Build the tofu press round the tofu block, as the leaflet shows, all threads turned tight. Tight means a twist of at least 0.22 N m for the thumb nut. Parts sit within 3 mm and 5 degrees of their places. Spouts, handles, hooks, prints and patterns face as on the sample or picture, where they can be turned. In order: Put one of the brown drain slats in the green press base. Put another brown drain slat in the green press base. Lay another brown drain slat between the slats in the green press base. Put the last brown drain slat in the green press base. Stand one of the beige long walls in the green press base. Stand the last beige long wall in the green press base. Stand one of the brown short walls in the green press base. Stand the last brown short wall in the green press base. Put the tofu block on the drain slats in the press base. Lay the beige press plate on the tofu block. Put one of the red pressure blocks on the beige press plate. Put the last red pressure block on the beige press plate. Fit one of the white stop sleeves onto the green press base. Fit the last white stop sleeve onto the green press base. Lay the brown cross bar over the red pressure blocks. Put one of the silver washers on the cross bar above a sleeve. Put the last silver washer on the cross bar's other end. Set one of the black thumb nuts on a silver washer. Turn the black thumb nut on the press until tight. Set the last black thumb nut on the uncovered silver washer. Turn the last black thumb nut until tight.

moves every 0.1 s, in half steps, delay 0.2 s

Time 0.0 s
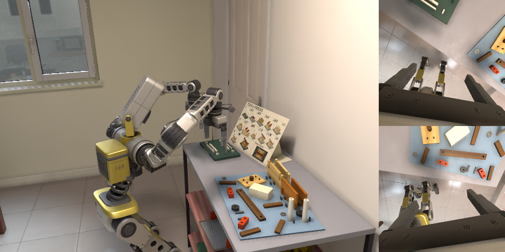C520 R524648606500600499556499417110e482617552 L501657686500600500556500417110e438615719

hold
R500496500 L500496500
R500486500e500486500 L500486500e500486500
R500472500e500470500 L500472500e500470500
R500458500e500460500 L500460500e500460500
R500450500e499456502 L500450500e499458498
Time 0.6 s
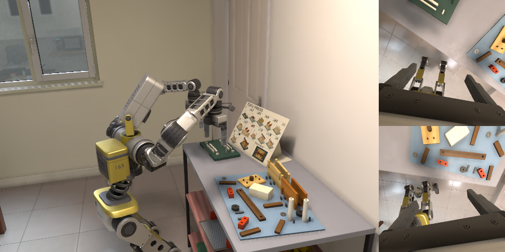C520 R524644606500600499556499417110e482614552 L501653686500600500556500417110e438612719

R500450500e499454502 L500450500e501458498
R500454500e499456502 L500452500e499456498
R500458500e500458500 L500458500e499458498
R500462500e502460499 L500462500e500460500
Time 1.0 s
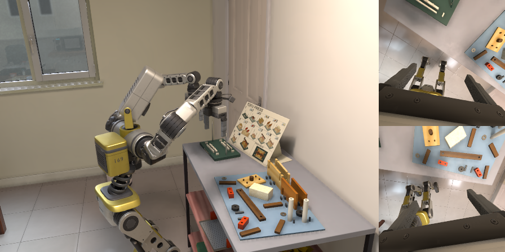C520 R524634606500600500556499417110e482604553 L501643686500600500556500417110e438603719

R500462500e501462498 L499464498e501460502
R500460500e500458500 L500458500e500458500
R500460500e500458500 L500458500e500458500
R500458500e500458500 L500458500e500458500
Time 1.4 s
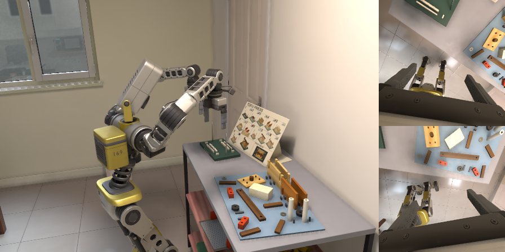C520 R524624606500600499556499417110e482596552 L501633686500600500556500417110e438594719

R500460500e500460500 L500460500e501458502
R500462500e499460498 L500462500e501460502
R500468500e501462496 L500468500e501460504
R500480500e501474496 L500480500e501470504
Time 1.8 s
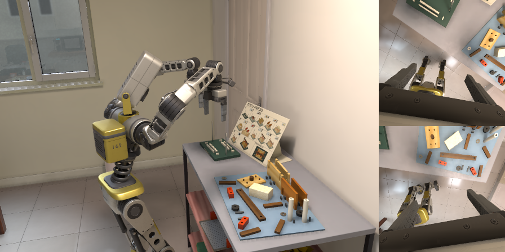C520 R524617606500600500556499417110e482587552 L501626686500600500556500417110e438585719

hold
hold
R500498500
hold
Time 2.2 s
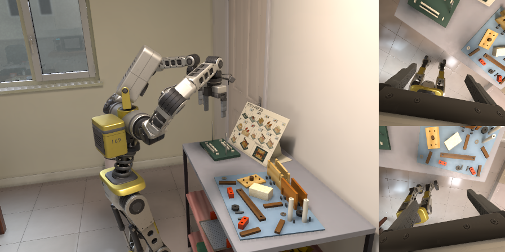C520 R524614606500600500556499417110e482583552 L501624686500600500556500417110e438581719

hold
B500500499
B500500495
B500500489
B500500482
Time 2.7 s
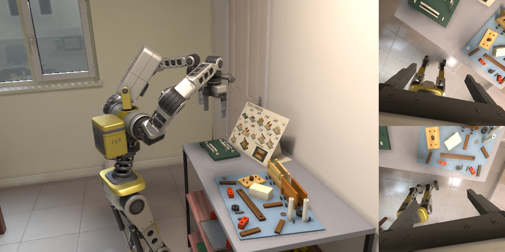C520 R524614605500600500556499417110e482583551 L501623686500600500556500417110e439581719

B500500475
B500500468
R499500498 L501500498 B500500462
B500500456
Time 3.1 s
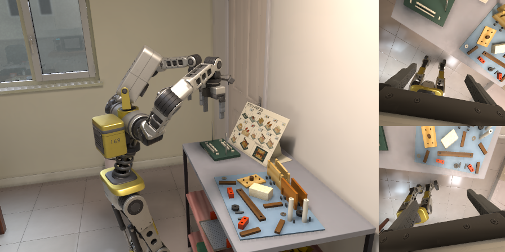C520 R521614597500600499550499413110e475583547 L505623679500600500550500413110e444581717

B500500450
B500500444
B500500439
B500500435
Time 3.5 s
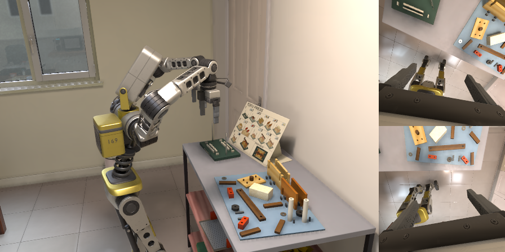C520 R513614582500600499537499407110e461583538 L510623665500600500537500407110e456582711

B500500431
B500500427
R499500498 B500500423
B500500421
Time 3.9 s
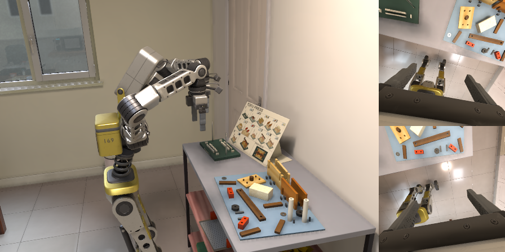C520 R499614562500600500517500401110e439583530 L513623645500600500517500401110e469582701

B500500419
B500500417
B500500415
B500500414
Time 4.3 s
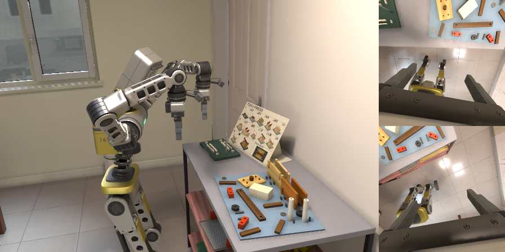C520 R481614545500600500496500400110e412584527 L512623623500600500496500400110e483582685

B500500414
B500500415
B500500416
B500500418
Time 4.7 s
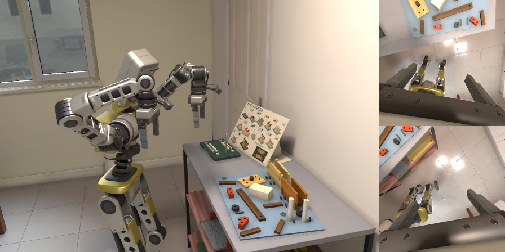C520 R455614531500600500470500405110e383584531 L504623598500600500470500405110e492582666

B500500420
B500500422
B500500425
B500500429
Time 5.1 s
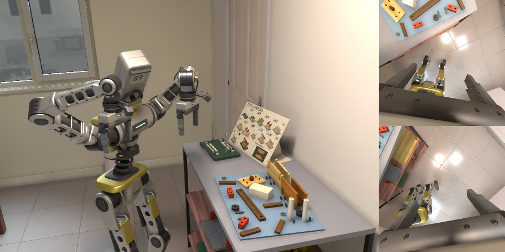C520 R424614523500600500445500416110e358584541 L490623575500600500446500416110e496582646

B500500433
B500500438
B500500443
B500500448
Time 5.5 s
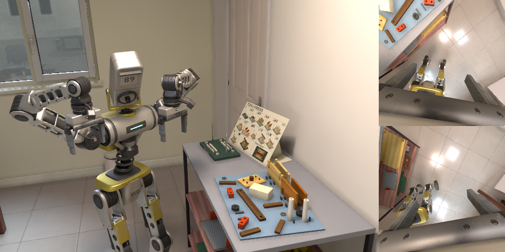C520 R403614523500600500431500427110e339584554 L477623562500600500431500427110e496582628

B500500453
R502500501 B500500459
B500500466
B500500472
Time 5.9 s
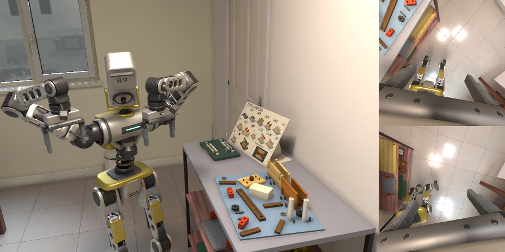C520 R385614526500600500421500439110e328584565 L464623553500600500421500439110e493582617

B500500479
B500500485
R502500499 L502500501 B500500492
B503500498
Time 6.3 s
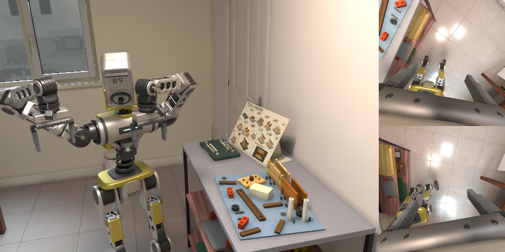C520 R377614528500600500416500445110e323583571 L458623549500600500417500445110e492582611

B513500501
B527500500
B541500500
B551500500
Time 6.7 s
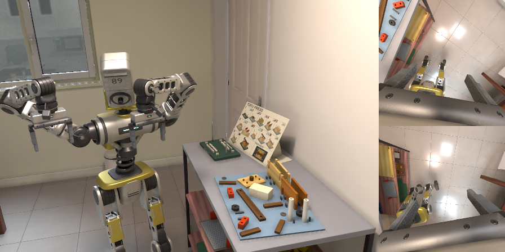C520 R377614526500600499416499446110e326583567 L459623547500600500416500446110e495581607

B558500500
B561500499
B560500499
B556500500
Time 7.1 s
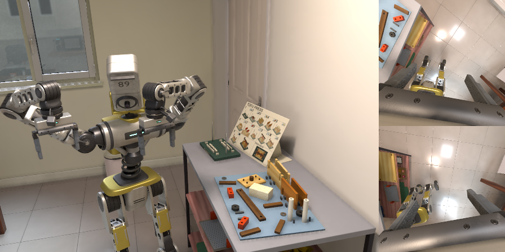C520 R390614507500600500416499446110e339583547 L471623527500600500416500446110e508581587

B548500500
R499498502 B537500500
B523500500
B509500501
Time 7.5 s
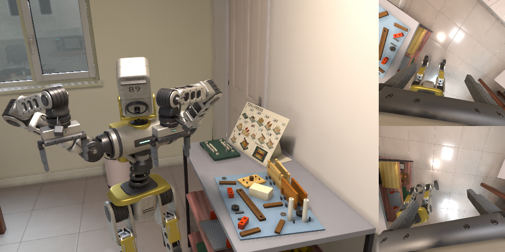C520 R403614487499600500416499446110e351583529 L484624508500600500416500446110e519582569

B500500508
B498500520
B499500535
R505500497 B501500549
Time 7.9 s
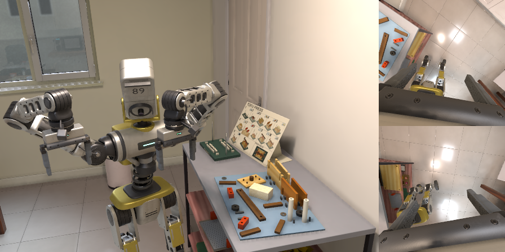C520 R406614484500600500417500444110e354583525 L487623506500600500417500444110e521582569

L504500499 B501500560
B501500568
R501500502 B500500572
L501500502 B500500573
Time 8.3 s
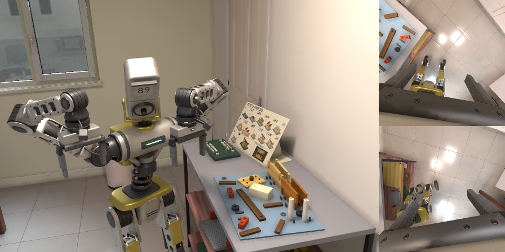C520 R424614480500600500426499432110e367583511 L500623514500600500426500432110e524582583

B500500571
R500500500 B500500566
B500500558
B500500547
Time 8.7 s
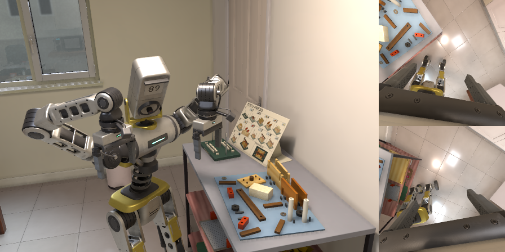C520 R452614479499600500445499417110e386583497 L518623530500600500445500417110e525581601

B500500533
R498500499 L499500498 B500500519
hold
R498500499 L497500497
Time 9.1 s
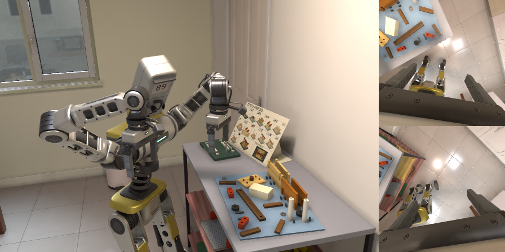C520 R464614481500600499453499411110e397583492 L525623539500600500453500411110e524581610

L498500499
hold
hold
hold
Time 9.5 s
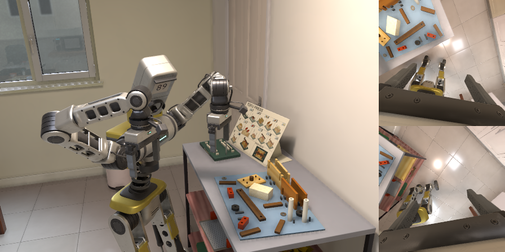C520 R464614481500600500454499411110e397583492 L524623539500600500454500411110e524582610

hold
L501510512500498500460
L505524528500496500460
L509542549500494500460
L511558567500492500468
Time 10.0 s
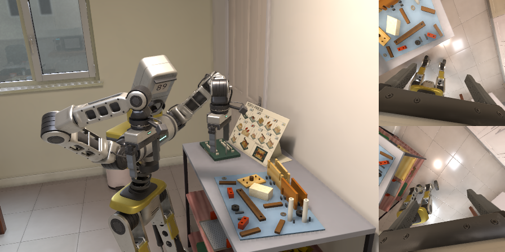C520 R464614481500600500454500411110e397583492 L525626541500600500455500411070e526582613

L514568579500492500500e533508580
L515570581500492500500e529510581
L513570581500490500500e527516580
L511570582501490502500e522520577
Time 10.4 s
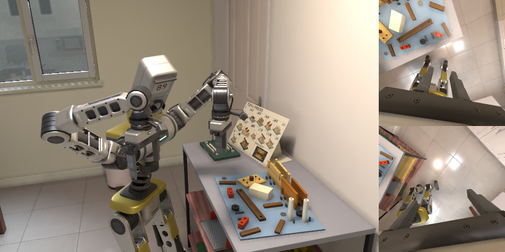C520 R464614481500600500454500411110e397583492 L527638555500600500460500408038e533583629

L513570581501492502500
L513570581502492499500
L513570583502490499500
L513570581500490500500
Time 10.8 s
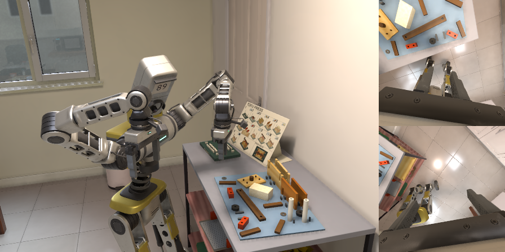C520 R464614481500600500454500411110e397583492 L530655575500600500467500406038e537589646

L513570581500490500500e503534574
L513570581502492499500
L513570581502492499500
L513570581500490500500e499574583
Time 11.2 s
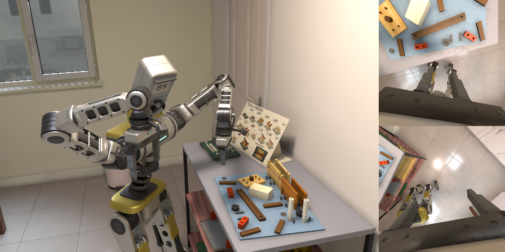C520 R464614481500600500454500411110e397583492 L533670593500600500474500404038e539597662

L513570581500490500500e492590591
L515570581500490500500e479596588
L515570583502490499500e465588581
L515570583502492499500e452582578
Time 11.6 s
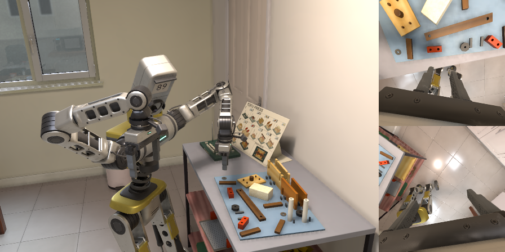C520 R464614481500600500454500411110e397583492 L536683608500600499480499402038e536615681

L513570581500492500500e442574571
L512570579500490500500e436558564
L513570573502490499500
L510566563502492499500
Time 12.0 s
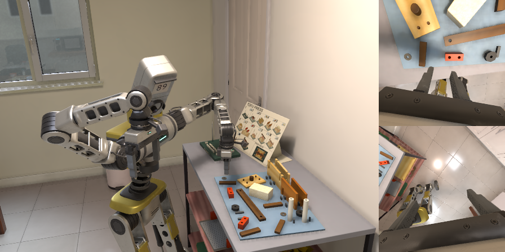C520 R464614481500600500454499411110e397583492 L539699625499600499486499401038e524630697

L507552544
L505538526
L503520510
L501506504500498500500
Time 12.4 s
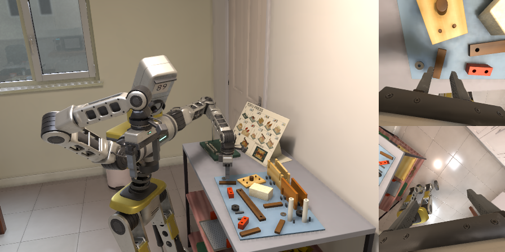C520 R464614481500600500454499411110e397583492 L541711637500600500491500400038e517634702

L500500500
hold
hold
hold
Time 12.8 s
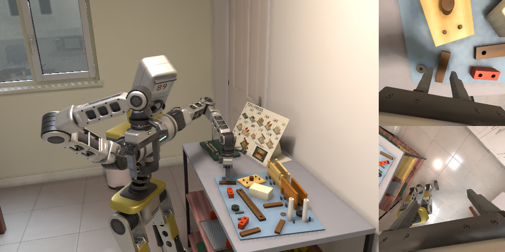C520 R464614481500600500454499411110e397583492 L541713638500600500492500400038e517634702

L500510500500502500500
L502522499
L502530499
L502532499
L500528500
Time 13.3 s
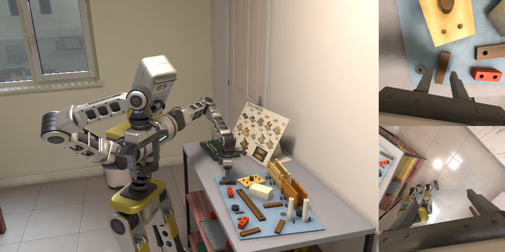C520 R464614481500600499454499411110e397583492 L541716638500600500491500400038e519634700

L498518501
L500508500
hold
hold
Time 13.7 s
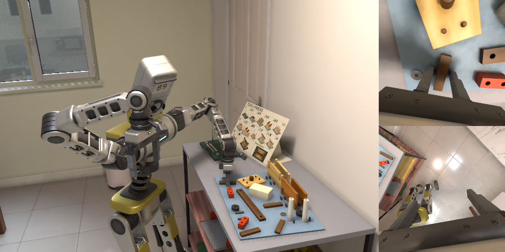C520 R464614481500600499454499411110e397583492 L541721638500600500491500400038e521634699

L500500500500500500462
hold
hold
hold
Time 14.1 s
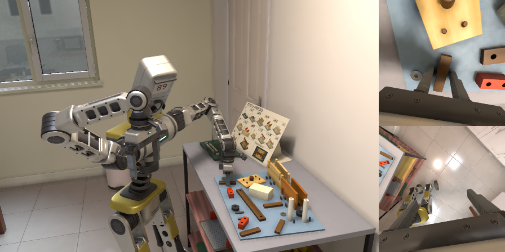C520 R464614481500600499454499411110e397583492 L541721638500600500491500400021e521634699

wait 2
L497488505
L494474516
L485464547500496500500
L475460579500492500500e386508556
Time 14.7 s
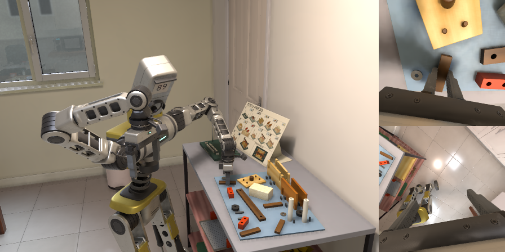C520 R464614481500600500454499411110e397583492 L541719639500600500491500400021e518635701

L469462595500490500500e365504553
L466466602502488499500
L467468604502488499500
L468468601500490500500
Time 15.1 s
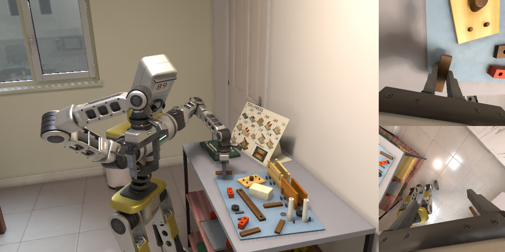C520 R464614481500600500454499411110e397583492 L536712655500600500497500400021e490636712

L468470601501490502500e387498496
L469472603502490501500
L476478605502488499500
L481484608500488500500e438490485
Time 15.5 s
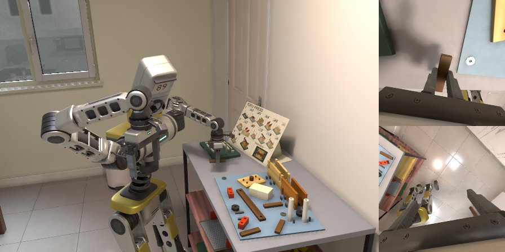C520 R464614481500600500454499411110e397583492 L528704680500600500506500400021e465635712

L489492610500490500500e460500488
L497498610501490502500e480500495
L506506610502488501500e500504500
L512514611502490499500e516508504
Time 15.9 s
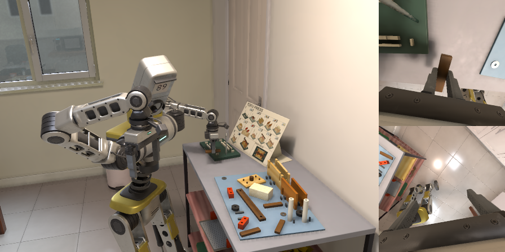C520 R464614481500600500454499411110e397583492 L525702701500600499513499401021e455634710

L517518607502490499500e527508508
L519522607502490499500e540510510
L521524606502490499500e551514512
L524524607502490499500e556516510
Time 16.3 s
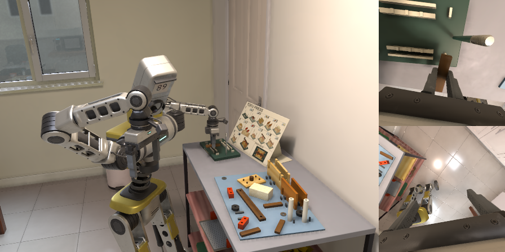C520 R464614481500600500454500411110e397583492 L528705724499600500521500402021e460636711

L523522606502490499500
L521520598502490499500
L515516575502492499500
L513510548
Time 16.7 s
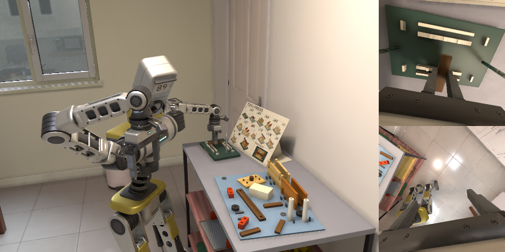C520 R464614481500600500454500411110e397584492 L532709747500600499528499404021e473639713

L508504523502498499500
hold
hold
L500500500
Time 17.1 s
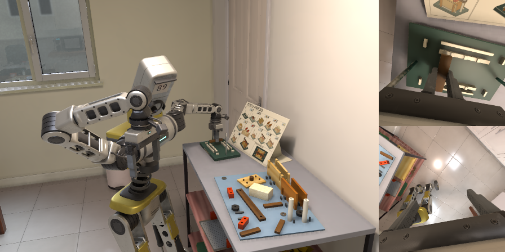C520 R464614481500600500454499411110e397584492 L534711756500600500531500405021e479640713

L500500500501500502500
L502502501498500507500
L507504502495500512500
L506508500496500509500
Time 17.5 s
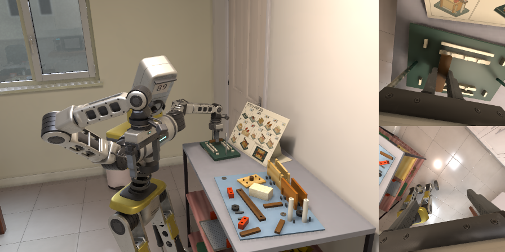C520 R464614481500600500454499411110e397584492 L534711756498600500531500405021e480640713

L502512499
L498514501
L501514502
hold
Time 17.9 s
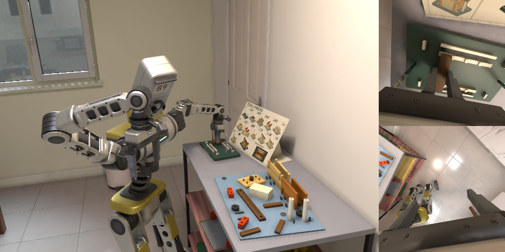C520 R464614481500600500454499411110e397584492 L535714756494600498531500405021e485641712

hold
hold
L499502498501500502511
hold
hold
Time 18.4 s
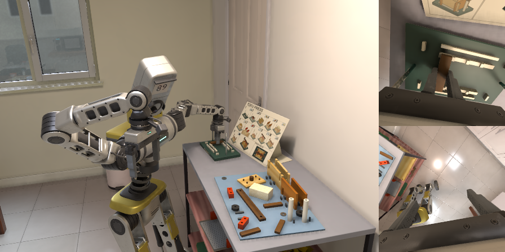C520 R464614481500600500454499411110e397584492 L535714756494600498532500405021e485641712

hold
L500494500
L500482500
L500462494
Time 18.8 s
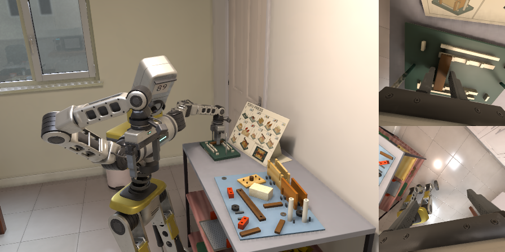C520 R464614481500600500454499411110e397584492 L535714756493600498531500405032e485641712

L499438482499500498500
L499428457499500498506
L498432428501500496500
L500446405501502496500
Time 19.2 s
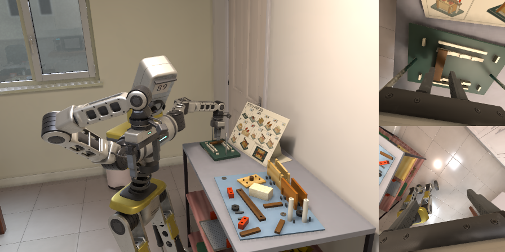C520 R464614481500600499454499411110e397583492 L535703752494600498531500405038e479637713

L499460393501502496500e441496495
L502470388500502494500
L502476388498502494500
L504480387498502494500
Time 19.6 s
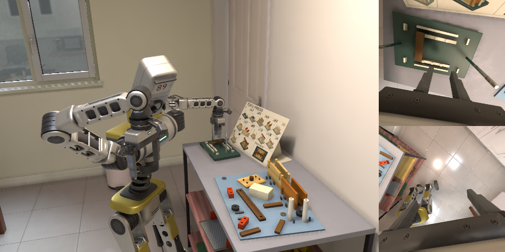C520 R464614481500600499454499411110e397583492 L535693730498600500530501405038e466634712

L508484386498502494500
L514488385498504494500e500506500
L518492386498504494500e519506503
L526498386500502494500e534506506
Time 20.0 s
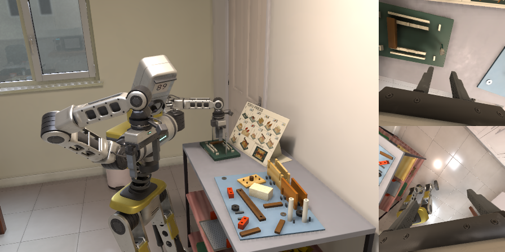C520 R464614481500600499454499411110e397583492 L537689703503600501528500404038e463634712

L531504389501502496500
L538510391498502494500
L540516392498502494500
L543514394500504494500e593502499
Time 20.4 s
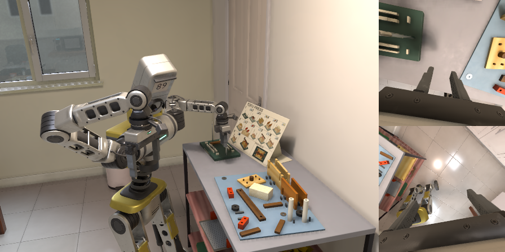C520 R464614481500600499454499411110e397583492 L543690683507600501526500404038e474634713

L543514396500504494500e601502490
L543516396500502494500e608500480
L543516396501502496500
L543516396501502496500
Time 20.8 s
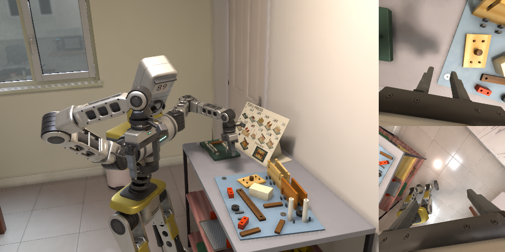C520 R464614481500600499454499411110e397583492 L553693657512599502524499403038e496634711

L543514396500502494500
L543516396500502494500
L543516396500502494500
L543514396500504494500e593498422
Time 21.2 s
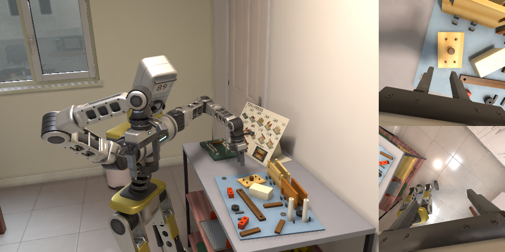C520 R464614481500600499454499411110e397583492 L562697635515599503523500403038e520634700

L543514396500504494500
L544514398502502493500
L543516396502502493500
L543516396500504494500
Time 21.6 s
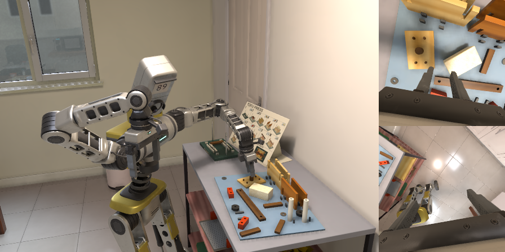C520 R464614481500600499454499411110e397583492 L571700615519598504521500402038e539634681

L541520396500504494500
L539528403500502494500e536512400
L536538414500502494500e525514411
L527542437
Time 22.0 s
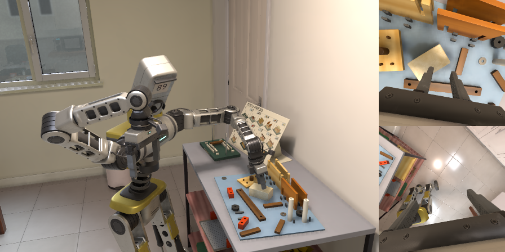C520 R464614481500600499454499411110e397583492 L579704593523597505519500402038e549637659

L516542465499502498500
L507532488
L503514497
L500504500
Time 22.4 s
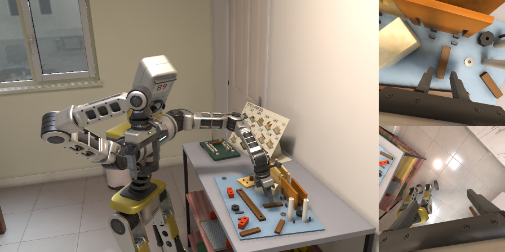C520 R464614481500600499454499411110e397583492 L583713584525597505518500402038e551641648

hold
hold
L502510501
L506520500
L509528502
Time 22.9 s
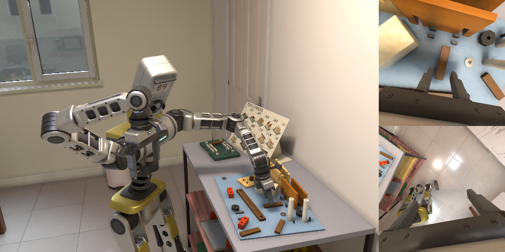C520 R464614481500600500454499411110e397583492 L583714584525597505518500402038e551641648

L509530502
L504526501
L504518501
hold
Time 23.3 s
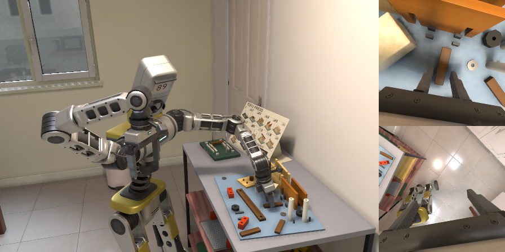C520 R464614481500600500454499411110e397583492 L585720584525597505518500402038e551644647

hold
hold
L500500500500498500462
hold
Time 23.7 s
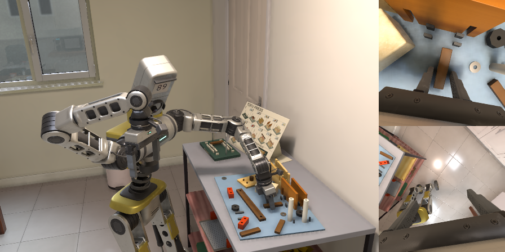C520 R464614481500600500454499411110e397583492 L585721584525597505518500402038e551645647

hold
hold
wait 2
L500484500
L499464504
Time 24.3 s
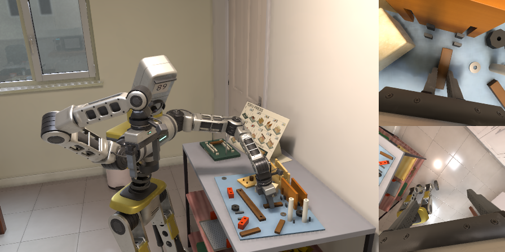C520 R464614481500600500454499411110e397583492 L585721584525597505519500402021e551645647

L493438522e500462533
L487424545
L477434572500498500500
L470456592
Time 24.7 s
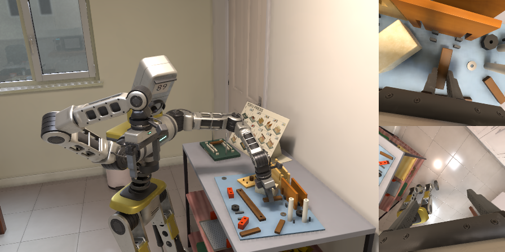C520 R464614481500600500454499411110e397583492 L584709589526597505519500402021e550639653

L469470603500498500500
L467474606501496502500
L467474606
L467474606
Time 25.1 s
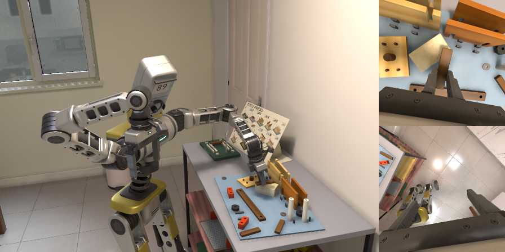C520 R464614481500600500454499411110e397583492 L577701610525597505521499402021e543635675

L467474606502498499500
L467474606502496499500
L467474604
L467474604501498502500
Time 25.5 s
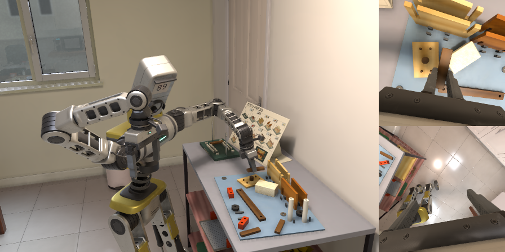C520 R464614481500600500454500411110e397583492 L571695633526596506522500403021e527633695

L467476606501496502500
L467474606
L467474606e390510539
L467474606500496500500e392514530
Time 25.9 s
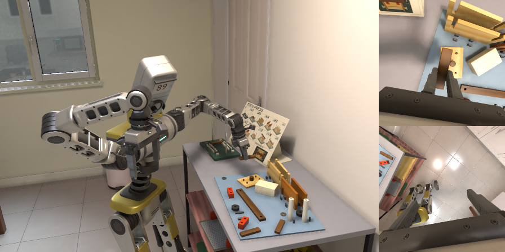C520 R464614481500600500454499411110e397583492 L563689658525597506524500403021e505633708

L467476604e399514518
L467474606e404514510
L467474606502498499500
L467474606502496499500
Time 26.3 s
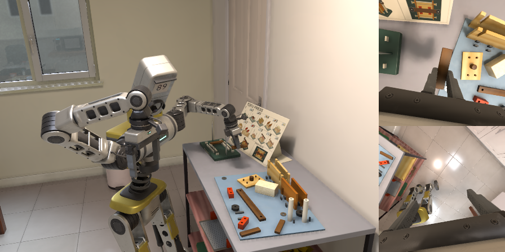C520 R464614481500600500454499411110e397583492 L556684678525597506526499403021e482636713

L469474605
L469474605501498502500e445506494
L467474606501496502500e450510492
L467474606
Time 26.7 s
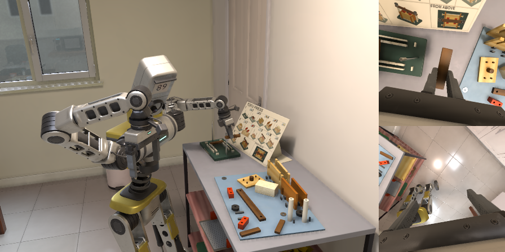C520 R464614481500600500454499411110e397583492 L550678700525597507528500404021e467637712

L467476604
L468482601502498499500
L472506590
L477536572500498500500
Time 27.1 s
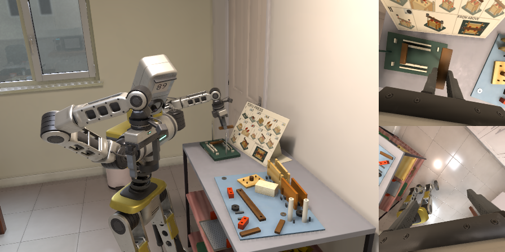C520 R464614481500600500454499411110e397583492 L543673723525597507529500404021e459637711

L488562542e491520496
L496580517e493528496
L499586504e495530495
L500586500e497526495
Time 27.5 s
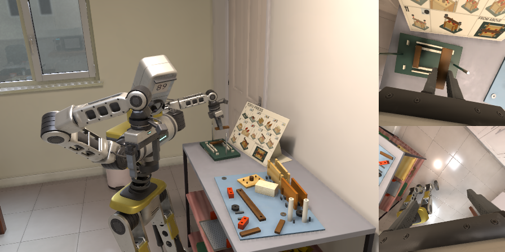C520 R464614481500600500454499411110e397584492 L540685733524597507530499405021e457641710

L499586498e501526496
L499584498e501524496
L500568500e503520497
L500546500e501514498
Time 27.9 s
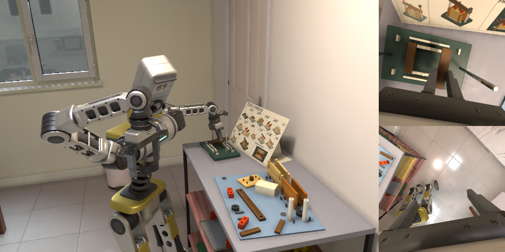C520 R464614481500600500454499411110e397583492 L539704733524597507530500405021e457647709

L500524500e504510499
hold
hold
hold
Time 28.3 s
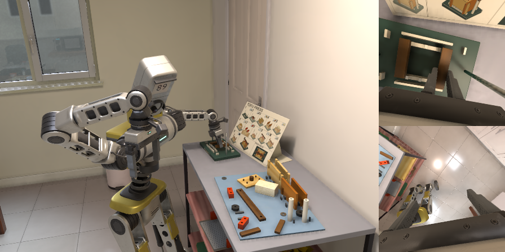C520 R464614481500600500454499411110e397583492 L539711733525597507530500405021e457649708

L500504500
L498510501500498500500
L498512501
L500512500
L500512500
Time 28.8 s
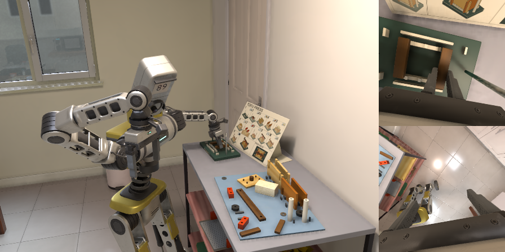C520 R464614481500600500454499411110e397583492 L539712733524597508531500405021e457649708

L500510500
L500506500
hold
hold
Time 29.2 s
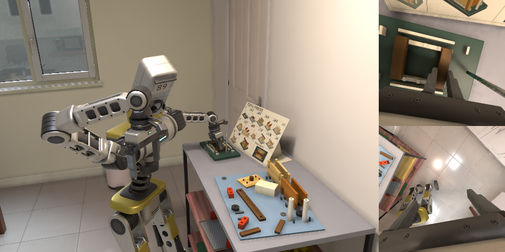C520 R464614481500600500454499411110e397583492 L539714733524597508531500405021e458650708

L500500500500500500511
hold
hold
hold
L500498500
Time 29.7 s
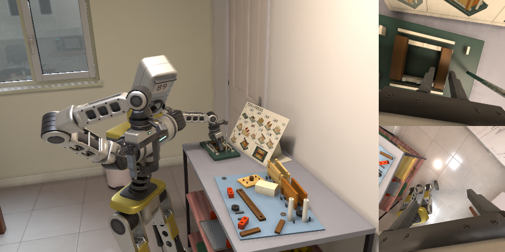C520 R464614481500600500454499411110e397583492 L539714733525597508531500405032e458650708

L500488500
L500474500
L500448500
L500422500
L499402498e495474503
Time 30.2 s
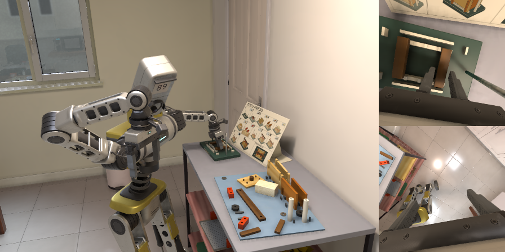C520 R464614481500600499454499411110e397583492 L539710733524597508531500405032e457648709

L499394498e503474505
L500390500e503470505
L503392495501502502540e508468506
L505406470503506503540
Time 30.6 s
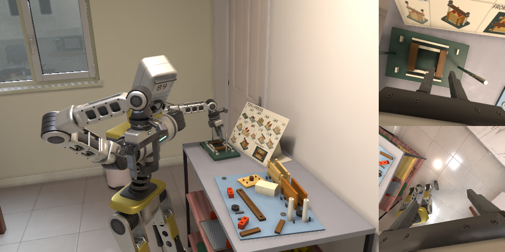C520 R464614481500600499454499411110e397583492 L539689733525597508531500405032e457641710

L506428443503512503540
L507468416505518505532
L509504400506522507500
L509524392506524507500e511500503
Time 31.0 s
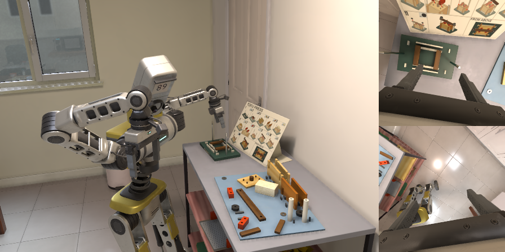C520 R464614481500600499454499411110e397583492 L540671725523597508525502403097e458636710

L509526392506524507500e522502505
L509524392506522507500e533500508
L511524390504522507500
L509526390504524509500
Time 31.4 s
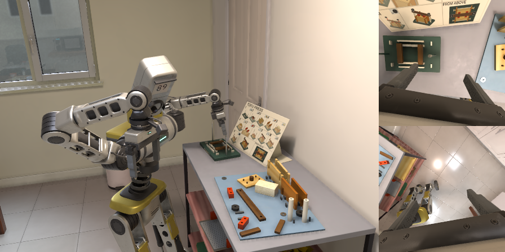C520 R464614481500600499454499411110e397583492 L542675702520598510508509401104e463635712

L509524392504524507500
L509524392504524507500e583494503
L507524393504524507500e598498497
L509524392504524507500
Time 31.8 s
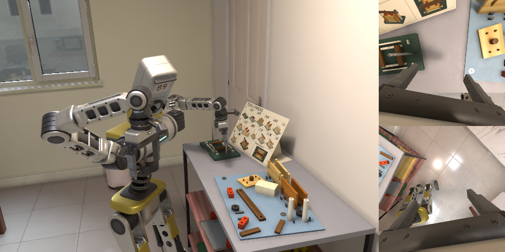C520 R464614481500600499454499411110e397583492 L544681678516598511490512401104e478633713

L509524392504522507500
L509522392502522508500
L509524392502524508500
L509524392502524508500
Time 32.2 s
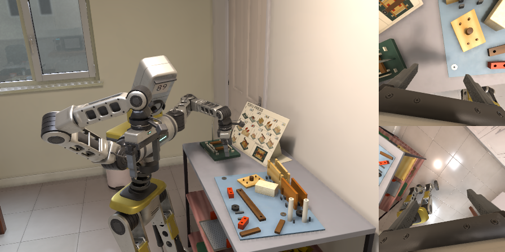C520 R464614481500600499454499411110e397583492 L545686655513598512473515405104e503632708

L509524392502524508500
L509524392502524508500e610506414
L509524390502524508500
L509522390502524508500
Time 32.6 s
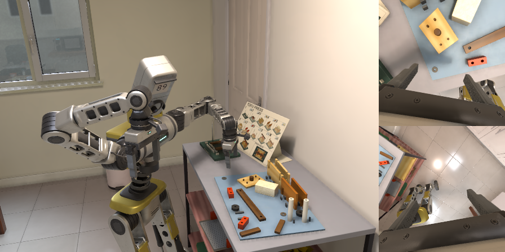C520 R464614481500600499454499411110e397583492 L547691632509599512455515412104e529634693

L507524391502524508500
L509522392502524508500
L509522392502524508500
L509524392500524508500
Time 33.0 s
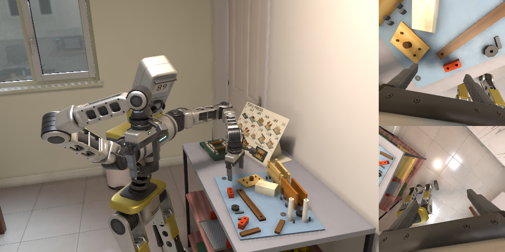C520 R464614481500600499454499411110e397583492 L549696609505599514440514421104e545637670

L509524392500524508500
L509524392500524508500e518510388
L509524390500524508500
L509522392500524506500
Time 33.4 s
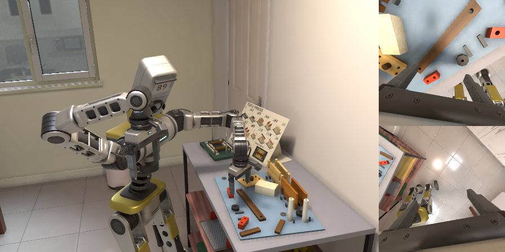C520 R464614481500600499454499411110e397583492 L551702582500599515425510435104e551640646

L509524392500524506500
L509524392500524508500
L509522392500524508500
L510522394500522506500
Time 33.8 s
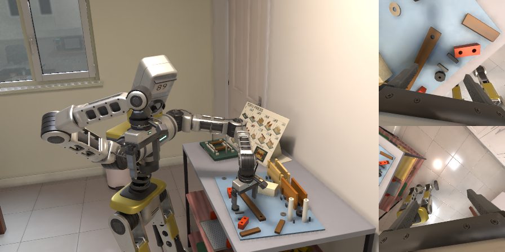C520 R464614481500600499454499411110e397583492 L553706562497599516415506448104e549644622

L510524402498520507500
L508522428497516505500
L505518457499510502500
L505510480500506500500
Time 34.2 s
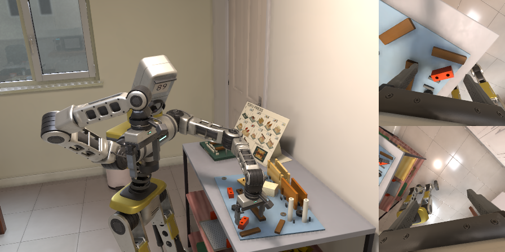C520 R464614481500600499454499411110e397583492 L554712539493598516407500462104e539647599

hold
hold
hold
hold
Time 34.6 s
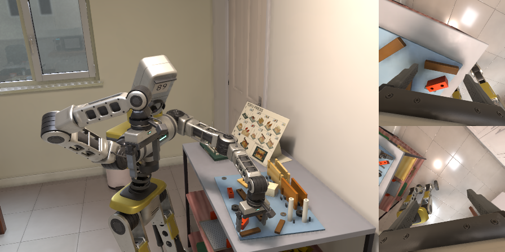C520 R464614481500600499454499411110e397583492 L555713536494598517406500465104e536647595

L499510502
L499522504
L498532507
L498532507
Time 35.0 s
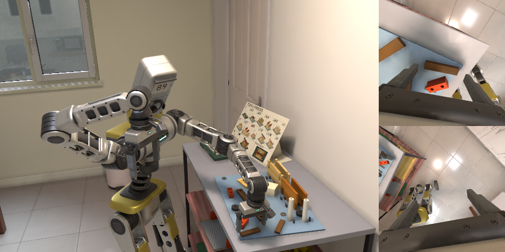C520 R464614481500600500454499411110e397583492 L555715537494598517406500465104e536648595

L497526505
L499518502
L501510502
hold
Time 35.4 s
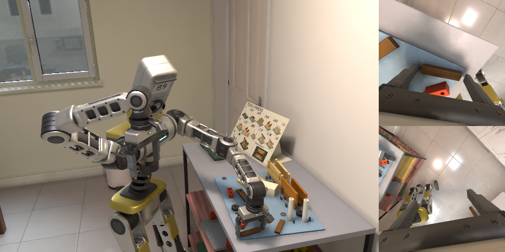C520 R464614481500600500454499411110e397583492 L554721538494598517406500465104e536651596

L500500500500498500460
L500500500500498500460
L500500500500500500460
L500500500500500500490
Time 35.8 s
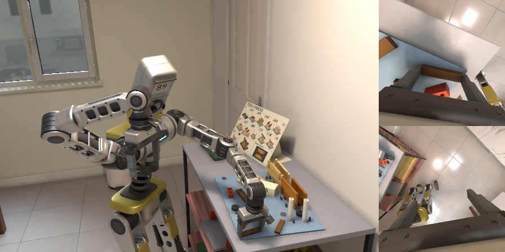C520 R464614481500600500454499411110e397583492 L554721538493598517407500464087e536652596

L500500500500500500490
L500500500500500500490
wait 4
L500484500e507484504
L500466506
L499444529
L496432555
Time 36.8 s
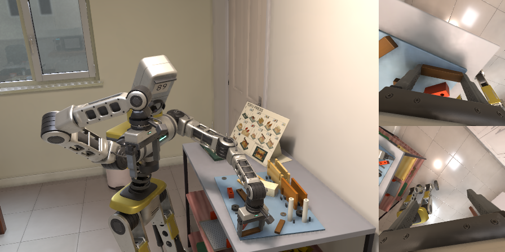C520 R464614481500600500454499411110e397583492 L554719538494598517407500464087e538649597

L494438582
L490450598
L490458606501502502500e536476608
L490460606e526472607
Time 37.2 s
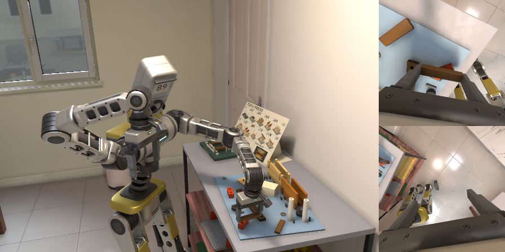C520 R464614481500600500454500411110e397583492 L553705554494599516407500464087e548643617

L490460606
L490460606
L491462608
L491462608
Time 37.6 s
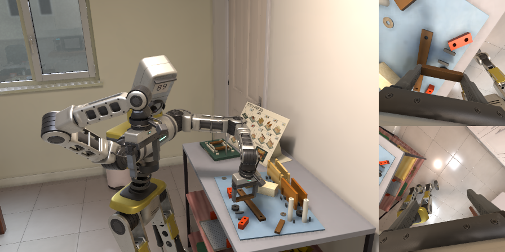C520 R464614481500600500454500411110e397583492 L551697574494599516406500465087e552638640

L490460606
L490460606
L492460605
L492460605502502499500
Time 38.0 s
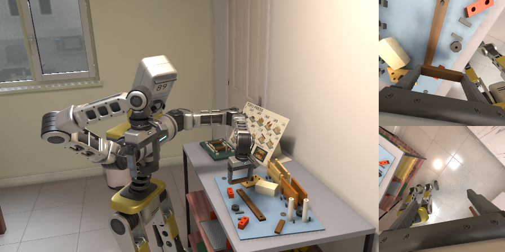C520 R464614481500600500454500411110e397583492 L549689596494599516406500465087e548634663

L492460605
L490460606
L490460606501500502500
L490462606
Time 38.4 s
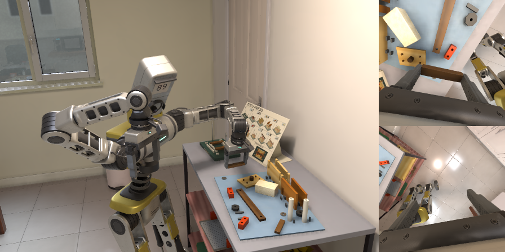C520 R464614481500600500454500411110e397583492 L548681619495599516406501466087e537632683

L492466605
L491474608
L491484610502502499500
L491492610
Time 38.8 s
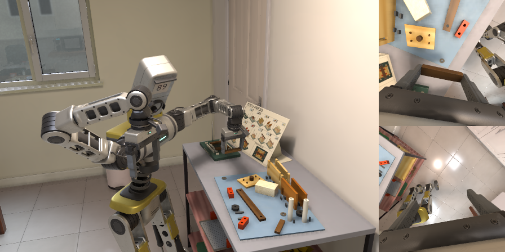C520 R464614481500600500454500411110e397583492 L546673642494599516406500466087e519631700

L491496610e404510545
L492500612e403506533
Re500498500 L490500612e403488525
L490500612e407466516
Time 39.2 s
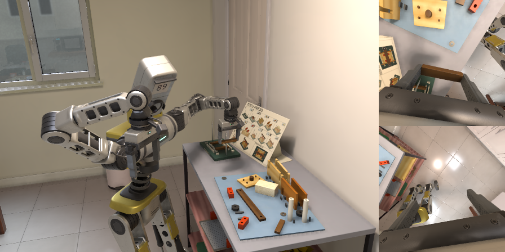C520 R464614481500600500454500411110e397584492 L544671668494599516406500467087e498633710

L489500610501502502500e415452507
L491498610e428448500
L492498612502502499500
L492500612
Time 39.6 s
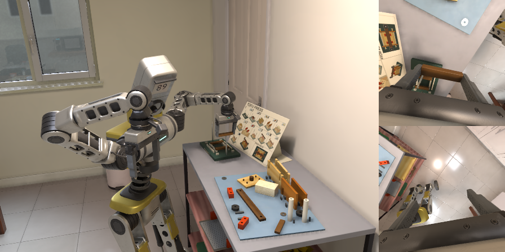C520 R464614481500600500454499411110e397584492 L542671689493598516406499467087e479624713

L492502612
L491500610
L489500610
L489500610
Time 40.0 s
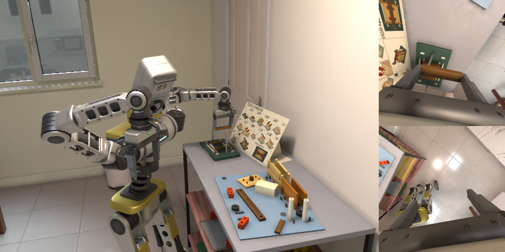C520 R464614481500600500454499411110e397583492 L540671714494598516405500468087e471621712

L491502610
L493508607502502499500e513508503
L494532588e516518504
L498556563
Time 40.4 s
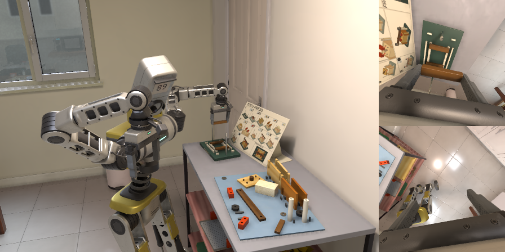C520 R464614481500600500454500411110e397583492 L538671737494598516405500468087e471622712

L500574533
L501582512
L501586502
L501586498
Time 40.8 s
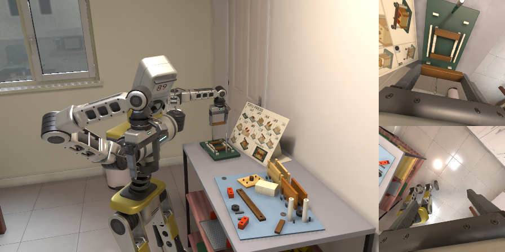C520 R464614481500600500454500411110e397583492 L537684749494598517405500468087e473626713

L501586498
L502582499
L500566500
L499546498
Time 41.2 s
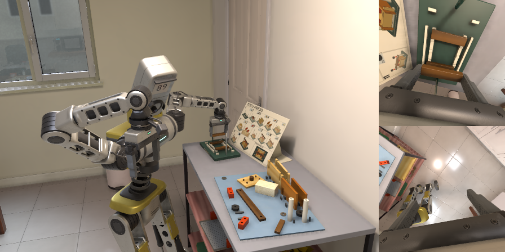C520 R464614481500600500454499411110e397583492 L537703749494598517405500468087e476630713

L500522500
L500506500
hold
hold
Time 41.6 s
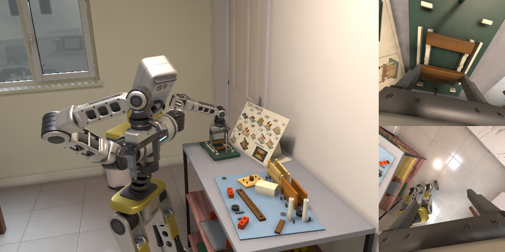C520 R464614481500600500454499411110e397583492 L537711749494598517405500468087e478631713

L500504500
L500510500
L499512498
L500512500
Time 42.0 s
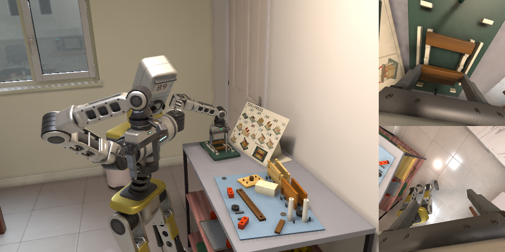C520 R464614481500600500454499411110e397583492 L537712749494598517405500468087e478632713

L500512500
L500510500e501508502
Le499510498
hold
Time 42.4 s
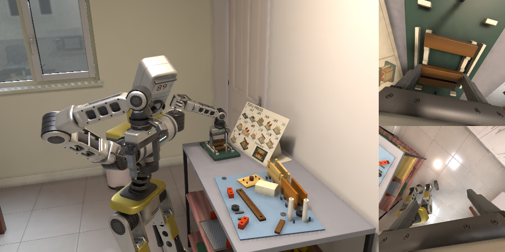C520 R464614481500600500454499411110e397583492 L537715749494598517405500468087e479633713

L500502500
hold
L500502500500500500511
hold
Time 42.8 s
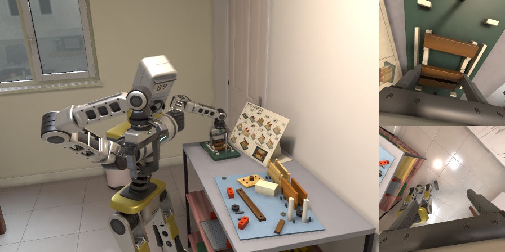C520 R464614481500600500454499411110e397583492 L537715749494598517405500468087e479633713

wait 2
L500500500
L500490500
L499474498
L503450487
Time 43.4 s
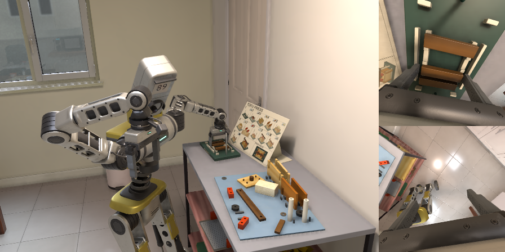C520 R464614481500600500454499411110e397583492 L537715749494598517405500468098e478633713

L508432469498498499506
L514432443497494497500
L520442418497490497500
L524458401497490497500
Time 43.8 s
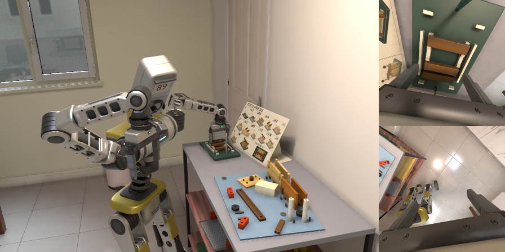C520 R464614481500600499454499411110e397583492 L538701742495599516406501467104e474629713

L526470394497490495500e500500500
L526476394495488495500e506504500
L528478392495488495500e521502501
L527480390495488497500e525502502
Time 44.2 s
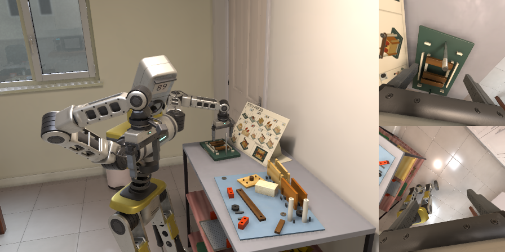C520 R464614481500600499454499411110e397583492 L543694723497599514408503460104e474628713

L528482392495488495500e535508501
L526488392495488495500
L526492392495488495500
L527498390495490497500
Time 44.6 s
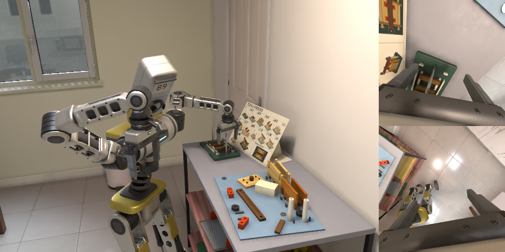C520 R464614481500600499454499411110e397583492 L549690700500599511412505452104e481628713

L527502390495490497500
L528508392495488495500e573514485
L526512392495488495500
L526516392495488495500
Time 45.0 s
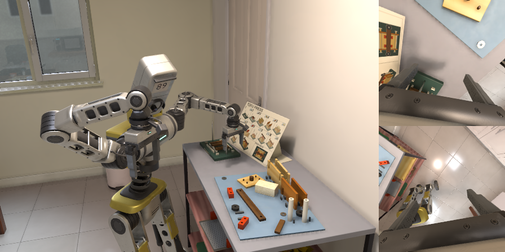C520 R464614481500600499454499411110e397583492 L554690676501600508417506445104e495630711

L528518392495488495500
L526520392495488497500
L526518392495488497500
L528518392495488495500
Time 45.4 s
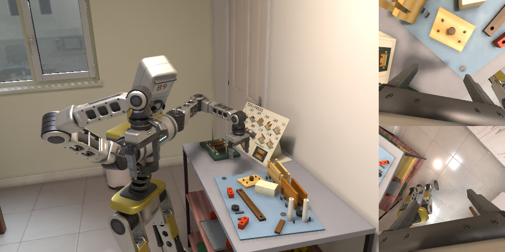C520 R464614481500600499454499411110e397583492 L560694650504600505423506437104e513633704

L528518392495490495500
L526518392495490497500e577512430
L526518394495488497500
L528518392495488495500
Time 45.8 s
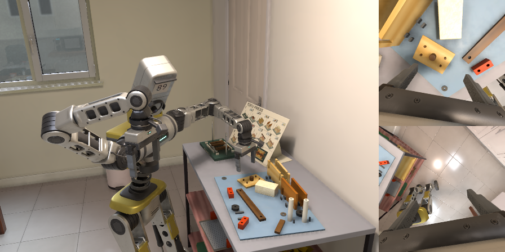C520 R464614481500600499454499411110e397583492 L565697630506600502428506431104e531636690

L526520392495490495500
L526518392495490495500
L526518394495488495500
L526518392493488498500e536512408
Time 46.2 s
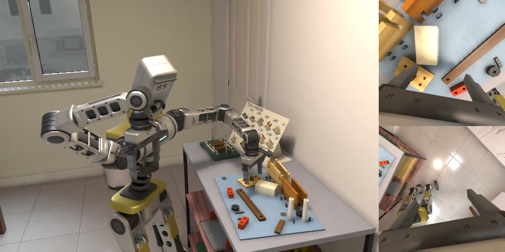C520 R464614481500600499454499411110e397583492 L571701606509600500434506425104e544640672

L526518392493490498500
L526516392495490495500
L526518392495488495500
L528518392493488498500
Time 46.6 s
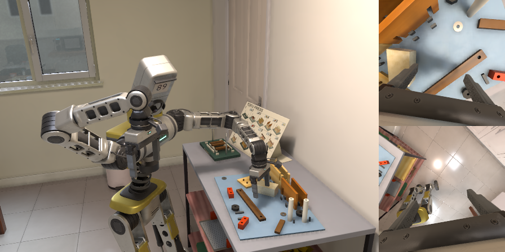C520 R464614481500600499454499411110e397583492 L577705583511599497441504420104e550643651

L528518394493490498500
L527518398495490495500
L523520405495490495500
L516518428495494497500
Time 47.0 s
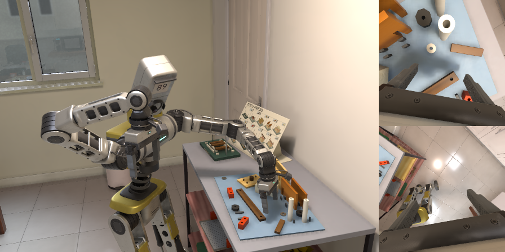C520 R464614481500600499454499411110e397583492 L583710557514599494449501414104e550647628

L513514455498496499500
L510508481
hold
hold
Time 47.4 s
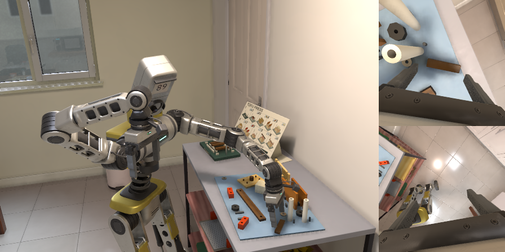C520 R464614481500600499454499411110e397583492 L585713546515599492452500412104e546649615

hold
hold
L502510499
L503522497
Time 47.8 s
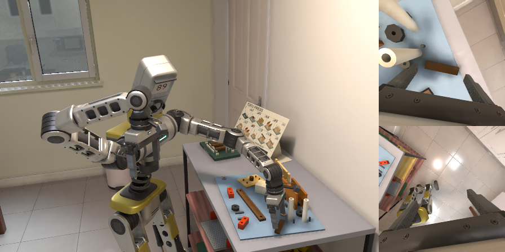C520 R464614481500600499454499411110e397583492 L585713546515599492452500412104e546649615

L503530497
L505532497e491508490
L503528497
L503518497
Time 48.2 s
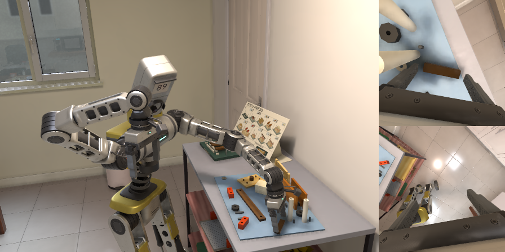C520 R464614481500600500454499411110e397583492 L586719546515599492452500412104e545651612

hold
hold
L500500500500500500460
L500500500500500500460
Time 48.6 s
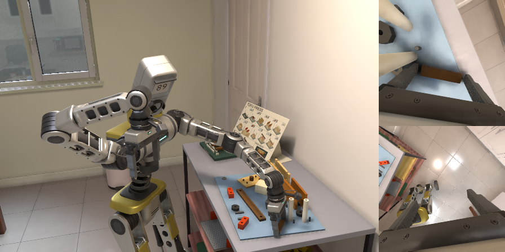C520 R464614481500600500454499411110e397583492 L587721545515599492452500412104e544652611

L500500500500500500460
L500500500500500500490
L500500500500500500490
L500500500500500500490
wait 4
L499484504
L497468513
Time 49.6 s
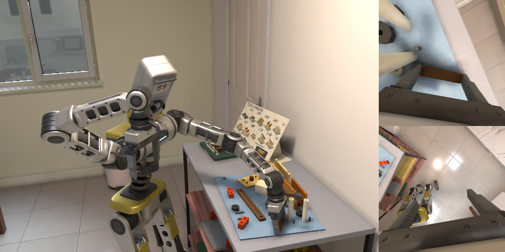C520 R464614481500600499454499411110e397583492 L587721545515599492452500412087e544652611

L492454541500504500500
L484452572500508500500
L477458595500510500500
L473466604501512502500e515476622
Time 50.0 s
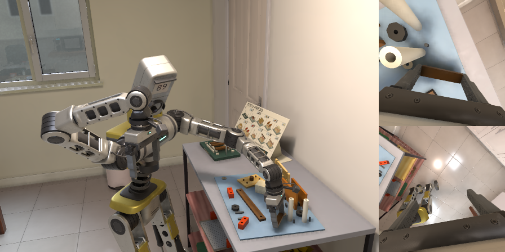C520 R464614481500600500454500411110e397583492 L585713553515598492450500414087e549648624

L474474608501512502500
L474478608501512502500
L472478608501512502500
L472478608502512501500
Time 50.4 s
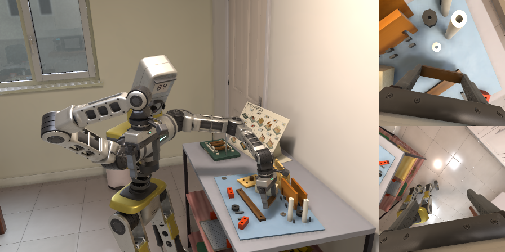C520 R464614481500600500454500411110e397583492 L579706579514598490441500419087e550644650

L474478608502512501500
L474478608501512502500
L474478608501512502500
L474478608501512502500
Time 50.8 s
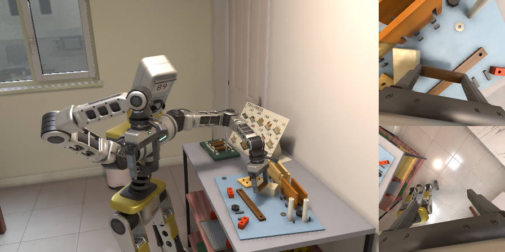C520 R464614481500600500454500411110e397583492 L573701602513599489435500424087e543641673

L474478608501512502500
L474478608502512501500
L472478606502512501500
L474478606500512500500
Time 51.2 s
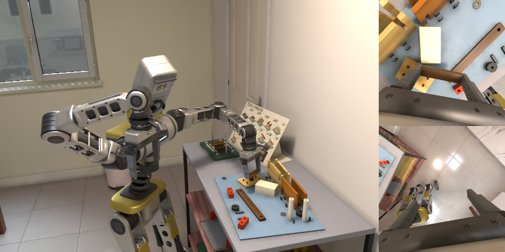C520 R464614481500600500454500411110e397583492 L568696622512599488429500430087e529636692

L474478606500512500500
L474478606501512502500
L474478606501512502500e408488544
L476478607500512500500
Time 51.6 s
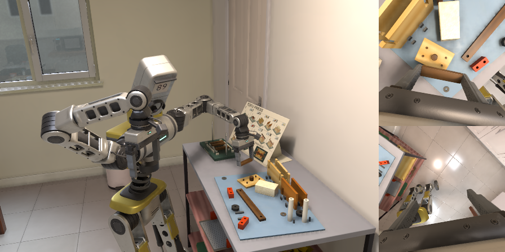C520 R464614481500600500454499411110e397583492 L563692645510599487423500437087e509631706

L474478606500512500500
L474478608502512499500
L474478608502512499500
L474478606500512500500
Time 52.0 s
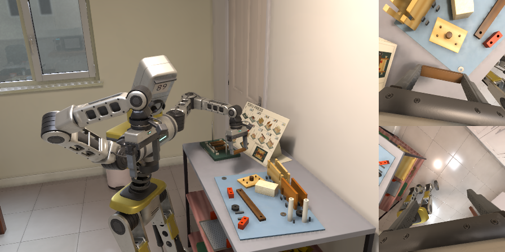C520 R464614481500600500454499411110e397583492 L557687668509599486417500444087e490629712

L476478605500512500500e441500503
L476478605502512499500e449504501
L474478606502512499500e456504499
L474476608500512500500e467498498
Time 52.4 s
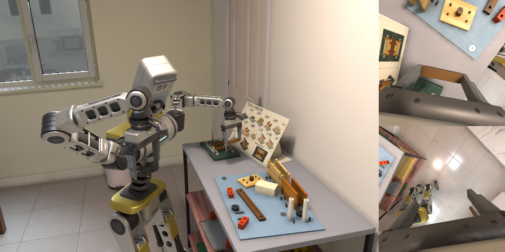C520 R464614481500600500454499411110e397584492 L551681694508599485412500452087e476629713

L474476608501512502500e481498499
L476478605500512500500e487498499
L474484606502512499500e494502500
L474490606502512499500e504500501
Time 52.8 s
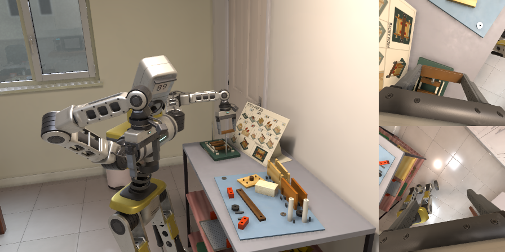C520 R464614481500600500454499411110e397583492 L546677714507598484409500459087e471628713

L476510599500512500500
L479534588500510500500
L485558564502508499500
L492574541
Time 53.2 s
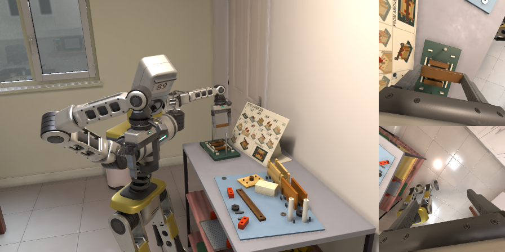C520 R464614481500600500454499411110e397583492 L541679735506598483406500466087e473629713

L497582519
L498586509
L501586502
L500582500
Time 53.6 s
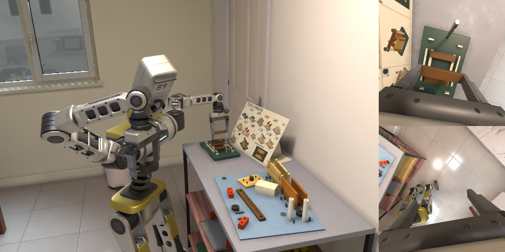C520 R464614481500600500454500411110e397583492 L539698741506598484405500468087e475634713

L500566500
L500546500
L500524500
hold
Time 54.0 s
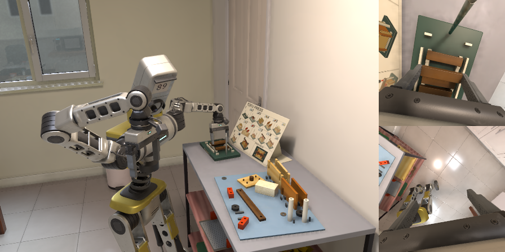C520 R464614481500600500454499411110e397583492 L540711741506599484405500468087e477638713

hold
hold
L499504498
L499510498
L500512500
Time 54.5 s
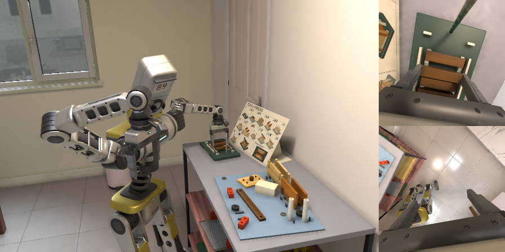C520 R464614481500600500454499411110e397583492 L540711741506599484405501468087e477639713

L500512500
L500512500500502500500
L500510500
hold
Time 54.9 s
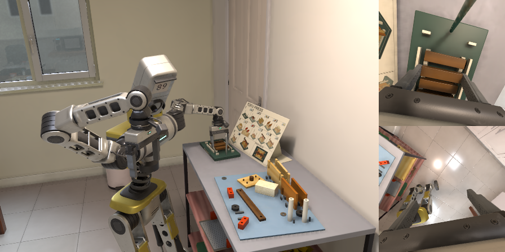C520 R464614481500600500454499411110e397583492 L539714741506599484405500469087e478639713

hold
hold
L500502500500500500511
hold
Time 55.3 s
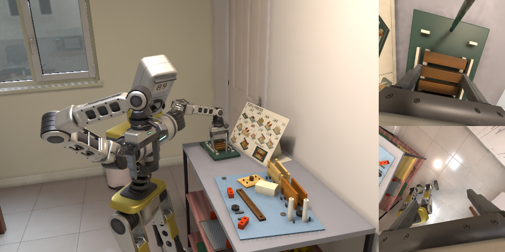C520 R464614481500600500454499411110e397583492 L539715741506599484405500469087e478640713

hold
L500502500
L500496500
L500486500
L500464500
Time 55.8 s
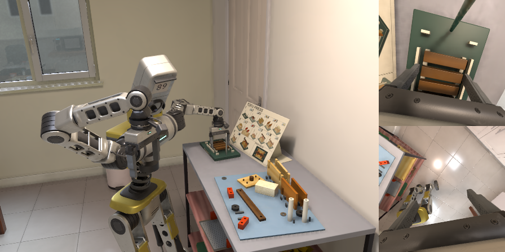C520 R464614481500600500454499411110e397583492 L539715741505599484405500469098e478639713

L500440500
L499418498500500500460
L501402498500500500460
L509398487501500502460
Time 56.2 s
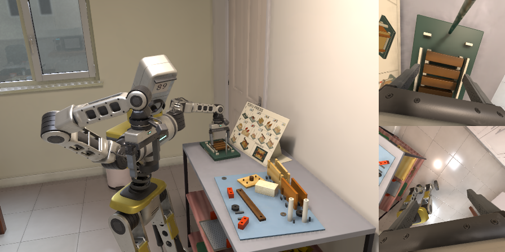C520 R464614481500600499454499411110e397583492 L539705741506599484405500469098e475635713

L516402473501500502460
L527418454502502499500
L541440434502502499500e513490501
L551464419502502501500e523500500
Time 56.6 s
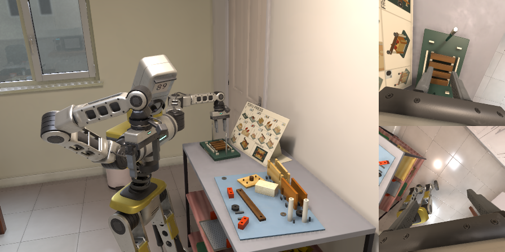C520 R464614481500600499454499411110e397583492 L542684737505599485405500469023e474629713

L556486413504504501500
L556502411504504501500
L555508409502504501500
L555512409502504501500
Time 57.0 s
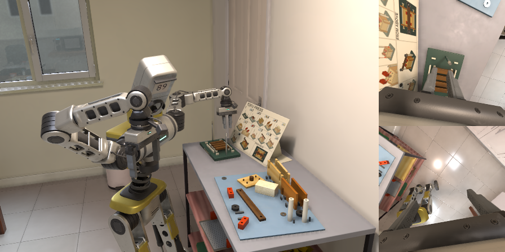C520 R464614481500600499454499411110e397583492 L553677720505599488404501471023e480629713

L556514411504504501500
L554516412
L556518411502504501500
L556520411504504501500
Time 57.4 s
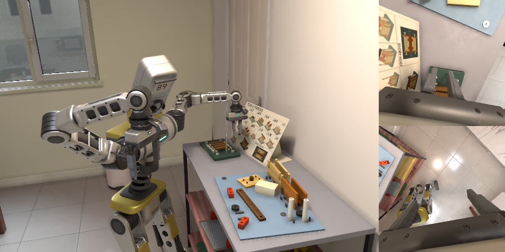C520 R464614481500600499454499411110e397583492 L564680700503600491403500474023e492629712

L554522412504504501500
L554520412
L554520412504502499500
L554522414504504501500
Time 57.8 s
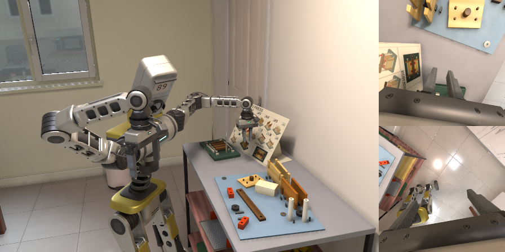C520 R464614481500600499454499411110e397583492 L576684681502600493403500477023e508631706

L554522412504504501500
L554520412504504501500
L554520414
L554522414504504501500e569510432
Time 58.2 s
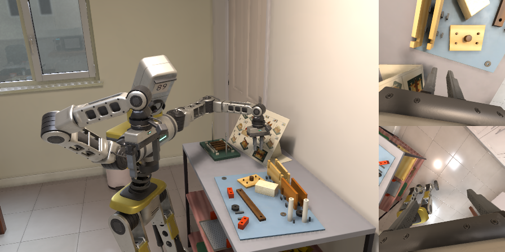C520 R464614481500600499454499411110e397583492 L589689660501600497402500479023e525635696

L553520416
L544514429504502499500
L529512451502502499500
L516508473
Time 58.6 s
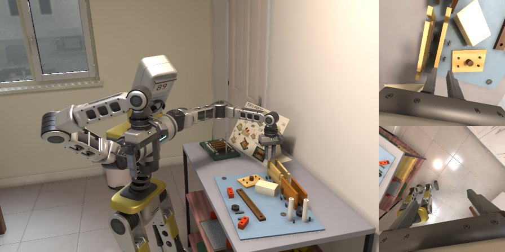C520 R464614481500600499454499411110e397583492 L599693644500600499402500481023e539637681

L508502490
hold
hold
hold
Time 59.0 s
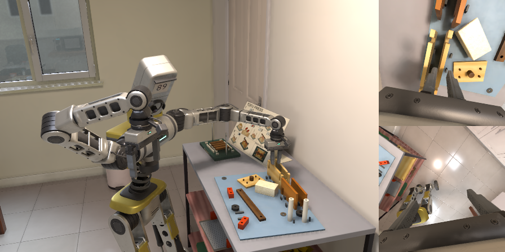C520 R464614481500600499454499411110e397583492 L602695639500600500402500482023e541638677

L500510500
L500524500
L500540500
L500550500
L500550500
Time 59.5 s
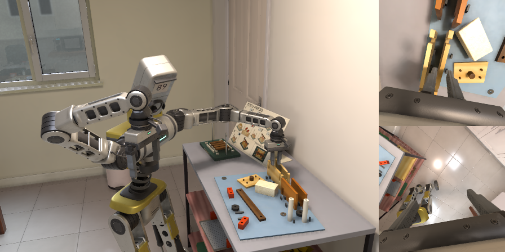C520 R464614481500600500454499411110e397583492 L602698639500600500402500482023e541639677

L500540500
L500528500
L500518500
hold
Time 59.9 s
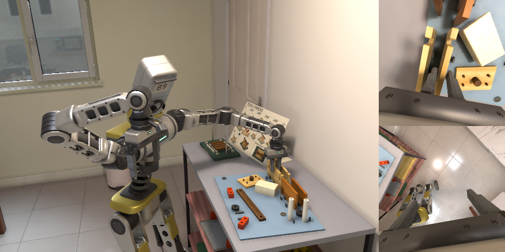C520 R464614481500600500454499411110e397583492 L602708639500600500402500482023e541642676

hold
L500500500500500500477
hold
hold
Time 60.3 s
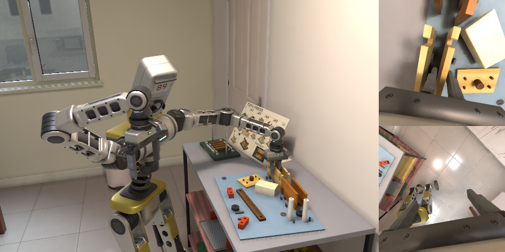C520 R464614481500600500454499411110e397583492 L602709639500600500402500482015e541643676

hold
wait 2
L500486500
L497472503
L482462517
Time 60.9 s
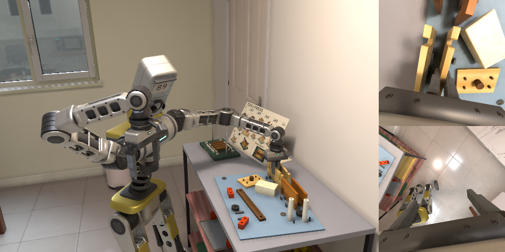C520 R464614481500600499454499411110e397583492 L602708639500600500402500482010e541643676

L461460535500498500500
L440464557
L427472570500496500500
L421478576
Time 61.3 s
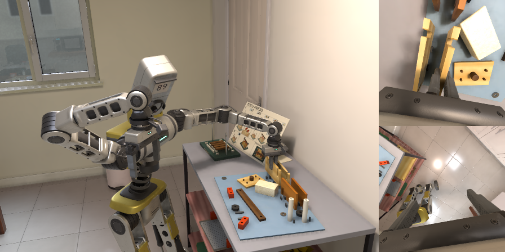C520 R464614481500600500454499411110e397583492 L596701644500600500402500481010e535639686

L419478577501496502500
L417478577
L419480579501496502500
L419480579e403474550
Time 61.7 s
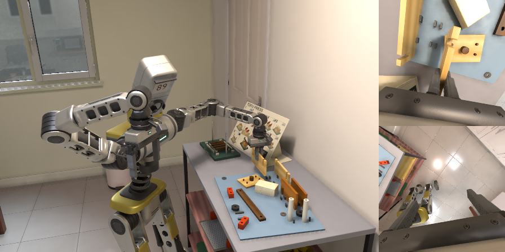C520 R464614481500600500454499411110e397583492 L579696660500600500402501479010e517633702

L419480579498496501500e397480541
L419480577
L419480577501496502500
L421482578
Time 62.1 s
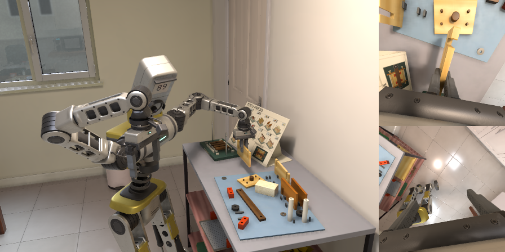C520 R464614481500600500454499411110e397583492 L560691679501600499403500476010e495628711

L424484582500498500500e400486505
L429490586500496500500e407494499
L435498591
L443508597501496502500
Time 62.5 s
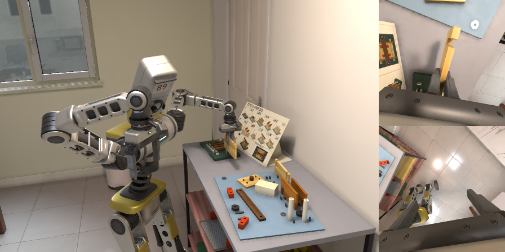C520 R464614481500600500454499411110e397583492 L543688697500600500404500474010e473625713

L449514600501496502500
L459520604500496500500
L467526604502496499500
L471530603502496499500e492518500
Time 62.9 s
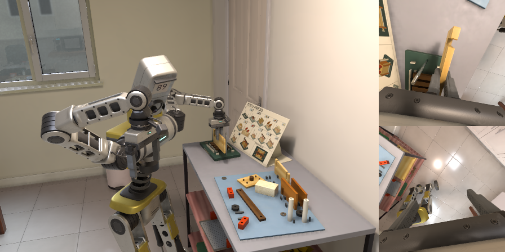C520 R464614481500600500454499411110e397583492 L533690715500600499404499471010e462624711

L474530598
L480524573500498500500
L487516547
L495506522
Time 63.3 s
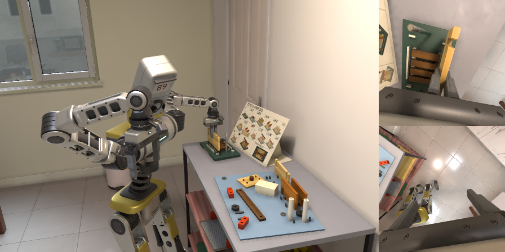C520 R464614481500600500454499411110e397583492 L527696737500600499405500469010e461627711

hold
hold
hold
hold
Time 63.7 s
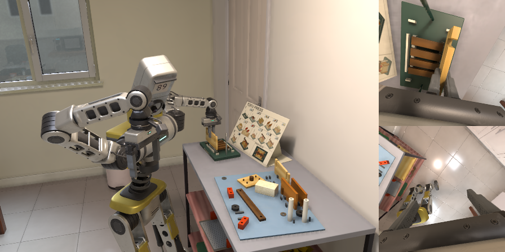C520 R464614481500600500454499411110e397583492 L526698741500600499405500469010e462628711

hold
L502500499
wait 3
L500504500
L500512500
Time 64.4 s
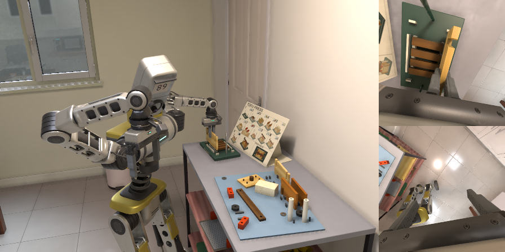C520 R464614481500600499454499411110e397583492 L526698741500600499405500469010e462628711

L500516500
L500518500
L500522500
L500526500
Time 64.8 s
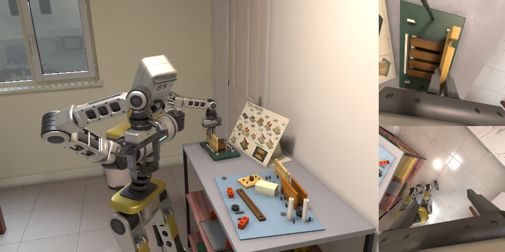C520 R464614481500600499454499411110e397583492 L526702741500600499405500469010e463629712

L498528501
L500532500501498502500
L500532500
hold
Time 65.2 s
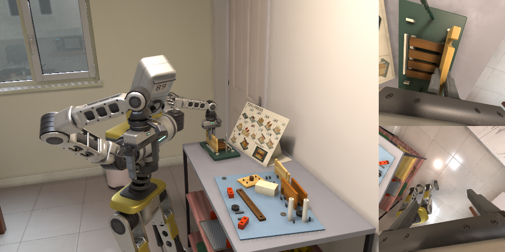C520 R464614480500600500454500411110e397583492 L526703741501600500405501468010e463629712

hold
L500512500
L501504502
L501502502
L498502501
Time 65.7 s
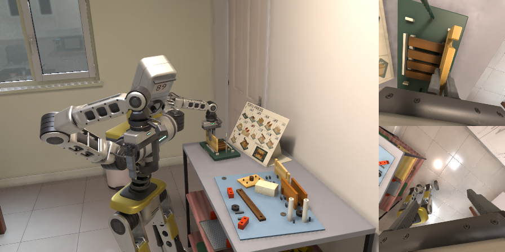C520 R464614481500600500454499411110e397583492 L526703741500600500405500468010e463629712

hold
hold
L498502499
hold
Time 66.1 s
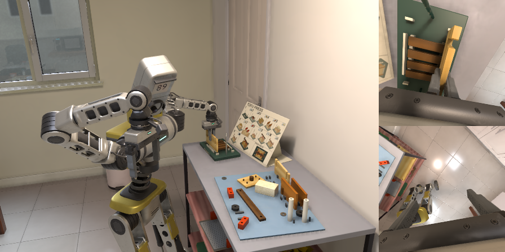C520 R464614481500600500454499411110e397583492 L526703741500600500405500468010e463629712

L499502498
hold
L502500499
L502500499
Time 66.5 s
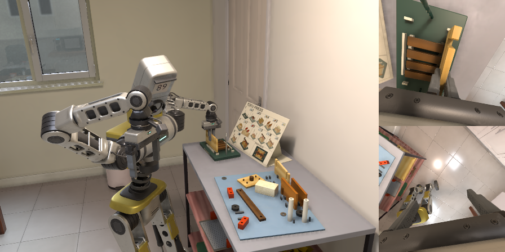C520 R464614481500600499454499411110e397583492 L526703741500600500405500468010e463629712

L502500501
hold
L501504502
L500506500
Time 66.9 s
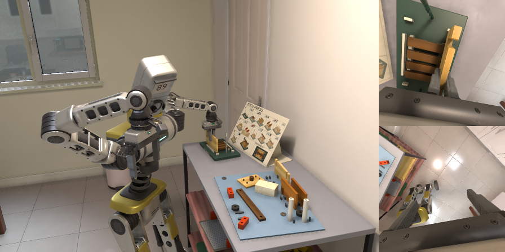C520 R464614481500600500454499411110e397583492 L526703741499600500405499468010e464629712

hold
hold
L500504500
L500508500
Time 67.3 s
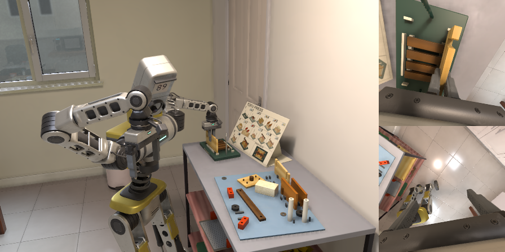C520 R464614481500600500454499411110e397583492 L526704741500600500405500468010e463629712

L500512500
L500514500
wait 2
L501508502
L502502501
L501502502
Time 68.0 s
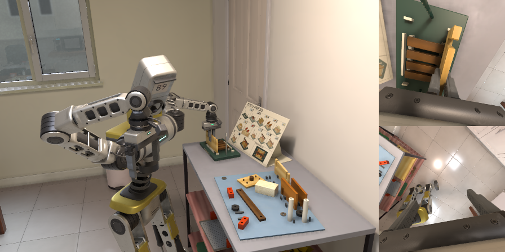C520 R464614480500600500454500411110e397583492 L526704741500600500405500468010e463629712

hold
L499502502
L498502501
L498502499
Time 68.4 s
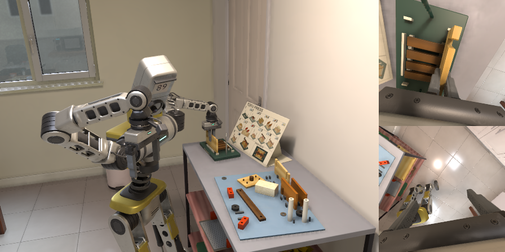C520 R464614481500600500454500411110e397583492 L526704741500600500405500468010e463629712

hold
L499502496
L503502497
L504500499
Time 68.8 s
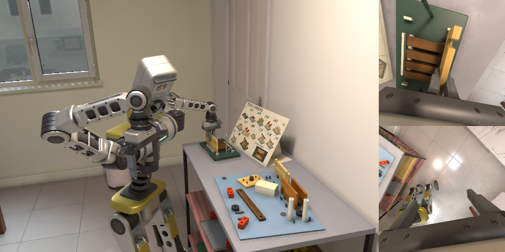C520 R464614481500600500454499411110e397583492 L526704741500600500405500468010e463629712

L504500501
hold
L502500501
L501502502
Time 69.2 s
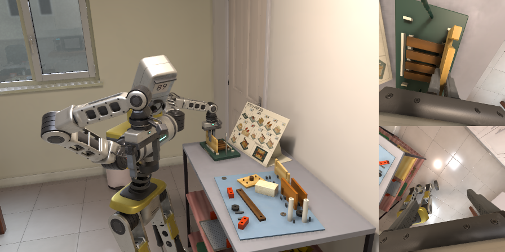C520 R464614481500600500454499411110e397583492 L526704741499600500405499468010e464629712

L500506500
hold
hold
hold
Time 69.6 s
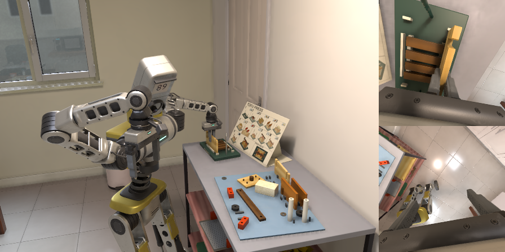C520 R464614481500600499454499411110e397583492 L526705741500600500405500468010e464630712

L500502500
L500504500
L500504500
hold
hold
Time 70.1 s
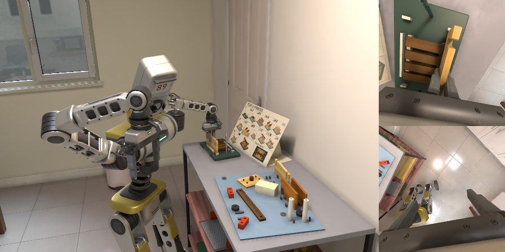C520 R464614481500600499454499411110e397583492 L526706741500600500405500468010e464630712

L500500500500500500511
hold
hold
hold
L500498500
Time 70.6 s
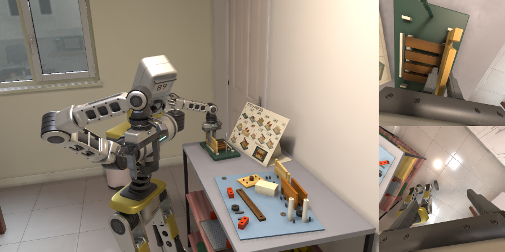C520 R464614481500600500454499411110e397583492 L526706741500600500405500468021e464630712

L500490500
L500476500
L499452498
L504434491500500500510
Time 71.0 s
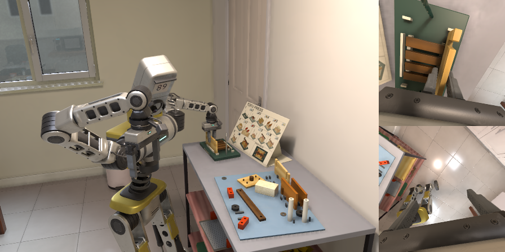C520 R464614481500600499454499411110e397583492 L526704741500600500405500468021e463629712

L514436459500502500500e486482495
L528450425500504500500
L535460404500504500500
L538466399500504500500
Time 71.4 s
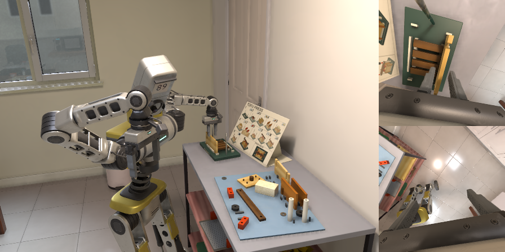C520 R464614481500600499454499411110e397583492 L528692735500600500405500469031e461625711

L538470399498504501500
L540472399498504501500
L549478403500506500500e550504508
L558486406
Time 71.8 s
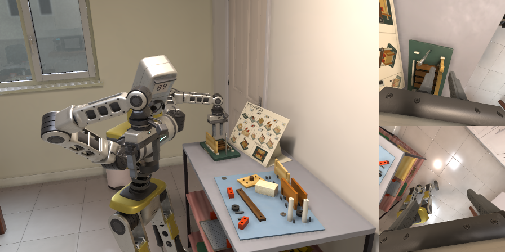C520 R464614481500600499454499411110e397583492 L536684713500600500404500472031e466622711

L571500416498504501500
L579510422498504501500
L584516427500504500500
L587516428499504498500
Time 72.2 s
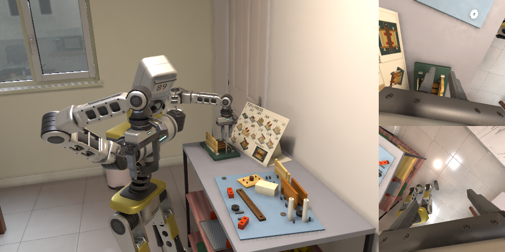C520 R464614481500600499454499411110e397583492 L550683694500600500403500475031e483624712

L585516430499506498500
L585516430
L585518430500504500500
L585518430500504500500
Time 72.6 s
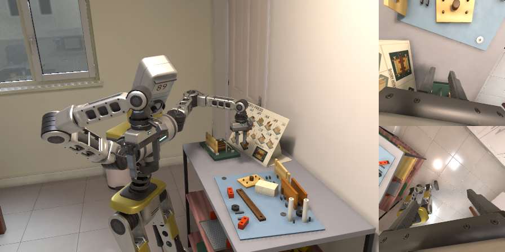C520 R464614481500600499454499411110e397583492 L568686678500600500402500479031e505629708

L585516428500504500500
L585516428499504498500
L587516428499506498500e583520429
L587516430
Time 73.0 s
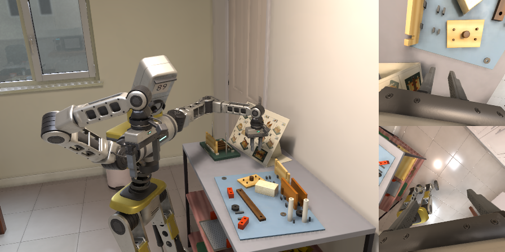C520 R464614481500600499454499411110e397583492 L586690663499600500402499481031e525636696

L585514430501504498500
L579516436501504498500
L560510451499504498500
L540506469
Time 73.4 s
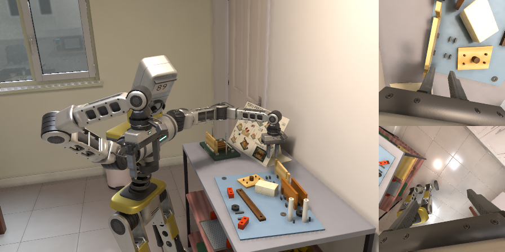C520 R464614481500600499454499411110e397583492 L606694646499600500401499485031e541640677

L519502487
L507502496
hold
hold
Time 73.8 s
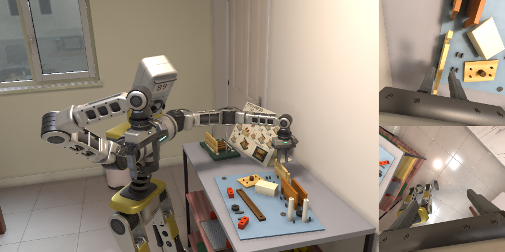C520 R464614481500600499454499411110e397583492 L612694642500600500401500485031e545640670

hold
hold
hold
L499500502
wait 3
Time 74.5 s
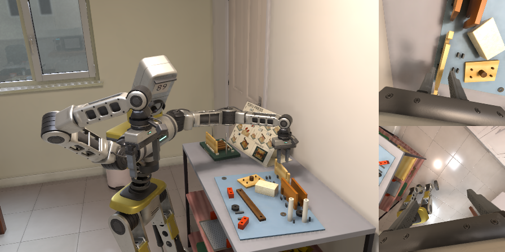C520 R464614481500600500454499411110e397583492 L611695642500600500401500486031e545640670

L500510500
L500522500
L500540500
L500552500
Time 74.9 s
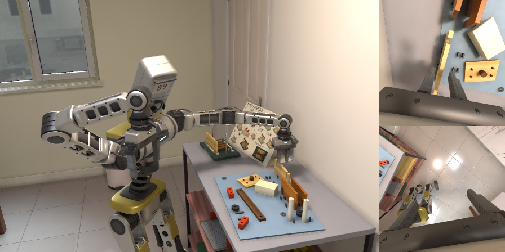C520 R464614481500600500454499411110e397583492 L611697642500600500401500486031e545641670

L500550500
L500540500
L500526500
L500516500
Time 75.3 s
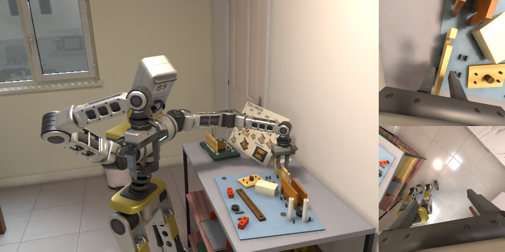C520 R464614481500600500454499411110e397583492 L611706642500600500401500486031e545645669

L500508500
hold
hold
L500500500500500500470
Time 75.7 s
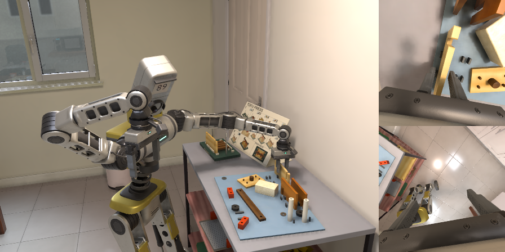C520 R464614481500600500454499411110e397583492 L611709642500600500401500486031e545646668

hold
hold
hold
hold
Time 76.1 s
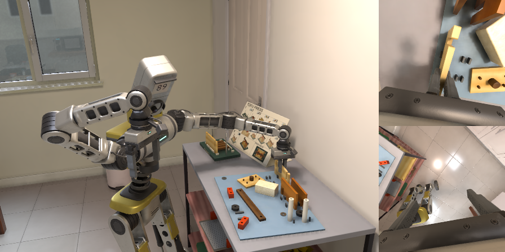C520 R464614481500600500454499411110e397583492 L611709642500600500401500486010e545646668

hold
L500488500
L499474502
L489464519
L477462539500498500500
L463464563
L453470582501496502500
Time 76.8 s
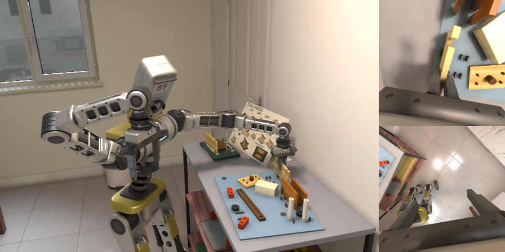C520 R464614481500600500454499411110e397583492 L610704645500600500401500485010e542643674

L447476592501494502500
L445478593
L445478593500496500500
L447478592500496500500
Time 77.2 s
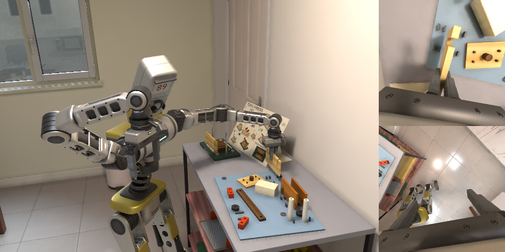C520 R464614481500600500454499411110e397583492 L600697662500600500402500482010e531639690

L447480592500496500500
L447480592501496502500
L447480592500496500500
L447480592500494500500
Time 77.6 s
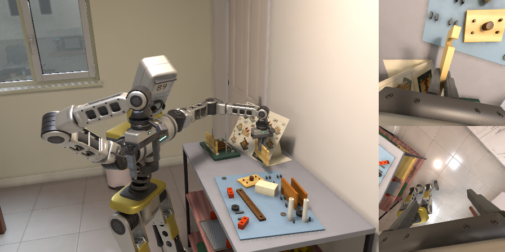C520 R464614481500600500454499411110e397583492 L588693682500600500402500479010e517633702

L445482593e440480530
L445484593501496502500
L446490595500496500500
L446498595500494500500
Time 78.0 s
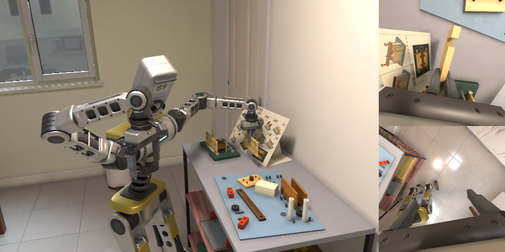C520 R464614481500600500454499411110e397583492 L577689702500600500403500476010e504628708

L445506593500494500500
L448512594
L447520592500496500500
L447526590501494502500
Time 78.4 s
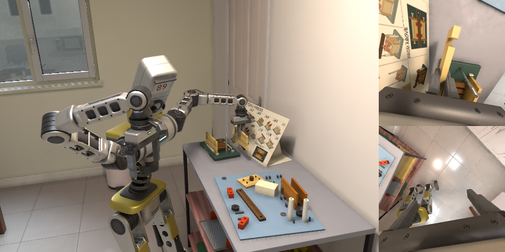C520 R464614481500600500454499411110e397583492 L564690725500600500404500473010e494625711

L450530587
L455530582502496499500
L464524561
L477514539500498500500
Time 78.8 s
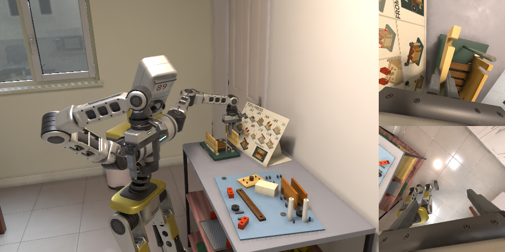C520 R464614481500600500454499411110e397583492 L555695742499600500405499470010e491625712

L490506519
hold
hold
hold
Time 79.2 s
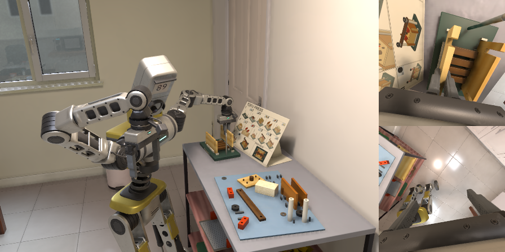C520 R464614481500600500454499411110e397583492 L550698749500600500405500468010e491626712

hold
L500506500
L499512498
L499514498
L500516500
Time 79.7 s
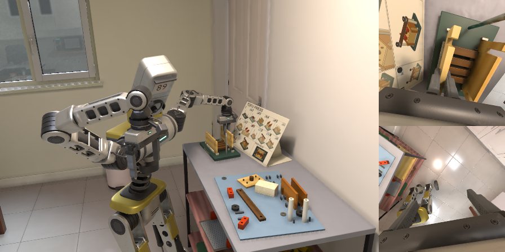C520 R464614481500600500454499411110e397583492 L550699749500600500405500468010e492626712

L498524501
L498536501
L492536500
L496522499
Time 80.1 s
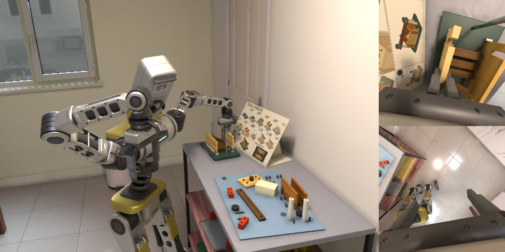C520 R464614481500600500454500411110e397583492 L551703749501600501405501469010e492627711

L496524501
L498524501
hold
hold
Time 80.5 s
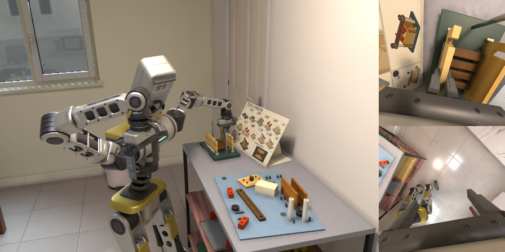C520 R464614480500600500454500411110e397583492 L550703749502600500405502468010e492628711

L498512501
L499504502
L498502501
L496502501
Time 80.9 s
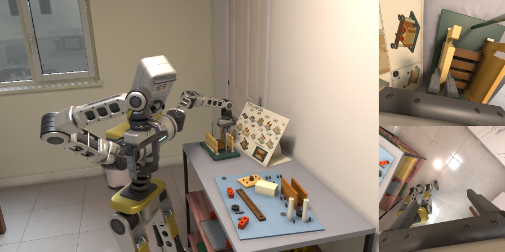C520 R464614481500600500454499411110e397583492 L551703749500600500405500468010e493628711

hold
hold
L499500498
hold
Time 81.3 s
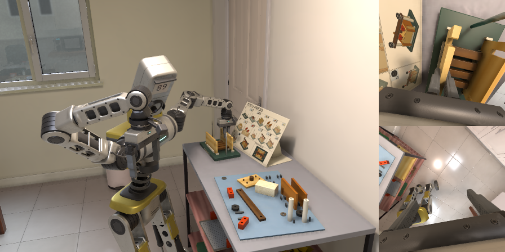C520 R464614481500600499454499411110e397583492 L550703750500600500405500468010e493628711

L501500498
hold
hold
L502500501
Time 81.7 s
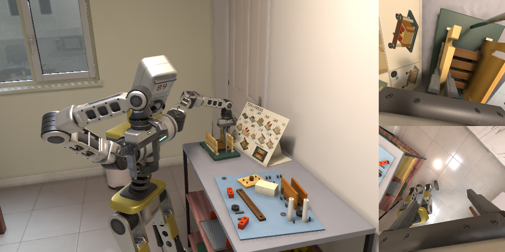C520 R464614481500600499454499411110e397583492 L550703749500600500405500468010e492627711

hold
L501500502
L500504500
L500506500
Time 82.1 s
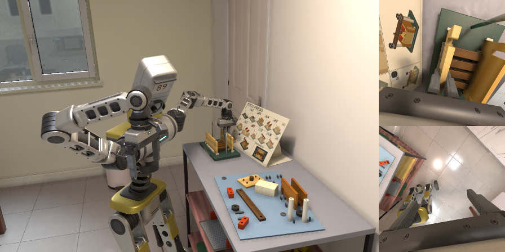C520 R464614481500600499454499411110e397583492 L550703749500600500405499468010e493628711

hold
hold
hold
L500504500
L500506500
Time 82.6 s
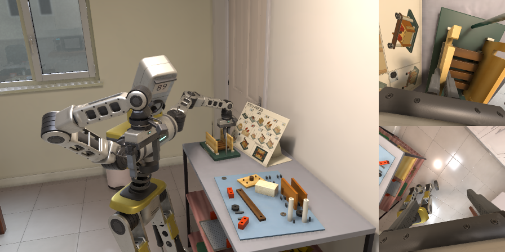C520 R464614481500600500454499411110e397583492 L550704749500600500405500468010e493628711

L500508500
L500508500
hold
hold
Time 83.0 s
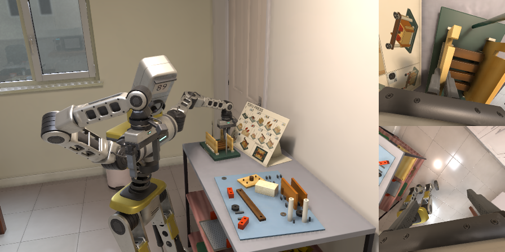C520 R464614481500600500454499411110e397583492 L550706749500600500405500468010e493628711

hold
L500500500500500500511
hold
hold
hold
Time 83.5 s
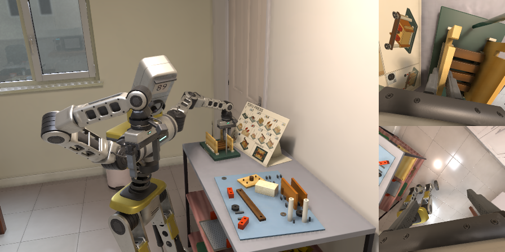C520 R464614481500600500454499411110e397583492 L550706749500600500405500468021e494628711

L498494501
L498484501
L500466500
L501444498
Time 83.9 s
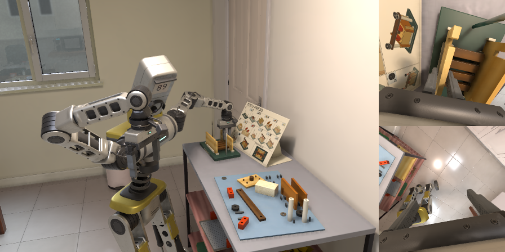C520 R464614481500600499454499411110e397583492 L550704749500600500405500468021e493628711

L507436480500500500510
L519444447e478486502
L530464418500502500500
L537482404
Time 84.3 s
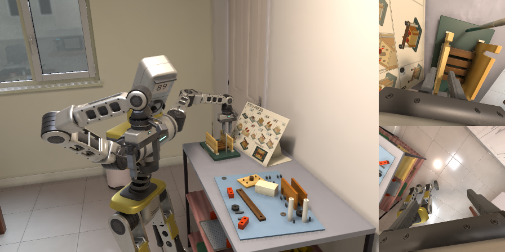C520 R464614481500600499454499411110e397583492 L553691742500600500405500469031e489624712

L538496399500502500500
L540502399500504500500
L539504397
L539504397498502501500
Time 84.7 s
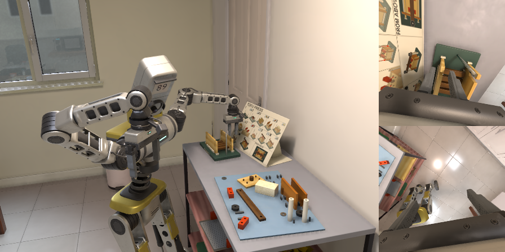C520 R464614481500600499454499411110e397583492 L560690723500600501404500470031e490623711

L538504399498502501500
L538504399
L537504397500502500500
L539504397500504500500
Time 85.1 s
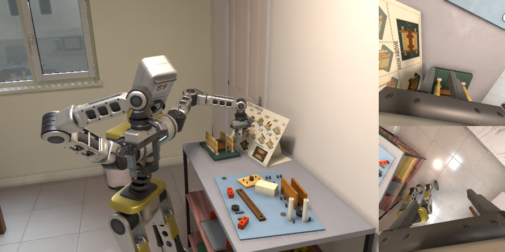C520 R464614481500600499454499411110e397583492 L568691701500600500404500472031e498625710

L538504399
L538504399
L538504399500502500500
L539502397499504498500
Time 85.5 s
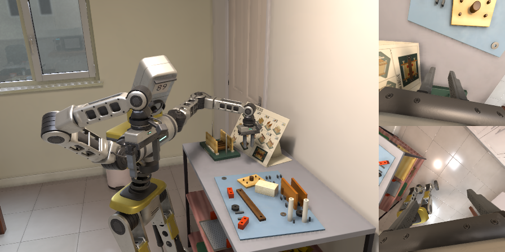C520 R464614481500600499454499411110e397583492 L577692676500600500404500474031e510630706

L539502397
L538504399498502501500
L538504399498502501500e567520446
L538504399500502500500
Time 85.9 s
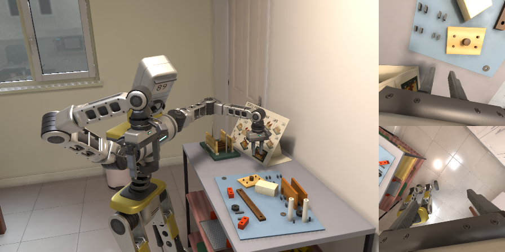C520 R464614481500600499454499411110e397583492 L585692657500600500403500475031e524637696

L539502397
L537504397500504500500
L538504399
L540504399499502498500
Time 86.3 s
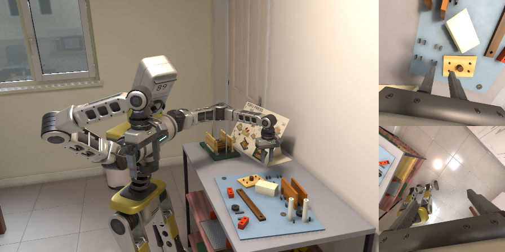C520 R464614481500600499454499411110e397583492 L593693635499600500403499477031e538640681

L540502399499502498500
L538502399
L536504400500504500500
L537504402
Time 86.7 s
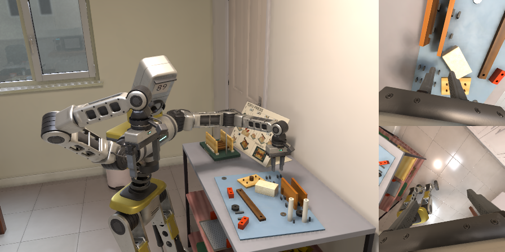C520 R464614481500600499454499411110e397583492 L602694610500600500402500479031e548643661

L532504417
L522502443499502498500
L512500468
hold
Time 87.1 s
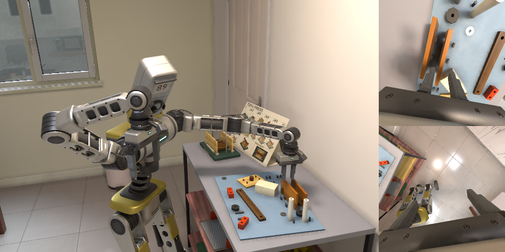C520 R464614481500600499454499411110e397583492 L607695595499600500402499480031e551642641

hold
hold
L500516500
L499532498
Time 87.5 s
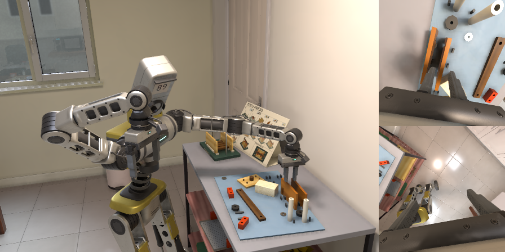C520 R464614481500600499454499411110e397583492 L608694594500600500402500481031e552642639

L499544498
L502548499
L500540500
L500526500
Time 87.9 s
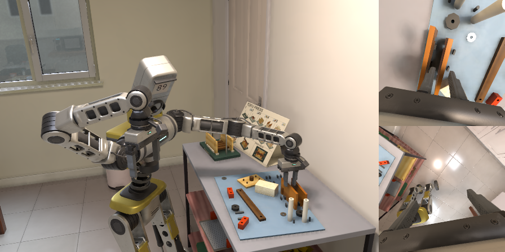C520 R464614481500600500454499411110e397583492 L608703594500600500402500481031e551646638

L500510500
hold
L500500500500500500470
hold
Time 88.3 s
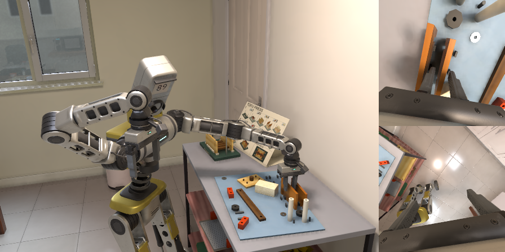C520 R464614481500600500454499411110e397583492 L608706594500600500402500481030e551647637

hold
hold
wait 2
L500486500
L500470500
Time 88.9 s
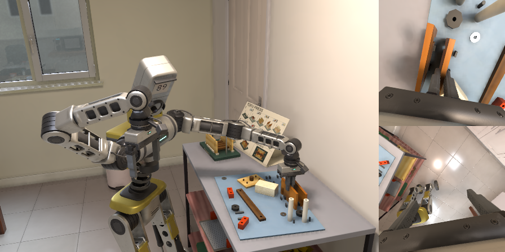C520 R464614481500600500454499411110e397583492 L608706594500600500402500481009e551647637

L499446504500498500500e504472514
L495430512500496500500e506462523
L485418531500492500500
L476418552500486500500
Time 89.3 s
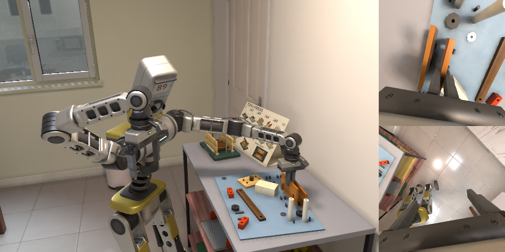C520 R464614481500600500454499411110e397583492 L608696595500600500402500479009e552642640

L468430574500478500500
L461448589500474500500
L455466596501472502500
L454474601501470502500
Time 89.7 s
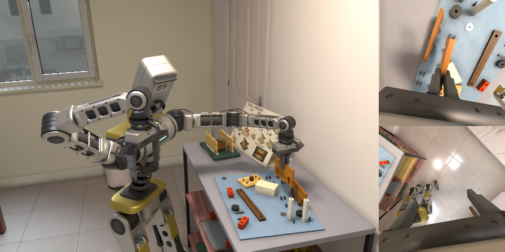C520 R464614481500600500454499411110e397583492 L601681609501600500406501465009e549638659

L454478601501470502500
L454480603501470502500
L454480601499470502500
L454478601500472500500
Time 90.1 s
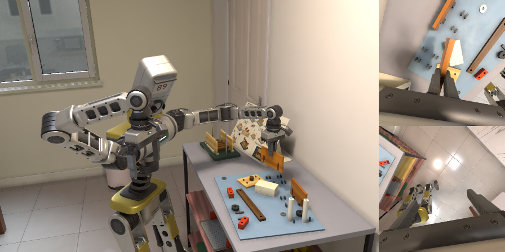C520 R464614481500600500454500411110e397583492 L591676631500600500416501446009e540637679

L454478601500472500500
L454480601501470502500
L456478600501470502500
L456478600500472500500
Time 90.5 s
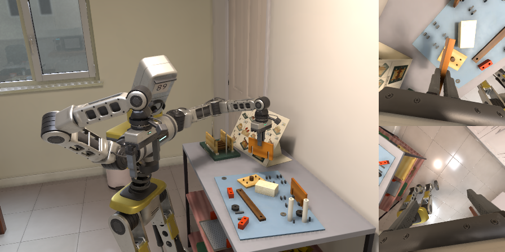C520 R464614481500600500454500411110e397583492 L582671653500600500430500429009e526634695

L456478600500472500500
L454478601500470500500
L454478601501470502500e428492535
L456478600501470502500
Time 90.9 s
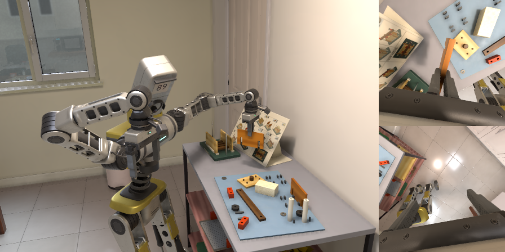C520 R464614481500600500454499411110e397583492 L572667674501600500447500415009e509630706

L456480600500472500500
L454482601500472500500
L454486601500470500500e435472513
L454492603502470501500e436452506
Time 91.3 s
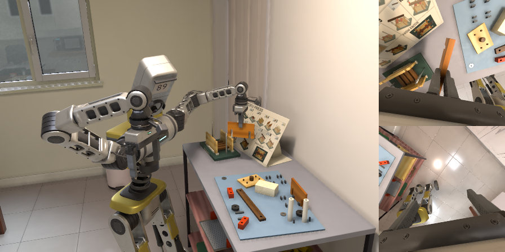C520 R464614481500600500454499411110e397583492 L561662699500600499469499405009e494628711

L454498603502470499500e438450501
L454502603502470499500
L454510603500470500500
L456518600500470500500
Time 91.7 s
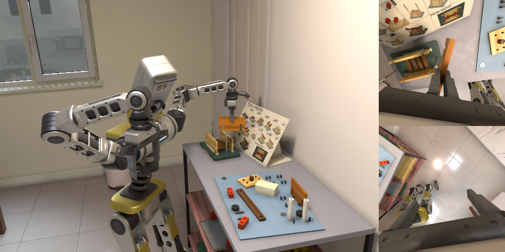C520 R464614481500600500454499411110e397583492 L552662718500600500489500401009e482620712

L456522600502470499500
L453524599502472499500
L455528598500472500500
L457532596501472502500
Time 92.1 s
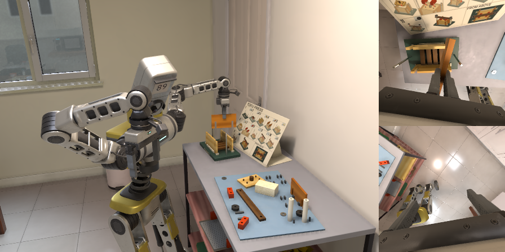C520 R464614481500600500454499411110e397583492 L543666740500600500511500401009e476620712

L462540586502474501500
L469548570502480499500
L482546544502488499500
L491538521500494500500
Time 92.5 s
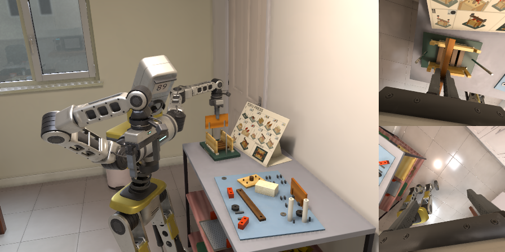C520 R464614481500600500454500411110e397583492 L534676760500600500530500405009e479623712

L498522507
hold
hold
hold
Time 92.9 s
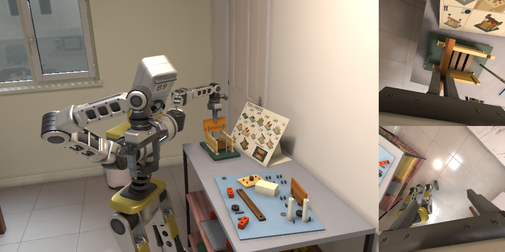C520 R464614481500600500454499411110e397583492 L533680761500600500531500405009e480625713

hold
L499504498
L499510498
L499512498
L502512499
L502512499
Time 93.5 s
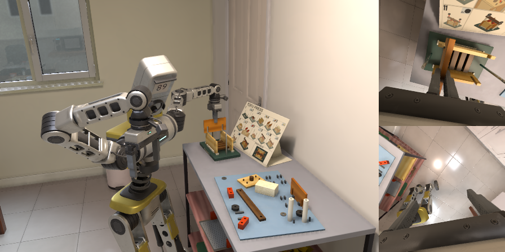C520 R464614481500600499454499411110e397583492 L533682761500600500531500405009e479625713

L500510500
hold
L500500500
hold
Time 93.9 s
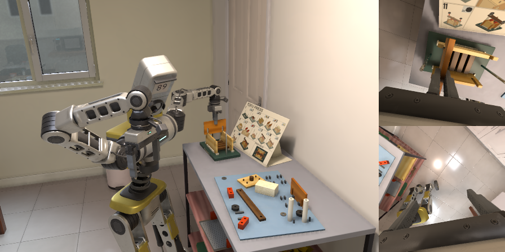C520 R464614481500600499454499411110e397583492 L533684761500600500531500405009e480626713

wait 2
L500512500
L500522500
L500530500
L500534500
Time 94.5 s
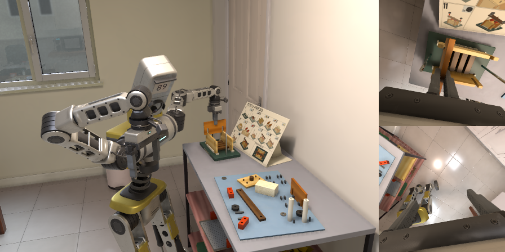C520 R464614481500600500454499411110e397583492 L533686761500600500531500405009e480627713

L500536500
L500536500
L500536500
L500536500
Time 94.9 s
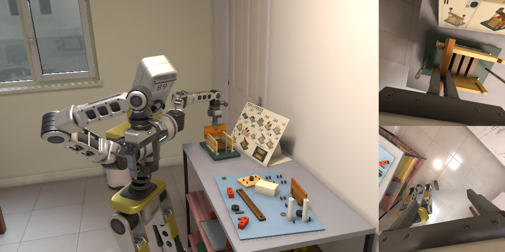C520 R464614481500600500454499411110e397583492 L533693761500600500531500405009e480630713

L500534500
L500530500
L500522500
L500514500
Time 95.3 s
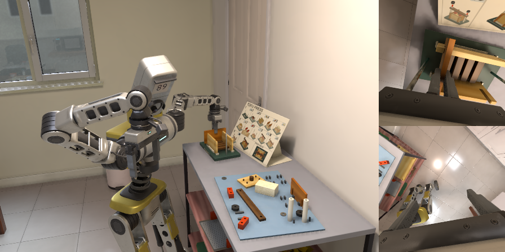C520 R464614481500600500454499411110e397583492 L533701761500600500532500405009e481632713

L500508500
hold
hold
hold
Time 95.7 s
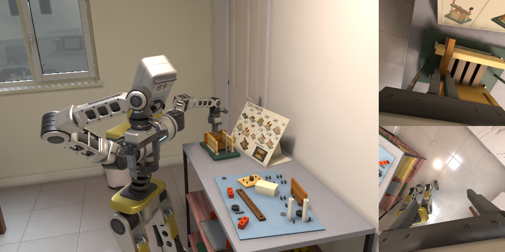C520 R464614481500600500454500411110e397583492 L533703761500600500531500405009e482633713

L500504500500500500511
hold
hold
hold
L498492501
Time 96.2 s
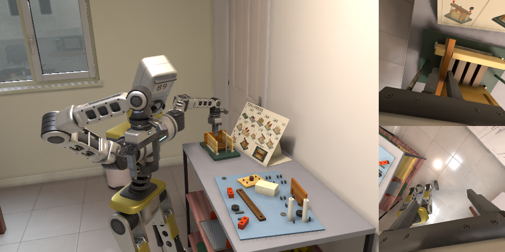C520 R464614481500600499454499411110e397583492 L533703761500600500531500405020e482633713

L500482500
L503464495
L511442485500504500500
L526440464500512500525
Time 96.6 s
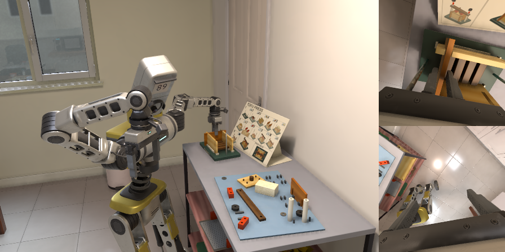C520 R464614481500600499454499411110e397583492 L533699761500600500531500405020e481632713

L547460434500522500500
L560480414500528500500
L565494407501530498500
L567502406501530498500
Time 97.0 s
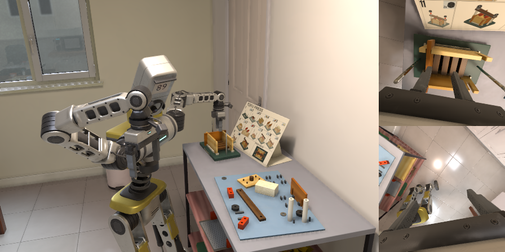C520 R464614481500600499454499411110e397583492 L544690746501600500515500401045e479627713

L567504406499530498500
L567504406499530498500
L565502407499530498500
L565502407499530498500
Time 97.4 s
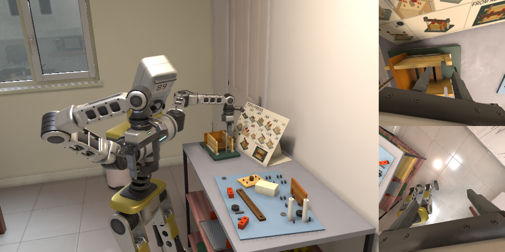C520 R464614481500600499454499411110e397583492 L558690726502600501492501400045e485627713

L567504408499530498500
L567504408501530498500
L567504406501530498500
L564504405502530499500
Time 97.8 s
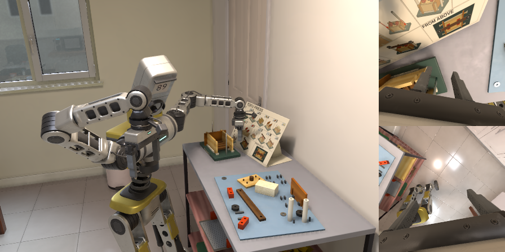C520 R464614481500600499454499411110e397583492 L572691706504600501470502405045e497628710

L562502405502530499500
L558502404501530498500
L553504402501530498500
L548504397501530498500
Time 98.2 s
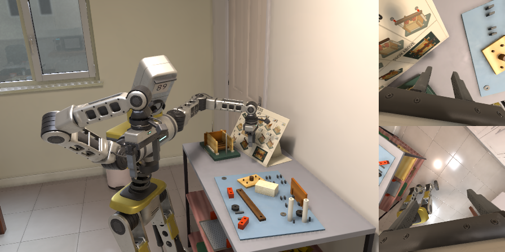C520 R464614481500600499454499411110e397583492 L584692688505600501452503412045e511632705

L545504395501530498500
L541502394501530498500
L536502393502530499500e561508449
L534502392502530499500e562502443
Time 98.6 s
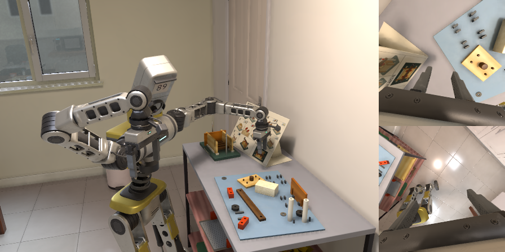C520 R464614481500600499454499411110e397583492 L593692665506600501434505425045e525635696

L534504392501530498500
L534504392501528498500
L534502392501530498500
L534502392501530498500
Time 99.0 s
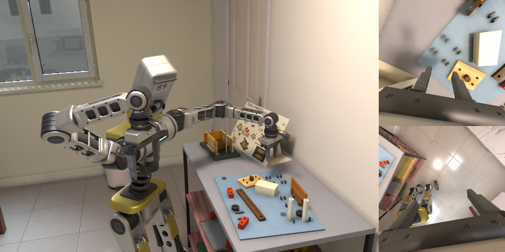C520 R464614481500600499454499411110e397583492 L602693639507600501417507444045e538636683

L534504390501530498500
L534504390504530499500
L534502392504530499500
L535502394501528498500
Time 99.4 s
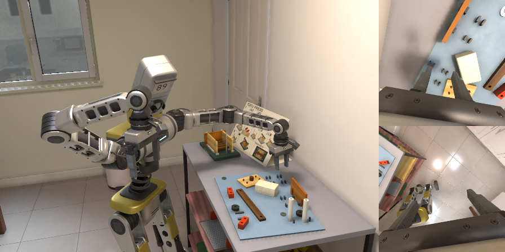C520 R464614481500600499454499411110e397583492 L608694618508600502408508462045e548638663

L533504396501528498500
L527504412503524497500
L519502437501518498500
L512500466499510498500
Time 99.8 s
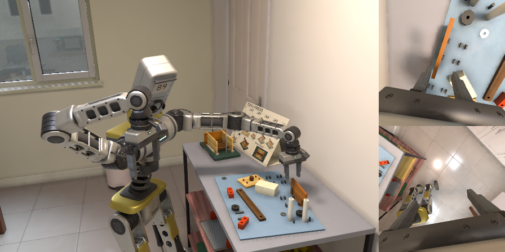C520 R464614481500600499454499411110e397583492 L614695597510600502402510481045e552639640

L505498486
hold
L500500500
hold
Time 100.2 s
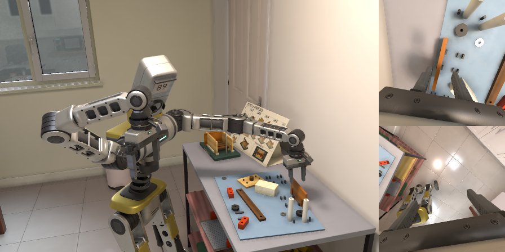C520 R464614481500600499454499411110e397583492 L616694592510599501402510486045e552638634

L501510502
L501522502
L502536501
L504548501
L504548501
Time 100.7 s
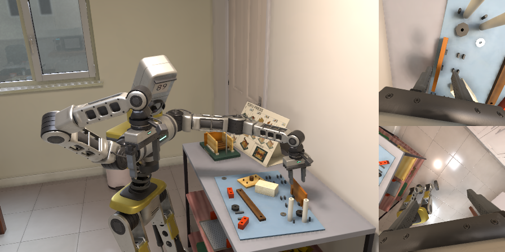C520 R464614481500600499454499411110e397583492 L616699592510599501402511486045e552640633

L504532501
L502516499
L500506500
hold
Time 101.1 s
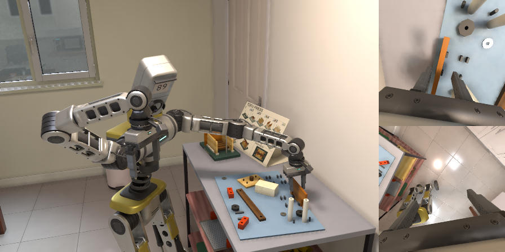C520 R464614481500600500454499411110e397583492 L617706592510599501402510485045e551644631

hold
L500500500500500500460
L500500500500500500460
L500500500500500500460
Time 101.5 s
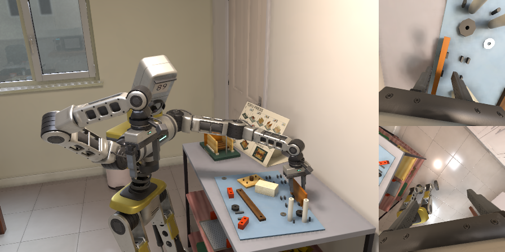C520 R464614481500600500454499411110e397583492 L617706592510599501402511486045e551644631

hold
hold
hold
hold
hold
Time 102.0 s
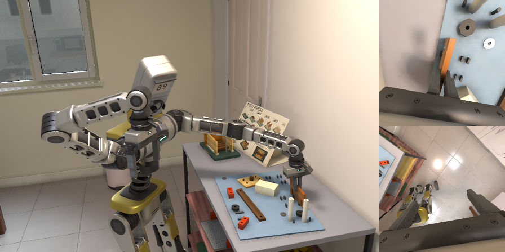C520 R464614481500600499454499411110e397583492 L617706592511599501402511486009e551644631

hold
hold
L499500498
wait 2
L498486499e505486503
L497470503
L489458519500492500500
L478454541498484501500
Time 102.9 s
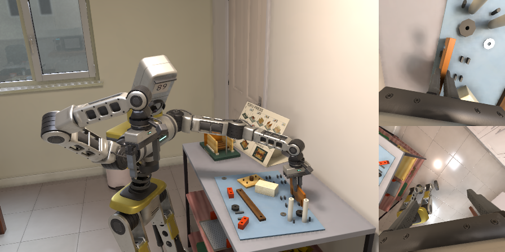C520 R464614481500600500454499411110e397583492 L617705592511599501402511486009e551642632

L465452565497476503500
L458452583497470503500
L452456593497466503500
L450458594497464503500
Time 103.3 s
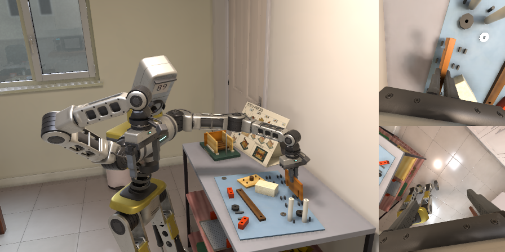C520 R464614481500600500454499411110e397583492 L611695602510600501404510473009e551638652

L450458594497464503500
L450458594499464502500e456480594
L450460594499464502500e449480590
L450460594497464503500
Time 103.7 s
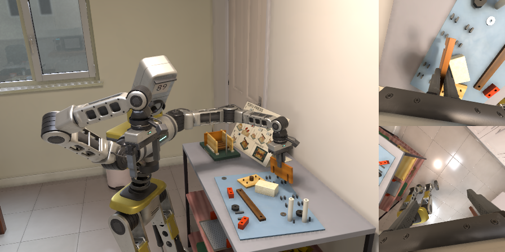C520 R464614481500600500454499411110e397583492 L599685625508600501416508446009e543635674

L450460595497466503500
L450458594496466501500
L450458594499464502500
L450458594499464502500
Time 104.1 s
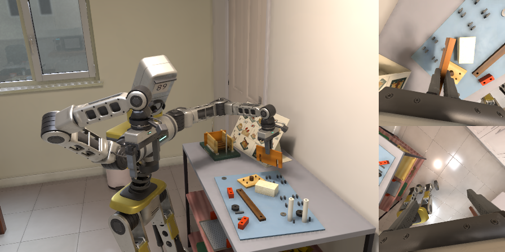C520 R464614481500600500454499411110e397583492 L588676645507600501433505426009e530632691

L450460594499464502500
L450460594499466502500
L452460593499466502500
L450464594499464502500
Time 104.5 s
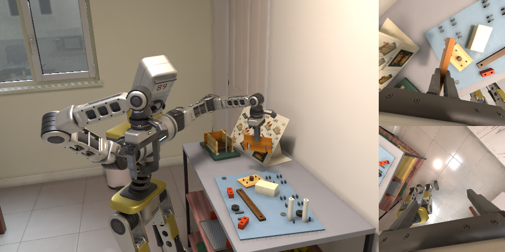C520 R464614481500600500454499411110e397583492 L579668663506600501452504412009e516631702

L450468594499464502500
L448472596499466502500e437508527
L447478598499466502500e433504519
L447484598499464502500e430488518
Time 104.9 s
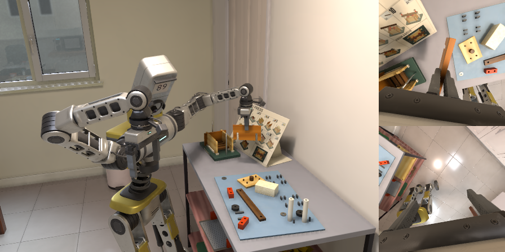C520 R464614481500600500454499411110e397583492 L567660686504600501479501402009e502632709

Re498496501 L447490598499464502500e425468515
L447496598501466502500e424456509
L447504598501466502500e426448503
L450516594500466500500e433448497
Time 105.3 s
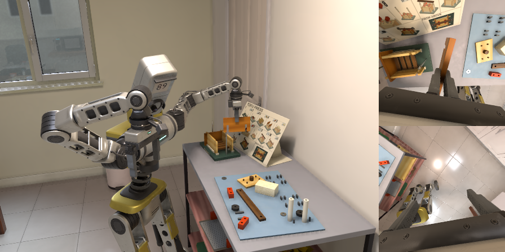C520 R464614481500600500454499411110e397583492 L555658707502600500506500400009e486626712

L457536581500470500500e450470497
L466556567501476502500e467494498
L477572545501484502500
L485576529500490500500
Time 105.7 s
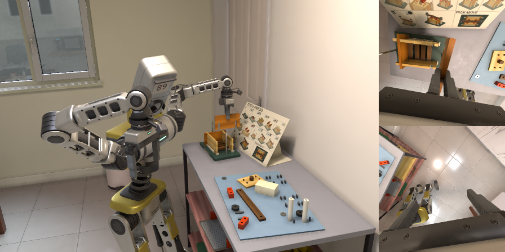C520 R464614481500600500454499411110e397583492 L547663723502600500526500403009e475620712

L491564515
L497546505
L500524500
hold
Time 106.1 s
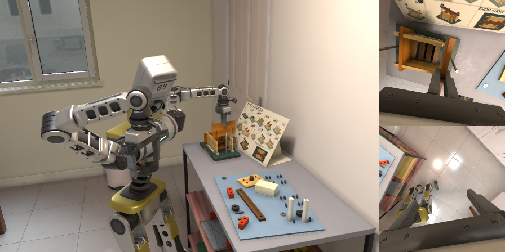C520 R464614481500600500454499411110e397583492 L544679729501600500532500405009e473622712

hold
hold
hold
L500504500
L500510500
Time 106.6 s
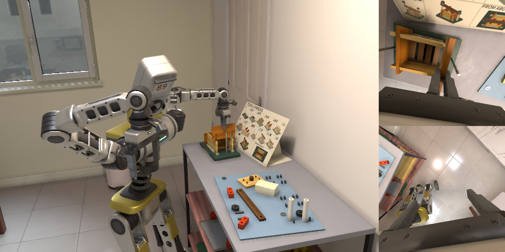C520 R464614481500600500454499411110e397583492 L544680729501600500532500405009e473622712

L500512500
L500512500
L500512500
L500510500
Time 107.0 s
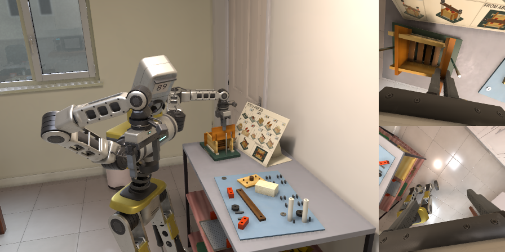C520 R464614481500600500454499411110e397583492 L544683729501600500532500405009e473622712

hold
hold
hold
L500512500
L500524500
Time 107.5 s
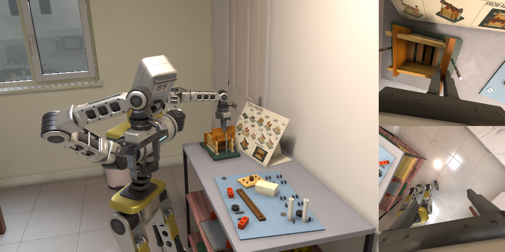C520 R464614481500600500454499411110e397583492 L544684729501600500532500405009e473623712

L500530500
L500534500
L500536500
L500536500
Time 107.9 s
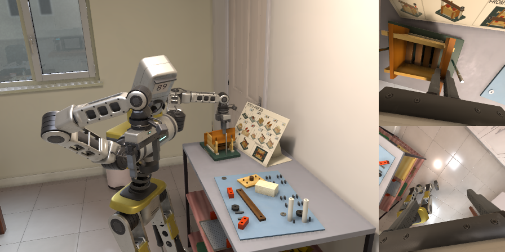C520 R464614481500600500454499411110e397583492 L544689729501600500532500405009e474624712

L500536500
L498542499
L500536500
L500530500
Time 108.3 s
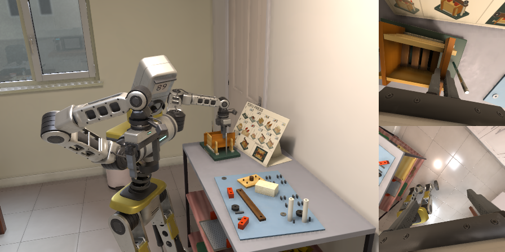C520 R464614481500600500454499411110e397583492 L544697729501600500532500405009e475625713

L500522500e504510501
L498514501e498510501
L498506501
hold
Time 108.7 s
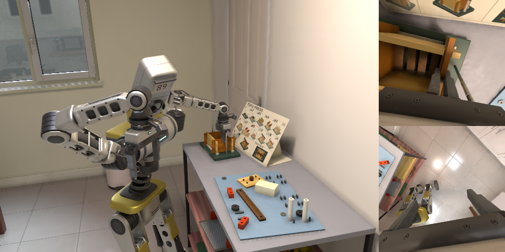C520 R464614481500600500454499411110e397583492 L544702729502600500532500405009e475627713

hold
L498504501499500504511
hold
hold
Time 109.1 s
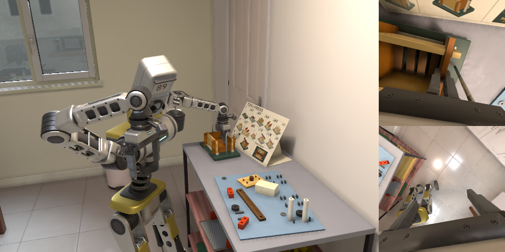C520 R464614481500600500454499411110e397583492 L544703729502600501532500405017e475627713

L500500500500500500500
L500498500
L500488500
L500474500
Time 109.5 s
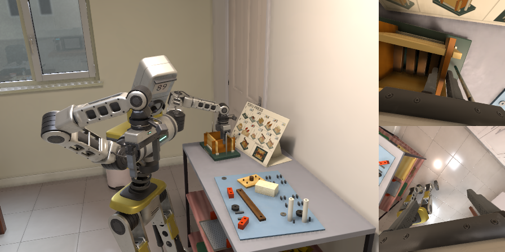C520 R464614481500600500454499411110e397583492 L544703729501600500532500405020e476627713

L500452500
L500430500
L499408498
L502400493500500500540
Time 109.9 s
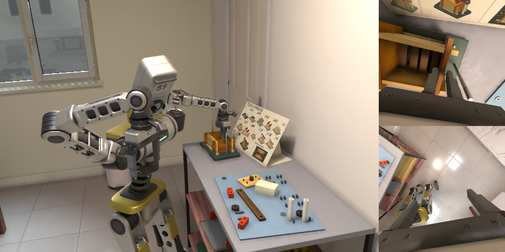C520 R464614481500600499454499411110e397583492 L544691729501600500532500405020e474625713

L509410473500506500540
L519430447501512502540
L531470422501516502523e525502502
L536506408500520500500
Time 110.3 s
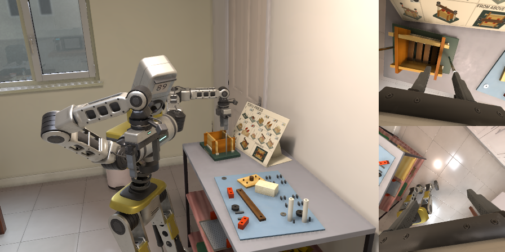C520 R464614481500600499454499411110e397583492 L546674723501600501528500404060e474621712

L538524401498522501500
L538528401498522501500
L538528399500522500500
L537526402500522500500
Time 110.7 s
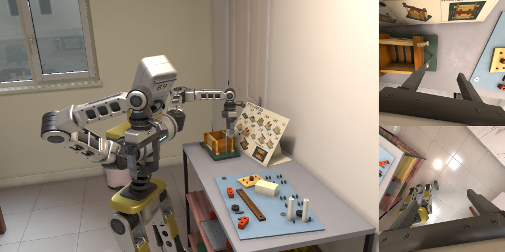C520 R464614481500600499454499411110e397583492 L554677703501600500513500401073e482622712

L538526401500522500500
L538528401498522501500
L537528402498522501500
L537526402500522500500
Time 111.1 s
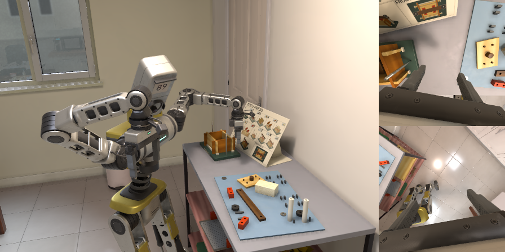C520 R464614481500600499454499411110e397583492 L562683681500600500496501400073e496625711

L538526401500522500500
L538526401500522500500
L537526402500522500500
L537526402500520500500
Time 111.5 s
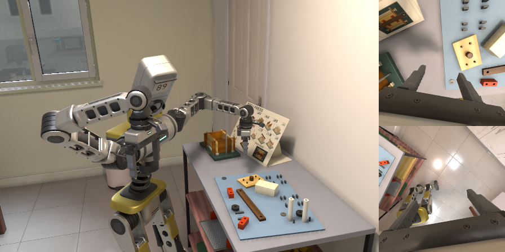C520 R464614481500600499454499411110e397583492 L570689660500600501480501402073e513631704

L539526403498520501500
L539526403498522501500
L537526402499522498500e565524433
L537526402499522498500
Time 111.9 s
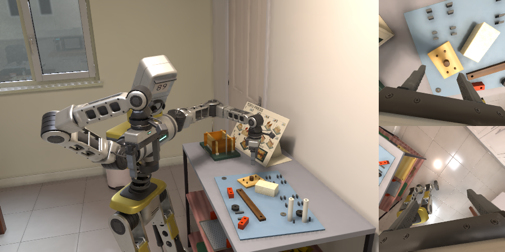C520 R464614481500600499454499411110e397583492 L579695636499600500462500407073e529639692

L536528406499522498500
L532534415500520500500
L524532440500512500500
L512528468500506500500
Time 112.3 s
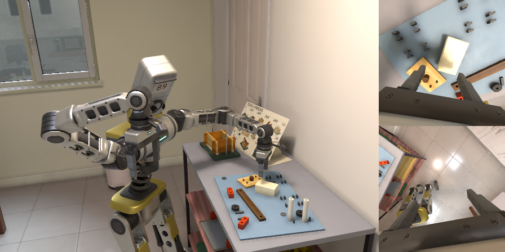C520 R464614481500600499454499411110e397583492 L585701619500600500450500413073e541644676

L503516489
L501506498
hold
hold
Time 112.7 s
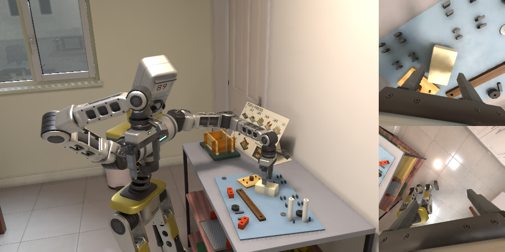C520 R464614481500600499454499411110e397583492 L587705614500600501448500415073e543646671

L499510502
L499522502
L501538502
L502550499
L500548500
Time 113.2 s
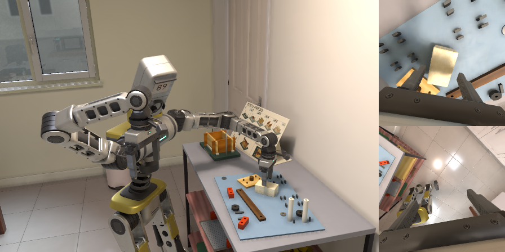C520 R464614481500600499454499411110e397583492 L587708615500600500448500415073e543648671

L500540500
L501528502
L501518502
L500508500
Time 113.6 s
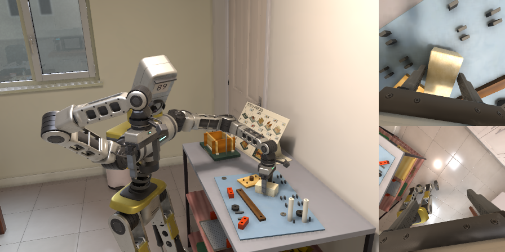C520 R464614481500600500454499411110e397583492 L587718615500600500448500415073e543651670

hold
hold
L500500500500500500497
hold
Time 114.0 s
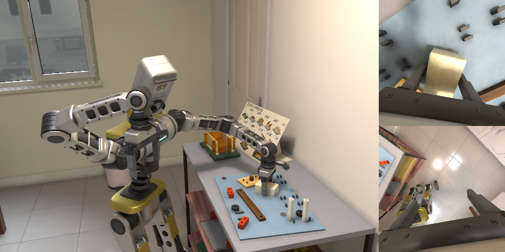C520 R464614481500600500454499411110e397583492 L587719615500600500448500415073e542651670

L500500500500500500497
hold
L500498500500500500497
hold
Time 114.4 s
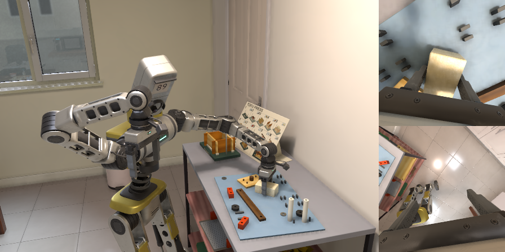C520 R464614481500600500454499411110e397583492 L587719615500600500448500415066e542651670

L500500500500500500497
hold
L500500500500500500497
hold
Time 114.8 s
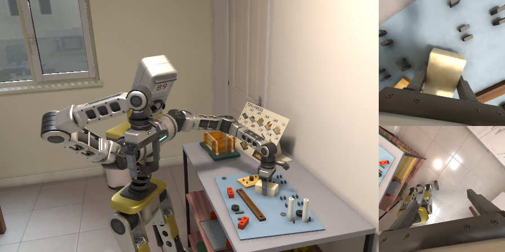C520 R464614481500600500454499411110e397583492 L587719615500600500448500415058e542651670

L500500500500500500497
hold
hold
L500500500500500500497
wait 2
L500500500500500500497
hold
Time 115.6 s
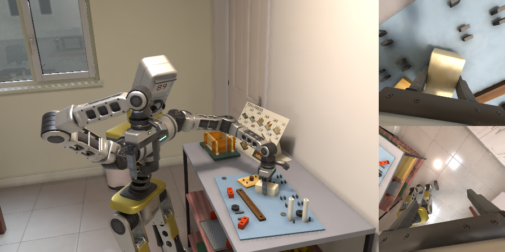C520 R464614481500600499454499411110e397583492 L587719615500600500448500415053e542651670

hold
L500500500500500500497
hold
hold
L500500500500500500497
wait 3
L500502500500500500497
hold
hold
L500484500
L500466506
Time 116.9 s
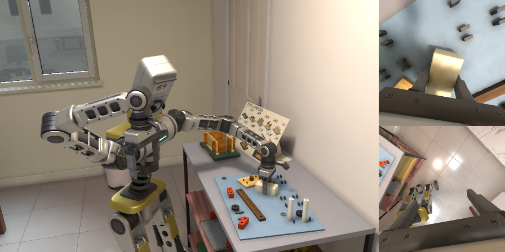C520 R464614481500600499454499411110e397583492 L587719615499600500448500415049e542651670

L501442529499504498500e492468531
L498428556499508498500
L496436582500510500500
L494456599501512502500
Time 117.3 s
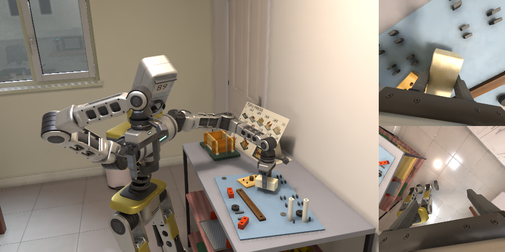C520 R464614481500600500454499411110e397583492 L587709621501600500445500416049e540646676

L496470606500514500500
L495476609500514500500
L496478611500514500500
L496480611501514502500
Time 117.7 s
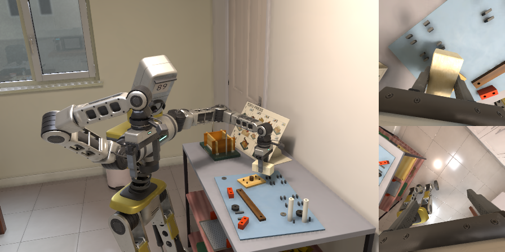C520 R464614481500600500454499411110e397583492 L586701646500600500436500423049e531640690

L495482609501514502500
L497480608500514500500
L496480611502514499500
L496480611502514499500
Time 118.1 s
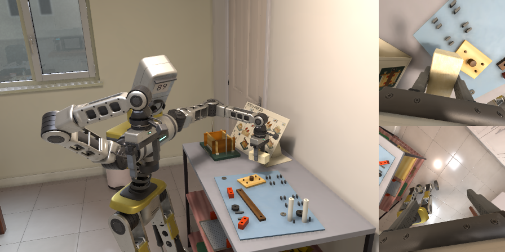C520 R464614481500600500454499411110e397583492 L585697667500600500429500429049e521635699

L496480611500514500500
L495480609500514500500
L493482609502516499500
L486482607500516500500
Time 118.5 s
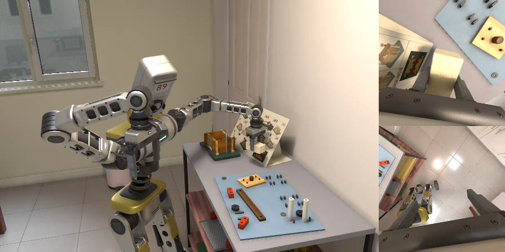C520 R464614481500600500454499411110e397583492 L584693693500600500422500438049e513631704

L474482606500516500500
L460484601502516499500e463490518
L446488595502516499500e451488519
L431490586500516500500e443486521
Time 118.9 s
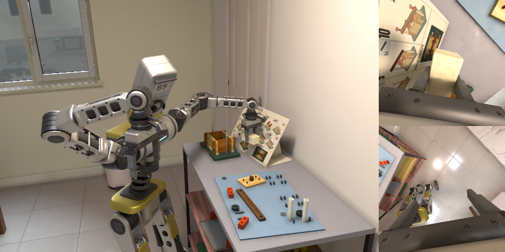C520 R464614481500600500454499411110e397583492 L577690716500600500415500448049e507629707

L418494575500514500500e431478520
L411496564500514500500
L406498559502514501500
L405500558501514502500
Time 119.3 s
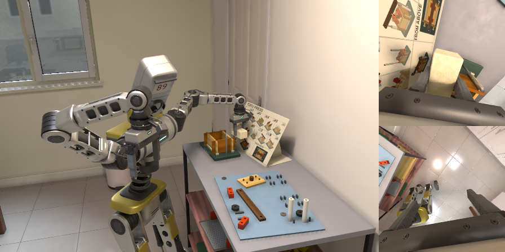C520 R464614481500600499454499411110e397583492 L562689730500600500410500456049e493625711

L409504555500514500500
L418508550500512500500
L439514536500510500500
L464516522
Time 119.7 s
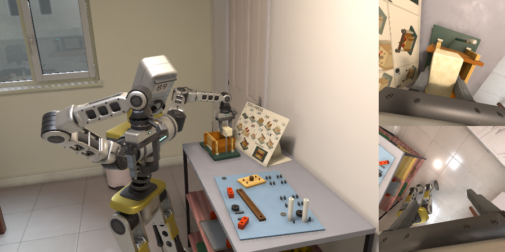C520 R464614481500600500454499411110e397583492 L543690742500600500406500465049e478622712

L484510510
L495502503501500502500
hold
hold
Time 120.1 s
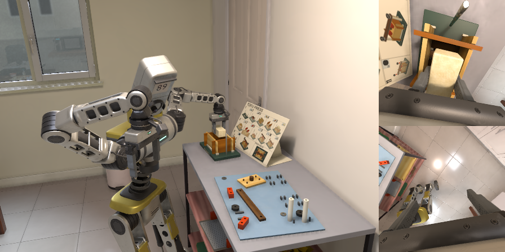C520 R464614481500600499454499411110e397583492 L538693745500600500405500468049e476622712

hold
L499502498498500499500
L499506498493500498500
L500510500
L501514498498500499500
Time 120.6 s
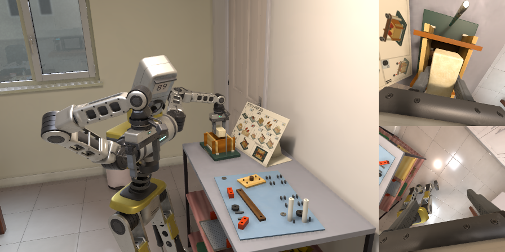C520 R464614481500600499454499411110e397583492 L538693745500600499405500468049e476623712

L499520498
L500528500
L500540500
L500546500
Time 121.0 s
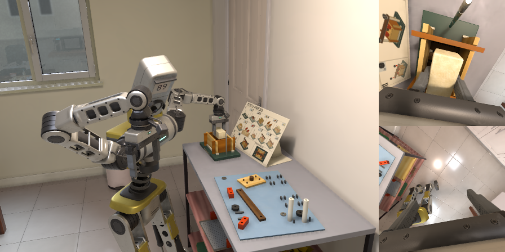C520 R464614481500600500454499411110e397583492 L538697745501600497405500468049e477624713

L500544500
L500536500
L500524500
L500514500
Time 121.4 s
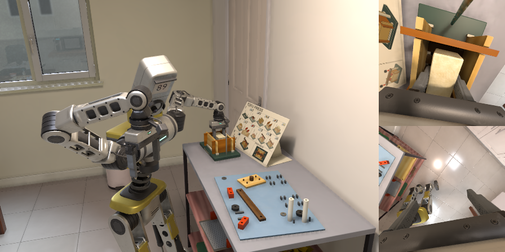C520 R464614481500600500454499411110e397583492 L538708745501600497405500468049e479627713

L500506500
hold
hold
L500504500500500500511
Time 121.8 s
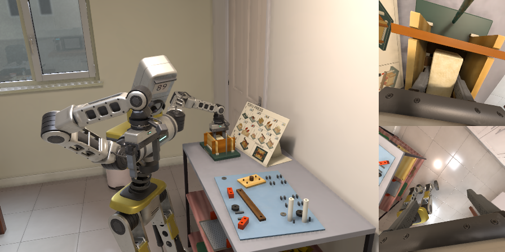C520 R464614481500600500454499411110e397583492 L538710745501600497405500468049e480628713

hold
L500502500
hold
L498496501
L498488501
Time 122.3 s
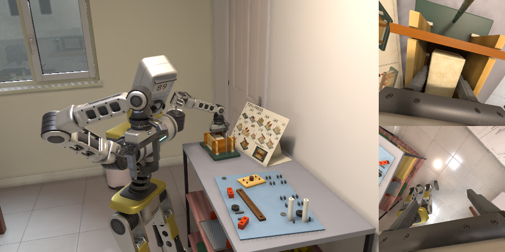C520 R464614481500600500454499411110e397583492 L538710745501600497405500468060e480628713

L500476500
L499454498
L501432498
L502416493
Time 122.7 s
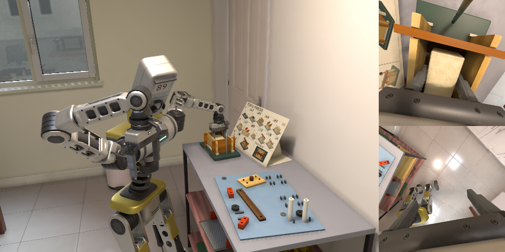C520 R464614481500600499454499411110e397583492 L538704745501600497405500468060e478626713

L506412484500502500479
L514416459
L522424432500502500500
L527440414500504500500
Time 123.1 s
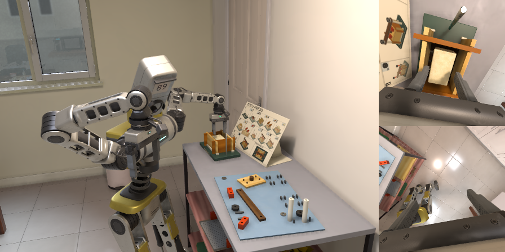C520 R464614481500600499454499411110e397583492 L540686740501600497405500469039e474620712

L531456405
L534474400501504502500
L535486396501504502500
L535500394500504500500
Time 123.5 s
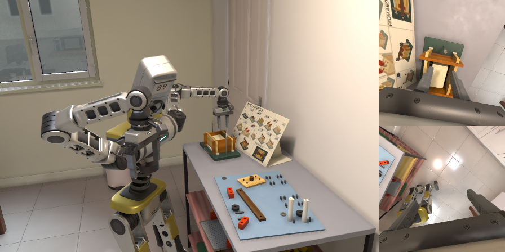C520 R464614481500600499454499411110e397583492 L545676723501600498404501471039e474616711

L535512396500504500500
L536522398500504500500e546518503
L534530398500504500500
L534534398
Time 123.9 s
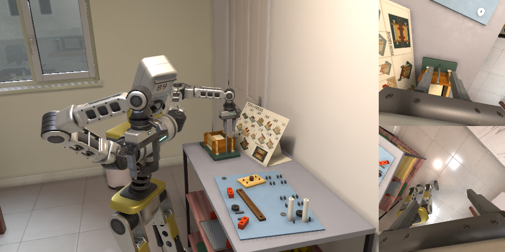C520 R464614481500600499454499411110e397583492 L553678698500600499403500474039e482617711

L532536401500504500500
L532536401
L532538401500504500500
L534538400500504500500
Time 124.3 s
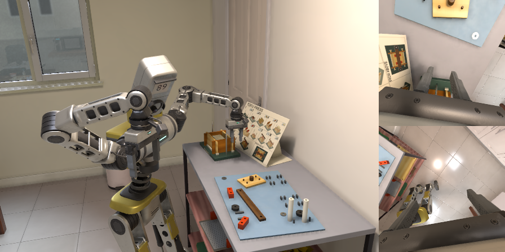C520 R464614481500600499454499411110e397583492 L559684679500600500403500476039e497622710

L534538400500504500500
L533540403500504500500
L532544407500504500500
L527552419
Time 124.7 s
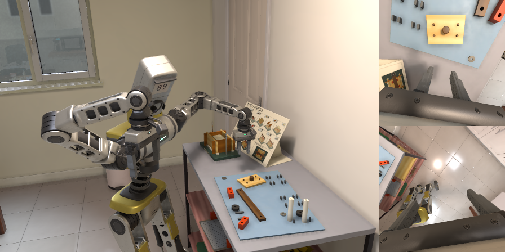C520 R464614481500600499454499411110e397583492 L566693658500600500402500479039e514632703

L522556434500502500500
L514550459
L507540480499502498500
L500522494
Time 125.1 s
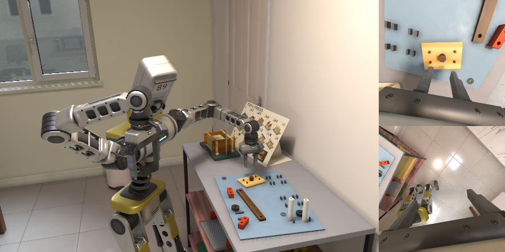C520 R464614481500600499454499411110e397583492 L572704641499600500402499481039e526641695

hold
hold
hold
hold
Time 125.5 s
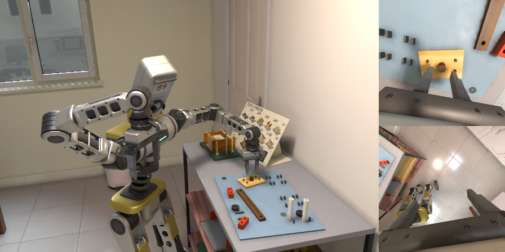C520 R464614481500600500454499411110e397583492 L572708640500600500402500481039e526642694

hold
L501514502
L501528502
L501540502
L500542500
L500536500
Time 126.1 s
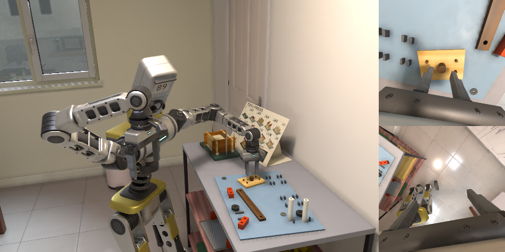C520 R464614481500600500454499411110e397583492 L572713640500600500402500481039e526643694

L500522500
L500510500
hold
hold
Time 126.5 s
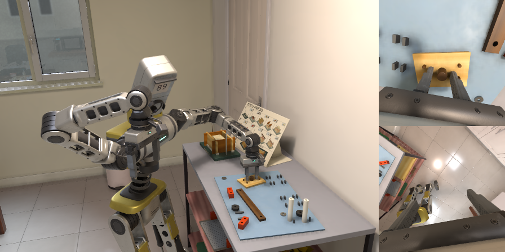C520 R464614481500600500454499411110e397583492 L572718640500600500402500481039e527645693

L500500500500500500462
hold
hold
hold
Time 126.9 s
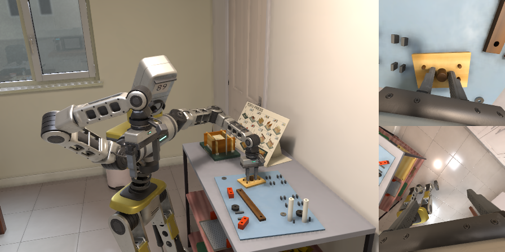C520 R464614481500600500454499411110e397583492 L572718640500600500402500481021e527645693

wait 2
L499484504500498500500
L497468511500494500500
L490448534500484500500
L481436554500476500500
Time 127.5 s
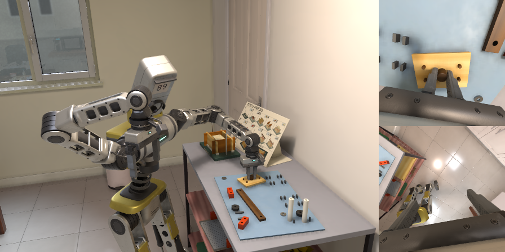C520 R464614481500600500454499411110e397583492 L572714642500600500402500478021e526643694

L475430571500470500500
L472430577500466500500
L475430579500464500500
L475432579501464502500e434458532
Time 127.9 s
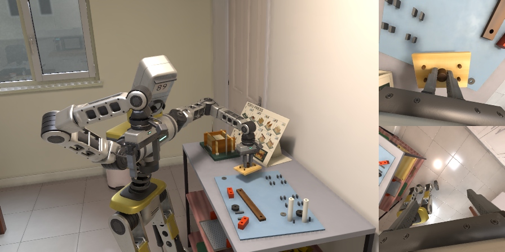C520 R464614481500600500454499411110e397583492 L567699658501600500410501456021e515632703

L473432581501464502500
L473432581500464500500
L473434581500464500500
L473438581500464500500
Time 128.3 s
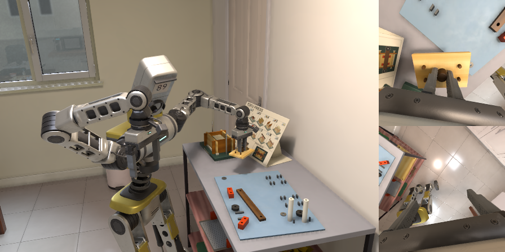C520 R464614481500600500454499411110e397583492 L562686673500600500423500436021e500623709

L473444586500464500500
L472452590501464502500
L470462592501464502500
L469470595502464499500
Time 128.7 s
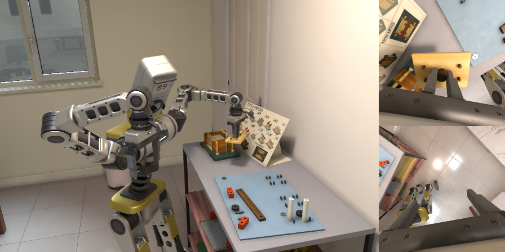C520 R464614481500600500454499411110e397583492 L556674691500600500443500418021e486617711

L468482599502464499500
L466490602500464500500
L466496602500464500500
L466500602500464500500
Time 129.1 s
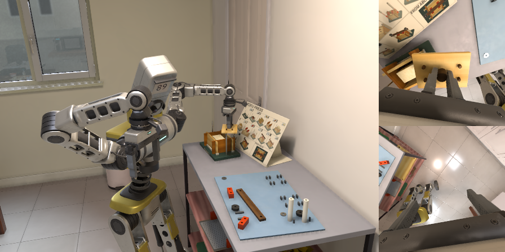C520 R464614481500600500454499411110e397583492 L549669712500600500467500406021e477614711

L466510602502464501500
L467522597502466501500
L474540583502472499500
L479558563502478499500
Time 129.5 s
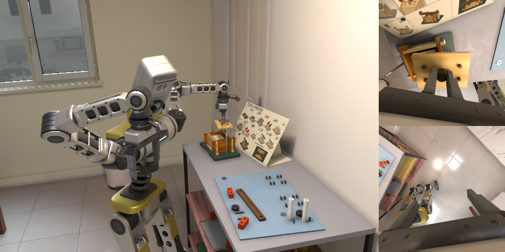C520 R464614481500600500454500411110e397583492 L542672734500600500493500400021e474614711

L486570543500486500500
L492574527500492500500
L497562513
L499542504502498499500
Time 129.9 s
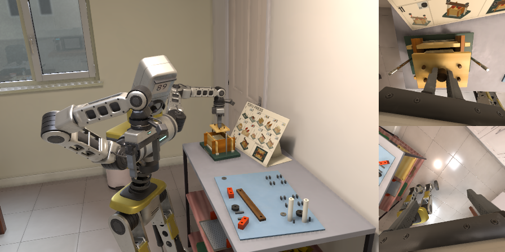C520 R464614481500600500454499411110e397583492 L538688745500600500506500400021e475619712

L500520500
L499506498
hold
hold
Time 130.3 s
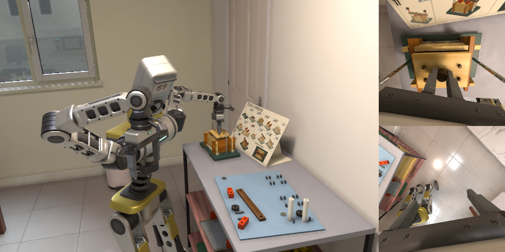C520 R464614481500600500454499411110e397583492 L538692745500600500506500400021e476620712

L500504500
L500510500
L500514500
L500514500
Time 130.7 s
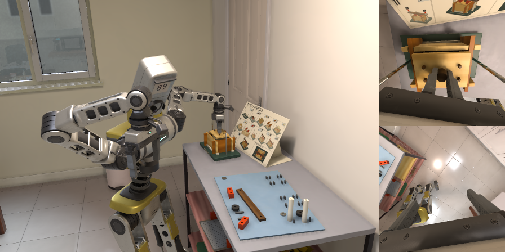C520 R464614481500600500454499411110e397583492 L538693745500600500506500400021e476620712

L499516498
L499516498
L500514500
L500512500
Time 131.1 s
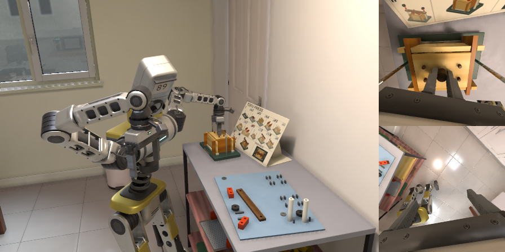C520 R464614481500600499454499411110e397583492 L538696745500600500506500400021e476621712

hold
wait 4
L502500501
hold
hold
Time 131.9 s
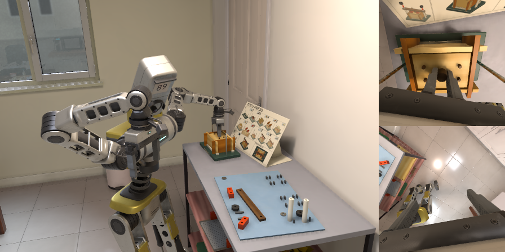C520 R464614481500600500454499411110e397583492 L538698745500600500506500400021e477622712

hold
L500500500500500500511
hold
hold
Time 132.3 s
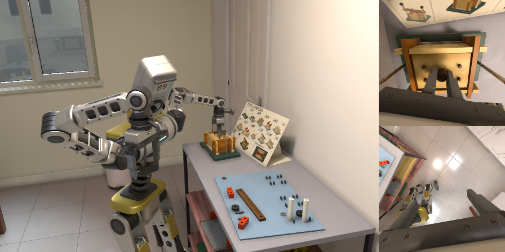C520 R464614481500600500454499411110e397583492 L538698745500600500506500400032e477622712

hold
L500494500
L500484500
L497468490e487494499
L495450474501502502500e479486497
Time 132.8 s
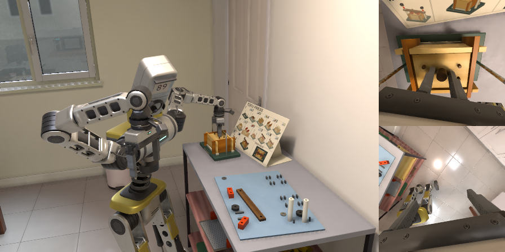C520 R464614481500600499454499411110e397583492 L538695745500600500506500400032e477622712

L495450448501506502540
L493472415501508504540
L492496397501508504527
L492508390501510504500
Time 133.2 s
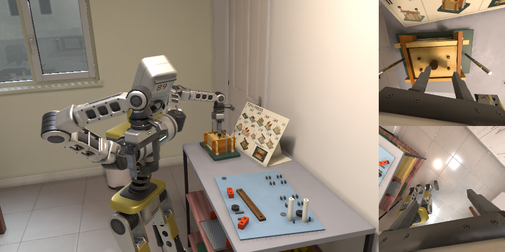C520 R464614481500600499454499411110e397583492 L537687731498600501502501400072e471617711

L492512388501510504500
L492514388501510504500
L490514391501510504500e506498500
L490514391501510504500e515502502
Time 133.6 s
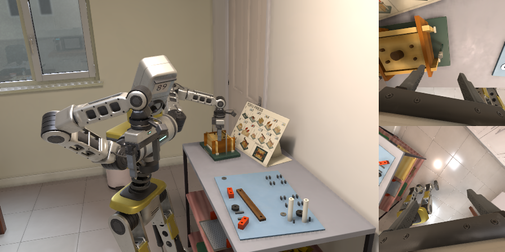C520 R464614481500600499454499411110e397583492 L535690707496600503494503400076e469614710

L490514391501510504500e528504503
L492514390499510504500
L492514390499510504500
L490514391501510504500
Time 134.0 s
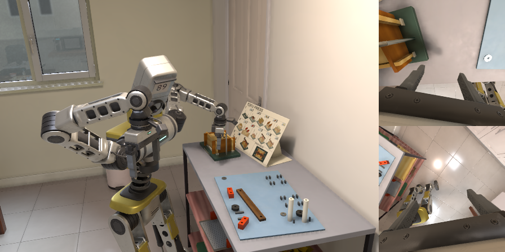C520 R464614481500600499454499411110e397583492 L533693684493600505487504401076e474614711

L490514391501510504500
L494514390499508504500
L498514389499508504500
L501514390501510504500
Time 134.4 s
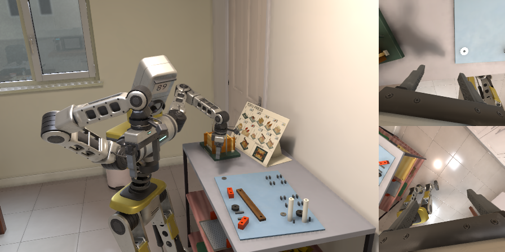C520 R464614481500600499454499411110e397583492 L531695663491599506480504402076e490619711

L505514391501510504500
L509514390500510506500
L513514391499510504500
L518514392501510504500e605566417
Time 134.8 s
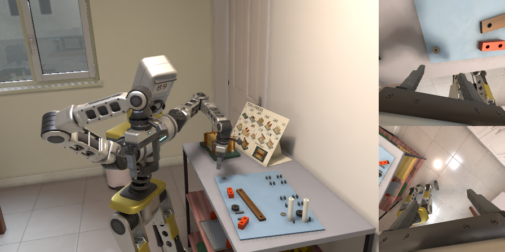C520 R464614481500600499454499411110e397583492 L532698639488599508473504404076e516633703

L521512391501510504500
L523512391501510504500
L524514393499510504500
L524514393499510504500
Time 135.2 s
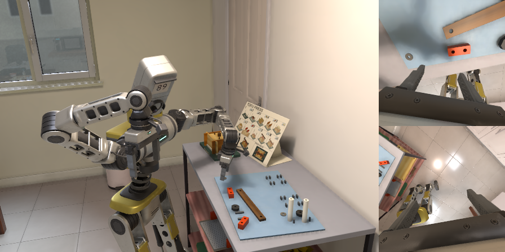C520 R464614481500600499454499411110e397583492 L536701616485598510466504406076e536646682

L524514393499510504500
L524514393499510504500
L524514393499510504500
L524512393499510504500e519506392
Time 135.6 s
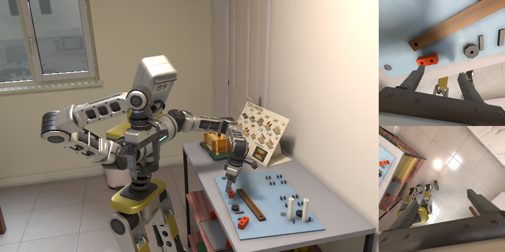C520 R464614481500600499454499411110e397583492 L542705590482598511458503409076e546654659

L524512393499510504500
L524512393499510502500
L524514395499510502500
L525514396499508502500
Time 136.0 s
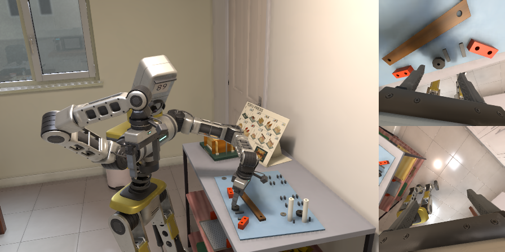C520 R464614481500600499454499411110e397583492 L547707567479597513452502413076e549655635

L521512412499508502500
L515508438499506502500
L510504466
L505502486
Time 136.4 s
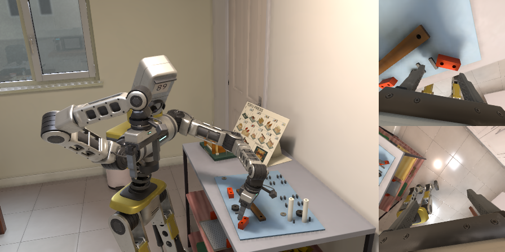C520 R464614481500600499454499411110e397583492 L550709552478596514448501415076e545654614

hold
hold
hold
L499512502
L495526503
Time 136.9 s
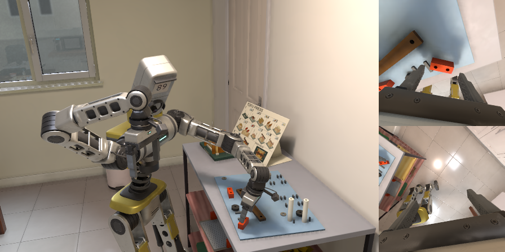C520 R464614481500600499454499411110e397583492 L551709550478597514448500415076e544654612

L491538504
L491540504
L493534506
L495522503
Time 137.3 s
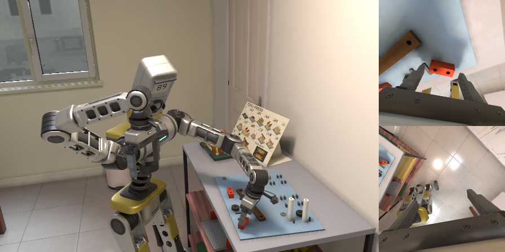C520 R464614481500600500454499411110e397583492 L550715551478597514448500415076e543657613

hold
L498502501
hold
L500500500500500500460
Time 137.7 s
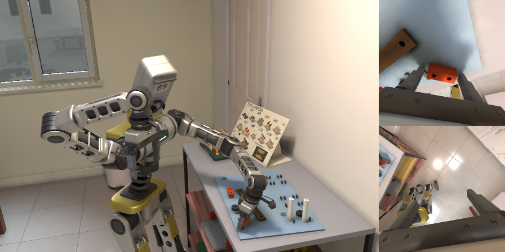C520 R464614481500600500454499411110e397583492 L549719551478597514448500415076e543659613

L500500500500502500460
L500500500500502500460
L502500499500500500490
L502500499500500500490
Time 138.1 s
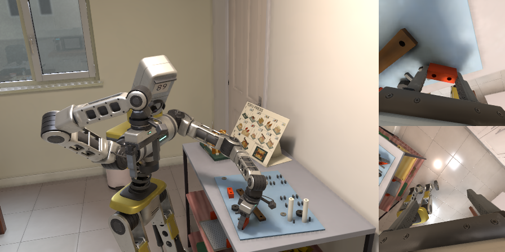C520 R464614481500600500454499411110e397583492 L549719551478597514447500415060e543659613

L500500500500500500490
hold
hold
hold
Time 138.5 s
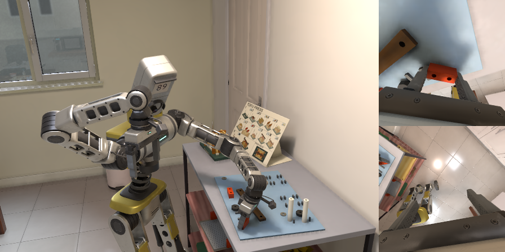C520 R464614481500600500454499411110e397583492 L549719551478597514447500415060e543659613

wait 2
L501486502
L499470511
L494458541500504500500e523482548
L487456571500506500500
L485462593500508500500
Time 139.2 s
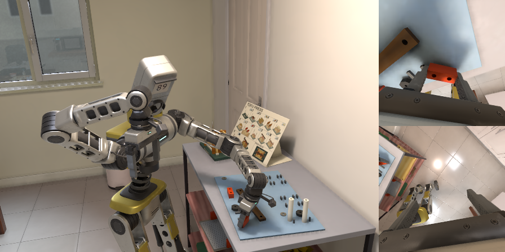C520 R464614481500600500454500411110e397583492 L548714555479597514446500416060e545657618

L481474602500510500500
L480482606501510502500
L481484608501510502500
L481484608500510500500
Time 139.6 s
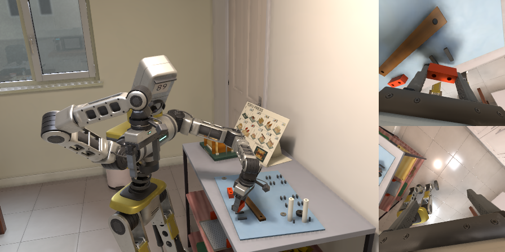C520 R464614481500600500454500411110e397583492 L545708573480597515441500419060e549655639

L481486608500512500500
L482486606501512502500e480476598
L480486606502510501500
L480484606502510499500
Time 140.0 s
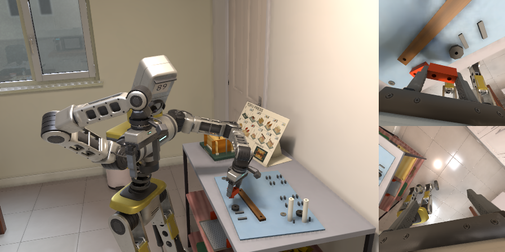C520 R464614481500600500454500411110e397583492 L541705596481597515435500424060e546652662

L481484608500510500500
L482486606500510500500
L482486606500510500500
L482484606502510501500
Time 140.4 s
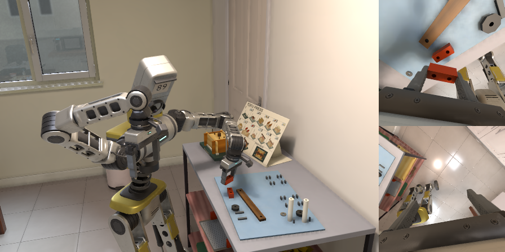C520 R464614481500600500454500411110e397583492 L537701619483597517429500429060e536645684

L482484606502510501500
L482486606500510500500
L480486606500510500500
L480484606502510499500
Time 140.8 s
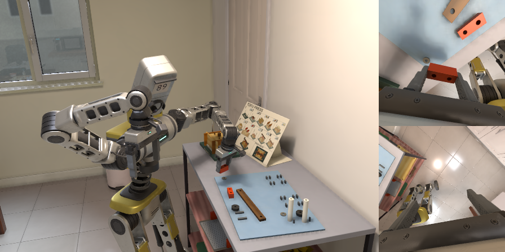C520 R464614481500600500454500411110e397583492 L533698641484597518424500435060e517634702

L482484606502510499500e388444539
L482484606500510500500e387450525
L482484606500510500500e390456514
L484484607500512500500
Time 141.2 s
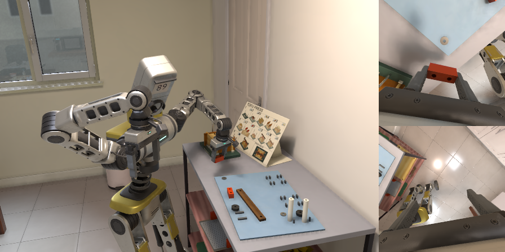C520 R464614481500600500454499411110e397583492 L529695664486597520420500441060e493622711

L490486606502512499500
L495486607502510501500
L499484608502510501500
L503484609500512500500e452490492
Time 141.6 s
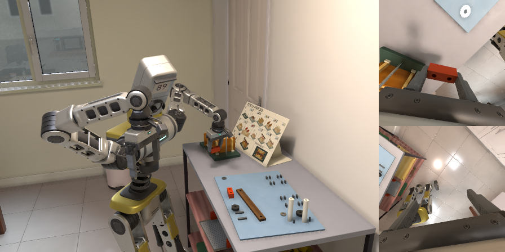C520 R464614481500600500454499411110e397583492 L526692690487597521415500448060e474614711

L507484608500512500500e466498494
L513484606502510499500e483502498
L517486605502510499500e498504501
L519486605502512501500e507504502
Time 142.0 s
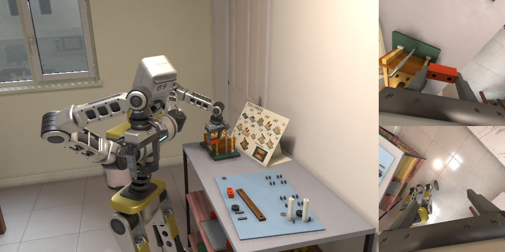C520 R464614481500600500454500411110e397583492 L528689710489597521411500454060e466612709

L519486605502512501500e516508504
L519488607502510499500
L519494605502510499500
L519506596502510499500
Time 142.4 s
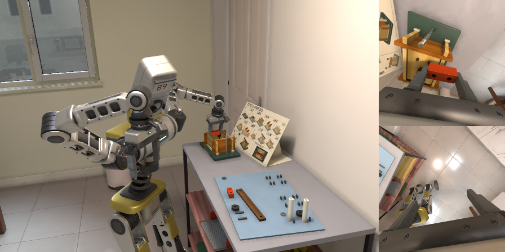C520 R464614481500600500454499411110e397583492 L531686733490597523408500461060e469614710

L517520582502510499500
L512530553
L507530525
L504520507
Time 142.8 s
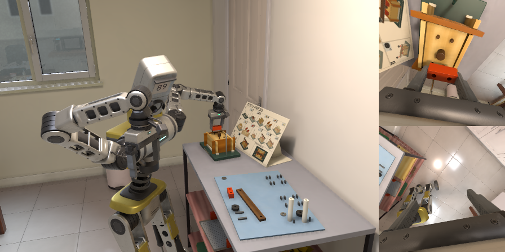C520 R464614481500600500454499411110e397583492 L535689754492597524406500467060e475618712

L504508501500502500500
hold
L499500498
hold
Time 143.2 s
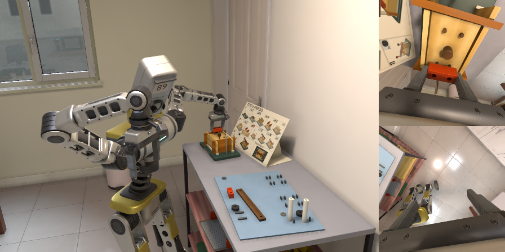C520 R464614481500600500454499411110e397583492 L535691755492597525405500468060e477619712

L499504498
L499512498
L501516498
L500514500
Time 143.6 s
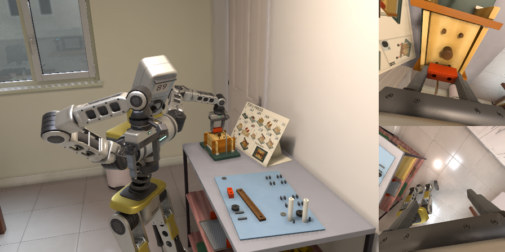C520 R464614481500600500454499411110e397583492 L535693754492597524405500468060e477619712

L500512500
L500512500
hold
hold
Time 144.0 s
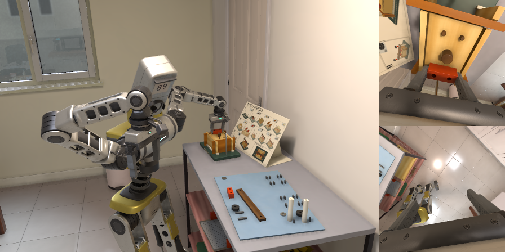C520 R464614481500600500454499411110e397583492 L535695754492597524405500468060e477620712

hold
L500500500500500500511
hold
hold
hold
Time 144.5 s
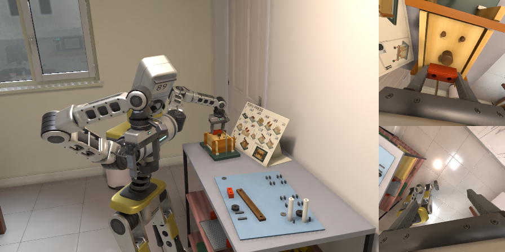C520 R464614481500600499454499411110e397583492 L535696754492597524405500468070e477620712

L500496500
L500486500
L497470490500498500500
L495454474499492498500
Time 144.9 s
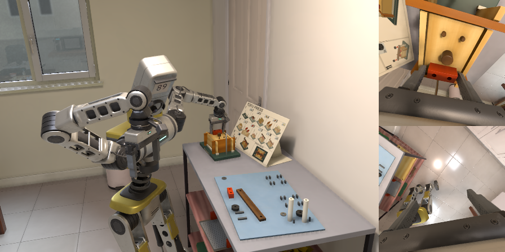C520 R464614481500600499454499411110e397583492 L535694754492597524405500468071e477620712

L493456448499486496506
L487478417498480494500e459486494
L484500399496474493500
L483512393496472491500
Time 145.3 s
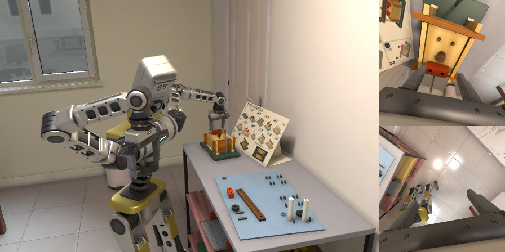C520 R464614481500600499454499411110e397583492 L533687743492597523409502459077e471616711

L483518393496472493500
L483520393496472493500
L485520394494472493500
L485520394494472493500e494504500
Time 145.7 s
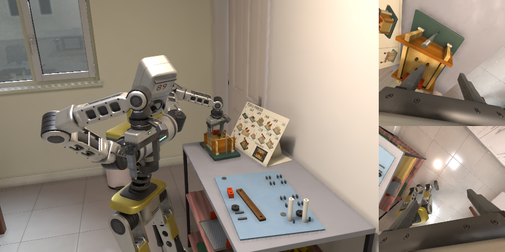C520 R464614481500600499454499411110e397583492 L529690718494598519421507439077e465613709

L485520392494474493500e502510501
L487520392494474493500e511508503
L491520393495472495500e527510508
L495520394495470495500e543516507
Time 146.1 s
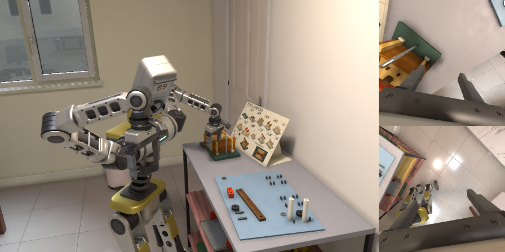C520 R464614481500600499454499411110e397583492 L526694698495599515433508426077e465614710

L504520394495470495500e555522513
L508520395495472495500
L514518393495472495500
L520520394495472495500
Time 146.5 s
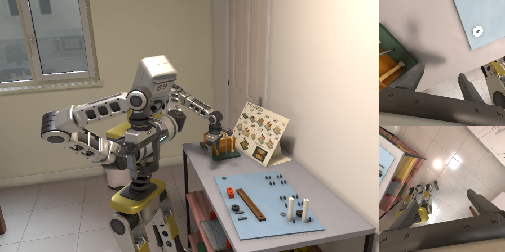C520 R464614481500600499454499411110e397583492 L527698675496599511450508414077e477618712

L524518395495470495500
L527518396495470495500
L527518398495472497500
L527518398495472497500
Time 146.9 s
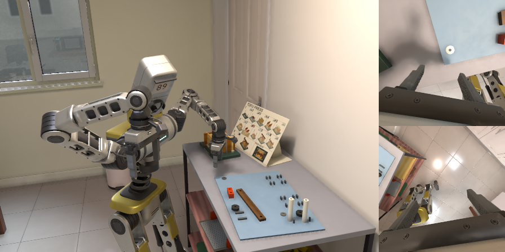C520 R464614481500600499454499411110e397583492 L531702652498600507470506405077e500627709

L527518396495472495500
L527520396495472495500
L527518398495472497500
L526518400493472498500
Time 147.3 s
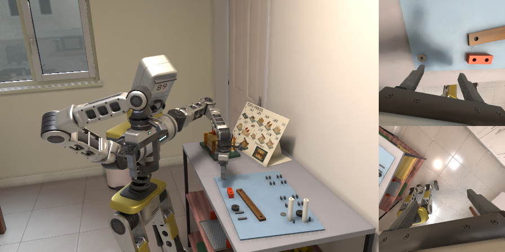C520 R464614481500600499454499411110e397583492 L537706630499600504490504401077e523638697

L522514416495478497500e558528436
L514510443498484499500e539512453
L508504469498492499500e520506472
L503502489
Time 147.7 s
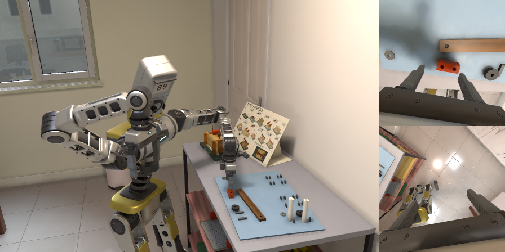C520 R464614481500600500454499411110e397583492 L542709611500600501507501400077e536644683

L501500498498500501500
L500500500
hold
L501508502
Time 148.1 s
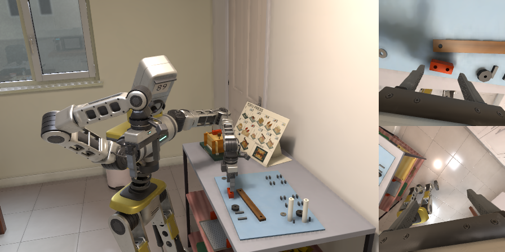C520 R464614481500600500454499411110e397583492 L542709611500600500508500400077e537644682

L501520502
L501532502
L500542500
L500540500
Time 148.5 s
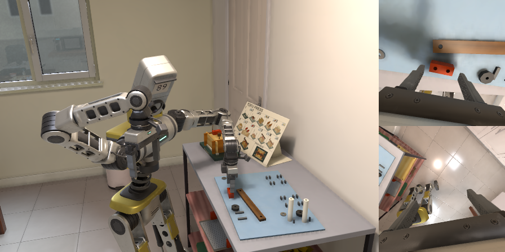C520 R464614481500600499454499411110e397583492 L542713611500600500508500400077e537646682

L500530500
L500516500
hold
L500500500
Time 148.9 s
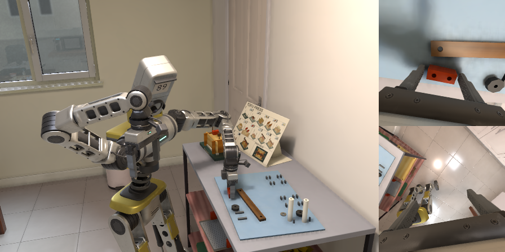C520 R464614481500600500454499411110e397583492 L542720611500600500507500400077e537648681

L500500500500498500460
L500500500500500500460
L500500500500500500460
L500500500500500500490
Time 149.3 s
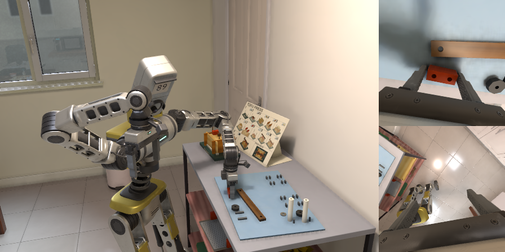C520 R464614481500600500454499411110e397583492 L542720611500600500508500400060e537648681

L500500500500500500490
L500500500500500500490
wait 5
L501486504500502500500
L502470514500504500500
L500456539500512500500
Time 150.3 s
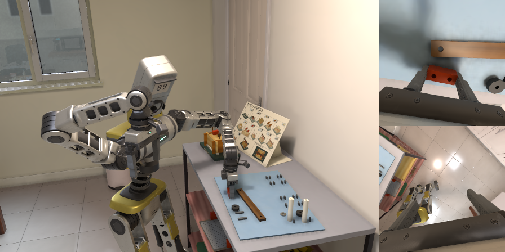C520 R464614481500600500454499411110e397583492 L542719611500600500507500400060e537648681

L499450568500522500500
L498446587500528500500
L497448594500530500500
L499448593502530499500
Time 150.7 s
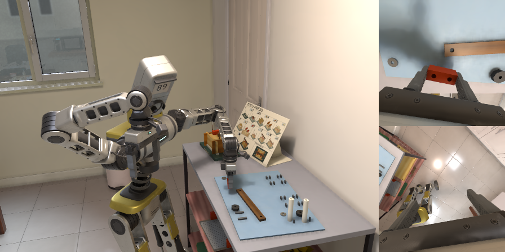C520 R464614481500600500454499411110e397583492 L542707627500600500491500400060e527640694

L500450595502530501500
L500450595501530502500
L500450595500530500500
L500450595502530499500e405474531
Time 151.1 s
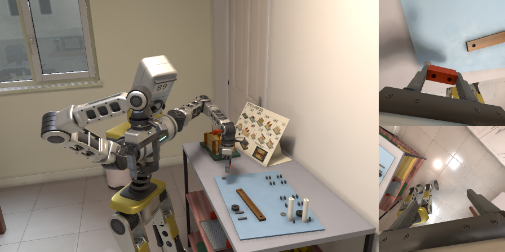C520 R464614481500600500454499411110e397583492 L542696647500600499469499405060e507630707

L500452595502530499500e410482521
L500452595500532500500e417488513
L500450597501532502500e426488509
L498450596502532501500e437492504
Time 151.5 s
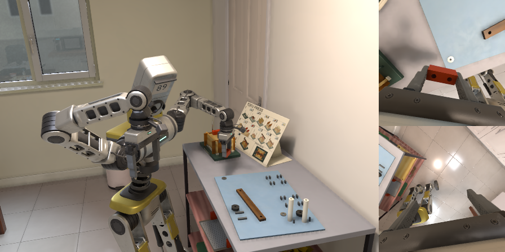C520 R464614481500600500454499411110e397583492 L542687665500600500451500413060e487625712

L500452595502530499500e443498502
L500456597500530500500
L499460599500532500500
L499466601502532499500
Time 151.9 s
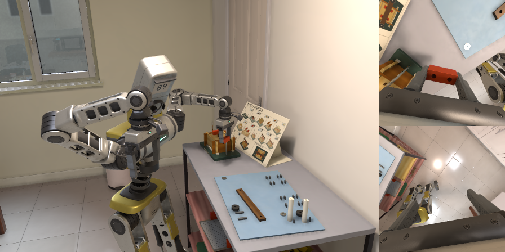C520 R464614481500600500454499411110e397583492 L542676686500600500433500426060e475624713

L500472603502532499500
L498480606502532501500e487502499
L499490608502532501500e498506501
L500504605500530500500
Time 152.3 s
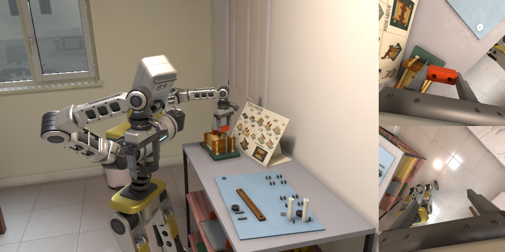C520 R464614481500600500454500411110e397583492 L541670711500600500416500446060e470624712

L501520601500530500500
L499542585502524499500
L500560564502518499500
L502574541502514499500
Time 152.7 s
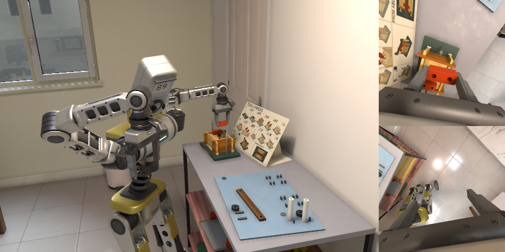C520 R464614481500600500454499411110e397583492 L541674729499600499408499461060e472625713

L502576524502508499500
L501562512502504499500
L499542504
L500522500
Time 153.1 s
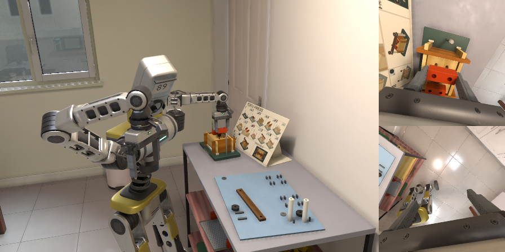C520 R464614481500600500454499411110e397583492 L541690736499600500405500468060e473628713

hold
hold
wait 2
L500506500
L499512498
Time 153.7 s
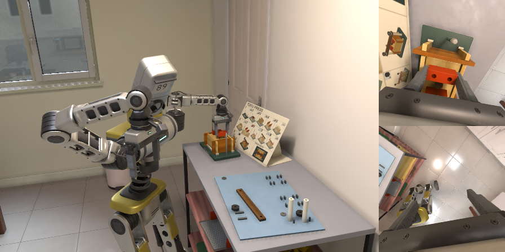C520 R464614481500600500454499411110e397583492 L542692736500600500405500468060e474629713

L499514498
L500514500
L500514500
L500512500
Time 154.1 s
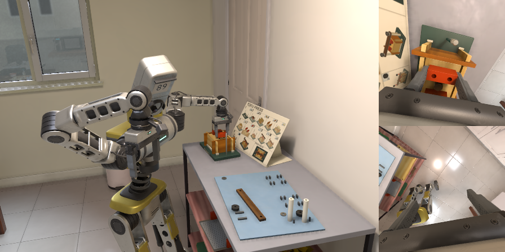C520 R464614481500600500454499411110e397583492 L541694735500600500405500468060e474629713

hold
hold
hold
L499500502
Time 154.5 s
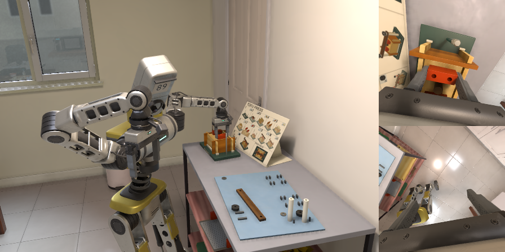C520 R464614481500600499454499411110e397583492 L541696735500600500405500468060e474629713

L497500503
hold
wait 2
L500500500500500500511
hold
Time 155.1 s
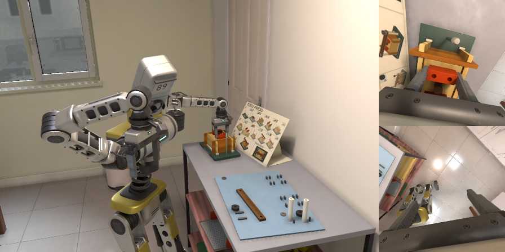C520 R464614481500600500454499411110e397583492 L541696736500600500405500468060e474629713

hold
hold
L500494500
L500484500e498506501
L501460498
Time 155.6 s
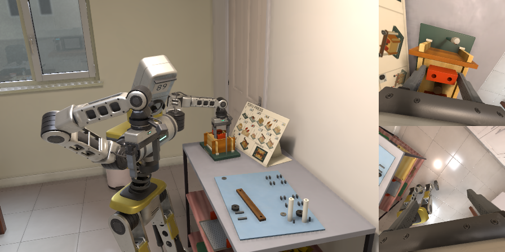C520 R464614481500600500454499411110e397583492 L541696736500600500405500468071e474629713

L502432493
L508418475500500500472
L518420448498500501500
L527440421498500499500
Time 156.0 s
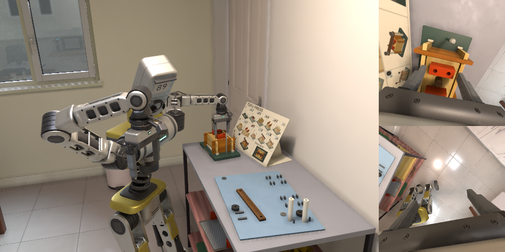C520 R464614481500600499454499411110e397583492 L541685735500600500405500468071e473627713

L533468403498500499500
L535492394496500499500
L536504392
L536510392496500499500
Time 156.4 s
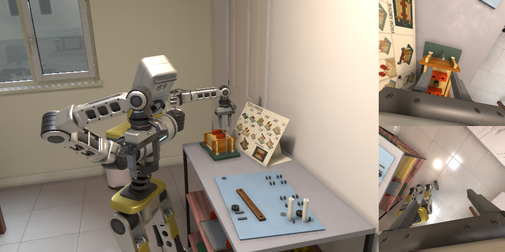C520 R464614481500600499454499411110e397583492 L547675717501600499405500468043e476626713

L538510391e551514499
L538510391496500499500
L536510393496500499500
L535512394
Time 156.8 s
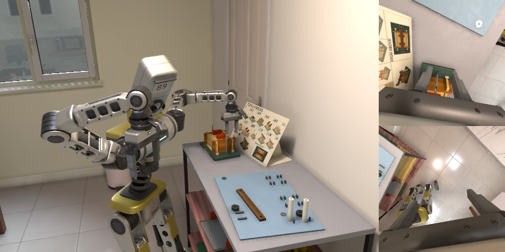C520 R464614481500600499454499411110e397583492 L555676693501600497405500468043e486628712

L536510392496500499500
L538510391
L536510392496500499500
L536510392
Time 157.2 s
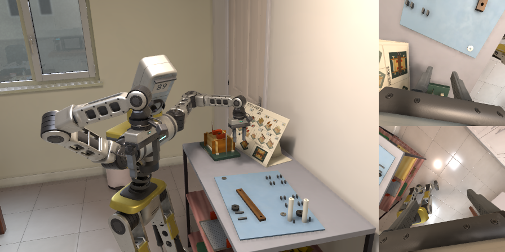C520 R464614481500600499454499411110e397583492 L563679670502600494405500468043e502629709

L536510393498502499500
L536510393495502497500
L536510392
L536510392
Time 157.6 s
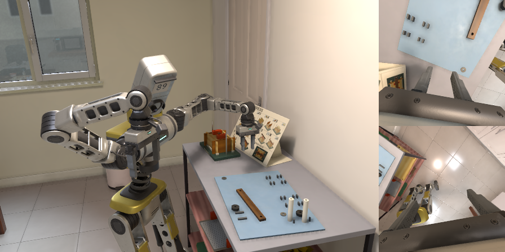C520 R464614481500600499454499411110e397583492 L571681644502600492405500469043e520633700

L536510392498500499500
L536510393495500497500
L536510393e560510422
L536510393496500499500e557506415
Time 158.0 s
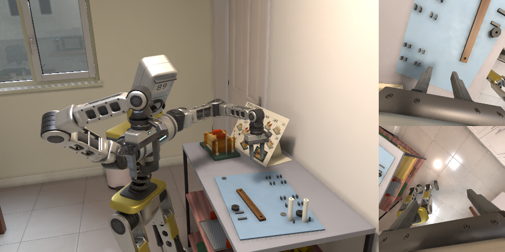C520 R464614481500600499454499411110e397583492 L578683623503599490405500469043e536637685

L538508391
L536510392497500497500
L536510392497500497500
L536510393496500499500
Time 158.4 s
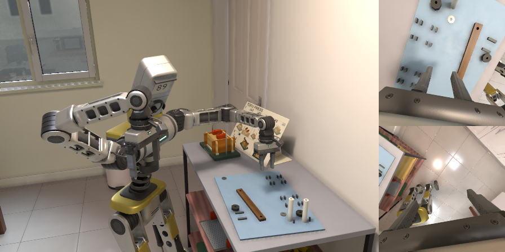C520 R464614481500600499454499411110e397583492 L586685600503599488405499469043e547638665

L536510393496500499500
L536510393495500497500
L535508396
L531508411
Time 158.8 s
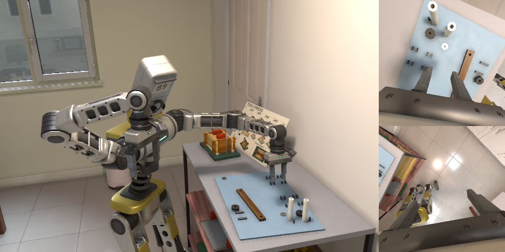C520 R464614481500600499454499411110e397583492 L593688577504599485405499469043e552640642

L523506436
L514504465497500497500
hold
L502500499
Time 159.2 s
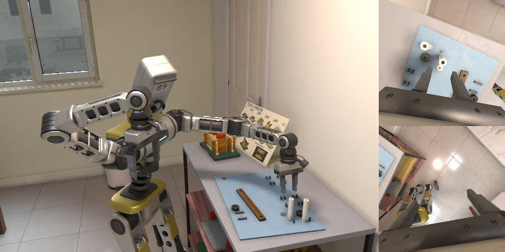C520 R464614481500600499454499411110e397583492 L599689559505599484405500469043e550639624

hold
hold
L501510498
L501524498
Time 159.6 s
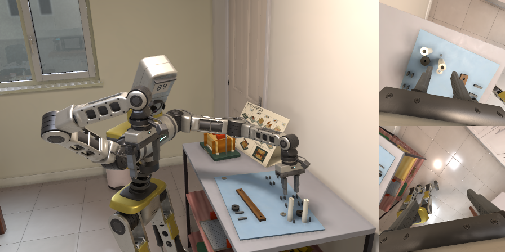C520 R464614481500600499454499411110e397583492 L599689559506598483405500469043e550639624

L502542493
L502552493
L504550493
L502542493
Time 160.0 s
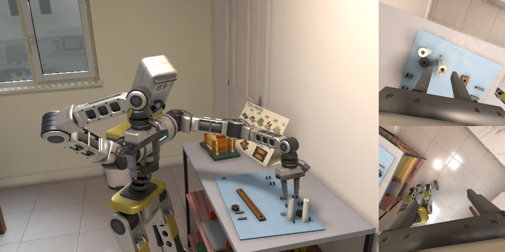C520 R464614481500600499454499411110e397583492 L600696558506598483405500469043e549643622

L500530494
L501520496
hold
hold
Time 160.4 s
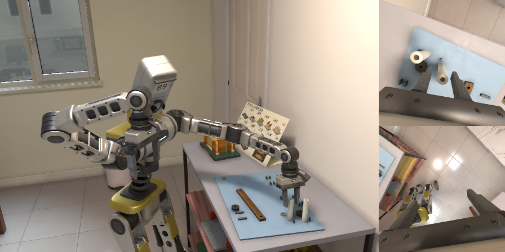C520 R464614481500600500454499411110e397583492 L600704557506598483405500469043e548646619

hold
L500500500500500500460
L500500500500500500460
L500500500500500500465
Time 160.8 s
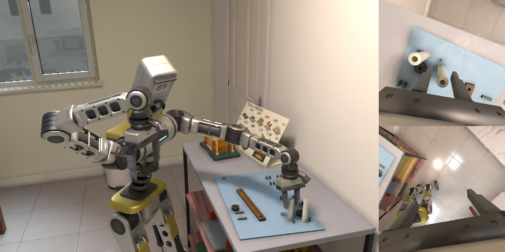C520 R464614481500600500454499411110e397583492 L600704557506598483405500469035e548646619

hold
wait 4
L500486500e503486503
L499472502
L497460511
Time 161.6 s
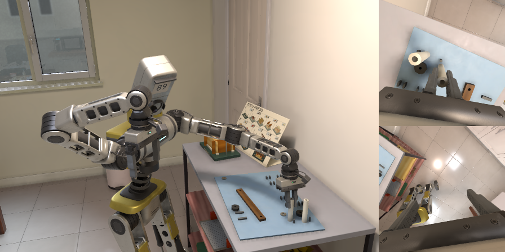C520 R464614481500600500454499411110e397583492 L600704557506598483405500469018e548645619

L490460525
L483462556
L472466584
L466472600
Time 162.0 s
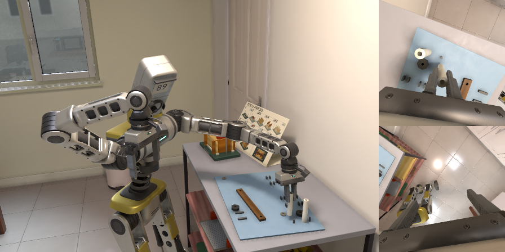C520 R464614481500600500454500411110e397583492 L598695563506598483405501469018e551642629

L465476604
L465478604e483490612
L465476604e476482607
L465476604501500502500
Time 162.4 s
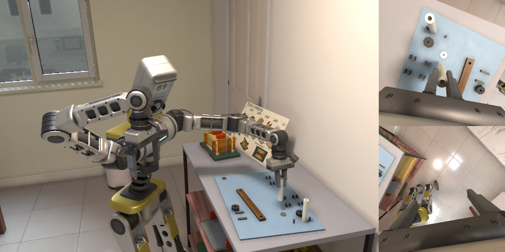C520 R464614481500600500454500411110e397583492 L592690582506598483405501469018e550641655

L465478606
L465478606
L465478604
L465478604
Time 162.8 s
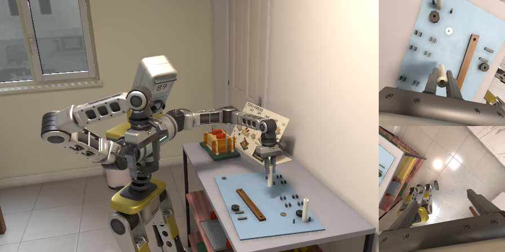C520 R464614481500600500454499411110e397583492 L584684607506598483405500469018e541638677

L465476604
L465476604
L466478602
L466478602
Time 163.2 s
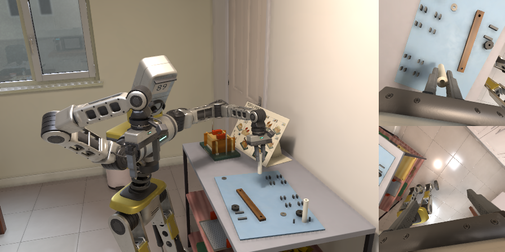C520 R464614481500600500454499411110e397583492 L576679629506598483405500469018e527635694

L465478604
L465476604
L467476604
L466478602
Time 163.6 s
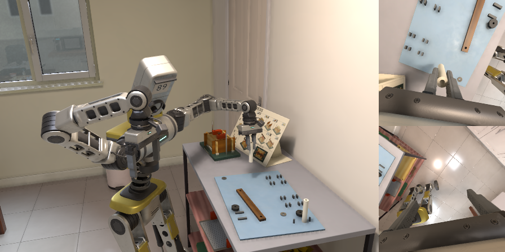C520 R464614481500600500454499411110e397583492 L570675649506598483405500469018e510630706

L466478602e424496526
L467476604
L465478604
L465478604
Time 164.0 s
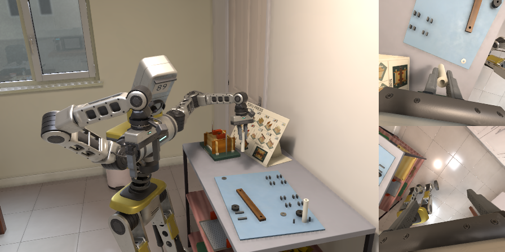C520 R464614481500600500454499411110e397583492 L562669674506598483405500469018e493629711

L466476602
L467478604
L465480604
L466484600
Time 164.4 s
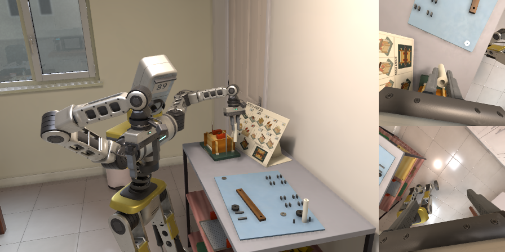C520 R464614481500600500454499411110e397583492 L555665693506598483405500469018e481628713

L470490592e475484498
L479500570e479482497
L486508543
L494508518
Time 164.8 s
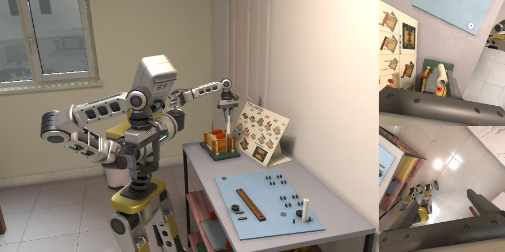C520 R464614481500600500454499411110e397583492 L548662714506598483405500469018e476625713

L497504505500498500500
hold
hold
L500506500
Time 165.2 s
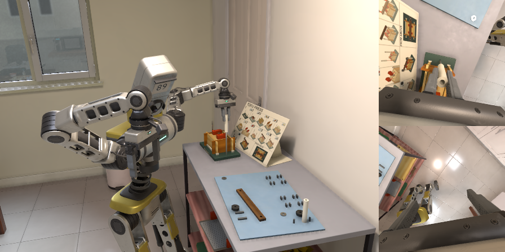C520 R464614481500600499454499411110e397583492 L547664718506598483405500468018e475625713

L499514498
L499520498
L500522500
L500524500
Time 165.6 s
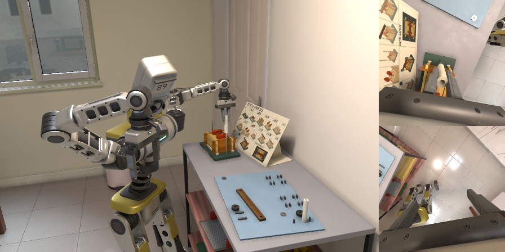C520 R464614481500600499454499411110e397583492 L547665718506598483405500468018e474625713

L500524500
L500522500
L500516500
L500510500
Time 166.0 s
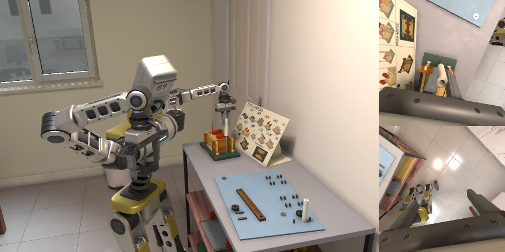C520 R464614481500600500454499411110e397583492 L547671718506598483405500468018e473626713

hold
hold
L502506501
L502502501
hold
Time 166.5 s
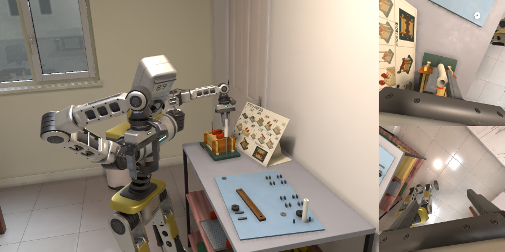C520 R464614481500600500454500411110e397583492 L547671718506598483405500468018e474626713

L501502502
L498498501
L498498499
hold
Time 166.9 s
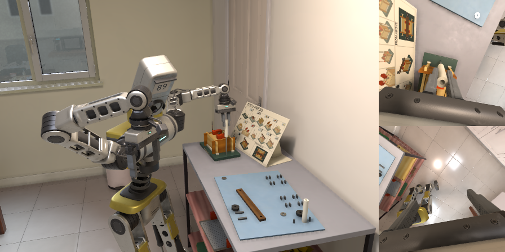C520 R464614481500600500454499411110e397583492 L547671718506598483405500468018e474626713

L499500498
L499500498
hold
L502500499
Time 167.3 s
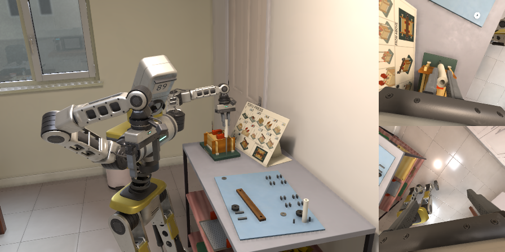C520 R464614481500600499454499411110e397583492 L547671718506598483405500468018e473626713

hold
hold
L501502502
L501504502
L498506501
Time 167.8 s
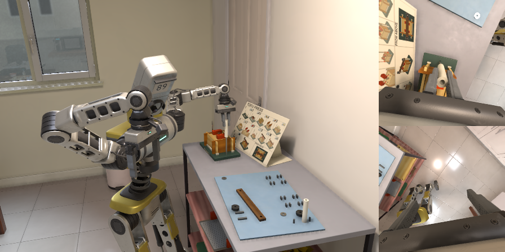C520 R464614481500600499454499411110e397583492 L547671718506598483405500468018e474626713

hold
hold
hold
L500514500
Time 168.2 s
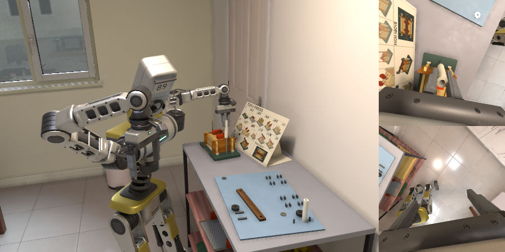C520 R464614481500600500454499411110e397583492 L547672718506598483405500468018e473626713

L500530500
L500546500
L500554500
L500556500
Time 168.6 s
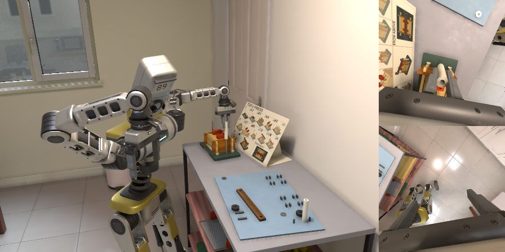C520 R464614481500600500454499411110e397583492 L547677718506598483405500468018e473627713

L500556500
L500556500
L500556500
L500552500
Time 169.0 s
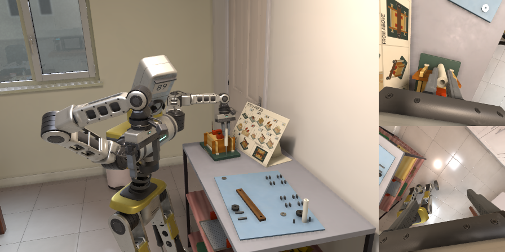C520 R464614481500600500454499411110e397583492 L547689718506598483405500468018e473629713

L500546500
L500532500
L500518500
hold
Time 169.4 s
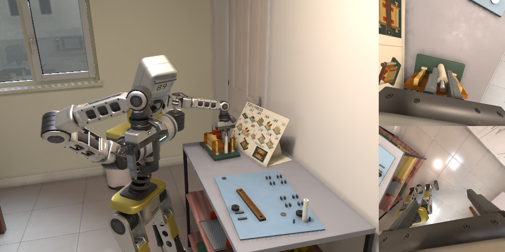C520 R464614481500600500454499411110e397583492 L547700718506598483405500468018e475630713

hold
hold
L498502501500500500512
hold
hold
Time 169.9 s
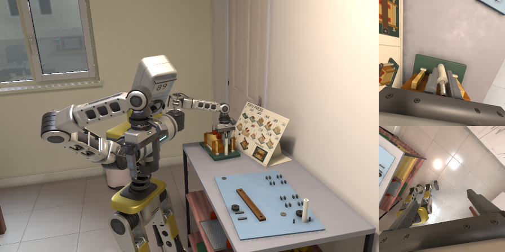C520 R464614481500600500454499411110e397583492 L547701718506598483405500468020e475631713

hold
L502492499
L500482500e498504501
L500464500
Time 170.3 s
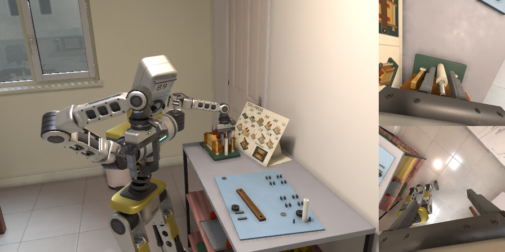C520 R464614481500600500454499411110e397583492 L547701718506598483405500468030e475630713

L500442500
L500426500
L501420498
L510434475500498500512
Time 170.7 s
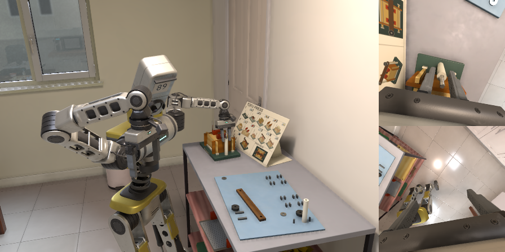C520 R464614481500600499454499411110e397583492 L547691718506598483405500468030e473629713

L525462438500492500500
L538486408498488499500
L543500396498488499500e533508502
L543504396498486499500
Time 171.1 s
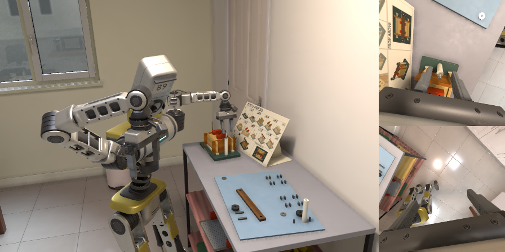C520 R464614481500600499454499411110e397583492 L550680709507598484407501464042e475627713

L543506394497486497500
L541508394499486496500
L541508394499486496500
L543506396498486499500
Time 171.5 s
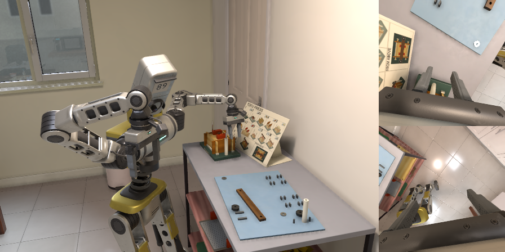C520 R464614481500600499454499411110e397583492 L561681683511598483411502454042e485628713

L543506396498486499500
L541508396497486497500
L541506396497486497500
L541506396497488497500
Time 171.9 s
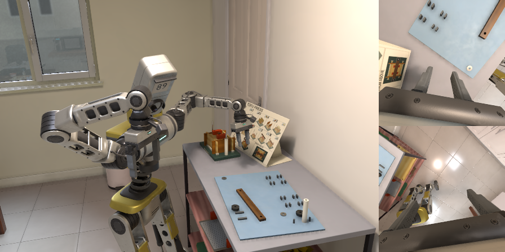C520 R464614481500600499454499411110e397583492 L570682661514598484416503445042e501629709

L543508396497488497500
L543508396495486497500
L541506396496486499500
L541506396498486499500
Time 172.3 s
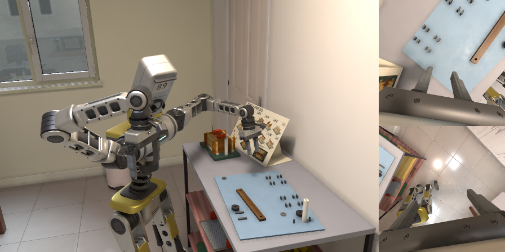C520 R464614481500600499454499411110e397583492 L577684641517597483421503439042e519633700

L543506396497486497500
L543506396497486497500
L541506396497488497500e565506417
L541506394497488497500e557502415
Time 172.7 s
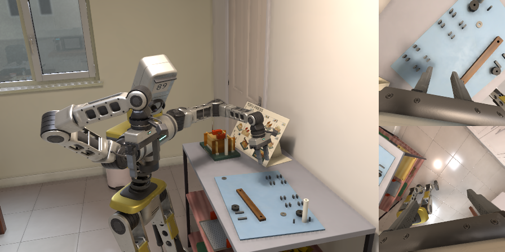C520 R464614481500600499454499411110e397583492 L588685616520596483429503430042e536637685

L541504396497486497500e551506408
L541506396495486497500
L541508396495488497500
L541508396497488497500
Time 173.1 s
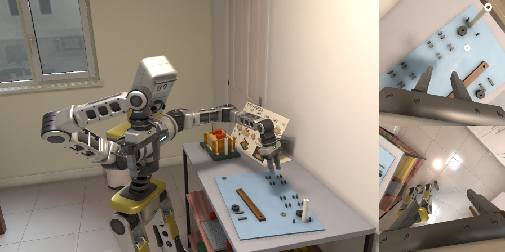C520 R464614481500600499454499411110e397583492 L596686593524596483436502423042e547638665

L543508396497486497500
L542508398495486497500
L540508401495488497500
L534506415497490497500
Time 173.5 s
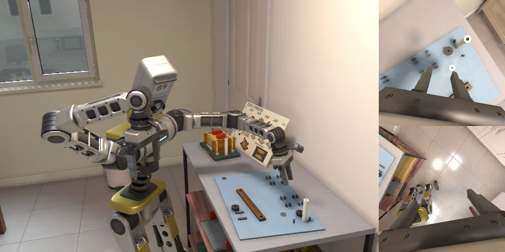C520 R464614481500600499454499411110e397583492 L605688571527595483444501417042e552639641

L526504440497492497500
L516502467
hold
hold
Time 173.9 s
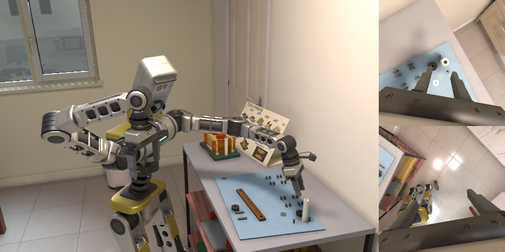C520 R464614481500600499454499411110e397583492 L611689557529594483449500414042e550639623

hold
hold
L504512499
L509524496
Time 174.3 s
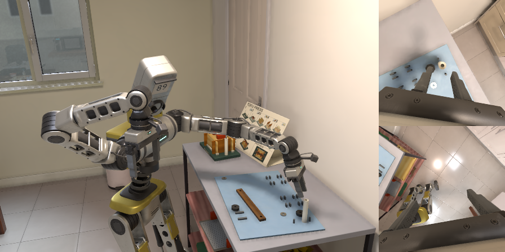C520 R464614481500600499454499411110e397583492 L611689557529594483449500414042e550639623

L514540492
L516550490
L514550492
L513540493
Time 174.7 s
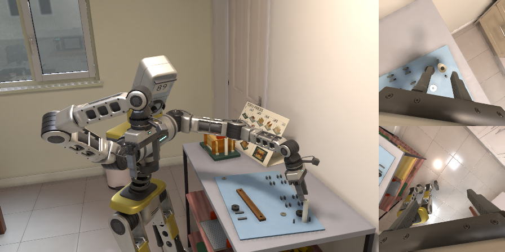C520 R464614481500600499454499411110e397583492 L614697555529594483449500414042e548642617

L509530496
L505518497
hold
L502502499
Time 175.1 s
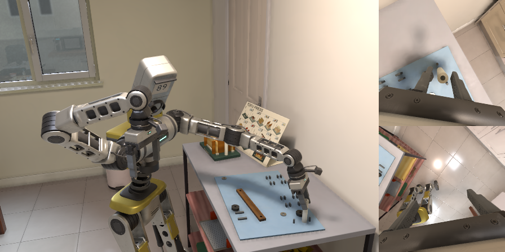C520 R464614481500600499454499411110e397583492 L615703554529594483449500414042e546645611

hold
L500500500500500500460
L500500500500500500460
L500500500500500500462
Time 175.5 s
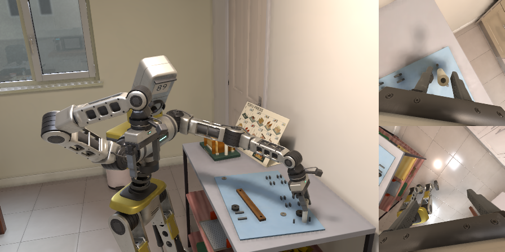C520 R464614481500600500454499411110e397583492 L616704554529594483449500414042e546645611

hold
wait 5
L499500498
hold
hold
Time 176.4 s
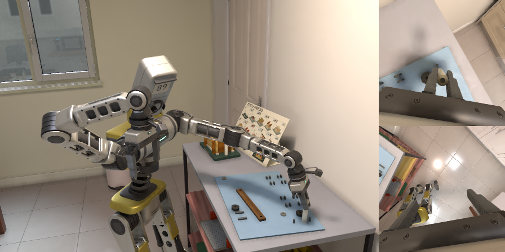C520 R464614481500600500454499411110e397583492 L616704554529594483449500414019e546645611

hold
L500486500
L499472502
L499462513
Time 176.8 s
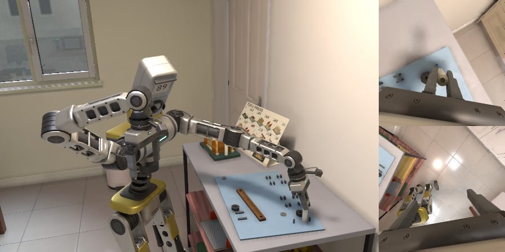C520 R464614481500600500454499411110e397583492 L616704554529594483449500414019e546645611

L495460530e521478559
L491464560e526486594
L484474589e522490624
L482480606e513498629
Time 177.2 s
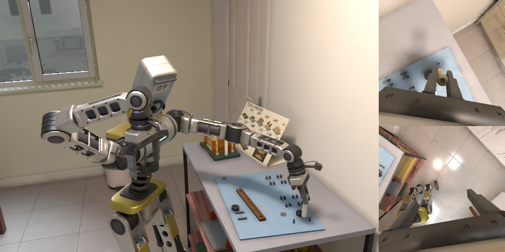C520 R464614481500600500454500411110e397583492 L615696558530594483449500414019e550641624

L479482611e501496624
L481484608
L481486610
L481484610
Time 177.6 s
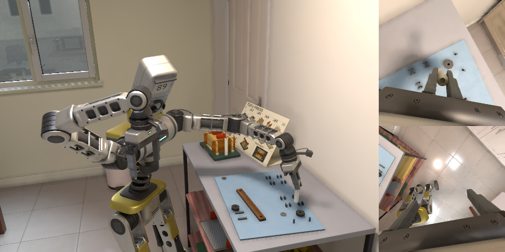C520 R464614481500600500454500411110e397583492 L611691580530594483449500414019e551640650

L481484610
L481484608
L481486608
L481486608
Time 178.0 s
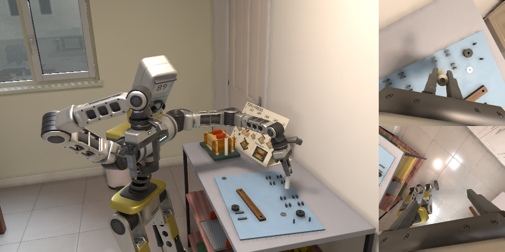C520 R464614481500600500454500411110e397583492 L606687607530594482449500414019e544639672

L481486608
L482484606
L484486599500502500500
L487490576
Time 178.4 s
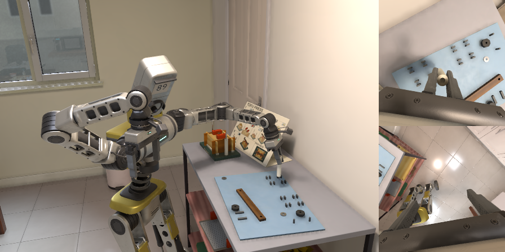C520 R464614481500600500454499411110e397583492 L603685627530594482449500414019e533637688

L492492550
L495496522
L500500506
hold
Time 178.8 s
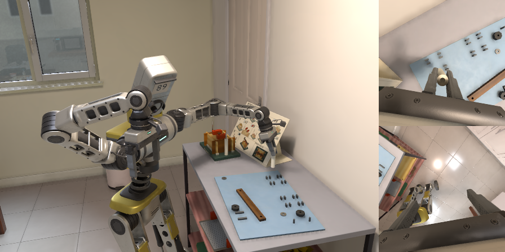C520 R464614481500600500454499411110e397583492 L600682642530594482448500414019e526635695

hold
B500500501
B500500509
B500500524
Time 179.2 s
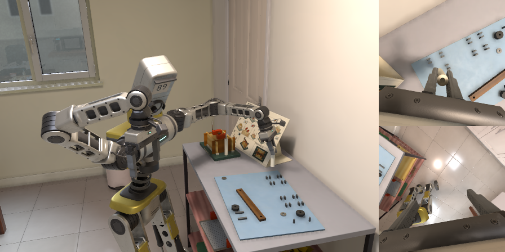C520 R464614481500600500454499411110e397583492 L600682642529594482449500414019e526635695

L501500502 B500500542
R502500501 L499500504 B500500555
R502500501 B500500564
B500500566
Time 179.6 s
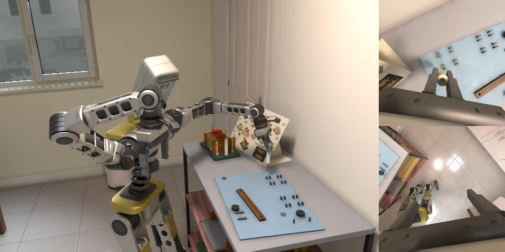C520 R479614485500600499466499406110e409583488 L593682663532594486460500408019e515635704

B500500563
B500500555
B500500543
B500500527
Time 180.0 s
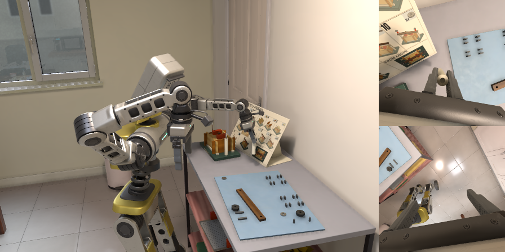C520 R499614494500600499484499401110e429583484 L578682689534594492477500403019e493635716

hold
R498500499 L501498498
hold
L502500499
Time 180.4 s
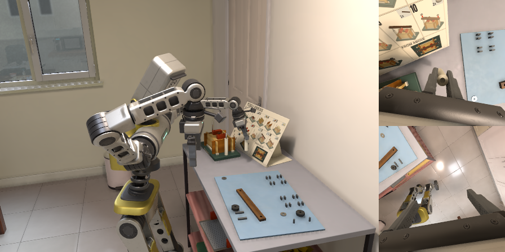C520 R502614496500600499487499401110e435583484 L575682693534594493480500402019e487635718

R500500500
hold
hold
L497486505
L491474515
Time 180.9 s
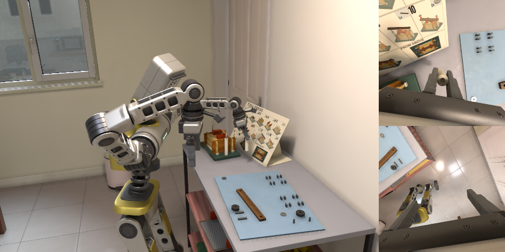C520 R501614495500600499487499401110e434583484 L575682693534594493480500402019e488635718

L476470541
L462472568
L451474583
L448478588
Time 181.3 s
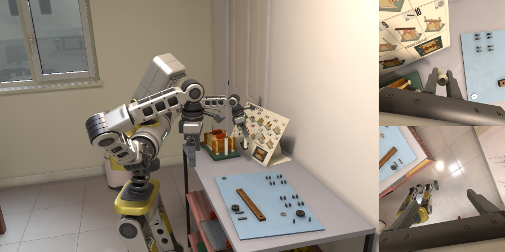C520 R501614495500600499487499401110e434583484 L572678699534594493480500402019e482633720

L449478590
L449478590
L448478588
L448478588
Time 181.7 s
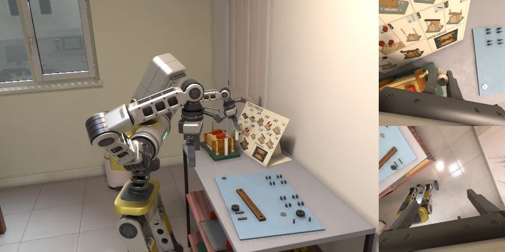C520 R501614495500600499487499401110e434583484 L561672718534594493480500402019e470631722

L448478588
L449478590
L449478590
L448478588
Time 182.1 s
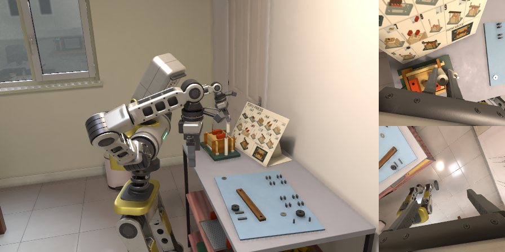C520 R501614495500600499487499401110e434583484 L550668737534594493480500402019e462629723

L450478587e502504501
L450478587e511510501
L452480587e525502500
L455486580502500501500e529500501
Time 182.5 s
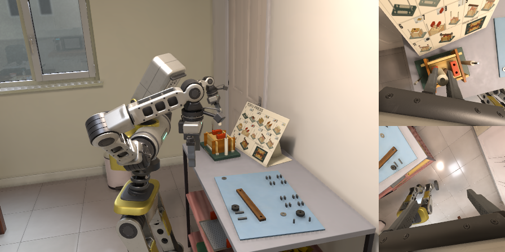C520 R501614495500600499487499401110e434583484 L537662759534594493480500402019e462630723

L468504554
L484516527
L495516512
hold
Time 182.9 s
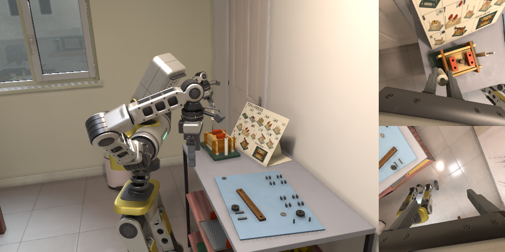C520 R501614495500600499487499401110e434583484 L531662770534594493480500402019e465630723

hold
hold
hold
L502506499
L503514497
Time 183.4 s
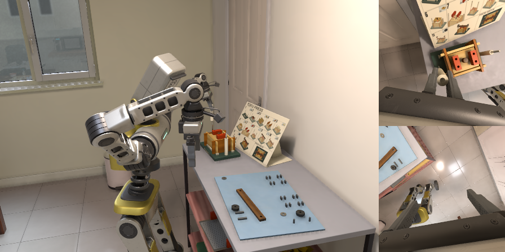C520 R501614495500600499487499401110e434583484 L530663771533594494480501402019e465630723

L501520498
L500522500498500501500
L498524501
L499526498
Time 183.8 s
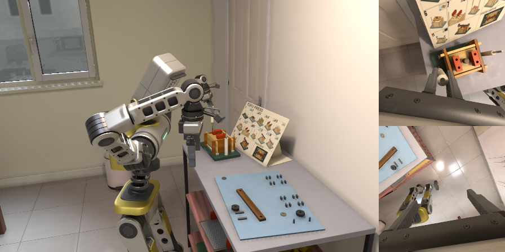C520 R501614495500600499487499401110e434583484 L531667771534594493480500402019e464630723

L498522499500500500500
L498516499
L498510501
L500510500
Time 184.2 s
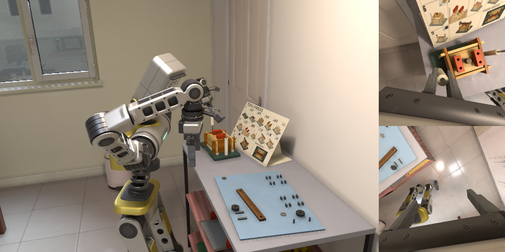C520 R501614495500600500487500401110e434583484 L531671771534594494480501402019e463630723

hold
hold
L500506500
L501502502
hold
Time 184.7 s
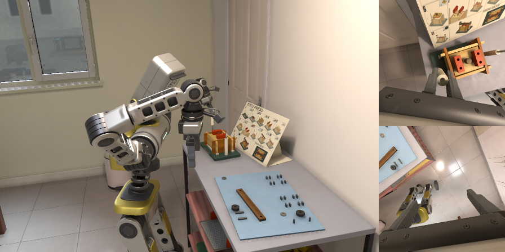C520 R501614495500600500487500401110e434583484 L531671771534594494480501402019e463630723

hold
L498502501
hold
L498502499
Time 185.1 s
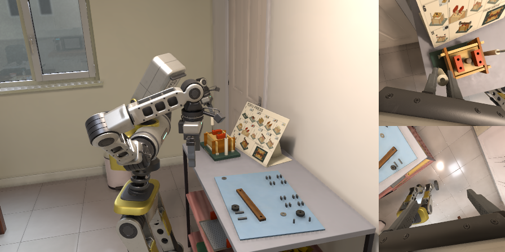C520 R501614495500600499487499401110e434583484 L531671771534594493480500402019e463630723

hold
L499502498
L499504498
hold
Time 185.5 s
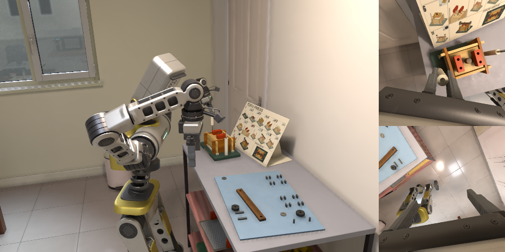C520 R501614495500600499487499401110e434583484 L531671771534594494480501402019e463630723

L502504499
L500500500
hold
L500502500
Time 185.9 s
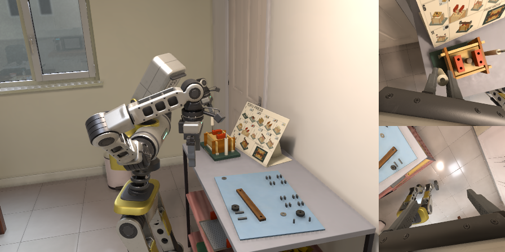C520 R501614496500600499487499401110e434583484 L531671771533594494480500402019e463630723

L498504499
hold
hold
hold
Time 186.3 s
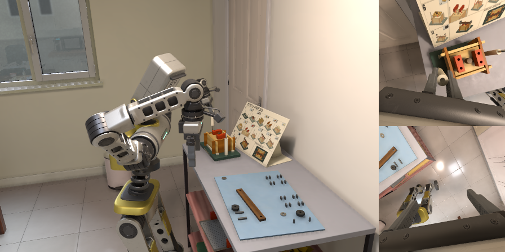C520 R501614495500600499487499401110e434583484 L531672771534594494480501402019e463630723

L500516500
L500532500
L498546499
L498552499
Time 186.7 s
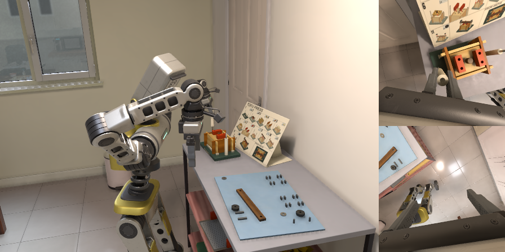C520 R501614495500600499487499401110e434583484 L531675771534594494480500402019e463630723

L498556499
L499558498
L499558498
L499556498
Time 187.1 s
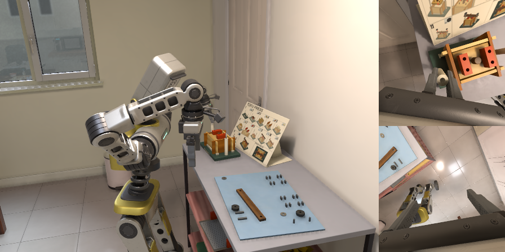C520 R501614495500600499487499401110e434583484 L531687771534594494480501402019e462631723

L499552498
L498546499
L498532499
L499520498
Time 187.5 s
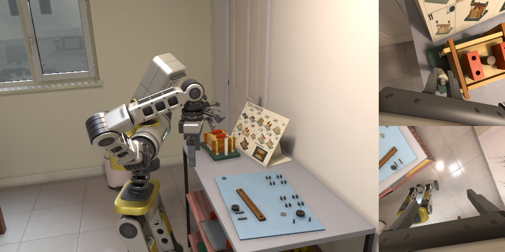C520 R501614496500600499487499401110e434583484 L531699771534594493480500402019e464632723

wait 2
L499502498
hold
L499502498500500500511
hold
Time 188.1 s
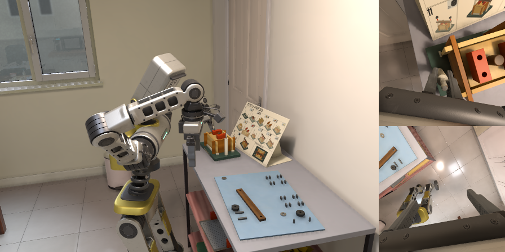C520 R501614495500600499487499401110e434583484 L531700771534594493480500402019e465632723

hold
hold
L500498500
L500488500
L500474500
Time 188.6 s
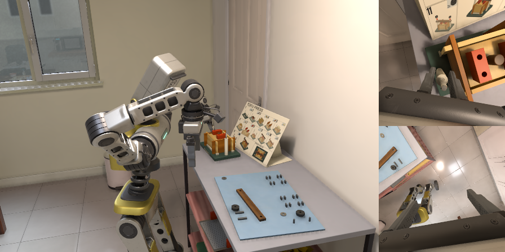C520 R501614495500600499487499401110e434583484 L531701771534594493480500402030e465632723

L500452500
L500432500
L500420500
L502420493501502502516
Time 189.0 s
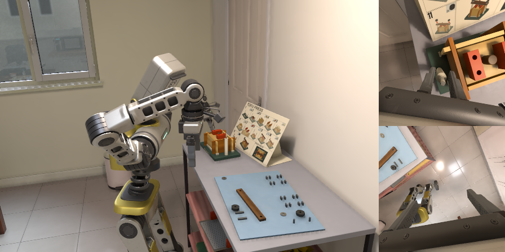C520 R501614495500600499487499401110e434583484 L531691771534594493480500402030e462631723

L509432463502508501500
L514448428505512503500
L515470405505516505500
L518490392505518505500e464498497
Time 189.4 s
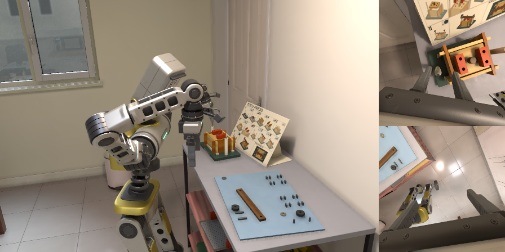C520 R501614496500600499487499401110e434583484 L532677766533594494477501403046e457629723

L519502390505518505500
L521502389505518505500
L520502387505520505500
L520502387505520505500
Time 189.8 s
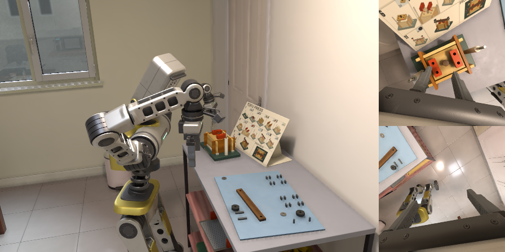C520 R501614496500600499487499401110e434583484 L536675740528596495463506407046e452628722

L518508388505520505500
L519514390505520505500
L519520392503520505500
L519526392504518507500
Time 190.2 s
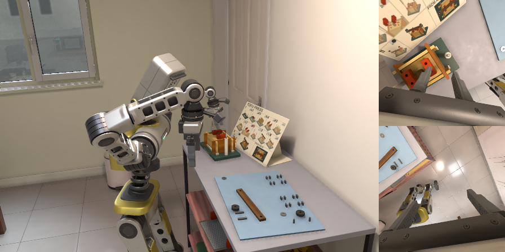C520 R501614495500600499487499401110e434583484 L539676719524597496451508413046e455627723

L518530394504518507500
L518530394503520505500
L518528392503520505500
L518528392503520505500
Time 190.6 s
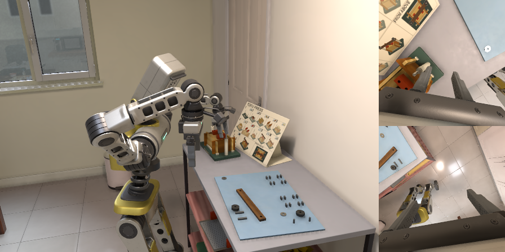C520 R501614495500600499487499401110e434583484 L543682696519598496439509421046e467630723

L520530394503520505500
L518530394503518505500e589526477
L518530394503518505500
L520528394503520505500
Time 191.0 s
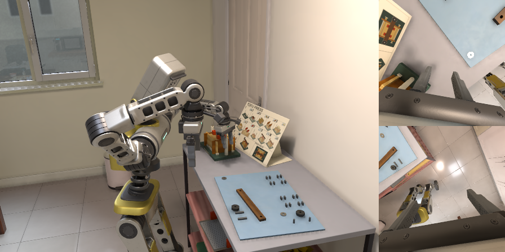C520 R501614495500600499487499401110e434583484 L547688673515599497428508431046e485636719

L518530392503520505500
L518530394503520505500
L518530394503520505500
L518530394502518506500e579520424
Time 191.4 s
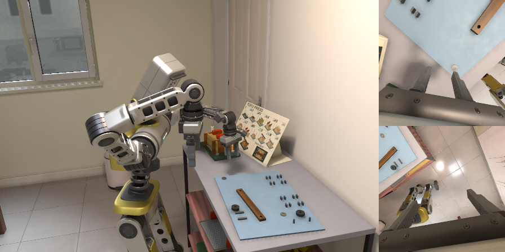C520 R501614495500600499487499401110e434583484 L551694650510599498419507442046e505642707

L518530394502520506500
L520528394501520504500
L518528392501520504500
L518530394502520506500
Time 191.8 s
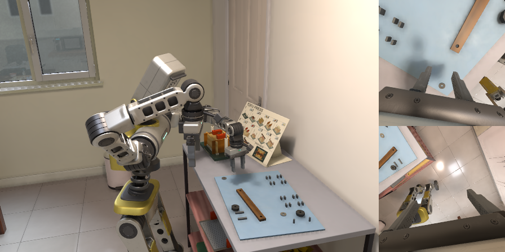C520 R501614495500600499487499401110e434583484 L555701624505600499410504457046e521647690

L517532397502518506500
L515534405501516504500
L512534433499512502500
L507530463498508501500
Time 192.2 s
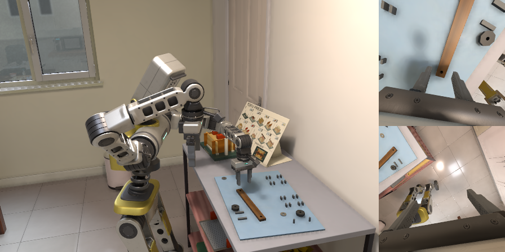C520 R501614495500600499487499401110e434583484 L559707604501600500405501468046e530652668

L503518487
L501506498500500500500
L501500502
hold
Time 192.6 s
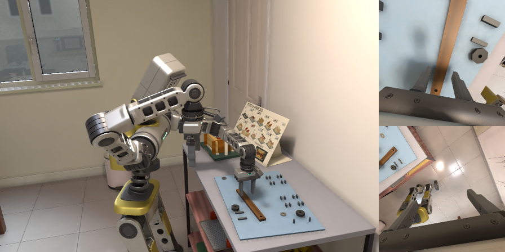C520 R501614495500600499487499401110e434583484 L560713597500600500404500472046e531654663

L500500500
hold
L500506500
L498516501
L498528501
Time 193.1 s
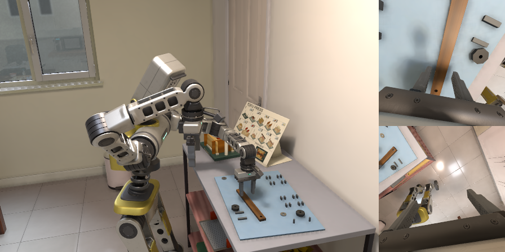C520 R501614495500600499487499401110e434583484 L560713597500600500404500472046e531654663

L500534500
L500534500
L500526500e499502498
L500514500e501498498
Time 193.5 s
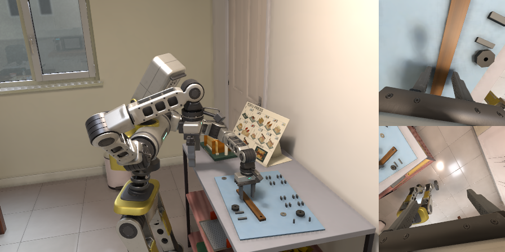C520 R501614495500600499487499401110e434583484 L560720597500600500404500472046e530657663

hold
hold
L500500500500500500460
L500500500500500500460
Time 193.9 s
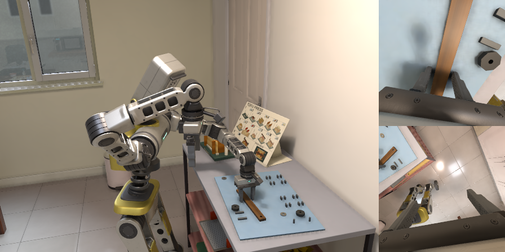C520 R501614495500600499487499401110e434583484 L560721597500600500404500472046e530657662

L500500500500500500460
L500500500500500500490
L500500500500500500490
L500500500500500500490
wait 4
L499486504
L498470515
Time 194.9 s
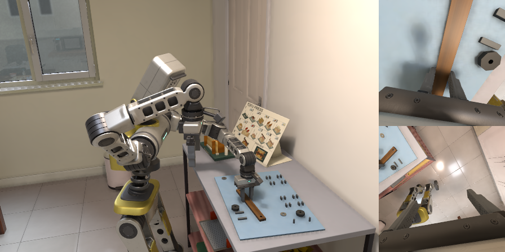C520 R501614495500600499487499401110e434583484 L560721597500600500404500472029e530657662

L493454543
L489448571
L488446588
L485448595
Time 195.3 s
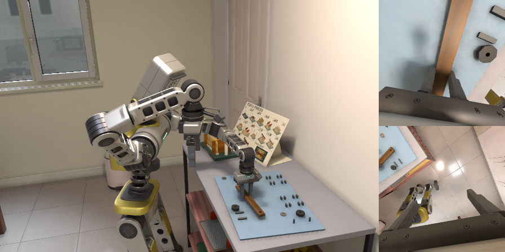C520 R501614495500600500487500401110e434583484 L558714604500600500404500472029e529653672

L484450597
L484450597
L483452595500498500500
L483452595e448466571
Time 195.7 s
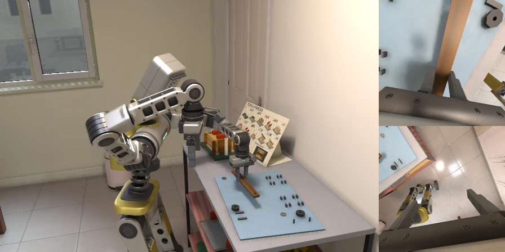C520 R501614495500600500487500401110e434583484 L555702626500600500404500472029e521647690

L486452597e445464566
L486450597
L486452597
L484452597501498502500
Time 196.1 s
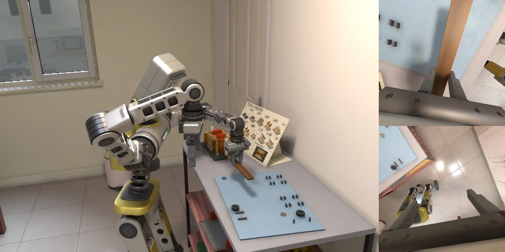C520 R501614495500600500487500401110e434583484 L552691647500600500404500471029e508640705

L484456597
L484460599
L485468603
L484474605
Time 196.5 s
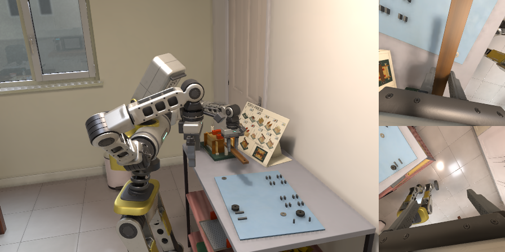C520 R501614495500600500487500401110e434583484 L549683666500600499404500471029e494636715

L484480605502498499500
L482488606
L482494608
L482498608
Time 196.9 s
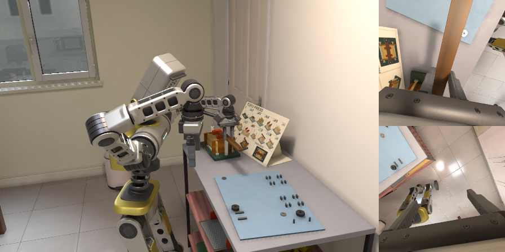C520 R501614495500600499487499401110e434583484 L545678688500600500405500470029e480633720

L482498608
L482500608500498500500
L482500608
L484500607
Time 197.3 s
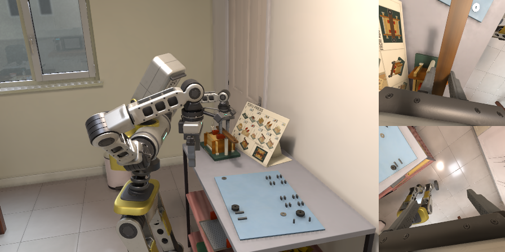C520 R501614495500600499487499401110e434583484 L542677712500600500405500470029e470631722

L484500607
L484502605
L483506602
L485510593502498499500
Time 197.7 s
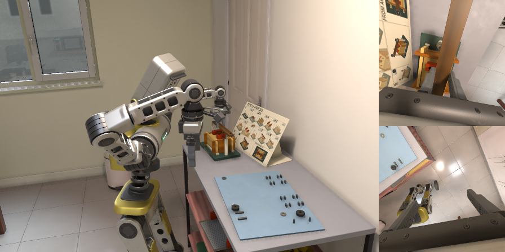C520 R501614495500600499487499401110e434583484 L538677735500600499405500469029e468630723

L489514569
L494518541
L498512517
L501504504
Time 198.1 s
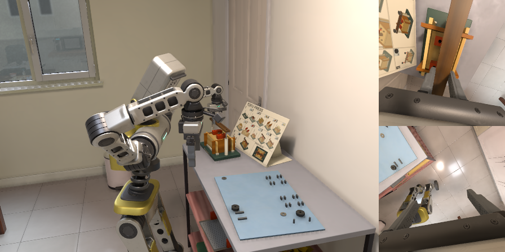C520 R501614496500600499487499401110e434583484 L535680752500600500405500468029e470631722

hold
hold
L502504499
L502510499
L502514499
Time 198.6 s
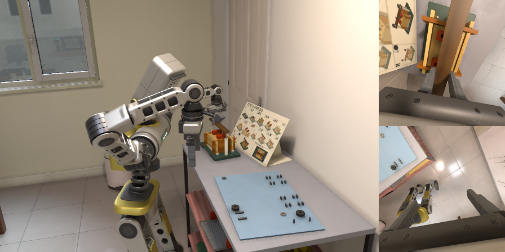C520 R501614495500600499487499401110e434583484 L535681754500600500405500468029e470631722

L500516500
L499522498
L499528498
L500530500
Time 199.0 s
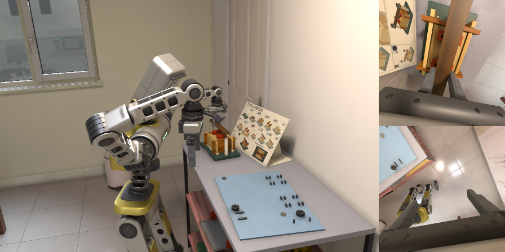C520 R501614495500600499487499401110e434583484 L535684754500600500405500468029e470631722

L500528500
L500520500
L500512500
L500506500
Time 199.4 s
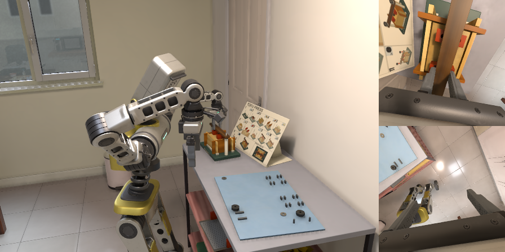C520 R501614495500600499487499401110e434583484 L535690754500600500405500468029e470631722

hold
hold
L500502500500500500511
hold
hold
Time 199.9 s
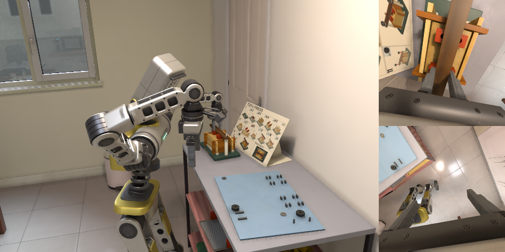C520 R501614495500600499487499401110e434583484 L535691754500600500405500468029e470631722

hold
hold
L500490500
L499476496
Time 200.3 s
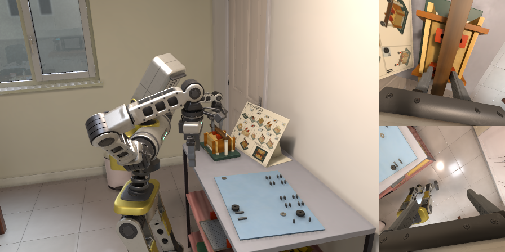C520 R501614495500600499487499401110e434583484 L535691754500600500405500468040e470631722

L491458482
L482448463
L471458435
L461480413
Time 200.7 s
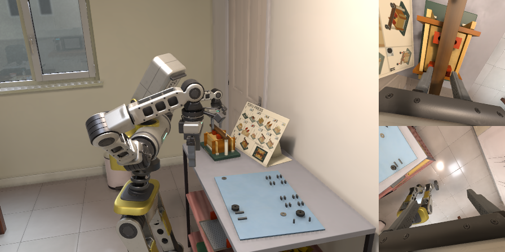C520 R501614495500600499487499401110e434583484 L533684750500600500405500468040e466630723

L460498401
L465508396
L477516394
L489524393498498501500e487502499
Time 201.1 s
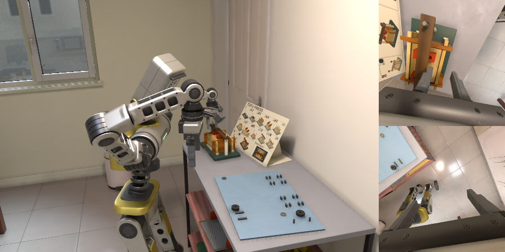C520 R501614495500600499487499401110e434583484 L526681730500600501405501468040e454625722

L502532394
L510534396
L517538398
L522542401
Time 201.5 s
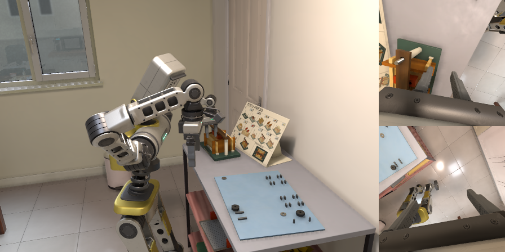C520 R501614495500600499487499401110e434583484 L525688704500600501405500467040e455626722

L522542401
L524542401
L524542403
L524542403498498501500
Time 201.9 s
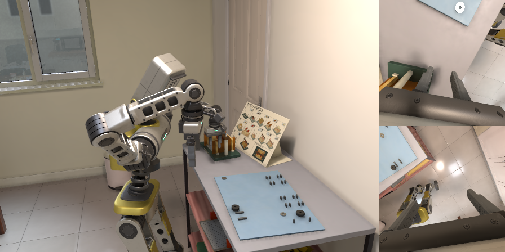C520 R501614495500600499487499401110e434583484 L530698683500600500405500468040e469631722

L523542403
L523542405
L520544410e582538464
L519546421
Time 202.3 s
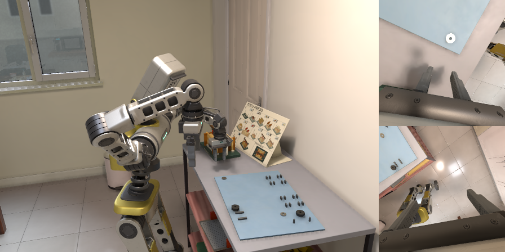C520 R501614495500600499487499401110e434583484 L535707662499600500406499467040e487640718

L515538445
L506530467
L503516487
L501506496
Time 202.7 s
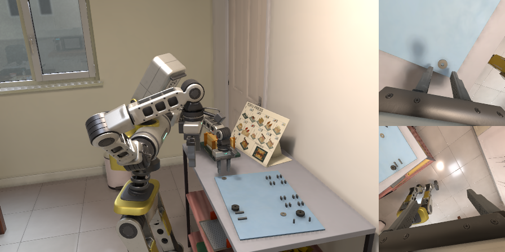C520 R501614495500600499487499401110e434583484 L537714652500600500406500467040e498646711

hold
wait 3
L501498502
hold
L501500502
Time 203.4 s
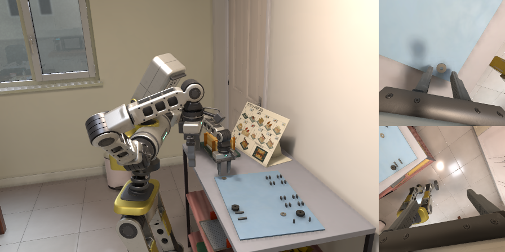C520 R501614495500600499487499401110e434583484 L538715652500600500406500467040e499646711

hold
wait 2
L500508500
L500518500
L500526500
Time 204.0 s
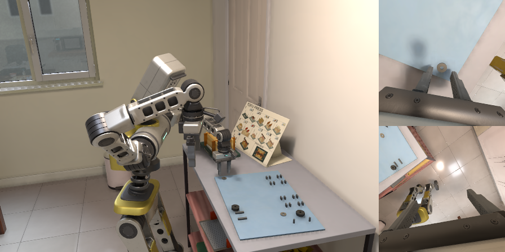C520 R501614495500600499487499401110e434583484 L538716652500600500406500467040e498647711

L500526500
L500522500
L500516500
hold
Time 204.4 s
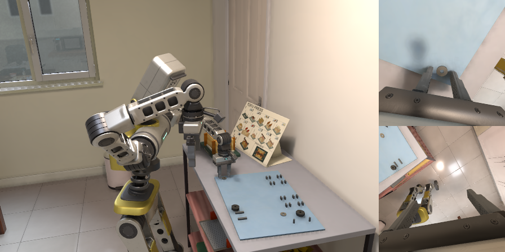C520 R501614495500600499487499401110e434583484 L538721652500600500406500467040e499648711

hold
L500500500500500500460
hold
hold
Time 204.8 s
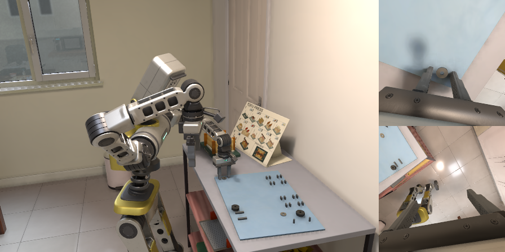C520 R501614495500600499487499401110e434583484 L538721652500600500406500467024e499649710

hold
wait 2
L499486504
L499470513
L498452540
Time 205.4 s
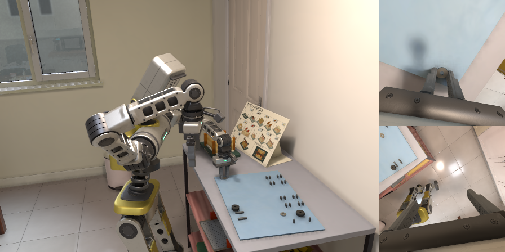C520 R501614495500600499487499401110e434583484 L538719653500600500406500467024e499648711

L495440567
L494436582
L493438586
L492440591
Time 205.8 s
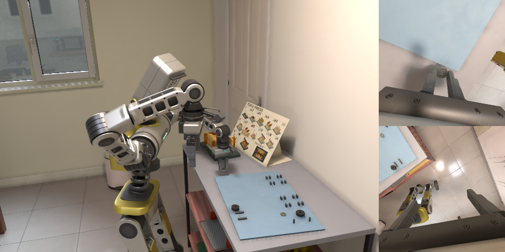C520 R501614496500600499487499401110e434583484 L537707667500600499406500467024e489641717

L492440591
L492440591
L495440592
L495442592
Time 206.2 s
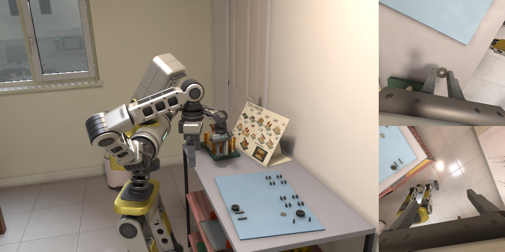C520 R501614495500600499487499401110e434583484 L535695684500600499406500467024e474633722

L493444593502502499500
L492450597
L493458599e469496502
L494466603
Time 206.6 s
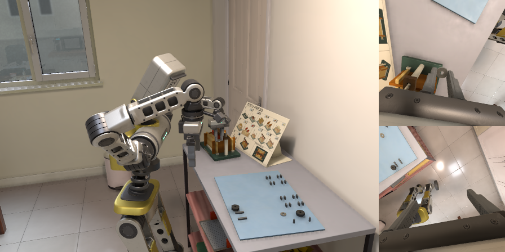C520 R501614495500600499487499401110e434583484 L534683704500600500405500468024e464628723

L492474605
L493482607
L493490607
L493496607500502500500
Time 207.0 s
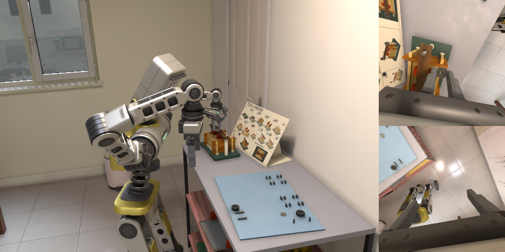C520 R501614495500600499487499401110e434583484 L532677730500600499405500468024e461628723

L491500610
L493502609
L495504609
L494506605
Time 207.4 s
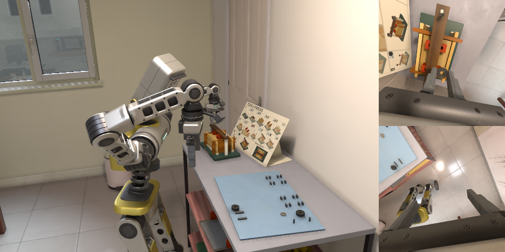C520 R501614495500600499487499401110e434583484 L531677750500600499405500468024e465629723

L494512597
L497518569
L500520539
L501512518
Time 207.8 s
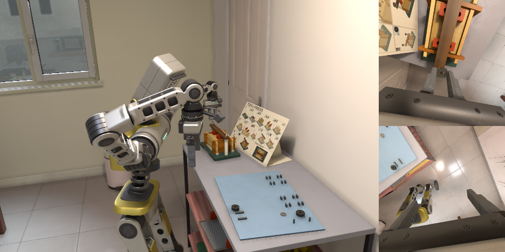C520 R501614496500600499487499401110e434583484 L529679770500600498405500468024e477632721

hold
hold
hold
hold
hold
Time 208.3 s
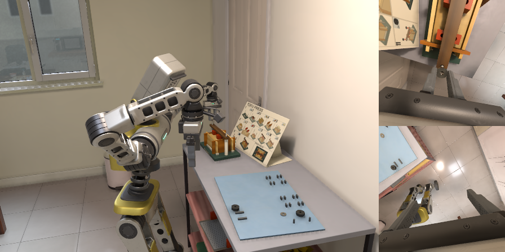C520 R501614495500600499487499401110e434583484 L529681772500600500405500468024e479633721

L500506500
L500512500
L500514500
L499516498
L500522500
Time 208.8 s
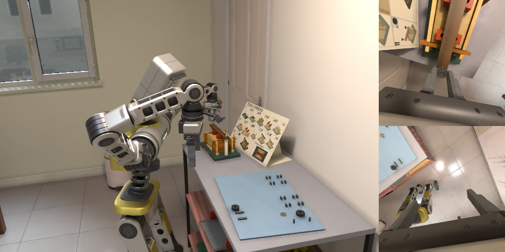C520 R501614495500600499487499401110e434583484 L529683772500600499405500468024e479633721

L500526500
L500522500
L500514500
L500506500
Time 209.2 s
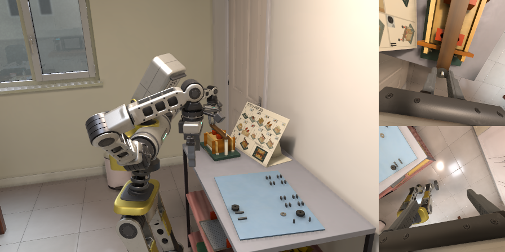C520 R501614495500600499487499401110e434583484 L529688772500600499405500468024e479634721

hold
hold
L500502500500500500513
hold
hold
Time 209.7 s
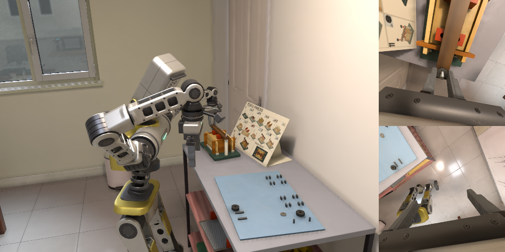C520 R501614495500600499487499401110e434583484 L529688772500600500405500468024e478634721

hold
L500496500
L500488500
L501476498
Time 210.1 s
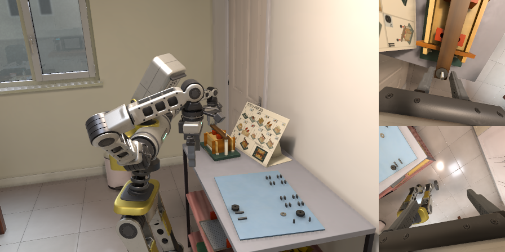C520 R501614495500600499487499401110e434583484 L529688772500600500405500468037e478634721

L511458487
L524450471500502500504
L544464445
L561484424500502500500
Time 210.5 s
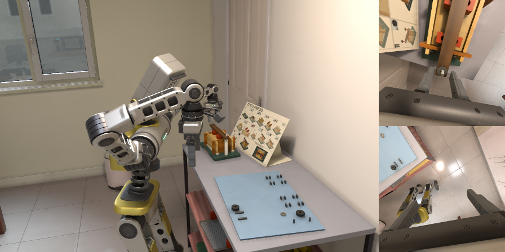C520 R501614495500600499487499401110e434583484 L532680769500600500405500469038e478633721

L571498414
L572502411500502500500
L572502409500504500500e537506490
L572500411e542504487
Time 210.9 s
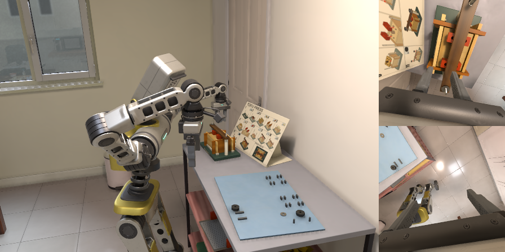C520 R501614495500600499487499401110e434583484 L548678749500600500404500470041e481634720

L570502410498502501500e547508484
L565504409498502501500e547508482
L552516406500502500500
L534528400500504500500
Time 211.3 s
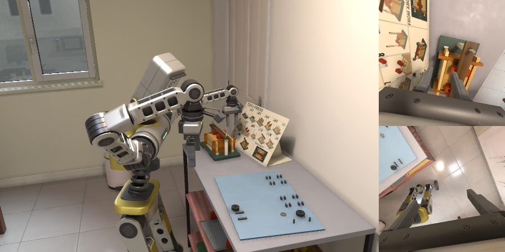C520 R501614495500600499487499401110e434583484 L562679729500600500404500472041e491636716

L511544400
L498552403
L489560408500502500500
L489560416
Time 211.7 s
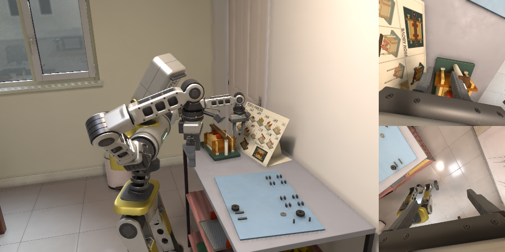C520 R501614495500600499487499401110e434583484 L564689708500600500404500474041e493638716

L491550442498502499500
L496538470
L497522490
hold
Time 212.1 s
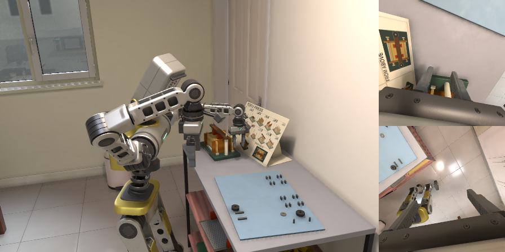C520 R501614495500600499487499401110e434583484 L562698698500600500403500475041e492641715

L500500500
hold
B500500499
B500500490
B500500475
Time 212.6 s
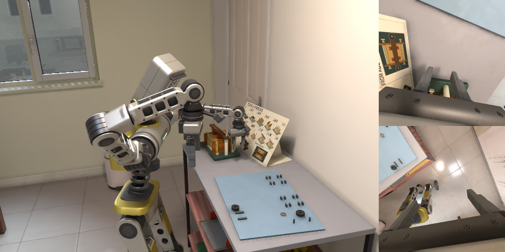C520 R501614495500600499486499401110e434583484 L563699697500600499403500475041e492641715

L501498498 B500500458
R498500499 B500500445
R498500499 L501500498 B500500436
B500500434
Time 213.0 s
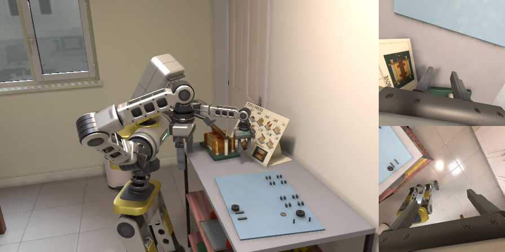C520 R490614489500600499476499403110e422583485 L573699683500600499401500486041e506641709

B500500436
L500500500 B500500444
B500500457
L501500502 B500500474
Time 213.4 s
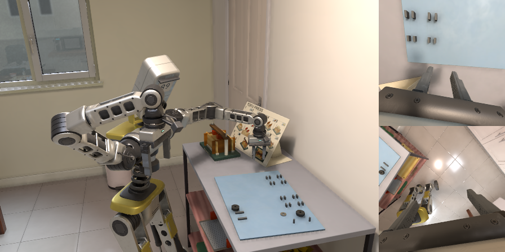C520 R469614482500600500458500409110e401584491 L587699656500600500400500505041e526641694

hold
R502500501 L499500504500500500500
hold
hold
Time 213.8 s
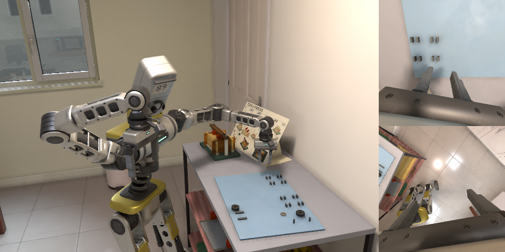C520 R464614481500600500454499411110e397583493 L590699650500600500400500509041e530641690

hold
L500502485
L502506468
L505512441500502500500
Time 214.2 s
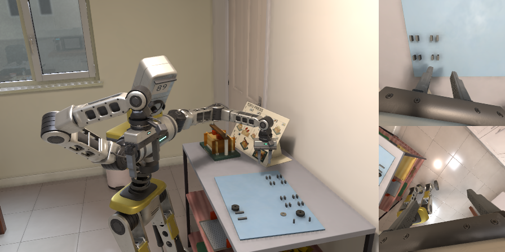C520 R464614481500600500454499411110e397583493 L590699649500600500400500509041e531641690

L508516417
L508518403500502500500
L507518399500502500500
L507520399500502500500
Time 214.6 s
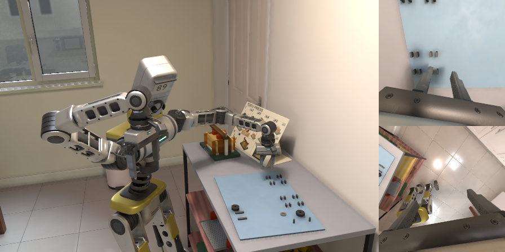C520 R464614481500600499454499411110e397583493 L591703630500600500401500511041e537646681

L507520399500502500500
L507520399500504500500
L506520397
L507520399499502498500e526508415
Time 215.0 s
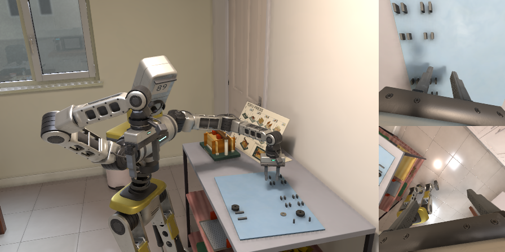C520 R464614481500600499454499411110e397583493 L593707611499600500401499513041e545651665

L507518399499502498500
L507518399500502500500
L507518399500504500500
L508518403
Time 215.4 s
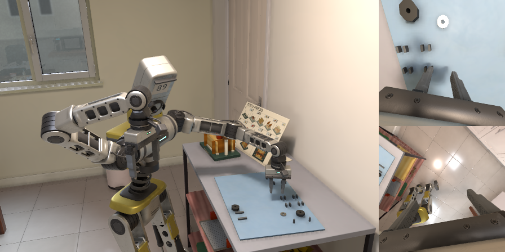C520 R464614481500600499454499411110e397583493 L594711589499600500401499514041e549653645

L508518409499502498500
L505512431
L504508458
L501504481
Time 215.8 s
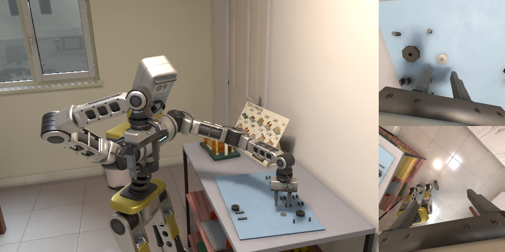C520 R464614481500600499454499411110e397583493 L595714570500600500401500516041e548653624

hold
hold
hold
L502510499
L502518499
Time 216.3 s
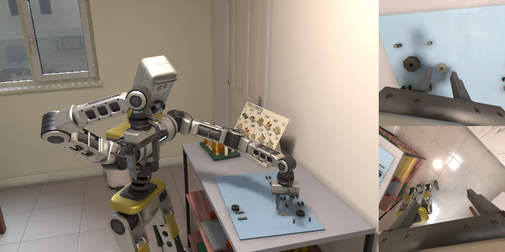C520 R464614481500600499454499411110e397583493 L595715568500600500401500516041e547653621

L500524500
L500526500
L500524500
L500516500
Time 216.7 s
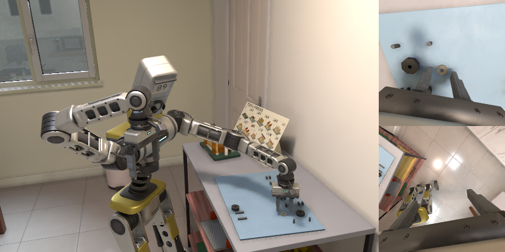C520 R464614481500600500454499411110e397583493 L595719568500600500401500516041e546655620

hold
hold
L500500500500500500460
hold
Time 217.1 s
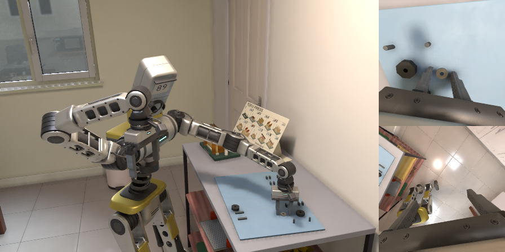C520 R464614481500600500454499411110e397583493 L596721568500600500401500516041e546656619

hold
hold
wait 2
L500488506
L496472516
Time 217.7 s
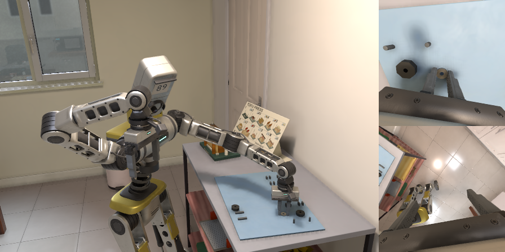C520 R464614481500600500454499411110e397583493 L596721568500600500401500516023e546656619

L486460543
L477458572e517490607
L470460592
L467460595
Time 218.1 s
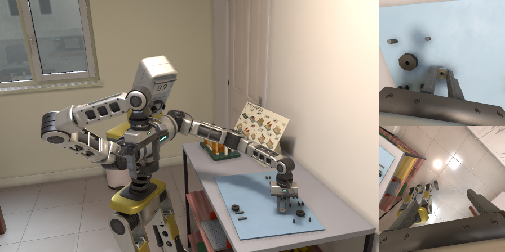C520 R464614481500600500454500411110e397583493 L593714576501600500401501516023e549654634

L467462597501502502500
L467462597
L467464597
L468464599
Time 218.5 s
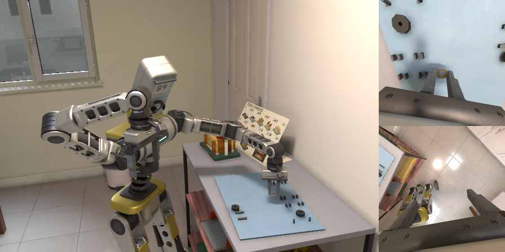C520 R464614481500600500454500411110e397583493 L586706597501600500401501517023e547651658

L468464599
L467464597
L467464597501502502500
L467464597
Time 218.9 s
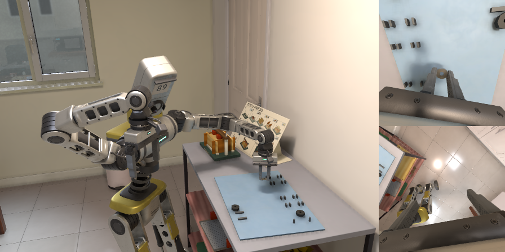C520 R464614481500600500454500411110e397583493 L579698618501600500401501517023e539646678

L469464597
L469462597
L469462597
L469464595
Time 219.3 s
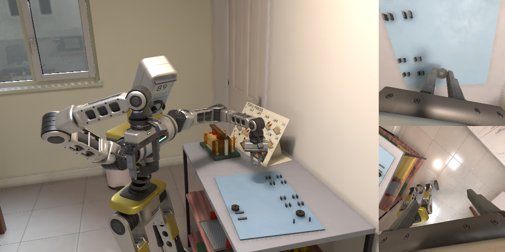C520 R464614481500600500454499411110e397583493 L574691636500600500402500518023e527639695

L467466595
L469466597500502500500
L470470599
L468474599e421470529
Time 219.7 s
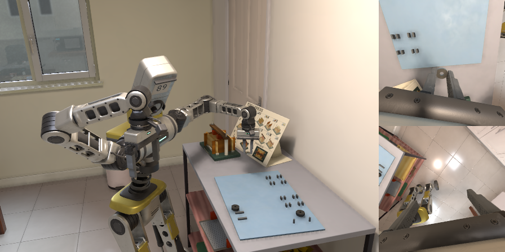C520 R464614481500600500454499411110e397583493 L567683657500600500402500518023e510629706

L466480602
L466484602
L466490602
L466494602502502501500
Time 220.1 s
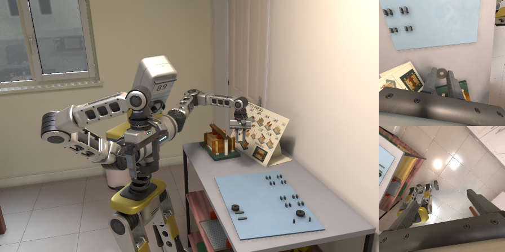C520 R464614481500600500454499411110e397583493 L559678681500600499402500519023e493623711

L469498603
L468500601
L467506597500500500500
L471510588e465504501
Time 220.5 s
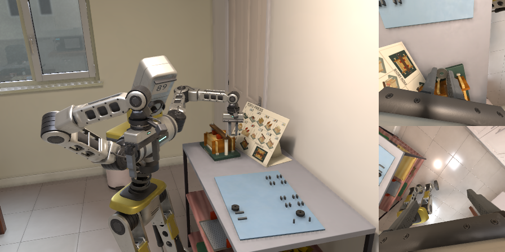C520 R464614481500600500454499411110e397583493 L553677701500600500402500519023e480619712

L480516565
L487518538
L496512516
L499504504
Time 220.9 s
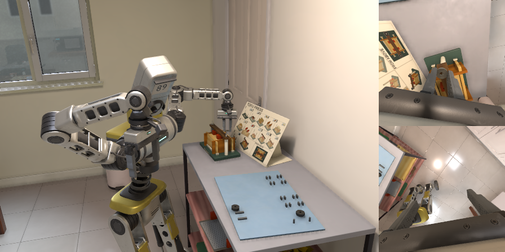C520 R464614481500600500454499411110e397583493 L547680717500600500402500519023e475620712

hold
hold
L500506500
L500512500
L500514500
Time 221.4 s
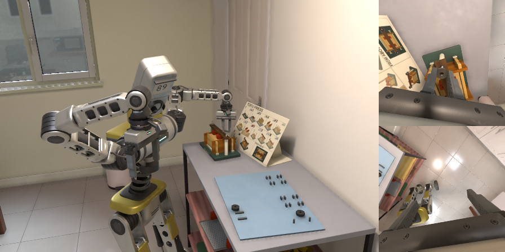C520 R464614481500600500454499411110e397583493 L547681718500600500402500519023e475620712

L500516500
L500522500
L500526500
L500522500
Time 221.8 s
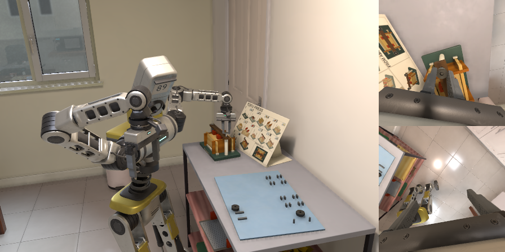C520 R464614481500600500454499411110e397583493 L547685718500600500402500519023e476620712

L500514500
L500506500
hold
hold
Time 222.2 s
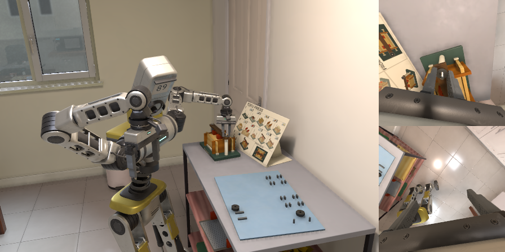C520 R464614481500600500454499411110e397583493 L547688719500600500402500519023e476621712

L500502500500500500513
hold
hold
hold
L500494500
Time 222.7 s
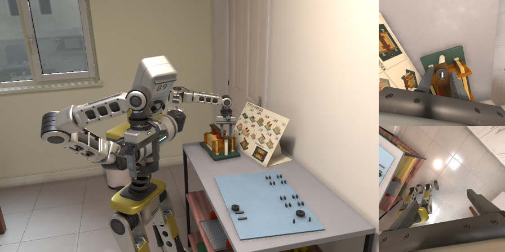C520 R464614481500600500454499411110e397583493 L547688718500600500402500520036e476621712

L500484500
L501466498
L505446495500498500500
L518448475500490500515
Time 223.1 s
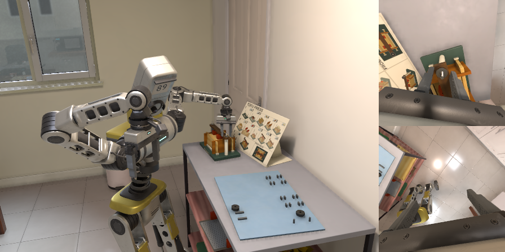C520 R464614481500600499454499411110e397583493 L547685718500600500402500519036e476620712

L539474444500478500500
L556504421500470500500
L561522418500468500500
L559530419500468500500
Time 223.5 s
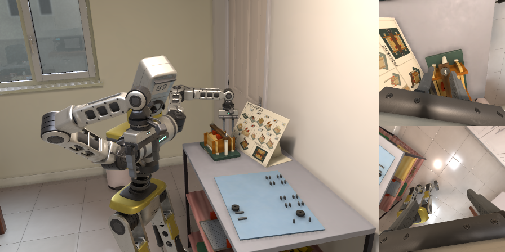C520 R464614481500600499454499411110e397583493 L553678710500600500400500509036e482620712

L559532417500466500500
L559532417500466500500
L561530416500468500500
L558532421500468500500
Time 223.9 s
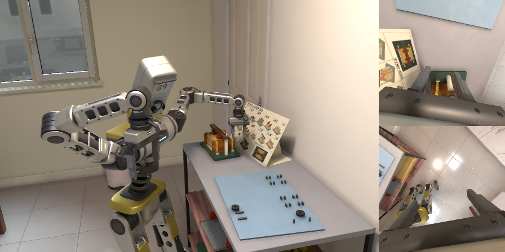C520 R464614481500600499454499411110e397583493 L567685690500600500402500481051e498624710

L555536424499468498500
L542536440499476498500
L526532464500486500500
L512522484500494500500
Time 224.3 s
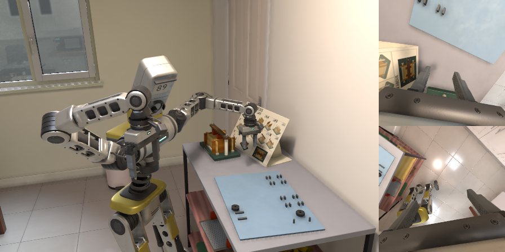C520 R464614481500600499454499411110e397583493 L578693674500600500408500461051e513631704

L505510495
L500502500
hold
hold
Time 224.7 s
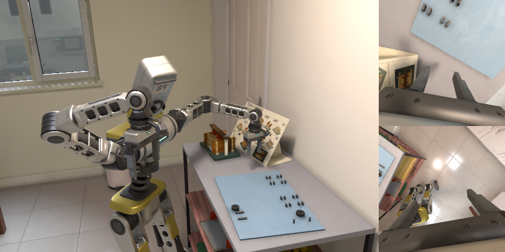C520 R464614481500600500454499411110e397583493 L580696672500600500409500458051e515633703

L500500500
B500500499
B500500491
B500500475
L499500498 B500500458
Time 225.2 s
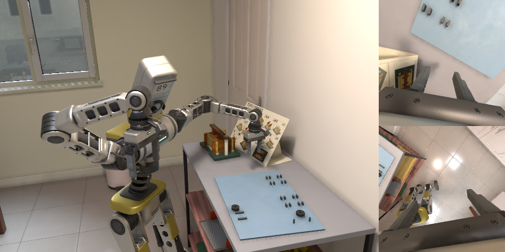C520 R462614481500600499452499412110e396583493 L581696670500600500408500460051e516633702

R498500499 L501500496 B500500444
B500500436
R498500501 B500500433
B500500436
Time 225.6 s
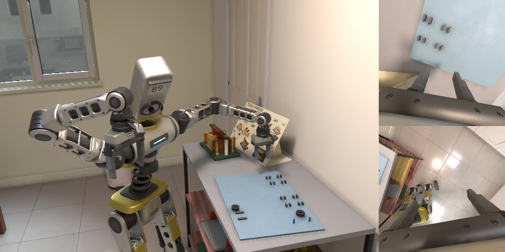C520 R442614479500600500438499422110e381584501 L592696644500600500403500476051e532633689

B500500444
B500500457
L501500502 B500500474
R502500499
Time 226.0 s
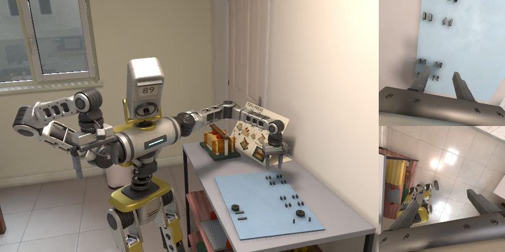C520 R425614480500600500427500431110e366584513 L598696622500600501400500490051e547633672

R504500499 L499500504
hold
hold
hold
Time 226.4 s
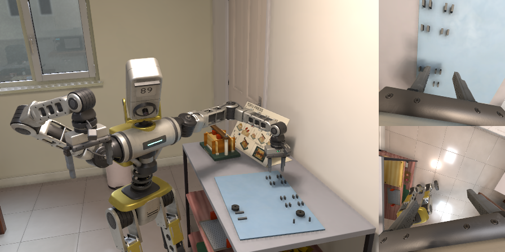C520 R424614480500600500426499432110e365583514 L598696620500600500400500492051e547633671

L503502487500496500500
L509506471500490500500
L517512444500482500500
L523518422500474500500
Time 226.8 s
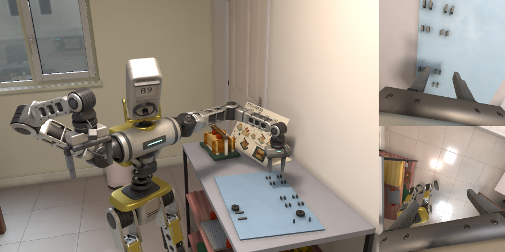C520 R424614480500600500426499432110e365583514 L599696617500600500401500488051e549634669

L526520409500470500500
L527520404499468498500
L526520402499466498500
L526522402500466500500
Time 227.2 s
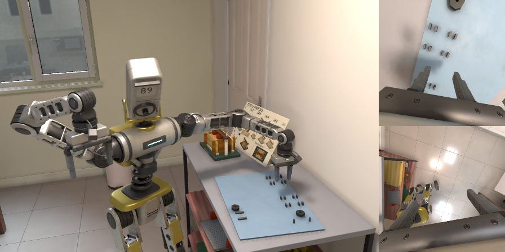C520 R424614480500600500426499432110e365583514 L604701596500600500406500465051e558642654

L526522402500468500500
L527522404499468498500
L525526411499470498500
L523530422499474498500e504508404
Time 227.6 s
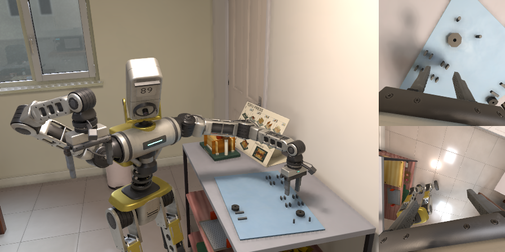C520 R424614480500600500426499432110e365583514 L609705578499600500416500445051e563648633

L517528444499482498500
L510522468499490498500
L503514489
hold
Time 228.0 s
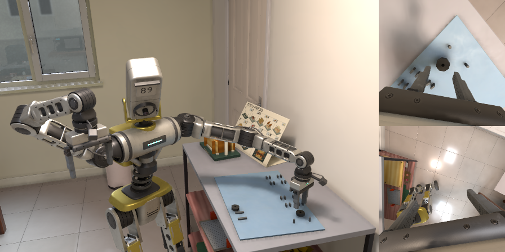C520 R424614480500600500426499432110e365583514 L613711566500600500425500434051e562650617

L501500502500500500500
hold
hold
L502512499
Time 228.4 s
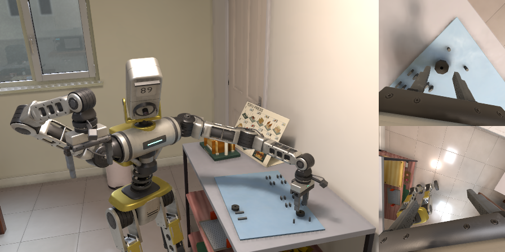C520 R424614480500600500426499432110e365583514 L613711565500600500425500434051e562650616

L502524499
L500536500500498500500
L500540500
L500534500
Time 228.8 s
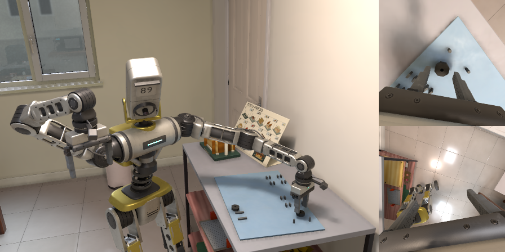C520 R424614480500600500426499432110e365583514 L613716565500600500426500433051e562652615

L500520500
L500510500
hold
hold
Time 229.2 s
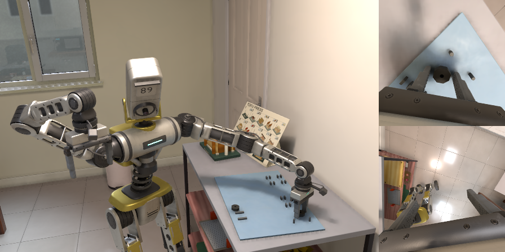C520 R424614480500600500426499432110e365583514 L613721565500600500426500433051e561654614

L500500500500500500460
L500500500500500500460
L500500500500500500460
L500500500500500500490
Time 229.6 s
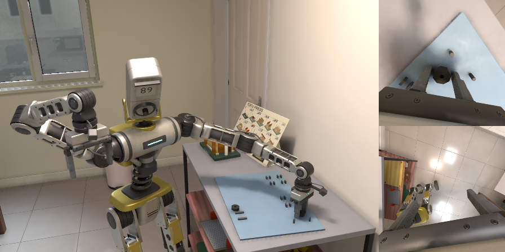C520 R424614480500600500426499432110e365583514 L613721565500600500426500433035e561654614

L500500500500500500490
L500500500500500500490
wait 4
L499486504500496500500
L501472512500490500500
L503462534500480500500
L505460559500470500500
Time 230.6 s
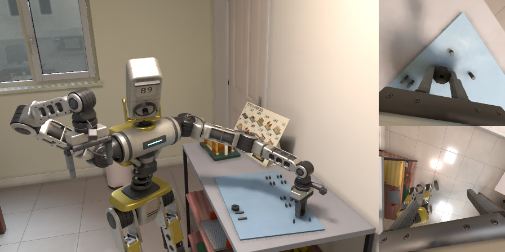C520 R424614480500600500426499432110e365583514 L613718566500600500428500430035e562653616

L506460573500464500500
L505460575498464501500
L505462577500464500500
L506462579501464502500
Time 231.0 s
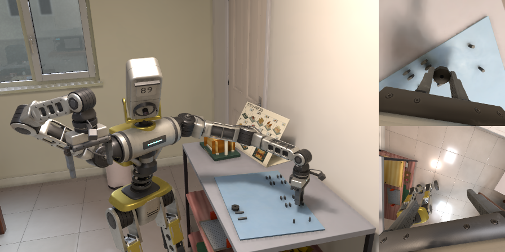C520 R424614480500600500426499432110e365583514 L614709580501600500447500415035e562650631

L506464579501464502500
L506464581500464500500
L506464581500464500500e488474557
L506462579500464500500e487470553
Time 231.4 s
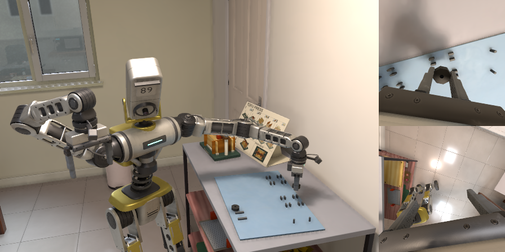C520 R424614480500600500426499432110e365583514 L616701598500600500472500404035e561646644

L505464577500464500500
L505466575500466500500
L505474559501474502500
L504482538501482502500
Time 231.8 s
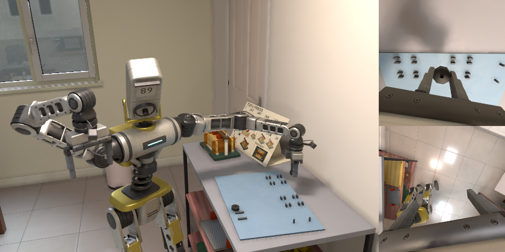C520 R424614480500600500426499432110e365583514 L617694614500600500498500400035e557640655

L503490518
hold
L500500500
hold
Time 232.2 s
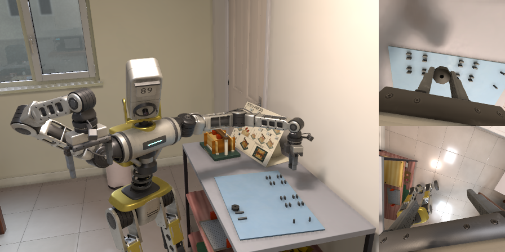C520 R424614480500600500426499432110e365583514 L618691620500600500506500400035e556639657

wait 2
B500500503
B500500511
B500500523
L501500502 B500500536
R502500501 L499500504 B500500548
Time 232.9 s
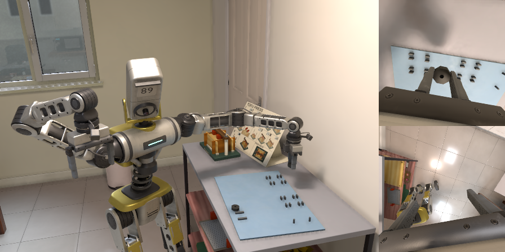C520 R427614479500600500429499430110e367583511 L617691625500600500509500400035e554639661

B500500557
R502500499 B500500565
L501500502 B500500571
L501500502500498500500 B500500575
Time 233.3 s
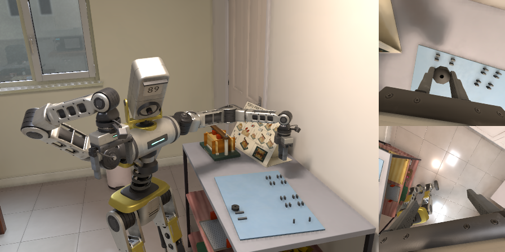C520 R447614479500600500441499419110e382583500 L609691654500600500526500403035e542639679

R501500502 B500500577
B500500577
R500500500 B500500575
B500500571
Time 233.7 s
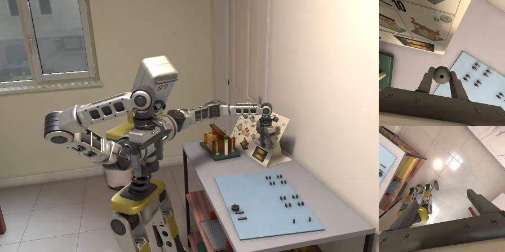C520 R476614484500600499464499407110e406583489 L588691695500600500550500413035e520639700

B500500565
B500500557
B500500547
L501500498 B500500536
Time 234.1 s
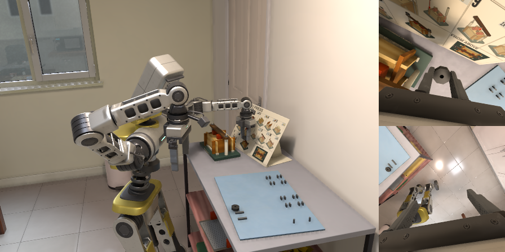C520 R497614493500600499481499402110e427583485 L567691721500600500565500424035e498639713

R498500499 B500500524
B500500511
L501498498500502500500
R499500498
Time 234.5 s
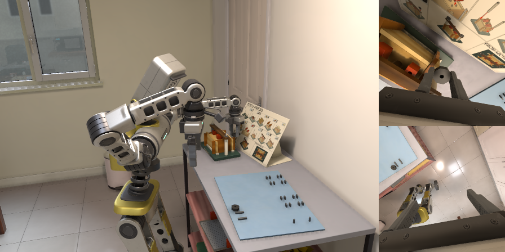C520 R502614496500600499488499401110e436583484 L559691728500600500570500428035e488639717

hold
hold
L500484500500494500500
L497468503500488500500
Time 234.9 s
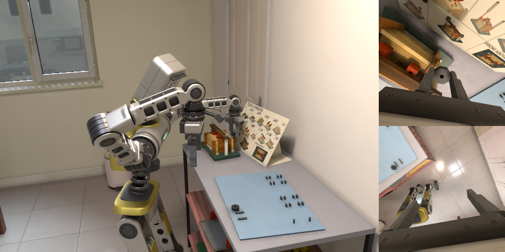C520 R502614496500600499487499401110e435583484 L560691728500600500569500428035e489639717

L487456520500478500500
L471454540500470500500
L455466565500464500500
L442480581500464500500
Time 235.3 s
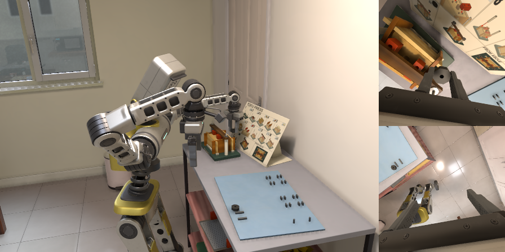C520 R502614496500600499487499401110e435583484 L556682734500600500581500442035e487637718

L438488588500464500500
L438488588500464500500
L438488586502464501500
L438488586502464501500
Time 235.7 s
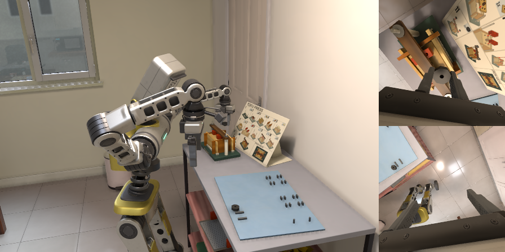C520 R502614496500600499487499401110e435583484 L544679750500600499593499463035e479634721

L442490585500464500500
L446494580500466500500
L462510553502478501500
L482520525502490501500
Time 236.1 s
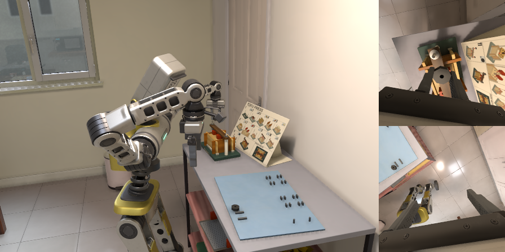C520 R502614496500600499487499401110e435583484 L532677768500600499599500488035e479633721

L492516510502496499500
hold
L500500500500500500500
L502500499
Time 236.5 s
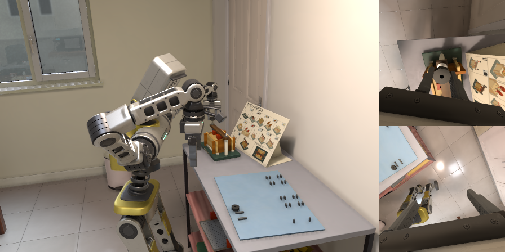C520 R502614496500600499487499401110e435583484 L529680772500600500600500493035e478634721

hold
hold
L502506499
L502512499
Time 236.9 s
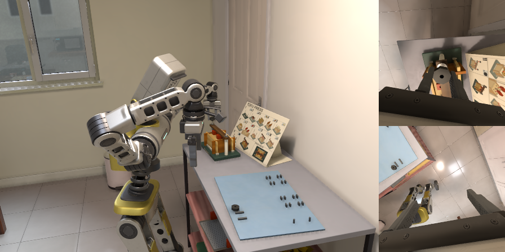C520 R502614496500600499487499401110e435583484 L529680772500600500600500493035e479634721

L502518499
L500518500
L500520500
L500518500
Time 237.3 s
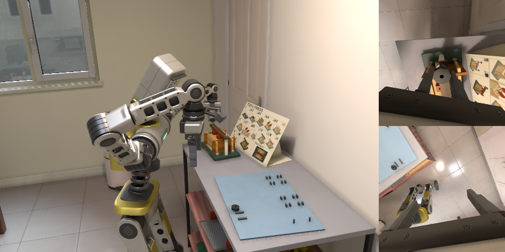C520 R502614496500600499487499401110e435583484 L529684772500600500600500493035e479634721

L500510500
hold
hold
L502504499500546500500
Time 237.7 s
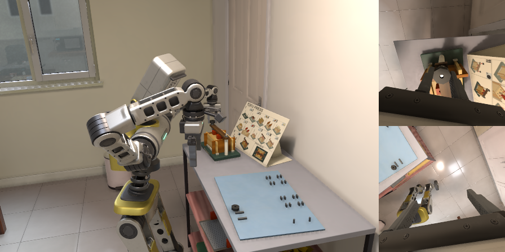C520 R502614496500600499487499401110e435583484 L529685772500600500600500493035e478634721

L502504499500592500500
L502504499500610500500
L502504499500612500500
L502504499500614500500
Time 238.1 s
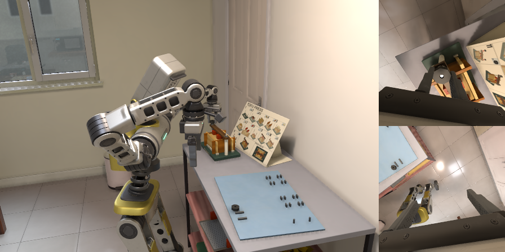C520 R502614496500600499487499401110e435583484 L529685772500600500583500445035e478634721

L502504499500614500500
L502504499500614500500
L502504499500614500500
L502504499500614500500
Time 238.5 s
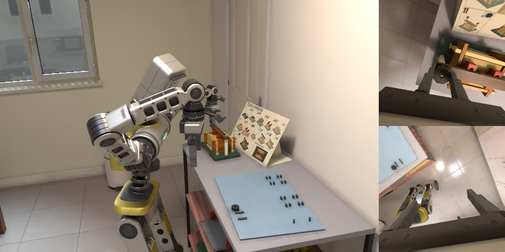C520 R502614496500600500487499401110e435583484 L529686772500600500516500401035e478634721

L502504499500614500500
L502504499500614500500
L502504499500614500500
L502504499501612502500
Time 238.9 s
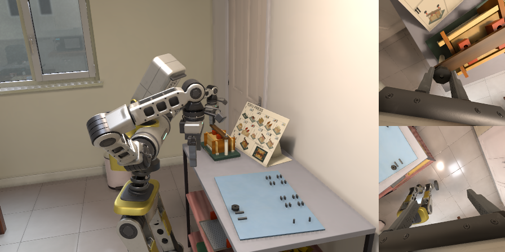C520 R502614496500600500487500401110e435583484 L529686772500600500438500422035e478634721

L502504499501612502500
L502504499500614500500
L500502500500614500500
L502502499501614502500
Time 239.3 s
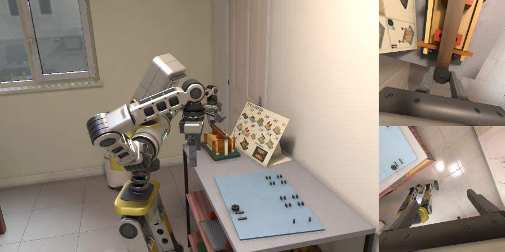C520 R502614496500600499487499401110e435583484 L529686772500600500400500492035e478635721

L502502499501606502500
L502502499500568500500
L502502499500526500500
hold
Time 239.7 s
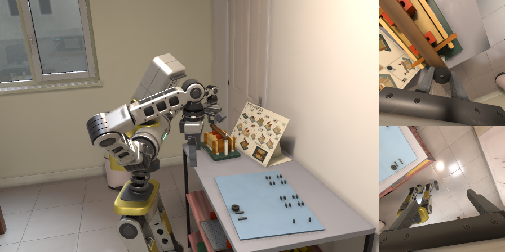C520 R502614496500600499487499401110e435583484 L529686772500600500418500558035e478635721

hold
L502502499500500500511
hold
hold
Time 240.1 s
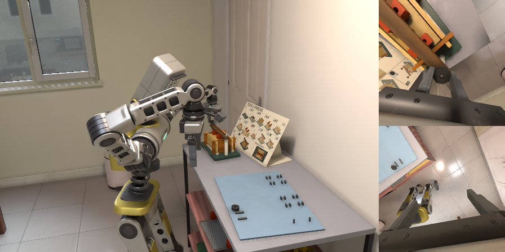C520 R502614496500600499487499401110e435583484 L529686772500600500420500560046e478635721

hold
L499500502501476502500
L501500502500434500500
L502500499500406500500
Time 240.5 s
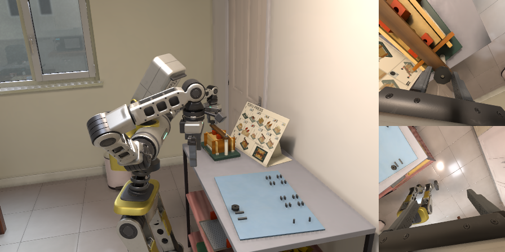C520 R502614496500600499487499401110e435583484 L529686772500600500413500549046e479635721

L500500500500396500500
L500500500500394500500
L500500500500394500500
L500500500500394500500
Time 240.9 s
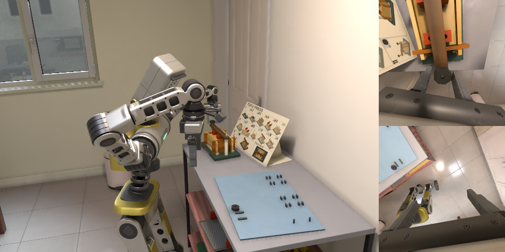C520 R502614496500600499487499401110e435583484 L530686772500600500403500474046e479635721

L500500500500394500500
L500500500500394500500
L500500500500394500500
L500500500500394500500
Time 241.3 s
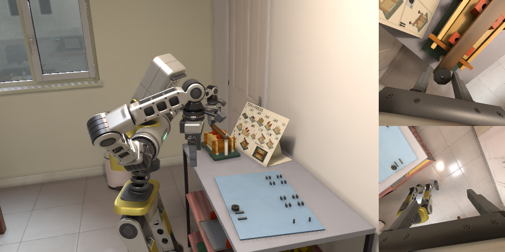C520 R502614496500600499487499401110e435583484 L530686772500600500441500419046e479635721

L500500500500394500500
L500500500500392500500
L498500501500392500500
L498500501500394500500
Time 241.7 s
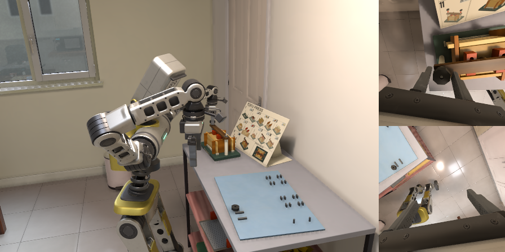C520 R502614496500600499487499401110e435583484 L530686772500600500516500401046e479635721

L501500502500394500500
L502500499500394500500
L500500500500394500500
L498500501500394500500
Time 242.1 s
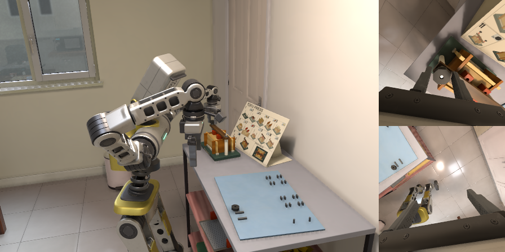C520 R502614496500600499487499401110e435583484 L530686772500600500581500442046e479636721

L498500501500394500500
L500500500500394500500
L500500500500394500500
L500500500500394500500
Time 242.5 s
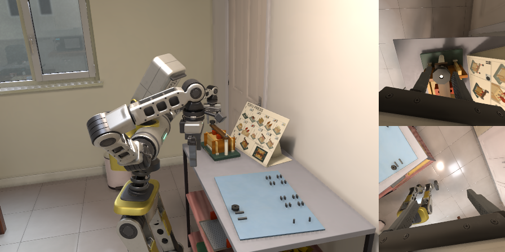C520 R502614496500600499487499401110e435583484 L529686772500600500599500516046e479636721

L500500500500394500500
L500500500500394500500
L500500500500394500500
L499500498500394500500
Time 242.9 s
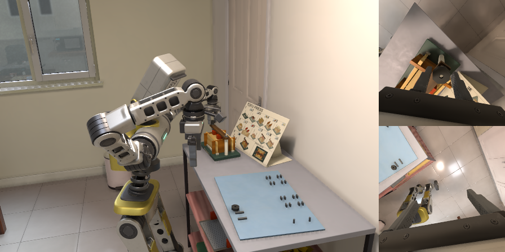C520 R502614496500600499487499401110e435583484 L529686772500600500550500587046e479636721

L499500498502394499500
L500500500502418499500
L500500500500458500500
hold
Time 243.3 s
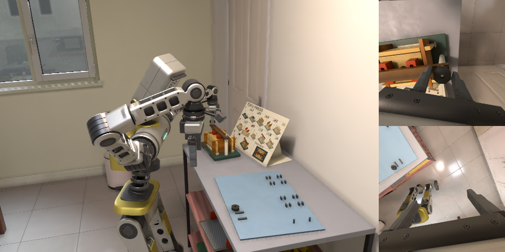C520 R502614496500600499487499401110e435583484 L529686772500600500490500600046e478636721

hold
L499500502500500500460
L501500502500500500460
L500500500500502500460
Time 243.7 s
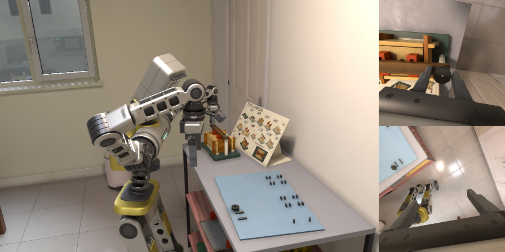C520 R502614496500600499487499401110e435583484 L529686772500600500485500599041e479636721

hold
L500500500500524500500
L500500500500564500500
L500500500500596500500
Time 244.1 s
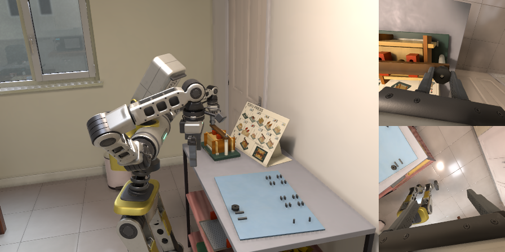C520 R502614496500600499487499401110e435583484 L529686772500600500492500600035e478636721

L500500500500606500500
L501500502500606500500e501496502
L501500502500606500500
L501500502500606500500
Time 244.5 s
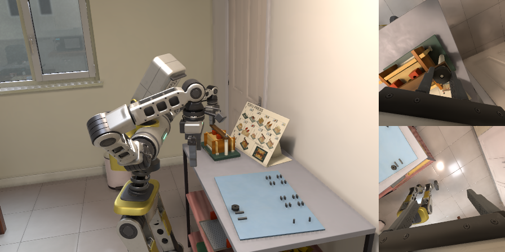C520 R502614496500600499487499401110e435583484 L529686772500600500561500579035e478635721

L501500502500606500500
L502500501500606500500
L502500501500606500500
L502500501500608500500
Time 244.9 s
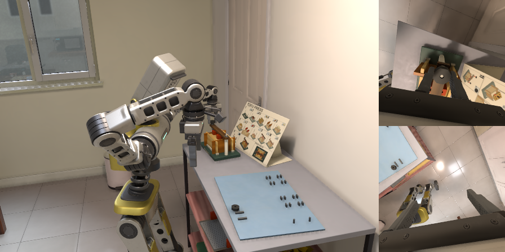C520 R502614496500600499487499401110e435583484 L529686772500600500599500513035e478635721

L502500501500608500500
L502500501500606500500
L502500501500606500500
L502500501500606500500
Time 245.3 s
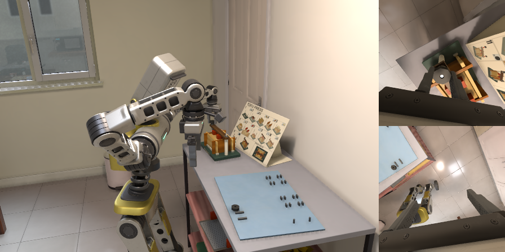C520 R502614496500600499487500401110e435583484 L529686772500600500579500439035e478635721

L502500501500606500500
L502500501500606500500
L504500501500608500500
L504500499500608500500
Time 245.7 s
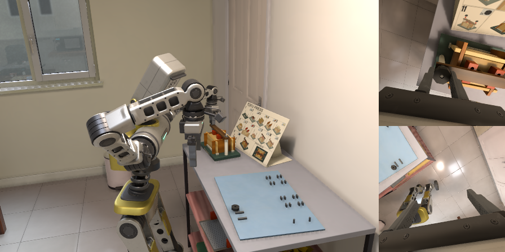C520 R502614496500600499487499401110e435583484 L529686772500600499503499400035e479636721

L502500499500606500500
L502500499500606500500
L502500499500608500500
L502500499500608500500
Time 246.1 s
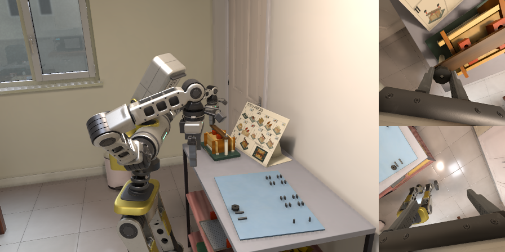C520 R502614496500600499487499401110e435583484 L529686772500600500439500421035e479636721

L502500499500606500500
L502500499500606500500
L501500498500606500500
L501500498500608500500
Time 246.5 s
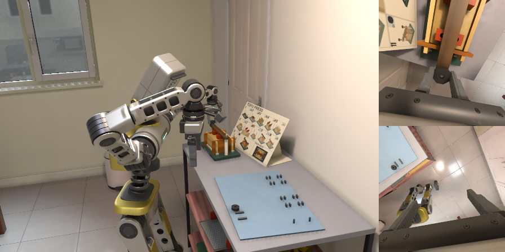C520 R502614496500600499487499401110e435583484 L529686772500600500400500497035e479636721

L501500498500608500500
L502500499500584500500
L502500499500540500500
L502500499500510500500
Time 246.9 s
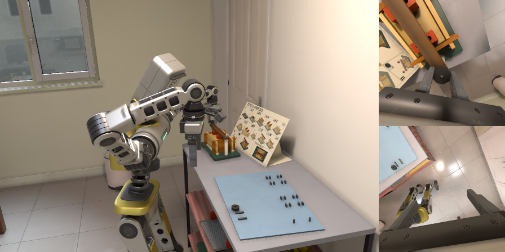C520 R502614496500600499487499401110e435583484 L529686772500600500419500559035e479636721

hold
hold
L499500498500500500511
hold
L500500500
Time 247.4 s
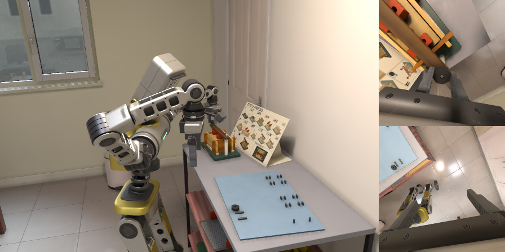C520 R502614496500600499487499401110e435583484 L529686772500600500420500560035e479636721

hold
L500500500500476500500
L500500500500436500500
L500500500500406500500
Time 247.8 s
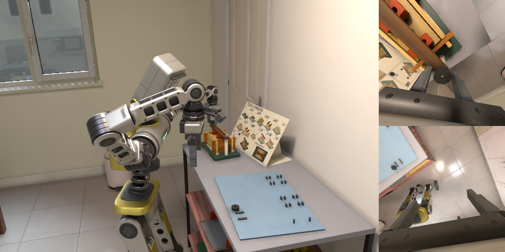C520 R502614496500600499487499401110e435583484 L529686772500600500419500559046e479636721

L500500500500394500500
L500500500500394500500
L500500500500394500500
L500500500500394500500
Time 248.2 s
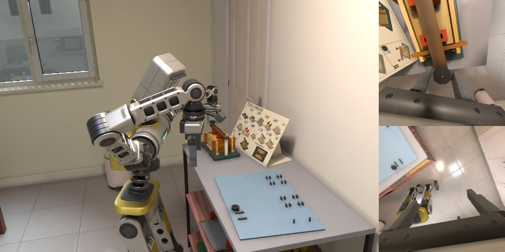C520 R502614496500600499487499401110e435583484 L529686772500600500400500495046e479636721

L500500500500394500500
L500500500500394500500
L500500500500394500500
L500500500500394500500
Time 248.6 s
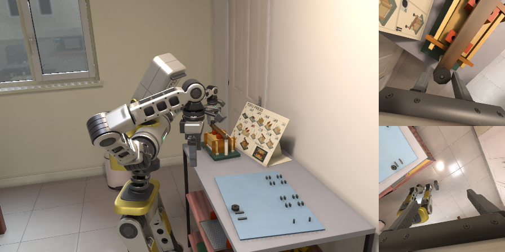C520 R502614496500600499487499401110e435583484 L529686772500600500433500426046e479636721

L500500500500394500500
L500500500500394500500
L500500500500394500500
L500500500500394500500
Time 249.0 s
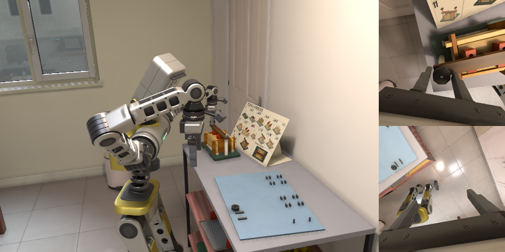C520 R502614496500600499487499401110e435583484 L529686772500600500515500401046e479636721

L500500500500392500500
L500500500500392500500
L500500500500394500500
L500500500500394500500
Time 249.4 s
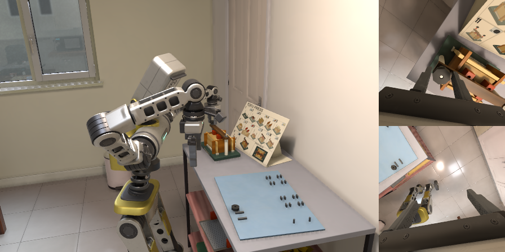C520 R502614496500600499487499401110e435583484 L529686772500600500581500441046e479636721

L500500500500394500500
L500500500500394500500
L500500500500394500500
L500500500500394500500
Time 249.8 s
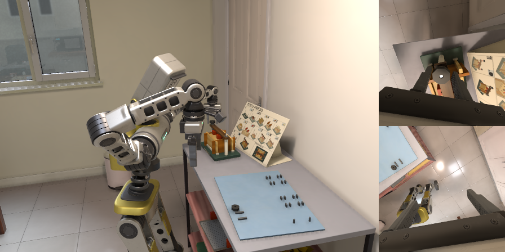C520 R502614496500600499487499401110e435583484 L529686772500600500600500505046e479637721

L500500500500394500500
L498500501500394500500e494494502
L498500501500394500500
L500500500502394499500
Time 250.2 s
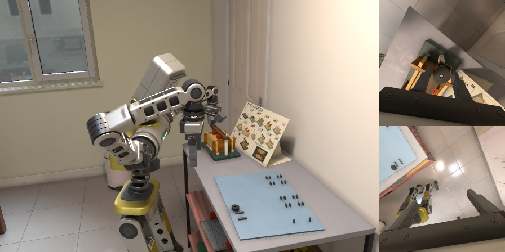C520 R502614496500600499487499401110e435583484 L529686772500600500567500574046e479637721

L502502499500394500500
L500500500500418500500
L500500500500458500500
hold
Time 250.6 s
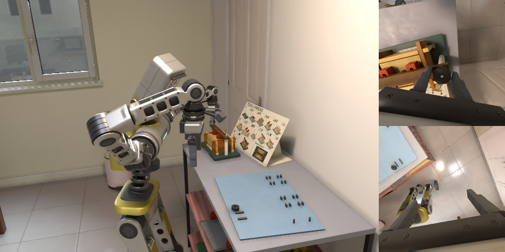C520 R502614496500600499487499401110e435583484 L529686772500600500496500600046e479637721

hold
L502500499500502500460
L500500500500502500460
L500500500500500500466
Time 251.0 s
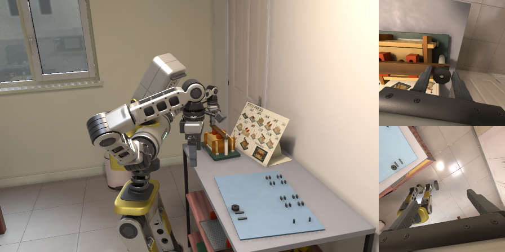C520 R502614496500600499487499401110e435583484 L529686772500600500486500599035e479637721

hold
L500500500500524500500
L500500500500566500500
L500500500500594500500
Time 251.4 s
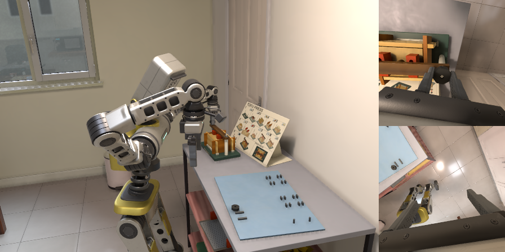C520 R502614496500600499487499401110e435583484 L529686772500600500488500599035e479637721

L500500500500604500500
L500500500500606500500
L500500500500606500500
L501500502498606501500
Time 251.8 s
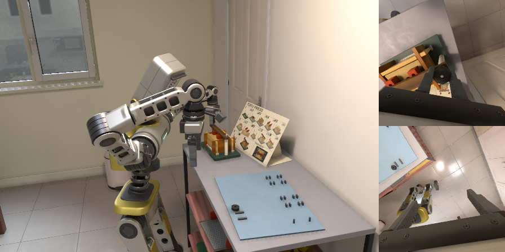C520 R502614496500600499487499401110e435583484 L529686772500600500553500585035e478637721

L501500502498606501500
L501500502500606500500
L500500500500606500500
L500500500500606500500
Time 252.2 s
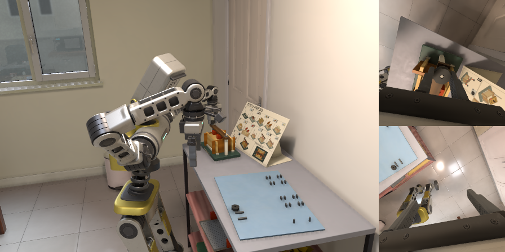C520 R502614496500600500487500401110e435583484 L529686772500600500597500523035e479637721

L502500499500606500500
L502500499500606500500
L502500499500606500500
L502500499500608500500
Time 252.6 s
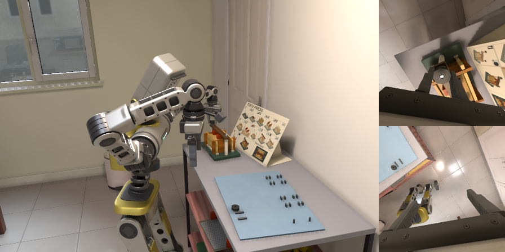C520 R502614496500600499487499401110e435583484 L529686772500600500579500439035e479637721

L502500499500608500500
L502500499500606500500
L502500499500606500500
L502500499500606500500
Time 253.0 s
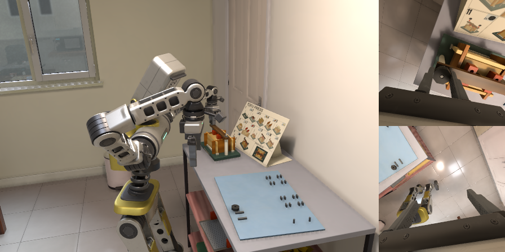C520 R502614496500600499487499401110e435583484 L529686772500600500513500401035e479637721

L502500499500606500500
L502500499500606500500e498496501
L501500498500606500500
L501500498501606502500
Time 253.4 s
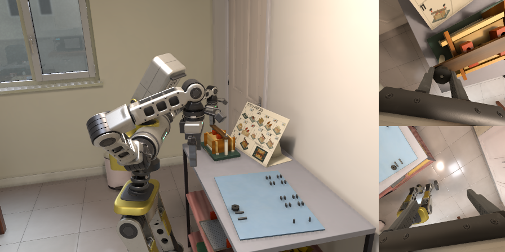C520 R502614496500600499487499401110e435583484 L529686772500600500447500415035e479636721

L501500498501608502500
L501500498500608500500
L501500498500606500500
L501500498500606500500
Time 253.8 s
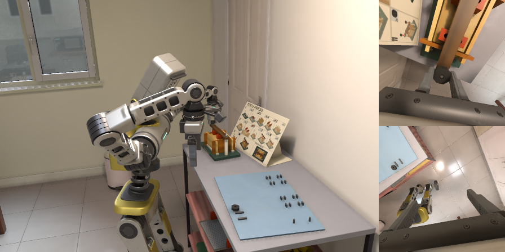C520 R502614496500600499487499401110e435583484 L529687772500600500403500477035e479636721

L499500498500606500500
L499500498500584500500
L499500498500542500500
hold
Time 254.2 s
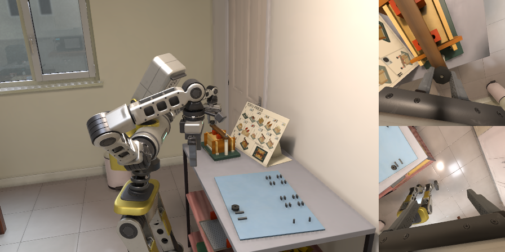C520 R502614496500600499487499401110e435583484 L529687772500600500417500556035e479636721

hold
L499500498500500500511
hold
hold
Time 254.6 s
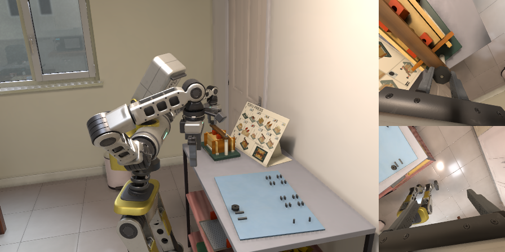C520 R502614496500600499487499401110e435583484 L529687772500600500420500560035e479636721

L501500502500498500500
L500500500500492500500
L500500500500456500500
L500500500500416500500
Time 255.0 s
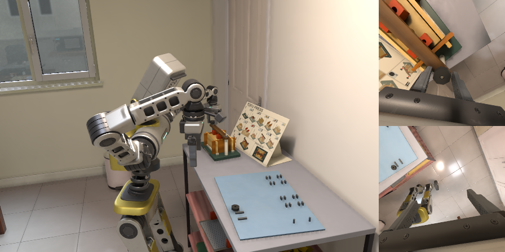C520 R502614496500600499487499401110e435583484 L529687772500600500419500558046e479636721

L502500499500398500500
L500500500500394500500
L500500500500394500500
L500500500500394500500
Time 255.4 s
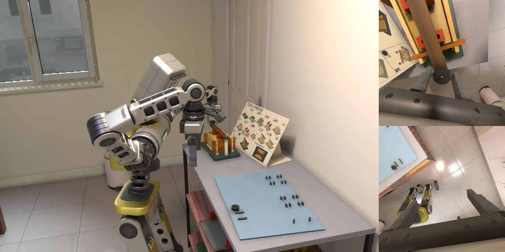C520 R502614496500600499487499401110e435583484 L529687772500600500400500504046e479637721

L502500499500394500500
L500500500500394500500
L500500500500394500500e499494502
L500500500500394500500
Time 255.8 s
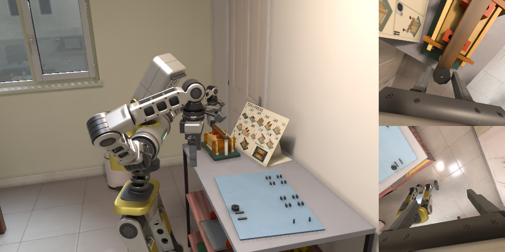C520 R502614496500600499487499401110e435583484 L530687772500600500434500425046e479637721

L500500500500394500500
L500500500500394500500
L500500500500394500500
L500500500500394500500
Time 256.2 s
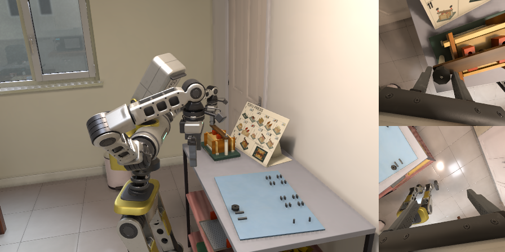C520 R502614496500600499487499401110e435583484 L529687772500600500496500400046e479636721

L500500500500394500500
L500500500500394500500
L500500500500394500500
L498500501500394500500
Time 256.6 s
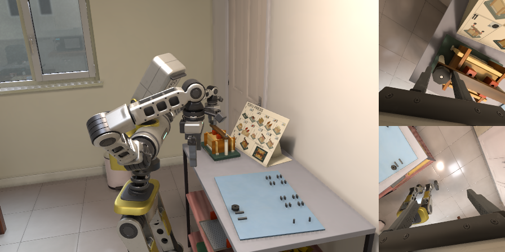C520 R502614496500600499487499401110e435583484 L530686772500600500575500434046e479636721

L498500501500394500500
L500500500500394500500
L502500499500392500500
L500500500500392500500
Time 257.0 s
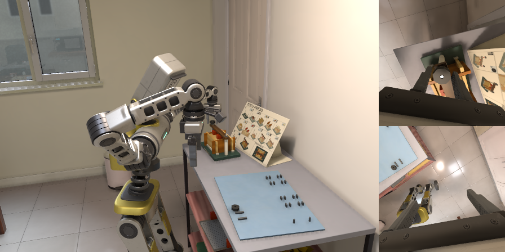C520 R502614496500600499487499401110e435583484 L529686772500600500600500496046e479637721

L500500500500394500500
L500500500502394499500
L500500500502394499500
L498500501500394500500
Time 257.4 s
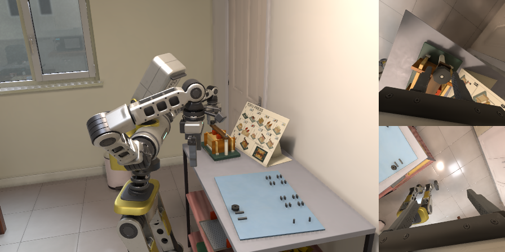C520 R502614496500600499487499401110e435583484 L529687772500600500573500568046e479637721

L500500500500394500500
L502500499500402500500e498494501
L500500500500438500500
L498498501500476500500
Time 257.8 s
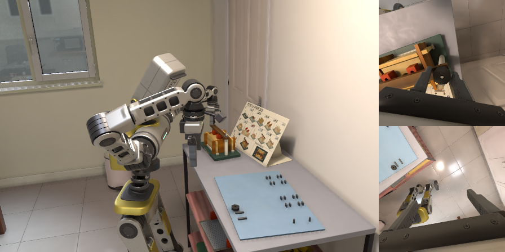C520 R502614496500600499487499401110e435583484 L529687772500600500504500600046e479637721

L500500500500496500500
L502500499500500500460
L500500500500500500460
L500500500500500500465
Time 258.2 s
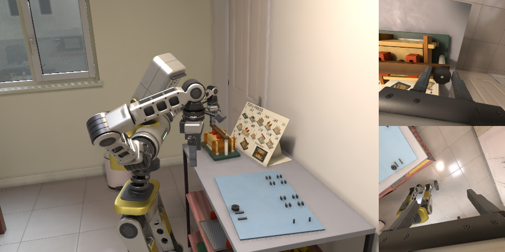C520 R502614496500600499487499401110e435583483 L529686772500600500485500599044e479636721

hold
L500500500500508500500
L500500500500544500500
L500500500500584500500
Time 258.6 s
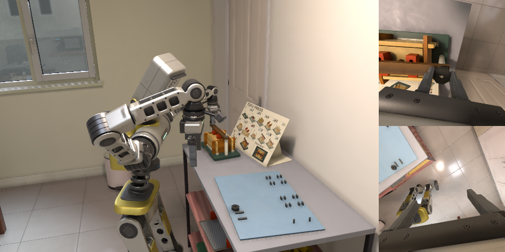C520 R502614496500600499487499401110e435583483 L529686772500600500487500599035e479636721

L500502500500602500500
L500502500500606500500
L500500500500606500500
L500500500498606501500
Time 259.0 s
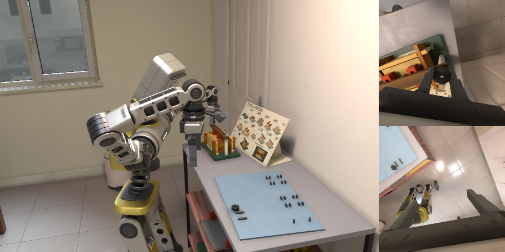C520 R502614496500600499487499401110e435583483 L529686772500600500552500585035e478636721

L500500500498606501500
L500500500500606500500
L500500500498606501500
L500500500498608501500
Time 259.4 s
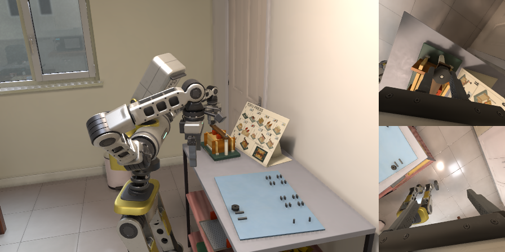C520 R502614496500600500487500401110e435583483 L529687772500600500594500533035e478636721

L502500499500608500500
L502502499500606500500
L502500499500606500500
L502500499500606500500
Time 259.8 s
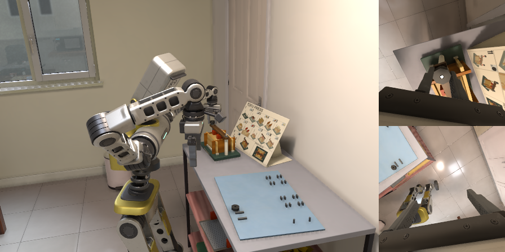C520 R502614496500600499487499401110e435583483 L529687772500600500585500448035e479636721

L502500499500606500500
L502500499500606500500
L502500499500608500500
L502500499500608500500
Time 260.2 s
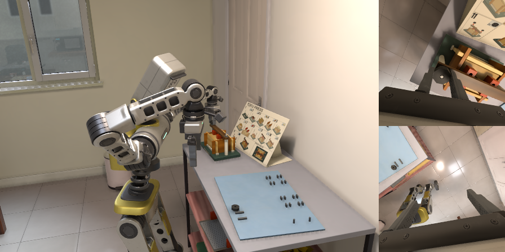C520 R502614496500600499487499401110e435583484 L529687772500600500524500403035e479637721

L502500499500606500500
L502500499500606500500
L502502499500606500500
L502502499500606500500
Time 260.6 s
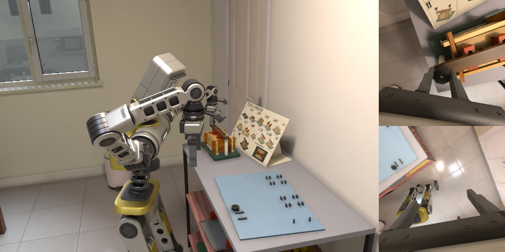C520 R502614496500600499487499401110e435583484 L529687772500600500448500415035e479637720

L502500499500608500500
L501500498500608500500
L499500498500606500500
L499500498500606500500
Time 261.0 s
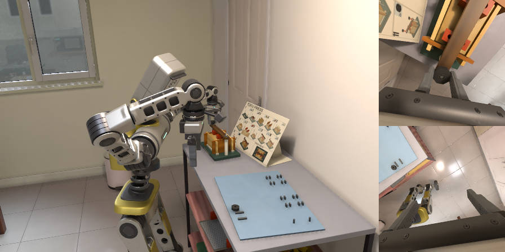C520 R502614496500600499487499401110e435583483 L529687772500600500405500467035e479637721

L500500500500606500500
L502500499500600500500
L502500499500564500500
hold
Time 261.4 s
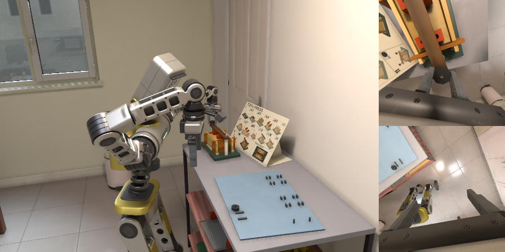C520 R502614496500600499487499401110e435583483 L529687772500600500410500543035e479637721

hold
hold
L499500498500500500511
hold
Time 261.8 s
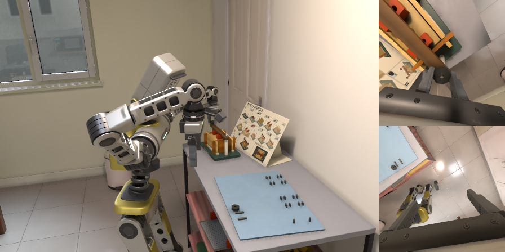C520 R502614496500600499487499401110e435583483 L529687772500600500419500559035e479637721

hold
L501500502
L501500502500476500500
L500500500500434500500
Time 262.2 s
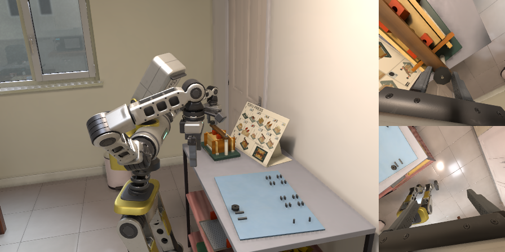C520 R502614496500600499487499401110e435583483 L529687772500600500420500559046e479636721

L500500500500404500500
L500500500500396500500
L500502500500394500500
L500500500500394500500
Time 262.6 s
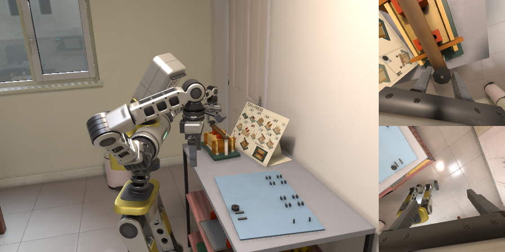C520 R502614496500600499487499401110e435583483 L529687772500600500400500503046e479637721

L500500500500394500500
L500500500500394500500
L500500500500394500500
L500500500500394500500
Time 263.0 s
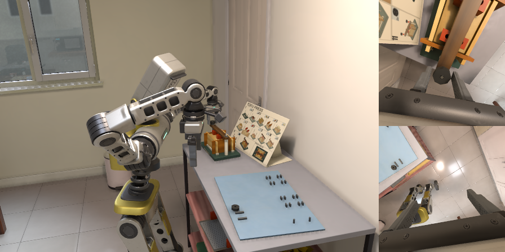C520 R502614496500600499487499401110e435583483 L529687772500600500421500439046e479637720

L500500500500394500500
L500500500500394500500
L500500500500394500500
L500500500500394500500
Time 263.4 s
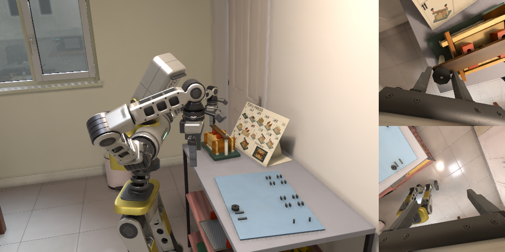C520 R502614496500600499487499401110e435583483 L529687772500600500487500401046e479638720

L500500500500394500500
L500500500501394502500
L500500500500394500500
L500500500500394500500
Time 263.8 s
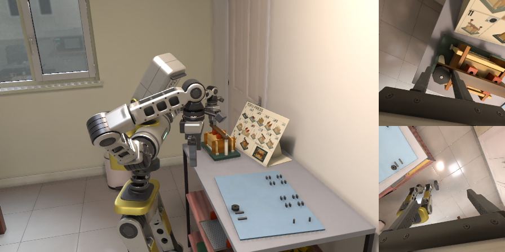C520 R502614496500600499487499401110e435583483 L529687772500600500568500427046e479638720

L498500501500394500500
L500500500500394500500e498494501
L500500500500394500500
L500498500500394500500
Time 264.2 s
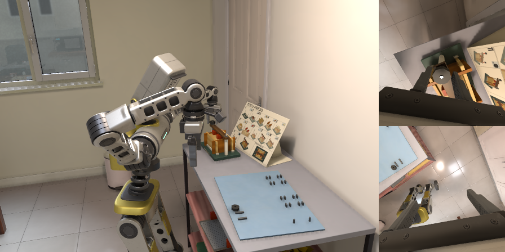C520 R502614496500600499487499401110e435583483 L529687772500600500599500487046e479638720

L500500500500394500500
L500500500502394499500
L500500500502394499500
L500500500500392500500
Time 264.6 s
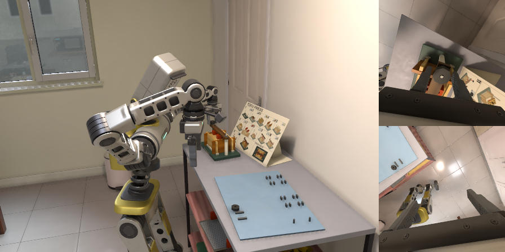C520 R502614496500600499487499401110e435583483 L529687772500600500573500568046e479637721

L500500500500392500500
L500500500500394500500
L500500500500418500500
L500502500500460500500
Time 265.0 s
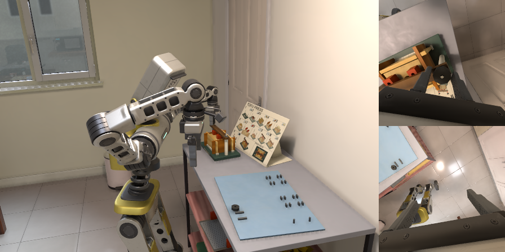C520 R502614496500600499487499401110e435583483 L529687772500600500513500599046e479638720

L500500500
L500500500500500500500
L500500500500500500460
L500500500500500500460
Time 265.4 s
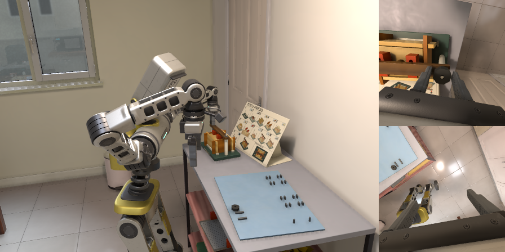C520 R502614496500600499487499401110e435583483 L529687772500600500485500599046e479638720

L500500500500500500490
L500500500500500500490
L500500500500524500490
L500500500500564500500
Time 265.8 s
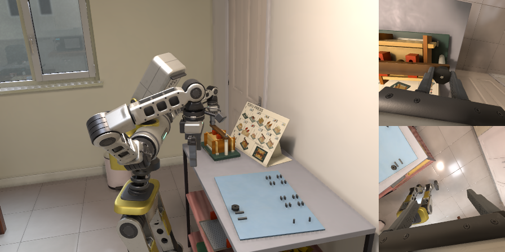C520 R502614496500600499487499401110e435583483 L529687772500600500487500599035e479638720

L500500500500594500500
L500500500500604500500
L500500500500604500500
L500500500500604500500
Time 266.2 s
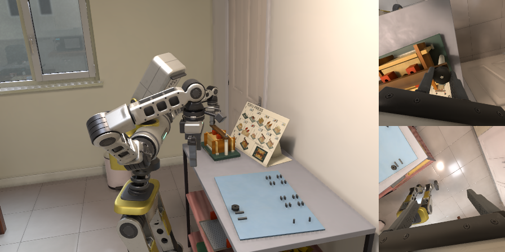C520 R502614496500600499487499401110e435583483 L529687772500600500543500590035e479638720

L500500500500604500500
L500500500500604500500
L500500500500606500500
L500500500500606500500
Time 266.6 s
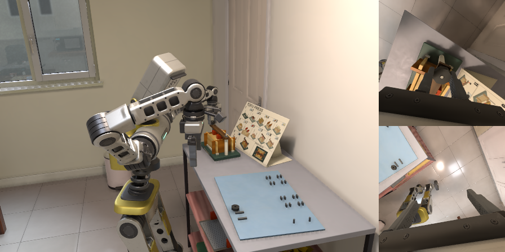C520 R502614496500600499487499401110e435583483 L529687772500600500594500535035e479638721

L500500500500604500500
L502500499500604500500
L502500499500604500500
L502500499500606500500
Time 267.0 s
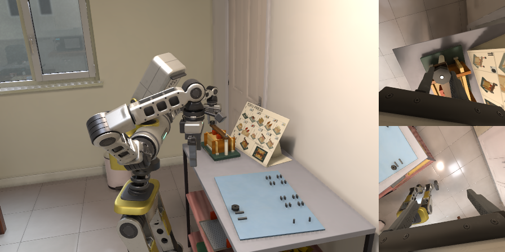C520 R502614496500600499487499401110e435583483 L529687772500600500591500459035e479638721

L502500499501606502500
L502500499501604502500
L502500499500604500500
L502500499500606500500
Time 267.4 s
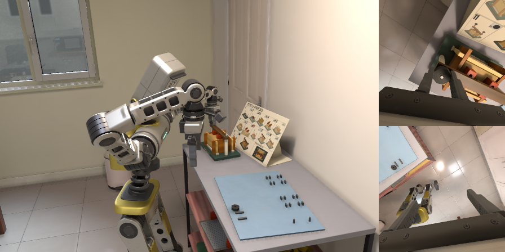C520 R502614496500600499487499401110e435583483 L529687772500600500537500407035e479638720

L502500499501606502500
L502500499500604500500
L502500499500604500500
L502500499500606500500
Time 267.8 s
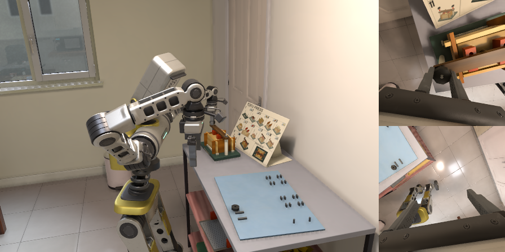C520 R502614496500600499487499401110e435583483 L529687772500600500462500408035e479638720

L501500498500606500500
L501500498500604500500
L501500498500604500500
L501500498500606500500
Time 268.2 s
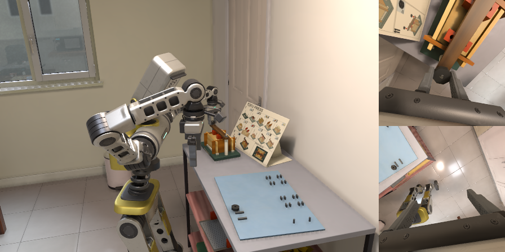C520 R502614496500600499487499401110e435583483 L529687772500600500408500461035e479638721

L501500498500582500500
L501500498500542500500
hold
hold
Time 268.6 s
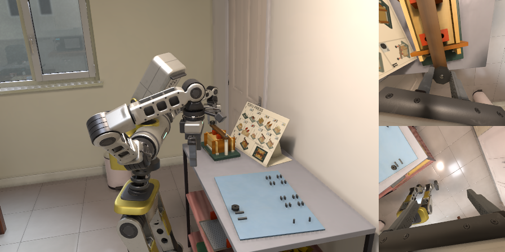C520 R502614496500600499487499401110e435583483 L529687772500600500401500515035e479637721

L501500498500534500500
L499500498500562500500
L499500498500548500500
L499500498500520500500
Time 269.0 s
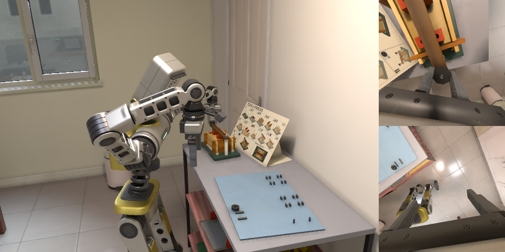C520 R502614496500600499487499401110e435583483 L529687772500600500407500537035e479637721

hold
hold
L501500498500504500511
hold
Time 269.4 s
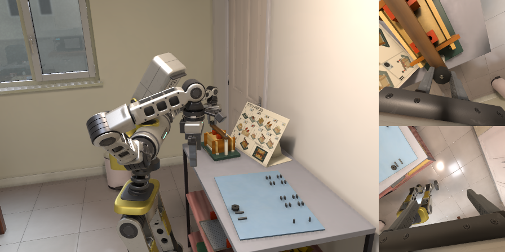C520 R502614496500600499487499401110e435583483 L529687772500600500410500543035e478637721

L500500500
hold
L500494500
L500484500
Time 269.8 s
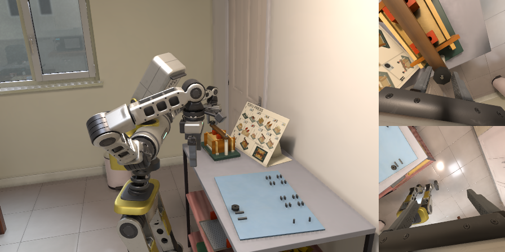C520 R502614496500600499487499401110e435583483 L529687772500600500410500545046e478637721

L502464491500498500500
L503446472500494500500
L506436451500490500506
L506442428500486500500e450420507
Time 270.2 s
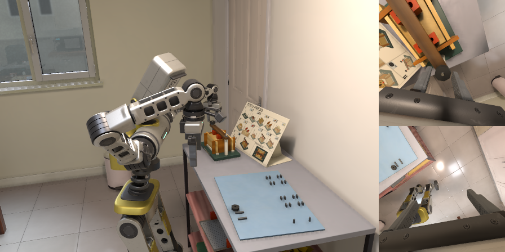C520 R502614496500600499487499401110e435583483 L530678768500600501409500542049e476634721

L508456409500480500500
L508472397498476501500
L509486390498476499500
L510502388498476499500
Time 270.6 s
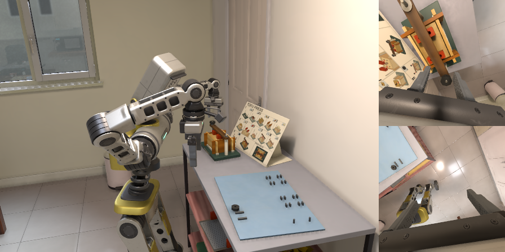C520 R502614496500600499487499401110e435583483 L532670748499600501404499529052e466619722

L510514388498476501500
L510524388498476501500
L511530392498478499500
L509534392498478499500
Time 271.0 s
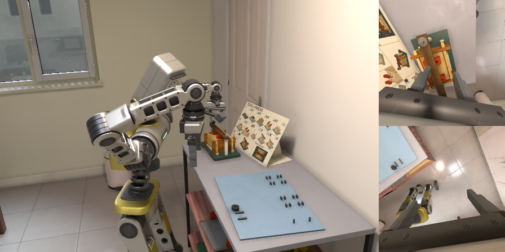C520 R502614496500600499487499401110e435583483 L533672727499600501401499514052e462614721

L511534392500478500500
L512536394500478500500
L511538398498478501500
L510538402498480499500
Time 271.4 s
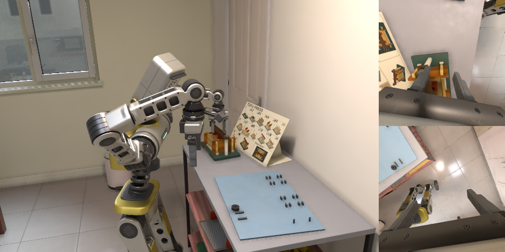C520 R502614496500600499487499401110e435583483 L536681702500600501400500496052e466619722

L508538417499482498500
L506534445500488500500
L503526470498494501500
L501514487
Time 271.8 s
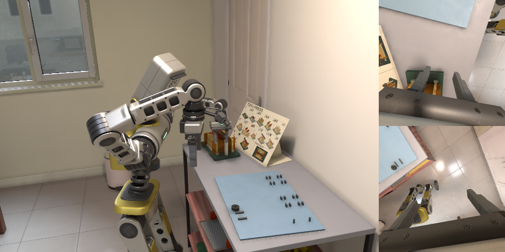C520 R502614496500600499487499401110e435583483 L537688687500600501401500485052e474631722

hold
hold
hold
B500500497
B500500484
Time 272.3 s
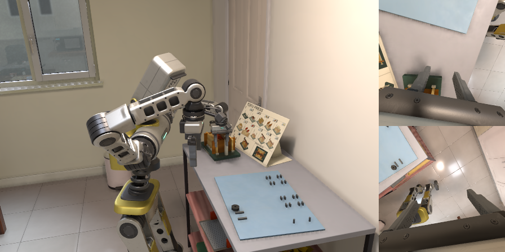C520 R502614496500600499487499401110e435583483 L537689686500600500401500484052e474632722

B500500466
R498500499 L501500498 B500500451
B500500445
B500500449
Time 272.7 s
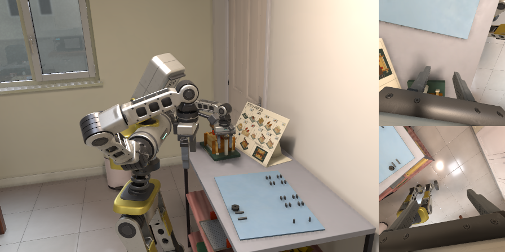C520 R493614491500600499479499402110e425583484 L545689677500600500400500493052e485632718

R500500500 B500500462
B500500481
L501500502
R502500501
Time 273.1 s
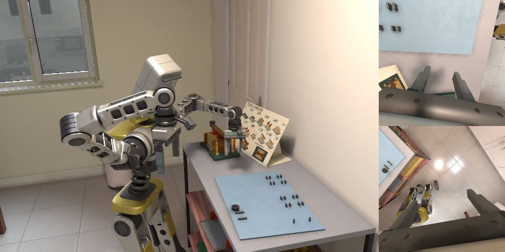C520 R480614485500600500467500405110e413583487 L554689664500600500400500505052e500633712

L499500502
hold
hold
hold
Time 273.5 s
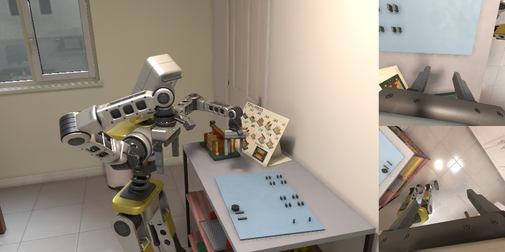C520 R481614486500600500468499405110e413583487 L553689665500600500400500504052e499632713

L498504484500496500500
L497508464500492500500
L494514436500486500500
L492518411500480500500
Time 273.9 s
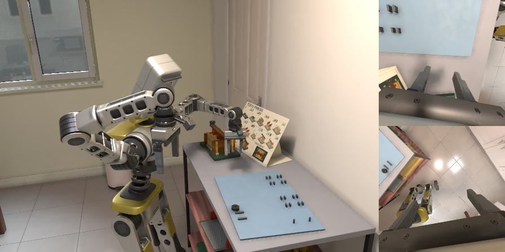C520 R481614486500600499468499405110e413583487 L553690660500600500400500500052e501636712

L490520397500476500500
L489522393500476500500
L488524391500474500500e564558428
L488524391500474500500e564528430
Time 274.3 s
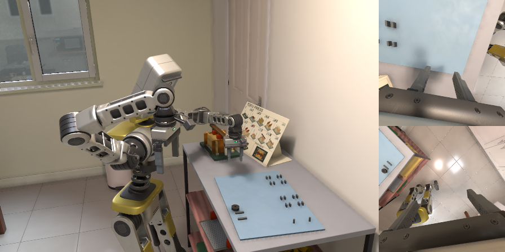C520 R481614486500600499468499405110e413583487 L551694641500600500401500485052e513655700

L489522393500474500500e562514428
L488522391500476500500e559514423
L488522391500476500500e555512416
L489522393498474501500e548508413
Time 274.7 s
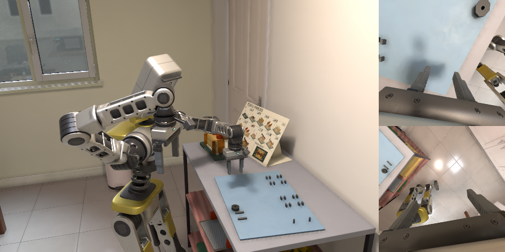C520 R481614486500600499468499405110e413583487 L548700614500600500406500465052e527660684

L489524393498474501500e539512409
L487526394500476500500
L489528400499476498500
L491528409499478498500
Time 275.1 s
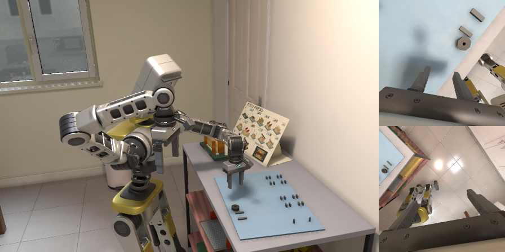C520 R481614486500600499468499405110e413583487 L546705594500600501413500450052e535663664

L494528436498486501500
L494526462498492501500
L498516486
L499506496
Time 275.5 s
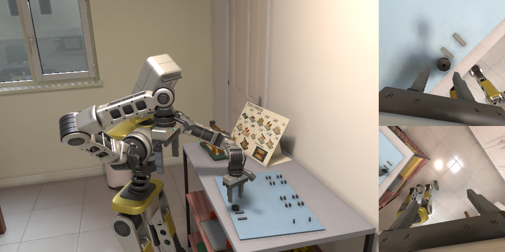C520 R481614486500600499468499405110e413583487 L544710580500600500420500440052e536668650

hold
hold
hold
Le514474505
Le525448508
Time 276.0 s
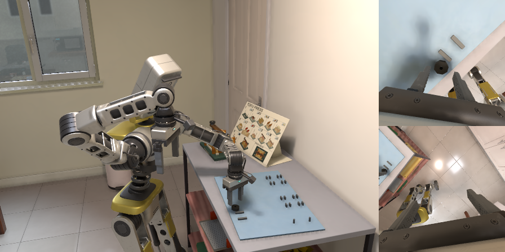C520 R481614486500600499468499405110e413583487 L544711579500600500420500440052e536668650

Le527438508
Le524436504
Le521436501
Le517438495
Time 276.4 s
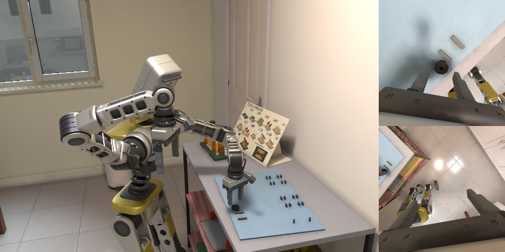C520 R481614486500600499468499405110e413583487 L544711579500600500420500440052e541656651

Le514438492
Le512436491
Le509438487
Le506444484
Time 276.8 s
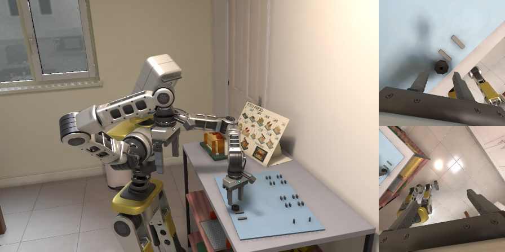C520 R481614486500600499468499405110e413583487 L544711579500600500420500440052e544642650

hold
hold
hold
hold
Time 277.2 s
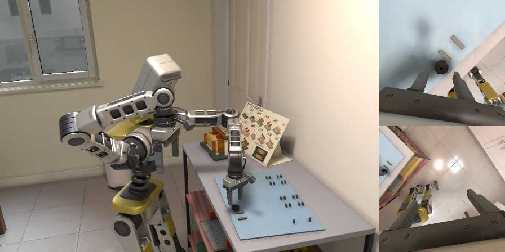C520 R481614486500600499468499405110e413583487 L544711579500600500420500440052e545635648

L501512502
L501524502
L501536502
L502540499
L500534500
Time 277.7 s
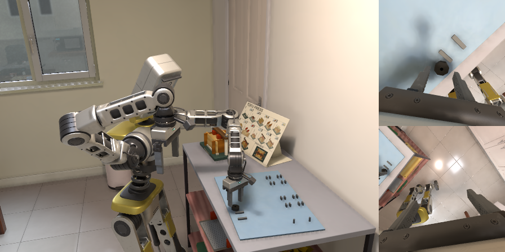C520 R481614486500600499468499405110e413583487 L544716579500600500420500440052e545638648

L500520500
L500510500
hold
hold
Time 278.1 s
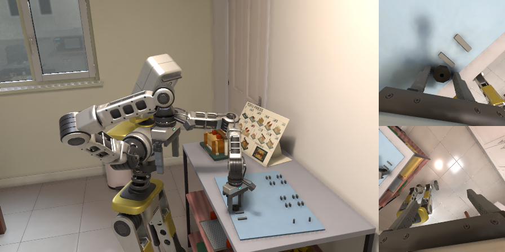C520 R481614486500600499468499405110e413583487 L544721579500600500420500440052e545641647

L500500500500498500460
L500500500500498500460
L500500500500500500460
L500500500500500500490
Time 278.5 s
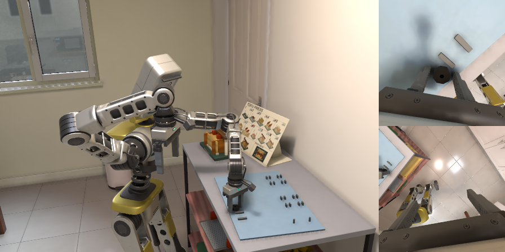C520 R481614486500600499468499405110e413583487 L544721579500600500420500440035e545641647

L500500500500500500490
L500500500500500500490
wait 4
L502486506
L504472515500496500500
L510462545500486500500e498470548
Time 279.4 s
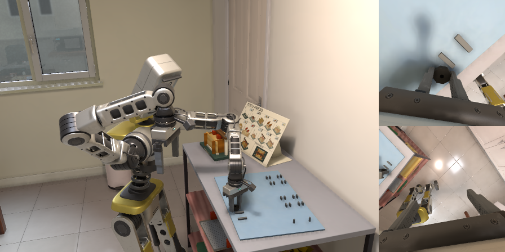C520 R481614486500600499468499405110e413583487 L544720580500600500420500440035e545640648

L516460577500476500500e491470577
L520462594500472500500e483470593
L522464600501470502500
L522466602501470502500
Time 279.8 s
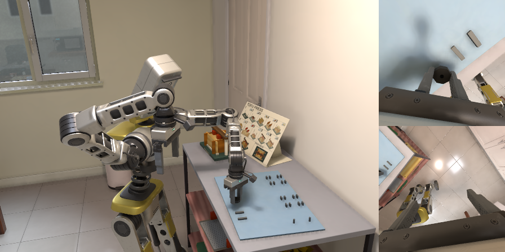C520 R481614486500600500468500405110e413583487 L547713591500600500428500430035e543634663

L522466602500470500500
L522468602502470499500
L522468600502470499500
L521468598502470499500e445488574
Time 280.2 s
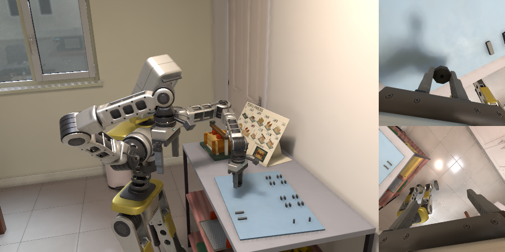C520 R481614486500600500468500405110e413583487 L551705613500600499446499416035e534631683

L520470592500472500500e446490562
L516478568500480500500e458490544
L509488543501488502500e472500528
L506494521502494501500
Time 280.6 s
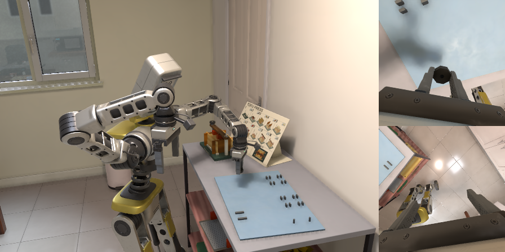C520 R481614486500600499468499405110e413583487 L556699633500600499465499406035e522629697

hold
hold
hold
L500500500 B500500501
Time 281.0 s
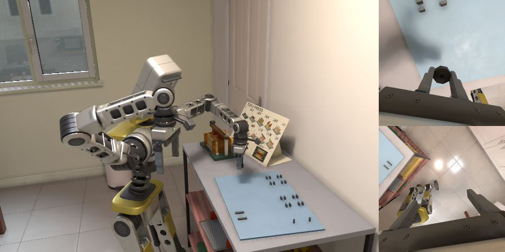C520 R481614486500600499468499405110e413583487 L557698637500600500468500405035e521629698

B500500511
B500500528
R502500501 B500500545
L499500502 B500500554
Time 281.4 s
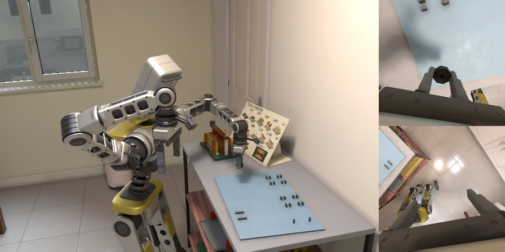C520 R485614487500600500471500404110e417583486 L555698641500600500472500404035e517629701

L499500502 B500500554
B500500544
B500500526
hold
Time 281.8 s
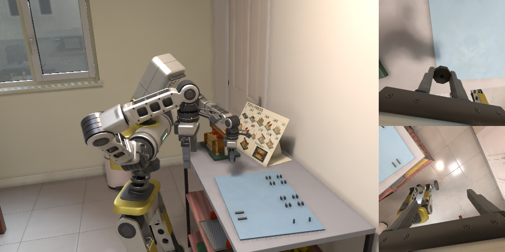C520 R502614496500600499487499401110e434583484 L546698660500600500488500401035e500629712

R498500499 L501500496
R498500499
hold
hold
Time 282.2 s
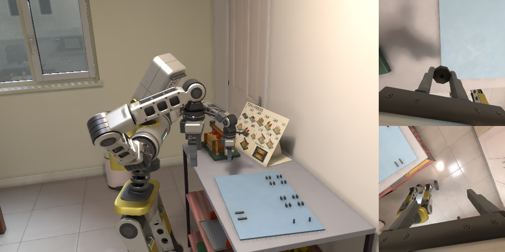C520 R502614496500600499487499401110e435583484 L546698659500600500488500401035e499629712

L500492515500496500500
L500484531500490500500
L500470558500484500500
L502460580500478500500
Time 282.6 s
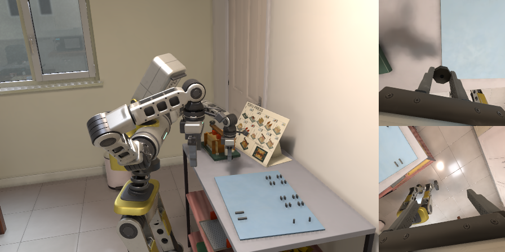C520 R502614496500600499487499401110e435583484 L546696663500600500491500400035e496629714

L501452593500474500500
L500452597500472500500
L501452599502472499500
L501454599502470499500
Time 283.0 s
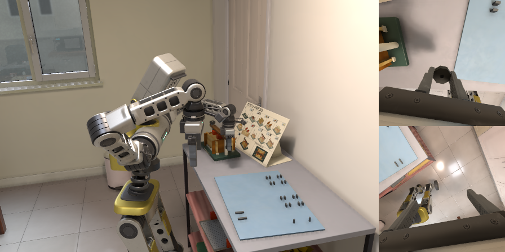C520 R502614496500600499487499401110e435583484 L546687681500600500510500400035e484630719

L503460600500470500500
L502468603500472500500
L502482603502474499500
L500498595502474501500
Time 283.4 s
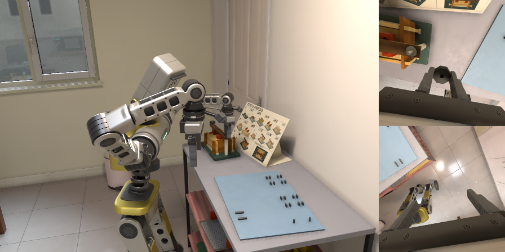C520 R502614496500600499487499401110e435583484 L547677706500600499533499406035e477631721

L501514568502482501500
L501522537502490499500
L502516514
hold
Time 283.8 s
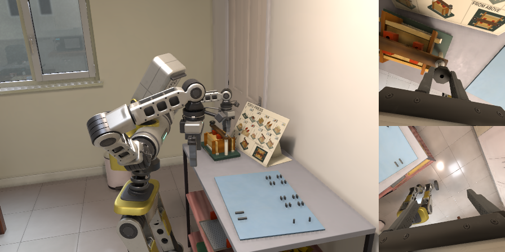C520 R502614496500600499487499401110e435583484 L547680718500600500544500410035e475632722

L500500500
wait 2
L499506498
L499512498
L500518500
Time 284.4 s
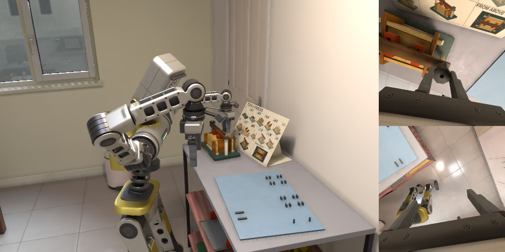C520 R502614496500600499487499401110e435583484 L547680719500600500544500410035e475632722

L500520500
L500520500
L500518500
hold
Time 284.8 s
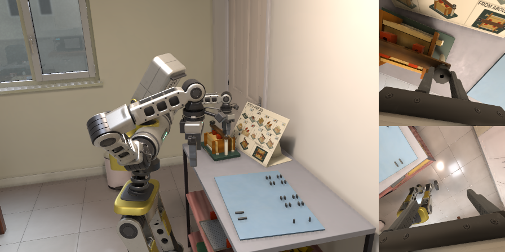C520 R502614496500600499487499401110e435583484 L547685719500600500544500410035e475633722

hold
hold
L500504500500542500500
L500504500500586500500
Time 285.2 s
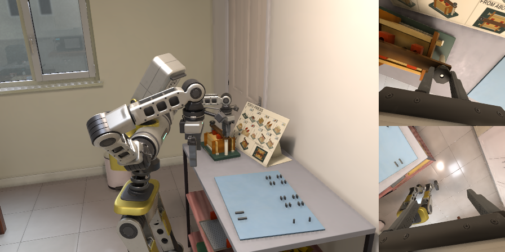C520 R502614496500600499487499401110e435583484 L547686719500600500544500410035e475633722

L500504500500606500500
L500504500500606500500
L500504500500606500500
L500504500500606500500
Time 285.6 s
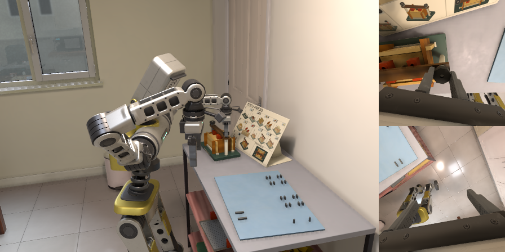C520 R502614496500600499487499401110e435583484 L547686719500600500477500403035e474633722

L500504500500608500500
L502504499500608500500
L502504499500606500500
L502504499500606500500
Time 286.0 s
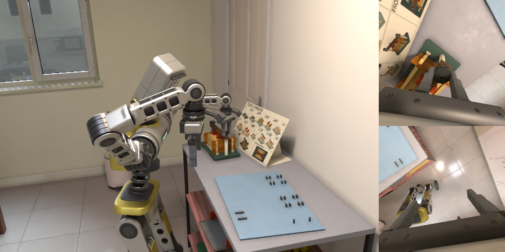C520 R502614496500600499487499401110e435583484 L547686719500600500411500455035e474633722

L502504499500608500500
L502504499500608500500
L502504499500606500500
L502504499500606500500
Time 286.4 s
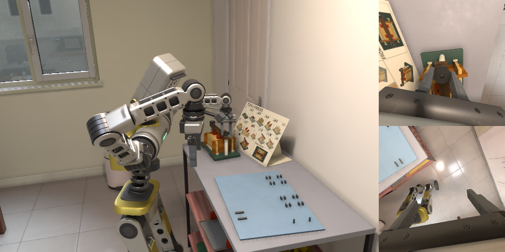C520 R502614496500600499487499401110e435583484 L547686719500600500402500522035e475633722

L502504499500606500500
L502504499500608500500
L502504499500608500500
L502504499500600500500
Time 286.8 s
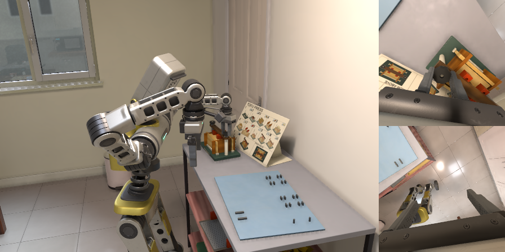C520 R502614496500600499487499401110e435583484 L547686719500600500445500584035e475633722

L502504499500564500500
hold
hold
hold
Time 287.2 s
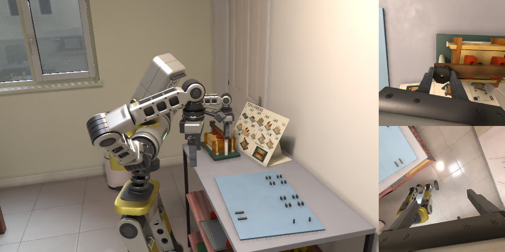C520 R502614496500600499487499401110e435583484 L547686719500600500490500599035e475633722

L502504499500502500511
hold
hold
L500500500
L500498500500476500500
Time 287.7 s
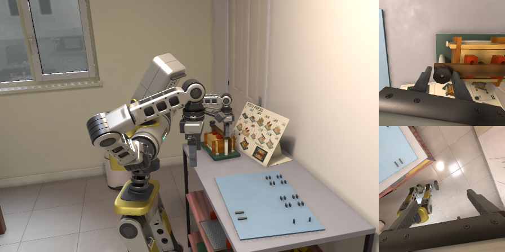C520 R502614496500600499487499401110e435583484 L547686719500600500491500600046e475633722

L500498500500434500500
L500500500500404500500
L498500501500396500500
L499500502500394500500
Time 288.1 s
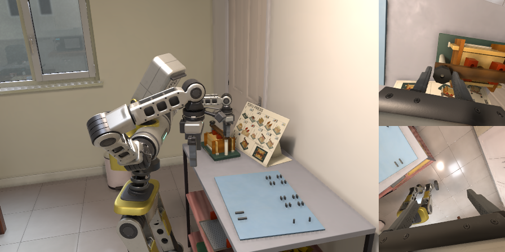C520 R502614496500600499487499401110e435583484 L547686719500600500460500592046e475633722

L501500502500394500500
L500500500500394500500
L499500498500394500500
L498500501500394500500
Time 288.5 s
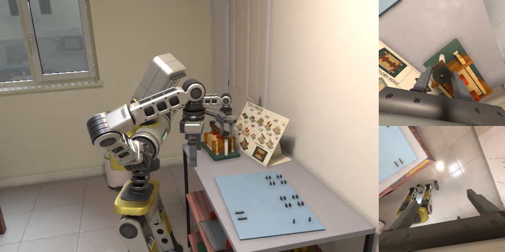C520 R502614496500600499487499401110e435583484 L547686719500600500407500537046e475633722

L500500500500394500500
L500500500500394500500
L500500500500394500500
L500500500500394500500
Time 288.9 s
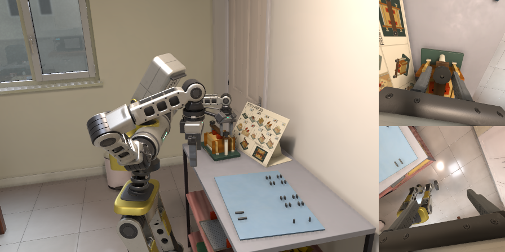C520 R502614496500600499487499401110e435583484 L547686719501600500408501461046e474633722

L499500498500394500500
L499502498498394501500
L500500500498394501500
L500500500500392500500
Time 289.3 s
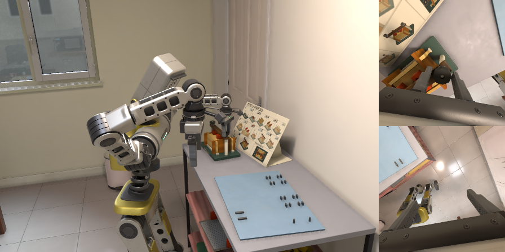C520 R502614496500600499487499401110e435583484 L547686719500600500472500404046e474633722

L499500498500394500500
L499500498500394500500
L500500500500394500500
L500500500500394500500
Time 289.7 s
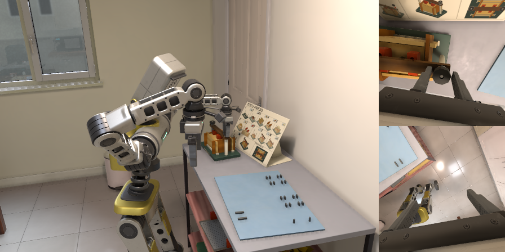C520 R502614496500600499487499401110e435583484 L547686718500600500539500408046e475633722

L500500500500394500500
L500500500500394500500
L502500499500394500500
L502500499500394500500
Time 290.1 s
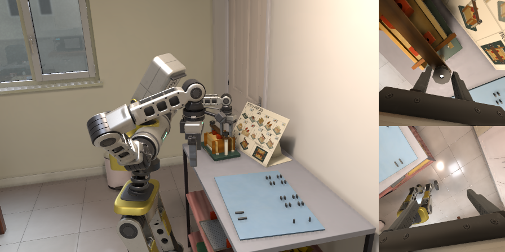C520 R502614496500600499487499401110e435583484 L547686718500600500596500472046e475633722

L500500500500394500500
L501500502500394500500
L501500502500392500500
L500500500500416500500
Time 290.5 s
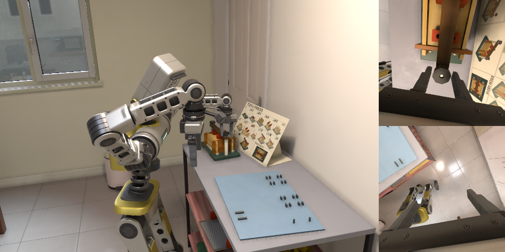C520 R502614496500600499487499401110e435583484 L547686718500600500592500539046e475633722

L500500500500460500500
L500500500500490500500
hold
L500500500500500500460
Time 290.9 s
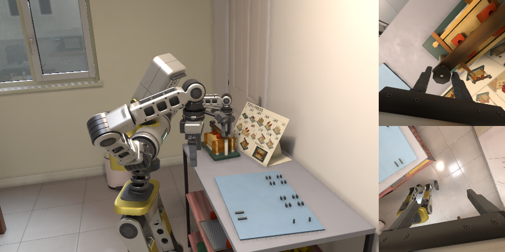C520 R502614496500600499487499401110e435583484 L547686719500600500563500577046e475633722

L500500500500500500460
L500500500500500500466
hold
L500500500500524500500
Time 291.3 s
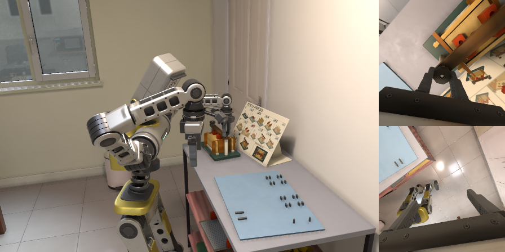C520 R502614496500600499487499401110e435583484 L547686719500600500563501577035e475633722

L500500500500566500500
L500500500500596500500
L500500500500604500500
L500500500500606500500
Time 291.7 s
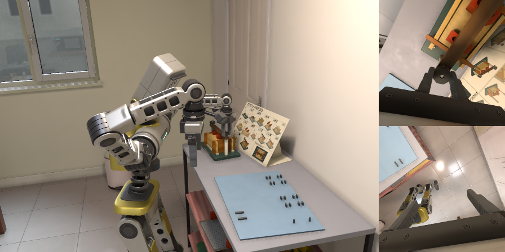C520 R502614496500600499487499401110e435583484 L547686718499600500593501537035e475633722

L500500500500606500500
L500500500500606500500
L500500500500606500500
L500500500500606500500
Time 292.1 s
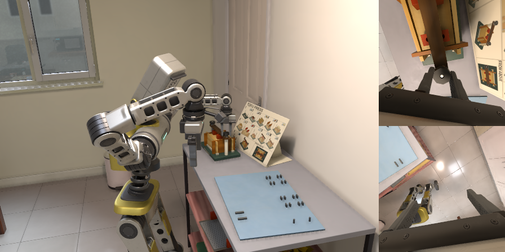C520 R502614496500600499487499401110e435583484 L547686718500600500595500470035e475633722

L500500500498608501500
L500500500498608501500
L500500500500606500500
L500500500500606500500
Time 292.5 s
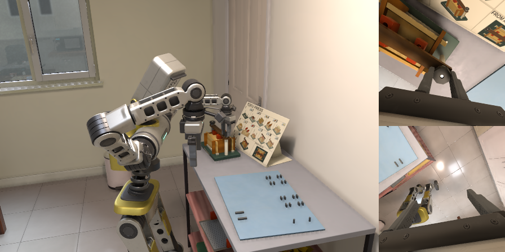C520 R502614496500600499487499401110e435583484 L547686719500600500546500411035e475633722

L502500499498606501500
L502500499500606500500
L502500499500606500500
L502500499500606500500
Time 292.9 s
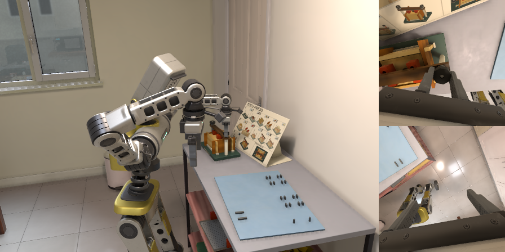C520 R502614496500600499487499401110e435583484 L547686719500600500470500405035e474633722

L502500499500608500500
L502500499500608500500
L502500499500606500500
L502500499500606500500
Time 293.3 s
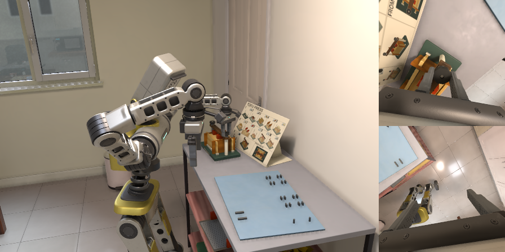C520 R502614496500600499487499401110e435583484 L547686719500600500407500463035e474633722

L502500499500606500500
L502500499500606500500
L502500499500606500500
L502500499500608500500
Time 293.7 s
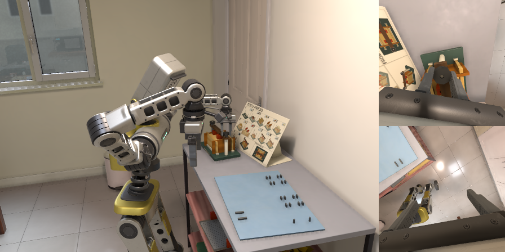C520 R502614496500600499487499401110e435583484 L547686719500600500405500530035e475633722

L502500499500608500500
L502500499500606500500
L502500499500606500500
L500500500500582500500
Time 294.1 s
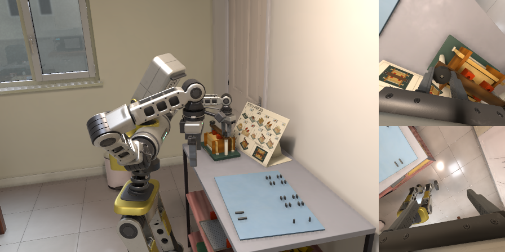C520 R502614496500600499487499401110e435583484 L547686719500600499454501589035e475633722

L500500500500542500500
hold
hold
L500500500500500500511
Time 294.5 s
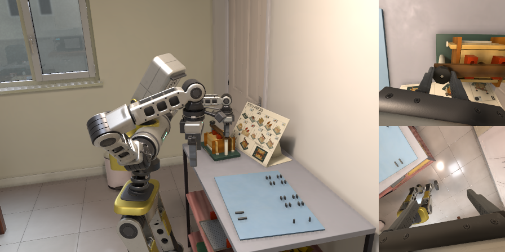C520 R502614496500600499487499401110e435583484 L547686719500600499491501600035e475633722

hold
hold
hold
L500500500500492500500
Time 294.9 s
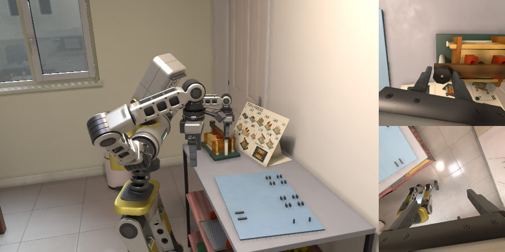C520 R502614496500600499487499401110e435583484 L547686719500600499491501600046e475633722

L500500500500456500500
L500500500500416500500
L500500500500398500500
L500500500500394500500
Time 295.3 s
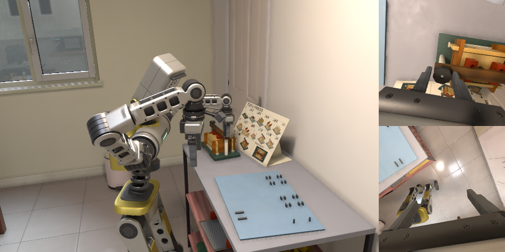C520 R502614496500600499487499401110e435583484 L547686719500600499460501592046e475633722

L501500502501394502500
L499500502501394502500
L498500501500394500500
L500500500500394500500
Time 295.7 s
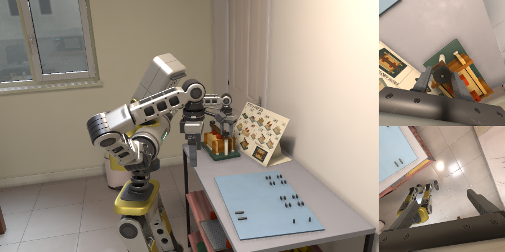C520 R502614496500600499487499401110e435583484 L547686719500600500404500528046e475633722

L500500500500394500500
L499502498500394500500
L498500499500394500500
L500500500500394500500
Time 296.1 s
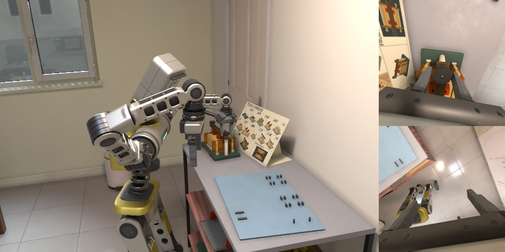C520 R502614496500600499487499401110e435583484 L547687719500600500408500460046e475633722

L500500500500394500500
L500500500500394500500
L499500498500394500500
L499500498500394500500
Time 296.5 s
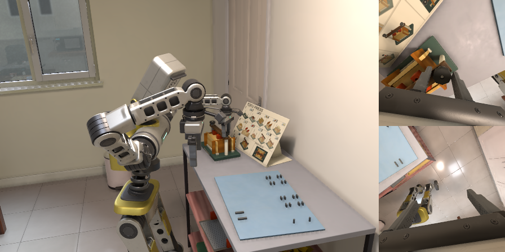C520 R502614496500600499487499401110e435583484 L547686719500600500463500407046e474633722

L500500500500394500500
L500500500500392500500
L500500500500392500500
L500500500500394500500
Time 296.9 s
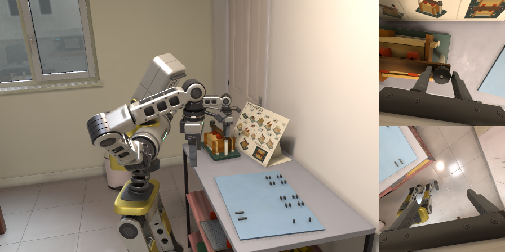C520 R502614496500600499487499401110e435583484 L547686719500600500540500408046e474633722

L500500500500394500500
L502500499500394500500
L502500499500394500500
L500500500500394500500
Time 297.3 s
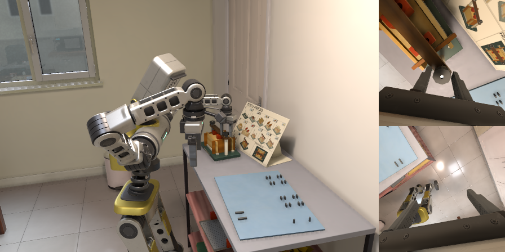C520 R502614496500600499487499401110e435583484 L547686718500600500593500463046e475633722

L500500500500394500500
L500500500500394500500
L500500500500394500500
L500500500499402498500
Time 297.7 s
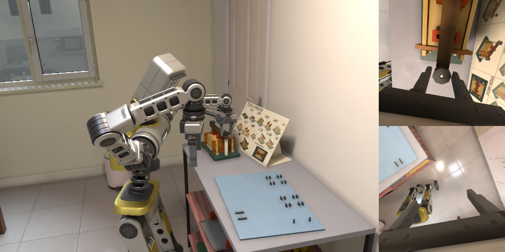C520 R502614496500600499487499401110e435583484 L547686718499600500587501548046e475633722

L500500500499438498500
L500500500500476500500
hold
L502500499500500500460
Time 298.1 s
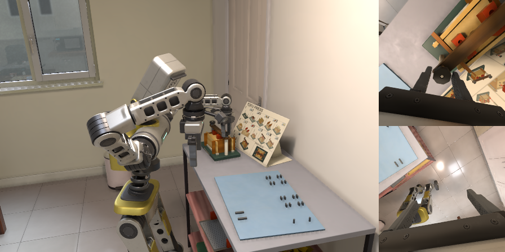C520 R502614496500600499487499401110e435583484 L547686719500600500563500577046e475633722

L500500500500500500460
L500500500500500500490
L500500500500500500490
L500500500500508500490
L500500500500544500500
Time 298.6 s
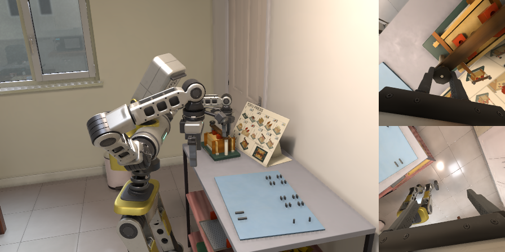C520 R502614496500600499487499401110e435583484 L547687718500600500563500578035e475633722

L500500500500584500500
L500500500500602500500
L500500500500606500500
L500500500500606500500
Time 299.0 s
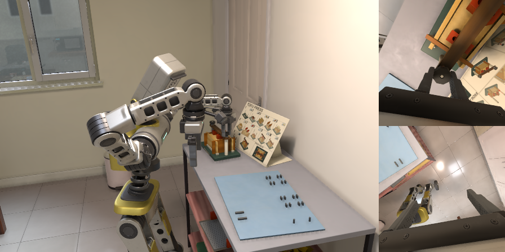C520 R502614496500600499487499401110e435583484 L547687718500600500593500537035e475633722

L500500500500606500500
L500500500500606500500
L501500502500606500500
L501500502500606500500
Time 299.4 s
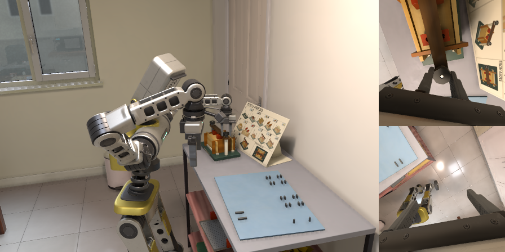C520 R502614496500600499487499401110e435583484 L547687718500600500595500470035e475633722

L501500502500606500500
L501500502500606500500
L502500501500606500500
L502500501500606500500
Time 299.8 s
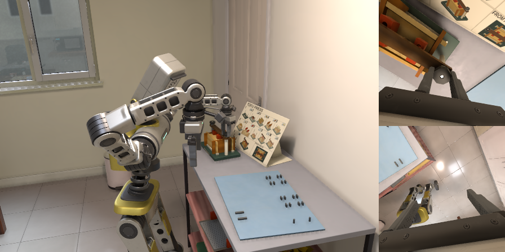C520 R502614496500600499487499401110e435583484 L547687719500600500546500411035e474633722

L502500501500606500500
L502500499500606500500
L502500499500606500500
L502500499500608500500
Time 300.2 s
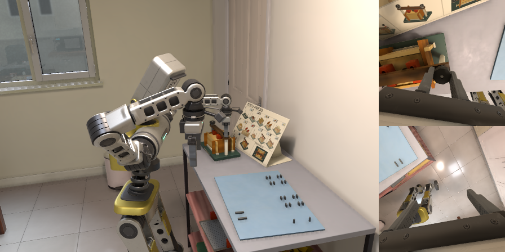C520 R502614496500600499488499401110e435583484 L547687719500600500470500404035e474633722

L502500499500608500500
L502500499500606500500
L502500499500606500500
L502500499500606500500
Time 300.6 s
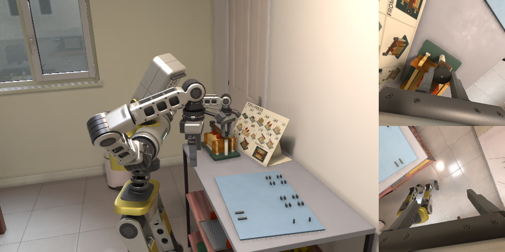C520 R502614496500600499487499401110e435583484 L547687719500600500411500454035e474633722

L502500499500606500500
L502500499500606500500
L502500499500606500500
L502500499500606500500
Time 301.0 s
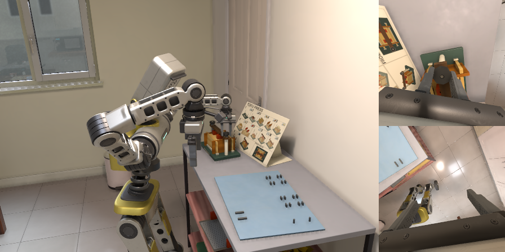C520 R502614496500600499487499401110e435583484 L547687719500600500404500530035e475633722

L502500499500606500500
L500500500500606500500
L500500500500600500500
L500500500500564500500
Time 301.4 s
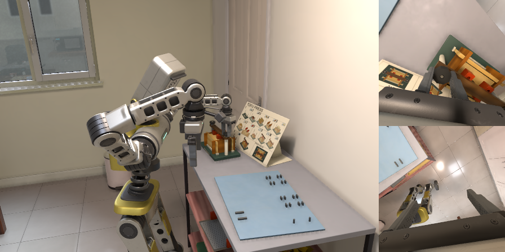C520 R502614496500600499487499401110e435583484 L547687719500600500453500588035e475633722

hold
hold
hold
L500500500500500500511
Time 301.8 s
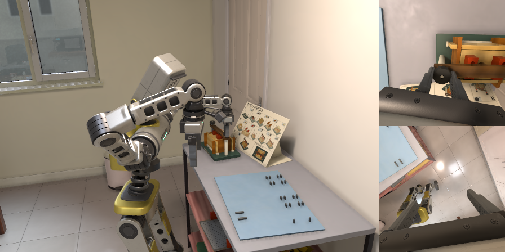C520 R502614496500600499487499401110e435583484 L547687719500600500489500599035e475633722

hold
hold
hold
L500500500500476500500
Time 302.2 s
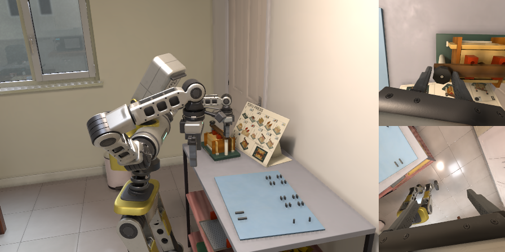C520 R502614496500600499487499401110e435583484 L547687719500600500489500599046e475633722

L500500500500434500500
L500500500500406500500
L500500500500396500500
L500500500500394500500
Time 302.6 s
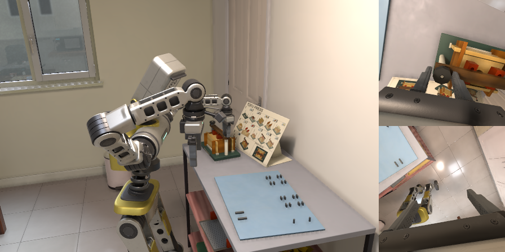C520 R502614496500600499487499401110e435583484 L547687719500600500443500582046e475633722

L498500501500394500500
L498500501500394500500
L500500500500394500500
L500500500500394500500
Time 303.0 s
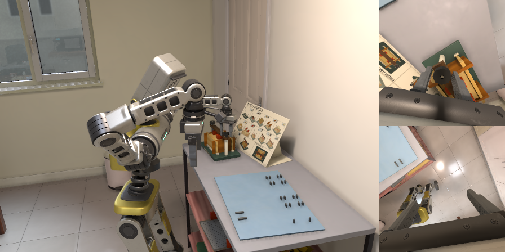C520 R502614496500600499487499401110e435583484 L547687719500600500402500517046e474633722

L500500500500394500500
L500500500500394500500
L500500500500394500500
L500500500500394500500
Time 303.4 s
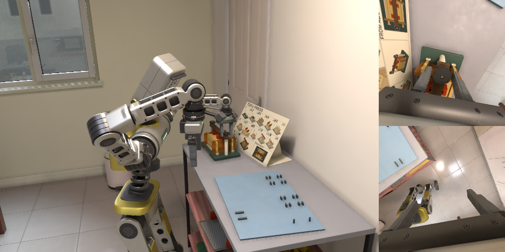C520 R502614496500600499487499401110e435583484 L547687719500600500418501443046e474633722

L499500498500394500500
L499500498498392501500
L500500500498392501500
L500500500500394500500
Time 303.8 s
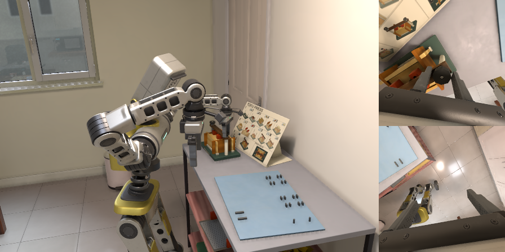C520 R502614496500600499487499401110e435583484 L547687719500600500473500404046e475633722

L499500498500394500500
L500500500500394500500
L500500500500394500500
L500500500500394500500
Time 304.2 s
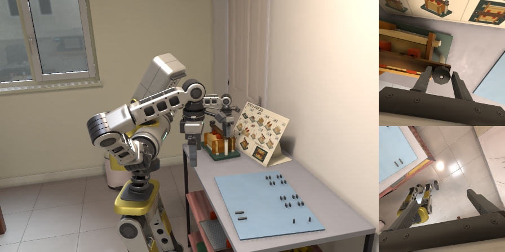C520 R502614496500600499487499401110e435583484 L547687719500600500549500413046e475633722

L500500500500394500500
L500500500500394500500
L500500500500394500500
L502500499500394500500
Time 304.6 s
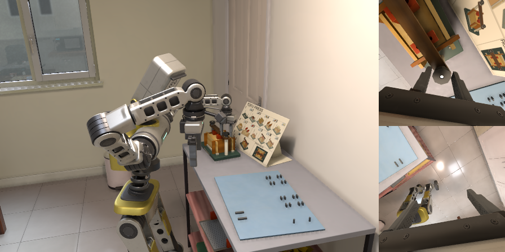C520 R502614496500600499487499401110e435583484 L547687718500600500596500473046e475633722

L502500499500394500500
L500500500500394500500
L500500500500394500500
L500500500500418500500
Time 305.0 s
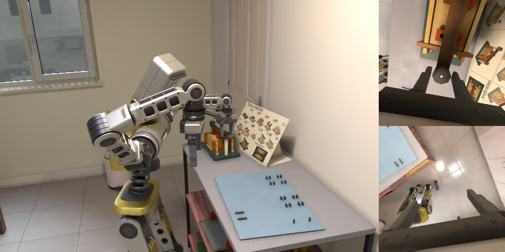C520 R502614496500600499487499401110e435583484 L547687718500600500587500549046e475633722

L500500500500458500500
hold
hold
L500500500500502500460
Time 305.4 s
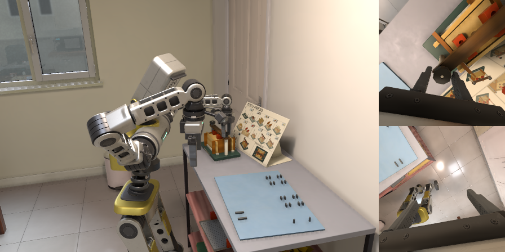C520 R502614496500600499487499401110e435583484 L547687718500600500562500578046e475633722

L500500500500502500460
L500500500500500500462
hold
L500500500500524500500
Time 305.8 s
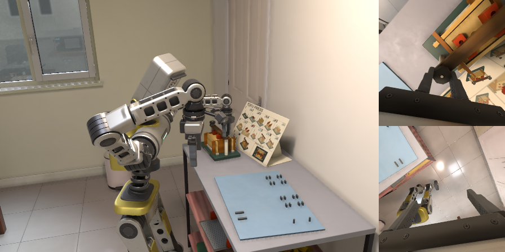C520 R502614496500600499487499401110e435583484 L547687718500600500563500578035e475633722

L500500500500566500500
L500500500500594500500
L500500500500604500500
L500500500500606500500
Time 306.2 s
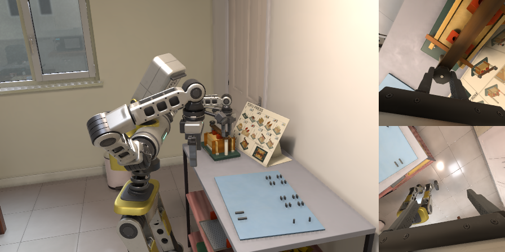C520 R502614496500600499487499401110e435583484 L547687718500600500588500547035e475633722

L500500500500606500500
L500500500500606500500
L501500502500608500500
L501500502500608500500
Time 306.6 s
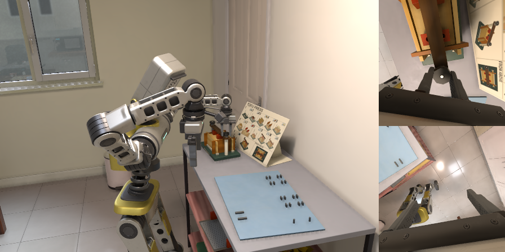C520 R502614496500600499487499401110e435583484 L547687718500600500596500471035e475633722

L501500502500606500500
L501500502500606500500
L502500501500606500500
L502500501500606500500
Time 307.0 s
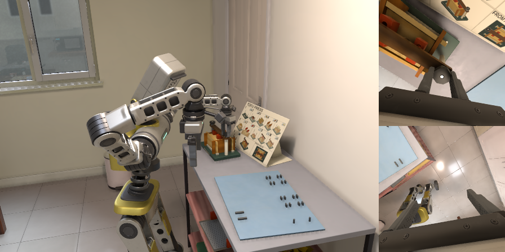C520 R502614496500600499487499401110e435583484 L547687719500600500547500412035e474633722

L502500501500606500500
L502500501500606500500
L502500499500606500500
L502500499500606500500
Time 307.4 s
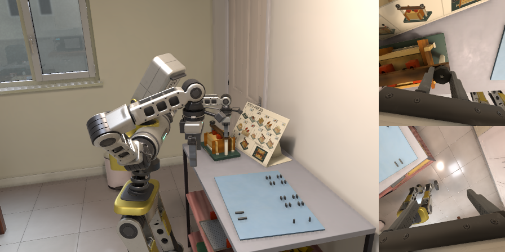C520 R502614496500600499487499401110e435583484 L546687719500600500471500404035e474633722

L502500499500608500500
L502500499500608500500
L502500499500606500500
L502500499500606500500
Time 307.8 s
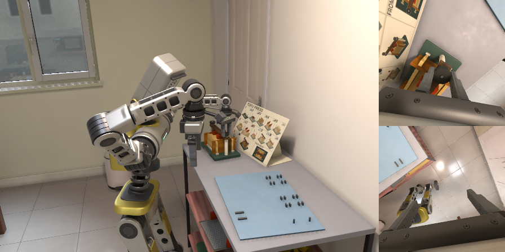C520 R502614496500600499487499401110e435583484 L547687719500600500407500462035e474633722

L502500499500606500500
L502500499500606500500
L502500499500606500500
L502500499500608500500
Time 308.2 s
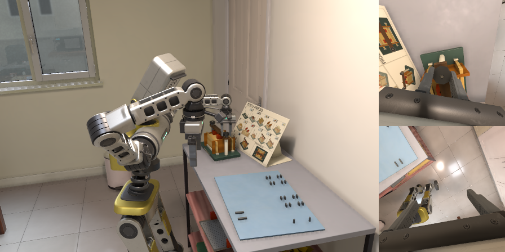C520 R502614496500600499487499401110e435583484 L547687719500600500404500529035e475633722

L502500499500608500500
L499500498500606500500
L499500498500606500500
L500500500500582500500
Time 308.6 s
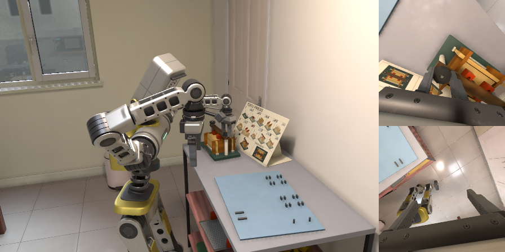C520 R502614496500600499487499401110e435583484 L547687719500600500453500589035e475633722

L500500500500542500500
hold
hold
L500500500500500500511
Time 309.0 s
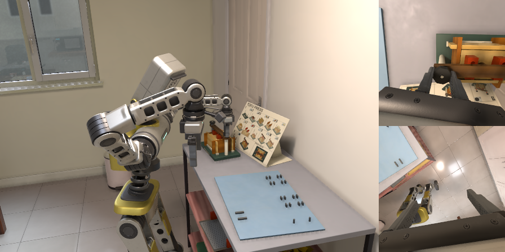C520 R502614496500600499487499401110e435583484 L547687719500600500490500599035e475633722

hold
hold
hold
L500500500500492500500
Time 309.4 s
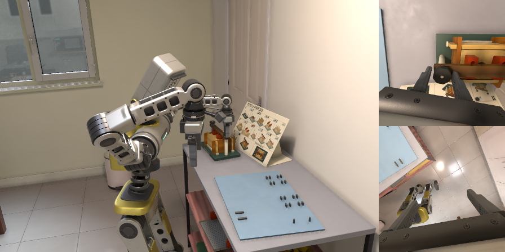C520 R502614496500600499487499401110e435583484 L547687719500600500490500600046e475633722

L500500500500456500500
L500500500500416500500
L500500500500398500500
L500500500500394500500
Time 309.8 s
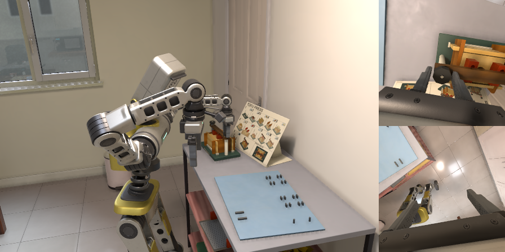C520 R502614496500600499487499401110e435583484 L547687719500600499460501591046e475633722

L498500501500394500500
L498500501500394500500
L500500500500394500500
L500500500500394500500
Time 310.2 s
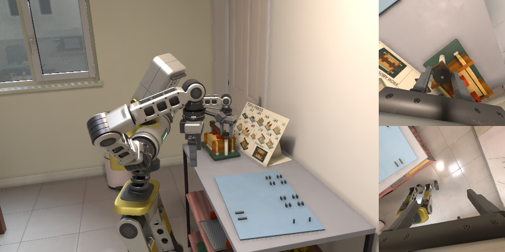C520 R502614496500600499487499401110e435583484 L547687719501600500404501527046e474633722

L500500500501394502500
L500500500500394500500
L500500500500394500500
L498500501500394500500
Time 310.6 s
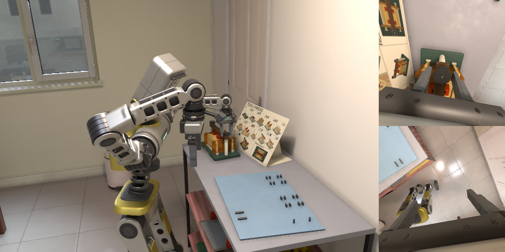C520 R502614496500600499487499401110e435583484 L547687719500600500408500460046e475633722

L500500500500394500500
L500500500500394500500
L499500498500394500500
L499500498500394500500
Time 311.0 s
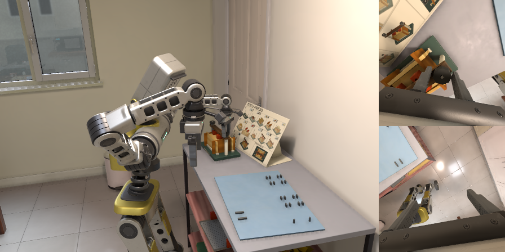C520 R502614496500600499487499401110e435583484 L547687719500600500463500407046e475633722

L500500500500392500500
L500500500500392500500
L500500500500394500500
L500500500500394500500
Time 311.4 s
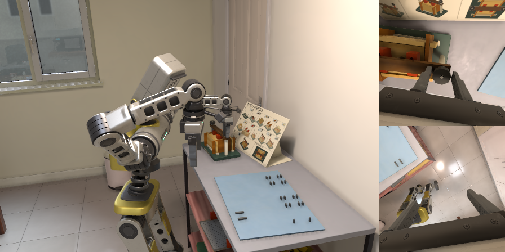C520 R502614496500600499487499401110e435583484 L547687719500600500541500409046e475633722

L500500500500394500500
L500500500500394500500
L502500499500394500500
L502500499500394500500
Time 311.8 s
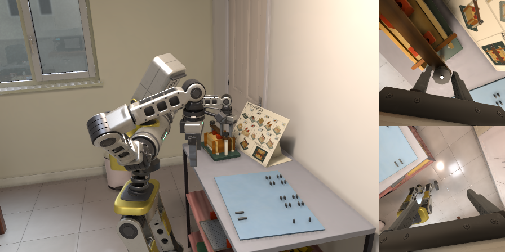C520 R502614496500600499487499401110e435583484 L547687719500600500593500464046e475633722

L502500499500394500500
L500500500500394500500
L500500500500394500500
L500500500502402499500
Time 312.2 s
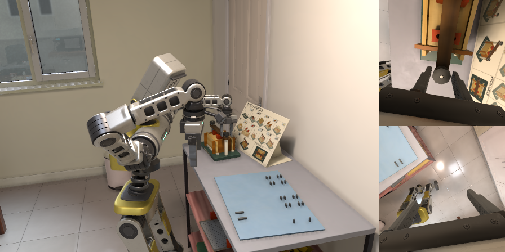C520 R502614496500600499487499401110e435583484 L547687718499600500592501540046e475634722

L500500500502438499500
L500500500500476500500
hold
L500500500500500500460
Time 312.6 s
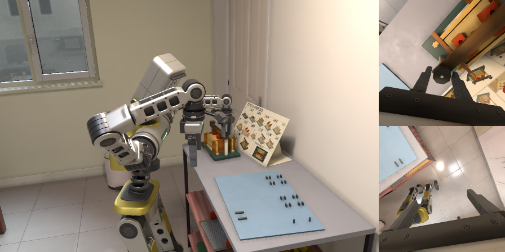C520 R502614496500600499487499401110e435583484 L547687719499600500563500578046e475634722

L500500500500500500460
L500500500500500500465
hold
L500500500500508500500
L500500500500544500500
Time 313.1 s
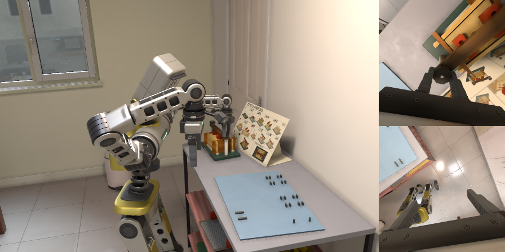C520 R502614496500600499487499401110e435583484 L547687718499600500563501578035e475634722

L500500500500584500500
L500500500500604500500
L500500500500608500500
L500500500500608500500
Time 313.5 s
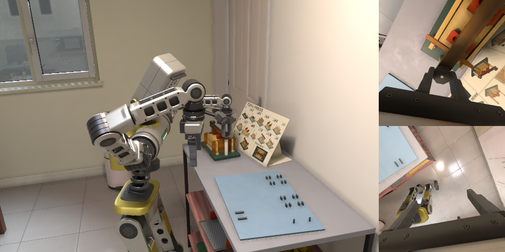C520 R502614496500600499487499401110e435583484 L547687718499600500589500546035e475634722

L500500500500606500500
L500500500498606501500
L500500500498608501500
L501500502500608500500
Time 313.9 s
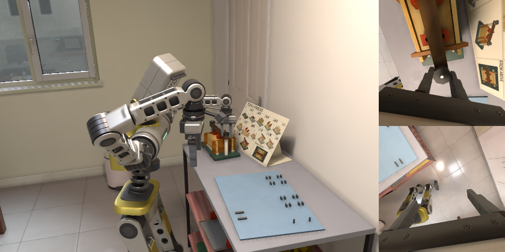C520 R502614496500600499488499401110e435583484 L547687718500600500592500460035e475633722

L501500502500606500500
L501500502498606501500
L502500501498608501500
L502500501500608500500
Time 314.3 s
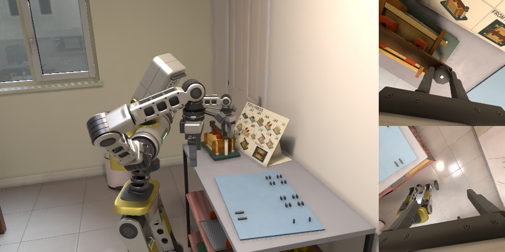C520 R502614496500600499487499401110e435583484 L547687719500600500545500411035e474633722

L502500499500606500500
L502500499500606500500
L502500499500608500500
L502500499500608500500
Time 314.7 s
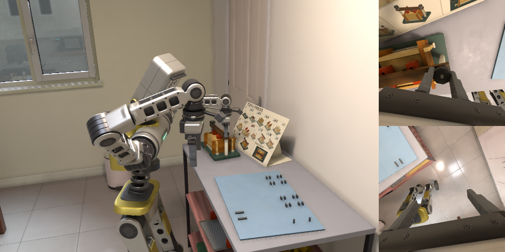C520 R502614496500600499487499401110e435583484 L547687719500600500469500405035e474633722

L502500499500608500500
L502500499500606500500
L502500499500606500500
L502500499500608500500
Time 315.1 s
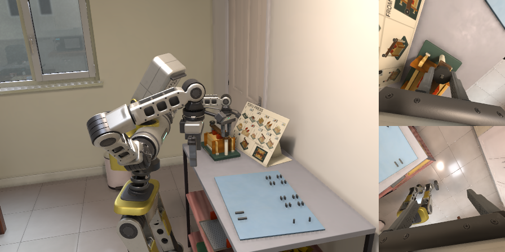C520 R502614496500600499487499401110e435583484 L547687719500600500410500456035e474633722

L502500499500608500500
L502500499500608500500
L502500499500600500500
L502500499500562500500
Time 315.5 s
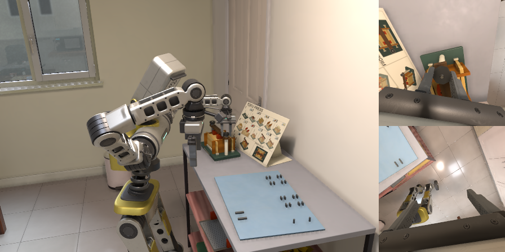C520 R502614496500600499487499401110e435583484 L547687719500600500406500533035e475633722

L500500500500524500500
hold
hold
L500500500500500500511
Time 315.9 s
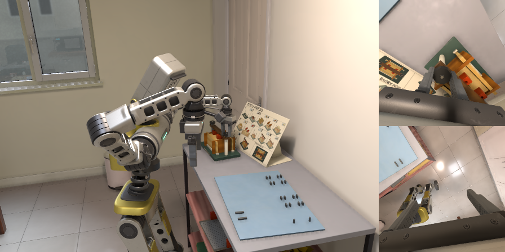C520 R502614496500600499487499401110e435583484 L547687719500600500425500566035e475633722

hold
hold
hold
L500500500500492500500
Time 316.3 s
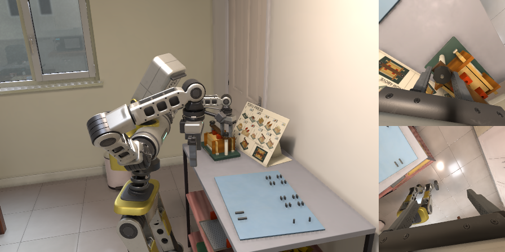C520 R502614496500600499487499401110e435583484 L547687719500600500425500566046e475633722

L500500500500456500500
L500500500500416500500
L500500500500398500500
L500500500500402500500
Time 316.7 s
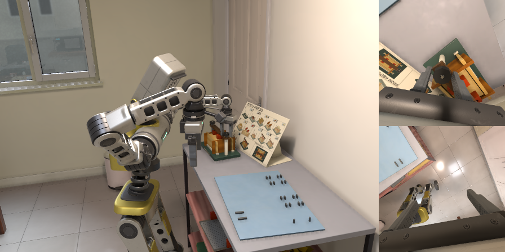C520 R502614496500600499487499401110e435583484 L547687719500600500408500539046e475633722

L498500501500438500500
L498500501500476500500
hold
L502500499500500500460
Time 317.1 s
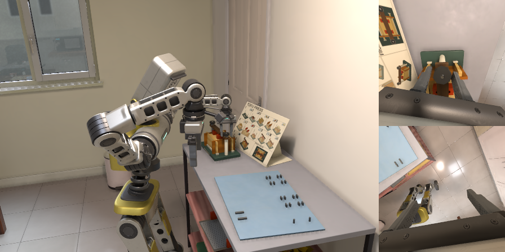C520 R502614496500600499487499401110e435583484 L547687719501600500400501493046e474633722

L502500499500500500460
L500500500500500500465
hold
L500500500500506500500
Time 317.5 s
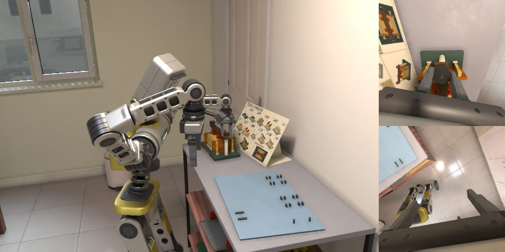C520 R502614496500600499487499401110e435583484 L547687719500600500400500493035e475633722

L500500500500528500500
L502500499500554500500
L502500499500566500500
L502500499500564500500
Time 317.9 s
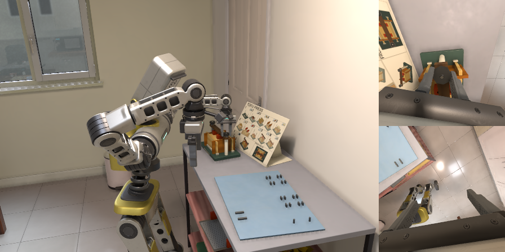C520 R502614496500600499488499401110e435583484 L547687719500600500402500518035e475633722

L500500500500542500500
hold
hold
hold
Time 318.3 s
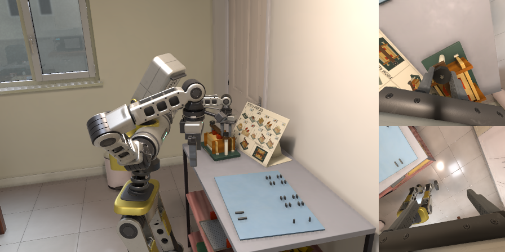C520 R502614496500600499487499401110e435583484 L547687719500600500408500540035e475633722

L500500500500504500511
hold
hold
hold
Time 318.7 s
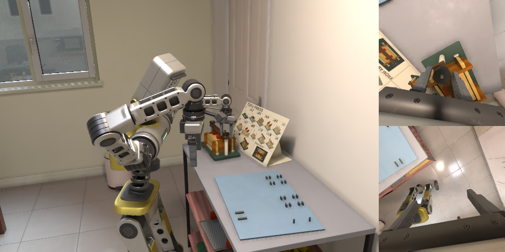C520 R502614496500600499487499401110e435583484 L547687719500600500409500541046e475633722

L500494500
L500484500
L499464498
L495438495
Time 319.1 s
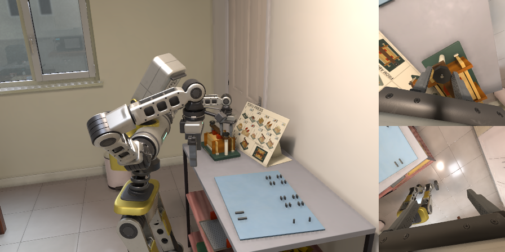C520 R502614496500600499487499401110e435583484 L547685719500600500409500541046e475633722

L479424483
L458424465e464454505
L440432453e449444503
L435440449
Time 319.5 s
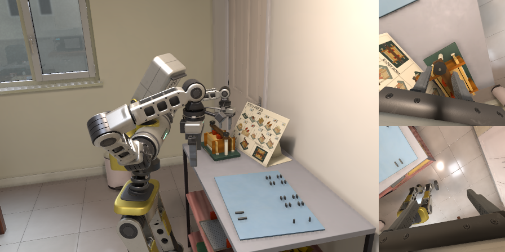C520 R502614496500600499487499401110e435583484 L541669714500600500409500541046e471628722

L442452453
L460466465
L479482481
L492494494
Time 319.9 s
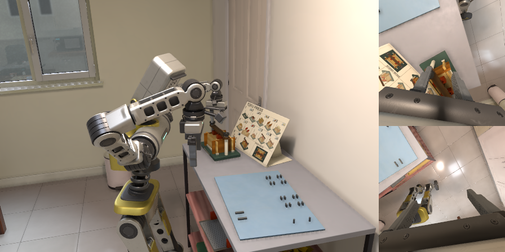C520 R502614496500600499487499401110e435583484 L531661706500600500409500541046e461618722

L498500499
hold
hold
hold
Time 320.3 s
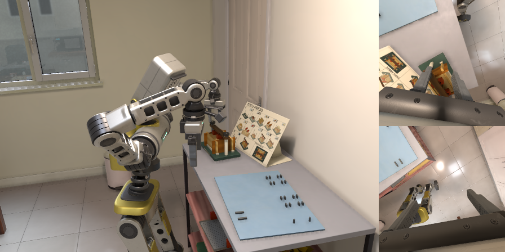C520 R502614496500600499487499401110e435583484 L529660705500600500409500541046e460618722

hold
hold
hold
hold
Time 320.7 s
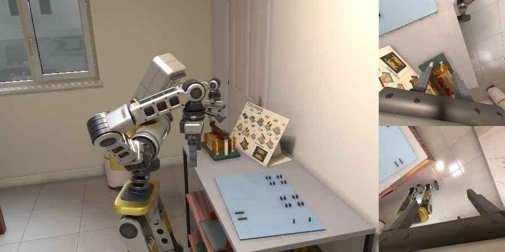C520 R502614496500600499487499401110e435583484 L529660705500600500409500541046e460618722

hold
hold
hold
hold
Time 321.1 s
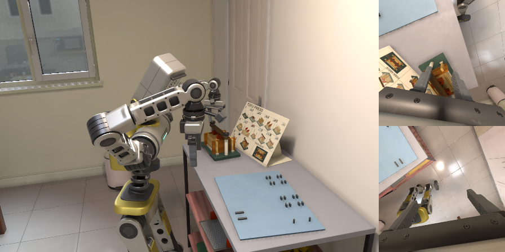C520 R502614496500600499487499401110e435583484 L529660705500600500409500541046e460618722

done
